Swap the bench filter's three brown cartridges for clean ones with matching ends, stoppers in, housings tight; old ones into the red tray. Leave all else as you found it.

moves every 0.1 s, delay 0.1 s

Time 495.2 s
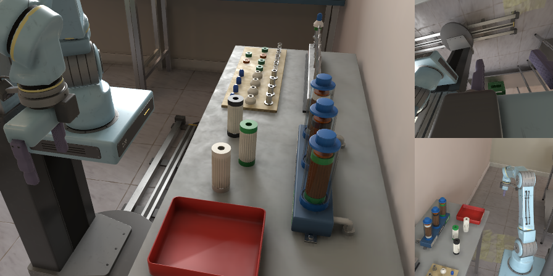C534 R438595378500600500478500402072e423515452

hold
R500497500
R500490500e500491500
R500482500e500482500
R500477500e500478500
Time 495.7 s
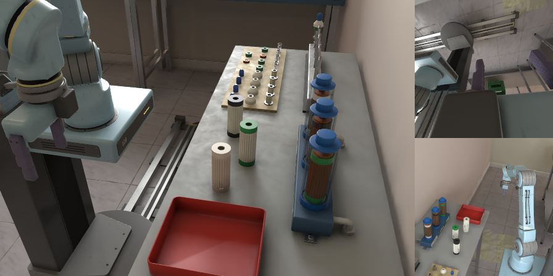C534 R438589378500600500478500402072e423511453

R500478500e500479501
R500481500e500480500
R500487500e500482498
hold
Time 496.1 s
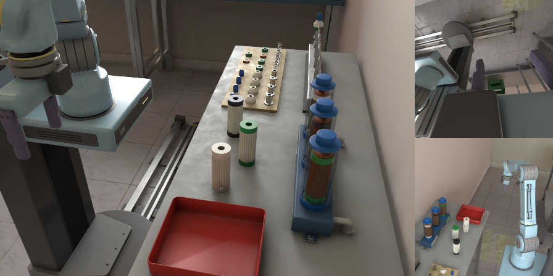C534 R438582378500600500478500402072e423502453

hold
hold
hold
hold
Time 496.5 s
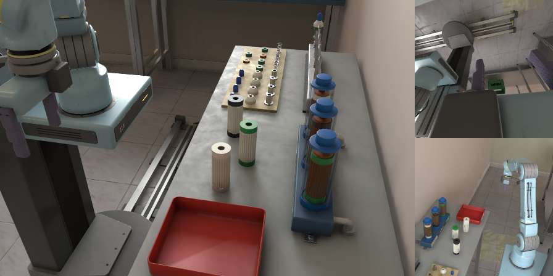C534 R438582378500600500478500402072e423502452

B500497500
B500488500
B500473500
B500459500
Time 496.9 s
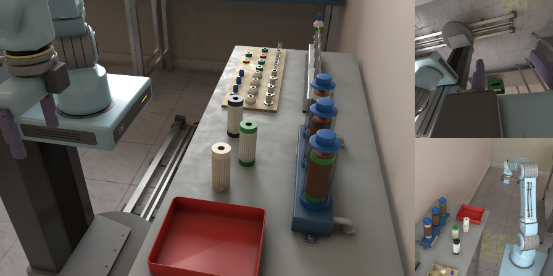C534 R436582371500600500478500402072e422502447

B500450500
B500449500
B500453500
B500463500
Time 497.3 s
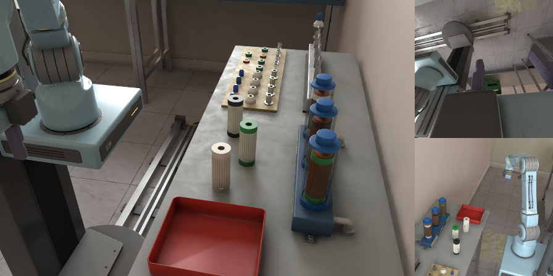C534 R431582349500600500478500402072e417502426

B500478500
hold
hold
hold
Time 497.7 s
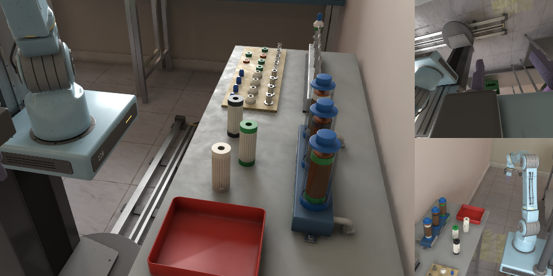C534 R431582346500600500478500402072e416502421

hold
hold
hold
R506500502500502500480
R514500505500505500500
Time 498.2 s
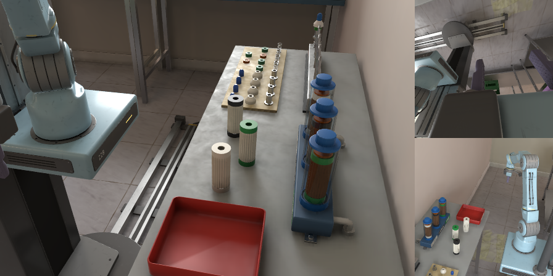C534 R431582346500600500478500402072e416502421

R526501510500509500500
R537501514500514500500
R547501518500521500500
R553501520500527500500
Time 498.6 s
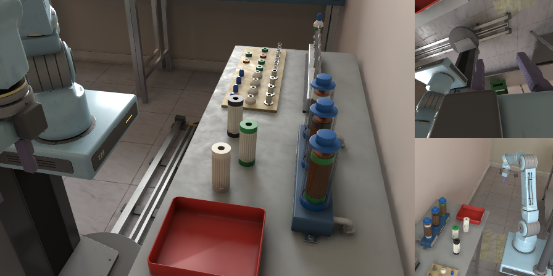C534 R447582353500600500456500410052e422502424

R556501520500531500500
R557502519500533500500
R555502517500535500500
R554501516500538500500
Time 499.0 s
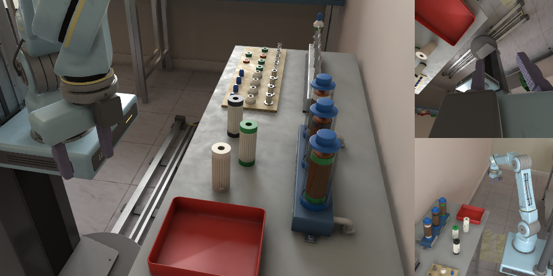C534 R471583361500600500419500442052e433503427

R554502515500540500500
R553502515500540499500
R554502516500542499500
R553502516500544500500
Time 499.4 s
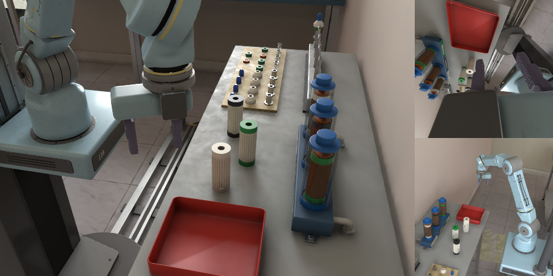C534 R492583368500600500400500492052e447509430

R552503516500545500500
R551504516500544499500
R550504517500543499500
R550504518500541499500
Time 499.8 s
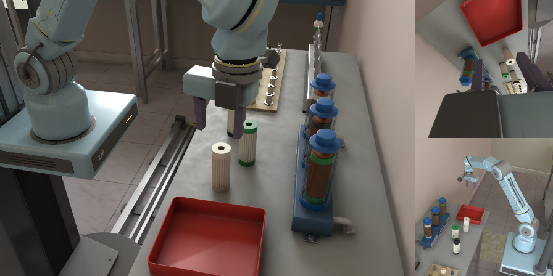C534 R515585375500600500417500556052e463517434

R548504519500539500500
R548505521500537500500
R547507521500532499500
R545507521500529499500
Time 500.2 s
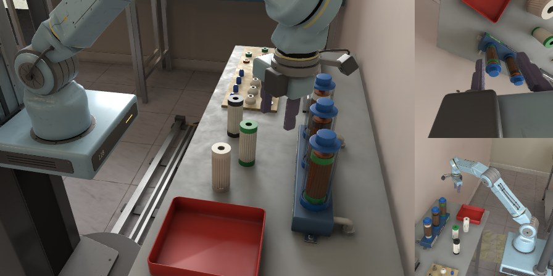C534 R536587384499600500461500592052e478530439

R538508518500523499500
R530510514500516500500
R520509510500510500500
R511508505500505499500
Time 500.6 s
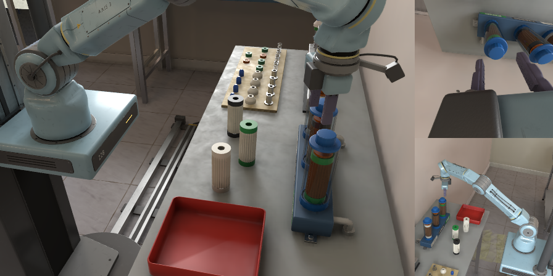C534 R552590392499600500492500600052e486541439

R504505502500502499500
R501502499
hold
hold
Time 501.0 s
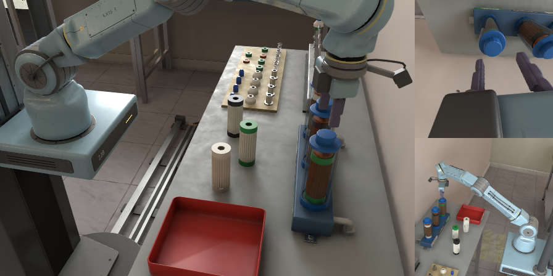C534 R554592393500600500495500600052e487542439

hold
hold
R500506499
R500514498500500500493
R501522498
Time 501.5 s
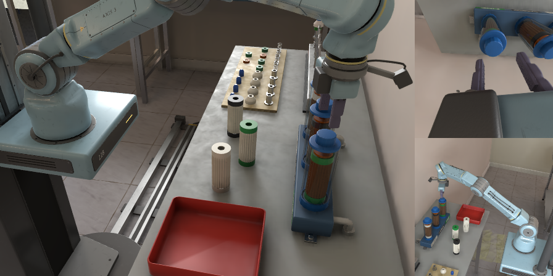C534 R553594392500600500495500600052e487543439

R500524499
R500520502
R500513505
R500506504
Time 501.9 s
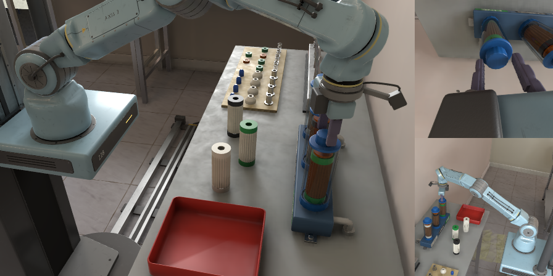C534 R554603392500600500495500600045e489544441

R500501502500500500460
R500500501500500500460
R500500501500500500460
R500500501500500500465
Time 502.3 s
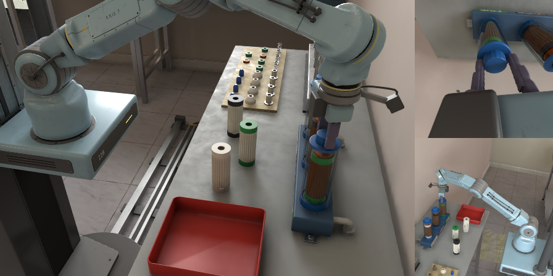C534 R554604393500600500495500600035e489544441

hold
hold
R500500500500499500500
R501500501500490500500
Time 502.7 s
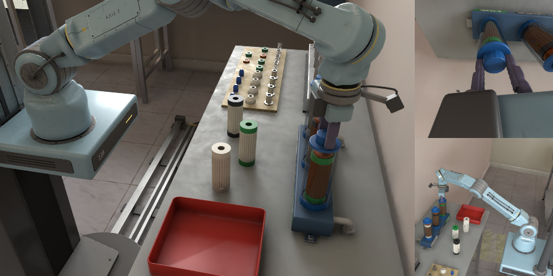C534 R554604393500600500495500600034e489544441

R503500501500478500500
R505500502500464500500
R506500503500452500500
R506500505500447500500
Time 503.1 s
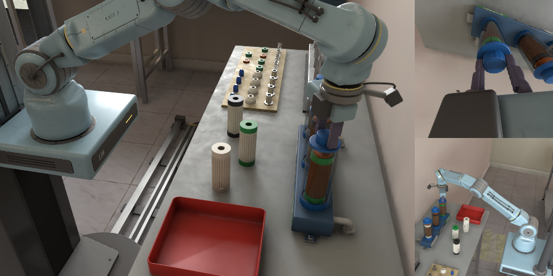C534 R556604394500600500448500585034e488544438

R505500506500446500500
R504500507500446500500
R502500507500447500500
R501500508500447500500
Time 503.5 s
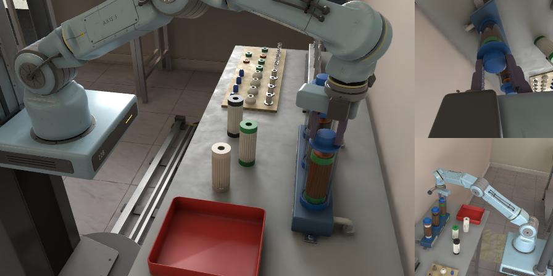C534 R558604396500600500405500530034e487544436

R499500508500448500500
R498499507500447500500
R496499507500447500500
R495499506500447500500
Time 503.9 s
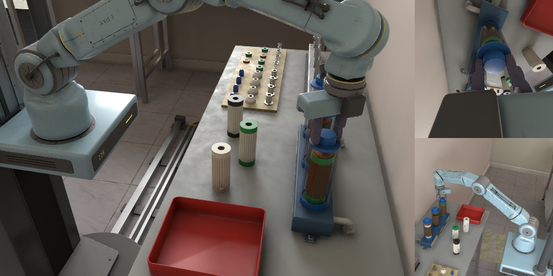C534 R557604400500600500412500452034e484540434

R494499505500447500500
R493499503500448500500
R492499502499448500500
R492499500499448500500
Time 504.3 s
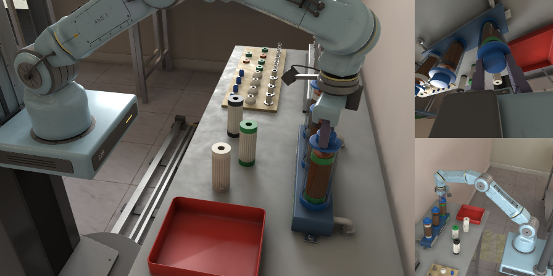C534 R554604402500600500484500401034e480536431

R492499498499448500500
R492499497499448500500
R492499495499448500500
R493499494499447500500
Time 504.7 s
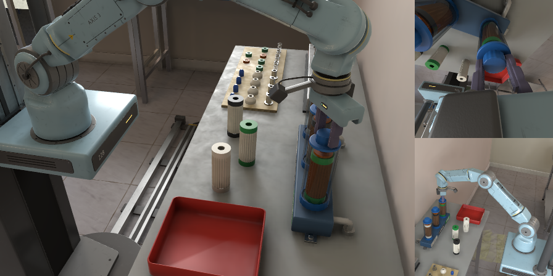C534 R551603402500600501551501414034e476534426

R494499492499447500500
R496499492499448499500
R497499491500451499500
R498499492500460499500
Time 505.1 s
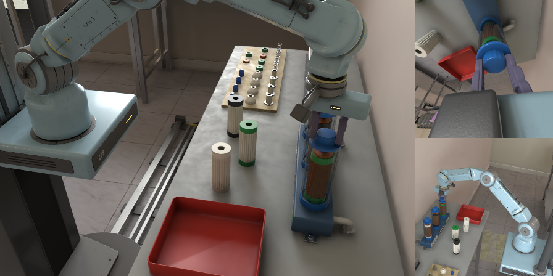C534 R549603399499600500597501477034e473534421

R499499494499471499500
R499500496499485499500
hold
hold
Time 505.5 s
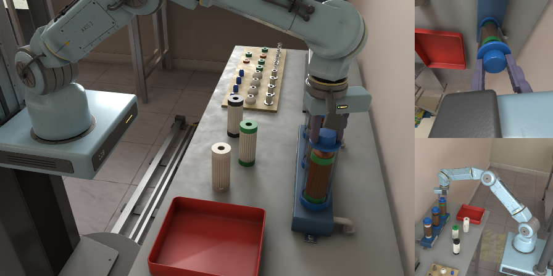C534 R549603397500600500599500514034e473535419

R499500498500501499513
hold
hold
hold
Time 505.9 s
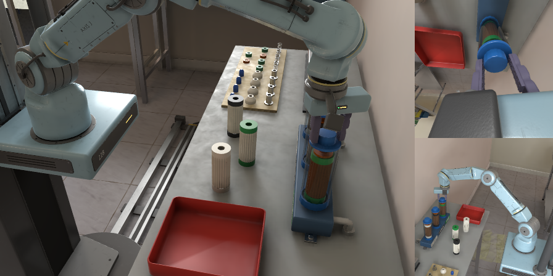C534 R549603397500600500599500513047e472535419

R500500501500501500509
R498500501500504500500
R496500502500510500500
R496499506500525500500
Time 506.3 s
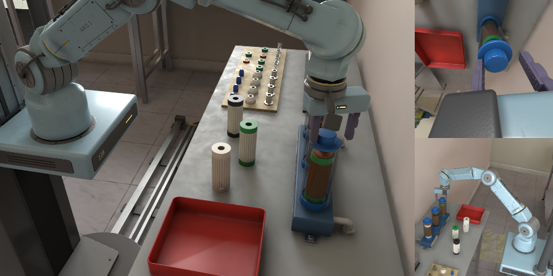C534 R548603397500600500600500509056e472534419

R498499510501540500500
R501498511500548500500
R504499510500550500500
R508500510500551500500
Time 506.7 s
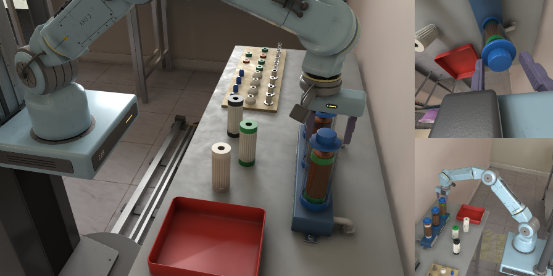C534 R548603401500600500586500450056e473531425

R510500508500551500500
R511500506500553500500
R512500503500555500500
R512501501501555500500
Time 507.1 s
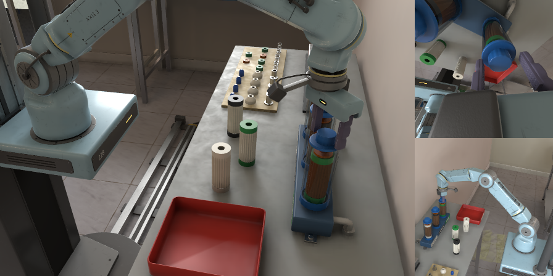C534 R552603404500600500525500403056e478533431

R512500499500556500500
R512500496500556500500
R511500494500556500500
R509501491501555500500
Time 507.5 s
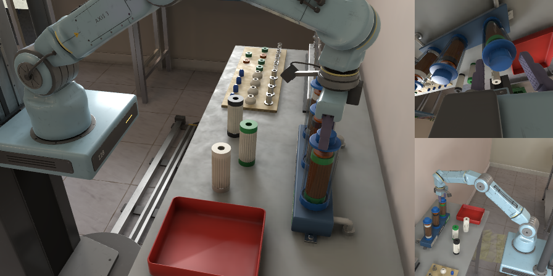C534 R558603403500600500443500418056e484540435

R507500490500555500500
R505500488500555500500
R502500488500555500500
R499500487501555500500
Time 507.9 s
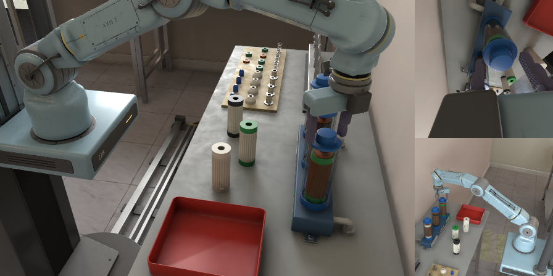C534 R560603398500600500400500499056e488546435

R497500488501555500500
R494500489500555500500
R492500490500555500500
R490500492500555500494
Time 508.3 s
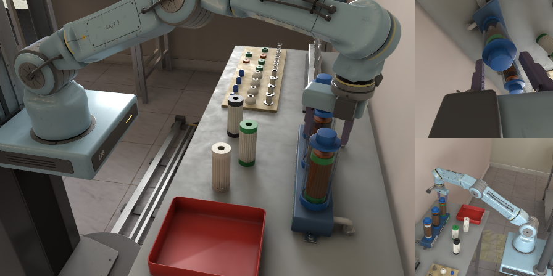C534 R558603393500600500433500574056e489548435

R489501495500554500500
R490501501500547500488e497489511
R493502505500529500500
R497501505500512500460
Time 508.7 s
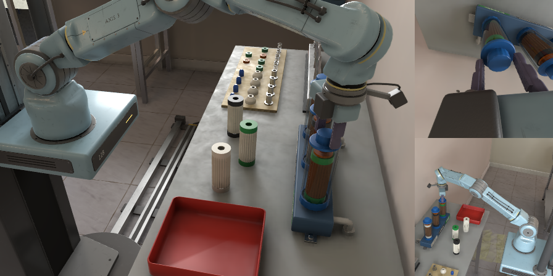C534 R554603392500600500493500600044e488544439

R499501504500503500460
R500500501500500500462
R500500500500500500500
hold
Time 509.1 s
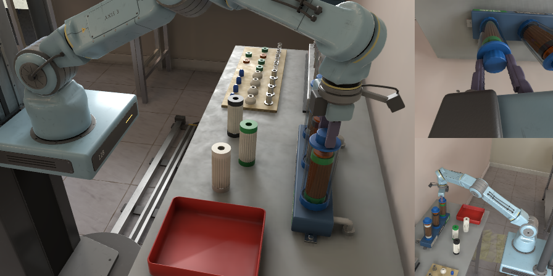C534 R554603393500600500496500600034e488544440

hold
R500500500500497500500
R502500501500488500500
R503500501500476500500
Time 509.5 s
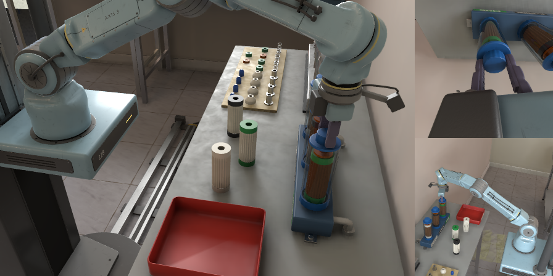C534 R554603393500600500488500599034e488544440

R505500502500462500500
R506500503500451500500
R506500505500448500500
R505500506500448500500
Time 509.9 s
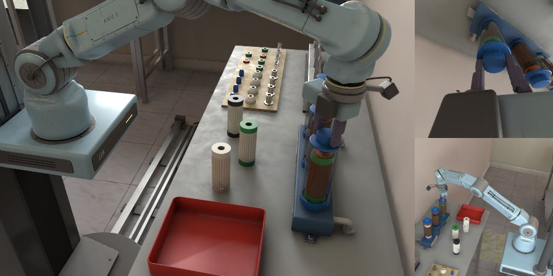C534 R556603394499600500435500576034e487544437

R504500507500448500500
R502500507500447500500
R501500507500447500500
R500500507500447500500
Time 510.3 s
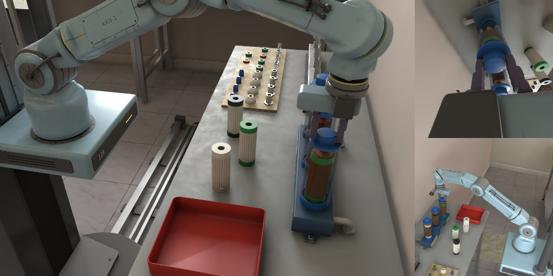C534 R558603397500600500400500506034e486543435

R498500507500448500500
R497501507500447500500
R496501505500447500500
R495501504500447500500
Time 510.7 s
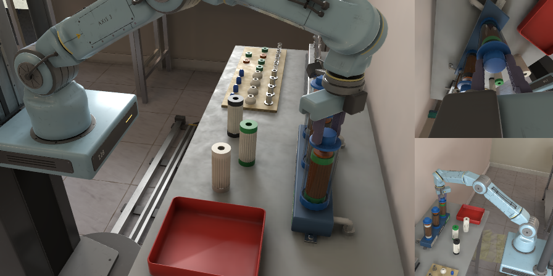C534 R557603401500600500426500433034e483539433

R494501503500447500500
R493501502500447500500
R493501500500447500500
R493501498500446500500
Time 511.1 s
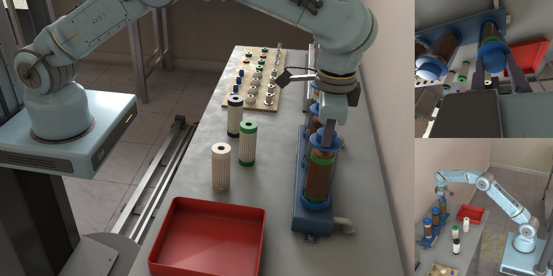C534 R554603402500600500498500400034e478535429

R494501497500448500500
R494501496500447500500
R495501494500447500500
R496501493500448500500
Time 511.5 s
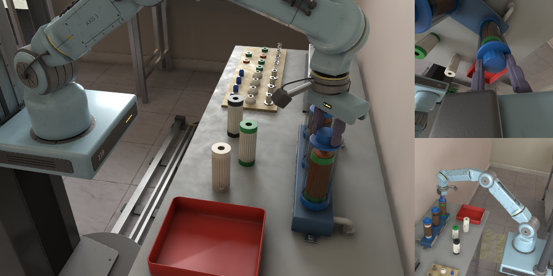C534 R550603401500600500571500429034e475533424

R498501493500449500500
R499501493500452500500
R500501494500462500500
R500501495500474500500
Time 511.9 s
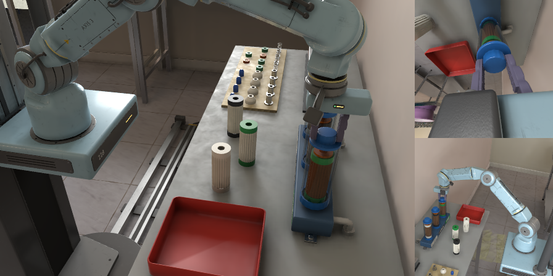C534 R549603398500600500600500496034e473535420

R501501497500486500500
hold
hold
R500501500500501500513
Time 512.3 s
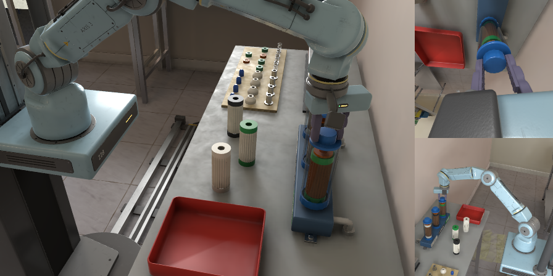C534 R549603397500600500599500514034e473535419

hold
R501501500
hold
R500501500500501500509
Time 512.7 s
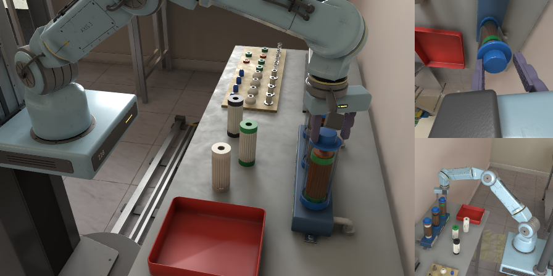C534 R549603397500600500599500513047e473535419

R497500500500505499500
R495499502500513499500
R495498506500529500500
R498499510500542500500
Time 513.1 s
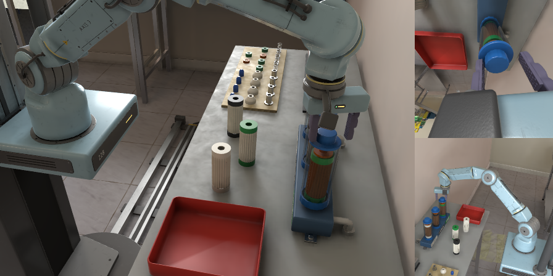C534 R547603398500600500599500490056e471532420

R502499511500548500500
R505499510501550500500
R508500509501551500500
R509500508500552500500e510504511
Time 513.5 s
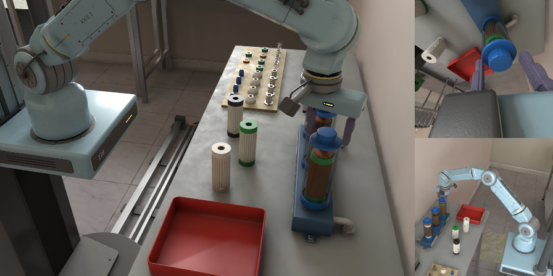C534 R549602403500600500566500425056e474531427

R511500506500553500500
R512500503500555500500
R513500501500556501500
R513500498500555500500
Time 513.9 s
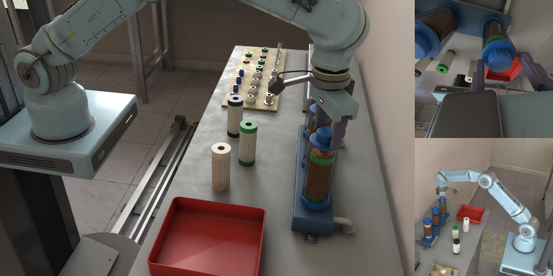C534 R554602404500600500488500401056e479535432

R512501495500555500500
R510500493500555500500
R508500492500555500500
R507500490501556500500
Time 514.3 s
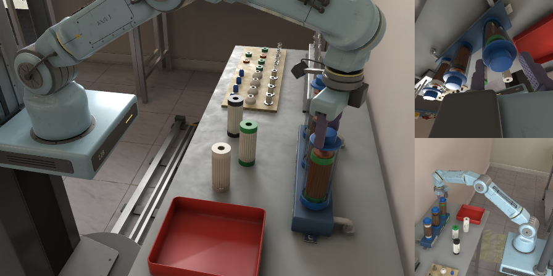C534 R559602402500600499418500443056e485542434

R504500488501556500500
R501501487500555500500
R499500488500555500500
R497500488500555500500
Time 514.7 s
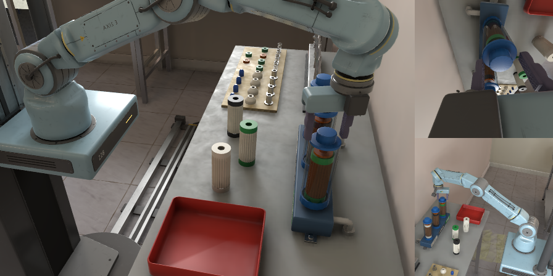C534 R560602397500600500401500514056e488547434

R494500488500555500500
R491500490500553500500
R490500493500553500494
R489501497500553499500
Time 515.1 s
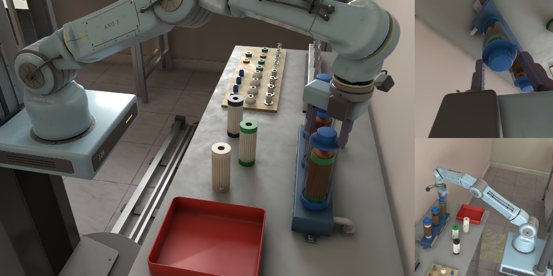C534 R557602392499600500443500582056e488547435

R490501501500546499488
R494501505500527500500
R498502505500511500460
R499501503500503500460
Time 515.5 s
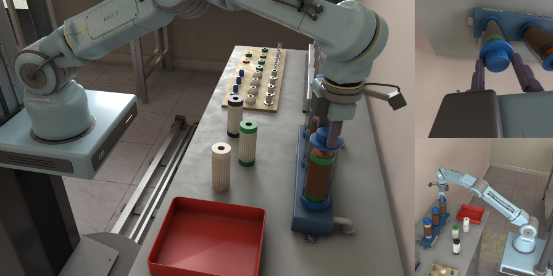C534 R554603393500600500496500600038e488543440

R499500501500500500462
hold
hold
hold
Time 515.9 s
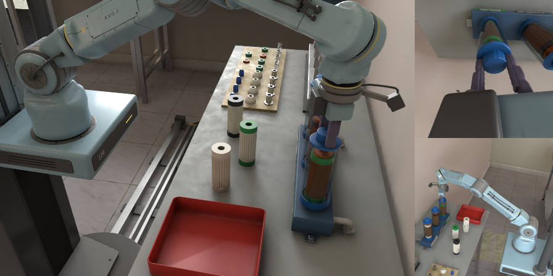C534 R554603393500600500496500600034e488543440

R500499500500496500500
R501499500500486500500
R503499501500474500500
R505499502500460500500
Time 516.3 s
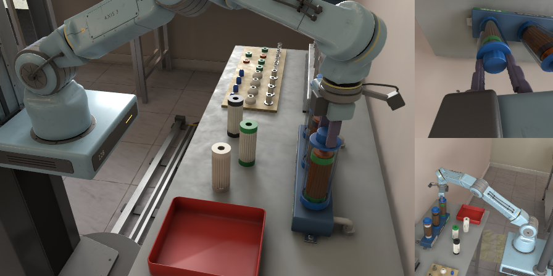C534 R554603393500600500482500598034e488543439

R506499503500451500500
R505499505500447500500
R504499506500447500500
R503499506500448500500
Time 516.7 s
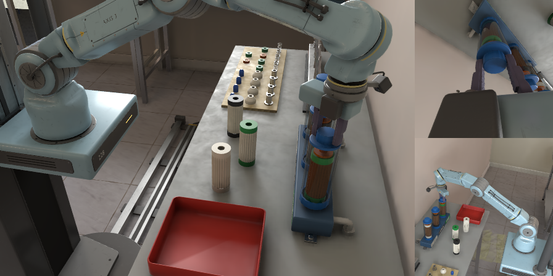C534 R557603395500600500420500561034e487544436

R502499507500447500500
R501499507499447500500
R499499507499447500500
R498500506500447500500
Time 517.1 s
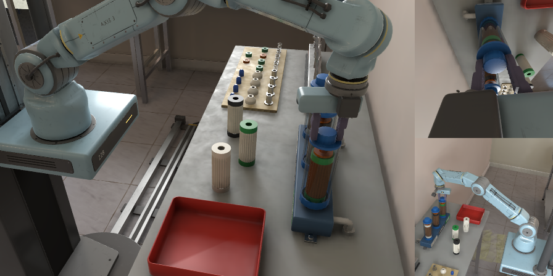C534 R558603398500600500401500485034e485542434

R497500506500447500500
R495500505500447500500
R495500504500446500500
R494500502500447500500
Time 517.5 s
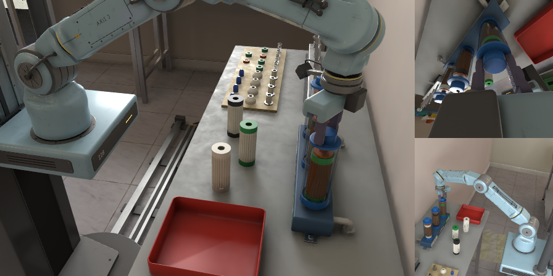C534 R555603402500600500451500413034e482538432

R493500501499447499500
R493500499499447499500
R494500498500447500500
R494500496499447500500
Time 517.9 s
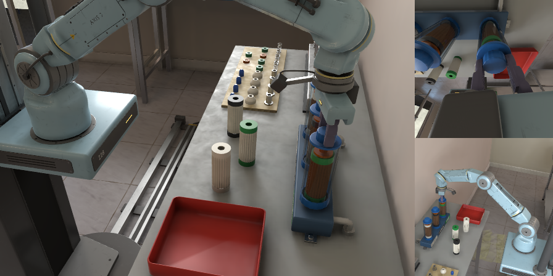C534 R552603402500600500529500404034e477534428

R495500495499447500500
R495500494500447500500
R497500493500448499500
R498500493500448499500
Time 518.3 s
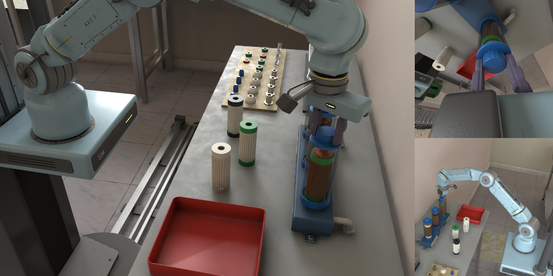C534 R550603400500600500584500446034e474534423

R499500493500453499500
R500500494500462499500
R501500496500475499500
R501500498500488499500
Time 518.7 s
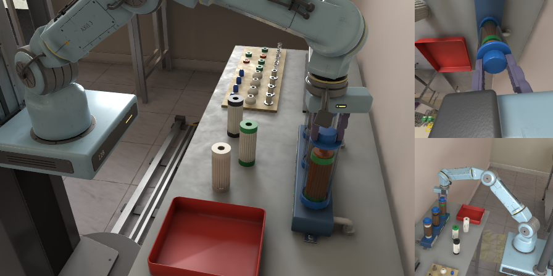C534 R549603397500600500599500511034e473535419

hold
hold
R500500500500500499513
hold
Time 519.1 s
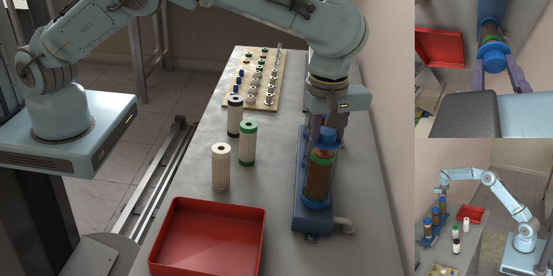C534 R549603397500600500599500513034e473535419

hold
hold
R500500500500502500509
R497499501500506500500
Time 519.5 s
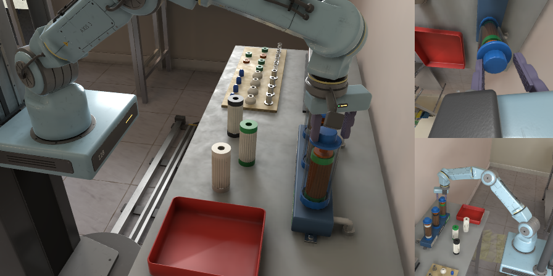C534 R549603397500600500599500512054e472535419

R495498503500514500500e495494500
R495498506500529500500
R498499509500543500500
R502499511500548500500
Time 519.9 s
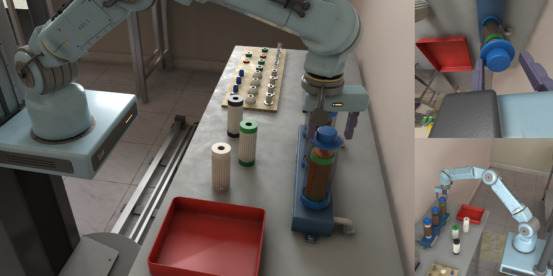C534 R547602399500600500598500480057e471532421

R505499511500550500500
R507500509500551500500
R510500507500553500500
R511500505500554500500
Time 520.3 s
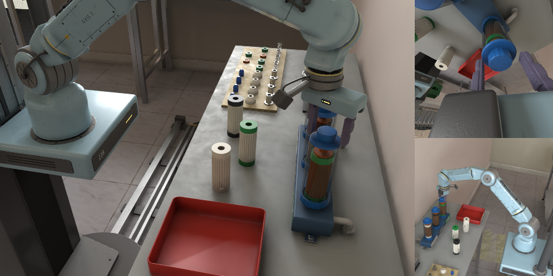C534 R550602403500600500556500417057e475532428

R512501503501554500500
R513500501500555500500
R513500498500555500500
R512500496500555500500
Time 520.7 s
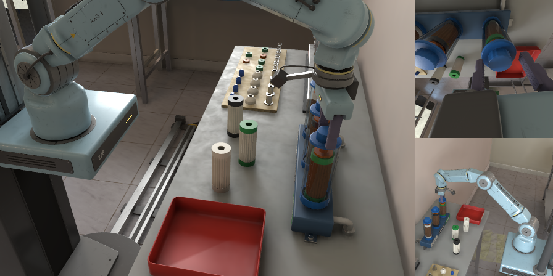C534 R555602404500600500476500403057e481536433

R510500493500556500500
R508500491500556500500
R506500489501555500500
R504500487501555500500
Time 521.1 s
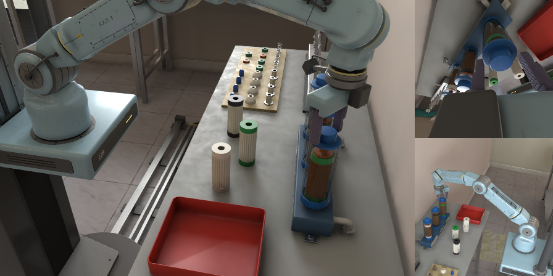C534 R559601401500600500411500454057e486543434

R502501487500555500500
R499500488500556500500
R495500488500555500500
R493500488500555500500
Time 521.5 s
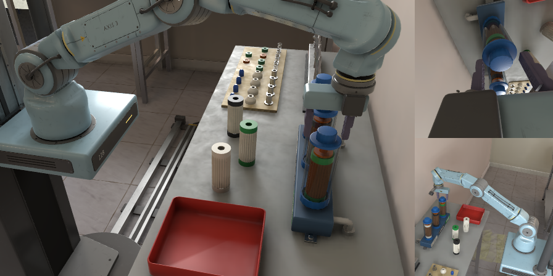C534 R559601394500600500411500546057e488547434

R492501491500553500500
R490501494500553500494
R489500498500552500500
R490500501500544500489
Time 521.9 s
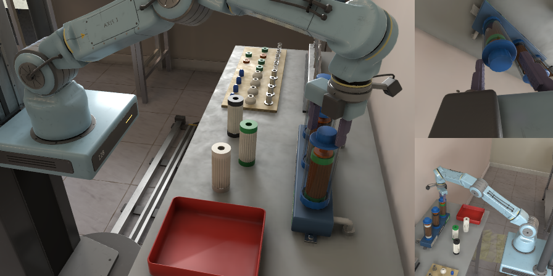C534 R556602392499600500463500593052e488545437

R494502504500525499500
R497502505500510500460
R499500503500503500460
R501500501500500500462
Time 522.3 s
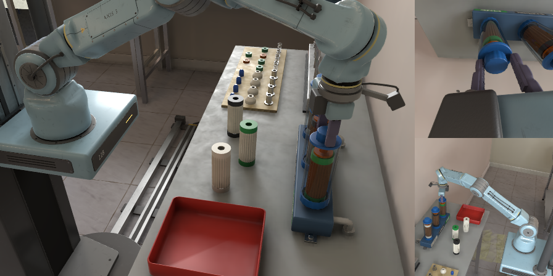C534 R553602393500600500496500600035e488543440

hold
hold
R500500500
R501500500500495500500
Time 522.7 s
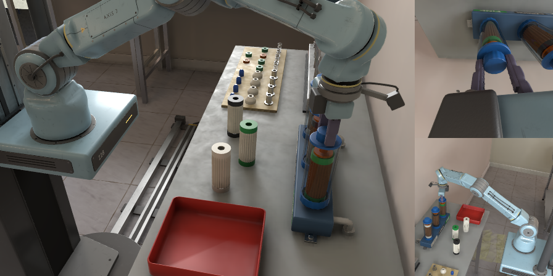C534 R553602393500600500496500600034e488543440

R503500500500486500500
R504500501500473500500
R506500502500459500500
R507500504500450500500
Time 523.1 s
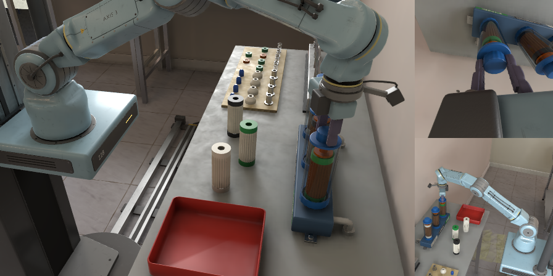C534 R555602393500600500466500594034e487544438

R506500505500448500500
R505500506500448500500
R504500507500447500500
R502500508500448500500
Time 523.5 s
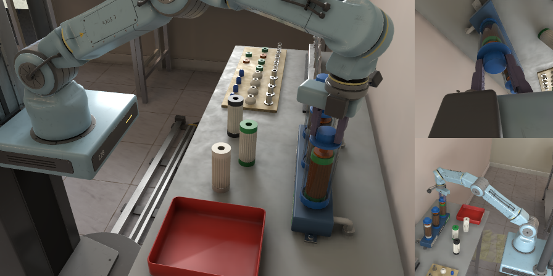C534 R557602396500600500405500532034e486544435

R501500509500447500500
R499500508500447500500
R497500508500448500500
R495500507500448500500
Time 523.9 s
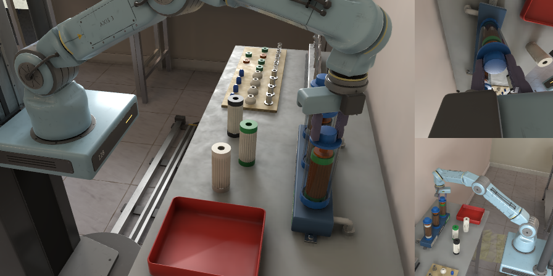C534 R558602399500600499407500463034e484541434

R494500506500447500500
R493500505500447500500
R492500503500448501500
R491500502500447501500
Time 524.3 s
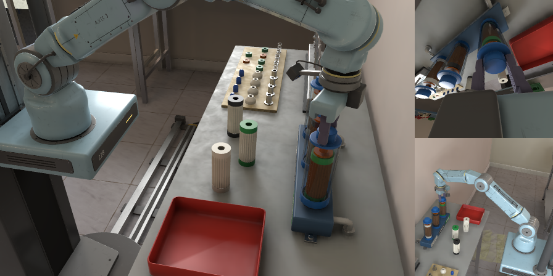C534 R555602402500600500472500404034e480536431

R491500500500448500500
R491500498500447500500e489494486
R492500496499447500500e489496485
R492500495499447500500
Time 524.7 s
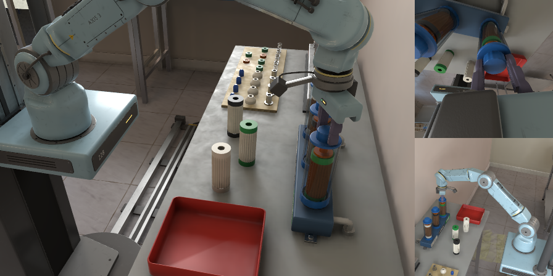C534 R552602402500600500549500413034e476534426

R494500493499448500500
R495501492499449500500
R496501491499450500500
R498501491500454500500
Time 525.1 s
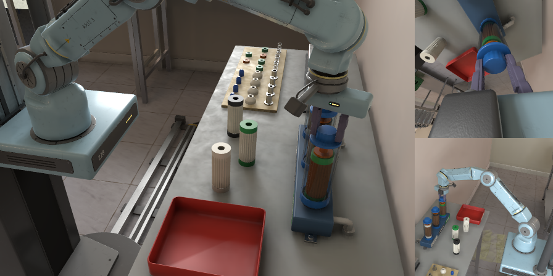C534 R549602399500600500596500474034e473534420

R499501493500464500500
R500500495500475499500
R500497497499488499500
R500494499
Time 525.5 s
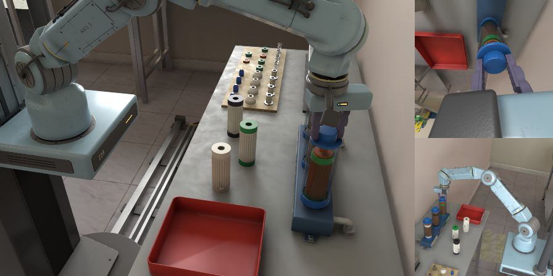C534 R549601397500600500599500513034e472535418

R500495500500500500500
hold
hold
hold
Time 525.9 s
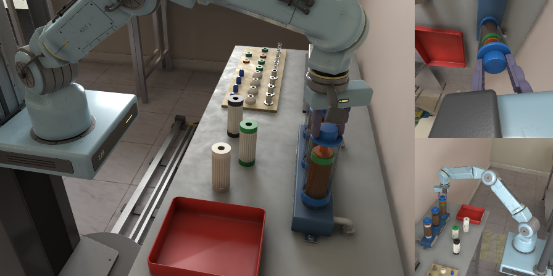C534 R549600397500600500599500513034e472535418

hold
hold
R501499501
hold
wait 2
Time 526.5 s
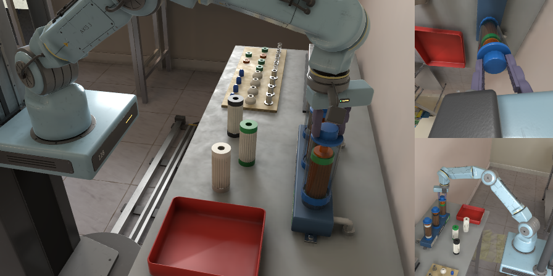C534 R550600397500600500599500513034e472535418

R499493500
R499486501
R499478501499500500500
R499472501499502500500
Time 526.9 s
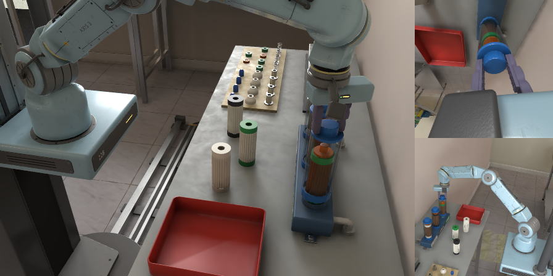C534 R549596398500600500599500513034e471533419

R500461501500507500500
R500454502500512500500
R501453504500520500500
R500457505500525500500
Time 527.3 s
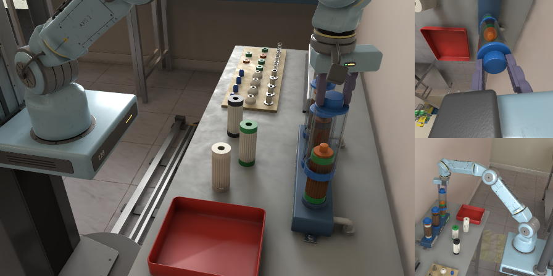C534 R549579398500600500600500499034e472531424

R500464504500522500500
R499472502500516501500
R494480496500510501500
R486487490500505500500
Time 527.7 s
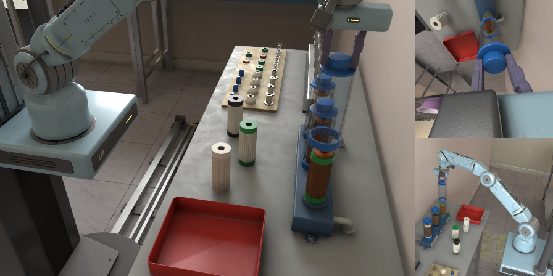C534 R548563399499600500595501468034e475532427

R476493487500505499500
R470500490500505500500
R470511498500507500500
R475523509500509500500
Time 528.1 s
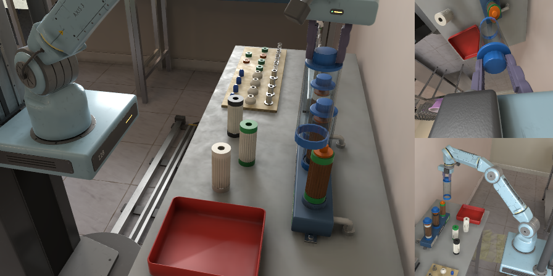C534 R536564395499600500592500460034e462520426

R479532517500510500500
R485543522500512500500e483485506
R490551524500514500500e493493504
R496556522500514500500
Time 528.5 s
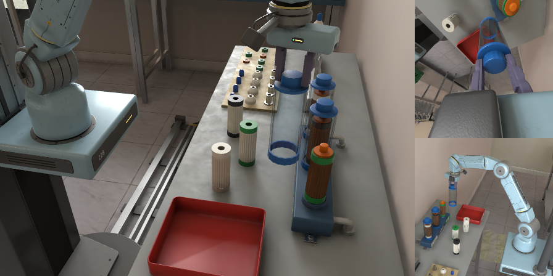C534 R529582404499600500583500444034e454513428

R499556519500513500500
R500550513500511500500
R500540507500507500500
R500528503500504500500
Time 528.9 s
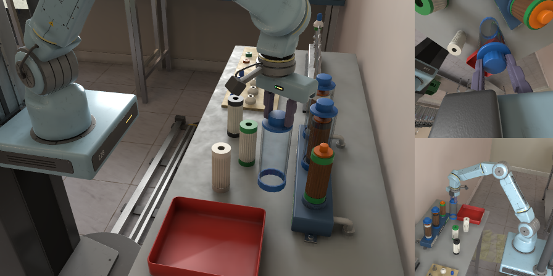C534 R529602410499600500573501432034e459516428

R500517501500502500500
R500507500
hold
hold
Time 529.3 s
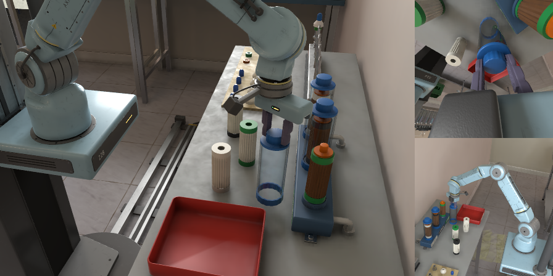C534 R529609410499600500571501430034e460518427

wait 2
R501504500499501500500
R501508500
R501510500
R500510500
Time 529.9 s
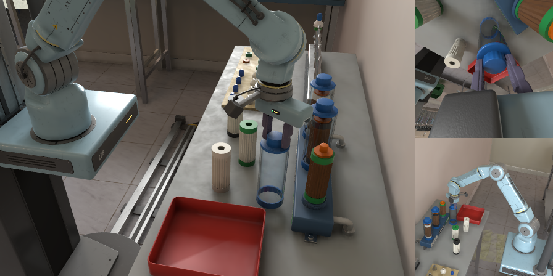C534 R529612410499600499571500429034e462519427

R500509500
R500507500500500501512
hold
R499502500500500500500
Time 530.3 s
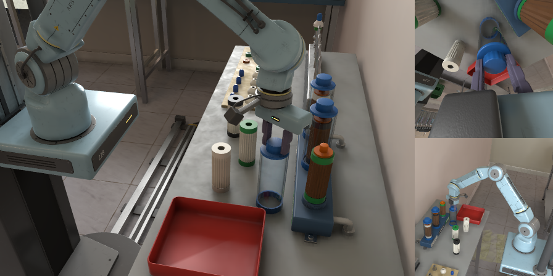C534 R529615410498600499571501429042e463520427

hold
R500499500
R499494501
R497488503
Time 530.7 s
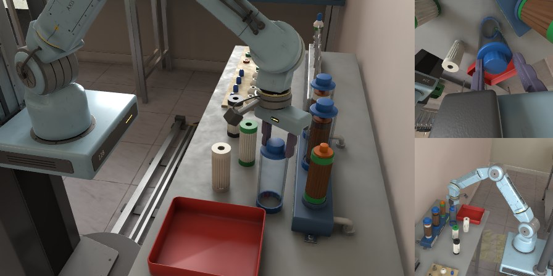C534 R528613410499600499571500429047e462520427

R497482503
R501478499500501500500
R508479489500504500500
R517483480500508500500
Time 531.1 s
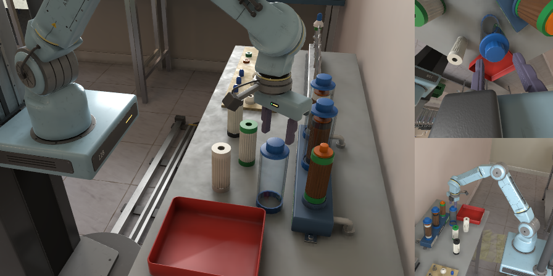C534 R530604408499600499568500426047e460517428

R530486476500513500500
R540488477500516499484
R540493486500514499500
R534497495500511499500
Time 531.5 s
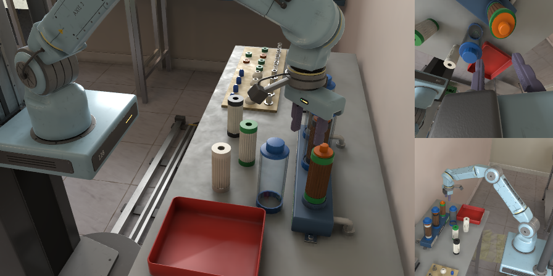C534 R545600400500600500552500415036e471528426

R524502500500507500500
R513505501500503500500
R506503501
hold
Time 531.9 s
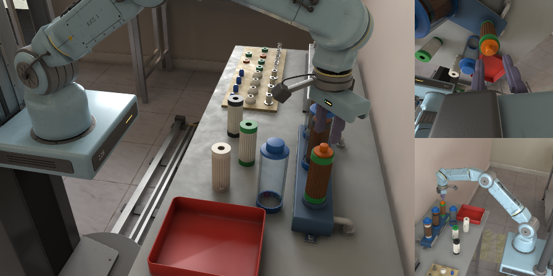C534 R552601400500600500547500412031e477535426

hold
hold
hold
R500505500
R500511499500500500495
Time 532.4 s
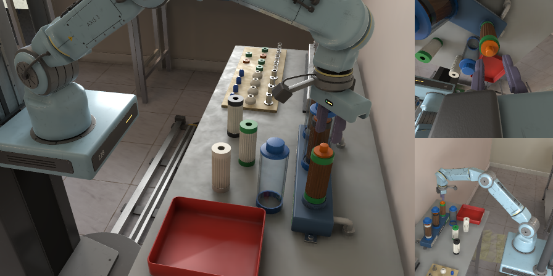C534 R552602401500600500547500412031e477535426

R500516499
R500517499
R501514498
R502509496
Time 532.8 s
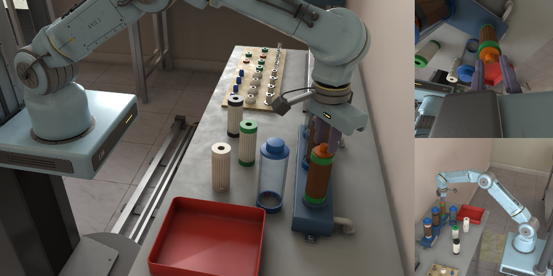C534 R552609400500600500547500412026e478537425

hold
R500501498500500500474
hold
hold
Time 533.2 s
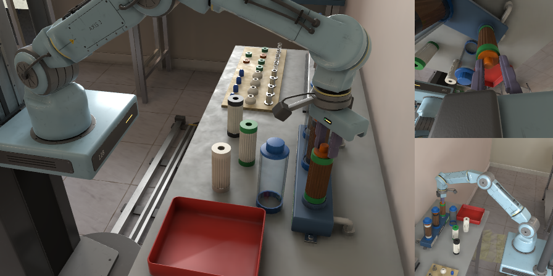C534 R553610399500600500547500412015e478538425

hold
hold
hold
R500500499
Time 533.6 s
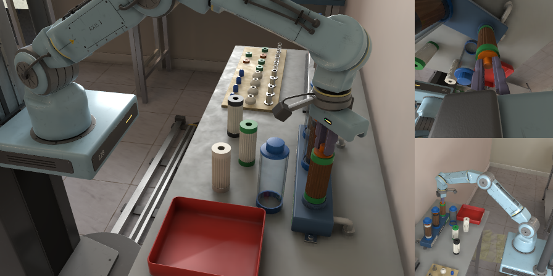C534 R553610399500600500547500412014e478538425

R500496499
R500492500
R500486500
R500482501
R497482505
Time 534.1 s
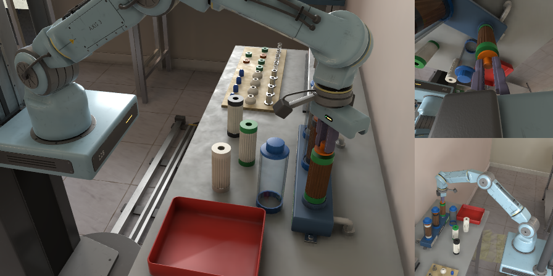C534 R553606399500600500547500411014e477536425

R493484513
R486489526
R480495538
R476501545
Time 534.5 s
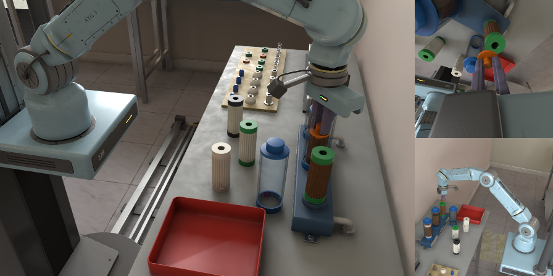C534 R548600407500600500547500412014e471526431

R474505548
R473508549
R473510549
R473513548
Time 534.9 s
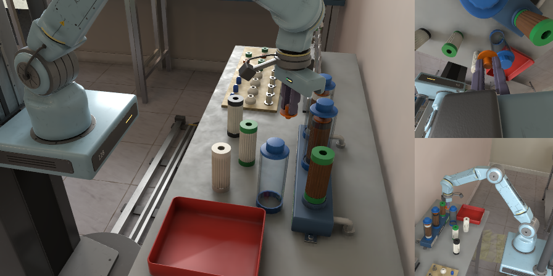C534 R534603431500600500547500412014e463515441

R475515545
R480516536
R486516527
R492514516
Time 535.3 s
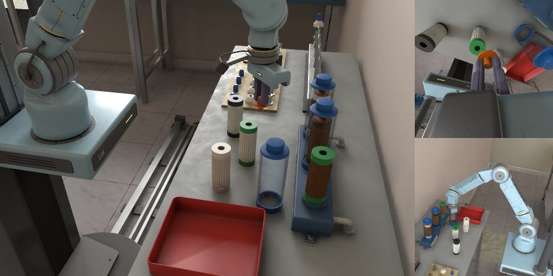C534 R525610447500600500547500411014e460511448

R496511507
hold
R500501500
R500500500
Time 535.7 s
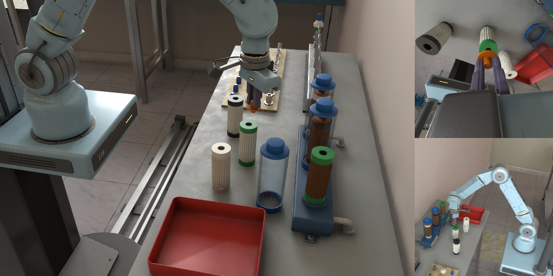C534 R524613449500600500546500411014e460511448

hold
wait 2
R498503498
R495507496
R494512496501500500500
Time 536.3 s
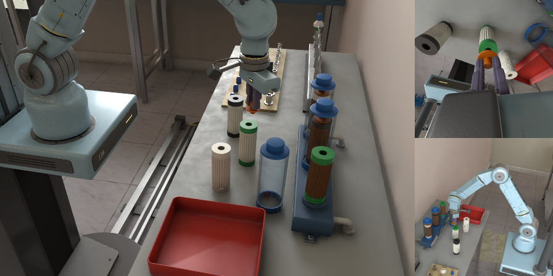C534 R523615448500600500547500412014e460511448

R495516497
R497515498
R499512499
R500509500
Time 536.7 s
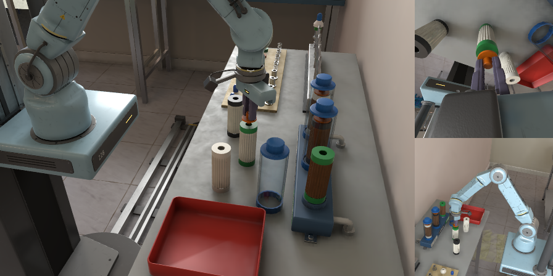C534 R522621447500600501547501412014e463513446

R500507500500500500512
R500504500
hold
hold
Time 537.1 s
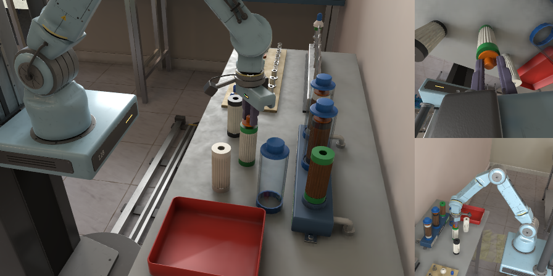C534 R521622447500600501547501412026e464514446

R500500501
R499495502
R498488504500500500532
R500480503
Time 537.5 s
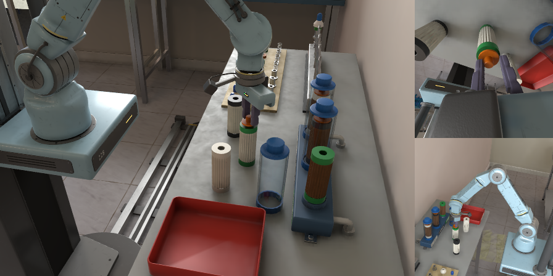C534 R521619448500600501547501412029e462513447

R504475498
R513476488
R524478478
R532481468
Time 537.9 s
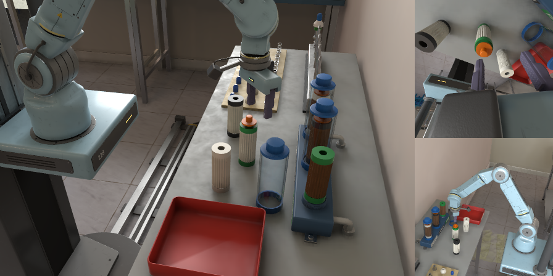C534 R529608442500600501547501412058e460512446

R535484460
R532487456
R530489453
R527493452
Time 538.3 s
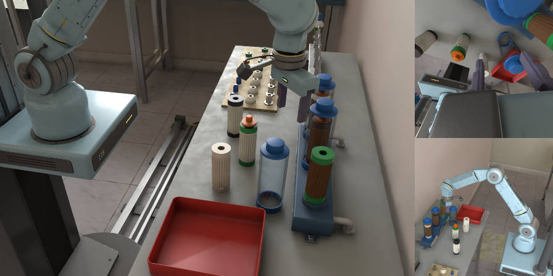C534 R542603425500600501547501412058e468520437

R523497452
R517501457
R511505465
R506508478
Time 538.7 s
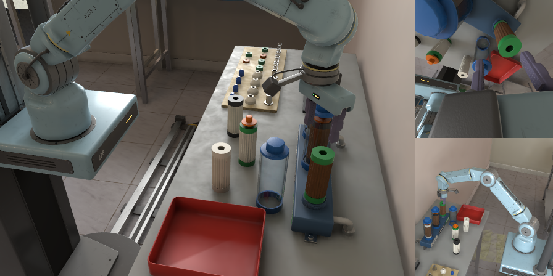C534 R550604405499600501547501412058e475531429

R502509489
R501505497
hold
hold
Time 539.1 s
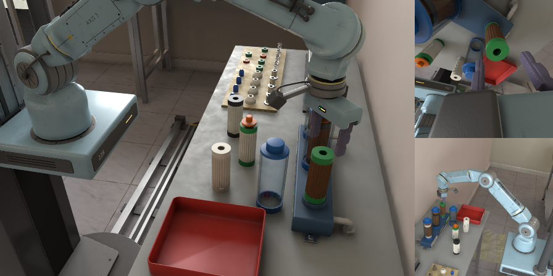C534 R551606403500600501547501412058e476533427

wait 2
R500506500499500500500
R500513500499500500495
R500519500
R500522499
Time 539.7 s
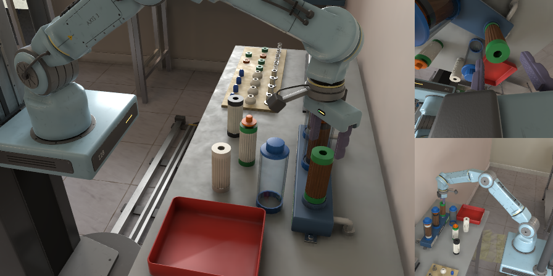C534 R551609403500600500547500412053e477535427

R501518498
R502512496
R502505497
R501502499500500500460
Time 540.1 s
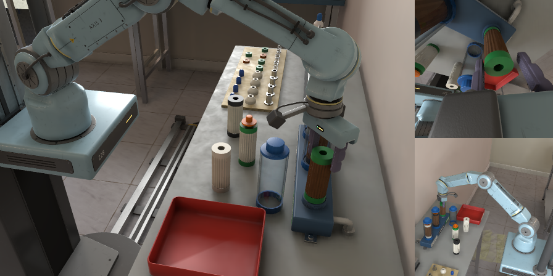C534 R551616402500600500547500412053e478537426

R501501499500500500460
R500500499500500499460
R500500499500501499460
R500500499500501500490
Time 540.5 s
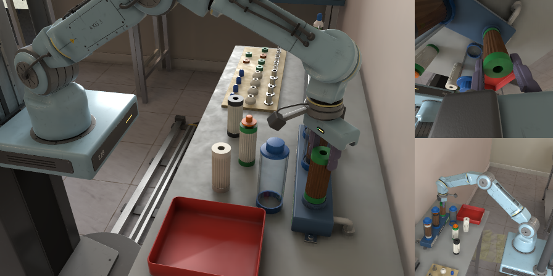C534 R551616402500600500547500411042e478537425

R500500499499500500490
R500500499499500500490
R500496499
R500492499
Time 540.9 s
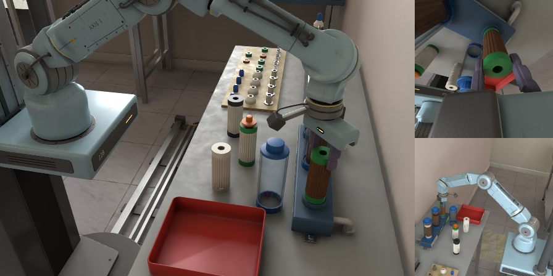C534 R551616402500600500546500411041e478537425

R500487499
R500481499
R500477500
R499470499
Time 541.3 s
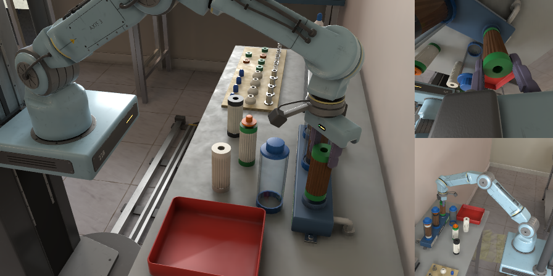C534 R551613402499600501546501411041e478536426

R494469495
R485483490
R473495481501500501500
R460497476
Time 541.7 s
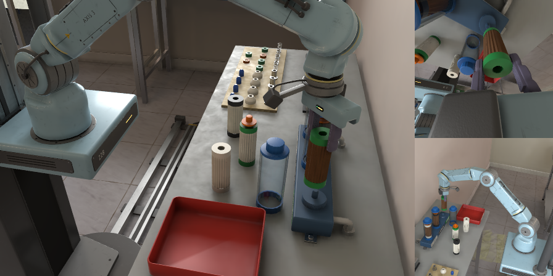C534 R545603397500600500546500411041e471530425

R452501478e466476487
R450508483
R450516489
R454521494
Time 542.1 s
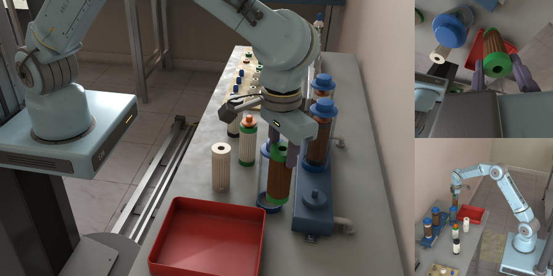C534 R521608389500600500546500411041e457519420

R464523498
R473522500
R485517501
R493511501
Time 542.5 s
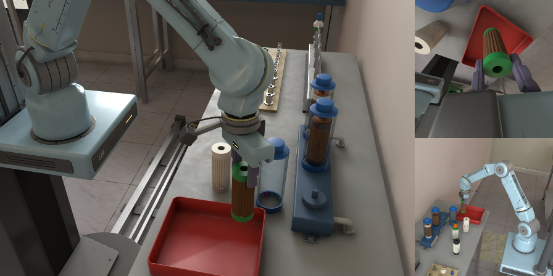C534 R511616389500600500546500411041e452517419

R498505501
hold
hold
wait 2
R500505500
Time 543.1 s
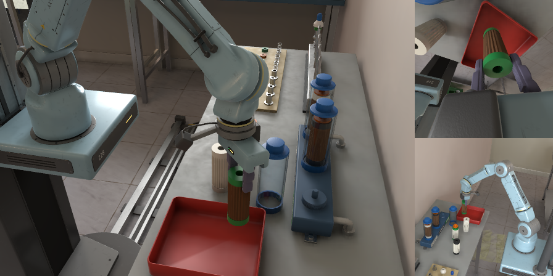C534 R510617389500600500546500411041e452517419

R501511500
R501518500
R500523500
R500520500
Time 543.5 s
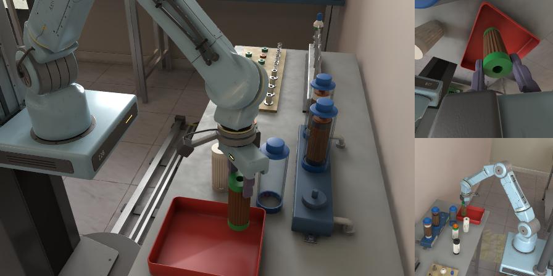C534 R511623389500600500546500411041e455520416

R500514500
R500510500
R500507500500500500512
R500504500
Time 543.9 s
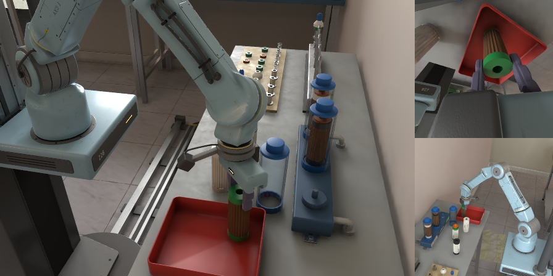C534 R511629389500600500546500411041e457523415

hold
hold
R499499500
R499494501
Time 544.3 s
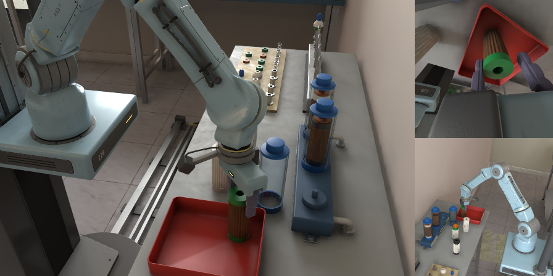C534 R511630389500600500546500411053e457523415

R498488503500500500505
R498482504
R497477506
R493475516
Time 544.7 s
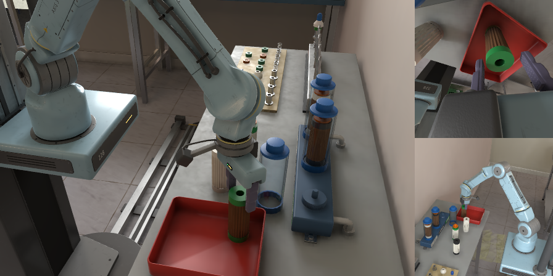C534 R510624390500600500546500411058e454518418

R489476529
R489479542
R491482551
R496486556
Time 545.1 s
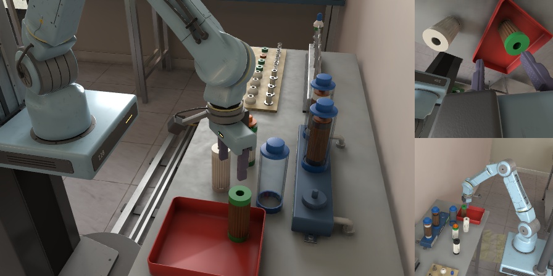C534 R505613408500600500546500411058e447508430

R502490557
R509495557
R515500556
R522505552
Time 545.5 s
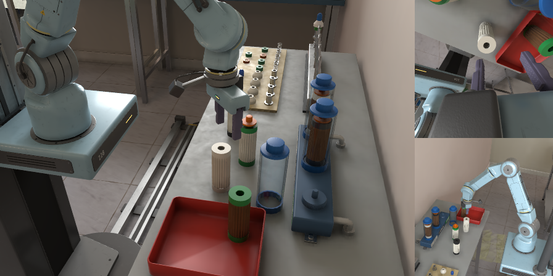C534 R507610433500600500546500411058e448505442

R526509547
R525512536
R521515526
R514513515
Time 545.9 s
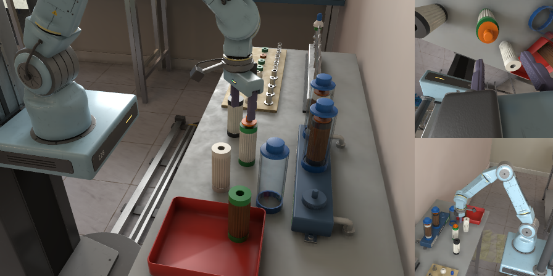C534 R518615449500600500546500411058e458509448

R507510507
hold
R500502500
hold
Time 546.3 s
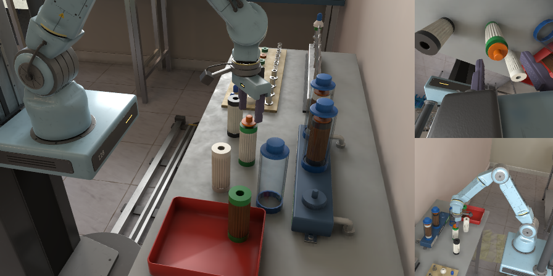C534 R519618451500600500546500411058e460511448

hold
hold
R500507499
R500515499500500500494
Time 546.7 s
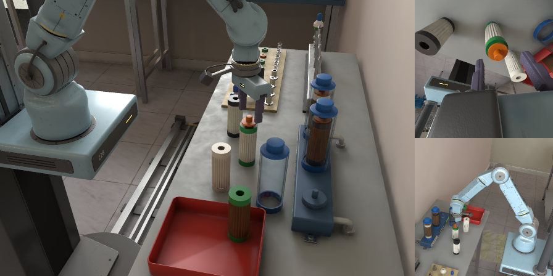C534 R519619451500600500546500411058e461512448

R500522499
R500525499
R501521498
R502513496
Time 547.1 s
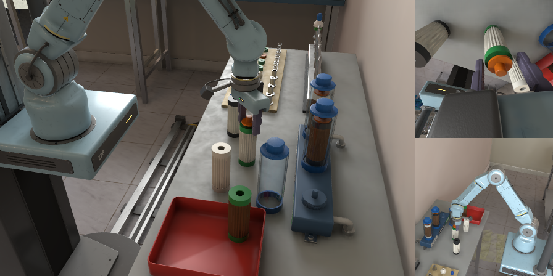C534 R520629450500600500546500411052e466516447

R501505497
R501501499500500500460
R501500500500500500460
R500500500500500500460
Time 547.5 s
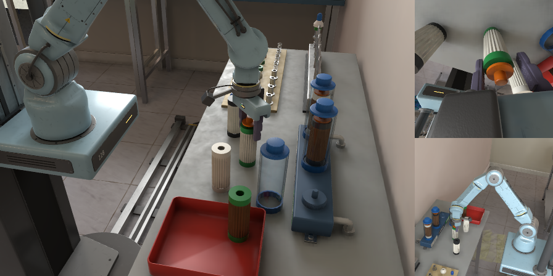C534 R520630450500600500546500411044e468517447

R500500500500500500460
R500500500500500500490
R500500500500500500490
R500499500500500500490
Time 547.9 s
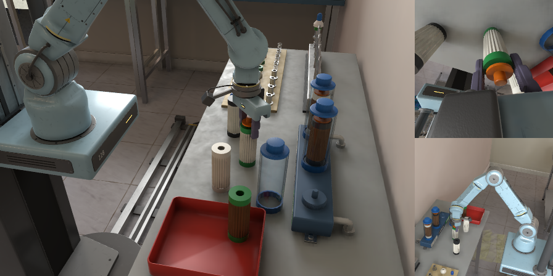C534 R520630450500600500546500411042e468517447

R500494500
R500487500
R502479498
R506475495
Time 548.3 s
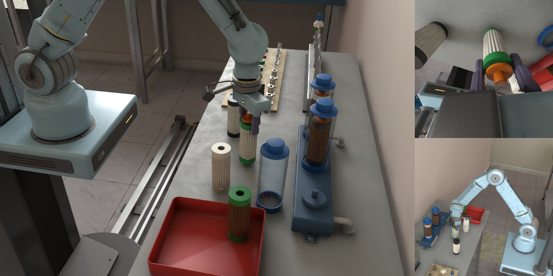C534 R520625449500600500546500411042e465515447

R517474485
R527475474
R533478465
R535479458
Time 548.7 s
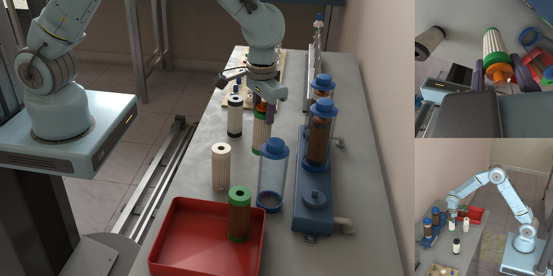C534 R531614439500600500546500411042e465516443

R534481454
R531484451
R527487450
R522490451
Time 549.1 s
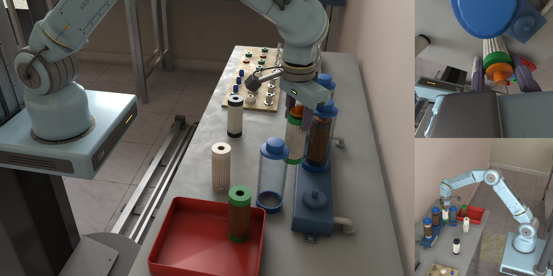C534 R546606416500600500546500411042e471525434

R517496456
R512501465
R507505478
R503508489
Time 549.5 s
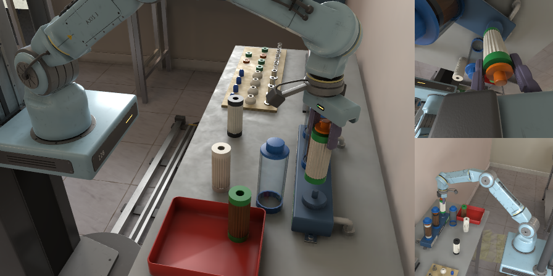C534 R551607403500600500546500411042e476534427

R500505496
hold
R500500500
hold
hold
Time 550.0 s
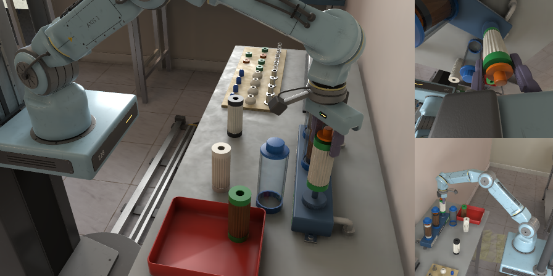C534 R551608402500600500546500411042e477535426

hold
R499504500
R499508500500499500500
R500510500
R500510500
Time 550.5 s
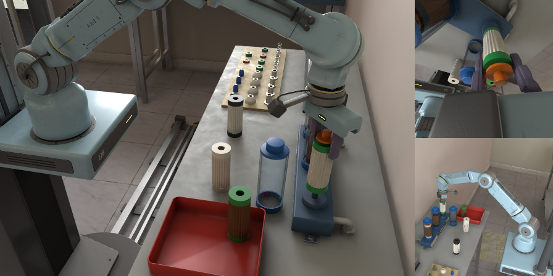C534 R551611402500600500547500412042e477536425

R500510500
R500509500
R500510500
R500514500
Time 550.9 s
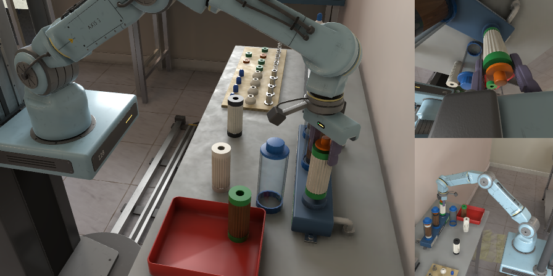C534 R551614402500600500547500412042e477537425

R500514500
R500513500
R500510500501500500500
hold
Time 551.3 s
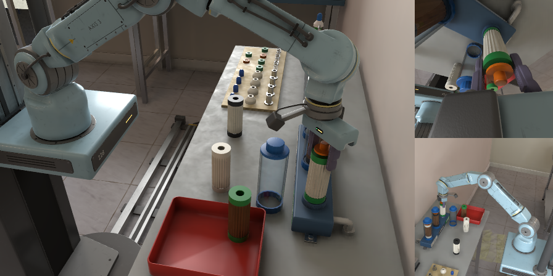C534 R551616402501600500547500412042e478537425

hold
R500503500
R500499500
R500498500
hold
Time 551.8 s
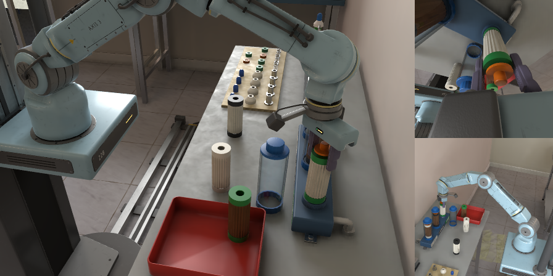C534 R551616402500600500547500412042e478537425

hold
R500499500500500500510
R500498501
R499492502
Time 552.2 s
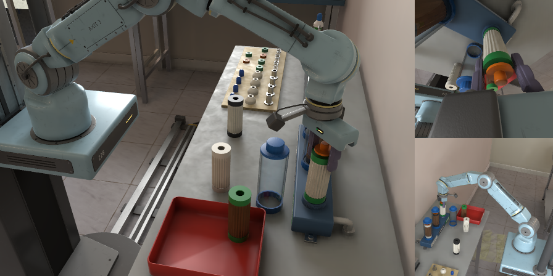C534 R551616403500600500547500412052e478537425

R498485503
R498479503
R500478501
R503486496
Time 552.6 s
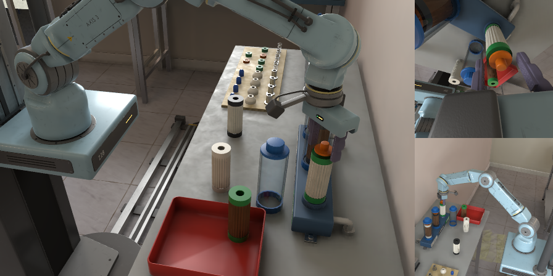C534 R550608403500600500547500412052e476534426

R505494491
R505501490
R505504491500500500474
R503505494
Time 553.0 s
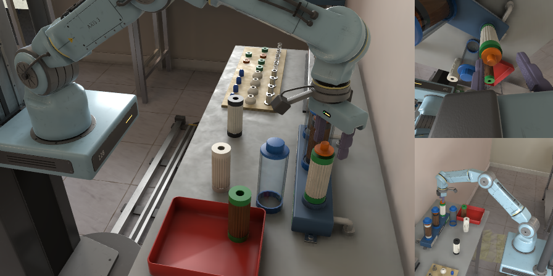C534 R553607399500600500547500412046e478537425

R501504498
R500503499
hold
R501501500500500500474
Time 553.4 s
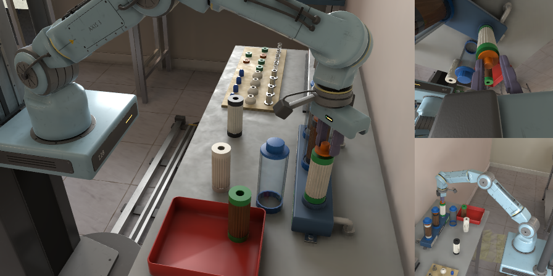C534 R553608399500600501547500412026e478538424

hold
hold
R500500500
hold
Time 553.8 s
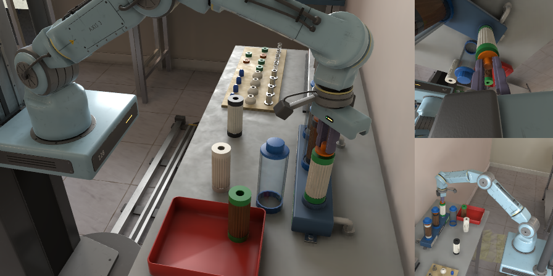C534 R553608399500600500547500412014e478538424

hold
R500499500
R500495500
R500491500
R500496500
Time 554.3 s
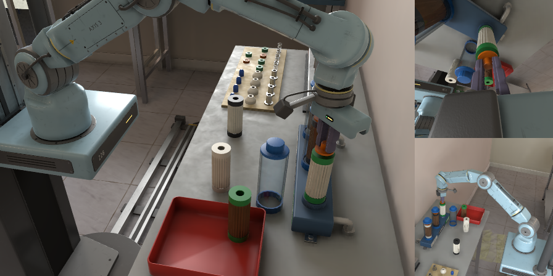C534 R553607399500600501547500412014e478537425

R500505500
R499511501
R499512501
R499512501
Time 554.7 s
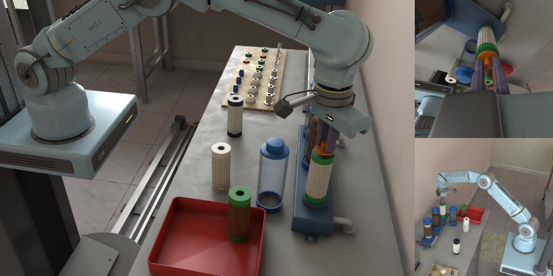C534 R553609399501600500547500412014e478538424

R500513500
R500511500500500501500
hold
hold
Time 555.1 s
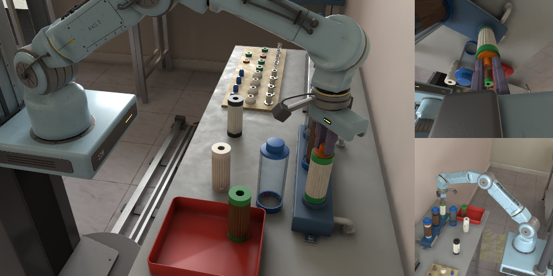C534 R553610399501600500547499412014e478538425

R500505500
R500499500
R500498500
hold
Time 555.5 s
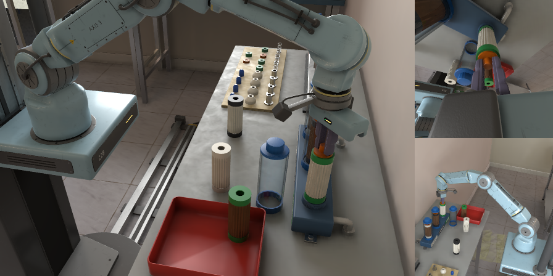C534 R553610399500600500547500412014e478538425

hold
R500499500500500500512
hold
R499496502
R498491503500500500530
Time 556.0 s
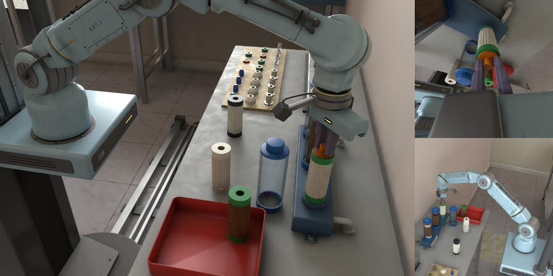C534 R553609400500600500547500412026e478537425

R496487504
R493484505500498500500
R483487508500494500500
R473491512500490500500
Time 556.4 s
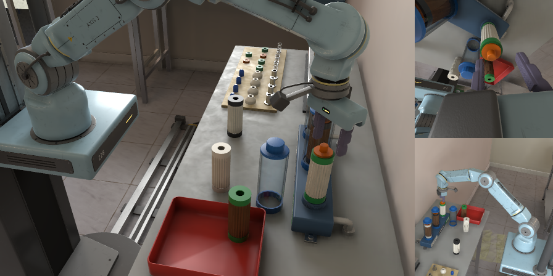C534 R550603402500600500549500413052e474531426

R465495515500487500500e469468502
R462498517500485500500
R465501514500487500500
R473504512500491500500
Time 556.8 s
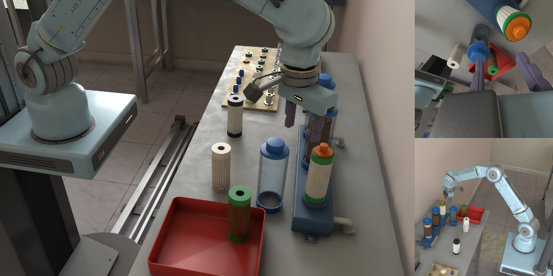C534 R533602409500600500567500426052e461518428

R483506507500494500500
R491506503
R497504501500499501500
hold
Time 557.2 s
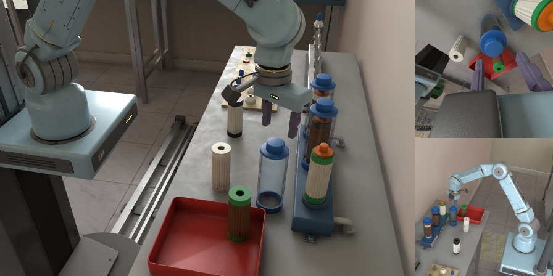C534 R528604411500600500571500430052e458516428

hold
hold
hold
R500506500
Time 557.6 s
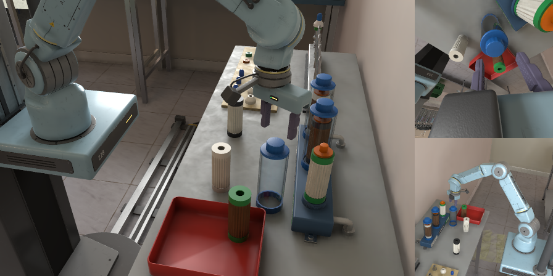C534 R528604411500600500571500430052e458516428

R500513500500500500494
R501519500
R501522500
R502518498
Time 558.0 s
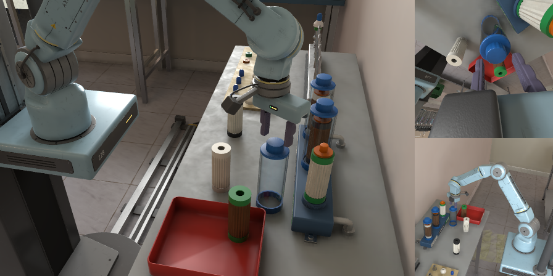C534 R528612411500600500571500430046e460518427

R503511496
R502505497
R501502499500500499460
R501500500500500499460
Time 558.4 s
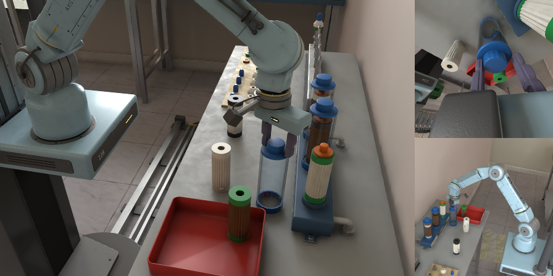C534 R529615410500600500571500430042e462520426

R500500500500500500460
R500500500500500500490
R500500500500500500490
R500500500500500500490
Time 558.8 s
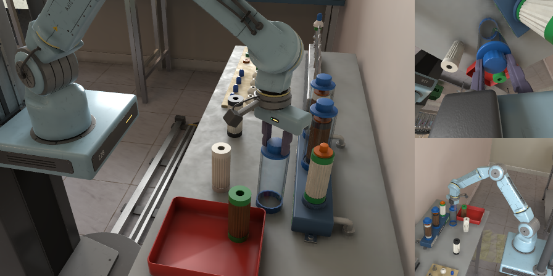C534 R529615410501600500571499430035e462520426

R500499500
R500493500
R500485500
R499473499500497500500
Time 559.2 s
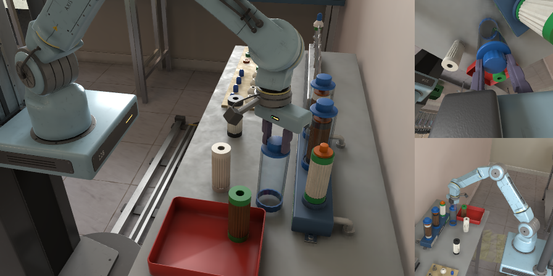C534 R529612410500600500571500430034e461519426

R499461496500494500500
R500451491500491500500
R501446486500489500500
R502445481500488500500
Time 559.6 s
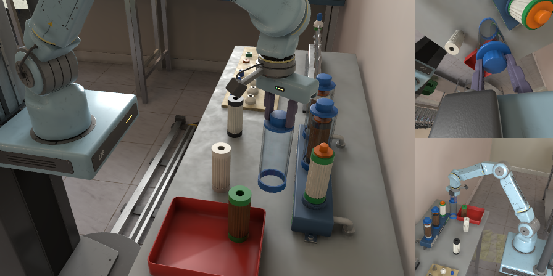C534 R529592406500600500580500439034e455514428

R504445477500487500500
R510451477500486500500
R516457478500487501500
R522466485500489501500
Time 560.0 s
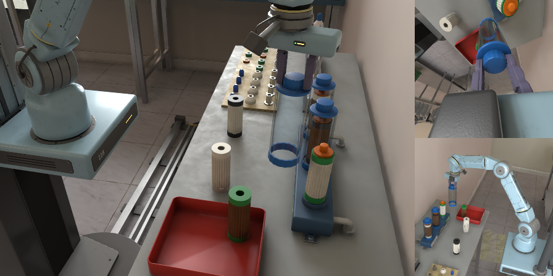C534 R535568395500600500591500458034e457517425

R526477493500492500500
R529488503500493500500
R530498511500494500500
R523504513500496500500
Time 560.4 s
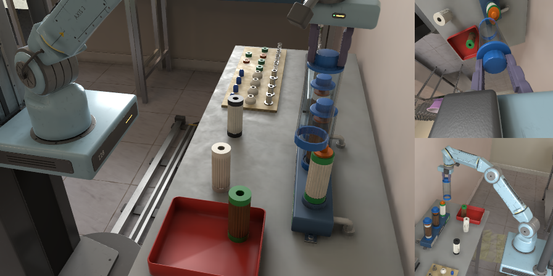C534 R546563397500600500594501467034e472530425

R514506509500498500500
R506504504
hold
R500500501
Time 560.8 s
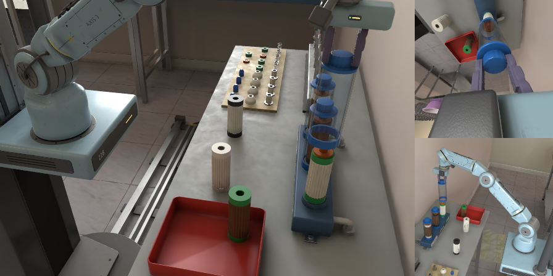C534 R550565399499600500595501469034e475533426

hold
hold
R500501500500499499500
R500505499500495499500
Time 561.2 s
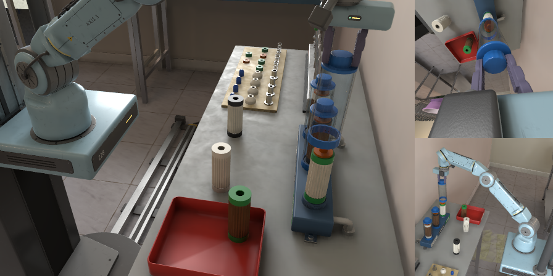C534 R549566399500600500596500470034e475532426

R499511498500491498500
R500517497500488498500
R499520497500486499500
R500526498500484499500
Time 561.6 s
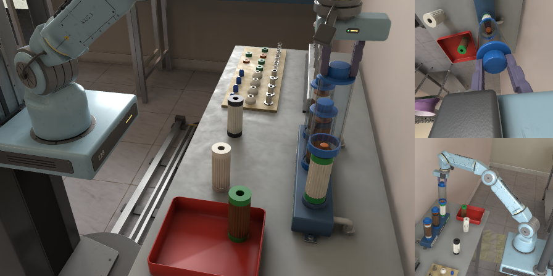C534 R549572398502600501599498486034e472530424

R500532497500483500500
R500538497500484500500
R500542497500487500500
R500538499500492500500
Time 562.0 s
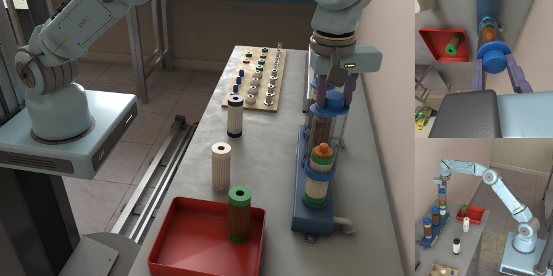C534 R549591397502600501599498512034e470532420

R500532499500496500500
R500523500
R500516500e499505493
R500512501
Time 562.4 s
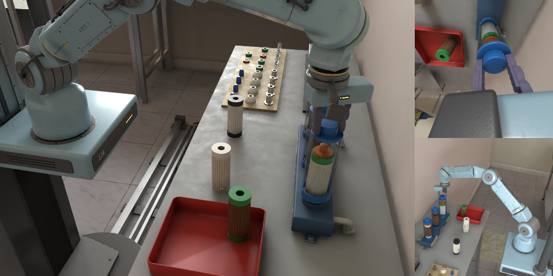C534 R549601397502600501599498514034e471535417

R500510499
R500505500
hold
hold
R500501501500510501500
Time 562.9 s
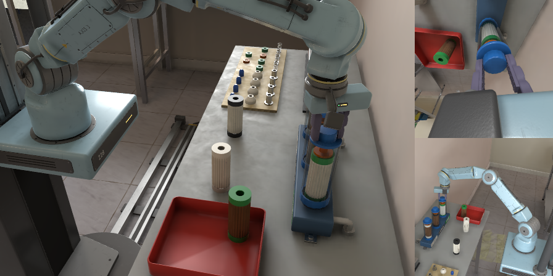C534 R549602397502600501599498514034e471535416

R500500503499522501500
R501500505499535502500
R502500507500545502500
R504500507500549501500
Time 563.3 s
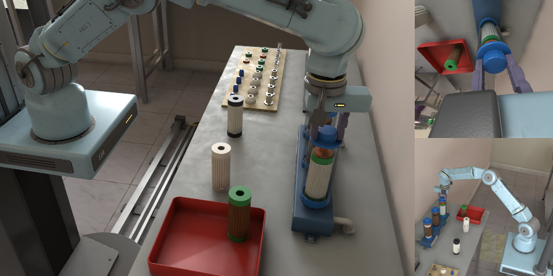C534 R549602399501600500597499474035e472534420

R505500506501551501500
R507500505501552501500
R508500504501552501500
R509500503501553501500
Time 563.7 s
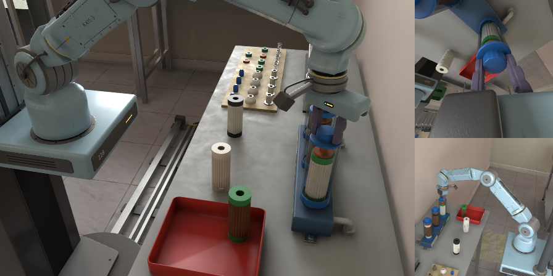C534 R552602402501600499542499409035e475533426

R509500501501553500500
R509500499501554500500
R509500498501554500500
R508500496501553499500
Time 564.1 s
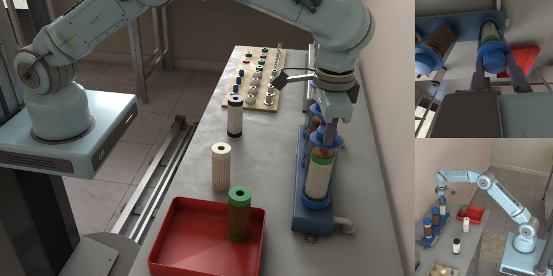C534 R555602402500600499463499407035e480537431

R507500495501552499500
R506500493501552499500
R505500492501553499500
R503500492501553499500
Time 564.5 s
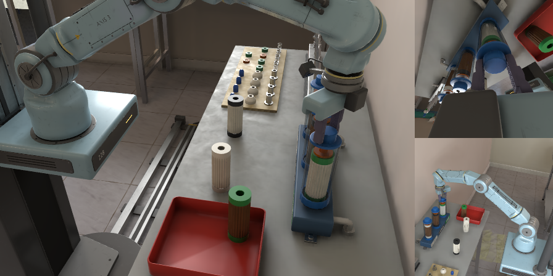C534 R557602400499600499412499453035e484541433

R501500491500553498500
R499500491500554498500
R498500491500554499500
R496500492500553499500
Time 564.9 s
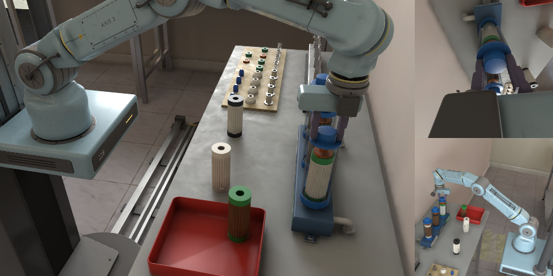C534 R558602396499600500405499531035e487544435

R494500493500553499500
R493500495499553499500
R492500496499553500500
R493500497499543500500
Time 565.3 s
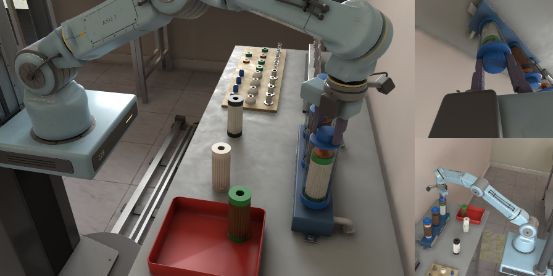C534 R555603393500600501465499594035e487544437

R495499499499531500500
R496499500499517500500
R498499500499507500500
hold
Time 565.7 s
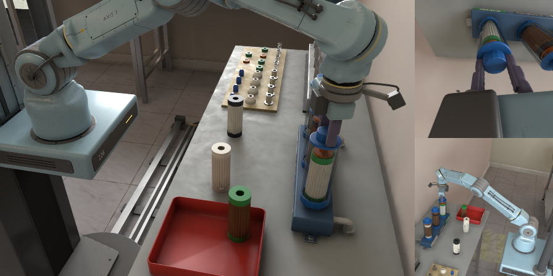C534 R554603393500600501495499600035e487543439

hold
R499500500499499500513
hold
hold
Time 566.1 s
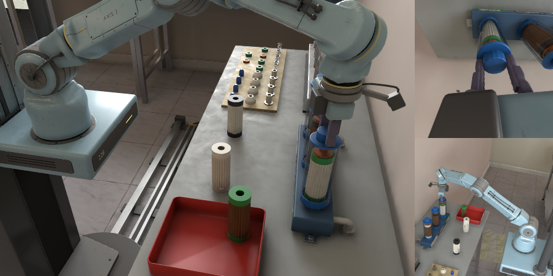C534 R554603393500600500495500600037e487543439

hold
R501499500500498501509
R502498497500494500500
R504499495500484500500
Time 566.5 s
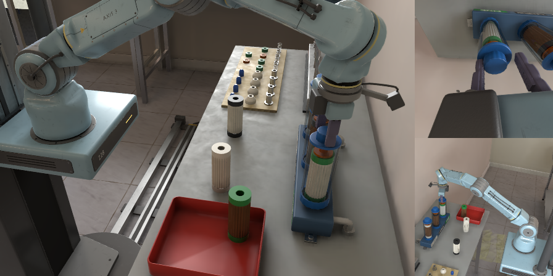C534 R554602393500600500491500600057e487543439

R508499496500466500500
R511499500500452500500
R510499504500448500500
R509499508500447500500
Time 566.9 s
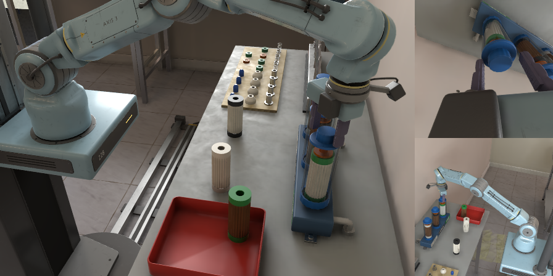C534 R558602393500600500433500574057e488547434

R507500510500446500500
R505501511499445500500
R502500512499445500500
R500499513500445500500
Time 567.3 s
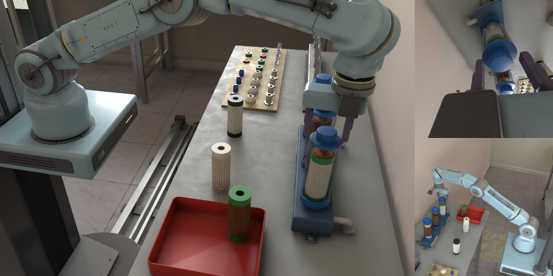C534 R560602397500600499400500500057e487546434

R498500512500445500500
R495500511500444500500
R492500510500444500500e488484495
R490500508499444500500e486483493
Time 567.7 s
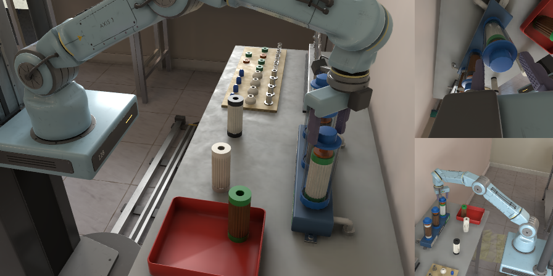C534 R559602402500600500426500432057e483540433

R489500506499445500500
R488500504500445500500
R487500501500445500500
R487500498500446500500
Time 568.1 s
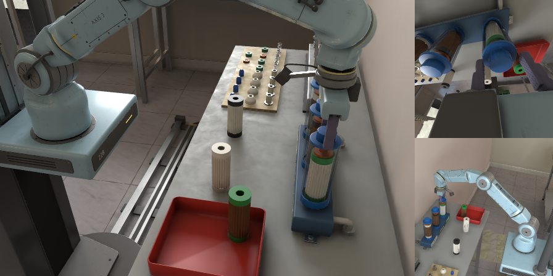C534 R554602404501600500502500400057e477533429

R489500496499446500500
R490500493499447500500
R491500492500448500500
R493500490500449500494
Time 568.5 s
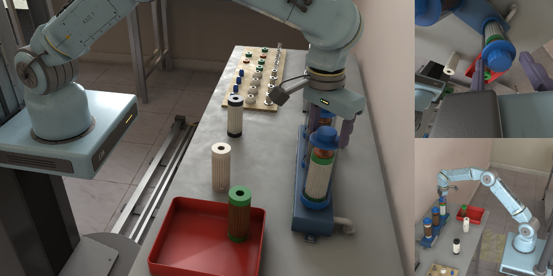C534 R549602402500600500575500434057e472531423

R496501489500450500500
R500502489500451500500
R503502492500461500494
R506501496500479500500
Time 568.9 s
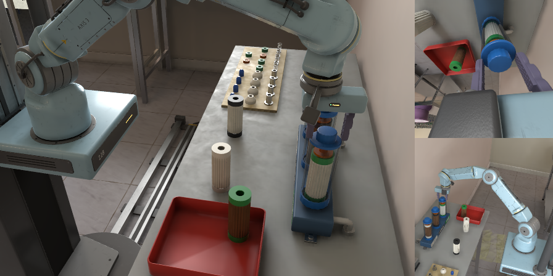C534 R548602397500600500600500507045e471534418

R505501499500492500460
R503501500500498500460
R501500500500500500462
hold
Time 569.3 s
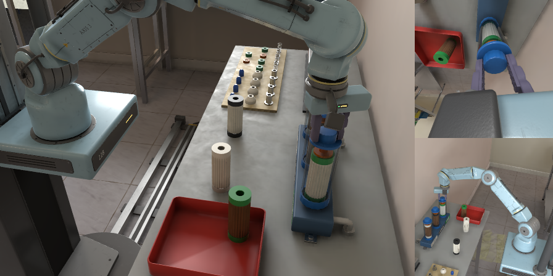C534 R549603397500600500599500514035e472536417

hold
hold
R500500501500506500500
R500500502500515500500
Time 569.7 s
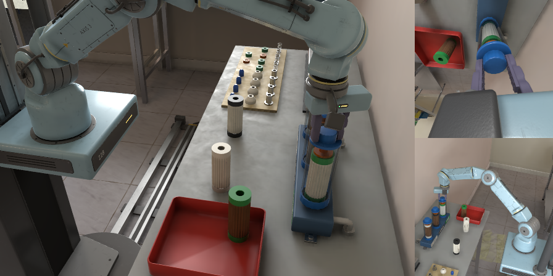C534 R549603397500600500599500513034e472535418

R501500504500528500500
R502500506500540500500
R503500507500548500500
R505500507500551500500
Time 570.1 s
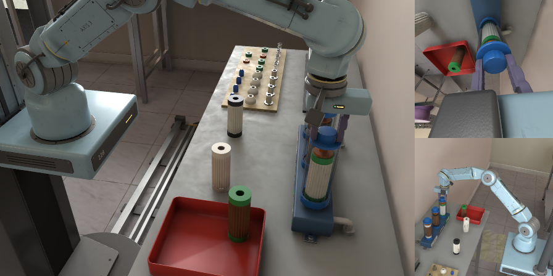C534 R549603399500600500594500465034e473534421

R506500506500551500500
R507500505500552500500
R508500503500553500500
R509500502500553500500e510507508
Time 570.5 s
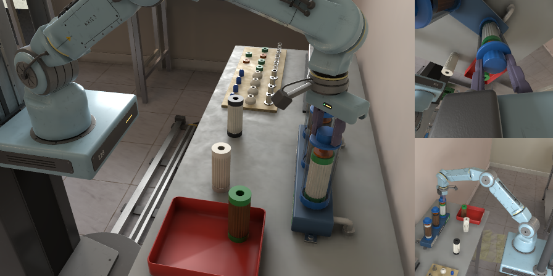C534 R552603402500600500532500405034e476534427

R509500500501553500500
R509500498501553500500
R509500497501552500500
R508500495500552499500
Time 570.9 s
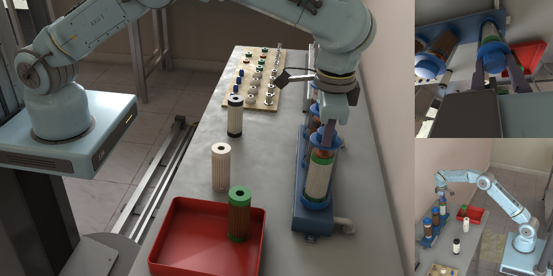C534 R555603402500600500463499407034e481538431

R507500494500553499500
R506500492500553499500
R504500492500553499500
R502500491500553499500
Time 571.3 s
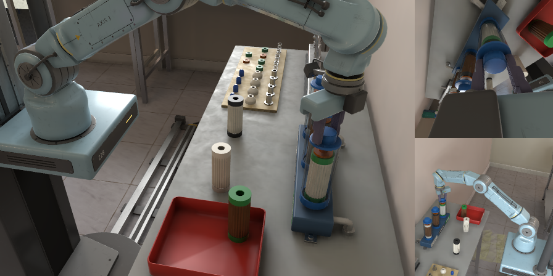C534 R557603400499600500407499462034e485542433

R500500491500553499500
R499500491500553499500
R497500492500553499500
R495500493500552499500
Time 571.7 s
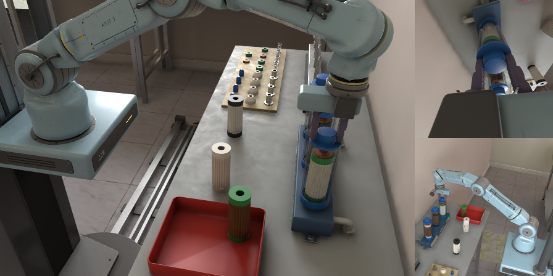C534 R557603396499600500409499541034e487544435

R494500494500553500500
R493500495499553500500
R493500497499549500500
R494499498500537500500
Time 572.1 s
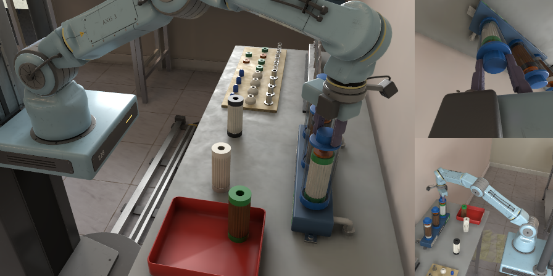C534 R555603394500600500465499594034e487544438

R496499499500523500500
R497499500500511500500
hold
hold
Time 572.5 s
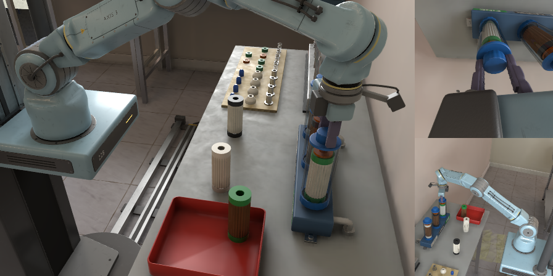C534 R554603393500600500495500600034e487543439

R499499500500500500513
hold
hold
hold
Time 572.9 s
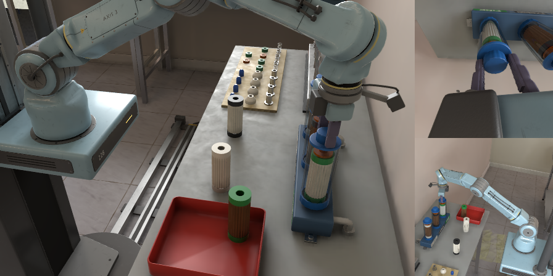C534 R554603393500600500496500600048e487543439

R501500500500498500509
R502499497500493500500
R504498495500483500500
R507498496500466500500
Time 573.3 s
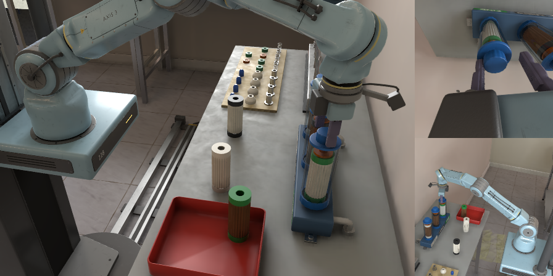C534 R555602392500600500482500598057e487544437

R510499500499453500500
R511500505499448500500
R510500507500447500500
R507500510500445501500
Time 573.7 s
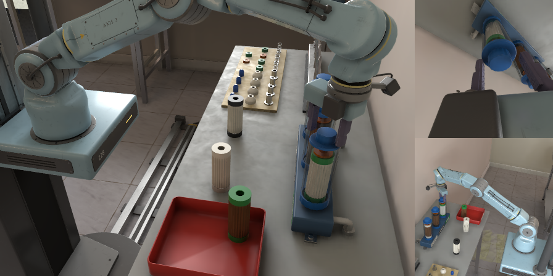C534 R559602394500600500420500560057e488547433

R505500511500444501500
R503499513500445500500
R500500512500445500500
R497500512500445500500
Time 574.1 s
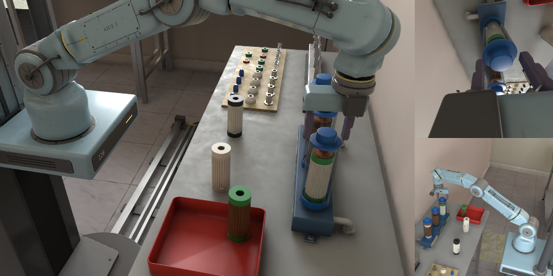C534 R560602398500600500401500489057e487545433

R495500512500445500500
R492499510500445500500
R490500508500445500500
R489500505500445500500
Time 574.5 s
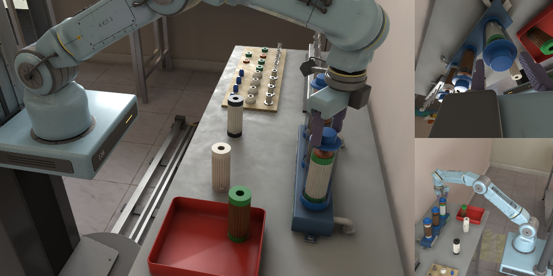C534 R557602403500600500443500418057e482538433

R488500503500445500500
R487500501500445499500
R488500498500445499500
R488500495499446500500e486493484
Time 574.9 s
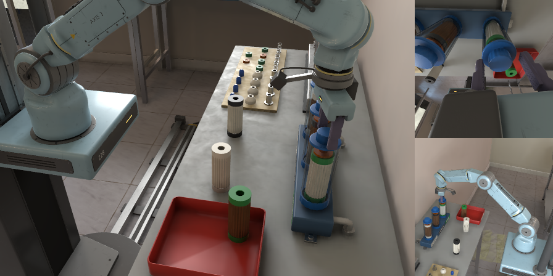C534 R551602404501600500533500406057e476533428

R490500494499447500500
R491500492500448500500
R493500491500449500494
R496501489500451500500
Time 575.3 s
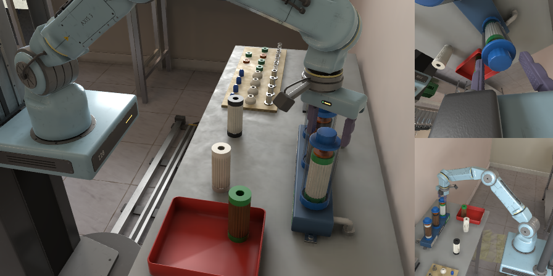C534 R548602401500600500587500450057e471532421

R500502489500452500500
R503502491500461500494
R506501496500479500500
R505501500500492500460
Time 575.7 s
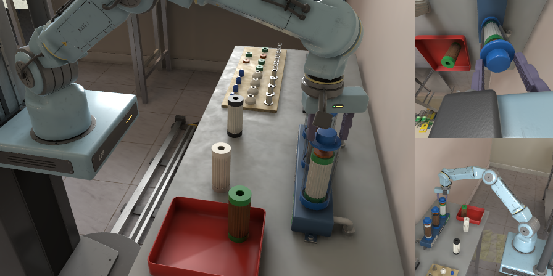C534 R549603397500600500599500512045e471535417

R503501500500498500460
R501500500500500500462
hold
hold
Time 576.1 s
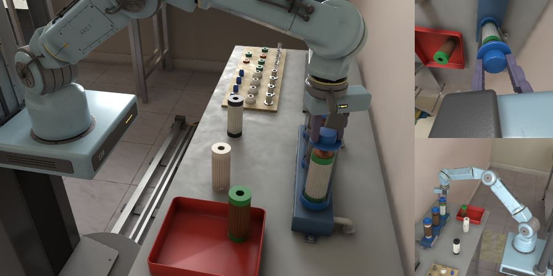C534 R549603397500600500599500514034e472536417

hold
R500500501500506500500
R500500502500515500500
R501500504500528500500
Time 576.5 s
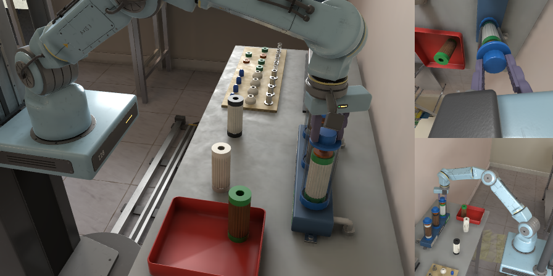C534 R549603398500600500600500508034e472535418

R502500506500541500500
R503500506500548500500
R504500506500550500500
R506500505500551500500
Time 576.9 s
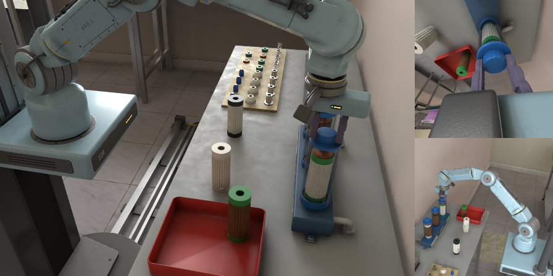C534 R550603400500600500586500448034e474534423

R507500505500553500500
R508500503500553500500
R508500502500553500500
R509500500500553500500
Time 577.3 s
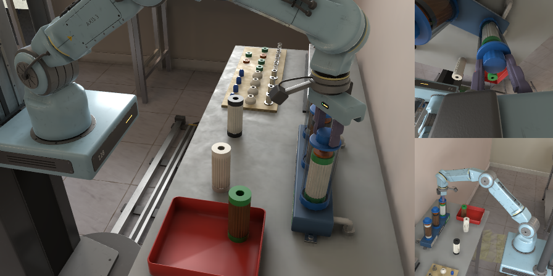C534 R553603402500600500513500401034e478535428

R509500498501553500500
R508500497501553500500
R507500496501553500500
R506500494500553500500
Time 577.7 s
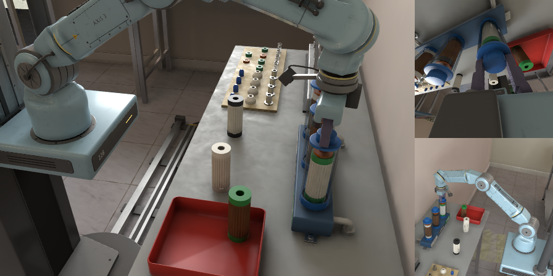C534 R556603401500600500445499416034e482539433

R505500493500553499500
R504500492500553499500
R502500492500553499500
R500500492500553499500
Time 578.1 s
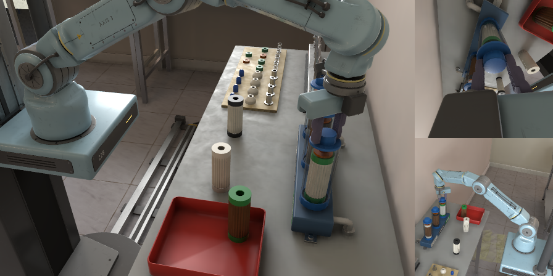C534 R558603398499600500402499482034e486543435

R499500492500553499500
R497500492500553499500
R496500494500552499500e500498502
R494500495500552499500
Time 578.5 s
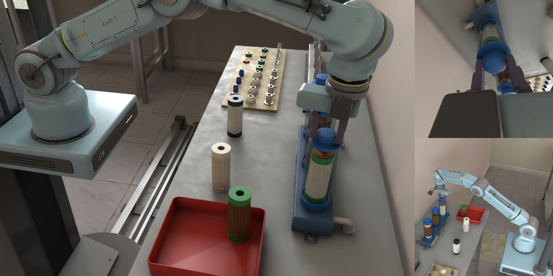C534 R557603395499600500419499558034e487544436

R493500496500553499500
R493500497500548500500
R495500499500537500500
R496500500500523500500
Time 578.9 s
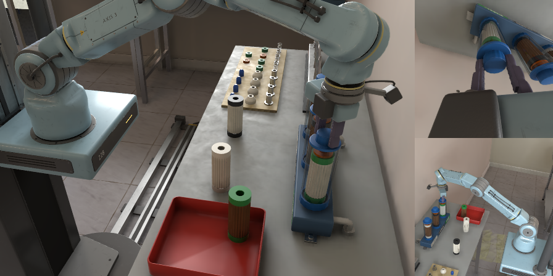C534 R554603393500600500480500598034e487543439

R498500500500511500500
hold
hold
R500499500500499500513
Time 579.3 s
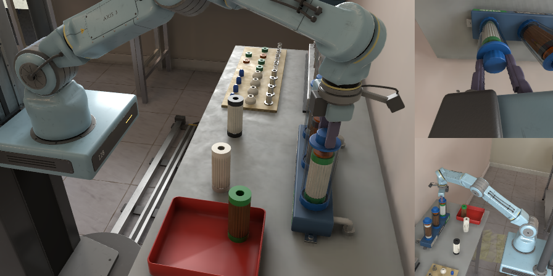C534 R554603393500600500495500600034e487543439

hold
hold
R500500501
R500500501500500500509
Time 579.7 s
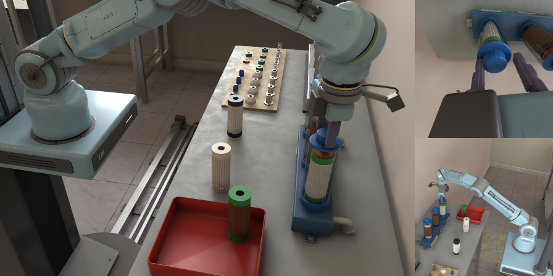C534 R554603393500600500495500600047e487543439

R501500498500496500500
R502499495500491500500
R506499495500476500500
R509499498500458500500
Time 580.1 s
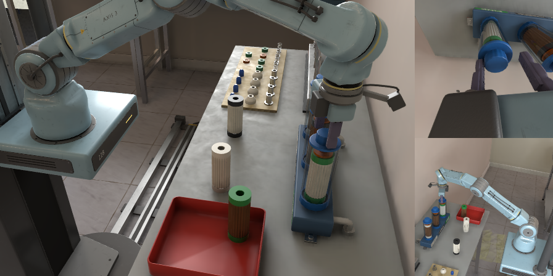C534 R555603392500600500483500599056e488545437

R511500502500449500500
R510500506499445500500
R508500510499444500500
R506499512500444500500
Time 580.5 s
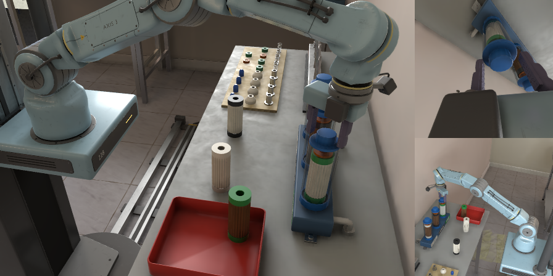C534 R559603394500600500413500549056e488547433

R504500511500445500500
R501500512500445500500
R498500513499445500500
R496500512499445500500
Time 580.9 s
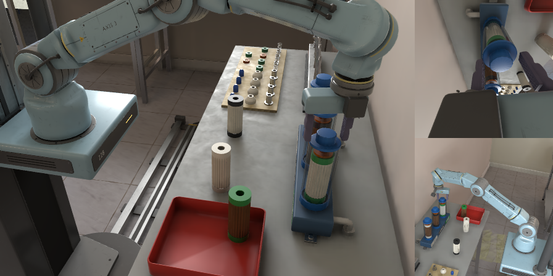C534 R560603399500600500403500478056e486544433

R494500510500445501500
R492500509500445501500
R490500507500445500500
R488500505500446500500
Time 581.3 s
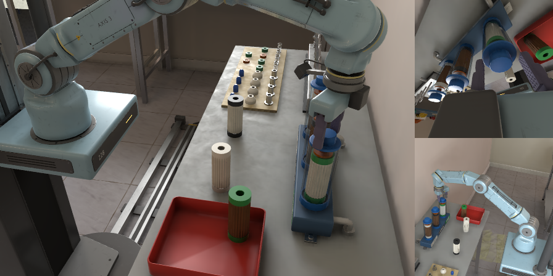C534 R556603404500600500461500408056e481538432

R487500502500445500500
R487500499500445500500
R488499497500446500500
R489500495500446500500
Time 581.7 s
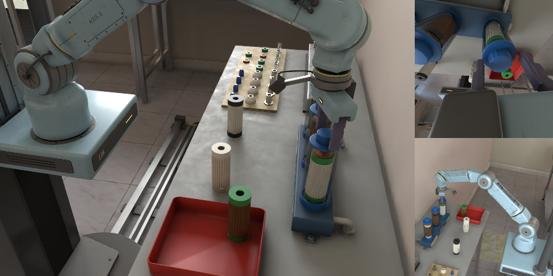C534 R551603404500600500533500406056e475533428

R491500493500448500500
R492500491500450500500
R495500489500450500494
R498501489500451500500
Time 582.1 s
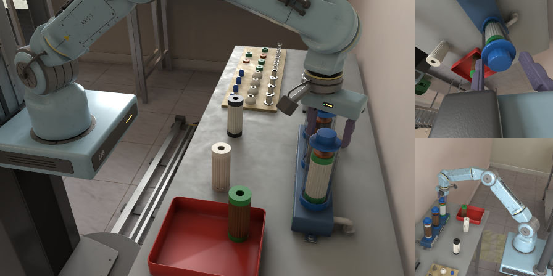C534 R548603400500600500594500466054e472532421

R501502490500456500491
R504502494500472500500
R506502497500488500460
R505502500500496500460
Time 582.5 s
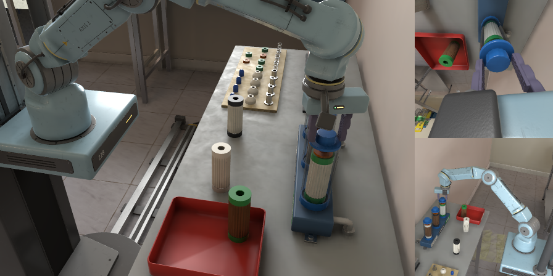C534 R549604397500600500599500510038e472535418

R502500500500499500462
hold
hold
hold
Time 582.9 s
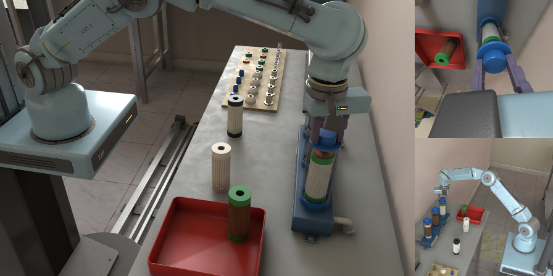C534 R549604397499600500599501512035e473536418

R501500501500503499500
R501500502500511499500
R501500503500522499500
R502500505500535499500
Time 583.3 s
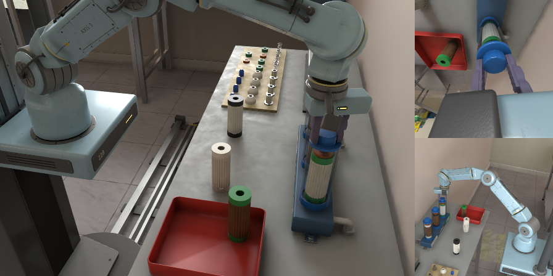C534 R549604398500600500600500500034e473535419

R503500507500545499500
R505500507500549499500e504498509
R506500506500550499500
R507500505500551499500
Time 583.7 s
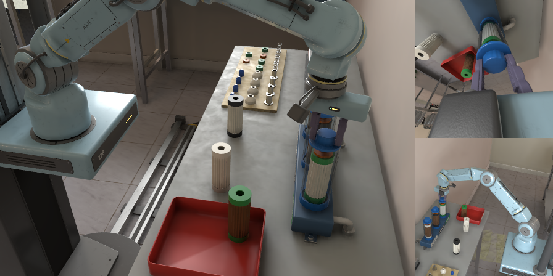C534 R550604400500600500579500438034e475534423

R508500504500551500500
R509500502500550500500
R509500501500550500500
R509500499500550500500
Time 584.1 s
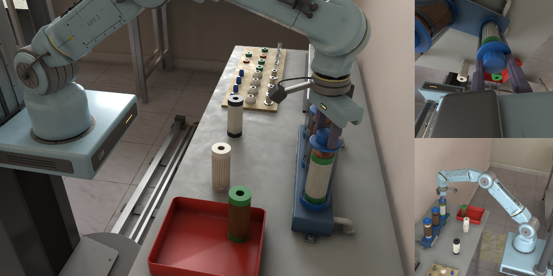C534 R553604402500600500505500400034e478536429

R509500498500550499500
R508499496500550499500
R508499495500551500500
R507499494500550500500
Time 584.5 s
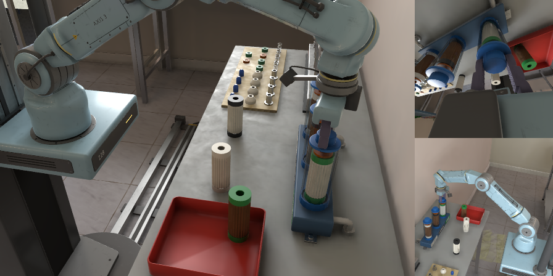C534 R556604401500600500442500418034e482539432

R505499493499550499500
R504499492499550499500
R502499491500550500500
R501499491500549500500
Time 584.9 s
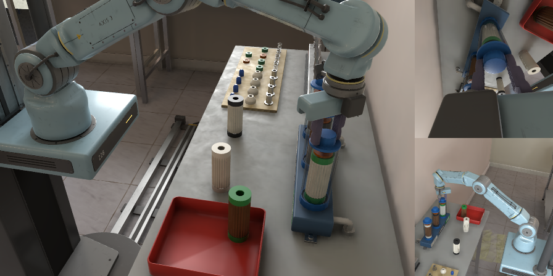C534 R558604398500600500401500490034e486543434

R499499492500550500500
R498499492499551500500
R496499493500548500500
R496499494500542500500
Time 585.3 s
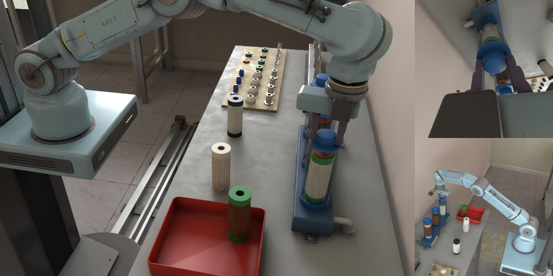C534 R557604395500600500420500560034e487544436

R495499495500537500500
R495499497500533500500
R495499497500531500500
R495499498500528501500
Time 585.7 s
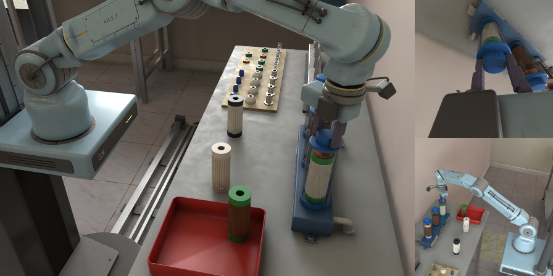C534 R556604394500600500455500589034e488544438

R496499499500526501500
R496499499500522500500
R497499500500518500500
R499499500500512500500
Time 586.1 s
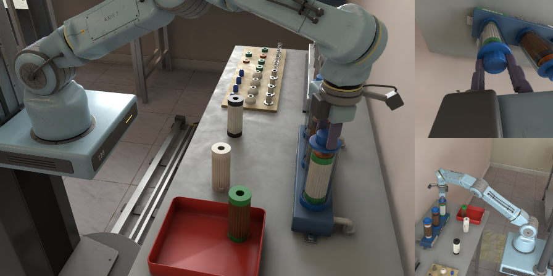C534 R554604393500600500490500599035e488544440

hold
hold
R500499500500501500500
R500500500500500500512
hold
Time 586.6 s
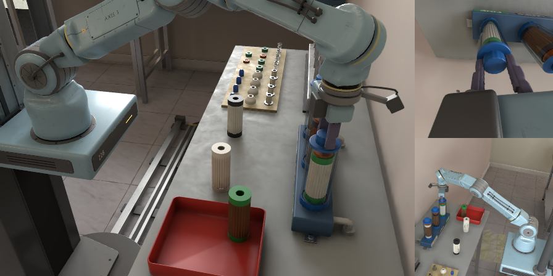C534 R554604393499600500493500600035e488544440

hold
hold
R500499500
R500494498
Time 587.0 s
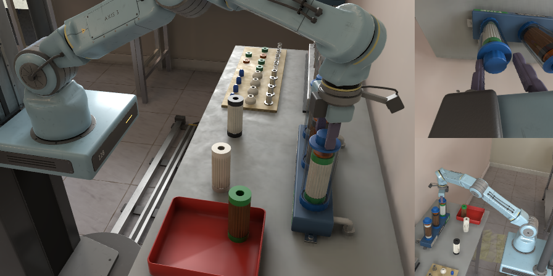C534 R554604393499600500493500600047e488544440

R500487496500499500505
R500480497
R501476502
R505478516500498500500
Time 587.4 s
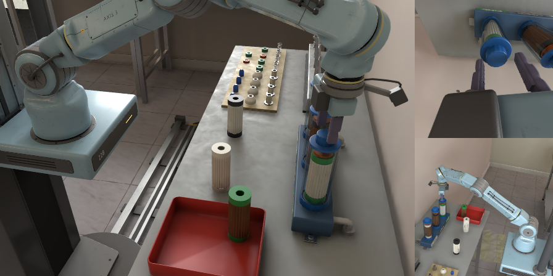C534 R554596392499600500492500600052e487543439

R509483530500496500500
R512489545500493500500
R514494551500491500500
R514499549500492500500
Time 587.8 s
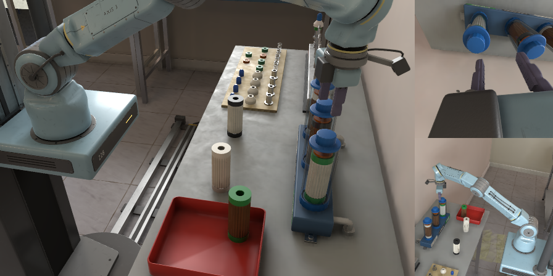C534 R558591407500600500484500599052e487539449

R511504540500494500500
R507507525
R503507513
R501505504501499500500
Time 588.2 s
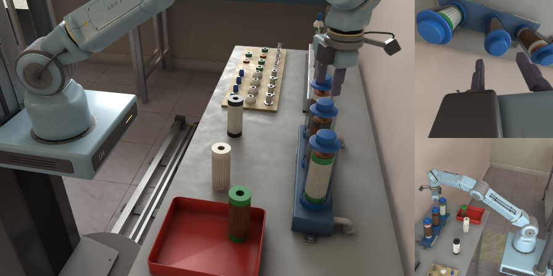C534 R562592422500600500477500597052e488538456

hold
R500500499500500500500
hold
hold
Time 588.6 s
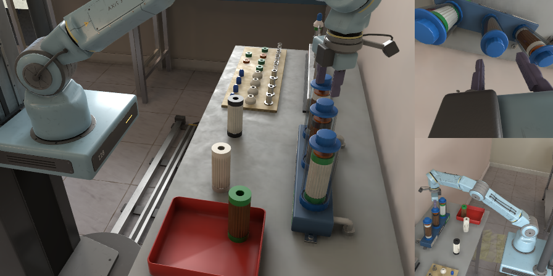C534 R562593422500600500476500597052e488539456

R500506500
R500513500500500500494
R500520500
R500522500
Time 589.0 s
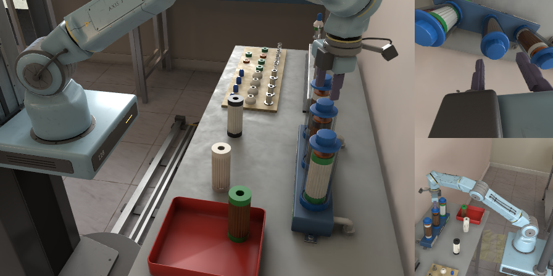C534 R562597422500600500476500597052e488539456

R499518502
R499512504
R499505504
R500501502500500500460
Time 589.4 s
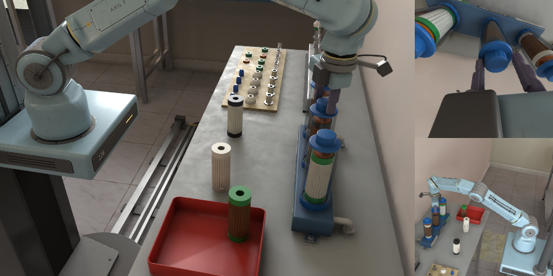C534 R561604423500600500476500597046e489540458

R500500501500500500460
R500500500500500500461
hold
hold
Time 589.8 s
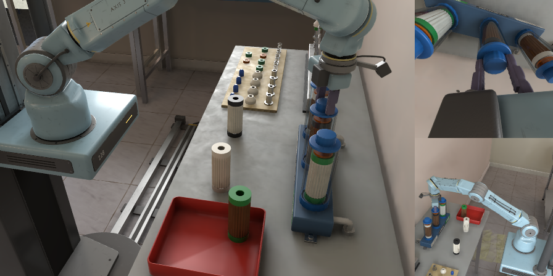C534 R561604424500600500477500597035e489540458

hold
R500500500500498500500
R502500501500490500500
R503499501500478500500
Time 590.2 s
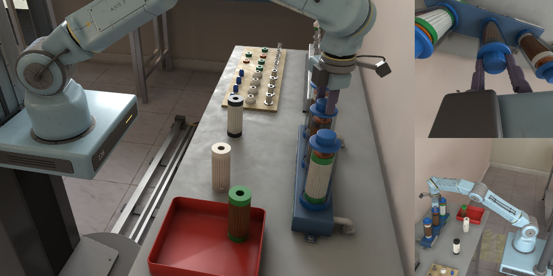C534 R562604424500600500472500596034e489540458

R505499503500463500500
R506499504500452500500
R506499505500447499500
R505499506500447499500
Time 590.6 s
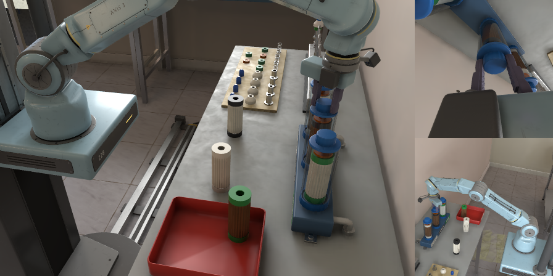C534 R564604426500600500413500549034e489540454

R503500507500448500500
R502500508500448500500
R500500508500447500500
R499500507500448500500
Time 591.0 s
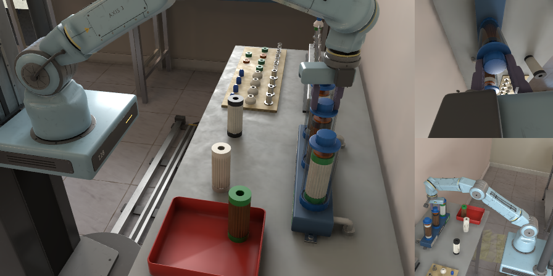C534 R565604429500600500402500481034e488539451

R497500507500447500500
R496500506500447500500
R495500505500448500500e492492488
R494500504500447500500
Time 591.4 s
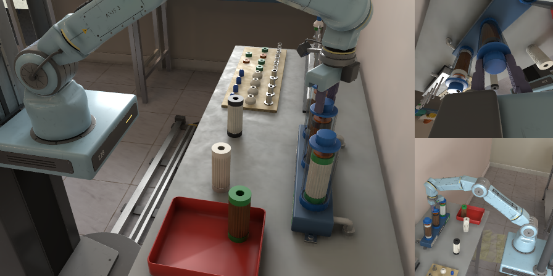C534 R563604432500600500445500416034e485536447

R493500502500447500500
R493500500500446500500
R493500499500447500500
R493500497500447500500
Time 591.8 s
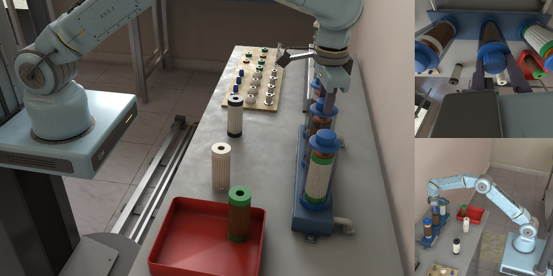C534 R559604432500600500533500405034e481533442

R494500496500447500500
R495500494500448500500
R496500493500447500500
R497500492500447500500
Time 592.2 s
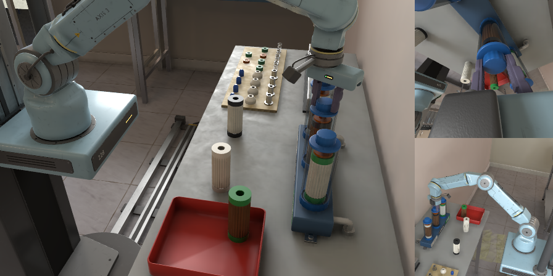C534 R557604430500600500586500449034e479532436

R499500492500449500500
R500500492500451500500
R501500493500460500500
R502500495500471500500
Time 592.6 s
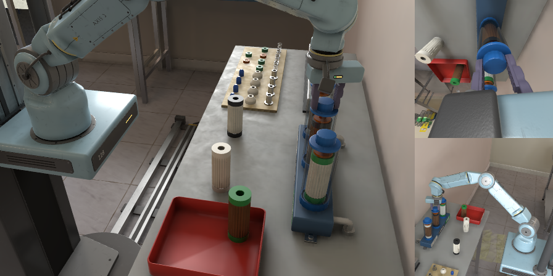C534 R556604427499600500597501523034e478533431

R502501496500484500500
R501501498
hold
hold
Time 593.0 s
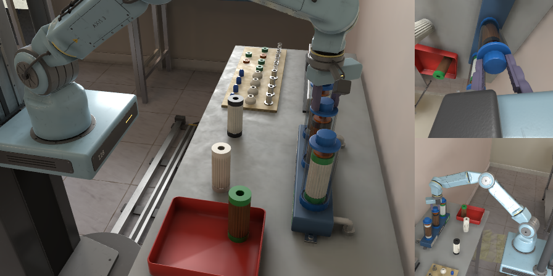C534 R556604427499600500595501532034e478534430

R501501499500501500513
hold
hold
hold
R500500500500503500509
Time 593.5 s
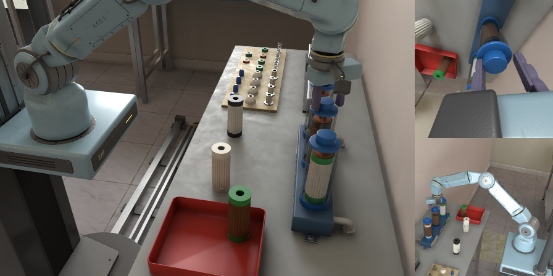C534 R556604427499600500595501532047e478534430

R497498501500507500500
R495497503500518500500
R495497507500534499500
R497498510500545500500
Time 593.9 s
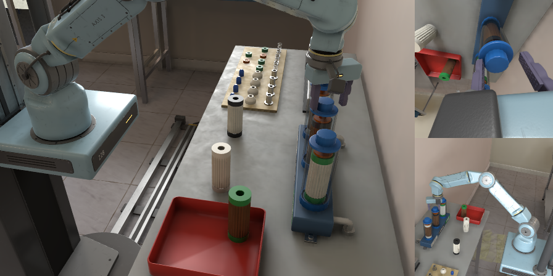C534 R555603428500600500600500504056e476531432

R500499510500549500500
R503500511500551500500
R506500510501552500500
R509500509500552500500
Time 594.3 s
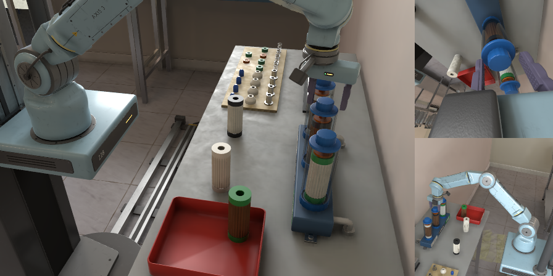C534 R555603432500600500581500441056e478529439

R510500507500553500500e509506512
R511500506500555500500
R513500501500556500500
R513500500500555500500
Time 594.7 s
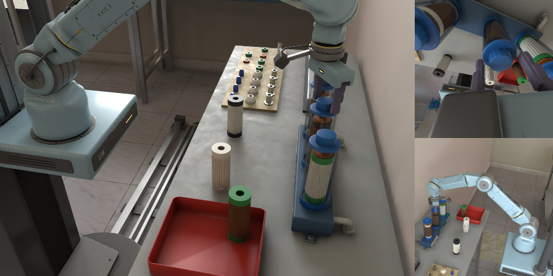C534 R560602435500600500512500401056e482533445

R512501497501555500500
R511500494501556500500
R510500492500556500500
R508500491500555500500
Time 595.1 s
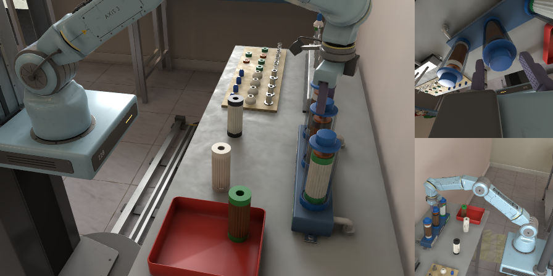C534 R565602433500600500433500426056e487538449

R505500489500555500500
R504500487500555500500
R501500487500555500500
R498500488501556500500
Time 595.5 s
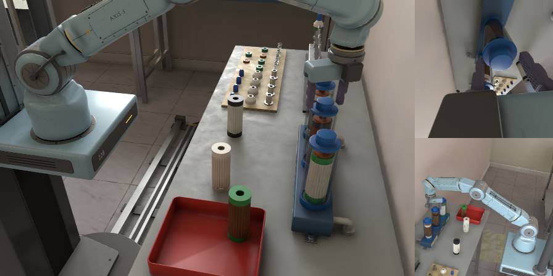C534 R567602427500600499401500512056e490543450

R495500489501555500500
R493501489500555500494
R490501492500554500500
R489501496500553500489
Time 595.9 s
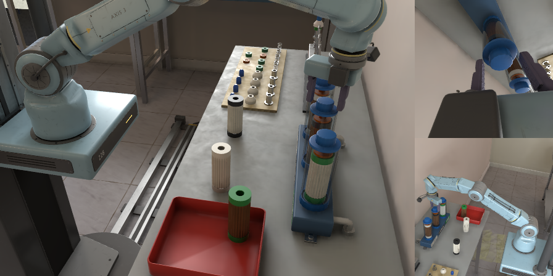C534 R565603423500600500434500575051e489542453

R491501500500539500500
R495501504500519500460
R497500504500507500460
R499501503500502500462
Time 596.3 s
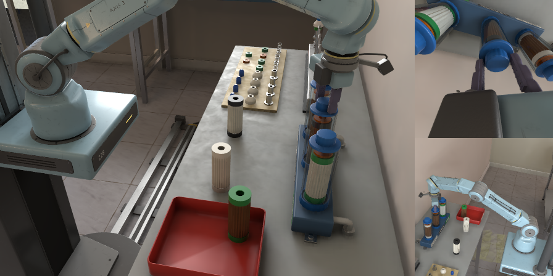C534 R562603424500600500476500597035e488539457

hold
R500500500500499500500
R501500500500492500500
R502500501500482500500
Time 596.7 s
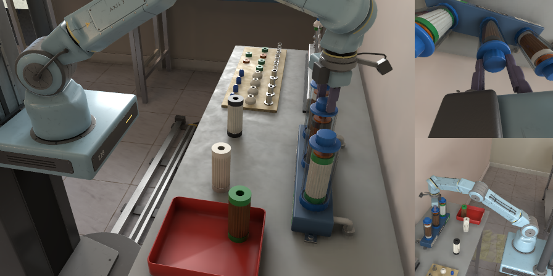C534 R562603424500600500473500596034e488539457

R504500502500468500500
R505500503500456500500
R505500505500449500500
R505500506500448500500
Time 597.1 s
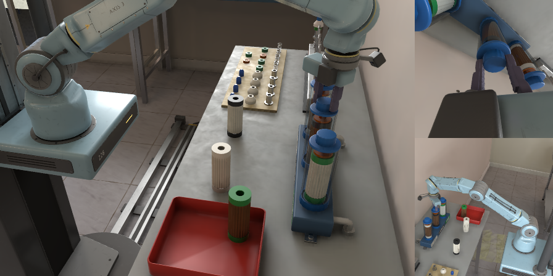C534 R564603425500600500429500571034e488540453

R504500507500447500500
R502500507500447500500
R501500507500447499500
R499500507500447500500
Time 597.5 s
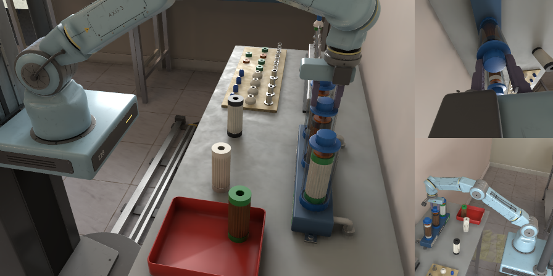C534 R565603429500600500401500489034e487539450

R498500507500446500500
R497500506500447499500
R496501505500446499500
R495501504500447499500
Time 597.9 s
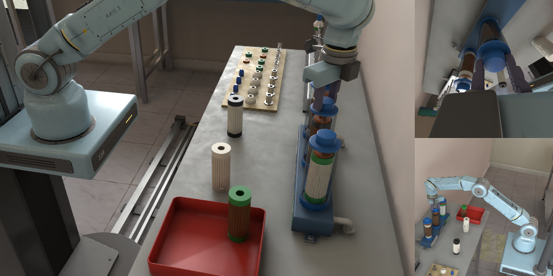C534 R563603431500600500433500426034e485536447

R494501503500448500500
R494501501500447500500
R494501500500447500500
R494501498500446499500
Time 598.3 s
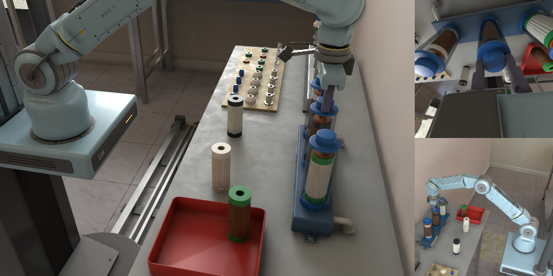C534 R560603432500600500506500400034e482533443

R495501497500447499500
R495501496500447500500e493498483
R496501495500447500500
R497501494500447500500
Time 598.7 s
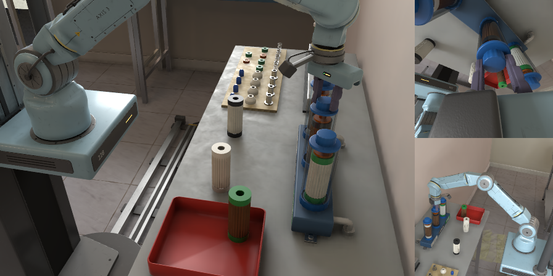C534 R557603431499600500576500435034e478531436

R499501493500447500500
R500501493501449500500
R501501494501456500500
R502501496500468500500
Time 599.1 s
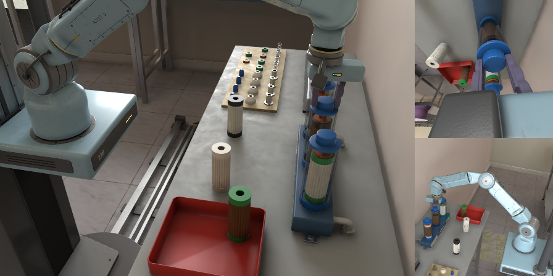C534 R556602428499600500600501508034e477533431

R501501498500480500500
hold
hold
R501501501500500500513
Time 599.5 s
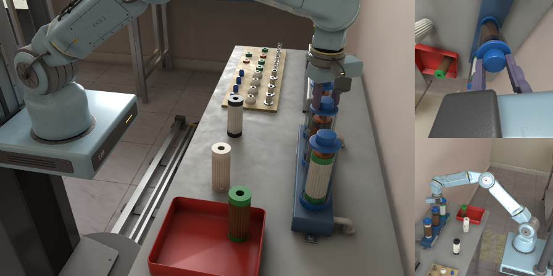C534 R556602427500600500595501532034e477533430

hold
hold
hold
R501501501501500500509
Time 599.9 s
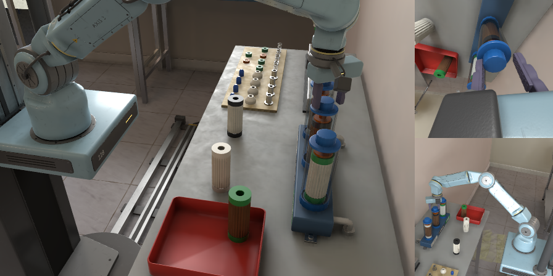C534 R556602427499600499595501532047e477533430

R499501501501503500500
R496501501500508499500
R494500503500521499500
R495498507500537500500
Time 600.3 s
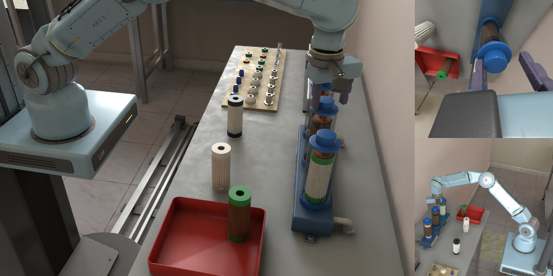C534 R555603427500600500597500523056e476531430

R498499510500546500500
R501500511500549500500
R504500510500550500500
R507500509500552500500
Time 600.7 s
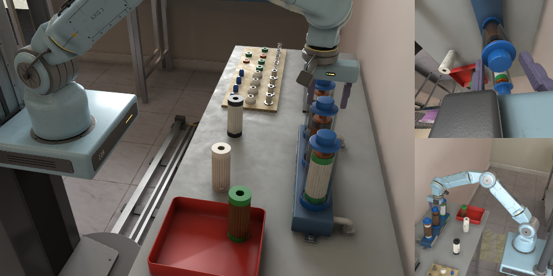C534 R555602431500600500589500455056e477529437

R509500509500553500500
R510500506500554500500
R512500504500554500500
R513500502501555500500
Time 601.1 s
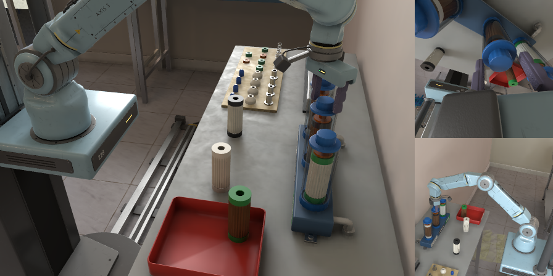C534 R559602434500600500528500404056e481531444

R513500499501556500500
R512501496500556500500
R511500494500555500500e510513505
R509500492500555500500
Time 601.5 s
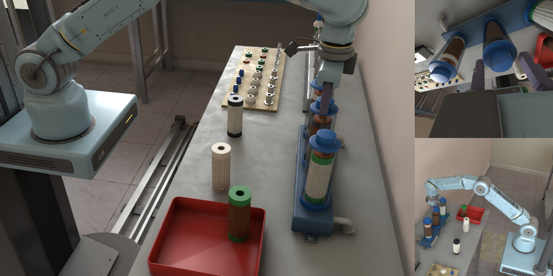C534 R565602434500600500438500421056e486537448

R507500489500556500500
R505501489500556500500
R503500488501555500500
R500500487501555500500
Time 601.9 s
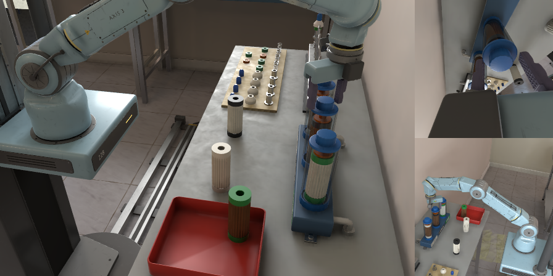C534 R567602429500600500401500485056e489542450

R497500487500555500500
R494500489500556500500
R492501490500555500494
R491501493500553500500
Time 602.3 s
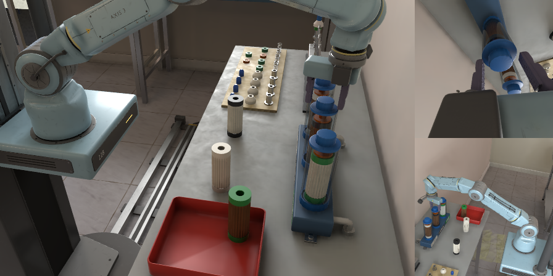C534 R565602423500600500430500571055e489542452

R489501497500551500490
R491501501500535500500
R495501504500516500460
R499501504500505500460
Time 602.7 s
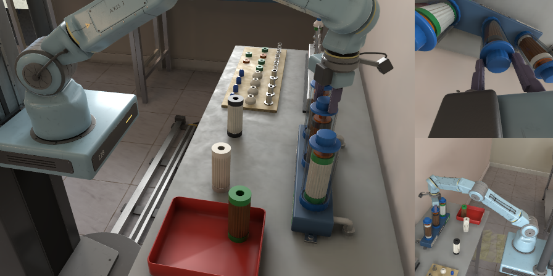C534 R562603423500600500475500597043e488539456

R500501502500501500462
hold
R500500500500498500500
R501500501500491500500
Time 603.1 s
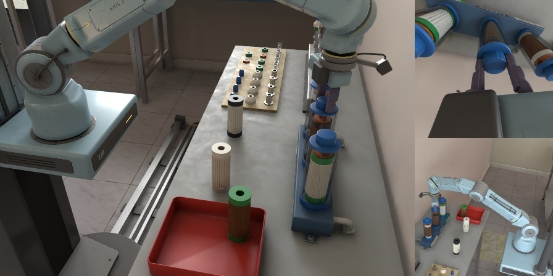C534 R561603424500600500476500597035e488539457

R503500501500480500500
R505500503500466500500
R506500504500454500500
R506500506500448500500
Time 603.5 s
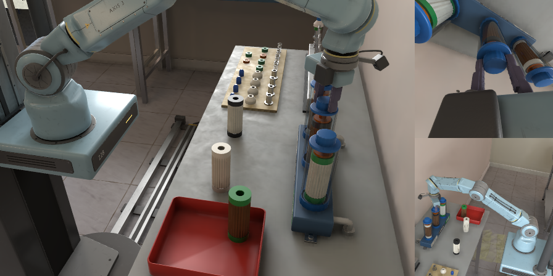C534 R563603425500600500433500574035e488540454

R505500507500448500500
R503500507500448500500
R502500508501447500500
R500500508501447500500
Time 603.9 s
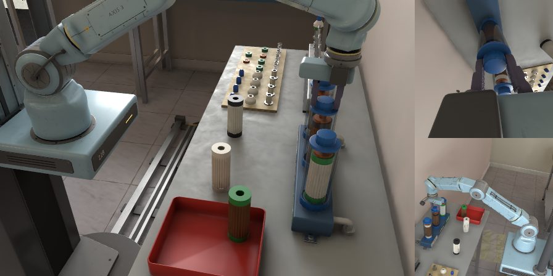C534 R565603428500600500400500504035e488539451

R499500508500447500500
R497500507500447500500
R496500507500447500500
R495500505500447500500
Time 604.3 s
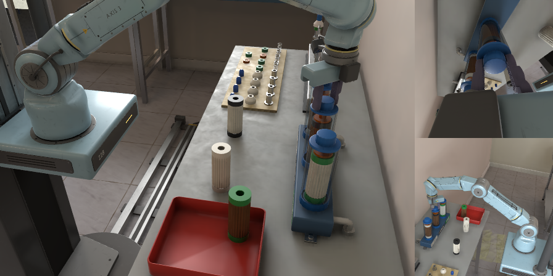C534 R564603431500600500421500438035e485536448

R494500504500447500500
R493501503500447500500
R493501501500447500500
R493501499500447500500
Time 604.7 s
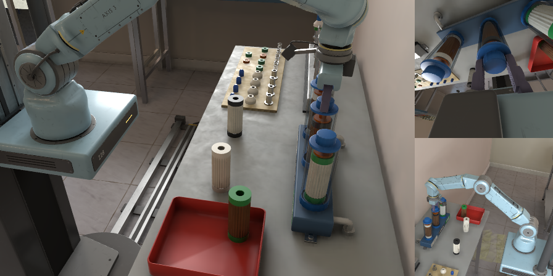C534 R561603432500600500490500401035e482533444

R493501498500446500500e492496484
R494501496500448500500
R495501495500448500500
R496501494500448500500
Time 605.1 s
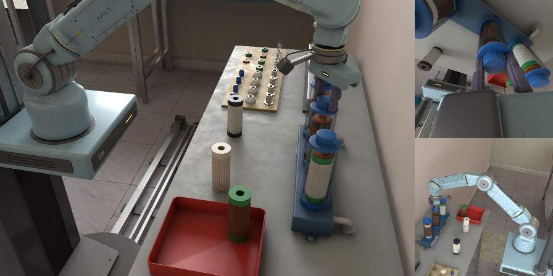C534 R558603432500600500565501424035e479532437

R497501493500448499500
R498501493500450499500
R500501493500451499500
R501501494500458500500
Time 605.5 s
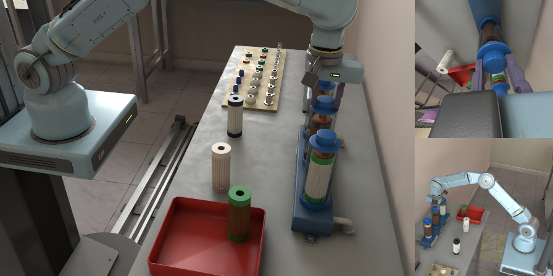C534 R556603429499600500600501492035e477532432

R502501495500469499500
R501501497500482499500
R501501499
hold
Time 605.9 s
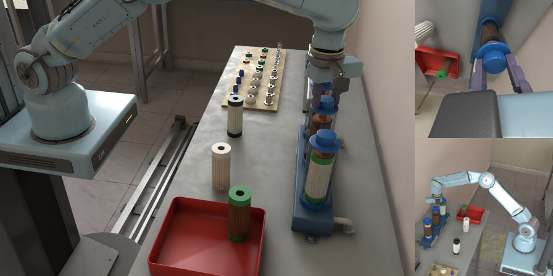C534 R556602427499600500595501532035e477533430

hold
R501501500500500500513
hold
hold
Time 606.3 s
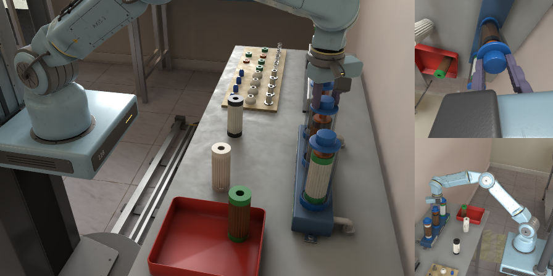C534 R556603427499600500595501532047e477533430

hold
R500501500500502499509
R498500500500506499500
R495499502500515500500
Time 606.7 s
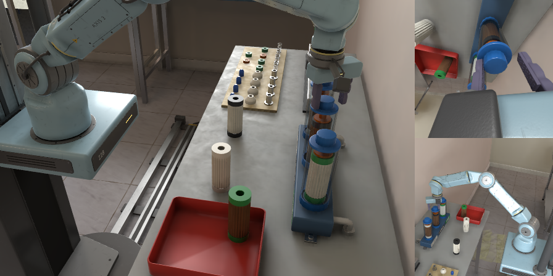C534 R556603427500600500597500525057e477533430

R495497506500530500500
R496498509500543500500
R500499511500548500500
R503499511500550500500
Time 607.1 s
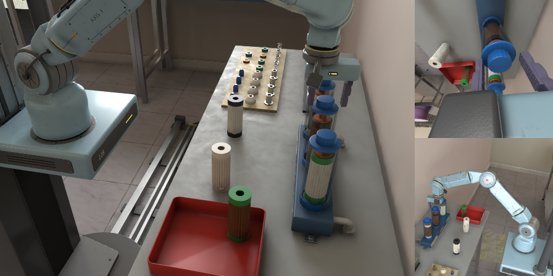C534 R554602430500600500596500471057e476529435

R506500510500551500500
R508500509500553500500e507503512
R510500507501553500500
R511501505500555500500
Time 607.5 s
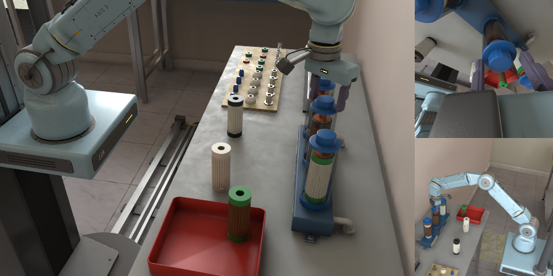C534 R558602434500600500546500411057e479530440

R512500503500555500500
R513500501500556500500
R512500497500555500500
R512500495500556500500
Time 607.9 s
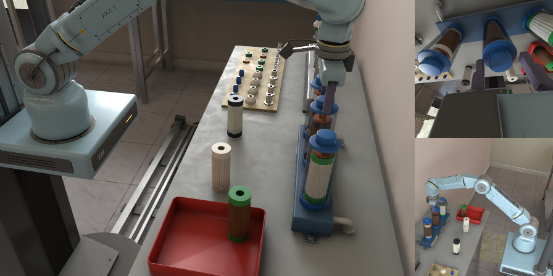C534 R563602434500600500464500407057e484535446

R510500493500556500500
R509501491500555500500
R506501489501556500500
R504500488501555500500
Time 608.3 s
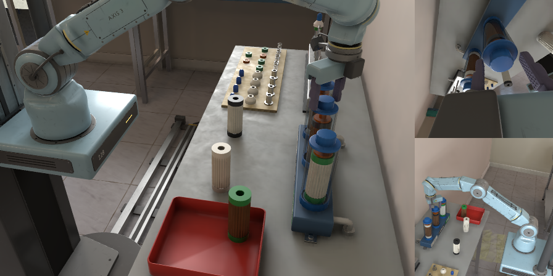C534 R567602431500600500406500465057e488540449

R501500487500556500500
R498500487500556500500
R495500488500555500500
R493500489500555500494
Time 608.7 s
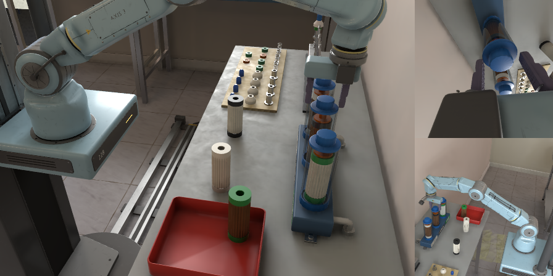C534 R566602425500600500412500548057e490542451

R491501492500554500500
R489501495500554500500
R491501500500542500494
R494501504500523500500
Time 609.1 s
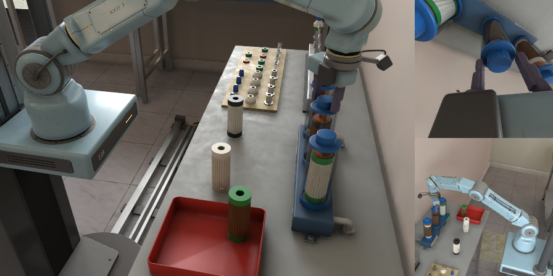C534 R562602423500600500474500596045e489540455

R497501504500508500460
R499501502500502500460
R500501501500500500462
hold
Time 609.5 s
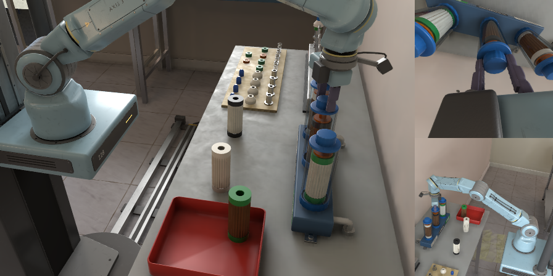C534 R561602424500600500477500597035e488539456

hold
hold
R501501500500494500500
R502501501500484500500
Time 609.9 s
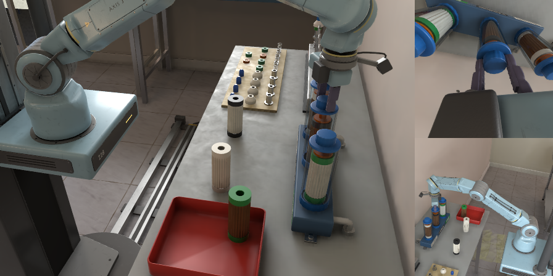C534 R562602424500600500474500597034e488539456

R504501502500472500500
R505501503500458500500
R506501505500449500500
R505501506500447500500
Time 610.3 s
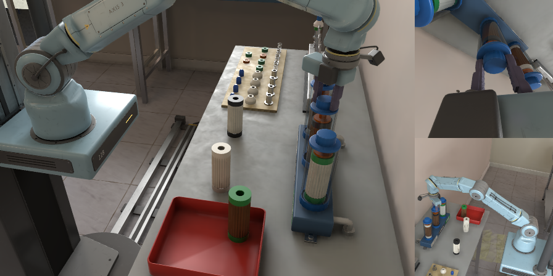C534 R564602426500600500419500559034e488539453

R504501507500447500500
R503501508500446500500
R501501508500447500500
R499501508500447500500
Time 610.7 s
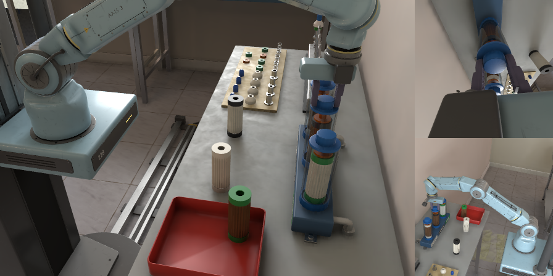C534 R565602429500600500402500482034e487539450

R498501507500447500500
R497501507500447500500
R496501506500447500500
R495501505500447500500
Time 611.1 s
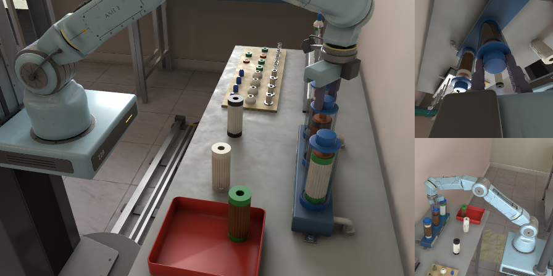C534 R563602432500600500445500417034e485536447

R494501503500447500500
R493501502500447500500e491494486
R493501500500447500500e492495485
R493501499500446500500e492495486
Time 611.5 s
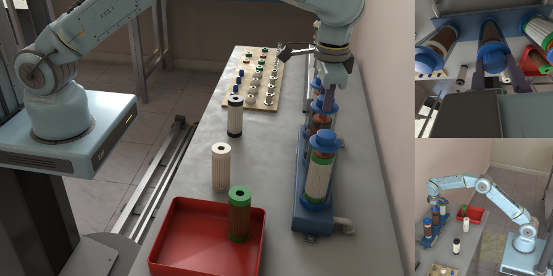C534 R560602432500600500512500401034e481533442

R494501497500447500500
R495501496500447500500
R496501495500447500500
R497501494500448500500
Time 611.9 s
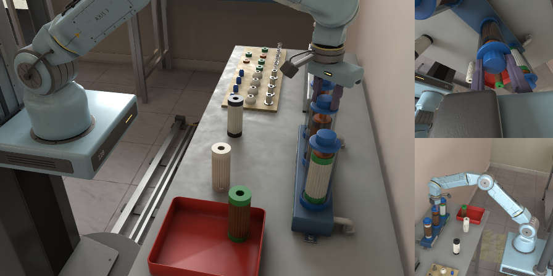C534 R557602430499600500585501448034e478532436

R498501494500449500500
R499501493500449500500
R501501494500454500500
R501502495500464500500
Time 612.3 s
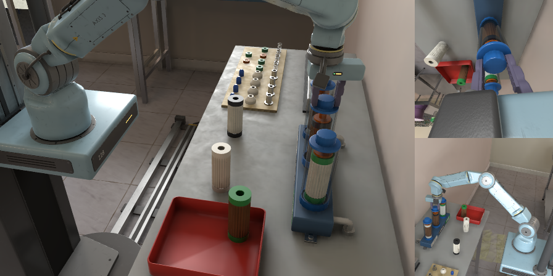C534 R556602428499600499599501511034e477533431

R501500497501477500500
R501497498501489500500
R501495500
hold
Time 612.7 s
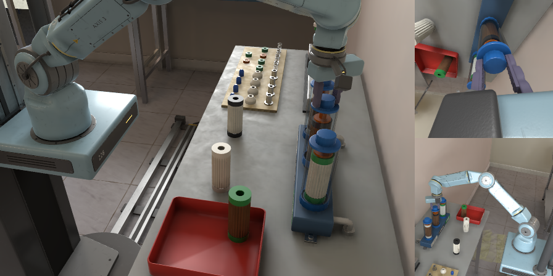C534 R557601427499600500595501532034e477533430

R500498500
hold
hold
R499493500
R499486499500500499500
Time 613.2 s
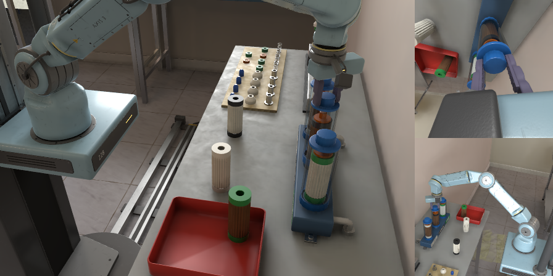C534 R557600427499600500595501532034e477533430

R499478499
R499471500500502499500
R499462501500507500500
R499455502500513500500
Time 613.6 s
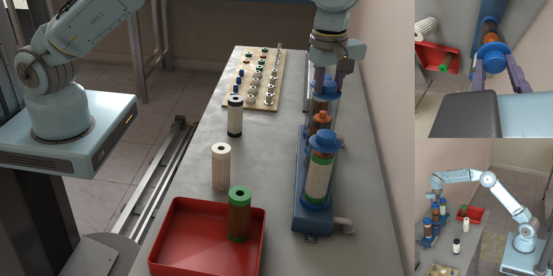C534 R556590427500600500596500529034e475529432

R500453503500520500500
R500455504500525500500
R500464504500522500500
R499472502500516500500
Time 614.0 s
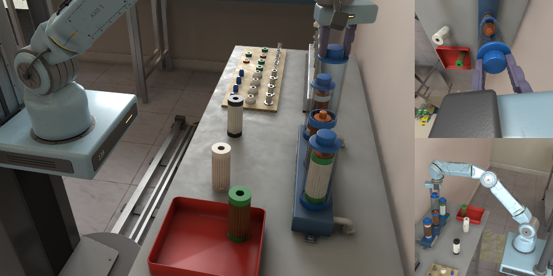C534 R556568429501600500600499495034e475527438

R493479495500510501500
R485485490500506500500
R474494487500505500500
R466503489500506500500
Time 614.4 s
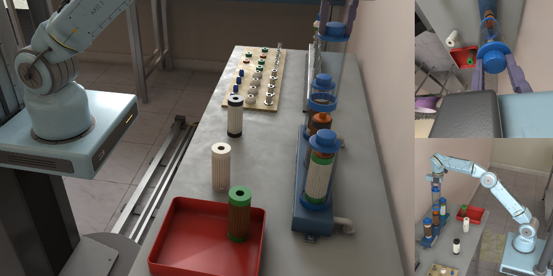C534 R550562425500600500598500483034e470522437

R467517499500509500500e463472493
R473529512500510500500
R481541520500512500500
R487549525500514500500
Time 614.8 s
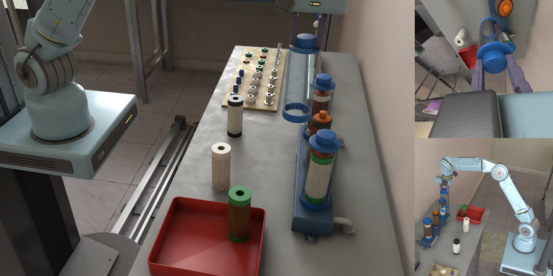C534 R538571427500600500595500470034e457512437

R492555524500514500500
R496558521500514500500
R498554515500512500500
R500544509500509500500
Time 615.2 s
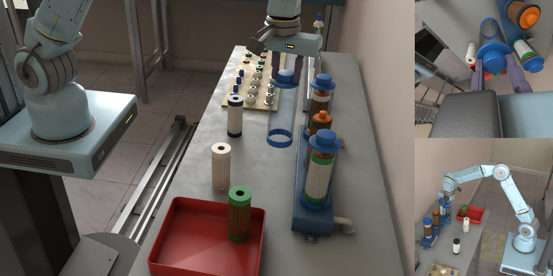C534 R535599437500600500586500449034e460514438

R500533505500506500500
R501521502
R500511500500501500500
R500503500
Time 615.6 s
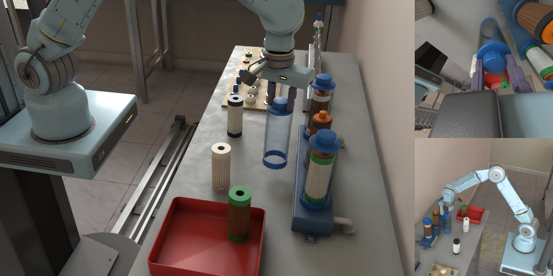C534 R535609438500600500583500444034e465517438

hold
hold
hold
R500503500
R501508500
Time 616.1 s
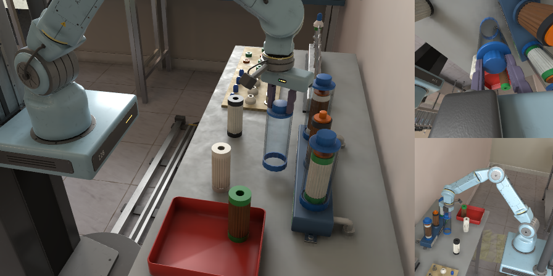C534 R535609439500600500583500444034e465517438

R501511500
R500510500
R499508500
R500506500500500500512
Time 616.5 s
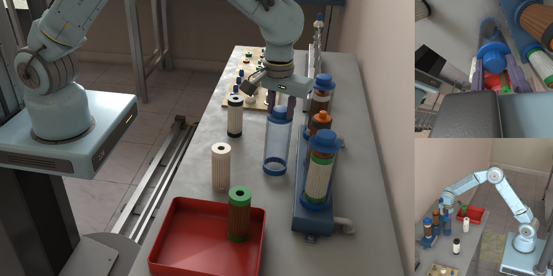C534 R535614439500600500583500444034e467519437

R500504500
hold
hold
R500499500
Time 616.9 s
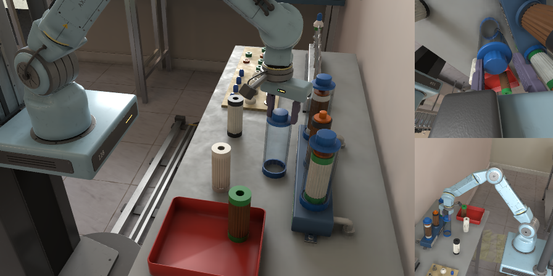C534 R535615439500600500583500444047e467519437

R499494501
R497488502
R497481502
R500477499
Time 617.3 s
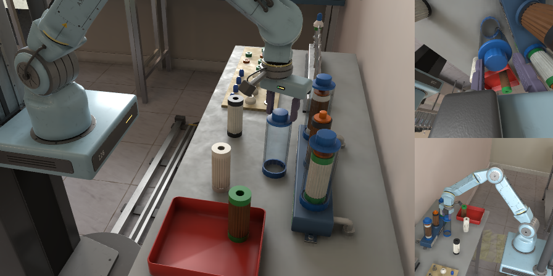C534 R534612439500600500583500444047e464517438

R508479490500504500500
R517483481500508500500
R531486478500513500500
R541488480500516500484
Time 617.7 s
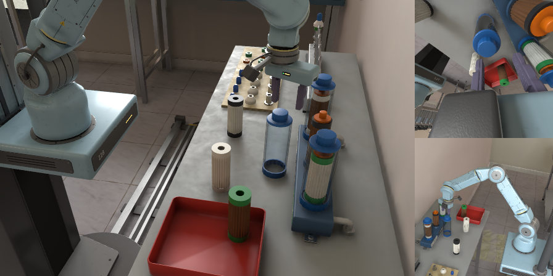C534 R542602432500600500576500435047e467519437

R542493488500514500500
R536498496500511500500
R524501502499507500500
R513504503499503500500
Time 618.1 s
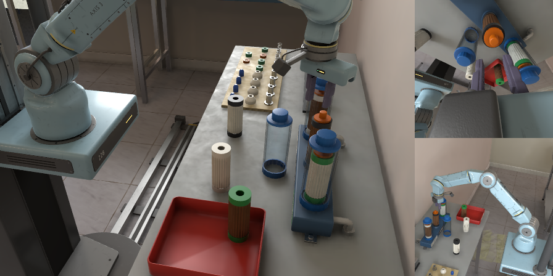C534 R556600430500600500564500423031e478531439

R505503501500501499500
hold
hold
hold
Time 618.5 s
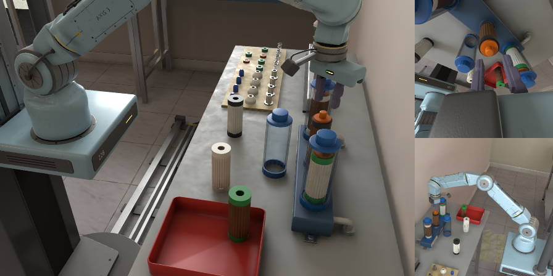C534 R558601430500600500563499422031e479532439

hold
R500505500
R500511500500500500495
R500516500
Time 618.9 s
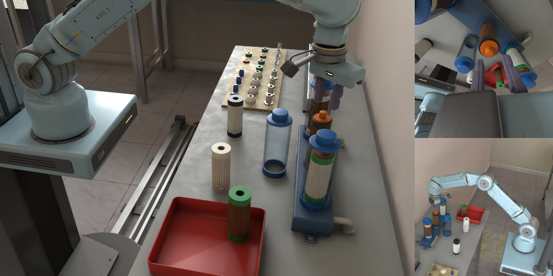C534 R558603430500600500563499422029e480532438

R501517499
R502514498
R503509497
R502504498
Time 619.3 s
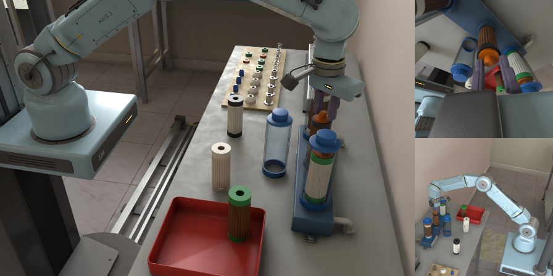C534 R559609430500600500563500422026e481535438

R501502498500500500475
hold
hold
hold
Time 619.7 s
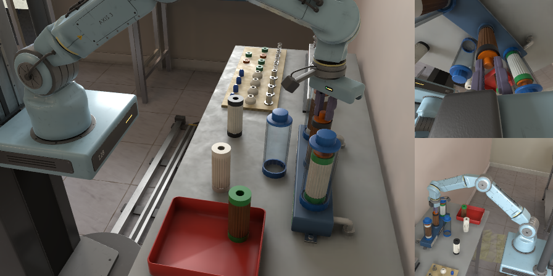C534 R559610430500600500563500422015e482535437

R500500499
hold
hold
R500496499
R500490499
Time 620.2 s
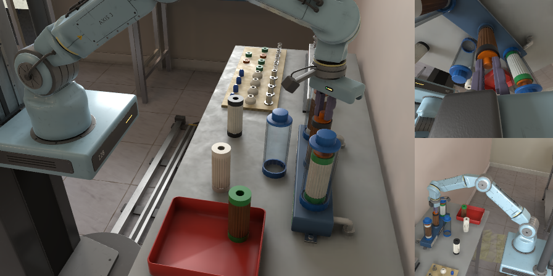C534 R559610430500600500563500422014e482535437

R500483499
R499479502
R496482510
R492486521500500501500
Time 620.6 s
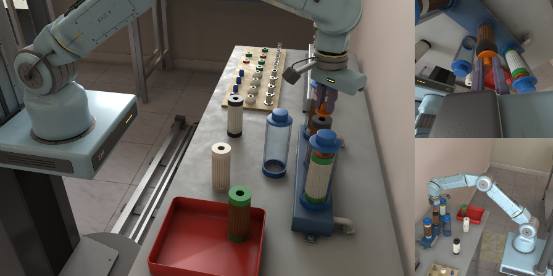C534 R559603430501600500563499422014e480532439

R483492535
R476497546
R470502551
R466506552
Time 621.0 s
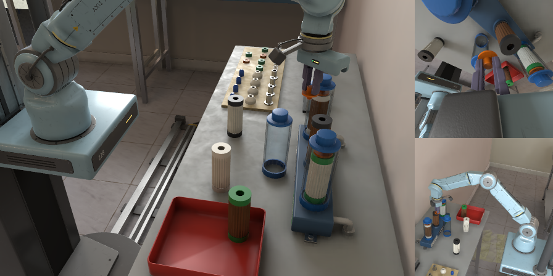C534 R550600446500600499563500422014e472521447

R463508551
R461510549e479480516
R460512544e481482515
R460514540
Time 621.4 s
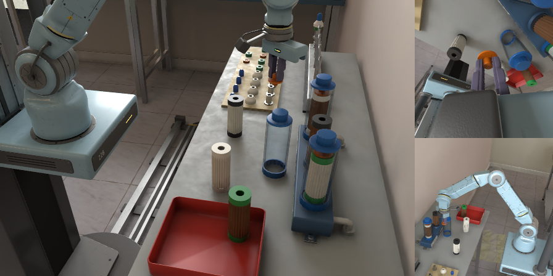C534 R533604468500600499563500422014e463512455

R464515533
R471516524
R482514514
R492511507
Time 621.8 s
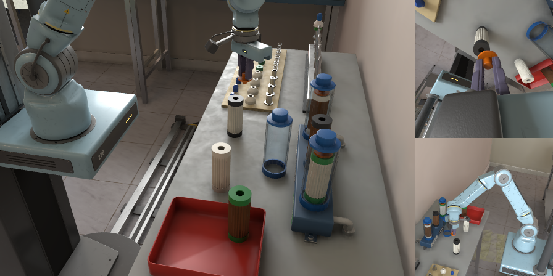C534 R518611481500600500563500422014e459508460

R497506502
R499502500
hold
hold
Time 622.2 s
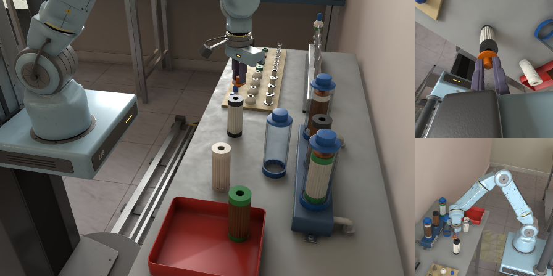C534 R517613482500600500563500422014e459509461

hold
R498503498
R496508495
R496513494
R497515496501500500500
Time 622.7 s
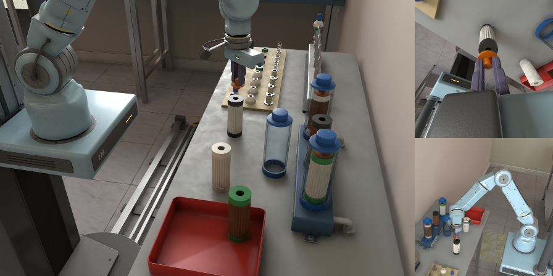C534 R516615480500600500563500422014e460509460

R498515498
R499511499
R500509500
R500508500500500500512
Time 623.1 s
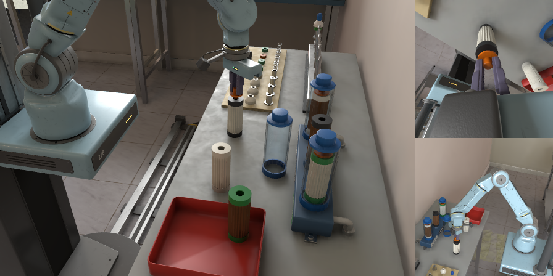C534 R515621479500600501563501422014e463511459

hold
hold
hold
R500500500
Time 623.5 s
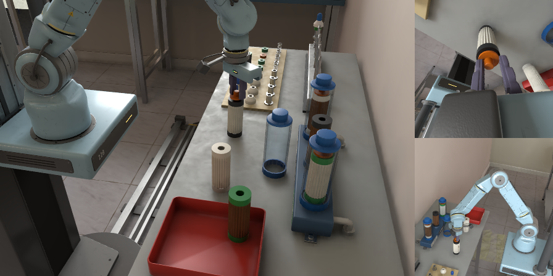C534 R515623479500600501563501422026e464512459

R499495502
R497489504500500500532
R498481503
R502477499
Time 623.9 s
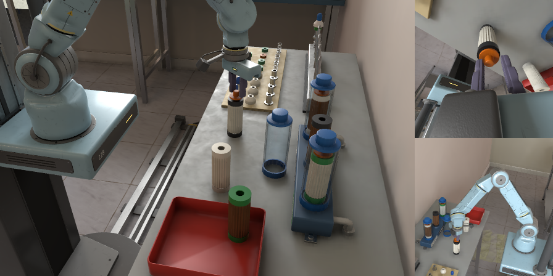C534 R514619480499600501563501422038e460510460

R513477492
R524479484
R533483474
R538485467
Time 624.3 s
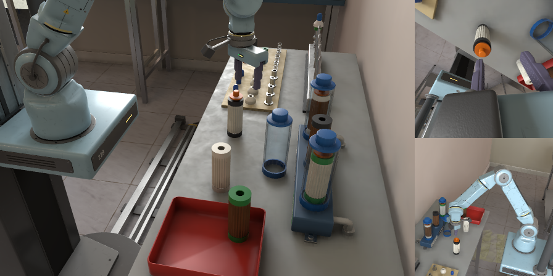C534 R524609474500600501563501422058e461510456

R540487463
R538489461
R535492459499500499500
R534493457
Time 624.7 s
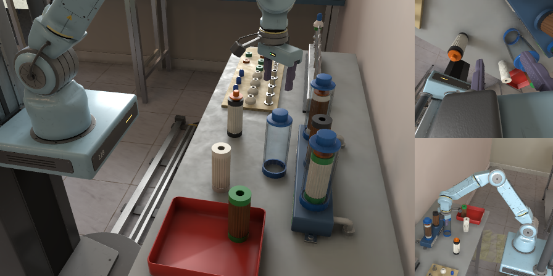C534 R541604457500600500563500422058e468517449

R531496456
R528498456
R522502461
R515506469
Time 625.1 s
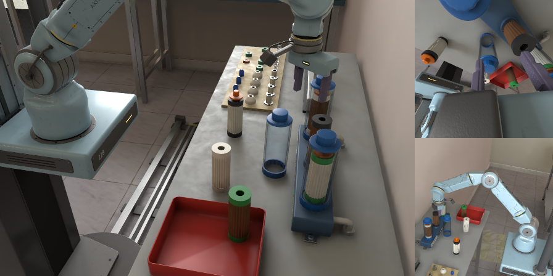C534 R553602440500600500563500422058e476527441

R508508481
R504508491
R502505497
hold
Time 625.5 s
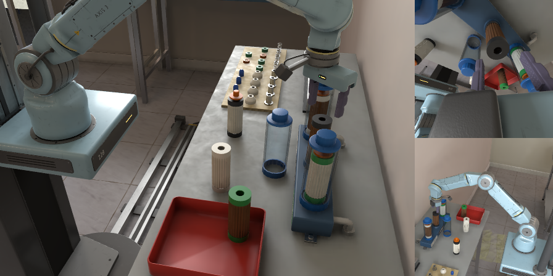C534 R556606433500600500563500422058e479531439

hold
hold
hold
R500506501
R500513501500500500495
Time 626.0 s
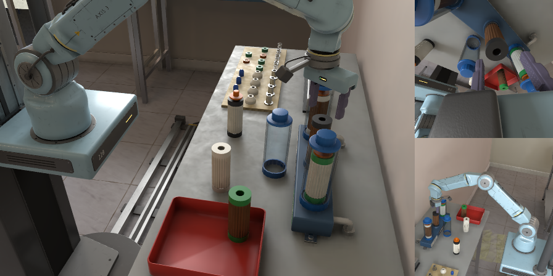C534 R556606433500600500563500422058e479531439

R500520500
R500522499
R502518498
R503511497
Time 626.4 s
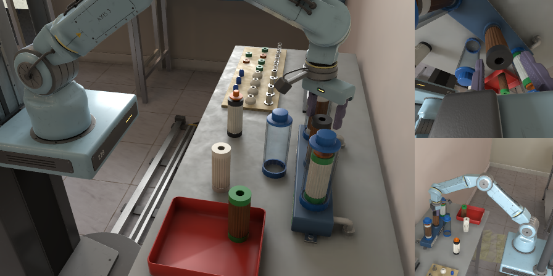C534 R557615433500600500563500422058e481534438

R502505497
R501501499500500500460
R500500499500500500460
R500500499500500500460
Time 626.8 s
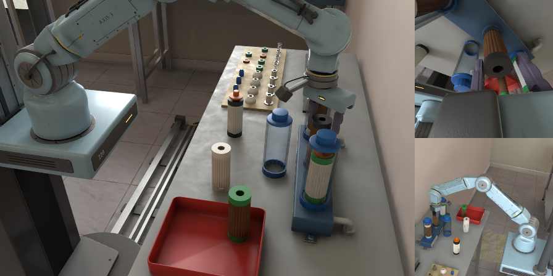C534 R557616432500600500563500422042e482535438

R500500499500500500490
R500500499500500500490
R500500499500500500490
hold
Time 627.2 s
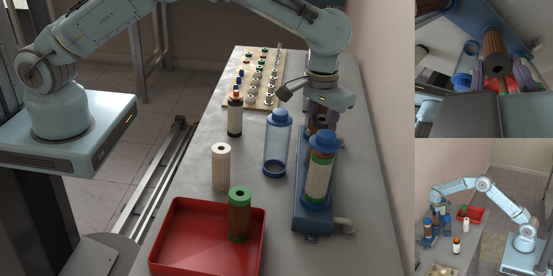C534 R557616432500600500563500422041e482535437

R500496499
R500492499
R500486500
R500481500
R500476500
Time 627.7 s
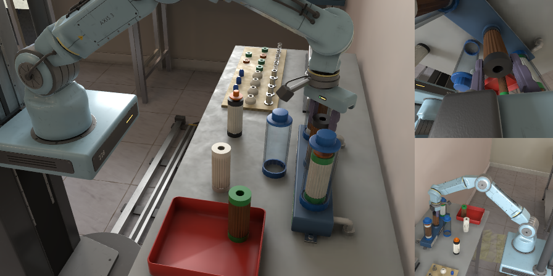C534 R557613432499600501563502422041e481535437

R499475499
R493465494
R485473488
R474479479
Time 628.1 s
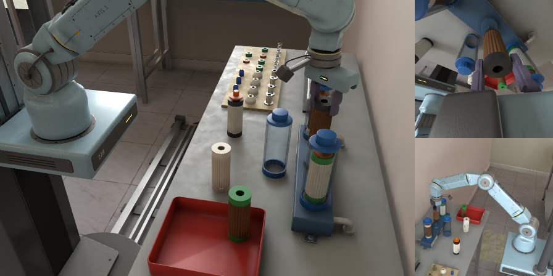C534 R554601429500600500563500422041e476528438

R465478474
R458474471
R455476470
R453481471
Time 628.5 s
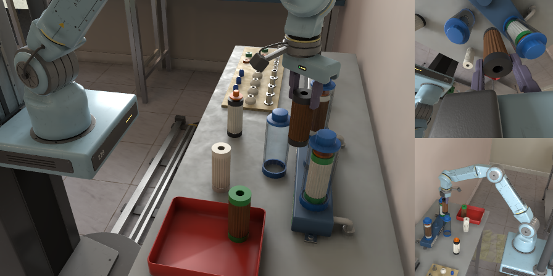C534 R535591415500600500563500422041e461516433

R452484472
R450488473
R448494474
R447502476
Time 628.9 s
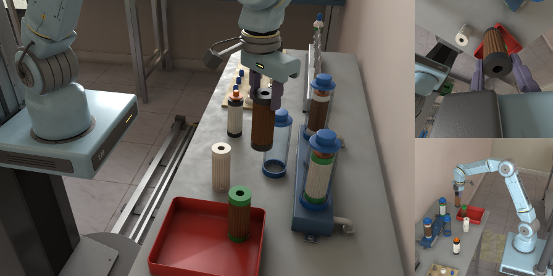C534 R515587405500600500563500422041e445506432

R447509478
R450520481
R456530485
R466540489
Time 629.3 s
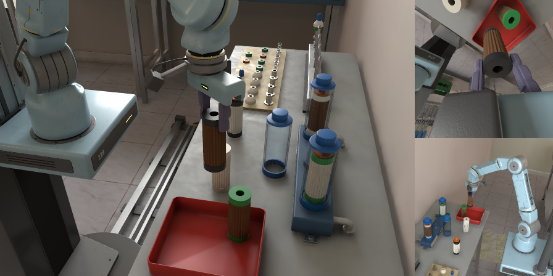C534 R492597395500600500563500422041e434502431

R476546493e500508483
R485544496
R493536498
R498524500
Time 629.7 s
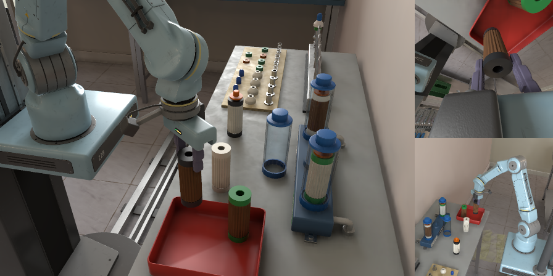C534 R486615394500600501563501422041e436506424

R499514500
R499506500
hold
hold
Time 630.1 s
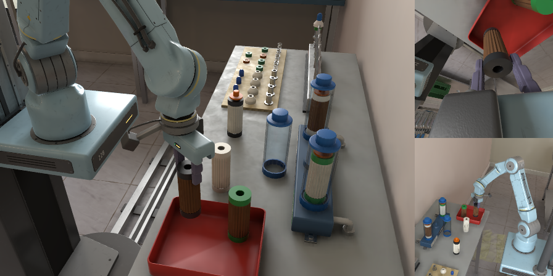C534 R486617394500600500563500422041e438507422

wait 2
R501505500
R501511499
R500518499
R500522500
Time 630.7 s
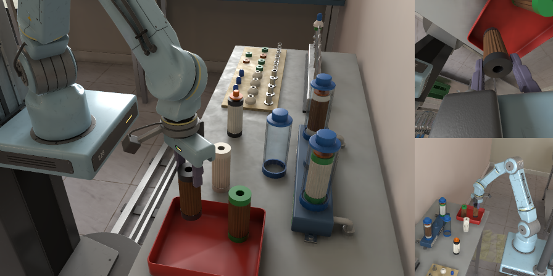C534 R486621394500600500563500422041e440510420

R500519500
R500514500
R499509500
R500507500500500500512
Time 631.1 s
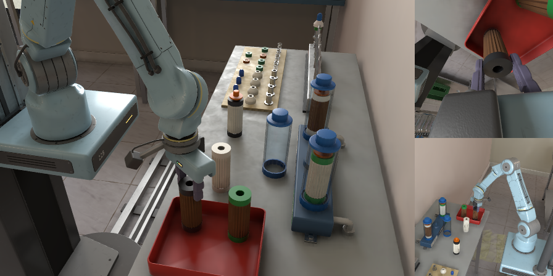C534 R486629394500600500563500422041e443513417

hold
hold
R500500500
R500499501
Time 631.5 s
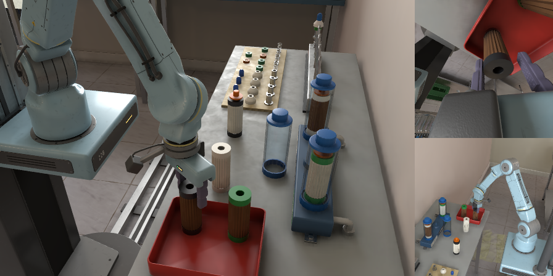C534 R486630394500600501563500422054e444513417

R499495502
R497489503500500500505
R497482504
R498479507
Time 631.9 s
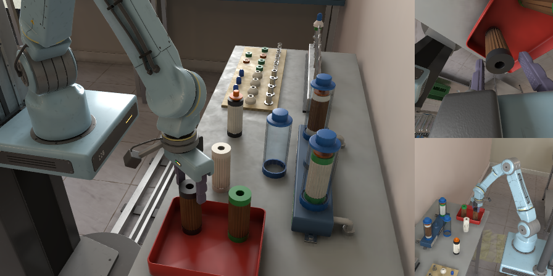C534 R485625395500600500562500422059e441510420

R498480518
R497484532
R499487546
R501490554
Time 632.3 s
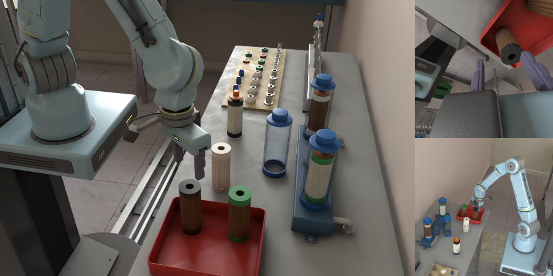C534 R484618408500600500563500422059e437504430

R505492557
R508494559
R511495559
R515495558
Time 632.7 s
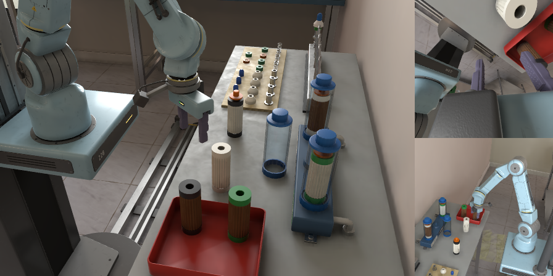C534 R487614436500600500562500422059e437500443

R518497557
R521498556
R524499554
R527500552
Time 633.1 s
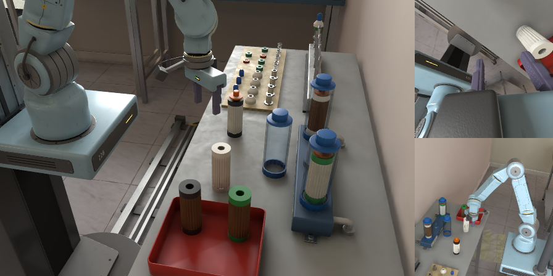C534 R497613461500600500563500422059e443501452

R530502550
R530503545
R528505537
R524508529
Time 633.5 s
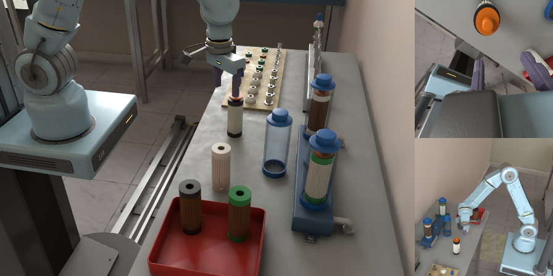C534 R508615478500600500563500422059e454506460

R515509517
R508508508
R503505502
hold
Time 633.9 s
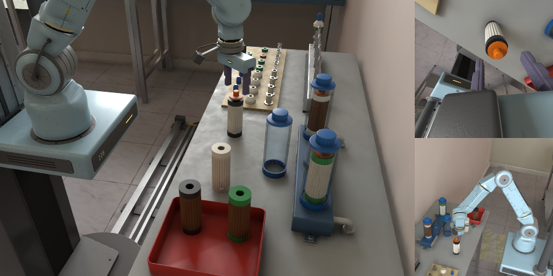C534 R512618483500600500563500422059e459509462

hold
hold
hold
R500507500
R500514500500500500494
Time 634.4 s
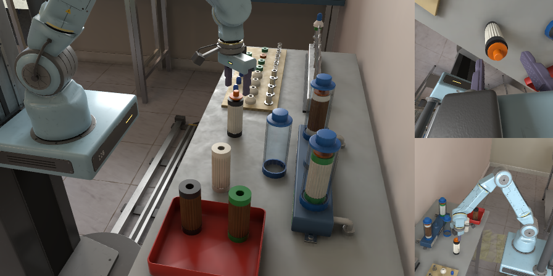C534 R512619483500600500563500422059e460509462

R500522500
R500526500
R502521498
R503513496
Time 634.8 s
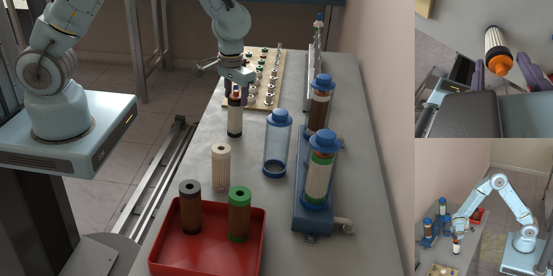C534 R513629482500600500563500422053e466514463

R502505497
R501501499500500499460
R500500500500500499460
R500500500500500500460
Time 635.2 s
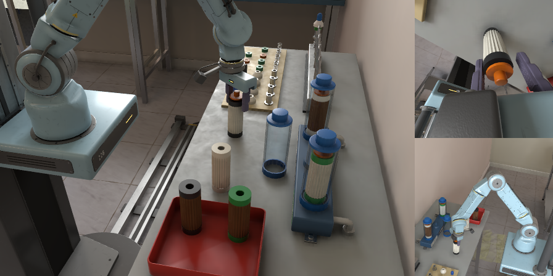C534 R513630482500600500563500422043e467515463

R500500500500500500460
R500500500500500500490
R500500500500500500490
R500499500500500500490
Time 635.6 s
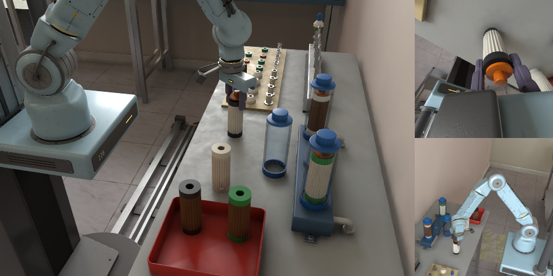C534 R513630482500600500563500422041e467515463

R500493500
R500486499
R502478498
R506471497
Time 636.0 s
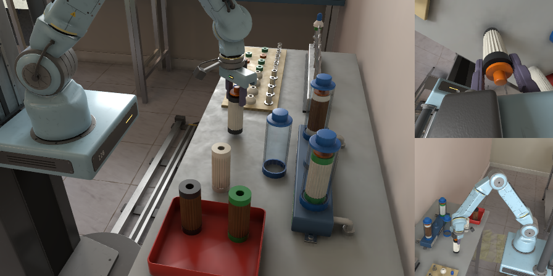C534 R514623481500600500563500422041e464512462

R513462492
R521457485
R526455480
R529455476
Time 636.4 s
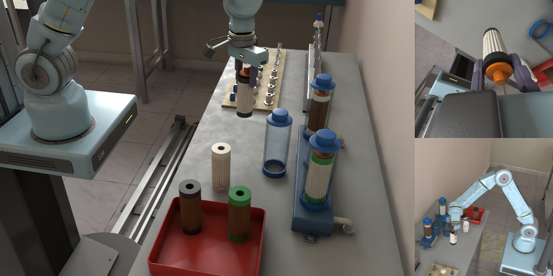C534 R522607476500600500563500422041e458508458

R531456472
R532459469
R532463466
R532469463
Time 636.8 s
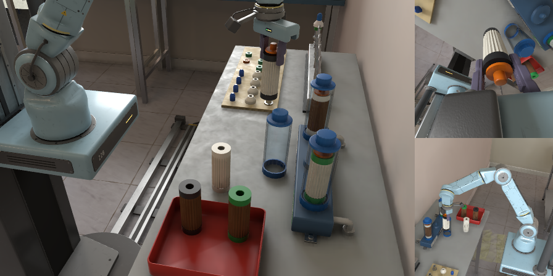C534 R538586461500600500563500422041e460510454

R534477458
R533486455
R530503455
R525520459500501500500
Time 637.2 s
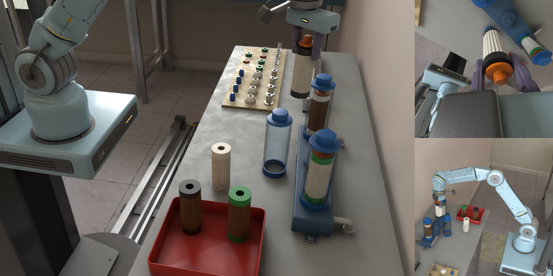C534 R551582444500600500563500422041e470520446

R518536468
R512546476
R506544486
R503538494
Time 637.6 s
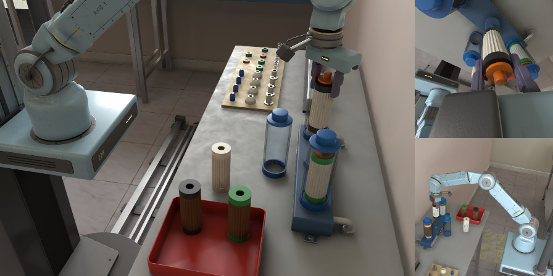C534 R557602433500600501562501422041e478530440

R501526498
R500515499
R500507500
hold
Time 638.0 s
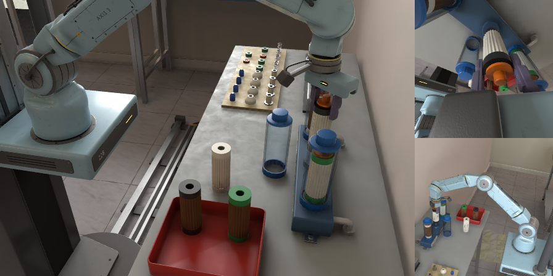C534 R557608432500600500562500422041e480532439

hold
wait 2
R499503500
R499508500500499500500
R500510500
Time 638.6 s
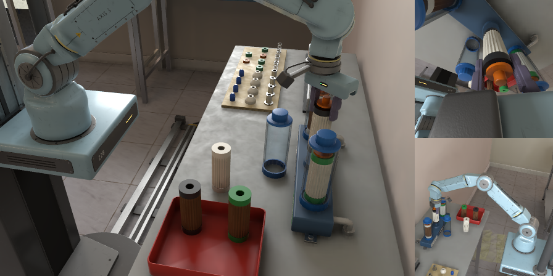C534 R557610432500600500563500422041e480533439

R500511500
R500510500
R500510500
R500510500500500500500
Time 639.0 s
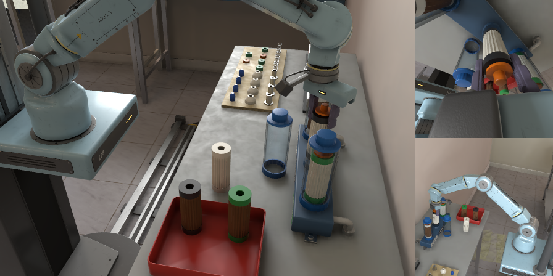C534 R557613432500600500563500422041e481534438

R499513500
R500514500
R500514500
hold
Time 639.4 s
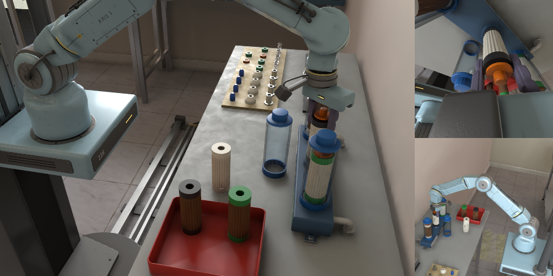C534 R557616432501600500563499422041e482535438

hold
R499504500
R499499500
R499498500
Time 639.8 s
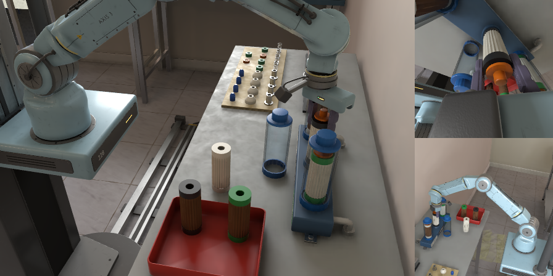C534 R557616432501600500563499422041e481535438

hold
hold
R499499500500500501511
R499498501
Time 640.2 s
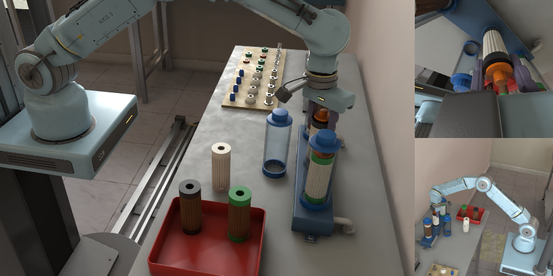C534 R557616432500600500563500422044e481535438

R498492502
R498485503
R498479502
R500477500
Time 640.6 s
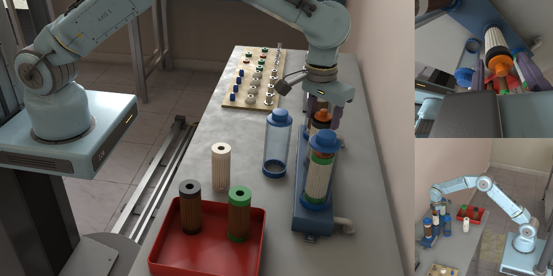C534 R556610433500600500563500422052e480532439

R503485496
R506494493
R507501491
R507504492500500500474
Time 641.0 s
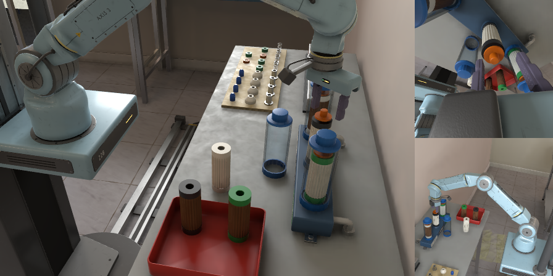C534 R558606431500600500563500422052e480533439

R505505496
R502504499
R500503500
hold
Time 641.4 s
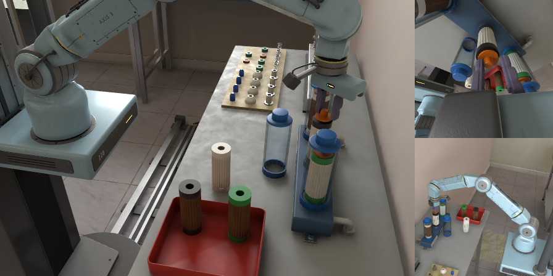C534 R560608430500600500563500422026e482535438

hold
R500500500500500500474
hold
hold
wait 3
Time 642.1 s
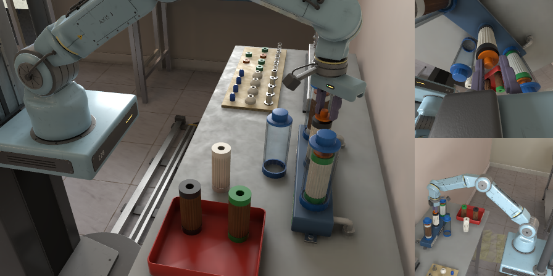C534 R560608430500600500563500422017e482535438

hold
hold
R500499500
R500494500
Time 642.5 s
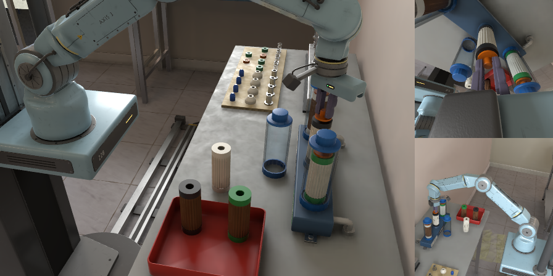C534 R560608429500600500563500422014e482535438

R500490500
R499496500
R499506500
R500511500
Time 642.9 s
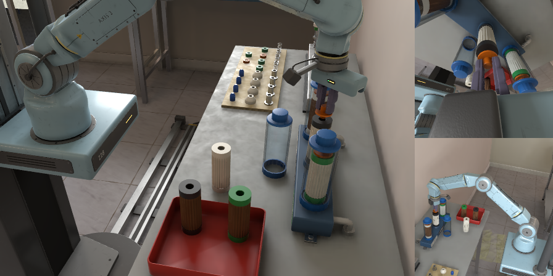C534 R559606430500600500563500422014e481534438

R499512500
R499512501
R500513500
hold
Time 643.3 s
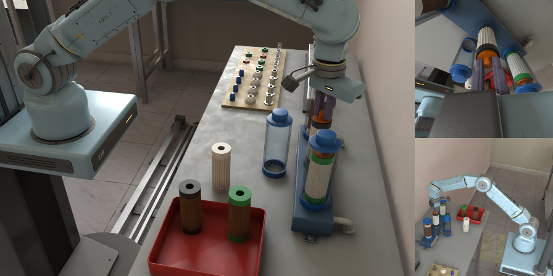C534 R559609430501600500563499422014e482535438

R499511500500500501500
hold
hold
R499504500
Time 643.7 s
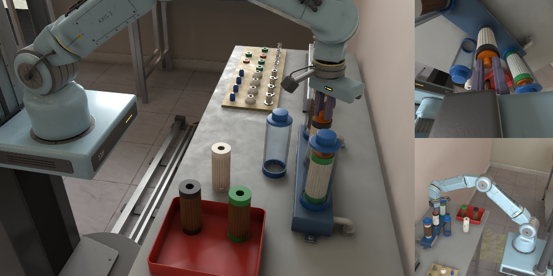C534 R559610430501600500563499422014e481535438

R499499500
R500498500
hold
hold
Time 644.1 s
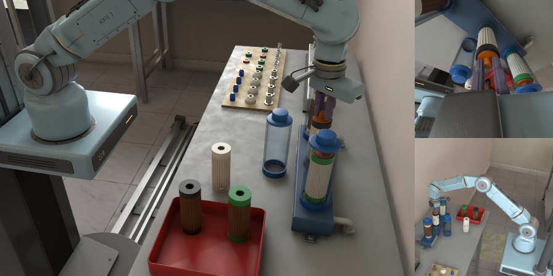C534 R559609430500600500563500422014e482535438

R500499500500500500512
R499498501
R498493502e497496498
R496488504500500500529
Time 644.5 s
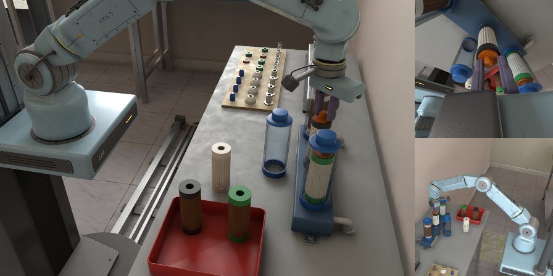C534 R559608430500600500563500422026e481534438

R491486505500498500500
R485485508500495500500
R471488511500490500500
R459493515500485500500
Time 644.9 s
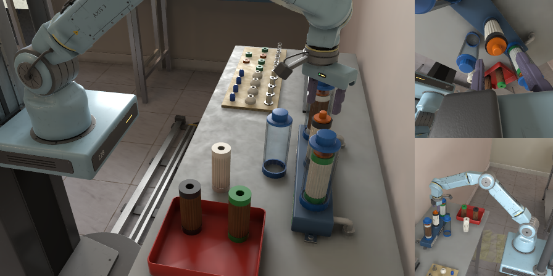C534 R549602434500600500571500430052e474526439

R456498516500484500500
R462503514500486500500
R475506509500491500500
R486506504500495500500
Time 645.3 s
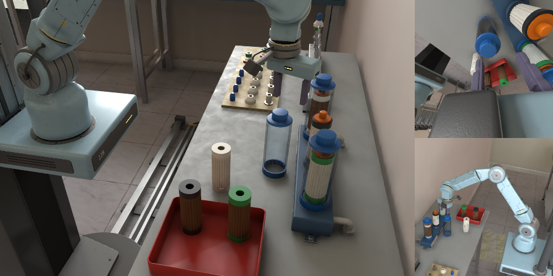C534 R535603439501600500582499443052e462515439

R495505502
hold
hold
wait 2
R500506500
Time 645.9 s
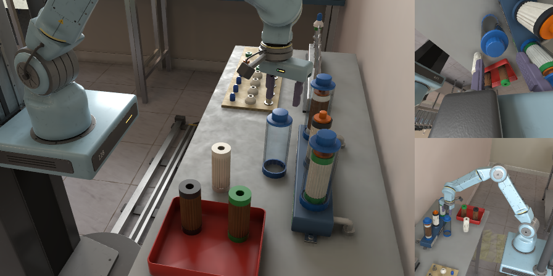C534 R534604439500600500583500444052e462514439

R501513500500500501494
R501519500
R501522499
R502518498
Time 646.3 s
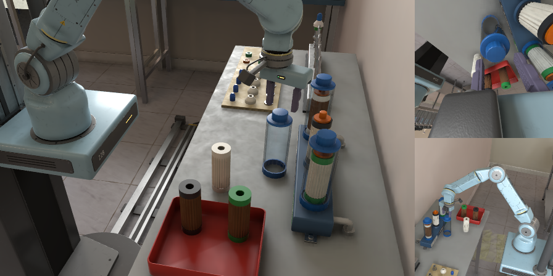C534 R534610439499600500583500444046e465517438

R504512497
hold
R501501499500500500460
R500500500500500500460
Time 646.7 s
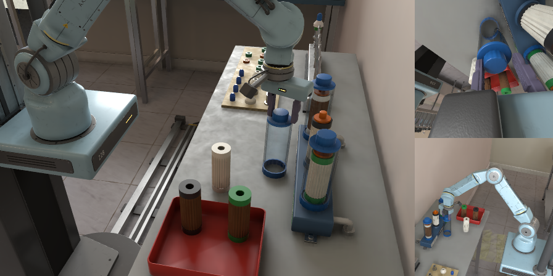C534 R535615439499600500583500444043e467519437

R500500500500500500460
R500500500500500500465
hold
hold
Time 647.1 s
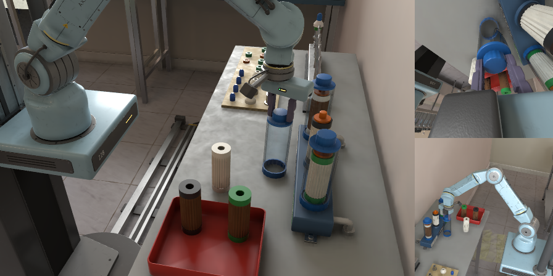C534 R535615438500600500583500444034e467519438

R500499500
R500494500
R500486500500499500500
R500472499500497499500
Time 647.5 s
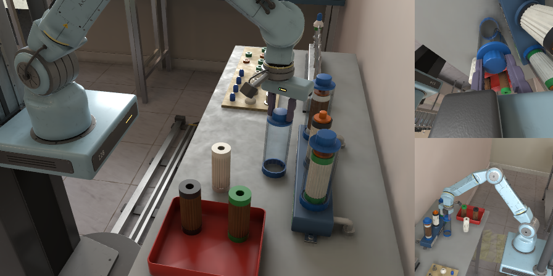C534 R535613438499600500583501445034e466518438

R501459498500495499500
R502449498500491500500
R504445497500489501500
R507442495500487500500
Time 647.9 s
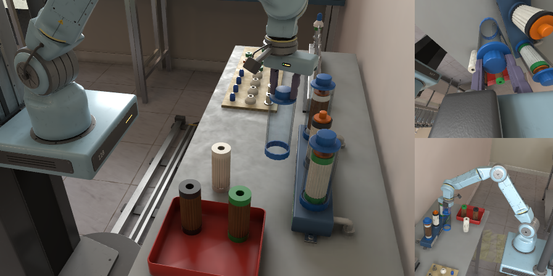C534 R536594438500600500589500454034e460513439

R510443494500486500500
R515444492500486500500
R520449491500487500500
R523461489500489500500
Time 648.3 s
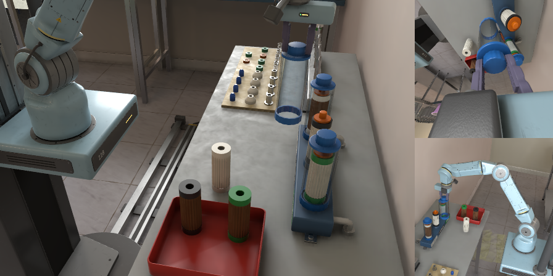C534 R542569435500600500596500473034e462514440

R525475489500492500500
R526493489500494500500
R524509491500495500500
R517514494500496500500
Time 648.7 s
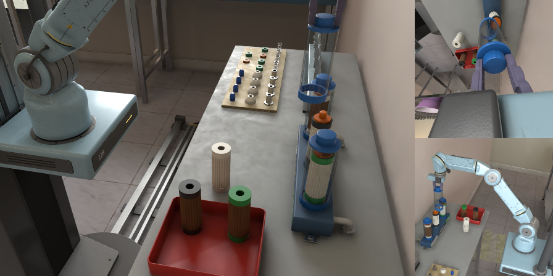C534 R552561430500600500599500484034e474525440

R509512496
R503507498
hold
hold
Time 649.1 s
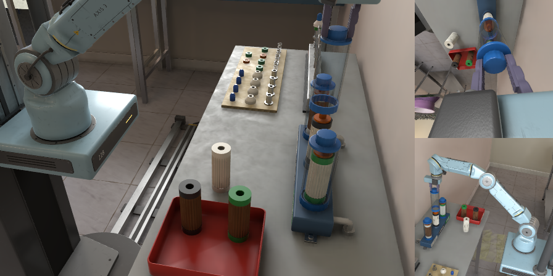C534 R556565429500600500599500487034e477528439

hold
hold
R500506500500495500500
R500512500500490500500
R500517498500488500500
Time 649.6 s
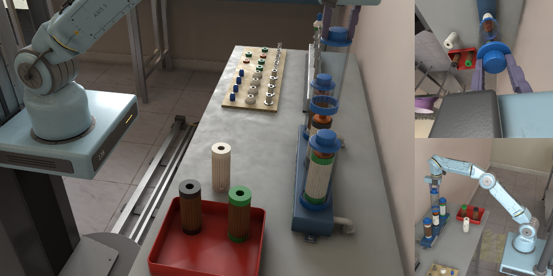C534 R556568429500600500600500495034e476528438

R500520497500486499500
R500527498500483499500
R500532497500483500500
R500538498500485500500
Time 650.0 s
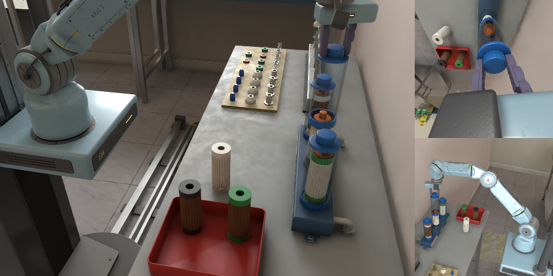C534 R556579428500600500598500518034e475528435

R500542497500487500500e500508485
R500538499500491500500
R501531499
R500522501
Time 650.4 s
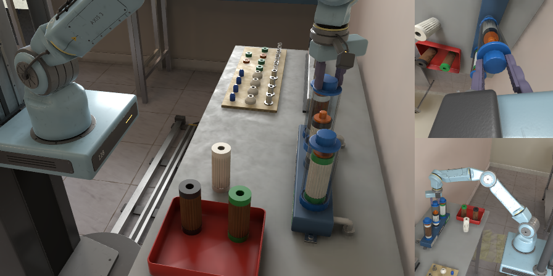C534 R556596427500600500595500532034e476532430

R500516500
R500512499
R500509500
R500505500
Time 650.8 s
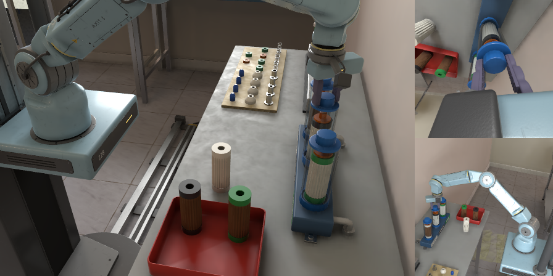C534 R556602427500600500595500531034e477533429

R500503500500499500500
hold
hold
R500501501500510500500
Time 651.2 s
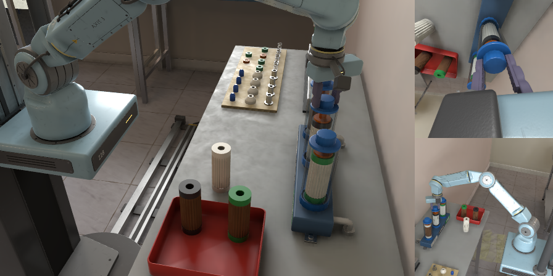C534 R556602427500600500595500532034e477533429

R500500503500522500500
R500500505500535500500
R501499506500545500500
R502499507500550500500
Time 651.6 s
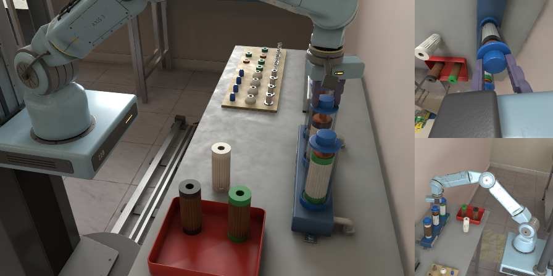C534 R556602429500600500598500482034e477532433

R504499506500550500500
R505499506500551500500
R506499505500553500500
R507499504500552500500
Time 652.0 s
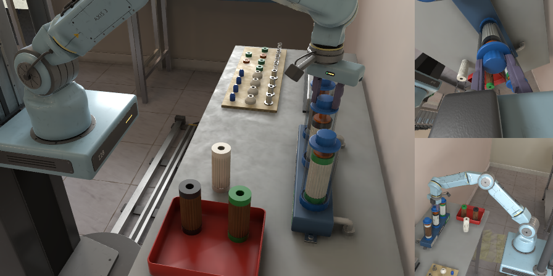C534 R558602432500600500565500424034e479531439

R508499502501553500500
R508499501501552500500
R508499499501552500500
R507499498501552500500
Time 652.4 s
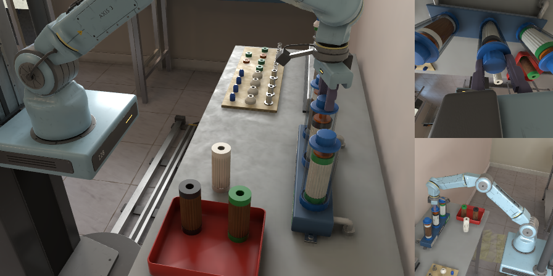C534 R561602432500600500482500402034e482533444

R507499496501554500500
R506499495501553500500
R505499494501553500500e506507503
R504499493501552499500e505506502
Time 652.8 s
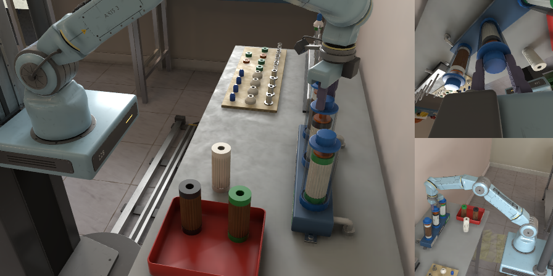C534 R564602430500600500416500446034e486537448

R502499492501552499500e504505504
R501499492500552499500e503503505
R499499492500552499500
R498499493500553499500
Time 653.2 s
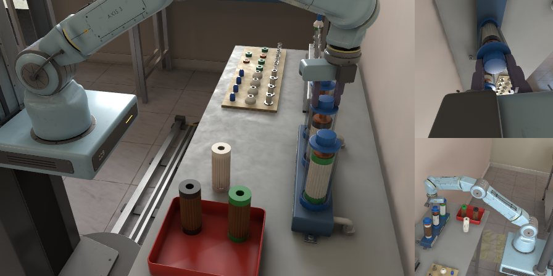C534 R565602427500600500401500513034e487539450

R496499493500552499500
R495499494500552499500
R494499495500552500500
R494499497500543500500
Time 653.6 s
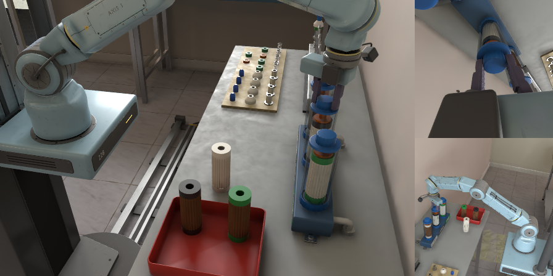C534 R563602424500600500449500586034e488539454

R496499498500531500500
R498499499500517500500
hold
R500499500500501500500
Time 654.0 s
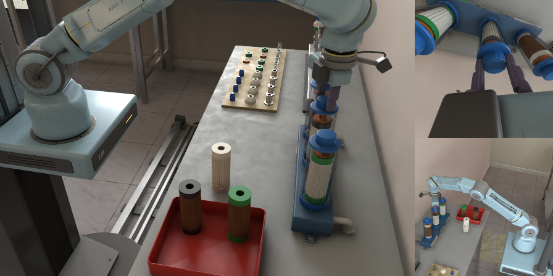C534 R561602424500600500476500597034e488538456

hold
R500499500500500500513
hold
hold
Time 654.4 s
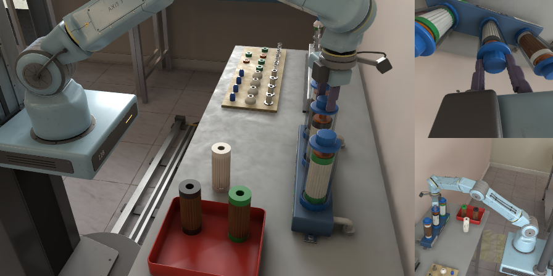C534 R561602424500600500477500597047e488538456

hold
R500500500500500500509
R501500498500496500500
R503499496500490500500
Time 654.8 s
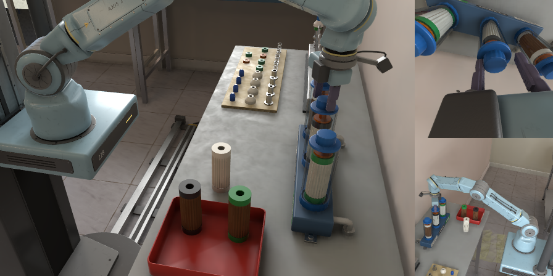C534 R562602423500600500474500597056e488538455

R507499497500475500500
R510499500499458500500
R510499504499448500500
R509500508500446500500
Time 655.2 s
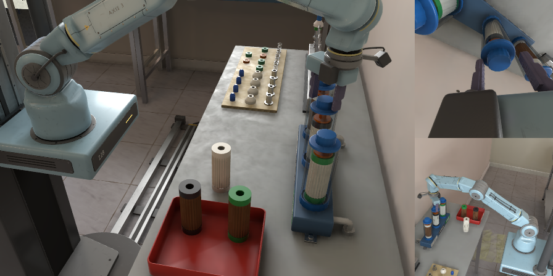C534 R565601423501600500434501575056e489541451

R506500511500445500500
R504500512500444500500
R501499513500444500500
R499500513499445500500
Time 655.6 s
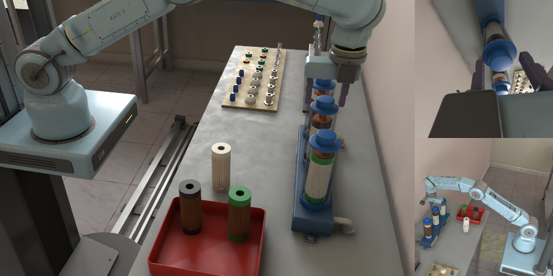C534 R567601429501600501401501489056e489541449

R496500512499445500500
R494500511500445500500
R491500509500444500500
R489499507499444500500
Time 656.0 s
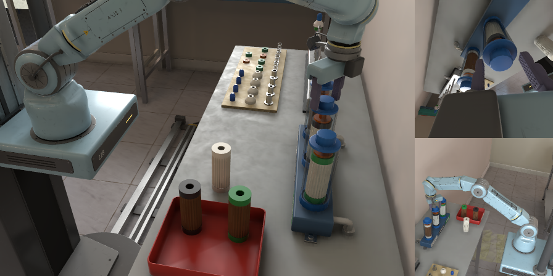C534 R565602433500600501433501426056e485536447

R488500505499444500500
R488500502500445500500
R488500499500445500500
R487499497500445500500
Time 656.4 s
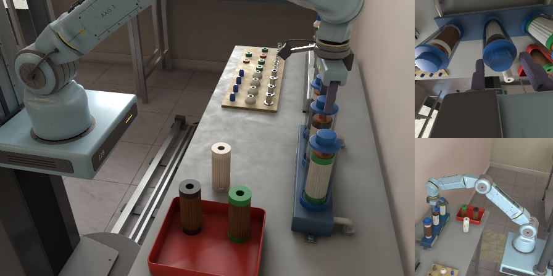C534 R560601435500600500512500401056e480531443

R488500495500445500500e489494482
R490500492500447500500e491496481
R493500490499448500500e493499483
R495500490499449500500
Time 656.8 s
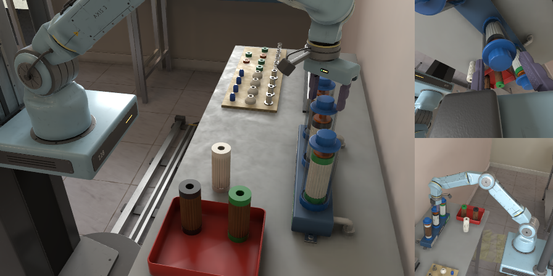C534 R555601432500600500581500442056e476529435

R497501489500450500494
R500501489500450500500
R503502490500455500491
R506502495500472500500
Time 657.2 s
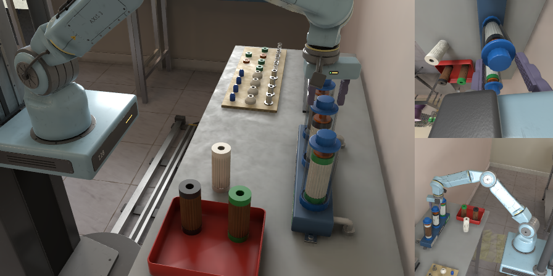C534 R554602428500600500599500514048e476532430

R506502499500488500460
R504501501500496500460
R501500501500499500462
hold
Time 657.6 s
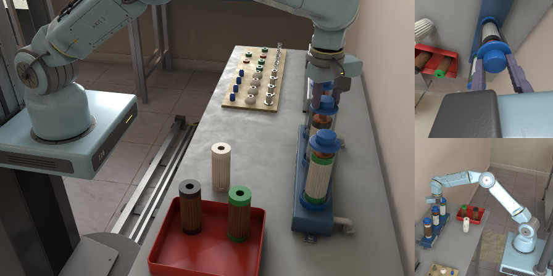C534 R556602427500600500595500532035e477533429

hold
hold
R500500500500503500500
R500500502500511500500
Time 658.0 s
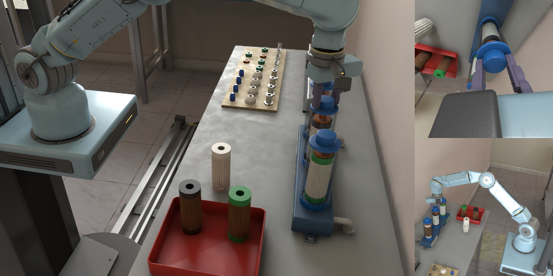C534 R556602427500600500595500532034e477533429

R500500503500522500500
R500500506501536500500
R501500507501546500500
R503500507500549500500
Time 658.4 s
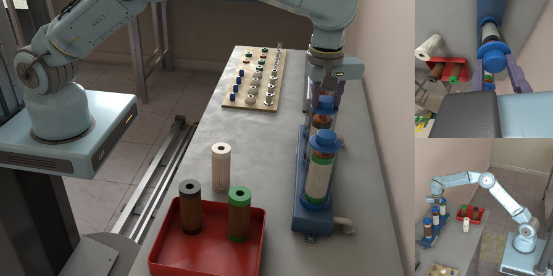C534 R556602429500600500598500481034e477532433

R504500507500551500500
R505499506500551500500
R507499505500552500500
R508499504500553500500
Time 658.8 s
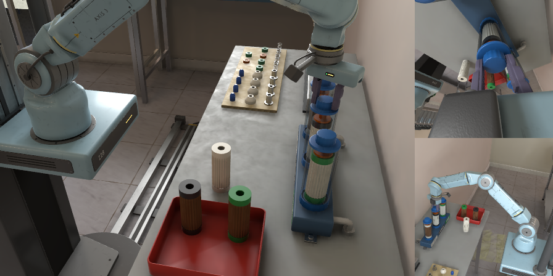C534 R558602431500600500564500423034e479532439

R508499503500552500500
R509499501500552500500
R509499499501553500500
R508499498501553500500
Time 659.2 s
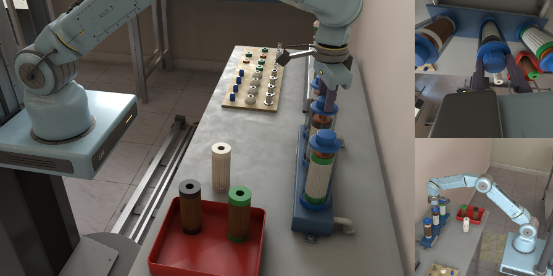C534 R561603432500600500479500402034e483534445

R508499496501553500500e507508505
R507499495501553500500
R506499494500552499500
R504499493500553499500
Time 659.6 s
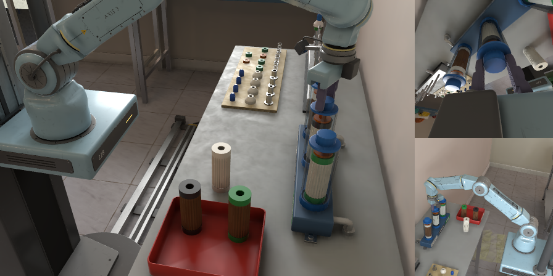C534 R564603430500600500415500447034e486537448

R503499492500554499500
R501499492500552499500
R499499492500552499500
R498499492500553499500
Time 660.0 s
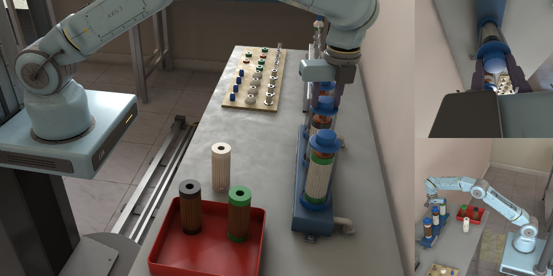C534 R565603427500600500401500515034e488539451

R496499493500553499500
R495499494500552499500
R494499495500551500500
R494499497500542500500
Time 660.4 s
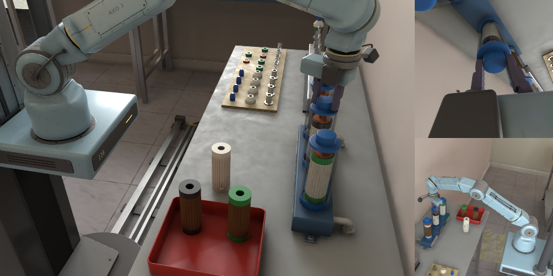C534 R563603424500600500451500587034e488539454

R496499499500529500500
R498499499500515500500
R499499500500505500500
hold
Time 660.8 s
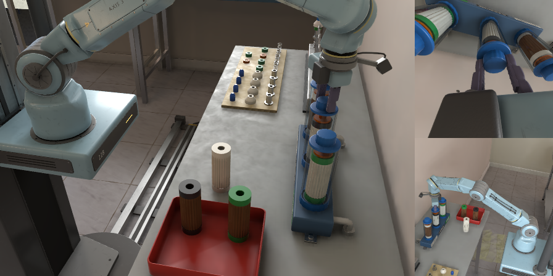C534 R562603424500600500476500597034e488538456

hold
R500499500500500500513
hold
hold
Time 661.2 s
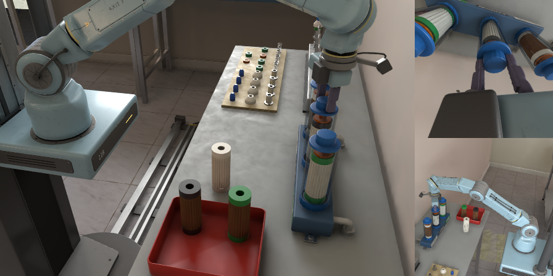C534 R562603424500600500477500597044e488538456

hold
R500500499500498500509
R502499497500493500500
R505498496500482500500
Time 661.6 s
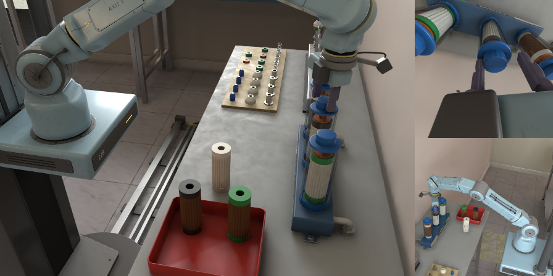C534 R562602423500600500472500596057e488539455

R509499498500464500500
R510499502499451500500
R509499507499447500500
R507499510500445500500
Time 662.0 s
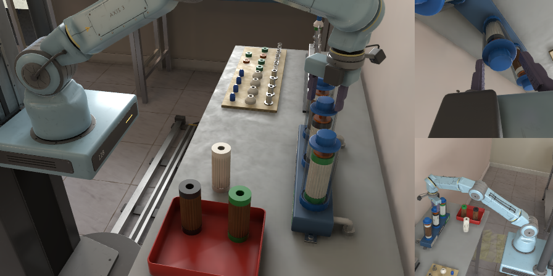C534 R566602425501600500413501549057e489541451

R505501512500445500500
R503501512500445500500
R500500513500445500500
R497499512499444500500
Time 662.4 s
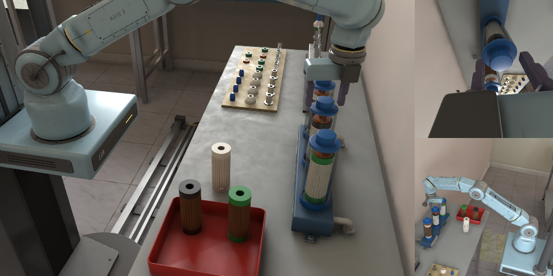C534 R567602430501600500405501467057e488541449

R494499511499444500500
R492500511500445500500
R491500508500445500500
R489500505500444500500
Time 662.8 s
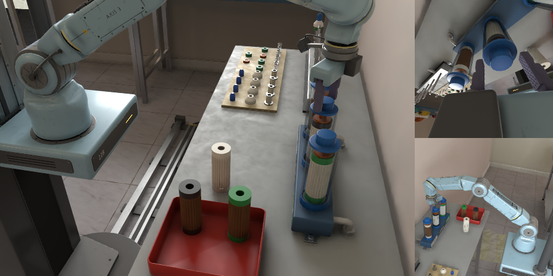C534 R564602434500600500453501412057e485536447

R488500503499445500500e488488487
R487500501499444500500
R487499498500445500500
R488500495500445500500
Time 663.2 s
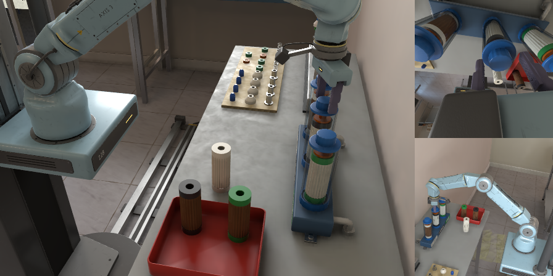C534 R558602434500600500535500406057e480531441

R490500493500446500500
R491500491500447500500
R493500490500449500500
R496500489500449500494
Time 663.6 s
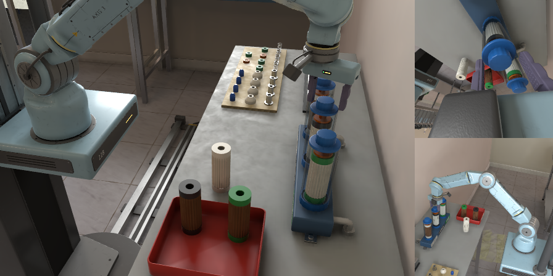C534 R554602431500600500592500461057e476529434

R500501489500451500500
R503502489500452500491
R504502493500464500500
R506502498500482500460
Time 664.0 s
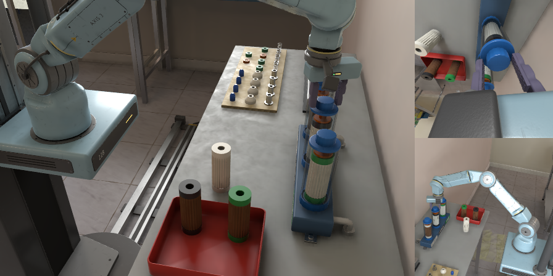C534 R555602427500600500596500527045e476532429

R505501501500494500460
R502500500500499500462
hold
hold
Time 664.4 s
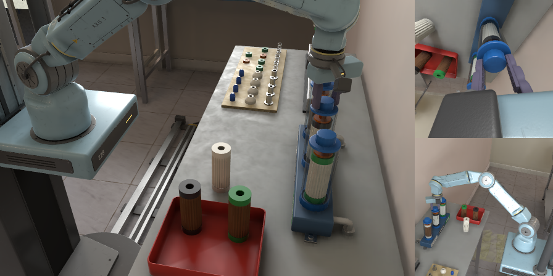C534 R556603427500600500595500532034e477533429

R500500501500508500500
R500500503500518500500
R500500504500530500500
R501500506500542500500
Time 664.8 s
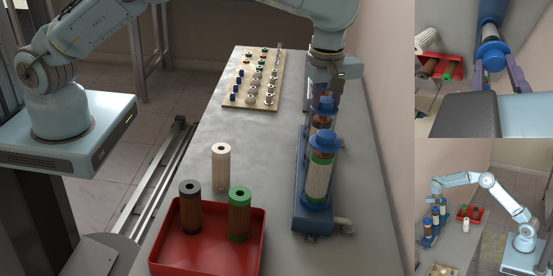C534 R556603428500600500600500498034e477533431

R502500507500549500500
R504500507500551500500
R505500506500551500500
R506500506500552500500e506502511
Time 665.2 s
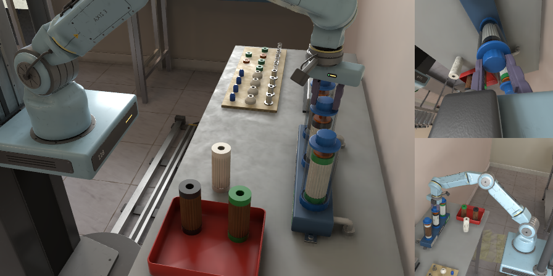C534 R557603431500600501570500429034e478531437

R507500504500553501500
R508500503500552501500
R509500502500553500500
R509500500500553500500
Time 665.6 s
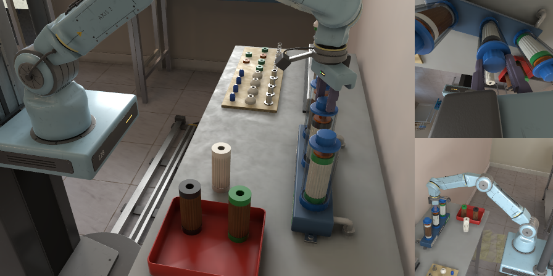C534 R560603432500600500508500400034e482533442

R509500498500554500500
R508500496500553499500
R507500495500553499500
R506500494500553500500
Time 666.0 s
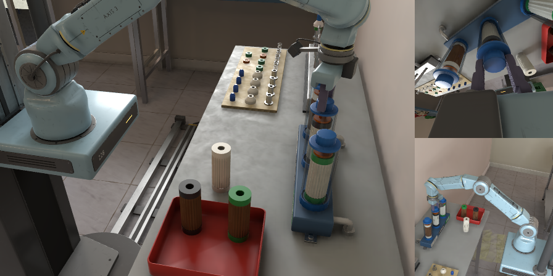C534 R563603431500600500433500426034e485536447

R505500493500553500500
R504500492500553500500
R502500492500553499500
R500499492500552499500
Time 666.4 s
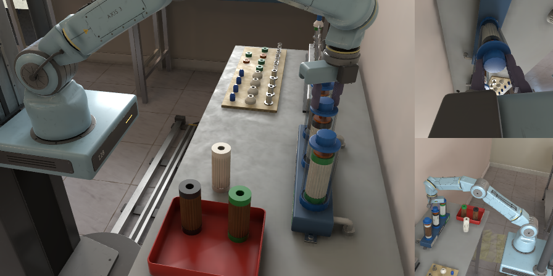C534 R565603428500600500400500507034e487539450

R499499492500553500500
R497499492500553500500
R495499493500553500500
R494499494500553500500
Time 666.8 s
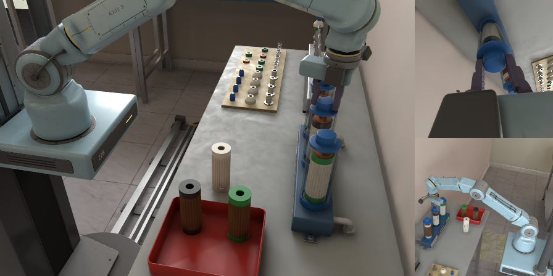C534 R564603425500600500429500571034e488539453

R494499496500545500500
R495499498500534500500
R497499499500522500500
hold
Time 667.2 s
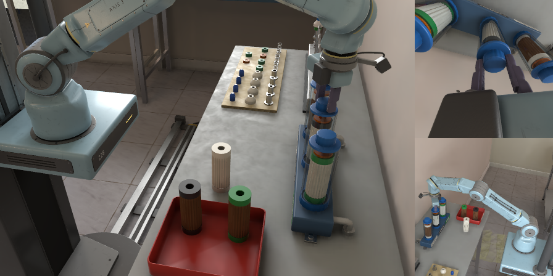C534 R562603424500600500475500597034e488539457

hold
hold
R500499500500500500513
hold
hold
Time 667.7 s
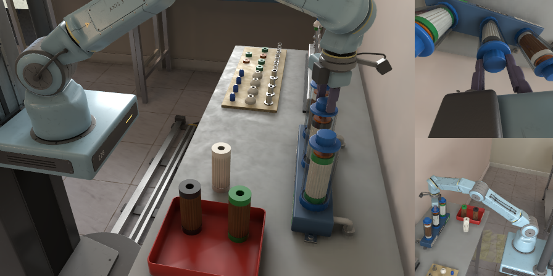C534 R562603424501600500477500597043e488539457

hold
R500500499500497500509
R502500496500493500500
R505500496500481500500
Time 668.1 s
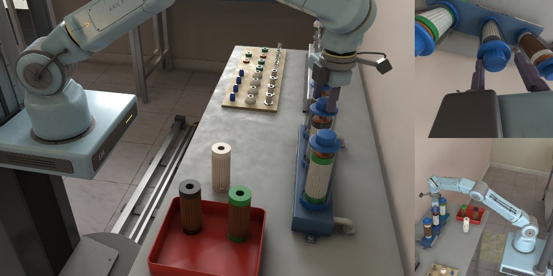C534 R562603423501600500472500596056e488539456

R509500499500463501500
R511499503500450500500
R510499507500446500500
R507500510499444500500
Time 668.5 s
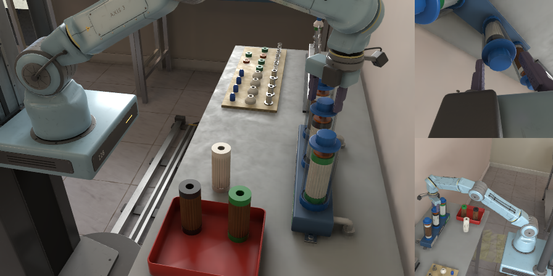C534 R566602424500600500424500565056e490542451

R505501512499444500500
R502500512500445500500
R499499513500445500500
R497500513500445500500
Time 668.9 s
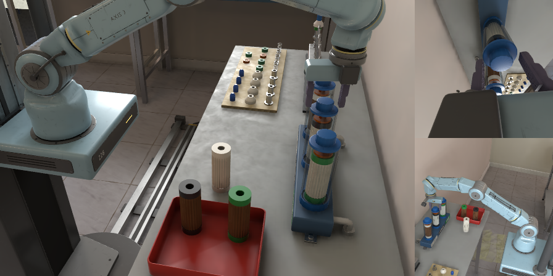C534 R567603430500600500403500476056e489541450

R494500511500444500500
R492500509500445500500e490487492
R490499508499444500500e489486490
R489499505499445500500
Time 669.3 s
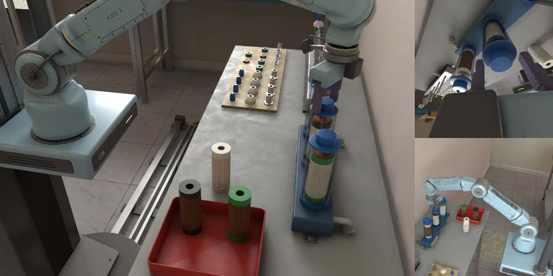C534 R564602434500600500445501416056e485536446

R488500503500444500500
R487500501500445500500
R487500498500444500500
R488500495500446500500
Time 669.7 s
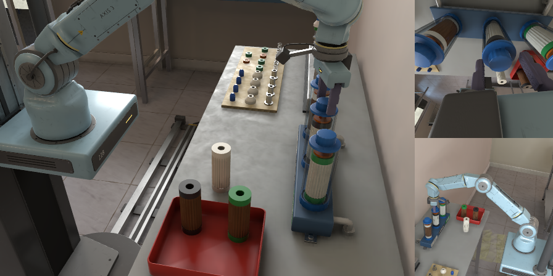C534 R559602435500600500527500404056e480531441

R490500492500446500500
R492499491500447500500
R494500490500448500500
R496501489500449500494
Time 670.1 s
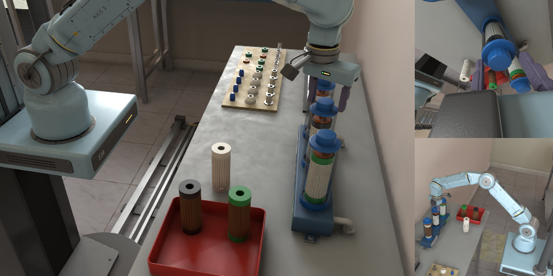C534 R555602431500600500589500454056e476530434

R499501489500450500500
R502501489500452500490
R505502493500467500500
R507502498500484500460
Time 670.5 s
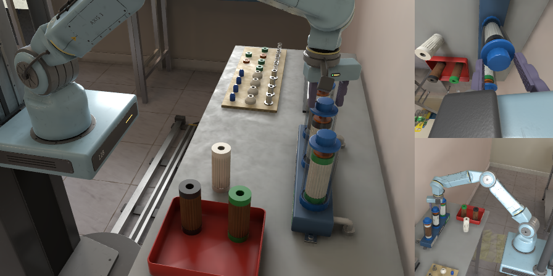C534 R555603427500600500597500524045e476533429

R505501501500494500460
R502500500500499500461
hold
hold
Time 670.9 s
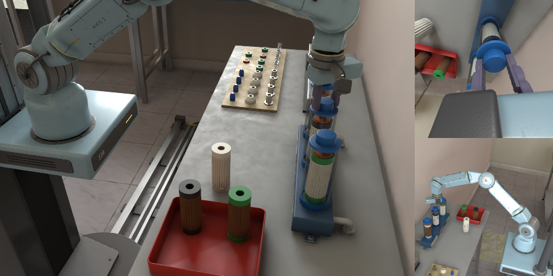C534 R556603427499600500595501532034e477534429

R500500501500508500500
R500500503500518500500
R500501505500532500500
R501501507500543500500
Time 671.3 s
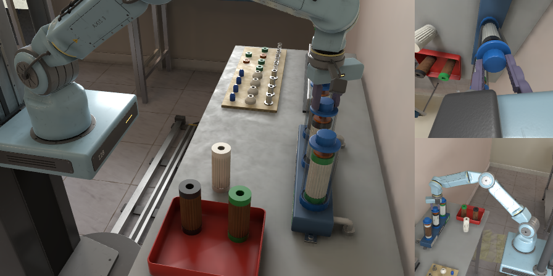C534 R556603427499600500599501514034e477533431

R502500507500549500500
R504500507500550500500
R505500507500551500500
R506500506500550500500e506502511
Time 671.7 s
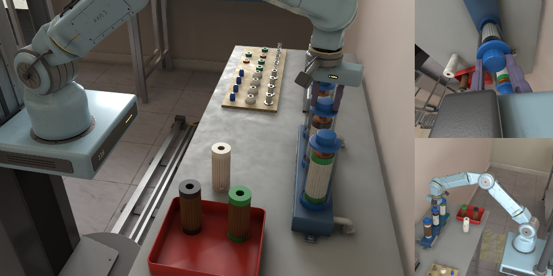C534 R557603430500600501583500444034e479531437

R508500505500551500500e507504510
R508500503500551500500
R509500502500550500500
R509500500500550500500
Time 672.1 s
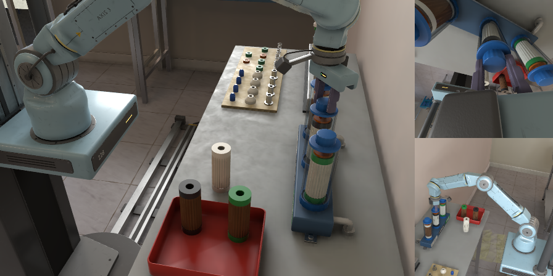C534 R559603432500600500522500402034e481533442

R509500499500551500500
R509500497500551500500
R508500496500550500500
R507500494500551500500
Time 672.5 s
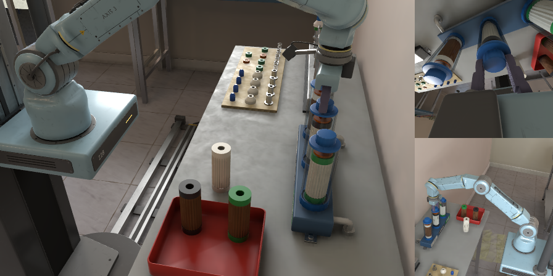C534 R563603432500600500441500420034e485536446

R506500493500551499500
R505500492500550499500
R503500492500551500500
R502500491500551500500
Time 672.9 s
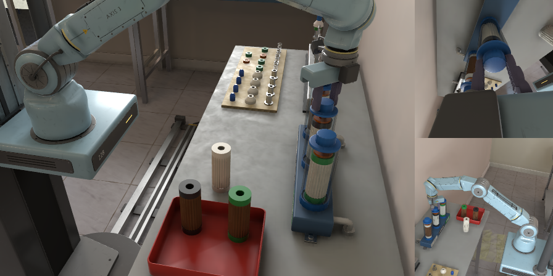C534 R564604429500600500404500474034e487539449

R500500491500551500500
R498500491500551500500
R497500493499545500500
R497500494499540500500
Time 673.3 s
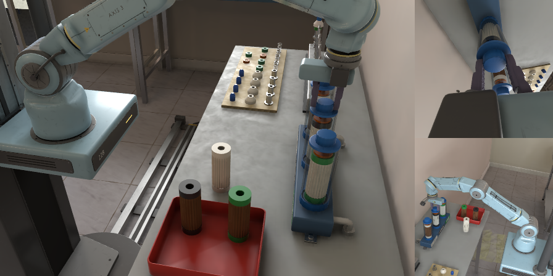C534 R564604426500600501412500547034e488540452

R496500495500535500500
R496500496500531500500
R496500497500529500500
R496500497500527500500
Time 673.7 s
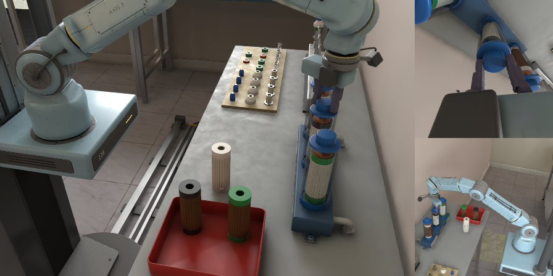C534 R563604424500600500445500584034e488539455

R496500498500524500500
R497500499500521500500
R499500500500513500500
R500500500500506500500
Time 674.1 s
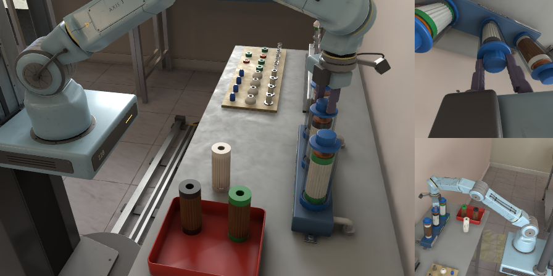C534 R562604424500600500474500597034e488539457

hold
hold
R500500500500501500500
R500500500500500500512
hold
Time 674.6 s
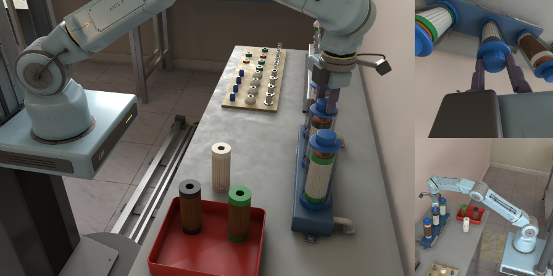C534 R562604424500600500475500597034e488539457

hold
hold
R500499500
R500494498
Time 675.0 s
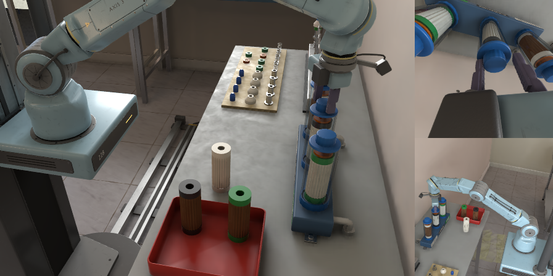C534 R562603424500600500475500597046e488539457

R501488496500499500506
R501481497
R501477503
R504479517500498500500
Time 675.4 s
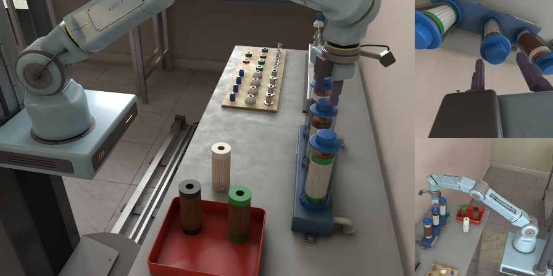C534 R562596423500600500474500597052e487538455

R508484531500495500500
R513489545500493500500
R514493552500491500500
R513499549500492500500
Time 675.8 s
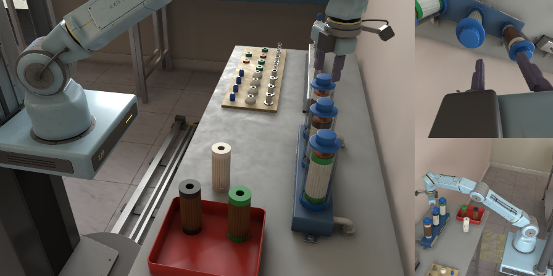C534 R567590444500600500463500593052e488538463

R510504539500494500500
R506507524500496500500
R503508512
R501505504
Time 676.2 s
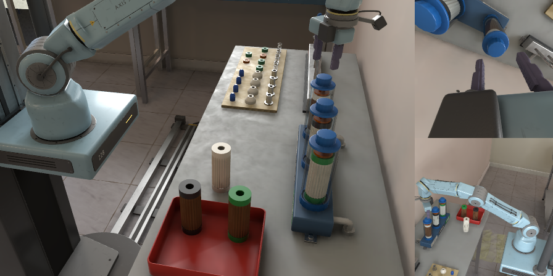C534 R569593453500600500459500591052e489541469

hold
R500500500
hold
hold
R501506500
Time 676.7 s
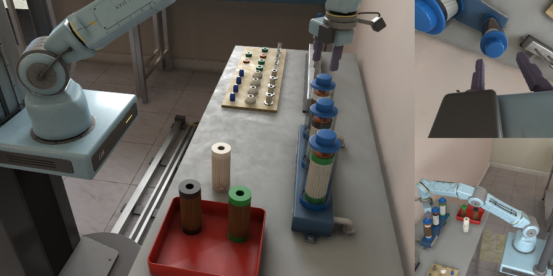C534 R569593453500600500459500591052e489541469

R501513499500500500493
R501519500
R500521501
R499518502
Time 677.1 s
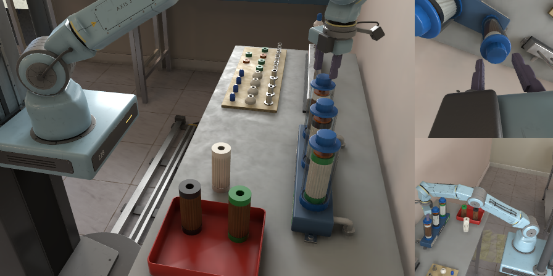C534 R570601453500600500459500591045e490542470

R498511504
R499505503
R500502501500500500460
R500501501500500501460
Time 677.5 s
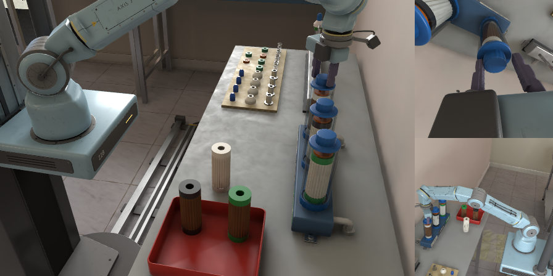C534 R569604454500600500459500591043e490542471

R499500501500500501460
R499500500500500500490
R500500500500500500490
R500500500500500500490
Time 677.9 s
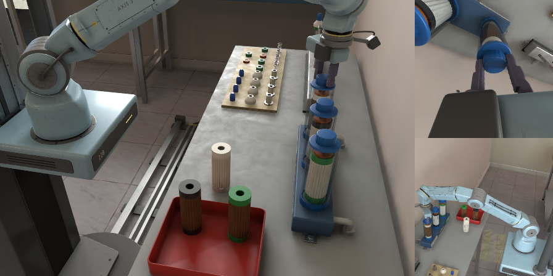C534 R569604454500600500459500591035e490542471

R500500500500498500500
R501500501500490500500
R503500502500478500500
R504500504500463500500
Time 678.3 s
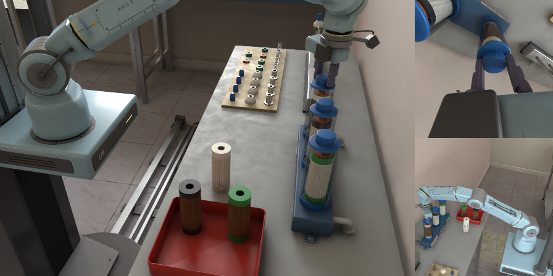C534 R570604455500600500439500579034e491543470

R505500505500451500500
R504500506500448500500
R503500507500448500500
R501500508500447500500
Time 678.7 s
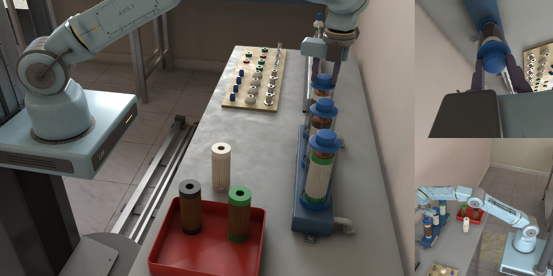C534 R572604458500600500403500522034e491544467

R500500508500447500500
R499500507500447500500
R497500507500447500500
R496500506500447500500
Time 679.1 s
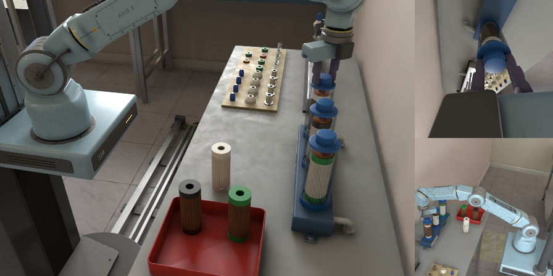C534 R571604461500600500417500445034e490542465

R495500505500448500500
R494500504500448500500
R494500502500447500500e495493487
R494500501500446500500
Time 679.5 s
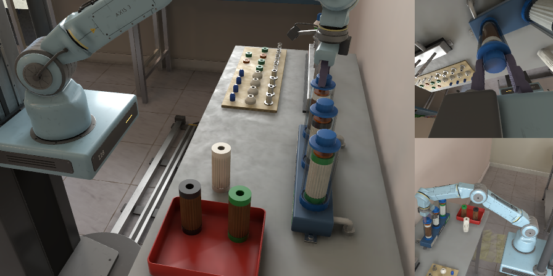C534 R568604463500600500482500402034e488538461

R494500499500448500500
R494500498500447500500
R495500497500447500500
R496500495500447499500
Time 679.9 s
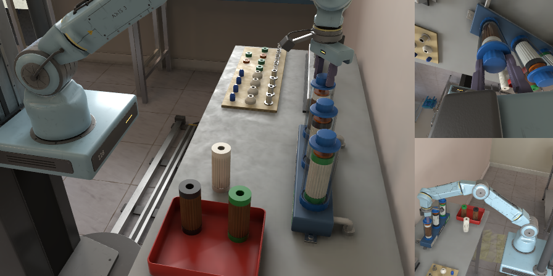C534 R565604462499600500558500419034e486536455

R497500494500447499500
R498501494500448499500
R499501493500449499500
R501501493500450499500
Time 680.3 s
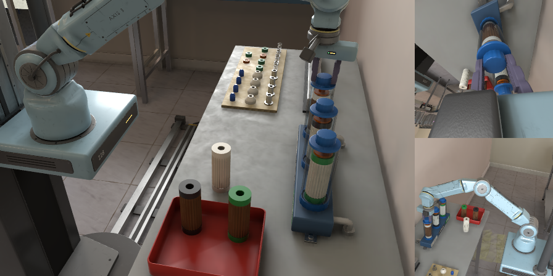C534 R563604459499600500599501484034e484535449

R502501493500450499500
R503501495500458499500
R503501496500470500500
R502501498500484500500
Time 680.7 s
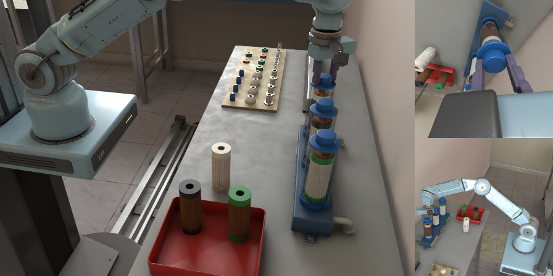C534 R564603457499600500589501545034e485536446

R502501500501494500500
hold
hold
R501501501500501499513
hold
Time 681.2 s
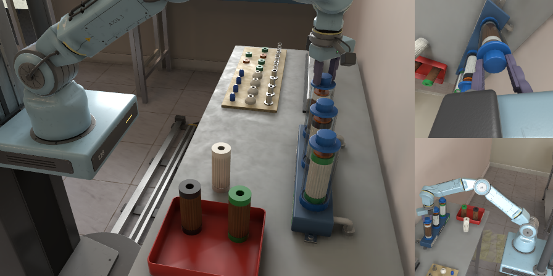C534 R564603457499600500587501550034e485537445

hold
hold
R500501500501502500509
R497500500501507500500
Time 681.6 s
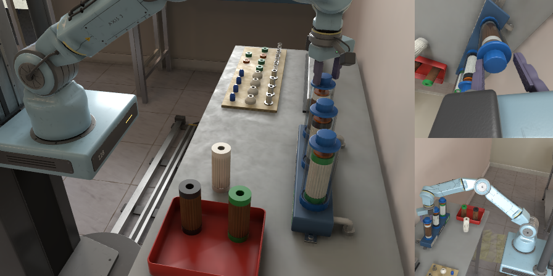C534 R564603456500600500587500549054e485536445

R494499501500517500500
R493498504500532500500
R495498508500544500500
R499499510500549500500e499496510
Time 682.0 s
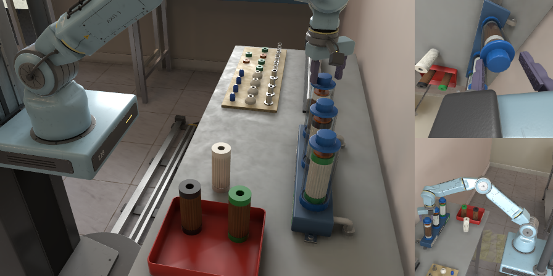C534 R561603458500600500600500507057e483533447

R502500512500550500500
R504500511500551500500
R506500511500553500500
R508499509500554500500
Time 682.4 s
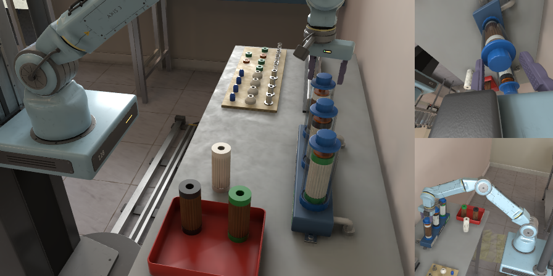C534 R562603462500600500582500443057e484533454

R510500507500555500500
R512500505500555500500
R513501502501555500500
R513501499500556500500
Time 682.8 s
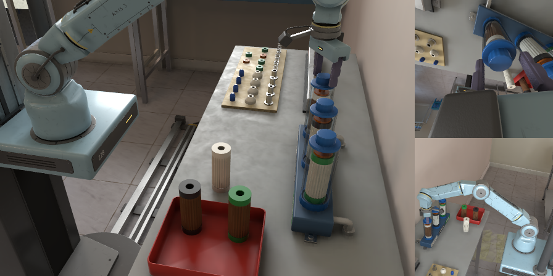C534 R567603465500600500512500401057e487537461

R512500497500555500500
R511500495500555500500
R510500492501555500500
R508500491501555500500
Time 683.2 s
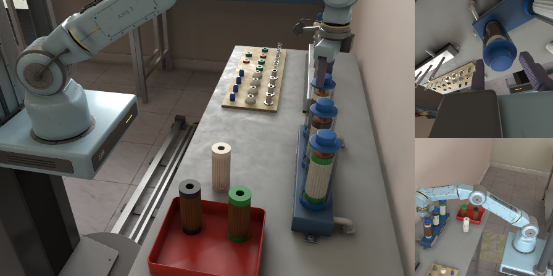C534 R573603463500600500426500433057e491544464

R505500488500555500500
R503500488500555500500
R501500487500556500500
R498500487500555500500
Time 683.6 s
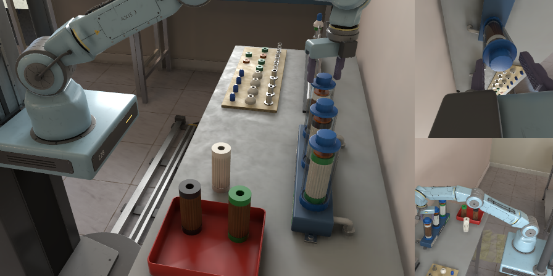C534 R574603458500600500400500501057e493547465

R495500488501553500494
R493500491501553500500
R491501494500553500500
R490502498500542500494
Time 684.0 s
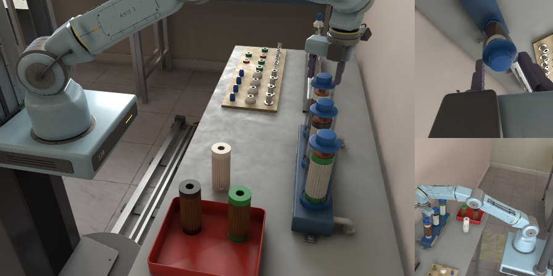C534 R571603453500600500440500580051e492544468

R493501502500523500500
R496501504500509500460
R499501503500502500460
R500500501500500500462
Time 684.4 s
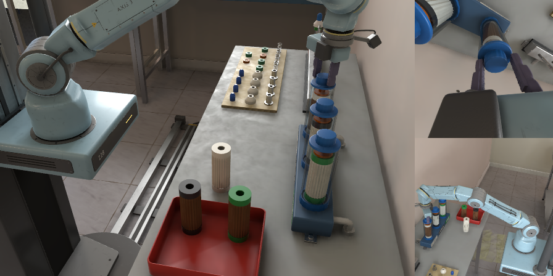C534 R569603454500600500459500591035e490542470

hold
hold
hold
R501500501500494500500
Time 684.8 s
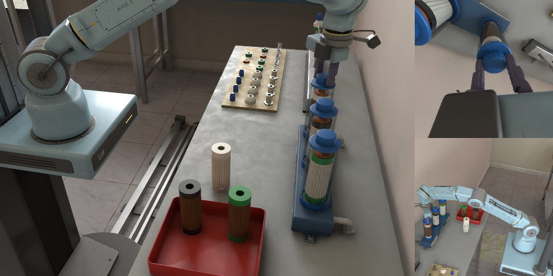C534 R569603454500600500459500591034e490542470

R502500501500485500500
R503500502500472500500
R505500504500458500500
R505500506500450500500
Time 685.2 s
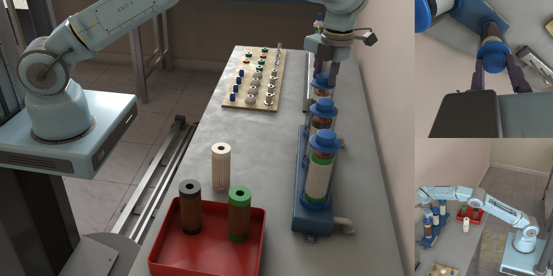C534 R570603455500600500432500573034e491543468

R504500507500448500500
R502500507500447500500
R501500507500447500500
R500500507500447500500
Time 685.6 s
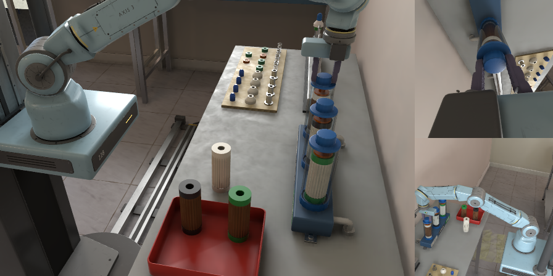C534 R572603458500600500400500502034e491543466

R498500507500448500500
R497500506500447500500
R496500505500447500500
R495500504500447500500
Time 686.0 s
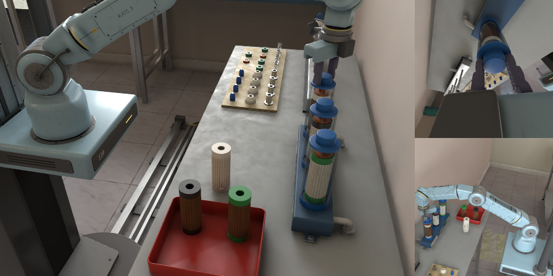C534 R570603462500600500436500423034e490541463

R494500503500447500500e494491488
R494500501500448500500
R493500500500447500500
R494500498500446499500
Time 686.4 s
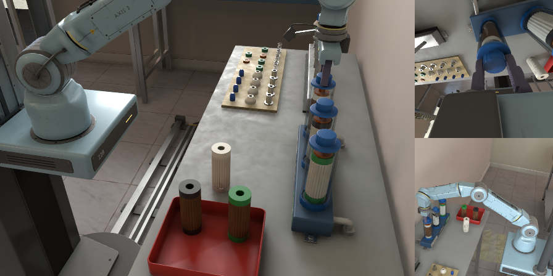C534 R567603463500600500501500400034e487537458

R494500497500447499500
R495500495500447500500
R496500494500447500500
R497500493500448499500
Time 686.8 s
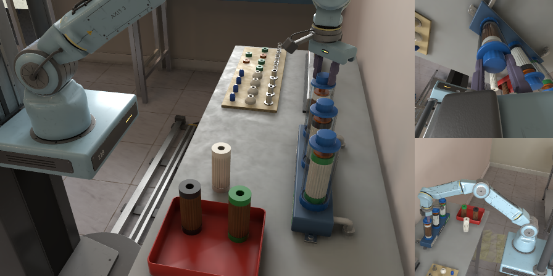C534 R564603462499600500573500432034e485535453

R498500493500449499500
R500500492500449499500
R501501492500449499500
R502501493500454499500
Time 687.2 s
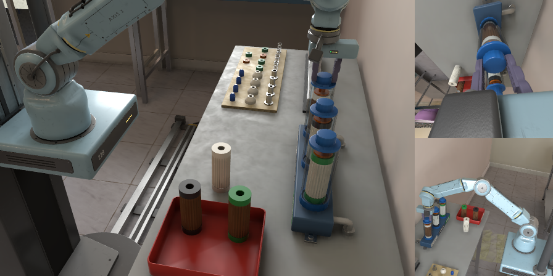C534 R563603458499600500600501504034e484535447

R502501495500465500500
R502501496500476500500
R502501498500489500500
hold
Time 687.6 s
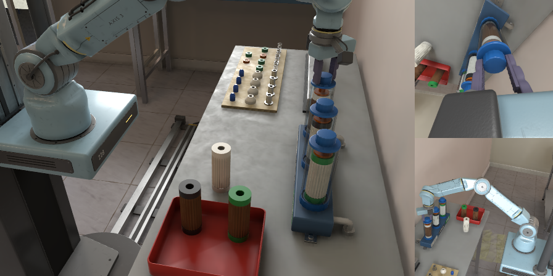C534 R564603457499600500587501549034e485536445

hold
R501501500500500500513
hold
hold
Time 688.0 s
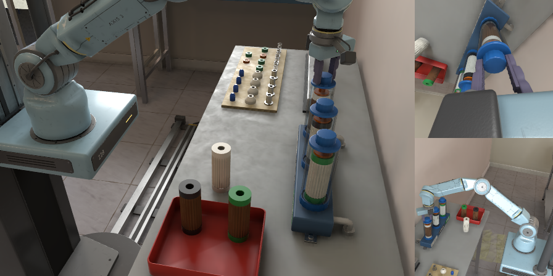C534 R564603457499600500587501550041e485536445

hold
R500501500500503499509
R497500499500507499500
R494499500501516500500
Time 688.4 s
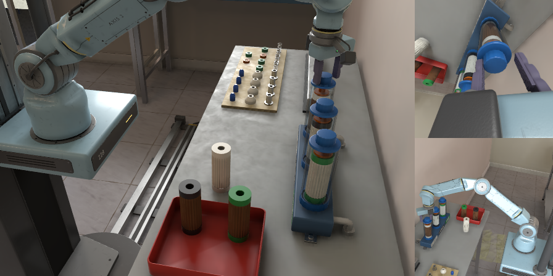C534 R563603456500600500589500546056e484535445

R494498505501532500500
R495498509500544500500e496493508
R498499511500549500500
R501500511500550500500
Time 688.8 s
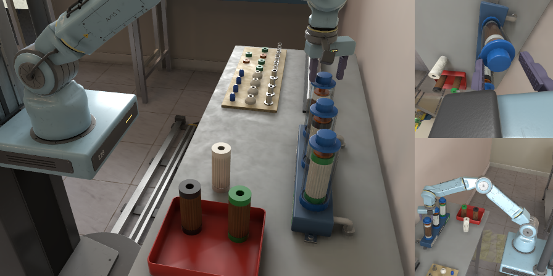C534 R561602459500600500599500488056e482533448

R504500512500551500500
R507500511500552500500
R509500508500554501500
R510500507500556501500
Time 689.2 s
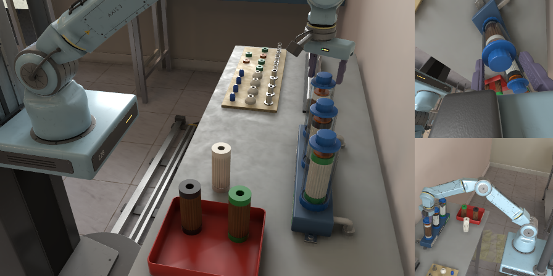C534 R563602463500600500569500427056e485534455

R511500505500555500500
R512500502500555500500
R513500499500556500500
R513500498500555500500
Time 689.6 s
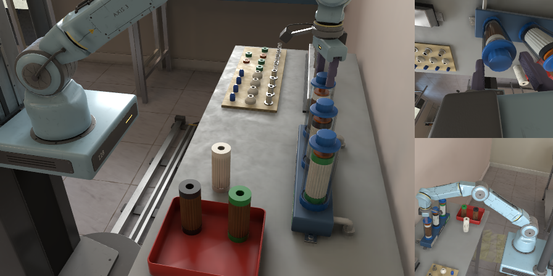C534 R568602465500600500491500400056e488539462

R511500495500555500500
R510501492500555500500
R508500490500555500500
R505500488500555500500
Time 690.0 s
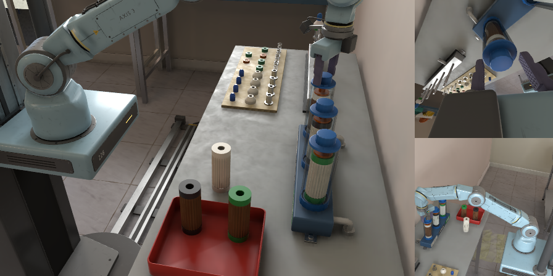C534 R573602462500600500419500442056e492546465

R503500488501555499500
R501500488501555499500
R498500487500555500500
R495500488500553501494
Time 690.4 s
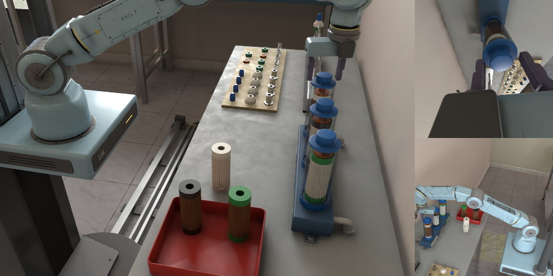C534 R574602457500600500402500522056e493547465

R493500491500552500500
R491501494500551500500
R491501498500542500494
R493502502500524500500e495490505
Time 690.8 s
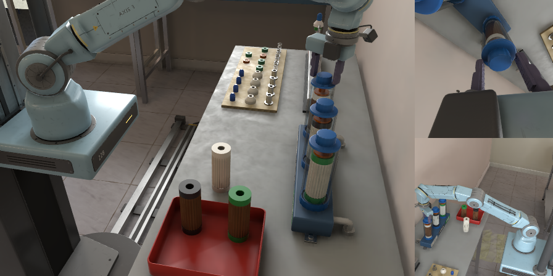C534 R571602453500600500446500584049e491543469

R496501504500509500460
R498500502500502500460
R500501500500500500462
hold
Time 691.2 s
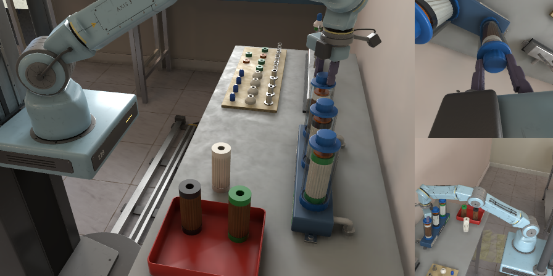C534 R569603454500600500459500591035e490541469

hold
hold
R501501500500495500500
R502500501500486500500
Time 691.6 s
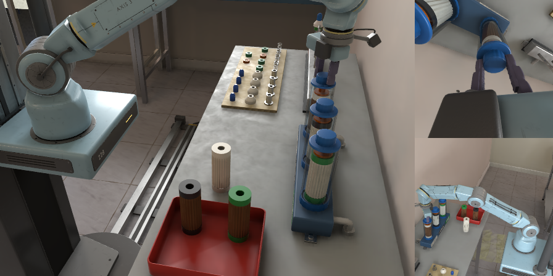C534 R569603455500600500456500590034e490542469

R503500502500473500500
R505500504500460500500
R505500505500451500500
R504500506500447500500
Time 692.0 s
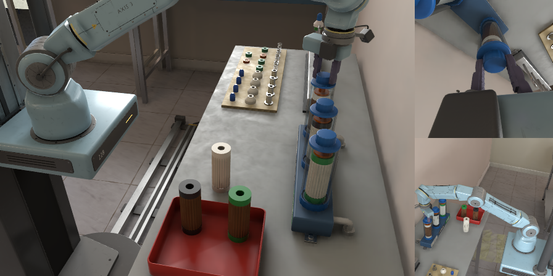C534 R571603456500600500420500560034e491543466

R503500507500448500500
R501500507500447500500
R500501507500447500500
R499501507500448500500
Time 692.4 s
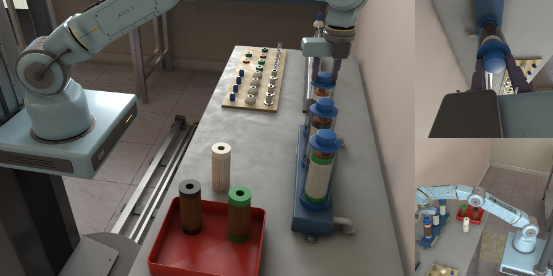C534 R572603459500600500401500484034e491543464

R497501506500447500500
R496501505500447500500
R495501504500447500500
R494501503500447500500
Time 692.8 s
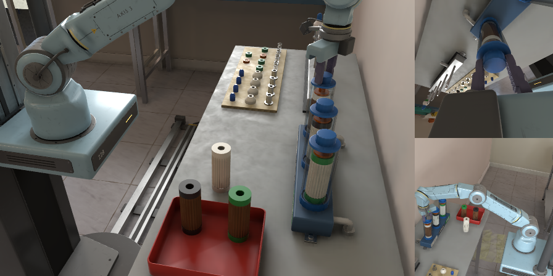C534 R569602462500600500451500413034e489540462

R494501502500446500500
R494501500500447500500
R494501498500447500500
R494501497500447500500
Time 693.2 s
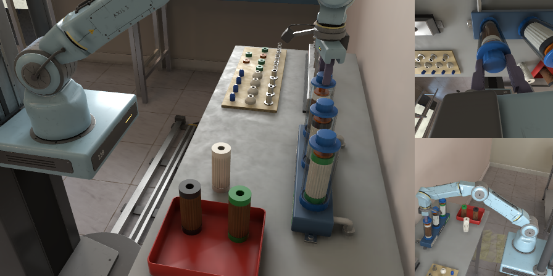C534 R566602463500600500519500402034e487536457

R495501496500447500500
R496501495500447499500
R497501494500447499500e496499483
R498501493500448499500e498501483
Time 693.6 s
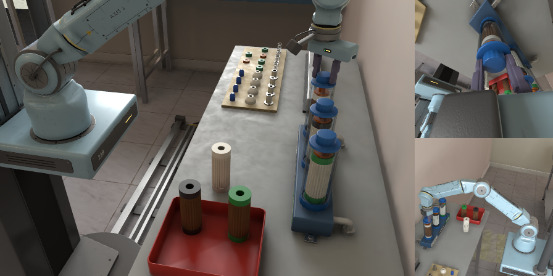C534 R563602460499600500589501455034e485535451

R500501493500449499500e499502485
R501501493500449499500
R502501493500453499500
R502501495500463499500
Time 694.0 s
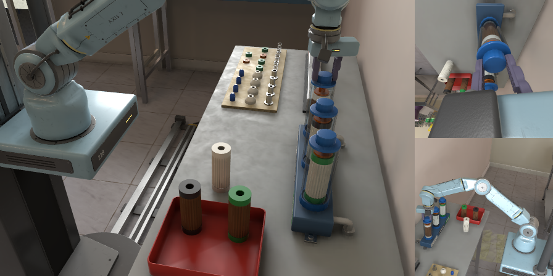C534 R563602458499600500598501520034e484536445

R502501497500475500500
R502501498501488500500
hold
hold
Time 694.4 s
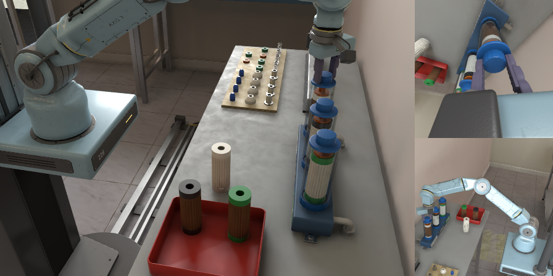C534 R564602457499600500587501550034e485537444

R501502500500500499513
hold
hold
R501501501500501500500
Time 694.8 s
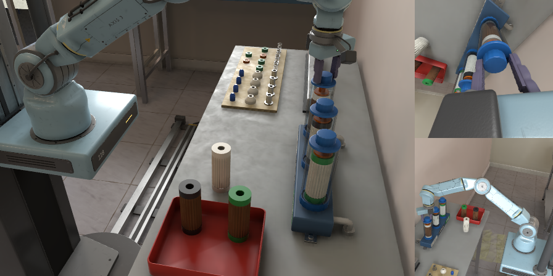C534 R564602456500600500587500550047e485537444

R500500501500503500509
R497500500500507500500
R494499501500514500500
R493498504500530500500
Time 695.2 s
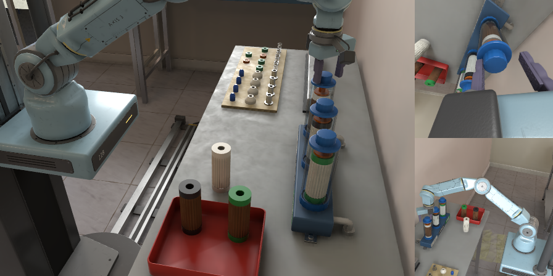C534 R563602456500600500590500543056e484535444

R495498508500543500500
R498499511501548500500
R501500512500550500500
R504500511500551500500
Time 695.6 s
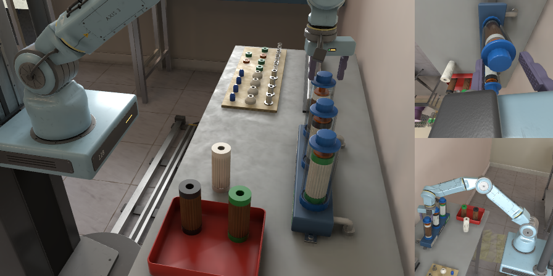C534 R561602460500600500598500481056e483532450

R506500511500553500500
R508500509500554500500
R510500508500554500500
R512500505500555500500
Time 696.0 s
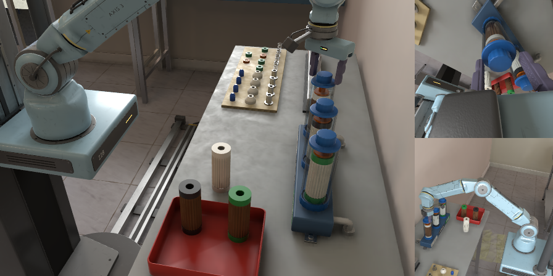C534 R564602464500600500553500415056e485534457

R512500502500555500500
R512500500500556500500
R513500498500556500500
R512501495501555500500
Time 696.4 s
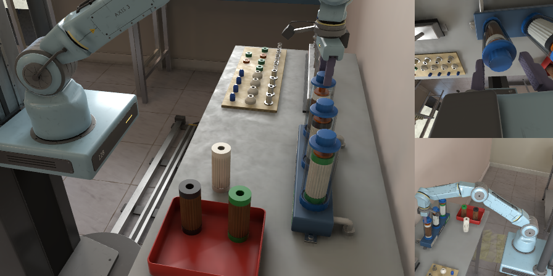C534 R569602465500600500472500404056e489540463

R510501492501556500500
R507499490500556500500
R506500489500555500500
R504500487500555500500
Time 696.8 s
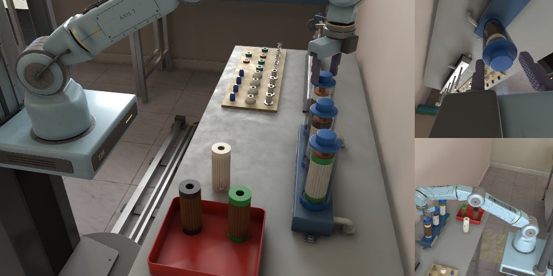C534 R574601461500600500406500467056e492546465

R501501487501556500500e502504496
R498500488500554500500
R495499488500553500500
R493500491500553500494
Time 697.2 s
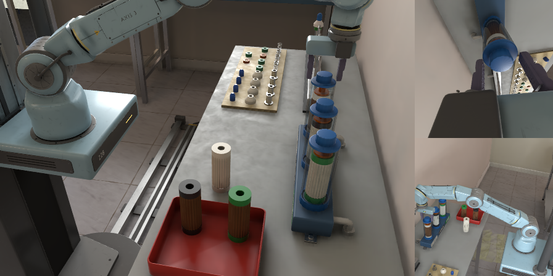C534 R574602456500600499408500539056e493546465

R491501493500552500500
R491502497500544500489
R493501502500525500500
R495501504500510500460
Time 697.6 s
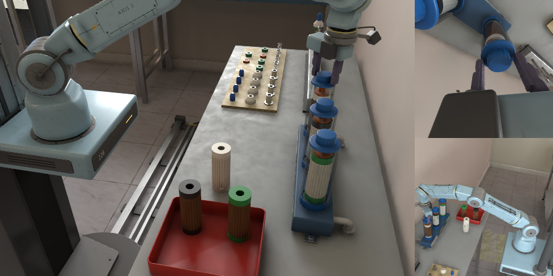C534 R570602454500600499454500589045e490542468

R498501502500503500460
R500500501500500500462
hold
hold
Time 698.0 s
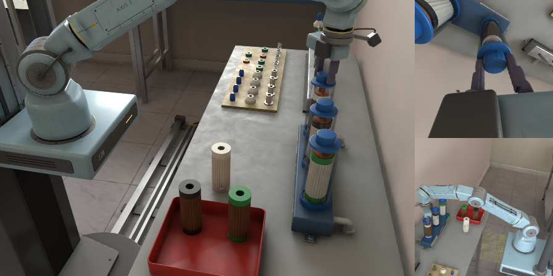C534 R569602454500600499458500591035e490541469

hold
R501500500501496500500
R502500501501487500500
R503500502500475500500
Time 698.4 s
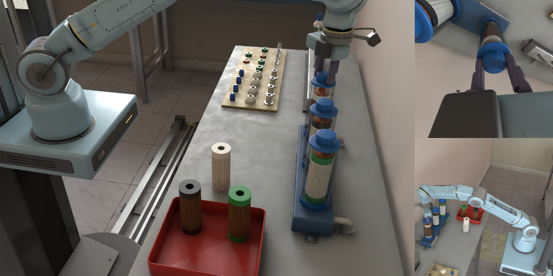C534 R569602455500600499454500589034e490542468

R505500504500461500500
R505500506500451500500
R504500507501448500500
R503500507501447500500
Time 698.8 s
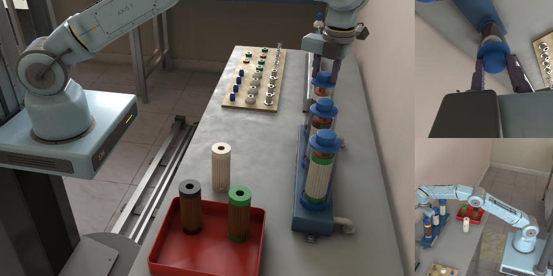C534 R571602456500600499411500545034e491543465

R501500507500447500500
R500500507500448500500
R499500507500447500500
R497500507500447500500
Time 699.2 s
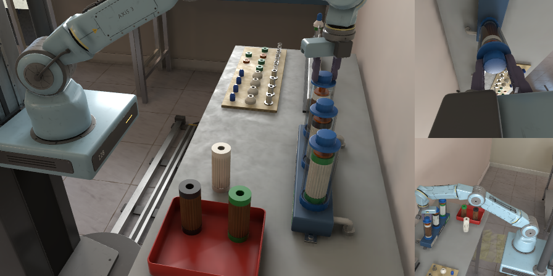C534 R571602460500600500406500467034e490542463

R496500506500448500500
R495500505500447500500
R494500503500447500500
R494500502500447500500
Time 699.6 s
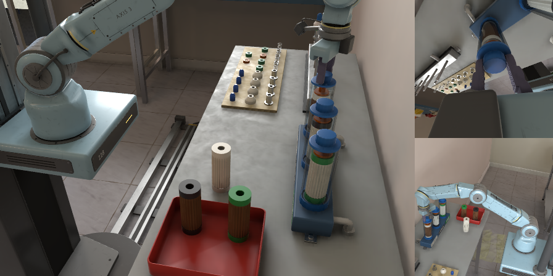C534 R569602463500600500468500405034e488539460

R494500500500447499500
R494500499500446499500
R494500497500447499500
R495500496500447499500e495495484
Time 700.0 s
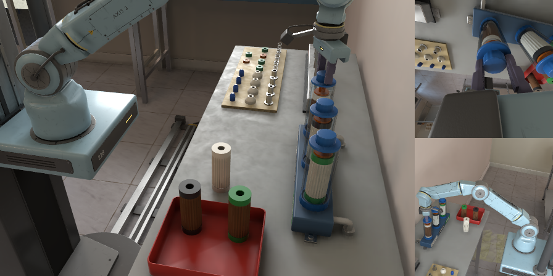C534 R565602462500600500546501411034e486536456

R496500494500447499500e496497483
R497500493500448499500e496498485
R498500493500449499500e497500486
R499501493500449499500e498501487
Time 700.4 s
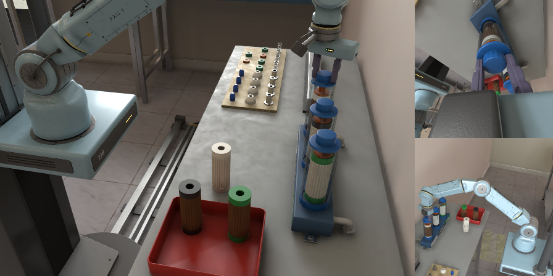C534 R563602460499600500592501462034e484535449

R501501492500449499500e500503487
R502501492500452499500
R503501494500462499500
R502500496500474499500
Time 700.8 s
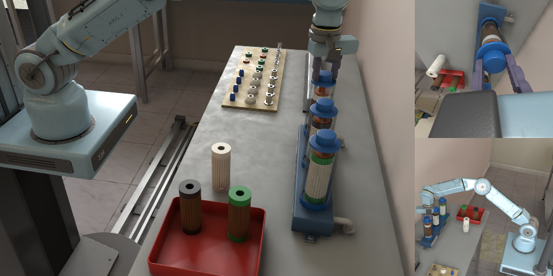C534 R563602457499600500594501533034e485537445

R501497498500487499500
R501494499
R501495500
R500498501500500500500
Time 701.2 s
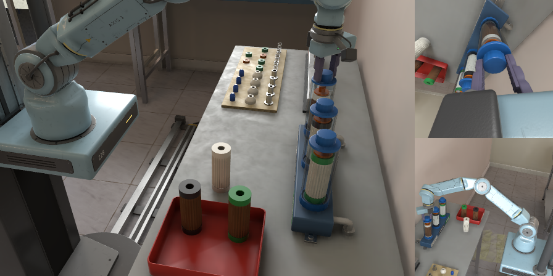C534 R564600456500600500587500549034e484536444

hold
R500500500
R500499500
R499493500
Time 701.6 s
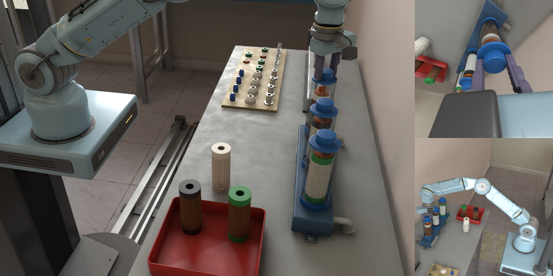C534 R564600457500600500587500549034e485536444

R499485500
R499477500
R499470500500502500500
R498461501500508500500
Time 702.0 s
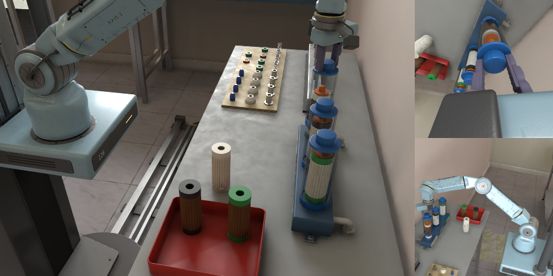C534 R563589457500600500588500547034e483534446

R499454502500514500500
R499453503500521500500
R499457504500525500500
R499465504500521500500
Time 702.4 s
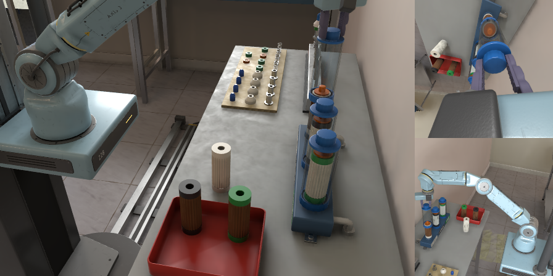C534 R563569458500600500599500516034e483532452

R498474502500515500500
R492481495500510500500
R485486489500506500500
R478494487500504500500
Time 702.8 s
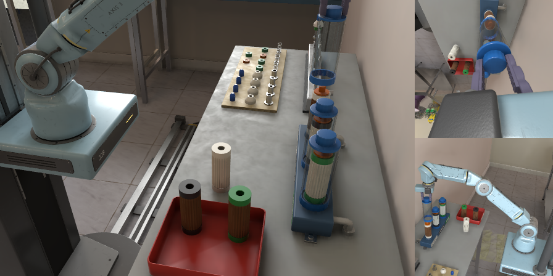C534 R558562455500600500600500503034e480529453

R473501489500505500500
R471511495500507500500e467471483
R472524507500509500500e471477487
R477537517500511500500
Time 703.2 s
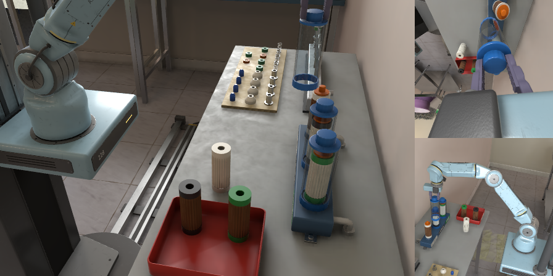C534 R547567454500600500600500493034e467516446

R483546523500513500500
R489553524500514500500
R494558522500515500500
R497555517500513500500
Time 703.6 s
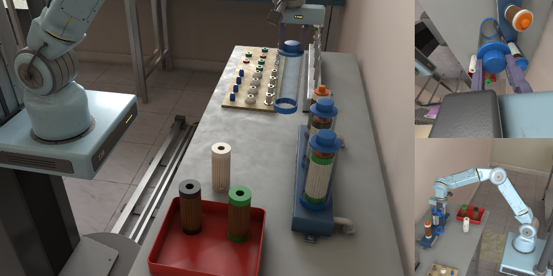C534 R542590464500600500596500472034e466515448

R499548511500510500500
R500538506500507500500
R500525503500504500500
R500514502
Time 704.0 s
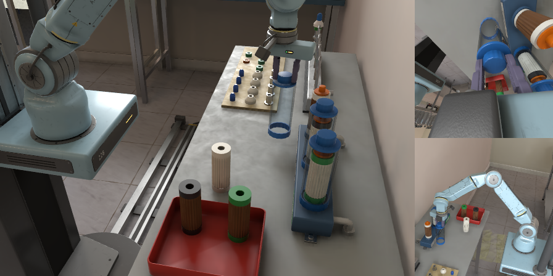C534 R541608467500600500592500461034e471520449

R499506500
hold
hold
hold
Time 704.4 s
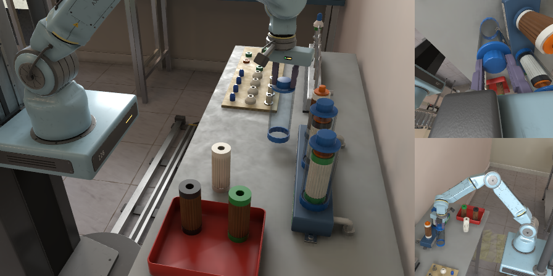C534 R541609467500600500592500461034e472520449

hold
R501504500
R501508500
R501510500
R500510500
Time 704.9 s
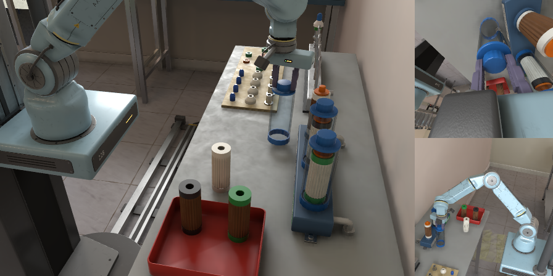C534 R542613467500600500592500461034e473522449

R500509500
R500507500500500500512
hold
hold
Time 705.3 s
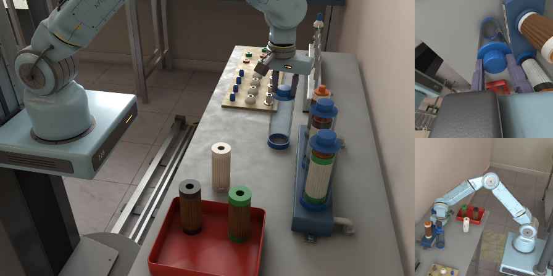C534 R541615467500600500592500461044e474523449

hold
hold
R498495501
R496488502
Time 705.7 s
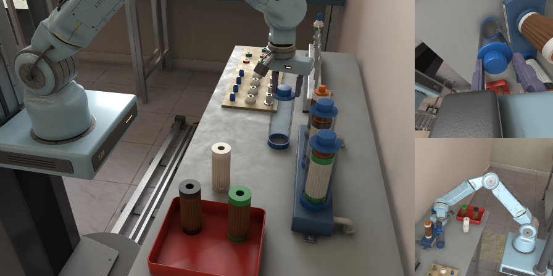C534 R541613468500600500592500461047e473522449

R496481502
R501477500500501500500
R511474497500505500500
R522474493500509500500
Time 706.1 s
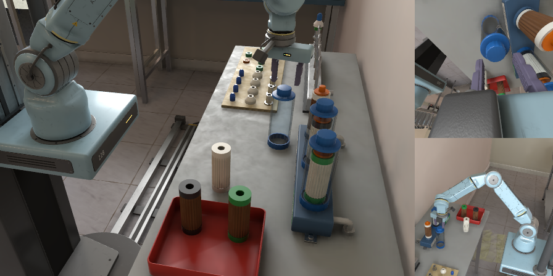C534 R542604467500600500591500458047e471519450

R535478489500513500500
R543484487500515500484
R541496487500514500500
R533506490500511500500
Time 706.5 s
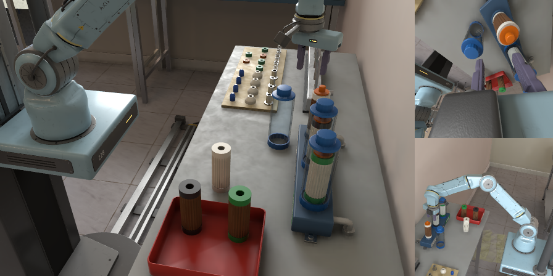C534 R559598463500600500580500440037e480529452

R521510493500507500500
R510510496
R503506498
hold
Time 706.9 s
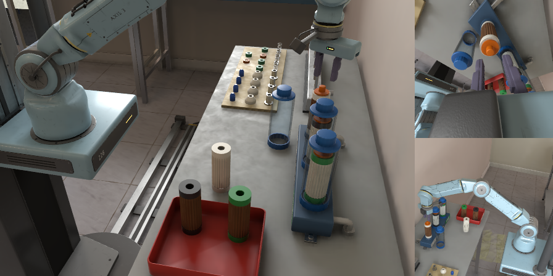C534 R565601461500600500576500435031e486536452

hold
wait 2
R500504500
R500509500499501500495
R500515500
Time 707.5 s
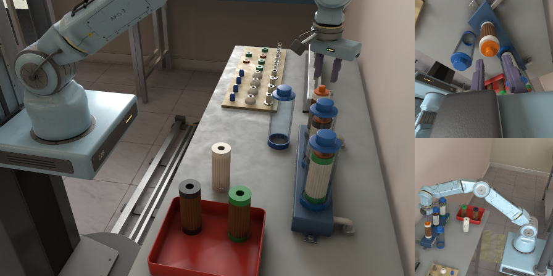C534 R565603461500600500576500435030e486536452

R500517500500500500500
R502514498
R504509497
R503504498
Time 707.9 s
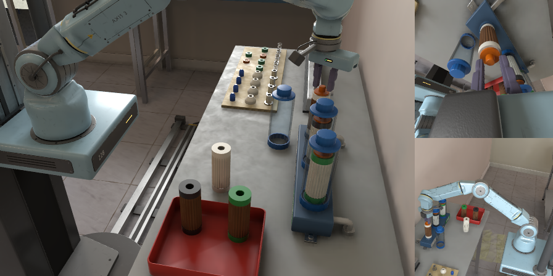C534 R566609460500600500576500435026e487539452

R501501499500500500475
hold
hold
hold
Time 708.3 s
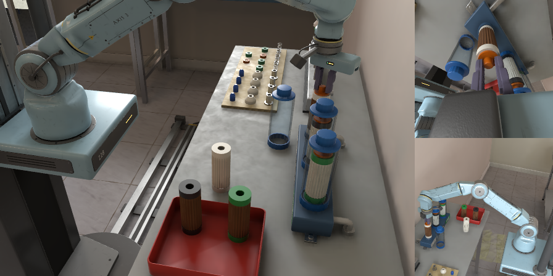C534 R566609460500600500576500435015e488539452

hold
hold
R500500499
R500496499
R500491499
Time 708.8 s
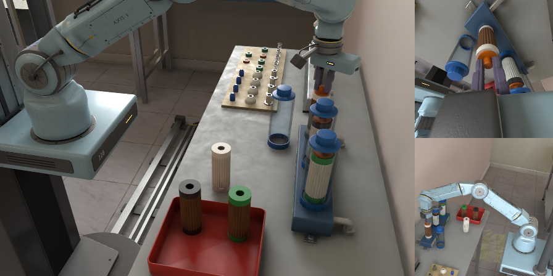C534 R566609460500600500576500435014e488539451

R500483500
R498479500
R490481495
R480487489
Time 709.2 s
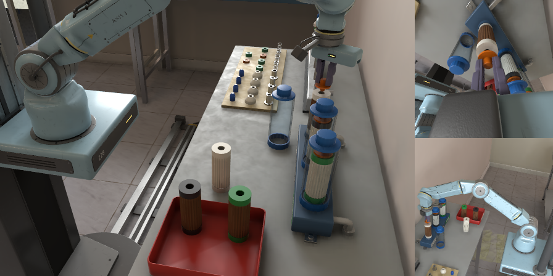C534 R565602459500600500576500435014e485535451

R466492481e472469481
R455497475
R448501471
R446505471
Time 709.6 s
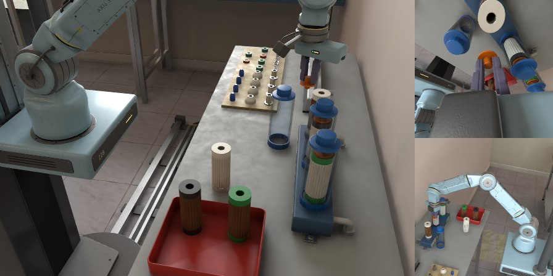C534 R546600448500600500576500435014e470520443

R444508470
R445510470
R446512470
R448514471
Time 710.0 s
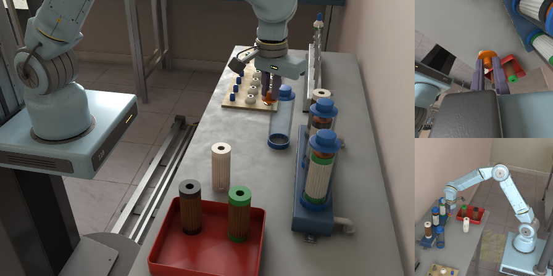C534 R522604435500600500576500435014e454509437

R456515475
R466516481
R478515488
R489512494
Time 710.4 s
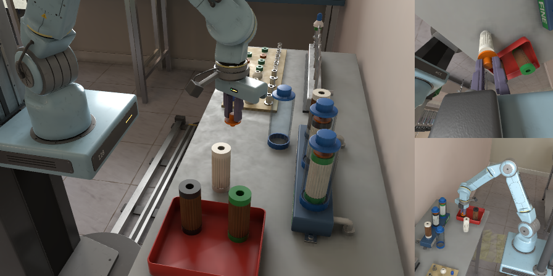C534 R507611426500600500576500435014e446506434

R496507498
R499502499
hold
hold
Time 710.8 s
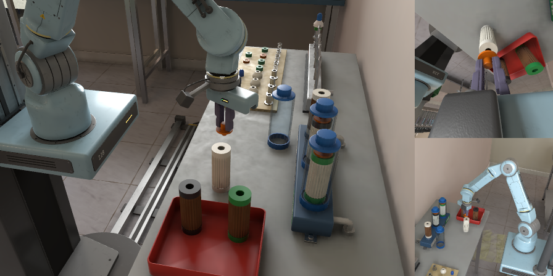C534 R506613425500600500576500435014e446507433

hold
R498503498
R496507495
R496512494
R497515495
R498515497
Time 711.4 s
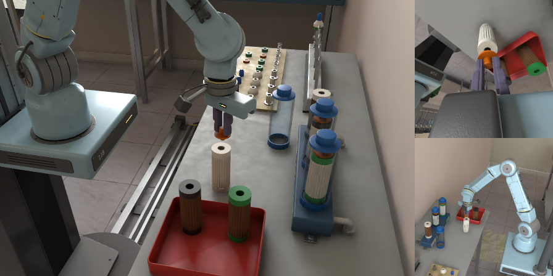C534 R504617423500600500576500435014e448508431

R499512499
R500509500
R500507501500500500512
R500504500
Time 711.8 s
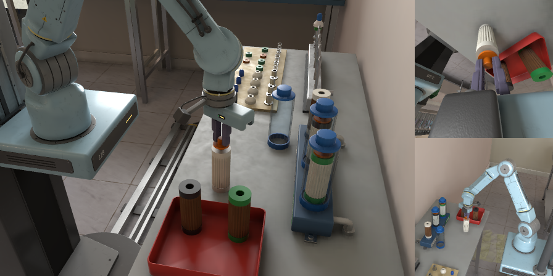C534 R504622423500600500576500435015e450510430

R500502500
hold
R500499500
R498494502
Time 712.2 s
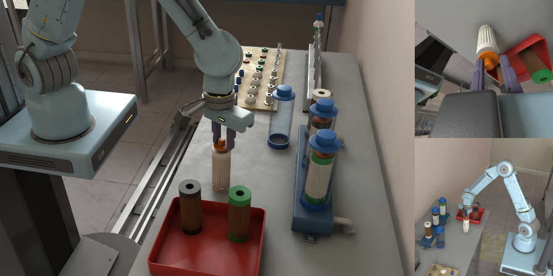C534 R504622423500600500576500435026e450510430

R497488503500500500532
R498481504
R503477505
R514477514
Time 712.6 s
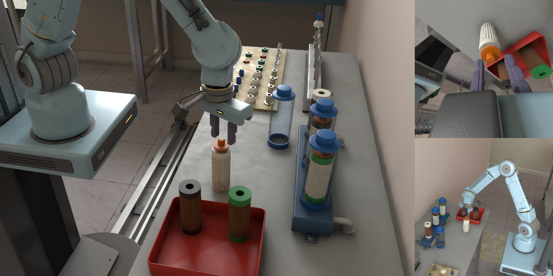C534 R504615425500600500576500435053e446507433

R525479525
R536483534500499500500
R542486537
R547488536
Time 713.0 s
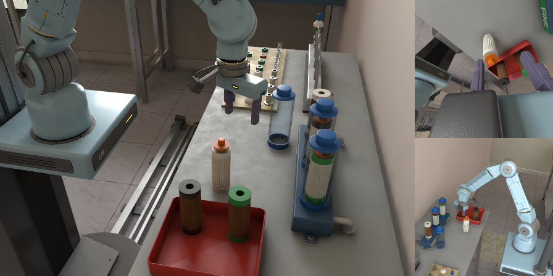C534 R518607438500600500576500435058e452508439

R549490535
R550492533
R551494531
R553496528
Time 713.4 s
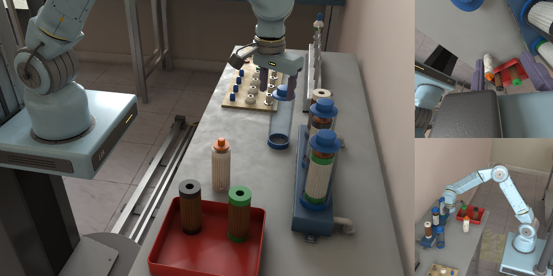C534 R540603453500600500576500435058e467517445

R550499523
R544502518
R536506513
R523508507
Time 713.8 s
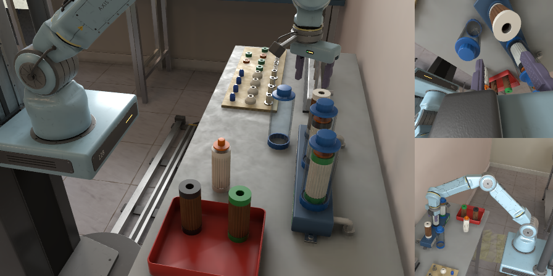C534 R558603461499600500576500435058e482531451

R512509503
hold
R501501500
hold
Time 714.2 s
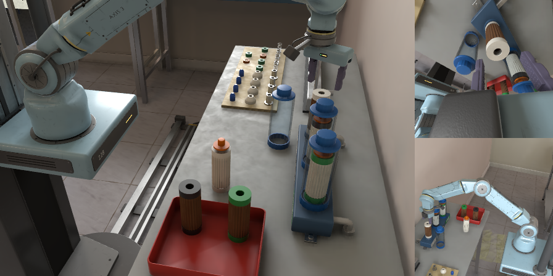C534 R562606463500600500576500435058e484534452

hold
hold
R500506499
R501513499500500499494
R501520499
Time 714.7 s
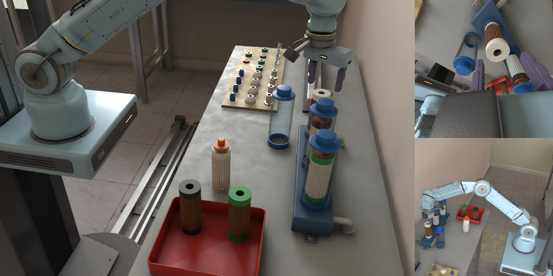C534 R563610463501600500576499435053e485535452

R500522500
R502517499
R503511497
R502506497
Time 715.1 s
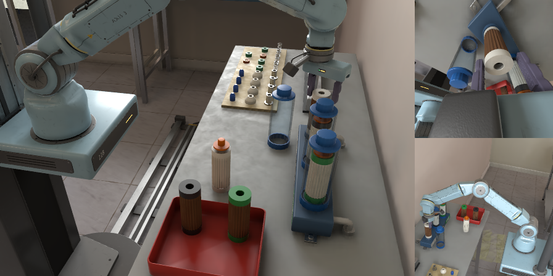C534 R563616462501600500576500435052e487538451

R501502498500500500460
R501501499500500500460
R501500499500500500460
R501500499500500500490
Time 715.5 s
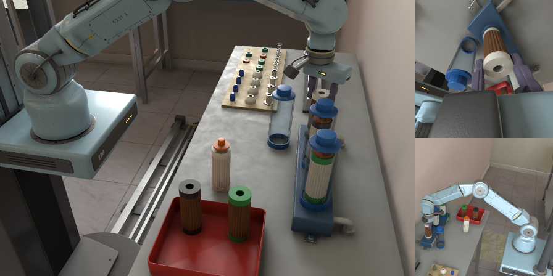C534 R563616462500600500576500435042e487538451

R501500499499500500490
R501500499499500500490
hold
R501496499
R501491499
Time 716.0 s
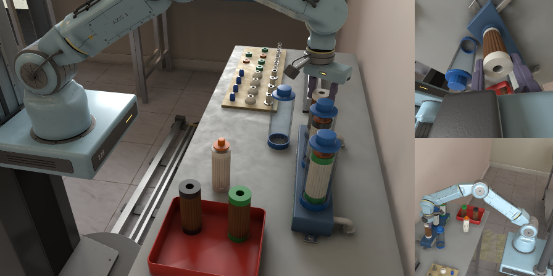C534 R563616462500600500576500436042e487538451

R501486499
R500480499
R500476499
R499468499
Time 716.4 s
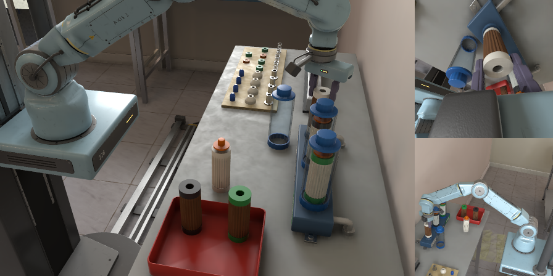C534 R564611462499600501576501435042e486537451

R494462497499500499500
R489465494
R482463486
R475456481e473472488
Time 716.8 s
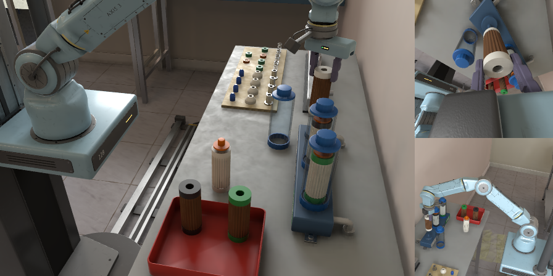C534 R559594458500600500576499435042e479528451

R471453478
R470456474
R468461470
R467464466
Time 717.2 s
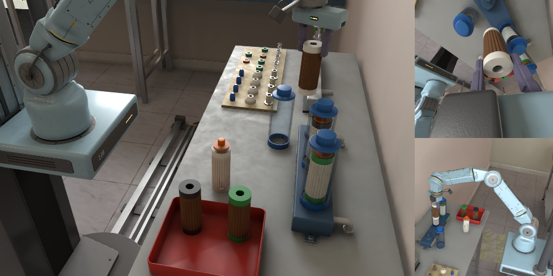C534 R548577449501600500576499435042e465515445

R466468463
R465473460
R465479456
R466486453
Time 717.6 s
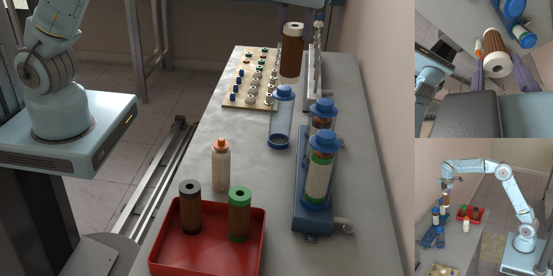C534 R533564431501600500576499435042e451507441

R467494451
R469501450
R472510449
R474518449
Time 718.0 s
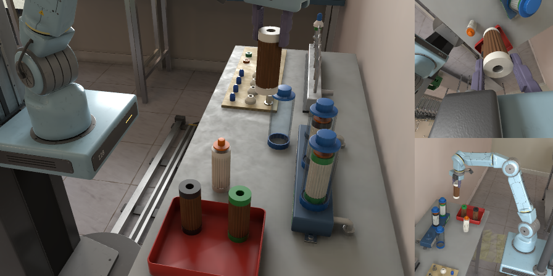C534 R519562410500600500576500435042e442504435

R477526451
R480531453
R484538456
R486543460
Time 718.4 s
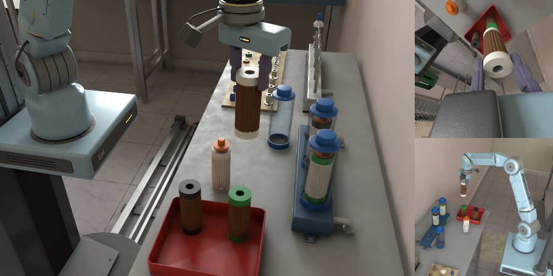C534 R510575388500600500576500435042e440507425

R489546466
R491550469
R494552474
R496553480
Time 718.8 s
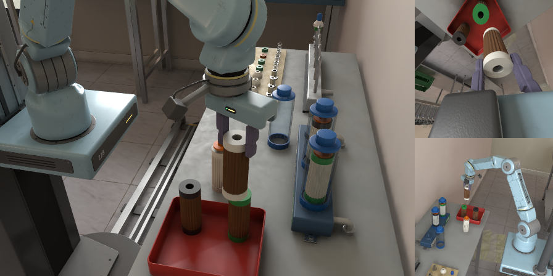C534 R505599372500600500576500435042e444515414

R498546487
R499537492
R499525497
R499515499
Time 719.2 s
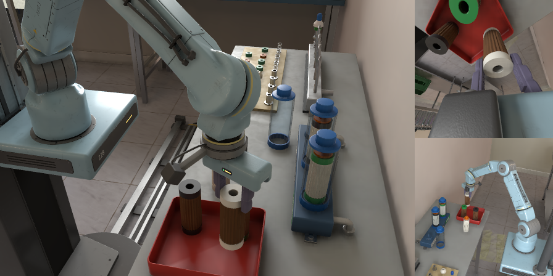C534 R505616368500600500576500435042e448522408

R500506500
hold
hold
hold
hold
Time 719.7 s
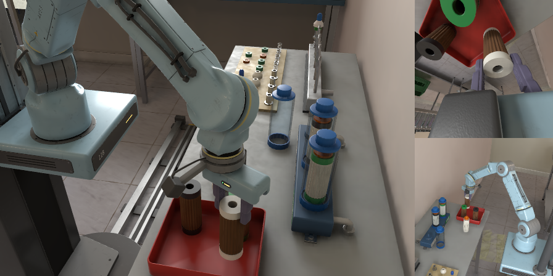C534 R505617368500600500576500435042e448522407

R500505500
R500511500
R500518500
R500522501
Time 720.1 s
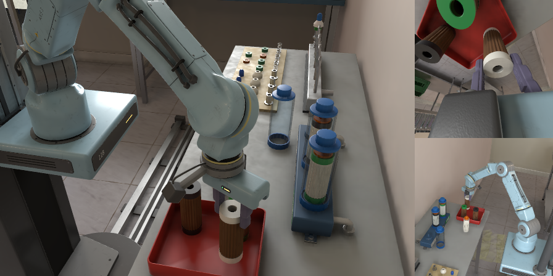C534 R504623368500600500576500435042e449524406

R500520501e503510492
R500515500
R500509499
R500507500500500500512
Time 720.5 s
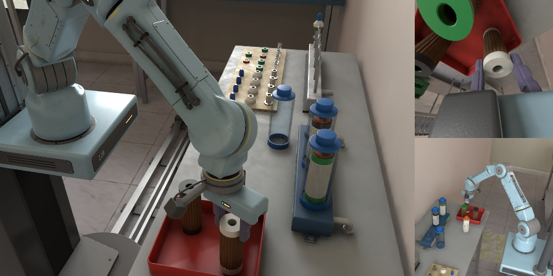C534 R505629368500600500576500435042e451528403

R500504500
hold
hold
R499499500
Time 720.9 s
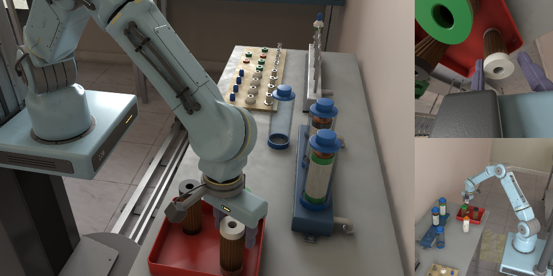C534 R505630368500600500576500435054e451528403

R498494501
R497487503500500500504
R497479504
R496475507
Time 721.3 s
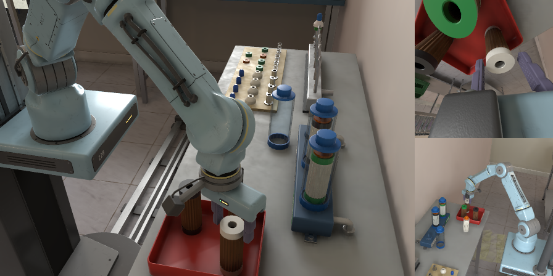C534 R503623369500600500576500435058e449525405

R493472520
R490473535
R489477548
R490482555
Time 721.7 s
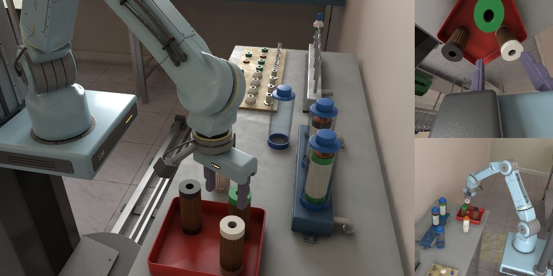C534 R499612386500600500576499435058e443513416

R494489559
R498495560
R502501559
R505506557
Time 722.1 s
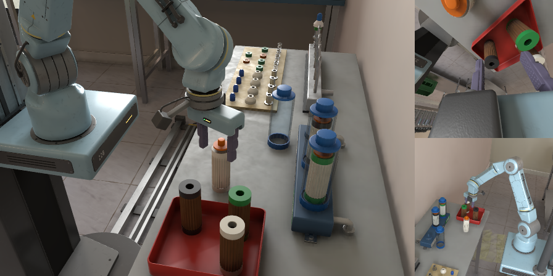C534 R498611412500600500576500435058e440505430

R507512547
R508516535
R506515520
R503512510
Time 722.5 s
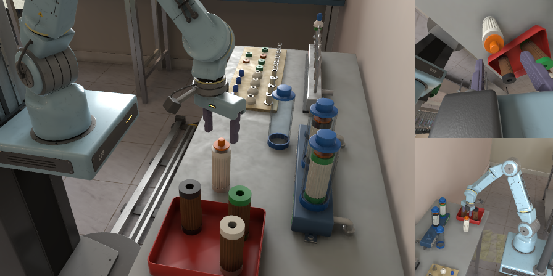C534 R500617425500600500576500435058e445506435

R501506503
hold
hold
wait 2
R500507499
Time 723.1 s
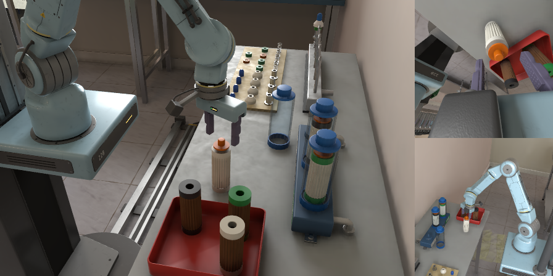C534 R500618426500600500576500435058e446506435

R500515499500500500495
R501522499
R501525500
R502520498
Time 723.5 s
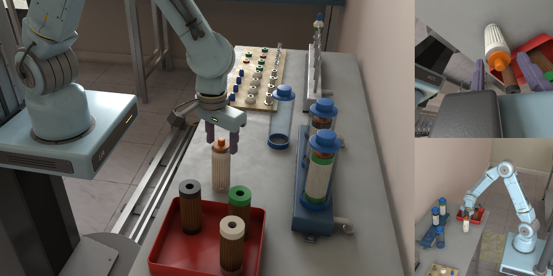C534 R500627426500600500576500435053e452510433

R503513497
R502506498
R501502499500500500460
R500499499500500500460
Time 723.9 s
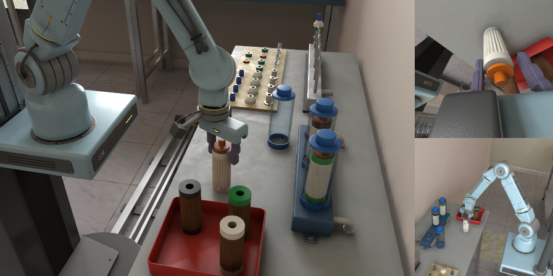C534 R501630425500600500576500435051e455513431

R500499500500500500460
R500500500500500500460
R500500500500500500490
R500500500500500500490
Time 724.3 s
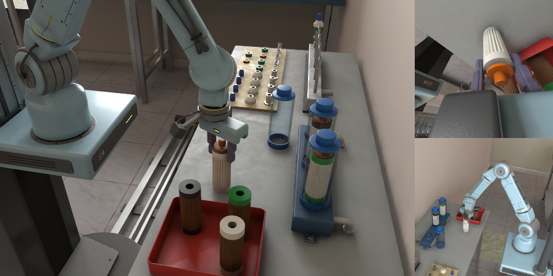C534 R501630425500600500576500435042e455513431

R500499500500500500490
R500493500
R500486500
R502478501
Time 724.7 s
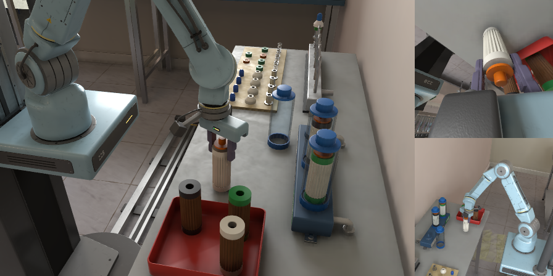C534 R501626425500600500576500435042e453511432

R507472502
R516466504
R526461508
R535460513
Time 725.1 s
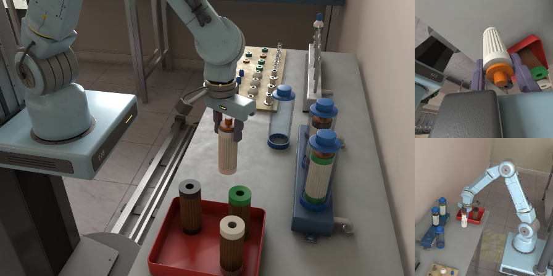C534 R508613427500600500576500435042e448507436

R541461516
R545466519
R547471522
R548479526
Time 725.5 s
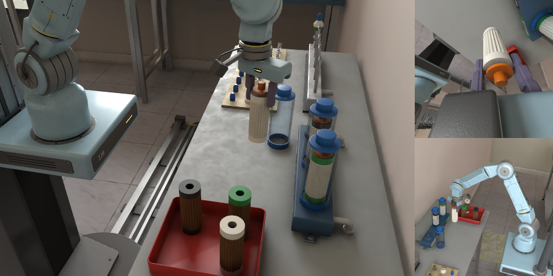C534 R527598435500600500576500435042e455509440

R550486529
R549496531
R548504532
R544513533500501500500
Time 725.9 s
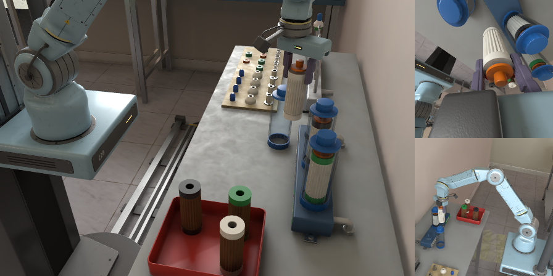C534 R548595449500600500576500435042e471520446

R539521532
R530525526
R521524519
R511519511
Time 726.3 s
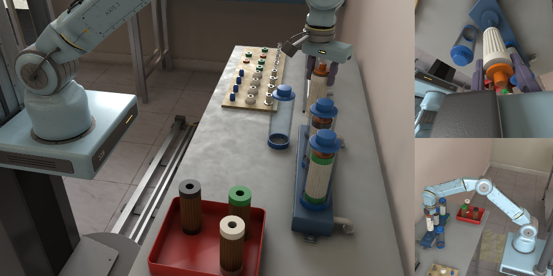C534 R562605461499600500576501435042e484533453

R505513505
R501506502
R500502500
hold
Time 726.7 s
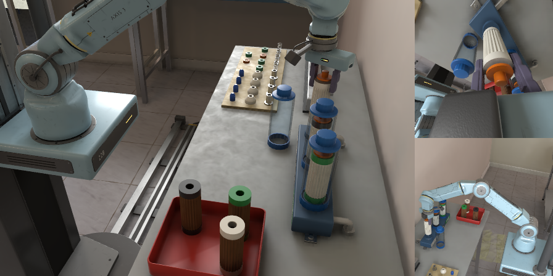C534 R563608462500600500576500435042e485536453

hold
hold
R500504500
R500508500
R500510500
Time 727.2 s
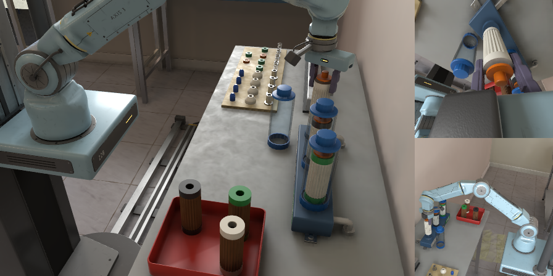C534 R563610462499600500576500435042e486536453

R501510500500499499500
R500511500
R500511500500500500500
R500511500
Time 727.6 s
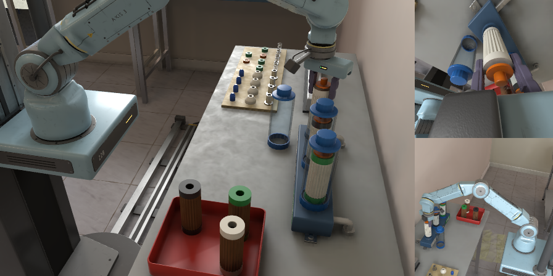C534 R563614462501600500576499435042e486537453

R500514501
R500515500
R500513500
R500510500
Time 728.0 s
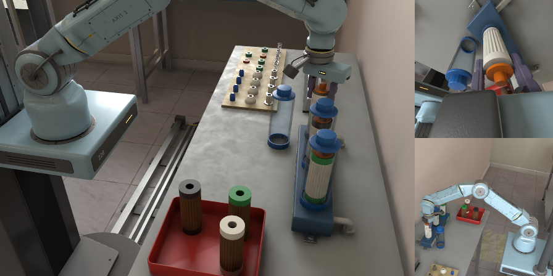C534 R563617462501600500576499435042e487538453

hold
hold
R500504500
R500499500
R500498501
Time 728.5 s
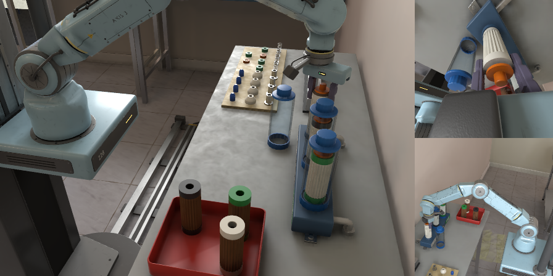C534 R563617462500600500576500435042e487538453

hold
hold
R500499500501500500510
R500498501
R498492501500500500500
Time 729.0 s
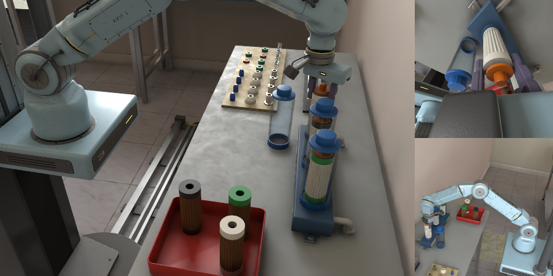C534 R563616462500600500576500435052e487538453

R497485502
R497478502
R500477500
R504484497
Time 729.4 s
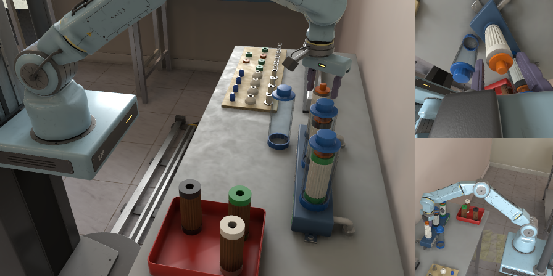C534 R562609463500600500576500435052e484534453

R507495494
R509502493
R508504493500500500474
R505504496
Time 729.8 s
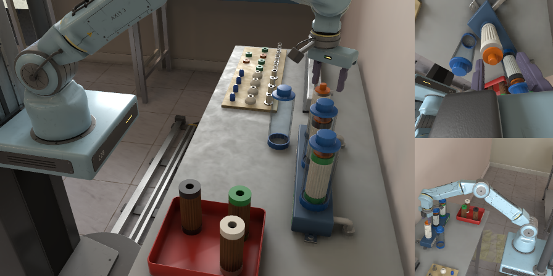C534 R566607460500600500576500435048e487537453

R502504498
R501503500
hold
hold
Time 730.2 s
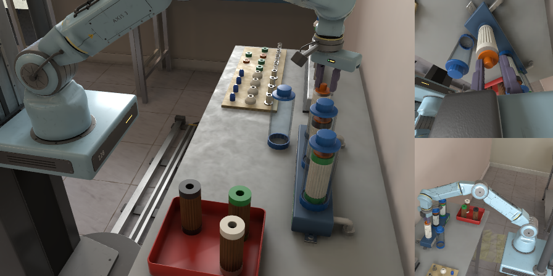C534 R566608460500600500576500435026e487538453

R500500500500500500474
hold
hold
hold
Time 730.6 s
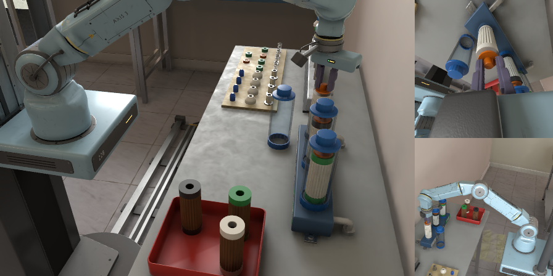C534 R566608460500600500576500435015e487538453

hold
hold
R500499500
R500495500
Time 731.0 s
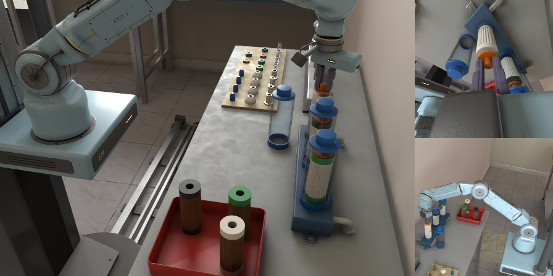C534 R566608460500600500576500435014e487538453

R500491500
R500496500
R499505500
R499511500
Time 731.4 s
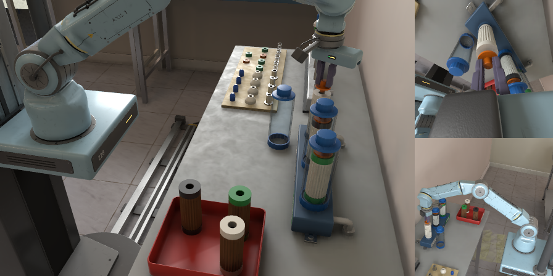C534 R566607460500600500576500435014e487538453

R499512501
R499512501
R499513501
hold
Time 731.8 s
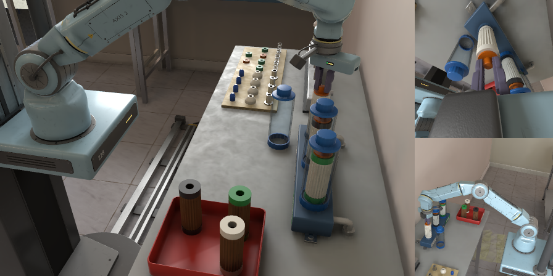C534 R566609460501600500576499435014e487538453

R500510500
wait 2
R500504500
R500499500
R500497500
hold
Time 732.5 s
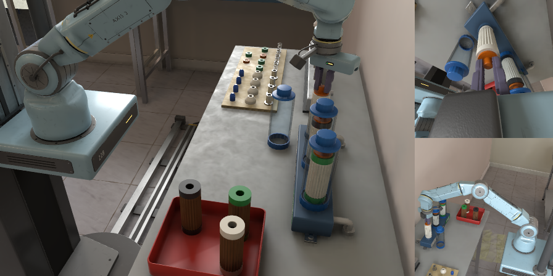C534 R566609460500600500576500435014e487538453

hold
R500498500500500500512
hold
R498493502
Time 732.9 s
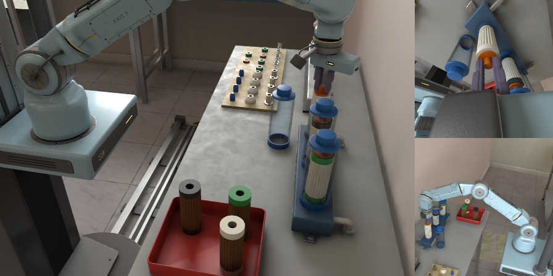C534 R566609460500600500576500435018e487538453

R495489504500500500529
R490486505500498500500
R484485506500495500500
R471489509500489500500
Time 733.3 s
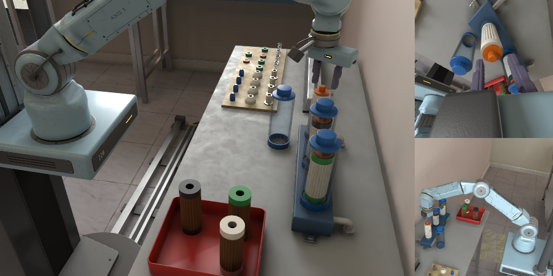C534 R563604462500600500578500437051e483532453

R458493513500484500500e470465494
R457498513500484500500e470469494
R462503511500487500500e475476497
R475506508500491500500
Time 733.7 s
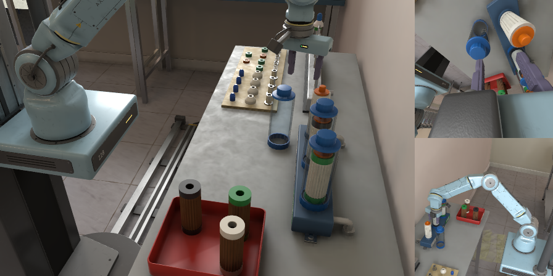C534 R544602467500600500590500457052e471519451

R487506504
R495505501500499501500
hold
hold
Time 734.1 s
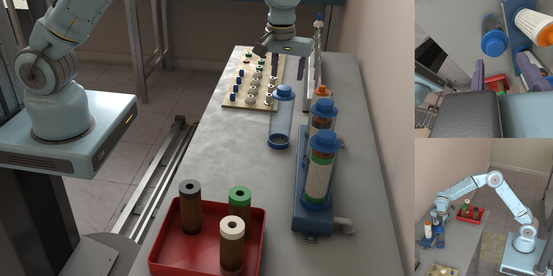C534 R540604468500600500592500461052e469517451

hold
hold
R501506499
R501513499500500500494
R501520499
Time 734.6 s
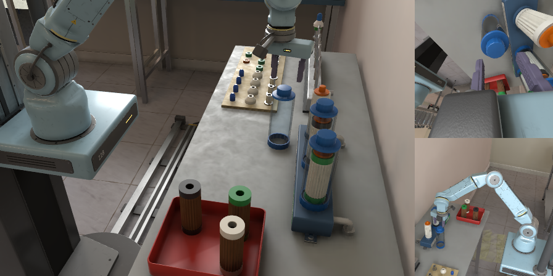C534 R541608468500600500592500461046e470519451

R501522500
R503518499
R504512498
R503505498
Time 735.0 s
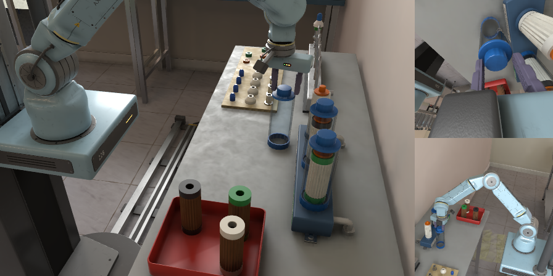C534 R542614467500600500592500461046e474522450

R501501499500500499460
R500500500500500499460
R500500500500500500460
R500500500500500500462
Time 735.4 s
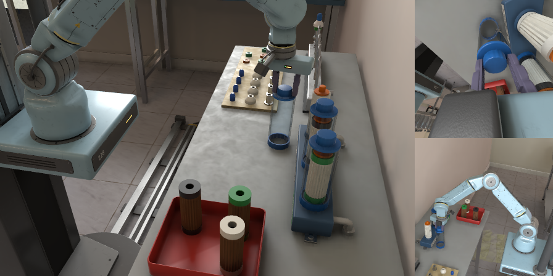C534 R542615467500600500592500461035e474522450

hold
hold
R500499500
R500494500
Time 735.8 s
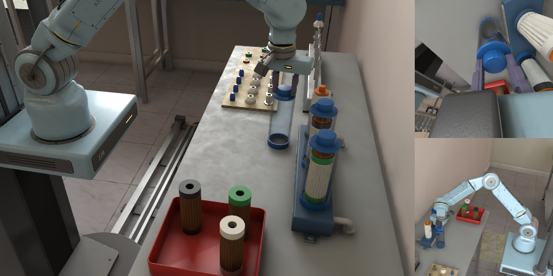C534 R542615467500600500592500461034e474522450

R500485500500499500500
R500472499500498500500
R500459497500496500500
R501450492500492500500
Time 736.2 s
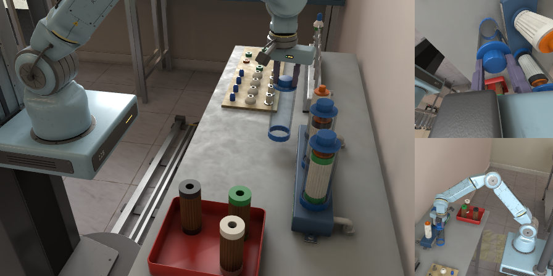C534 R542603466500600500593500464034e469518450

R502444487500489500500
R504444482500487500500
R506446479500486500500
R512449476500486500500
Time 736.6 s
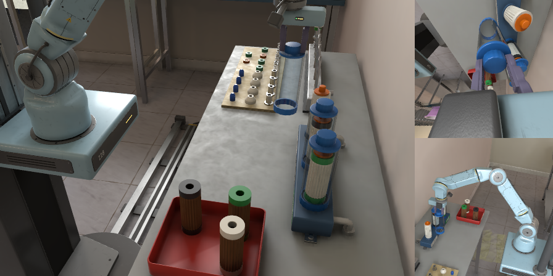C534 R544579459500600500598500482034e464514448

R517454477500486500500
R524466485500488500500
R528479495500491500500
R530492506500493500500
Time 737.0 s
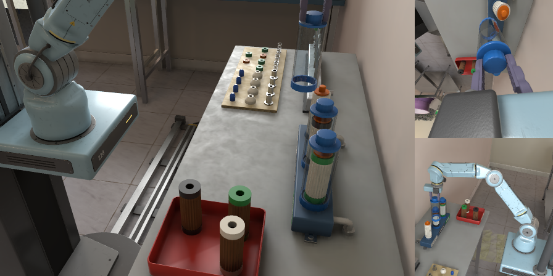C534 R554563453500600501600500500034e473521449

R529501515500494500500
R521506515500496500500
R511507510499498500500
R504504503
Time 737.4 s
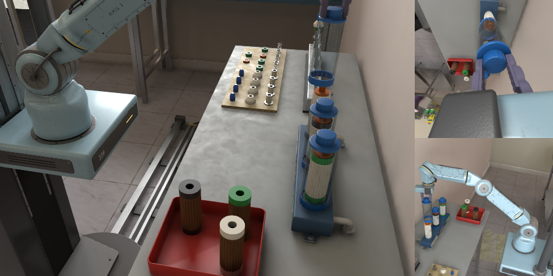C534 R563565458500600500600500506034e484533455

hold
hold
hold
hold
hold
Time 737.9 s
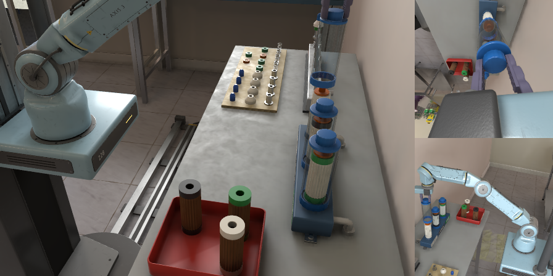C534 R563565458500600500600500506034e484533455

R500505500501495499500
R500512499501490499500
R500517498501488499500
R501521498501486499500
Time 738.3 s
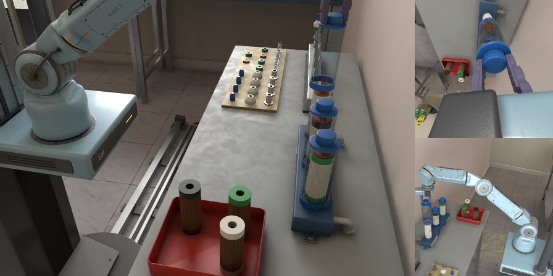C534 R563571458501600501598499521034e482531452

R501526497500484500500
R501532497500483500500
R501539497500484500500
R501542498500487500500
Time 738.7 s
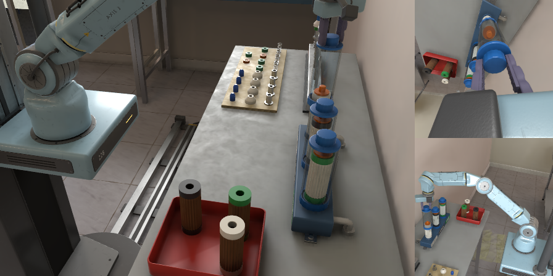C534 R563584457500600502591499542034e482532448

R501538499500492500500
R500532500500496500500e503507489
R500522499
R500516500
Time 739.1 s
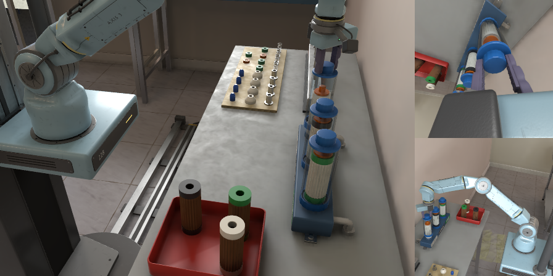C534 R564598456500600501587499549034e484536444

R500512500
R500510500
R500505499
R500503500
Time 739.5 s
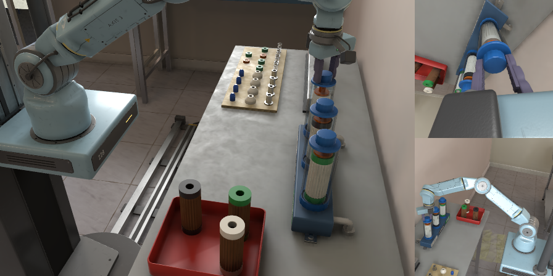C534 R564602457500600502587499549034e484536443

hold
hold
R500501502500510500500
R499500504499522500500
R499500506499535501500
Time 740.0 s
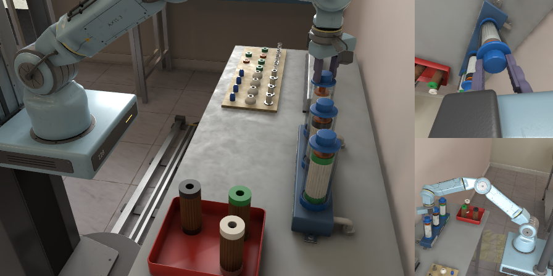C534 R563602457501600501594499535034e484536444

R500500507499545501500
R501500508500550501500
R503500508500551501500
R504500507500551501500
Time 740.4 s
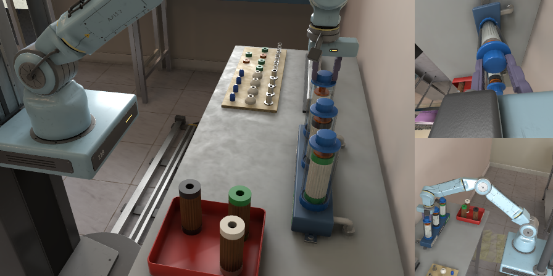C534 R563602460501600500593499464034e484534450

R506500507501552501500
R507500506501554501500
R508500505501553501500
R509500503501552500500
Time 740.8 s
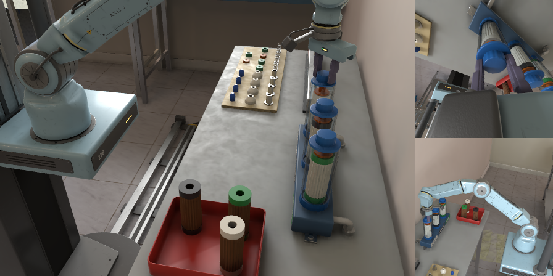C534 R566602463500600499539499408034e486535456

R509500501501552500500
R509500500501554500500
R509499498501553499500
R508499496501552499500
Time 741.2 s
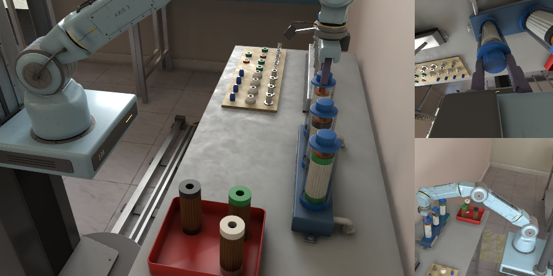C534 R569602463500600499461499408034e488539461

R507499495501553499500
R506499494501553499500
R505499493501554499500
R503499492501554499500
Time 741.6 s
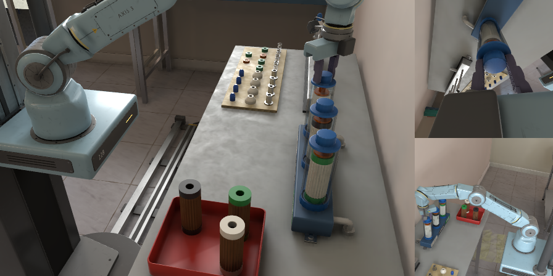C534 R571602460499600499406499465034e491543464

R501499492500553499500
R499499492500553499500e499499501
R498499492500553499500
R496499493500553499500
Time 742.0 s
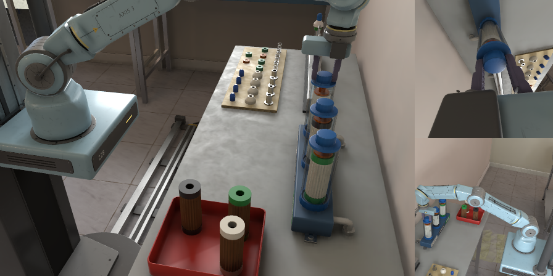C534 R571602457499600500410499543034e491543465

R495499494500552499500
R495499496499542500500
R496499498499530500500
R497499499499517500500
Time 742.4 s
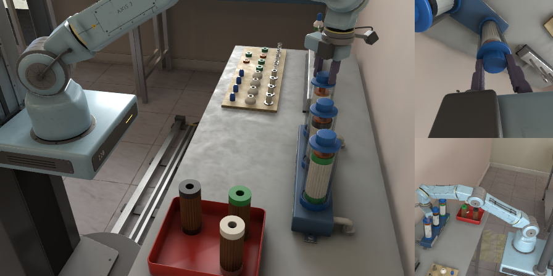C534 R570602455500600500454499589034e490542468

hold
hold
R500499500499500500513
hold
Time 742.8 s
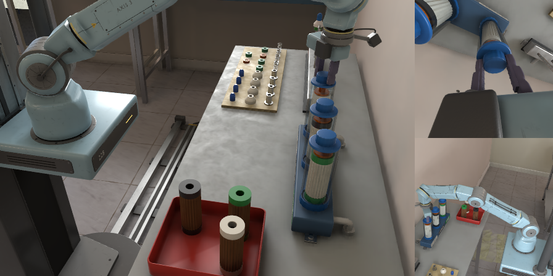C534 R569602454500600500459500591036e490542469

hold
R500500501500499500500
R500500501500499500509
R501500499500496500500
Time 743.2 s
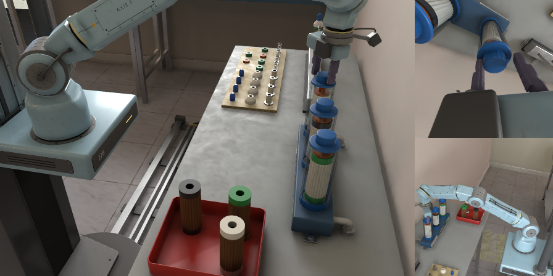C534 R569602454500600500458500591057e490542469

R503499497500491500500
R507499497500476500500
R510499501500459500500
R509500506500451500500
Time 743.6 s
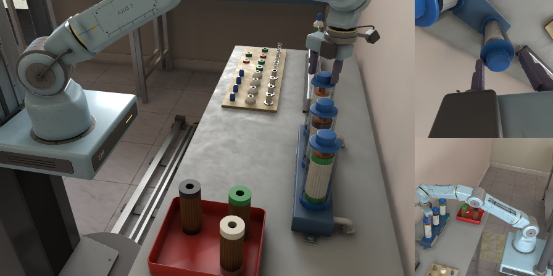C534 R572602454500600500428500570056e492545466

R507499509500448500500
R504500511500446500500
R502501512500446500500
R499500513500445500500
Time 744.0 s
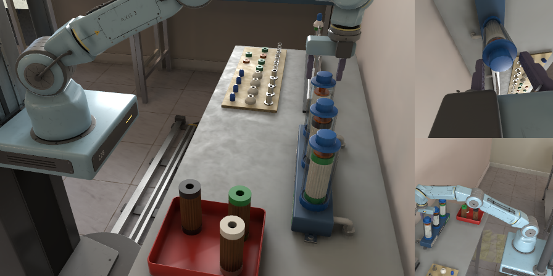C534 R574602459500600500401500486056e493547464

R497499512499445500500
R494500511499444500500
R492500510500444500500
R491500508500445500500
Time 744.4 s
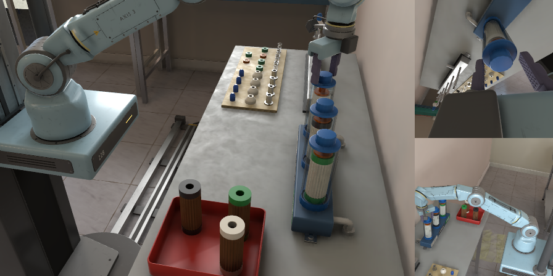C534 R571602464500600500445500416057e491542464

R489500505500445500500
R487500504500444500500
R487500500500445500500
R488500498500445500500
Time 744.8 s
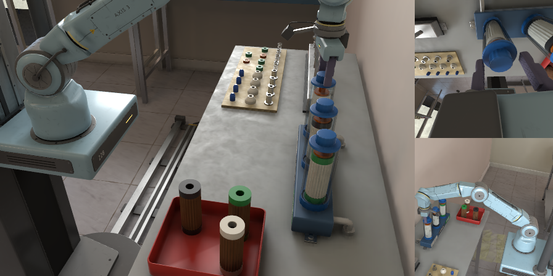C534 R566602465500600500526500404057e486536460

R489500495500446500500
R490499493500447500500e492492481
R491500491500447500500e493494480
R493500489500448500500e494496482
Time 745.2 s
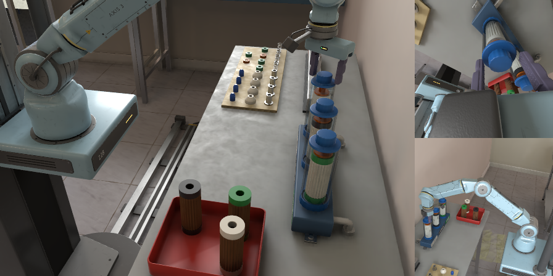C534 R562602462500600500588500453056e483533452

R496500489500448499500e496499483
R499500489500449499494e498502484
R501501489500450500500
R504502490500452500492
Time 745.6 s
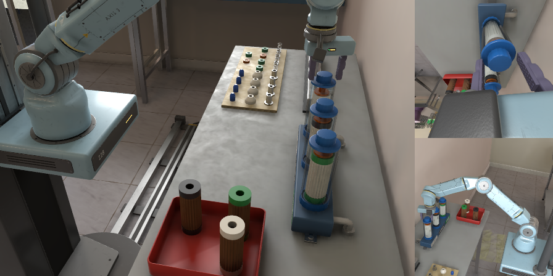C534 R561602458500600500598500519051e483533445

R506502494500466500500
R507502500500485500460
R505501502500495500460
R502501501500499500461
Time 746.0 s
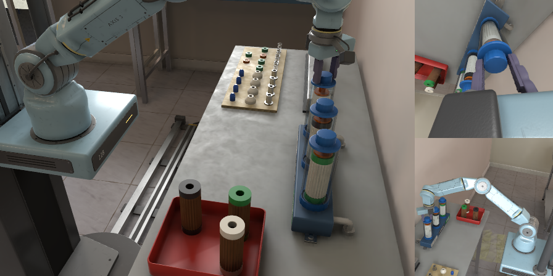C534 R564602457500600500587500549035e485536444

hold
R501501500500501500500
R500501501500508500500
R500501503500519500500
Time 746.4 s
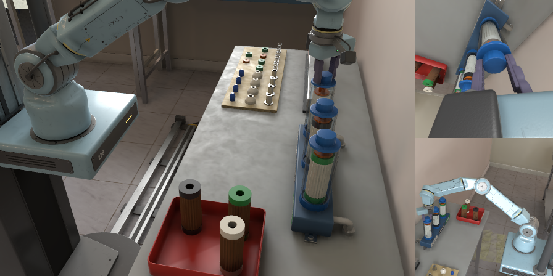C534 R564602457500600500589500546034e485536444

R500501505500533500500
R500501507500544500500
R501501508500549500500
R503501508500551500500
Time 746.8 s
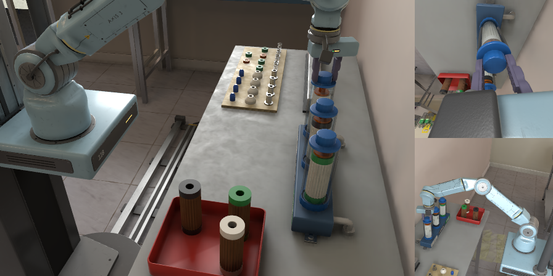C534 R563603459500600500599500487034e484535448

R504501507500551500500
R506501507500553500500
R507501506500553500500
R508501505500553500500
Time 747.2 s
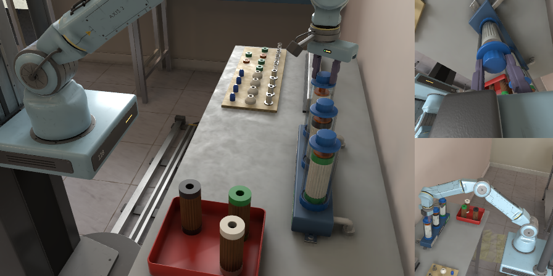C534 R565603462501600500560500420034e485535455

R509500503500553500500
R509500501501554500500
R509500500501553500500
R509500498501553500500e507510506
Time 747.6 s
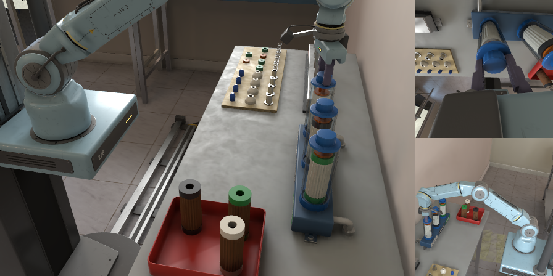C534 R568603463500600499485499401034e488538460

R508500497501554500500e506510505
R508500495501554499500e506509506
R506500494500554499500e505507505
R505500493500553499500e504506504
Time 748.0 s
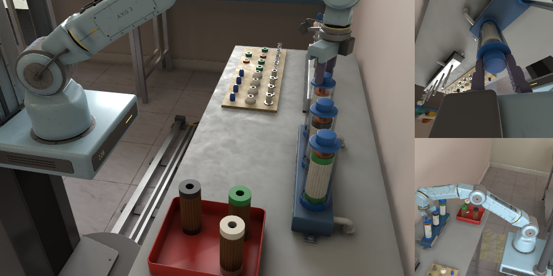C534 R571603461499600499412499452034e490542463

R503500492500553499500
R502500492500553499500
R500500492500553499500
R498500492500552499500
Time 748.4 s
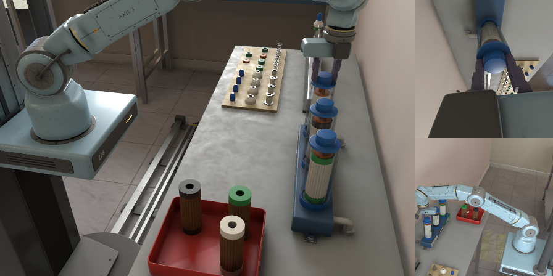C534 R572603458499600500402499521034e491544465

R497500493500552499500
R495500494500553499500
R495500495500545500500
R496500497500533500500
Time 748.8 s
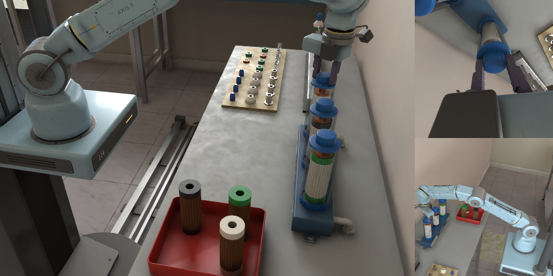C534 R570603455500600500448500585034e490542468

R497500499499520500500
hold
hold
R500500500500500500513
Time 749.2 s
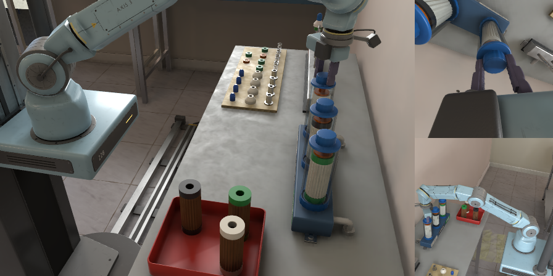C534 R569603454500600500458500591034e490542469

hold
hold
hold
R500500501499500500509
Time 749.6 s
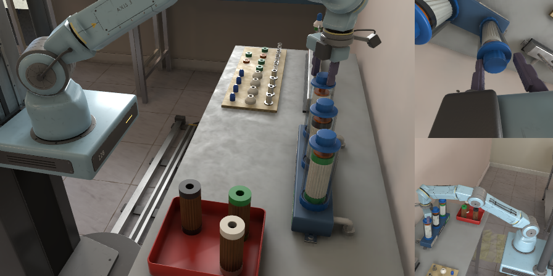C534 R569603454500600500458500591049e490542469

R501499499500497500500
R503499497500492500500
R506499497500479500500
R509499501500461500500
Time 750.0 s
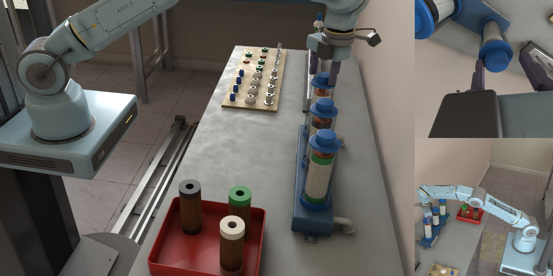C534 R571603454500600500438500578056e491543467

R510499505500450500500
R508499508500447500500
R505500511500447500500
R502500512499446500500
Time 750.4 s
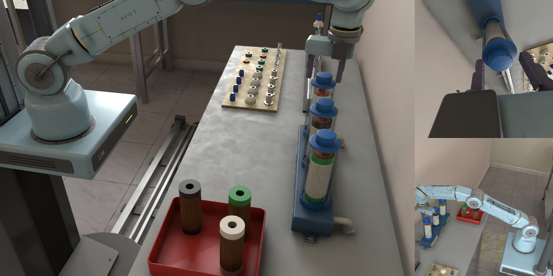C534 R574602457500600500402500520056e493547464

R500500513499445500500
R497500513500444500500
R495500511500444500500
R492500509500445500500
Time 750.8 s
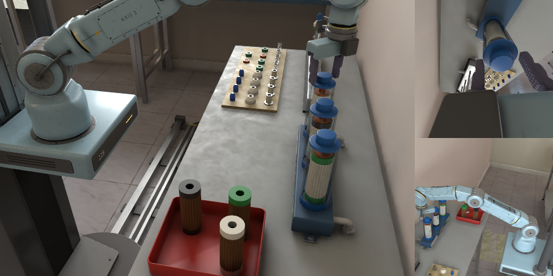C534 R573602463500600500427500431056e492544464

R490500508500444500500
R488499506500444500500
R488500503500445500500
R488500500499445500500
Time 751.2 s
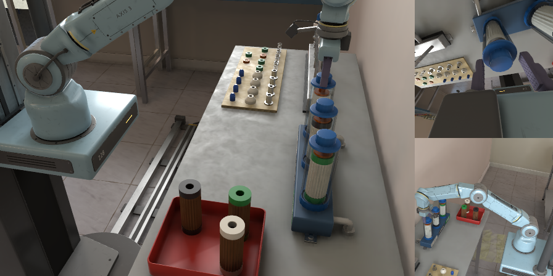C534 R567602465500600500504500400056e488538461

R488500498500445500500
R488500496500446500500
R490500493500447500500
R491500492500448500500e493494480
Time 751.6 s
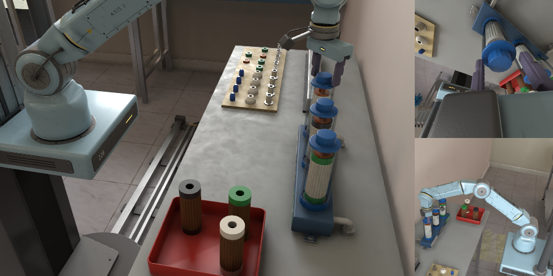C534 R563602463500600500576500435056e484533455

R493500490500448500500
R496500488500449499500
R498500489500449500494
R501501489500450500500
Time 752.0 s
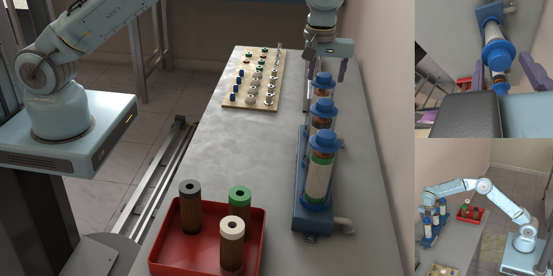C534 R561602458500600500600500508052e483533447

R505502490500452500489
R506502494500465500500
R507502499500482500460
R505501502500494500460
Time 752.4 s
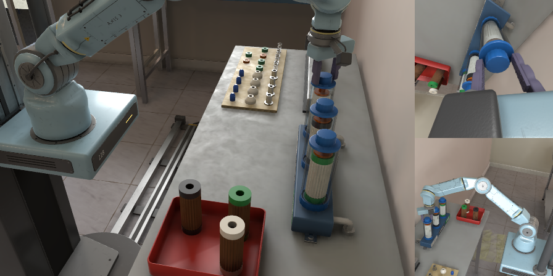C534 R563603456500600500587500549038e484536444

R502501501500499500462
hold
hold
R500501502500507500500
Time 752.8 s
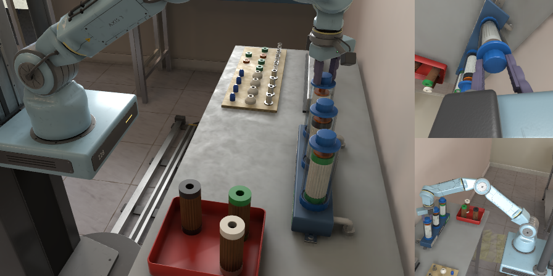C534 R564603456500600500588500548034e485537444

R500501503500518500500
R499501505500531500500
R500501507500543500500
R501501508500549500500
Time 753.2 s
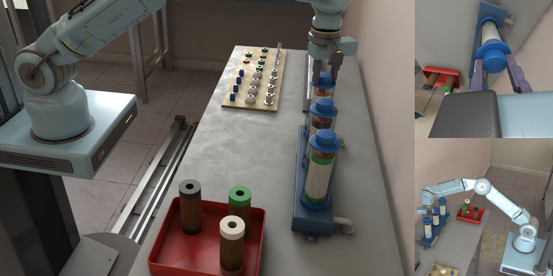C534 R563603458500600500600500508034e484535447

R503501509500550500500
R504500508500552500500
R506500508500553500500
R508500507500554500500
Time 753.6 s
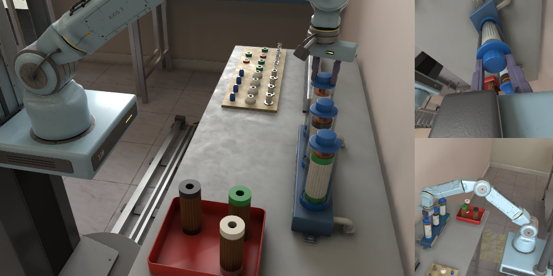C534 R564603461500600500576500436034e485535453

R509500505500553500500
R510500504500554499500
R510500502500553499500e506508508
R510500500500553499500e506509507
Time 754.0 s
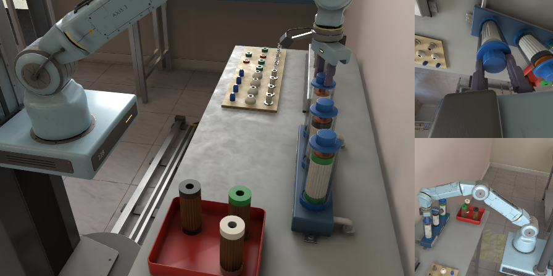C534 R567603463499600500507500400034e487537459

R510500498500554499500
R509500496500553499500
R509500495500553499500
R507500493500553499500
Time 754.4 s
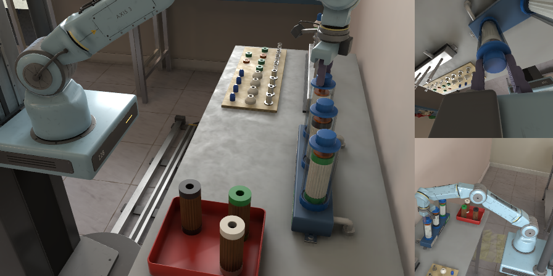C534 R570603462499600500425499433034e490541462

R506500492500553499500
R504500491500553499500
R502500491500553499500
R500500491500553499500
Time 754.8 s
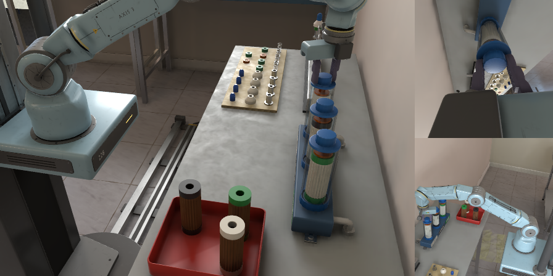C534 R572604459499600500400499497034e491543465

R499500491500554500500
R497500492500554500500
R495500492499555500500
R494500494499547500500
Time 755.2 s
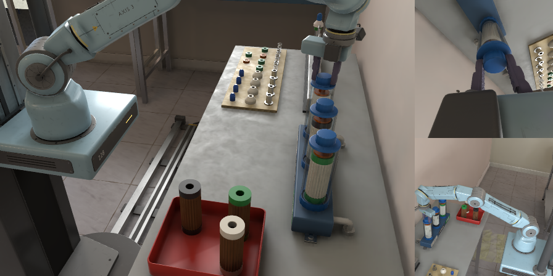C534 R571604456500600500429500571034e491543468

R495500496500535500500
R496500498500521500500
R498500499500509500500
hold
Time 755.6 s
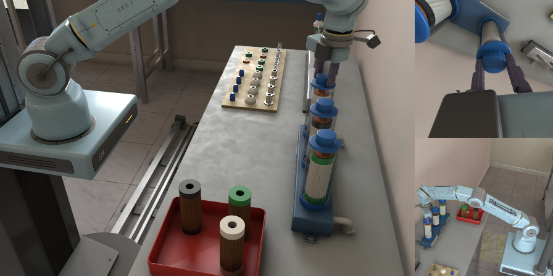C534 R570604455500600500458500591034e490542470

hold
R499500500500500500513
hold
hold
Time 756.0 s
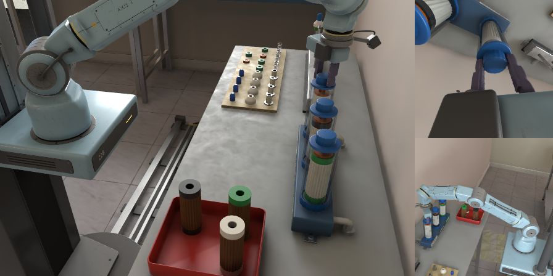C534 R569604454500600500458500591048e490542470

hold
R500499500500499500509
R502499498500496500500
R504498497500489500500
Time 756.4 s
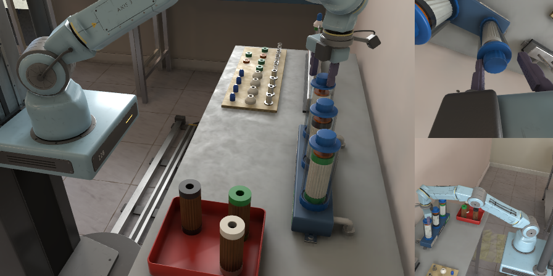C534 R570603454500600500454500589057e490542469

R507498499500471500500
R509498502499455500500
R509499507499449500500
R507500510500447500500
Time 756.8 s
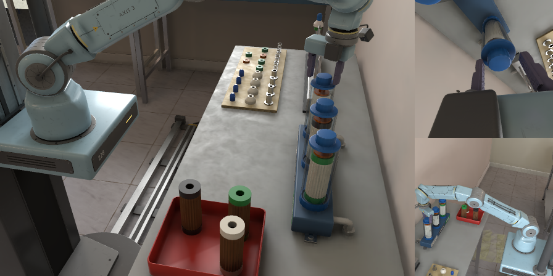C534 R574603456500600500409500540057e492546466

R504501512500447501500
R501500512500446500500
R499500512500445500500
R496499512500444500500
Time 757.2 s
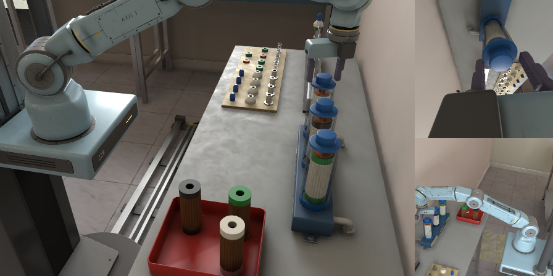C534 R574603461500600500409500460057e493546465

R493500511500444500500
R491500509499444500500
R490500507499445500500
R489501505500445500500
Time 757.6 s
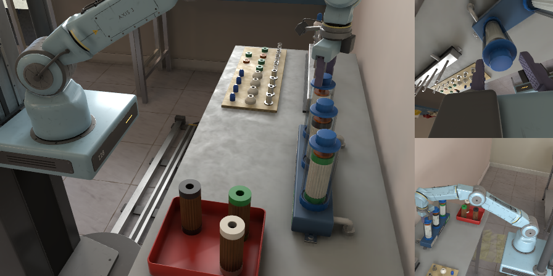C534 R570603465500600499461499408057e490541463

R488500502500445500500
R487499499500445500500
R488500497500445500500e491488482
R489500495500447500500
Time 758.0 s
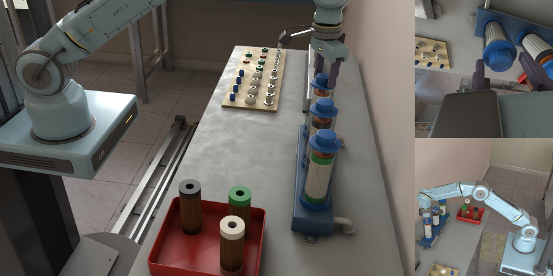C534 R565603465500600500543500410057e485535457

R490500492500448500500
R492500491500447500500
R494500489500448500500
R497500489500449500500
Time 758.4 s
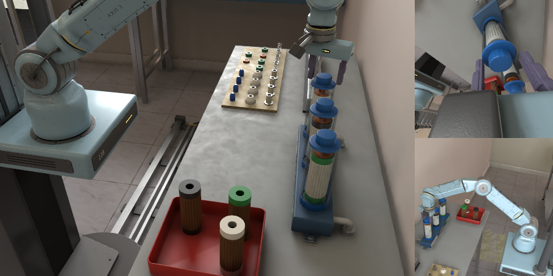C534 R561603460500600500597500477057e483532450

R499500489500450500494
R503501490500451500500
R505502491500455500488
R506502496500472500500
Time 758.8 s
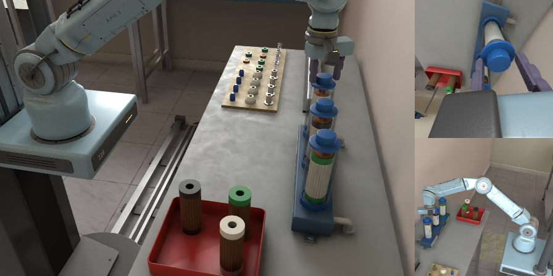C534 R562603457500600500592500539044e484535445

R506502500500487500460
R504501502500496500460
R502501501500500500462
hold
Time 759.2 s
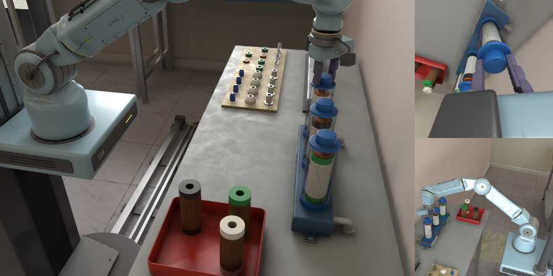C534 R564604457500600500587500550035e485537445

R501501500
hold
R501501500500502500500
R500501502500510500500
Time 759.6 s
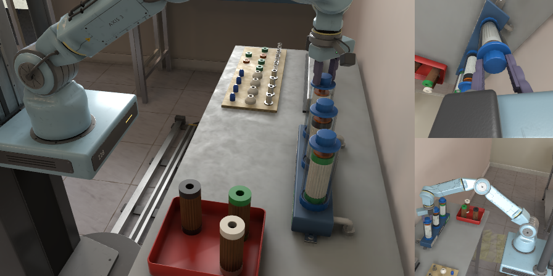C534 R564604457500600500588500547034e485537445

R500501503500522500500
R500501506500536500500
R500501507500546500500
R502501508500550500500
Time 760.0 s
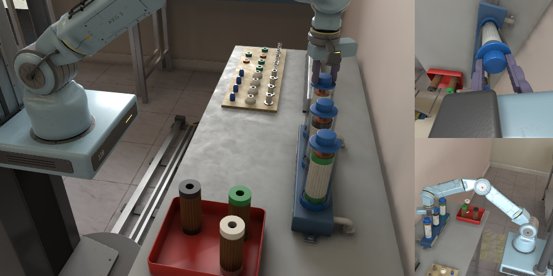C534 R563604459500600500600500503034e484535448

R503501508500551500500
R504501507500552500500
R505500507500552500500e503502511
R507500505500551500500
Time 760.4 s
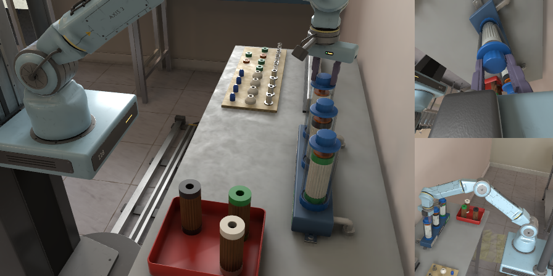C534 R564604462500600500567500426034e485535453

R507500504500551500500
R508500503500550500500
R508500502500551500500
R508500500500552500500
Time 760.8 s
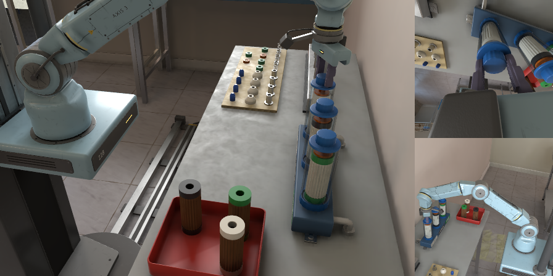C534 R567604463500600500498500400034e487537459

R508500499500552500500
R508500498500551500500
R507500496500550500500
R506500495500550499500
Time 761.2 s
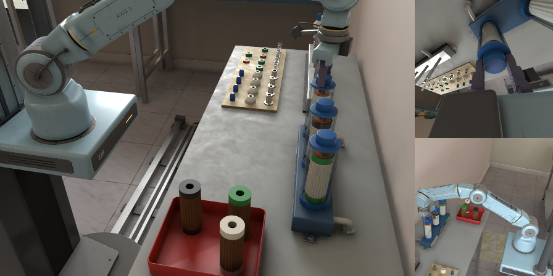C534 R570604462500600500436500423034e490541463

R505500494500551499500
R503500494500551500500
R502500494500549500500
R500500493500550500500
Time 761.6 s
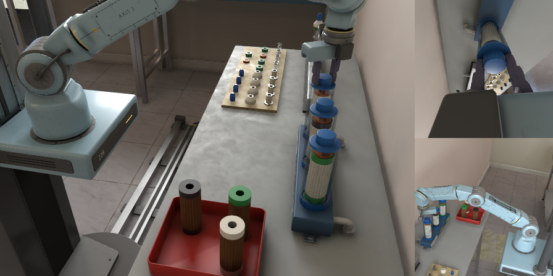C534 R572604459500600499401499489034e491544465

R499500493500549499500
R498500495500543499500
R498500496500537500500
R497500497500533500500
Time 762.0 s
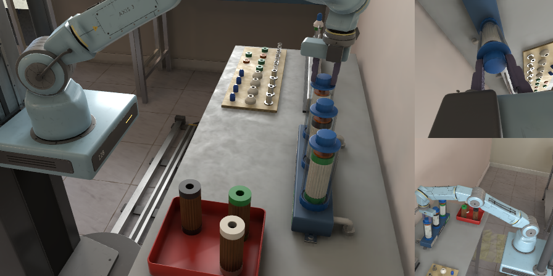C534 R571604456499600500418500558034e491544467

R497500497500531499500
R497500498500528500500
R497500499500525500500
R497500499500522500500
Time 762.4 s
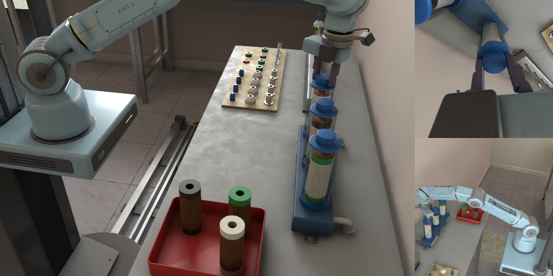C534 R570604455500600500443500582035e491543469

R496500499500518500500
R497500500500512500500
hold
hold
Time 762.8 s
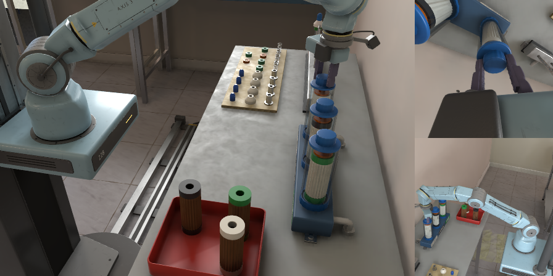C534 R569604454500600500457500590034e490542470

R499500501500501500500
R499500501500500500512
hold
hold
hold
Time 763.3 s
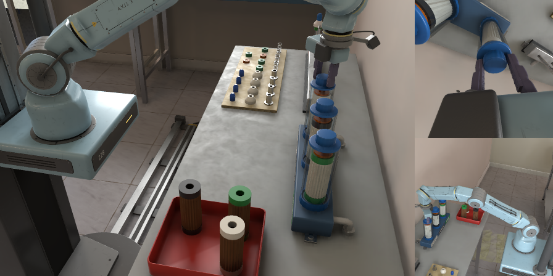C534 R569604454500600500457501590047e490542471

R499499501500499501500
R500494499
R501487497501499500526
R498476497
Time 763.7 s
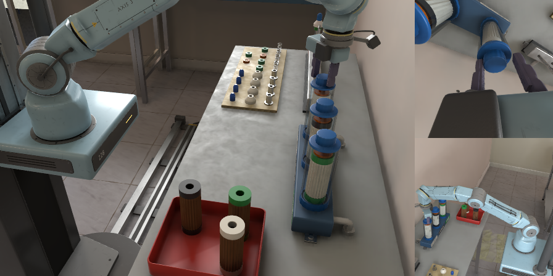C534 R570602454500600500457500590047e490542470

R493469498
R480467501
R468471501
R461478502
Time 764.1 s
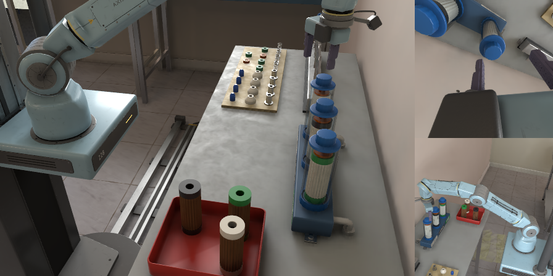C534 R564589454500600500456500590072e482530471

R461486502
R470493501e474473503
R480496501e483484500
R491499500e492493500
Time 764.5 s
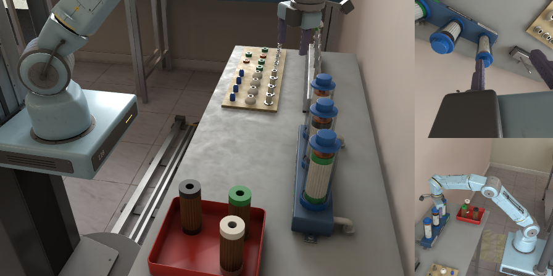C534 R549584454500600500456500590072e470518473

hold
hold
hold
hold
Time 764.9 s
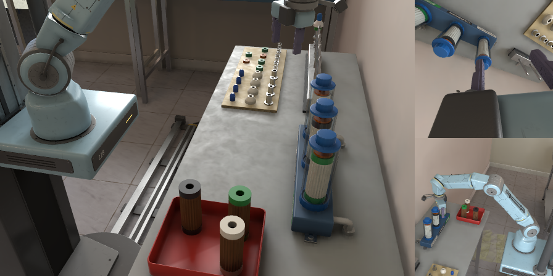C534 R547584454500600500456500590072e470517473

hold
hold
hold
hold
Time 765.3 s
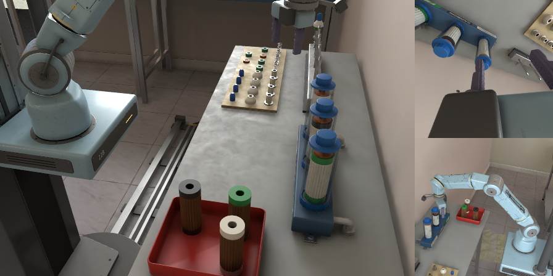C534 R547584454500600500456500590072e470517473

hold
hold
hold
hold
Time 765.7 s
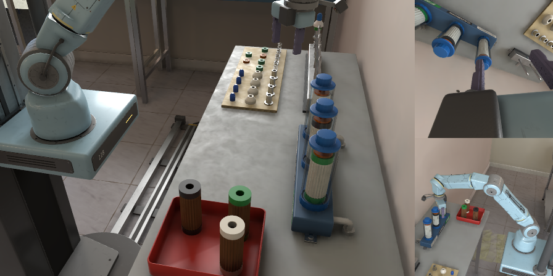C534 R547584454500600500456500590072e470517473

done
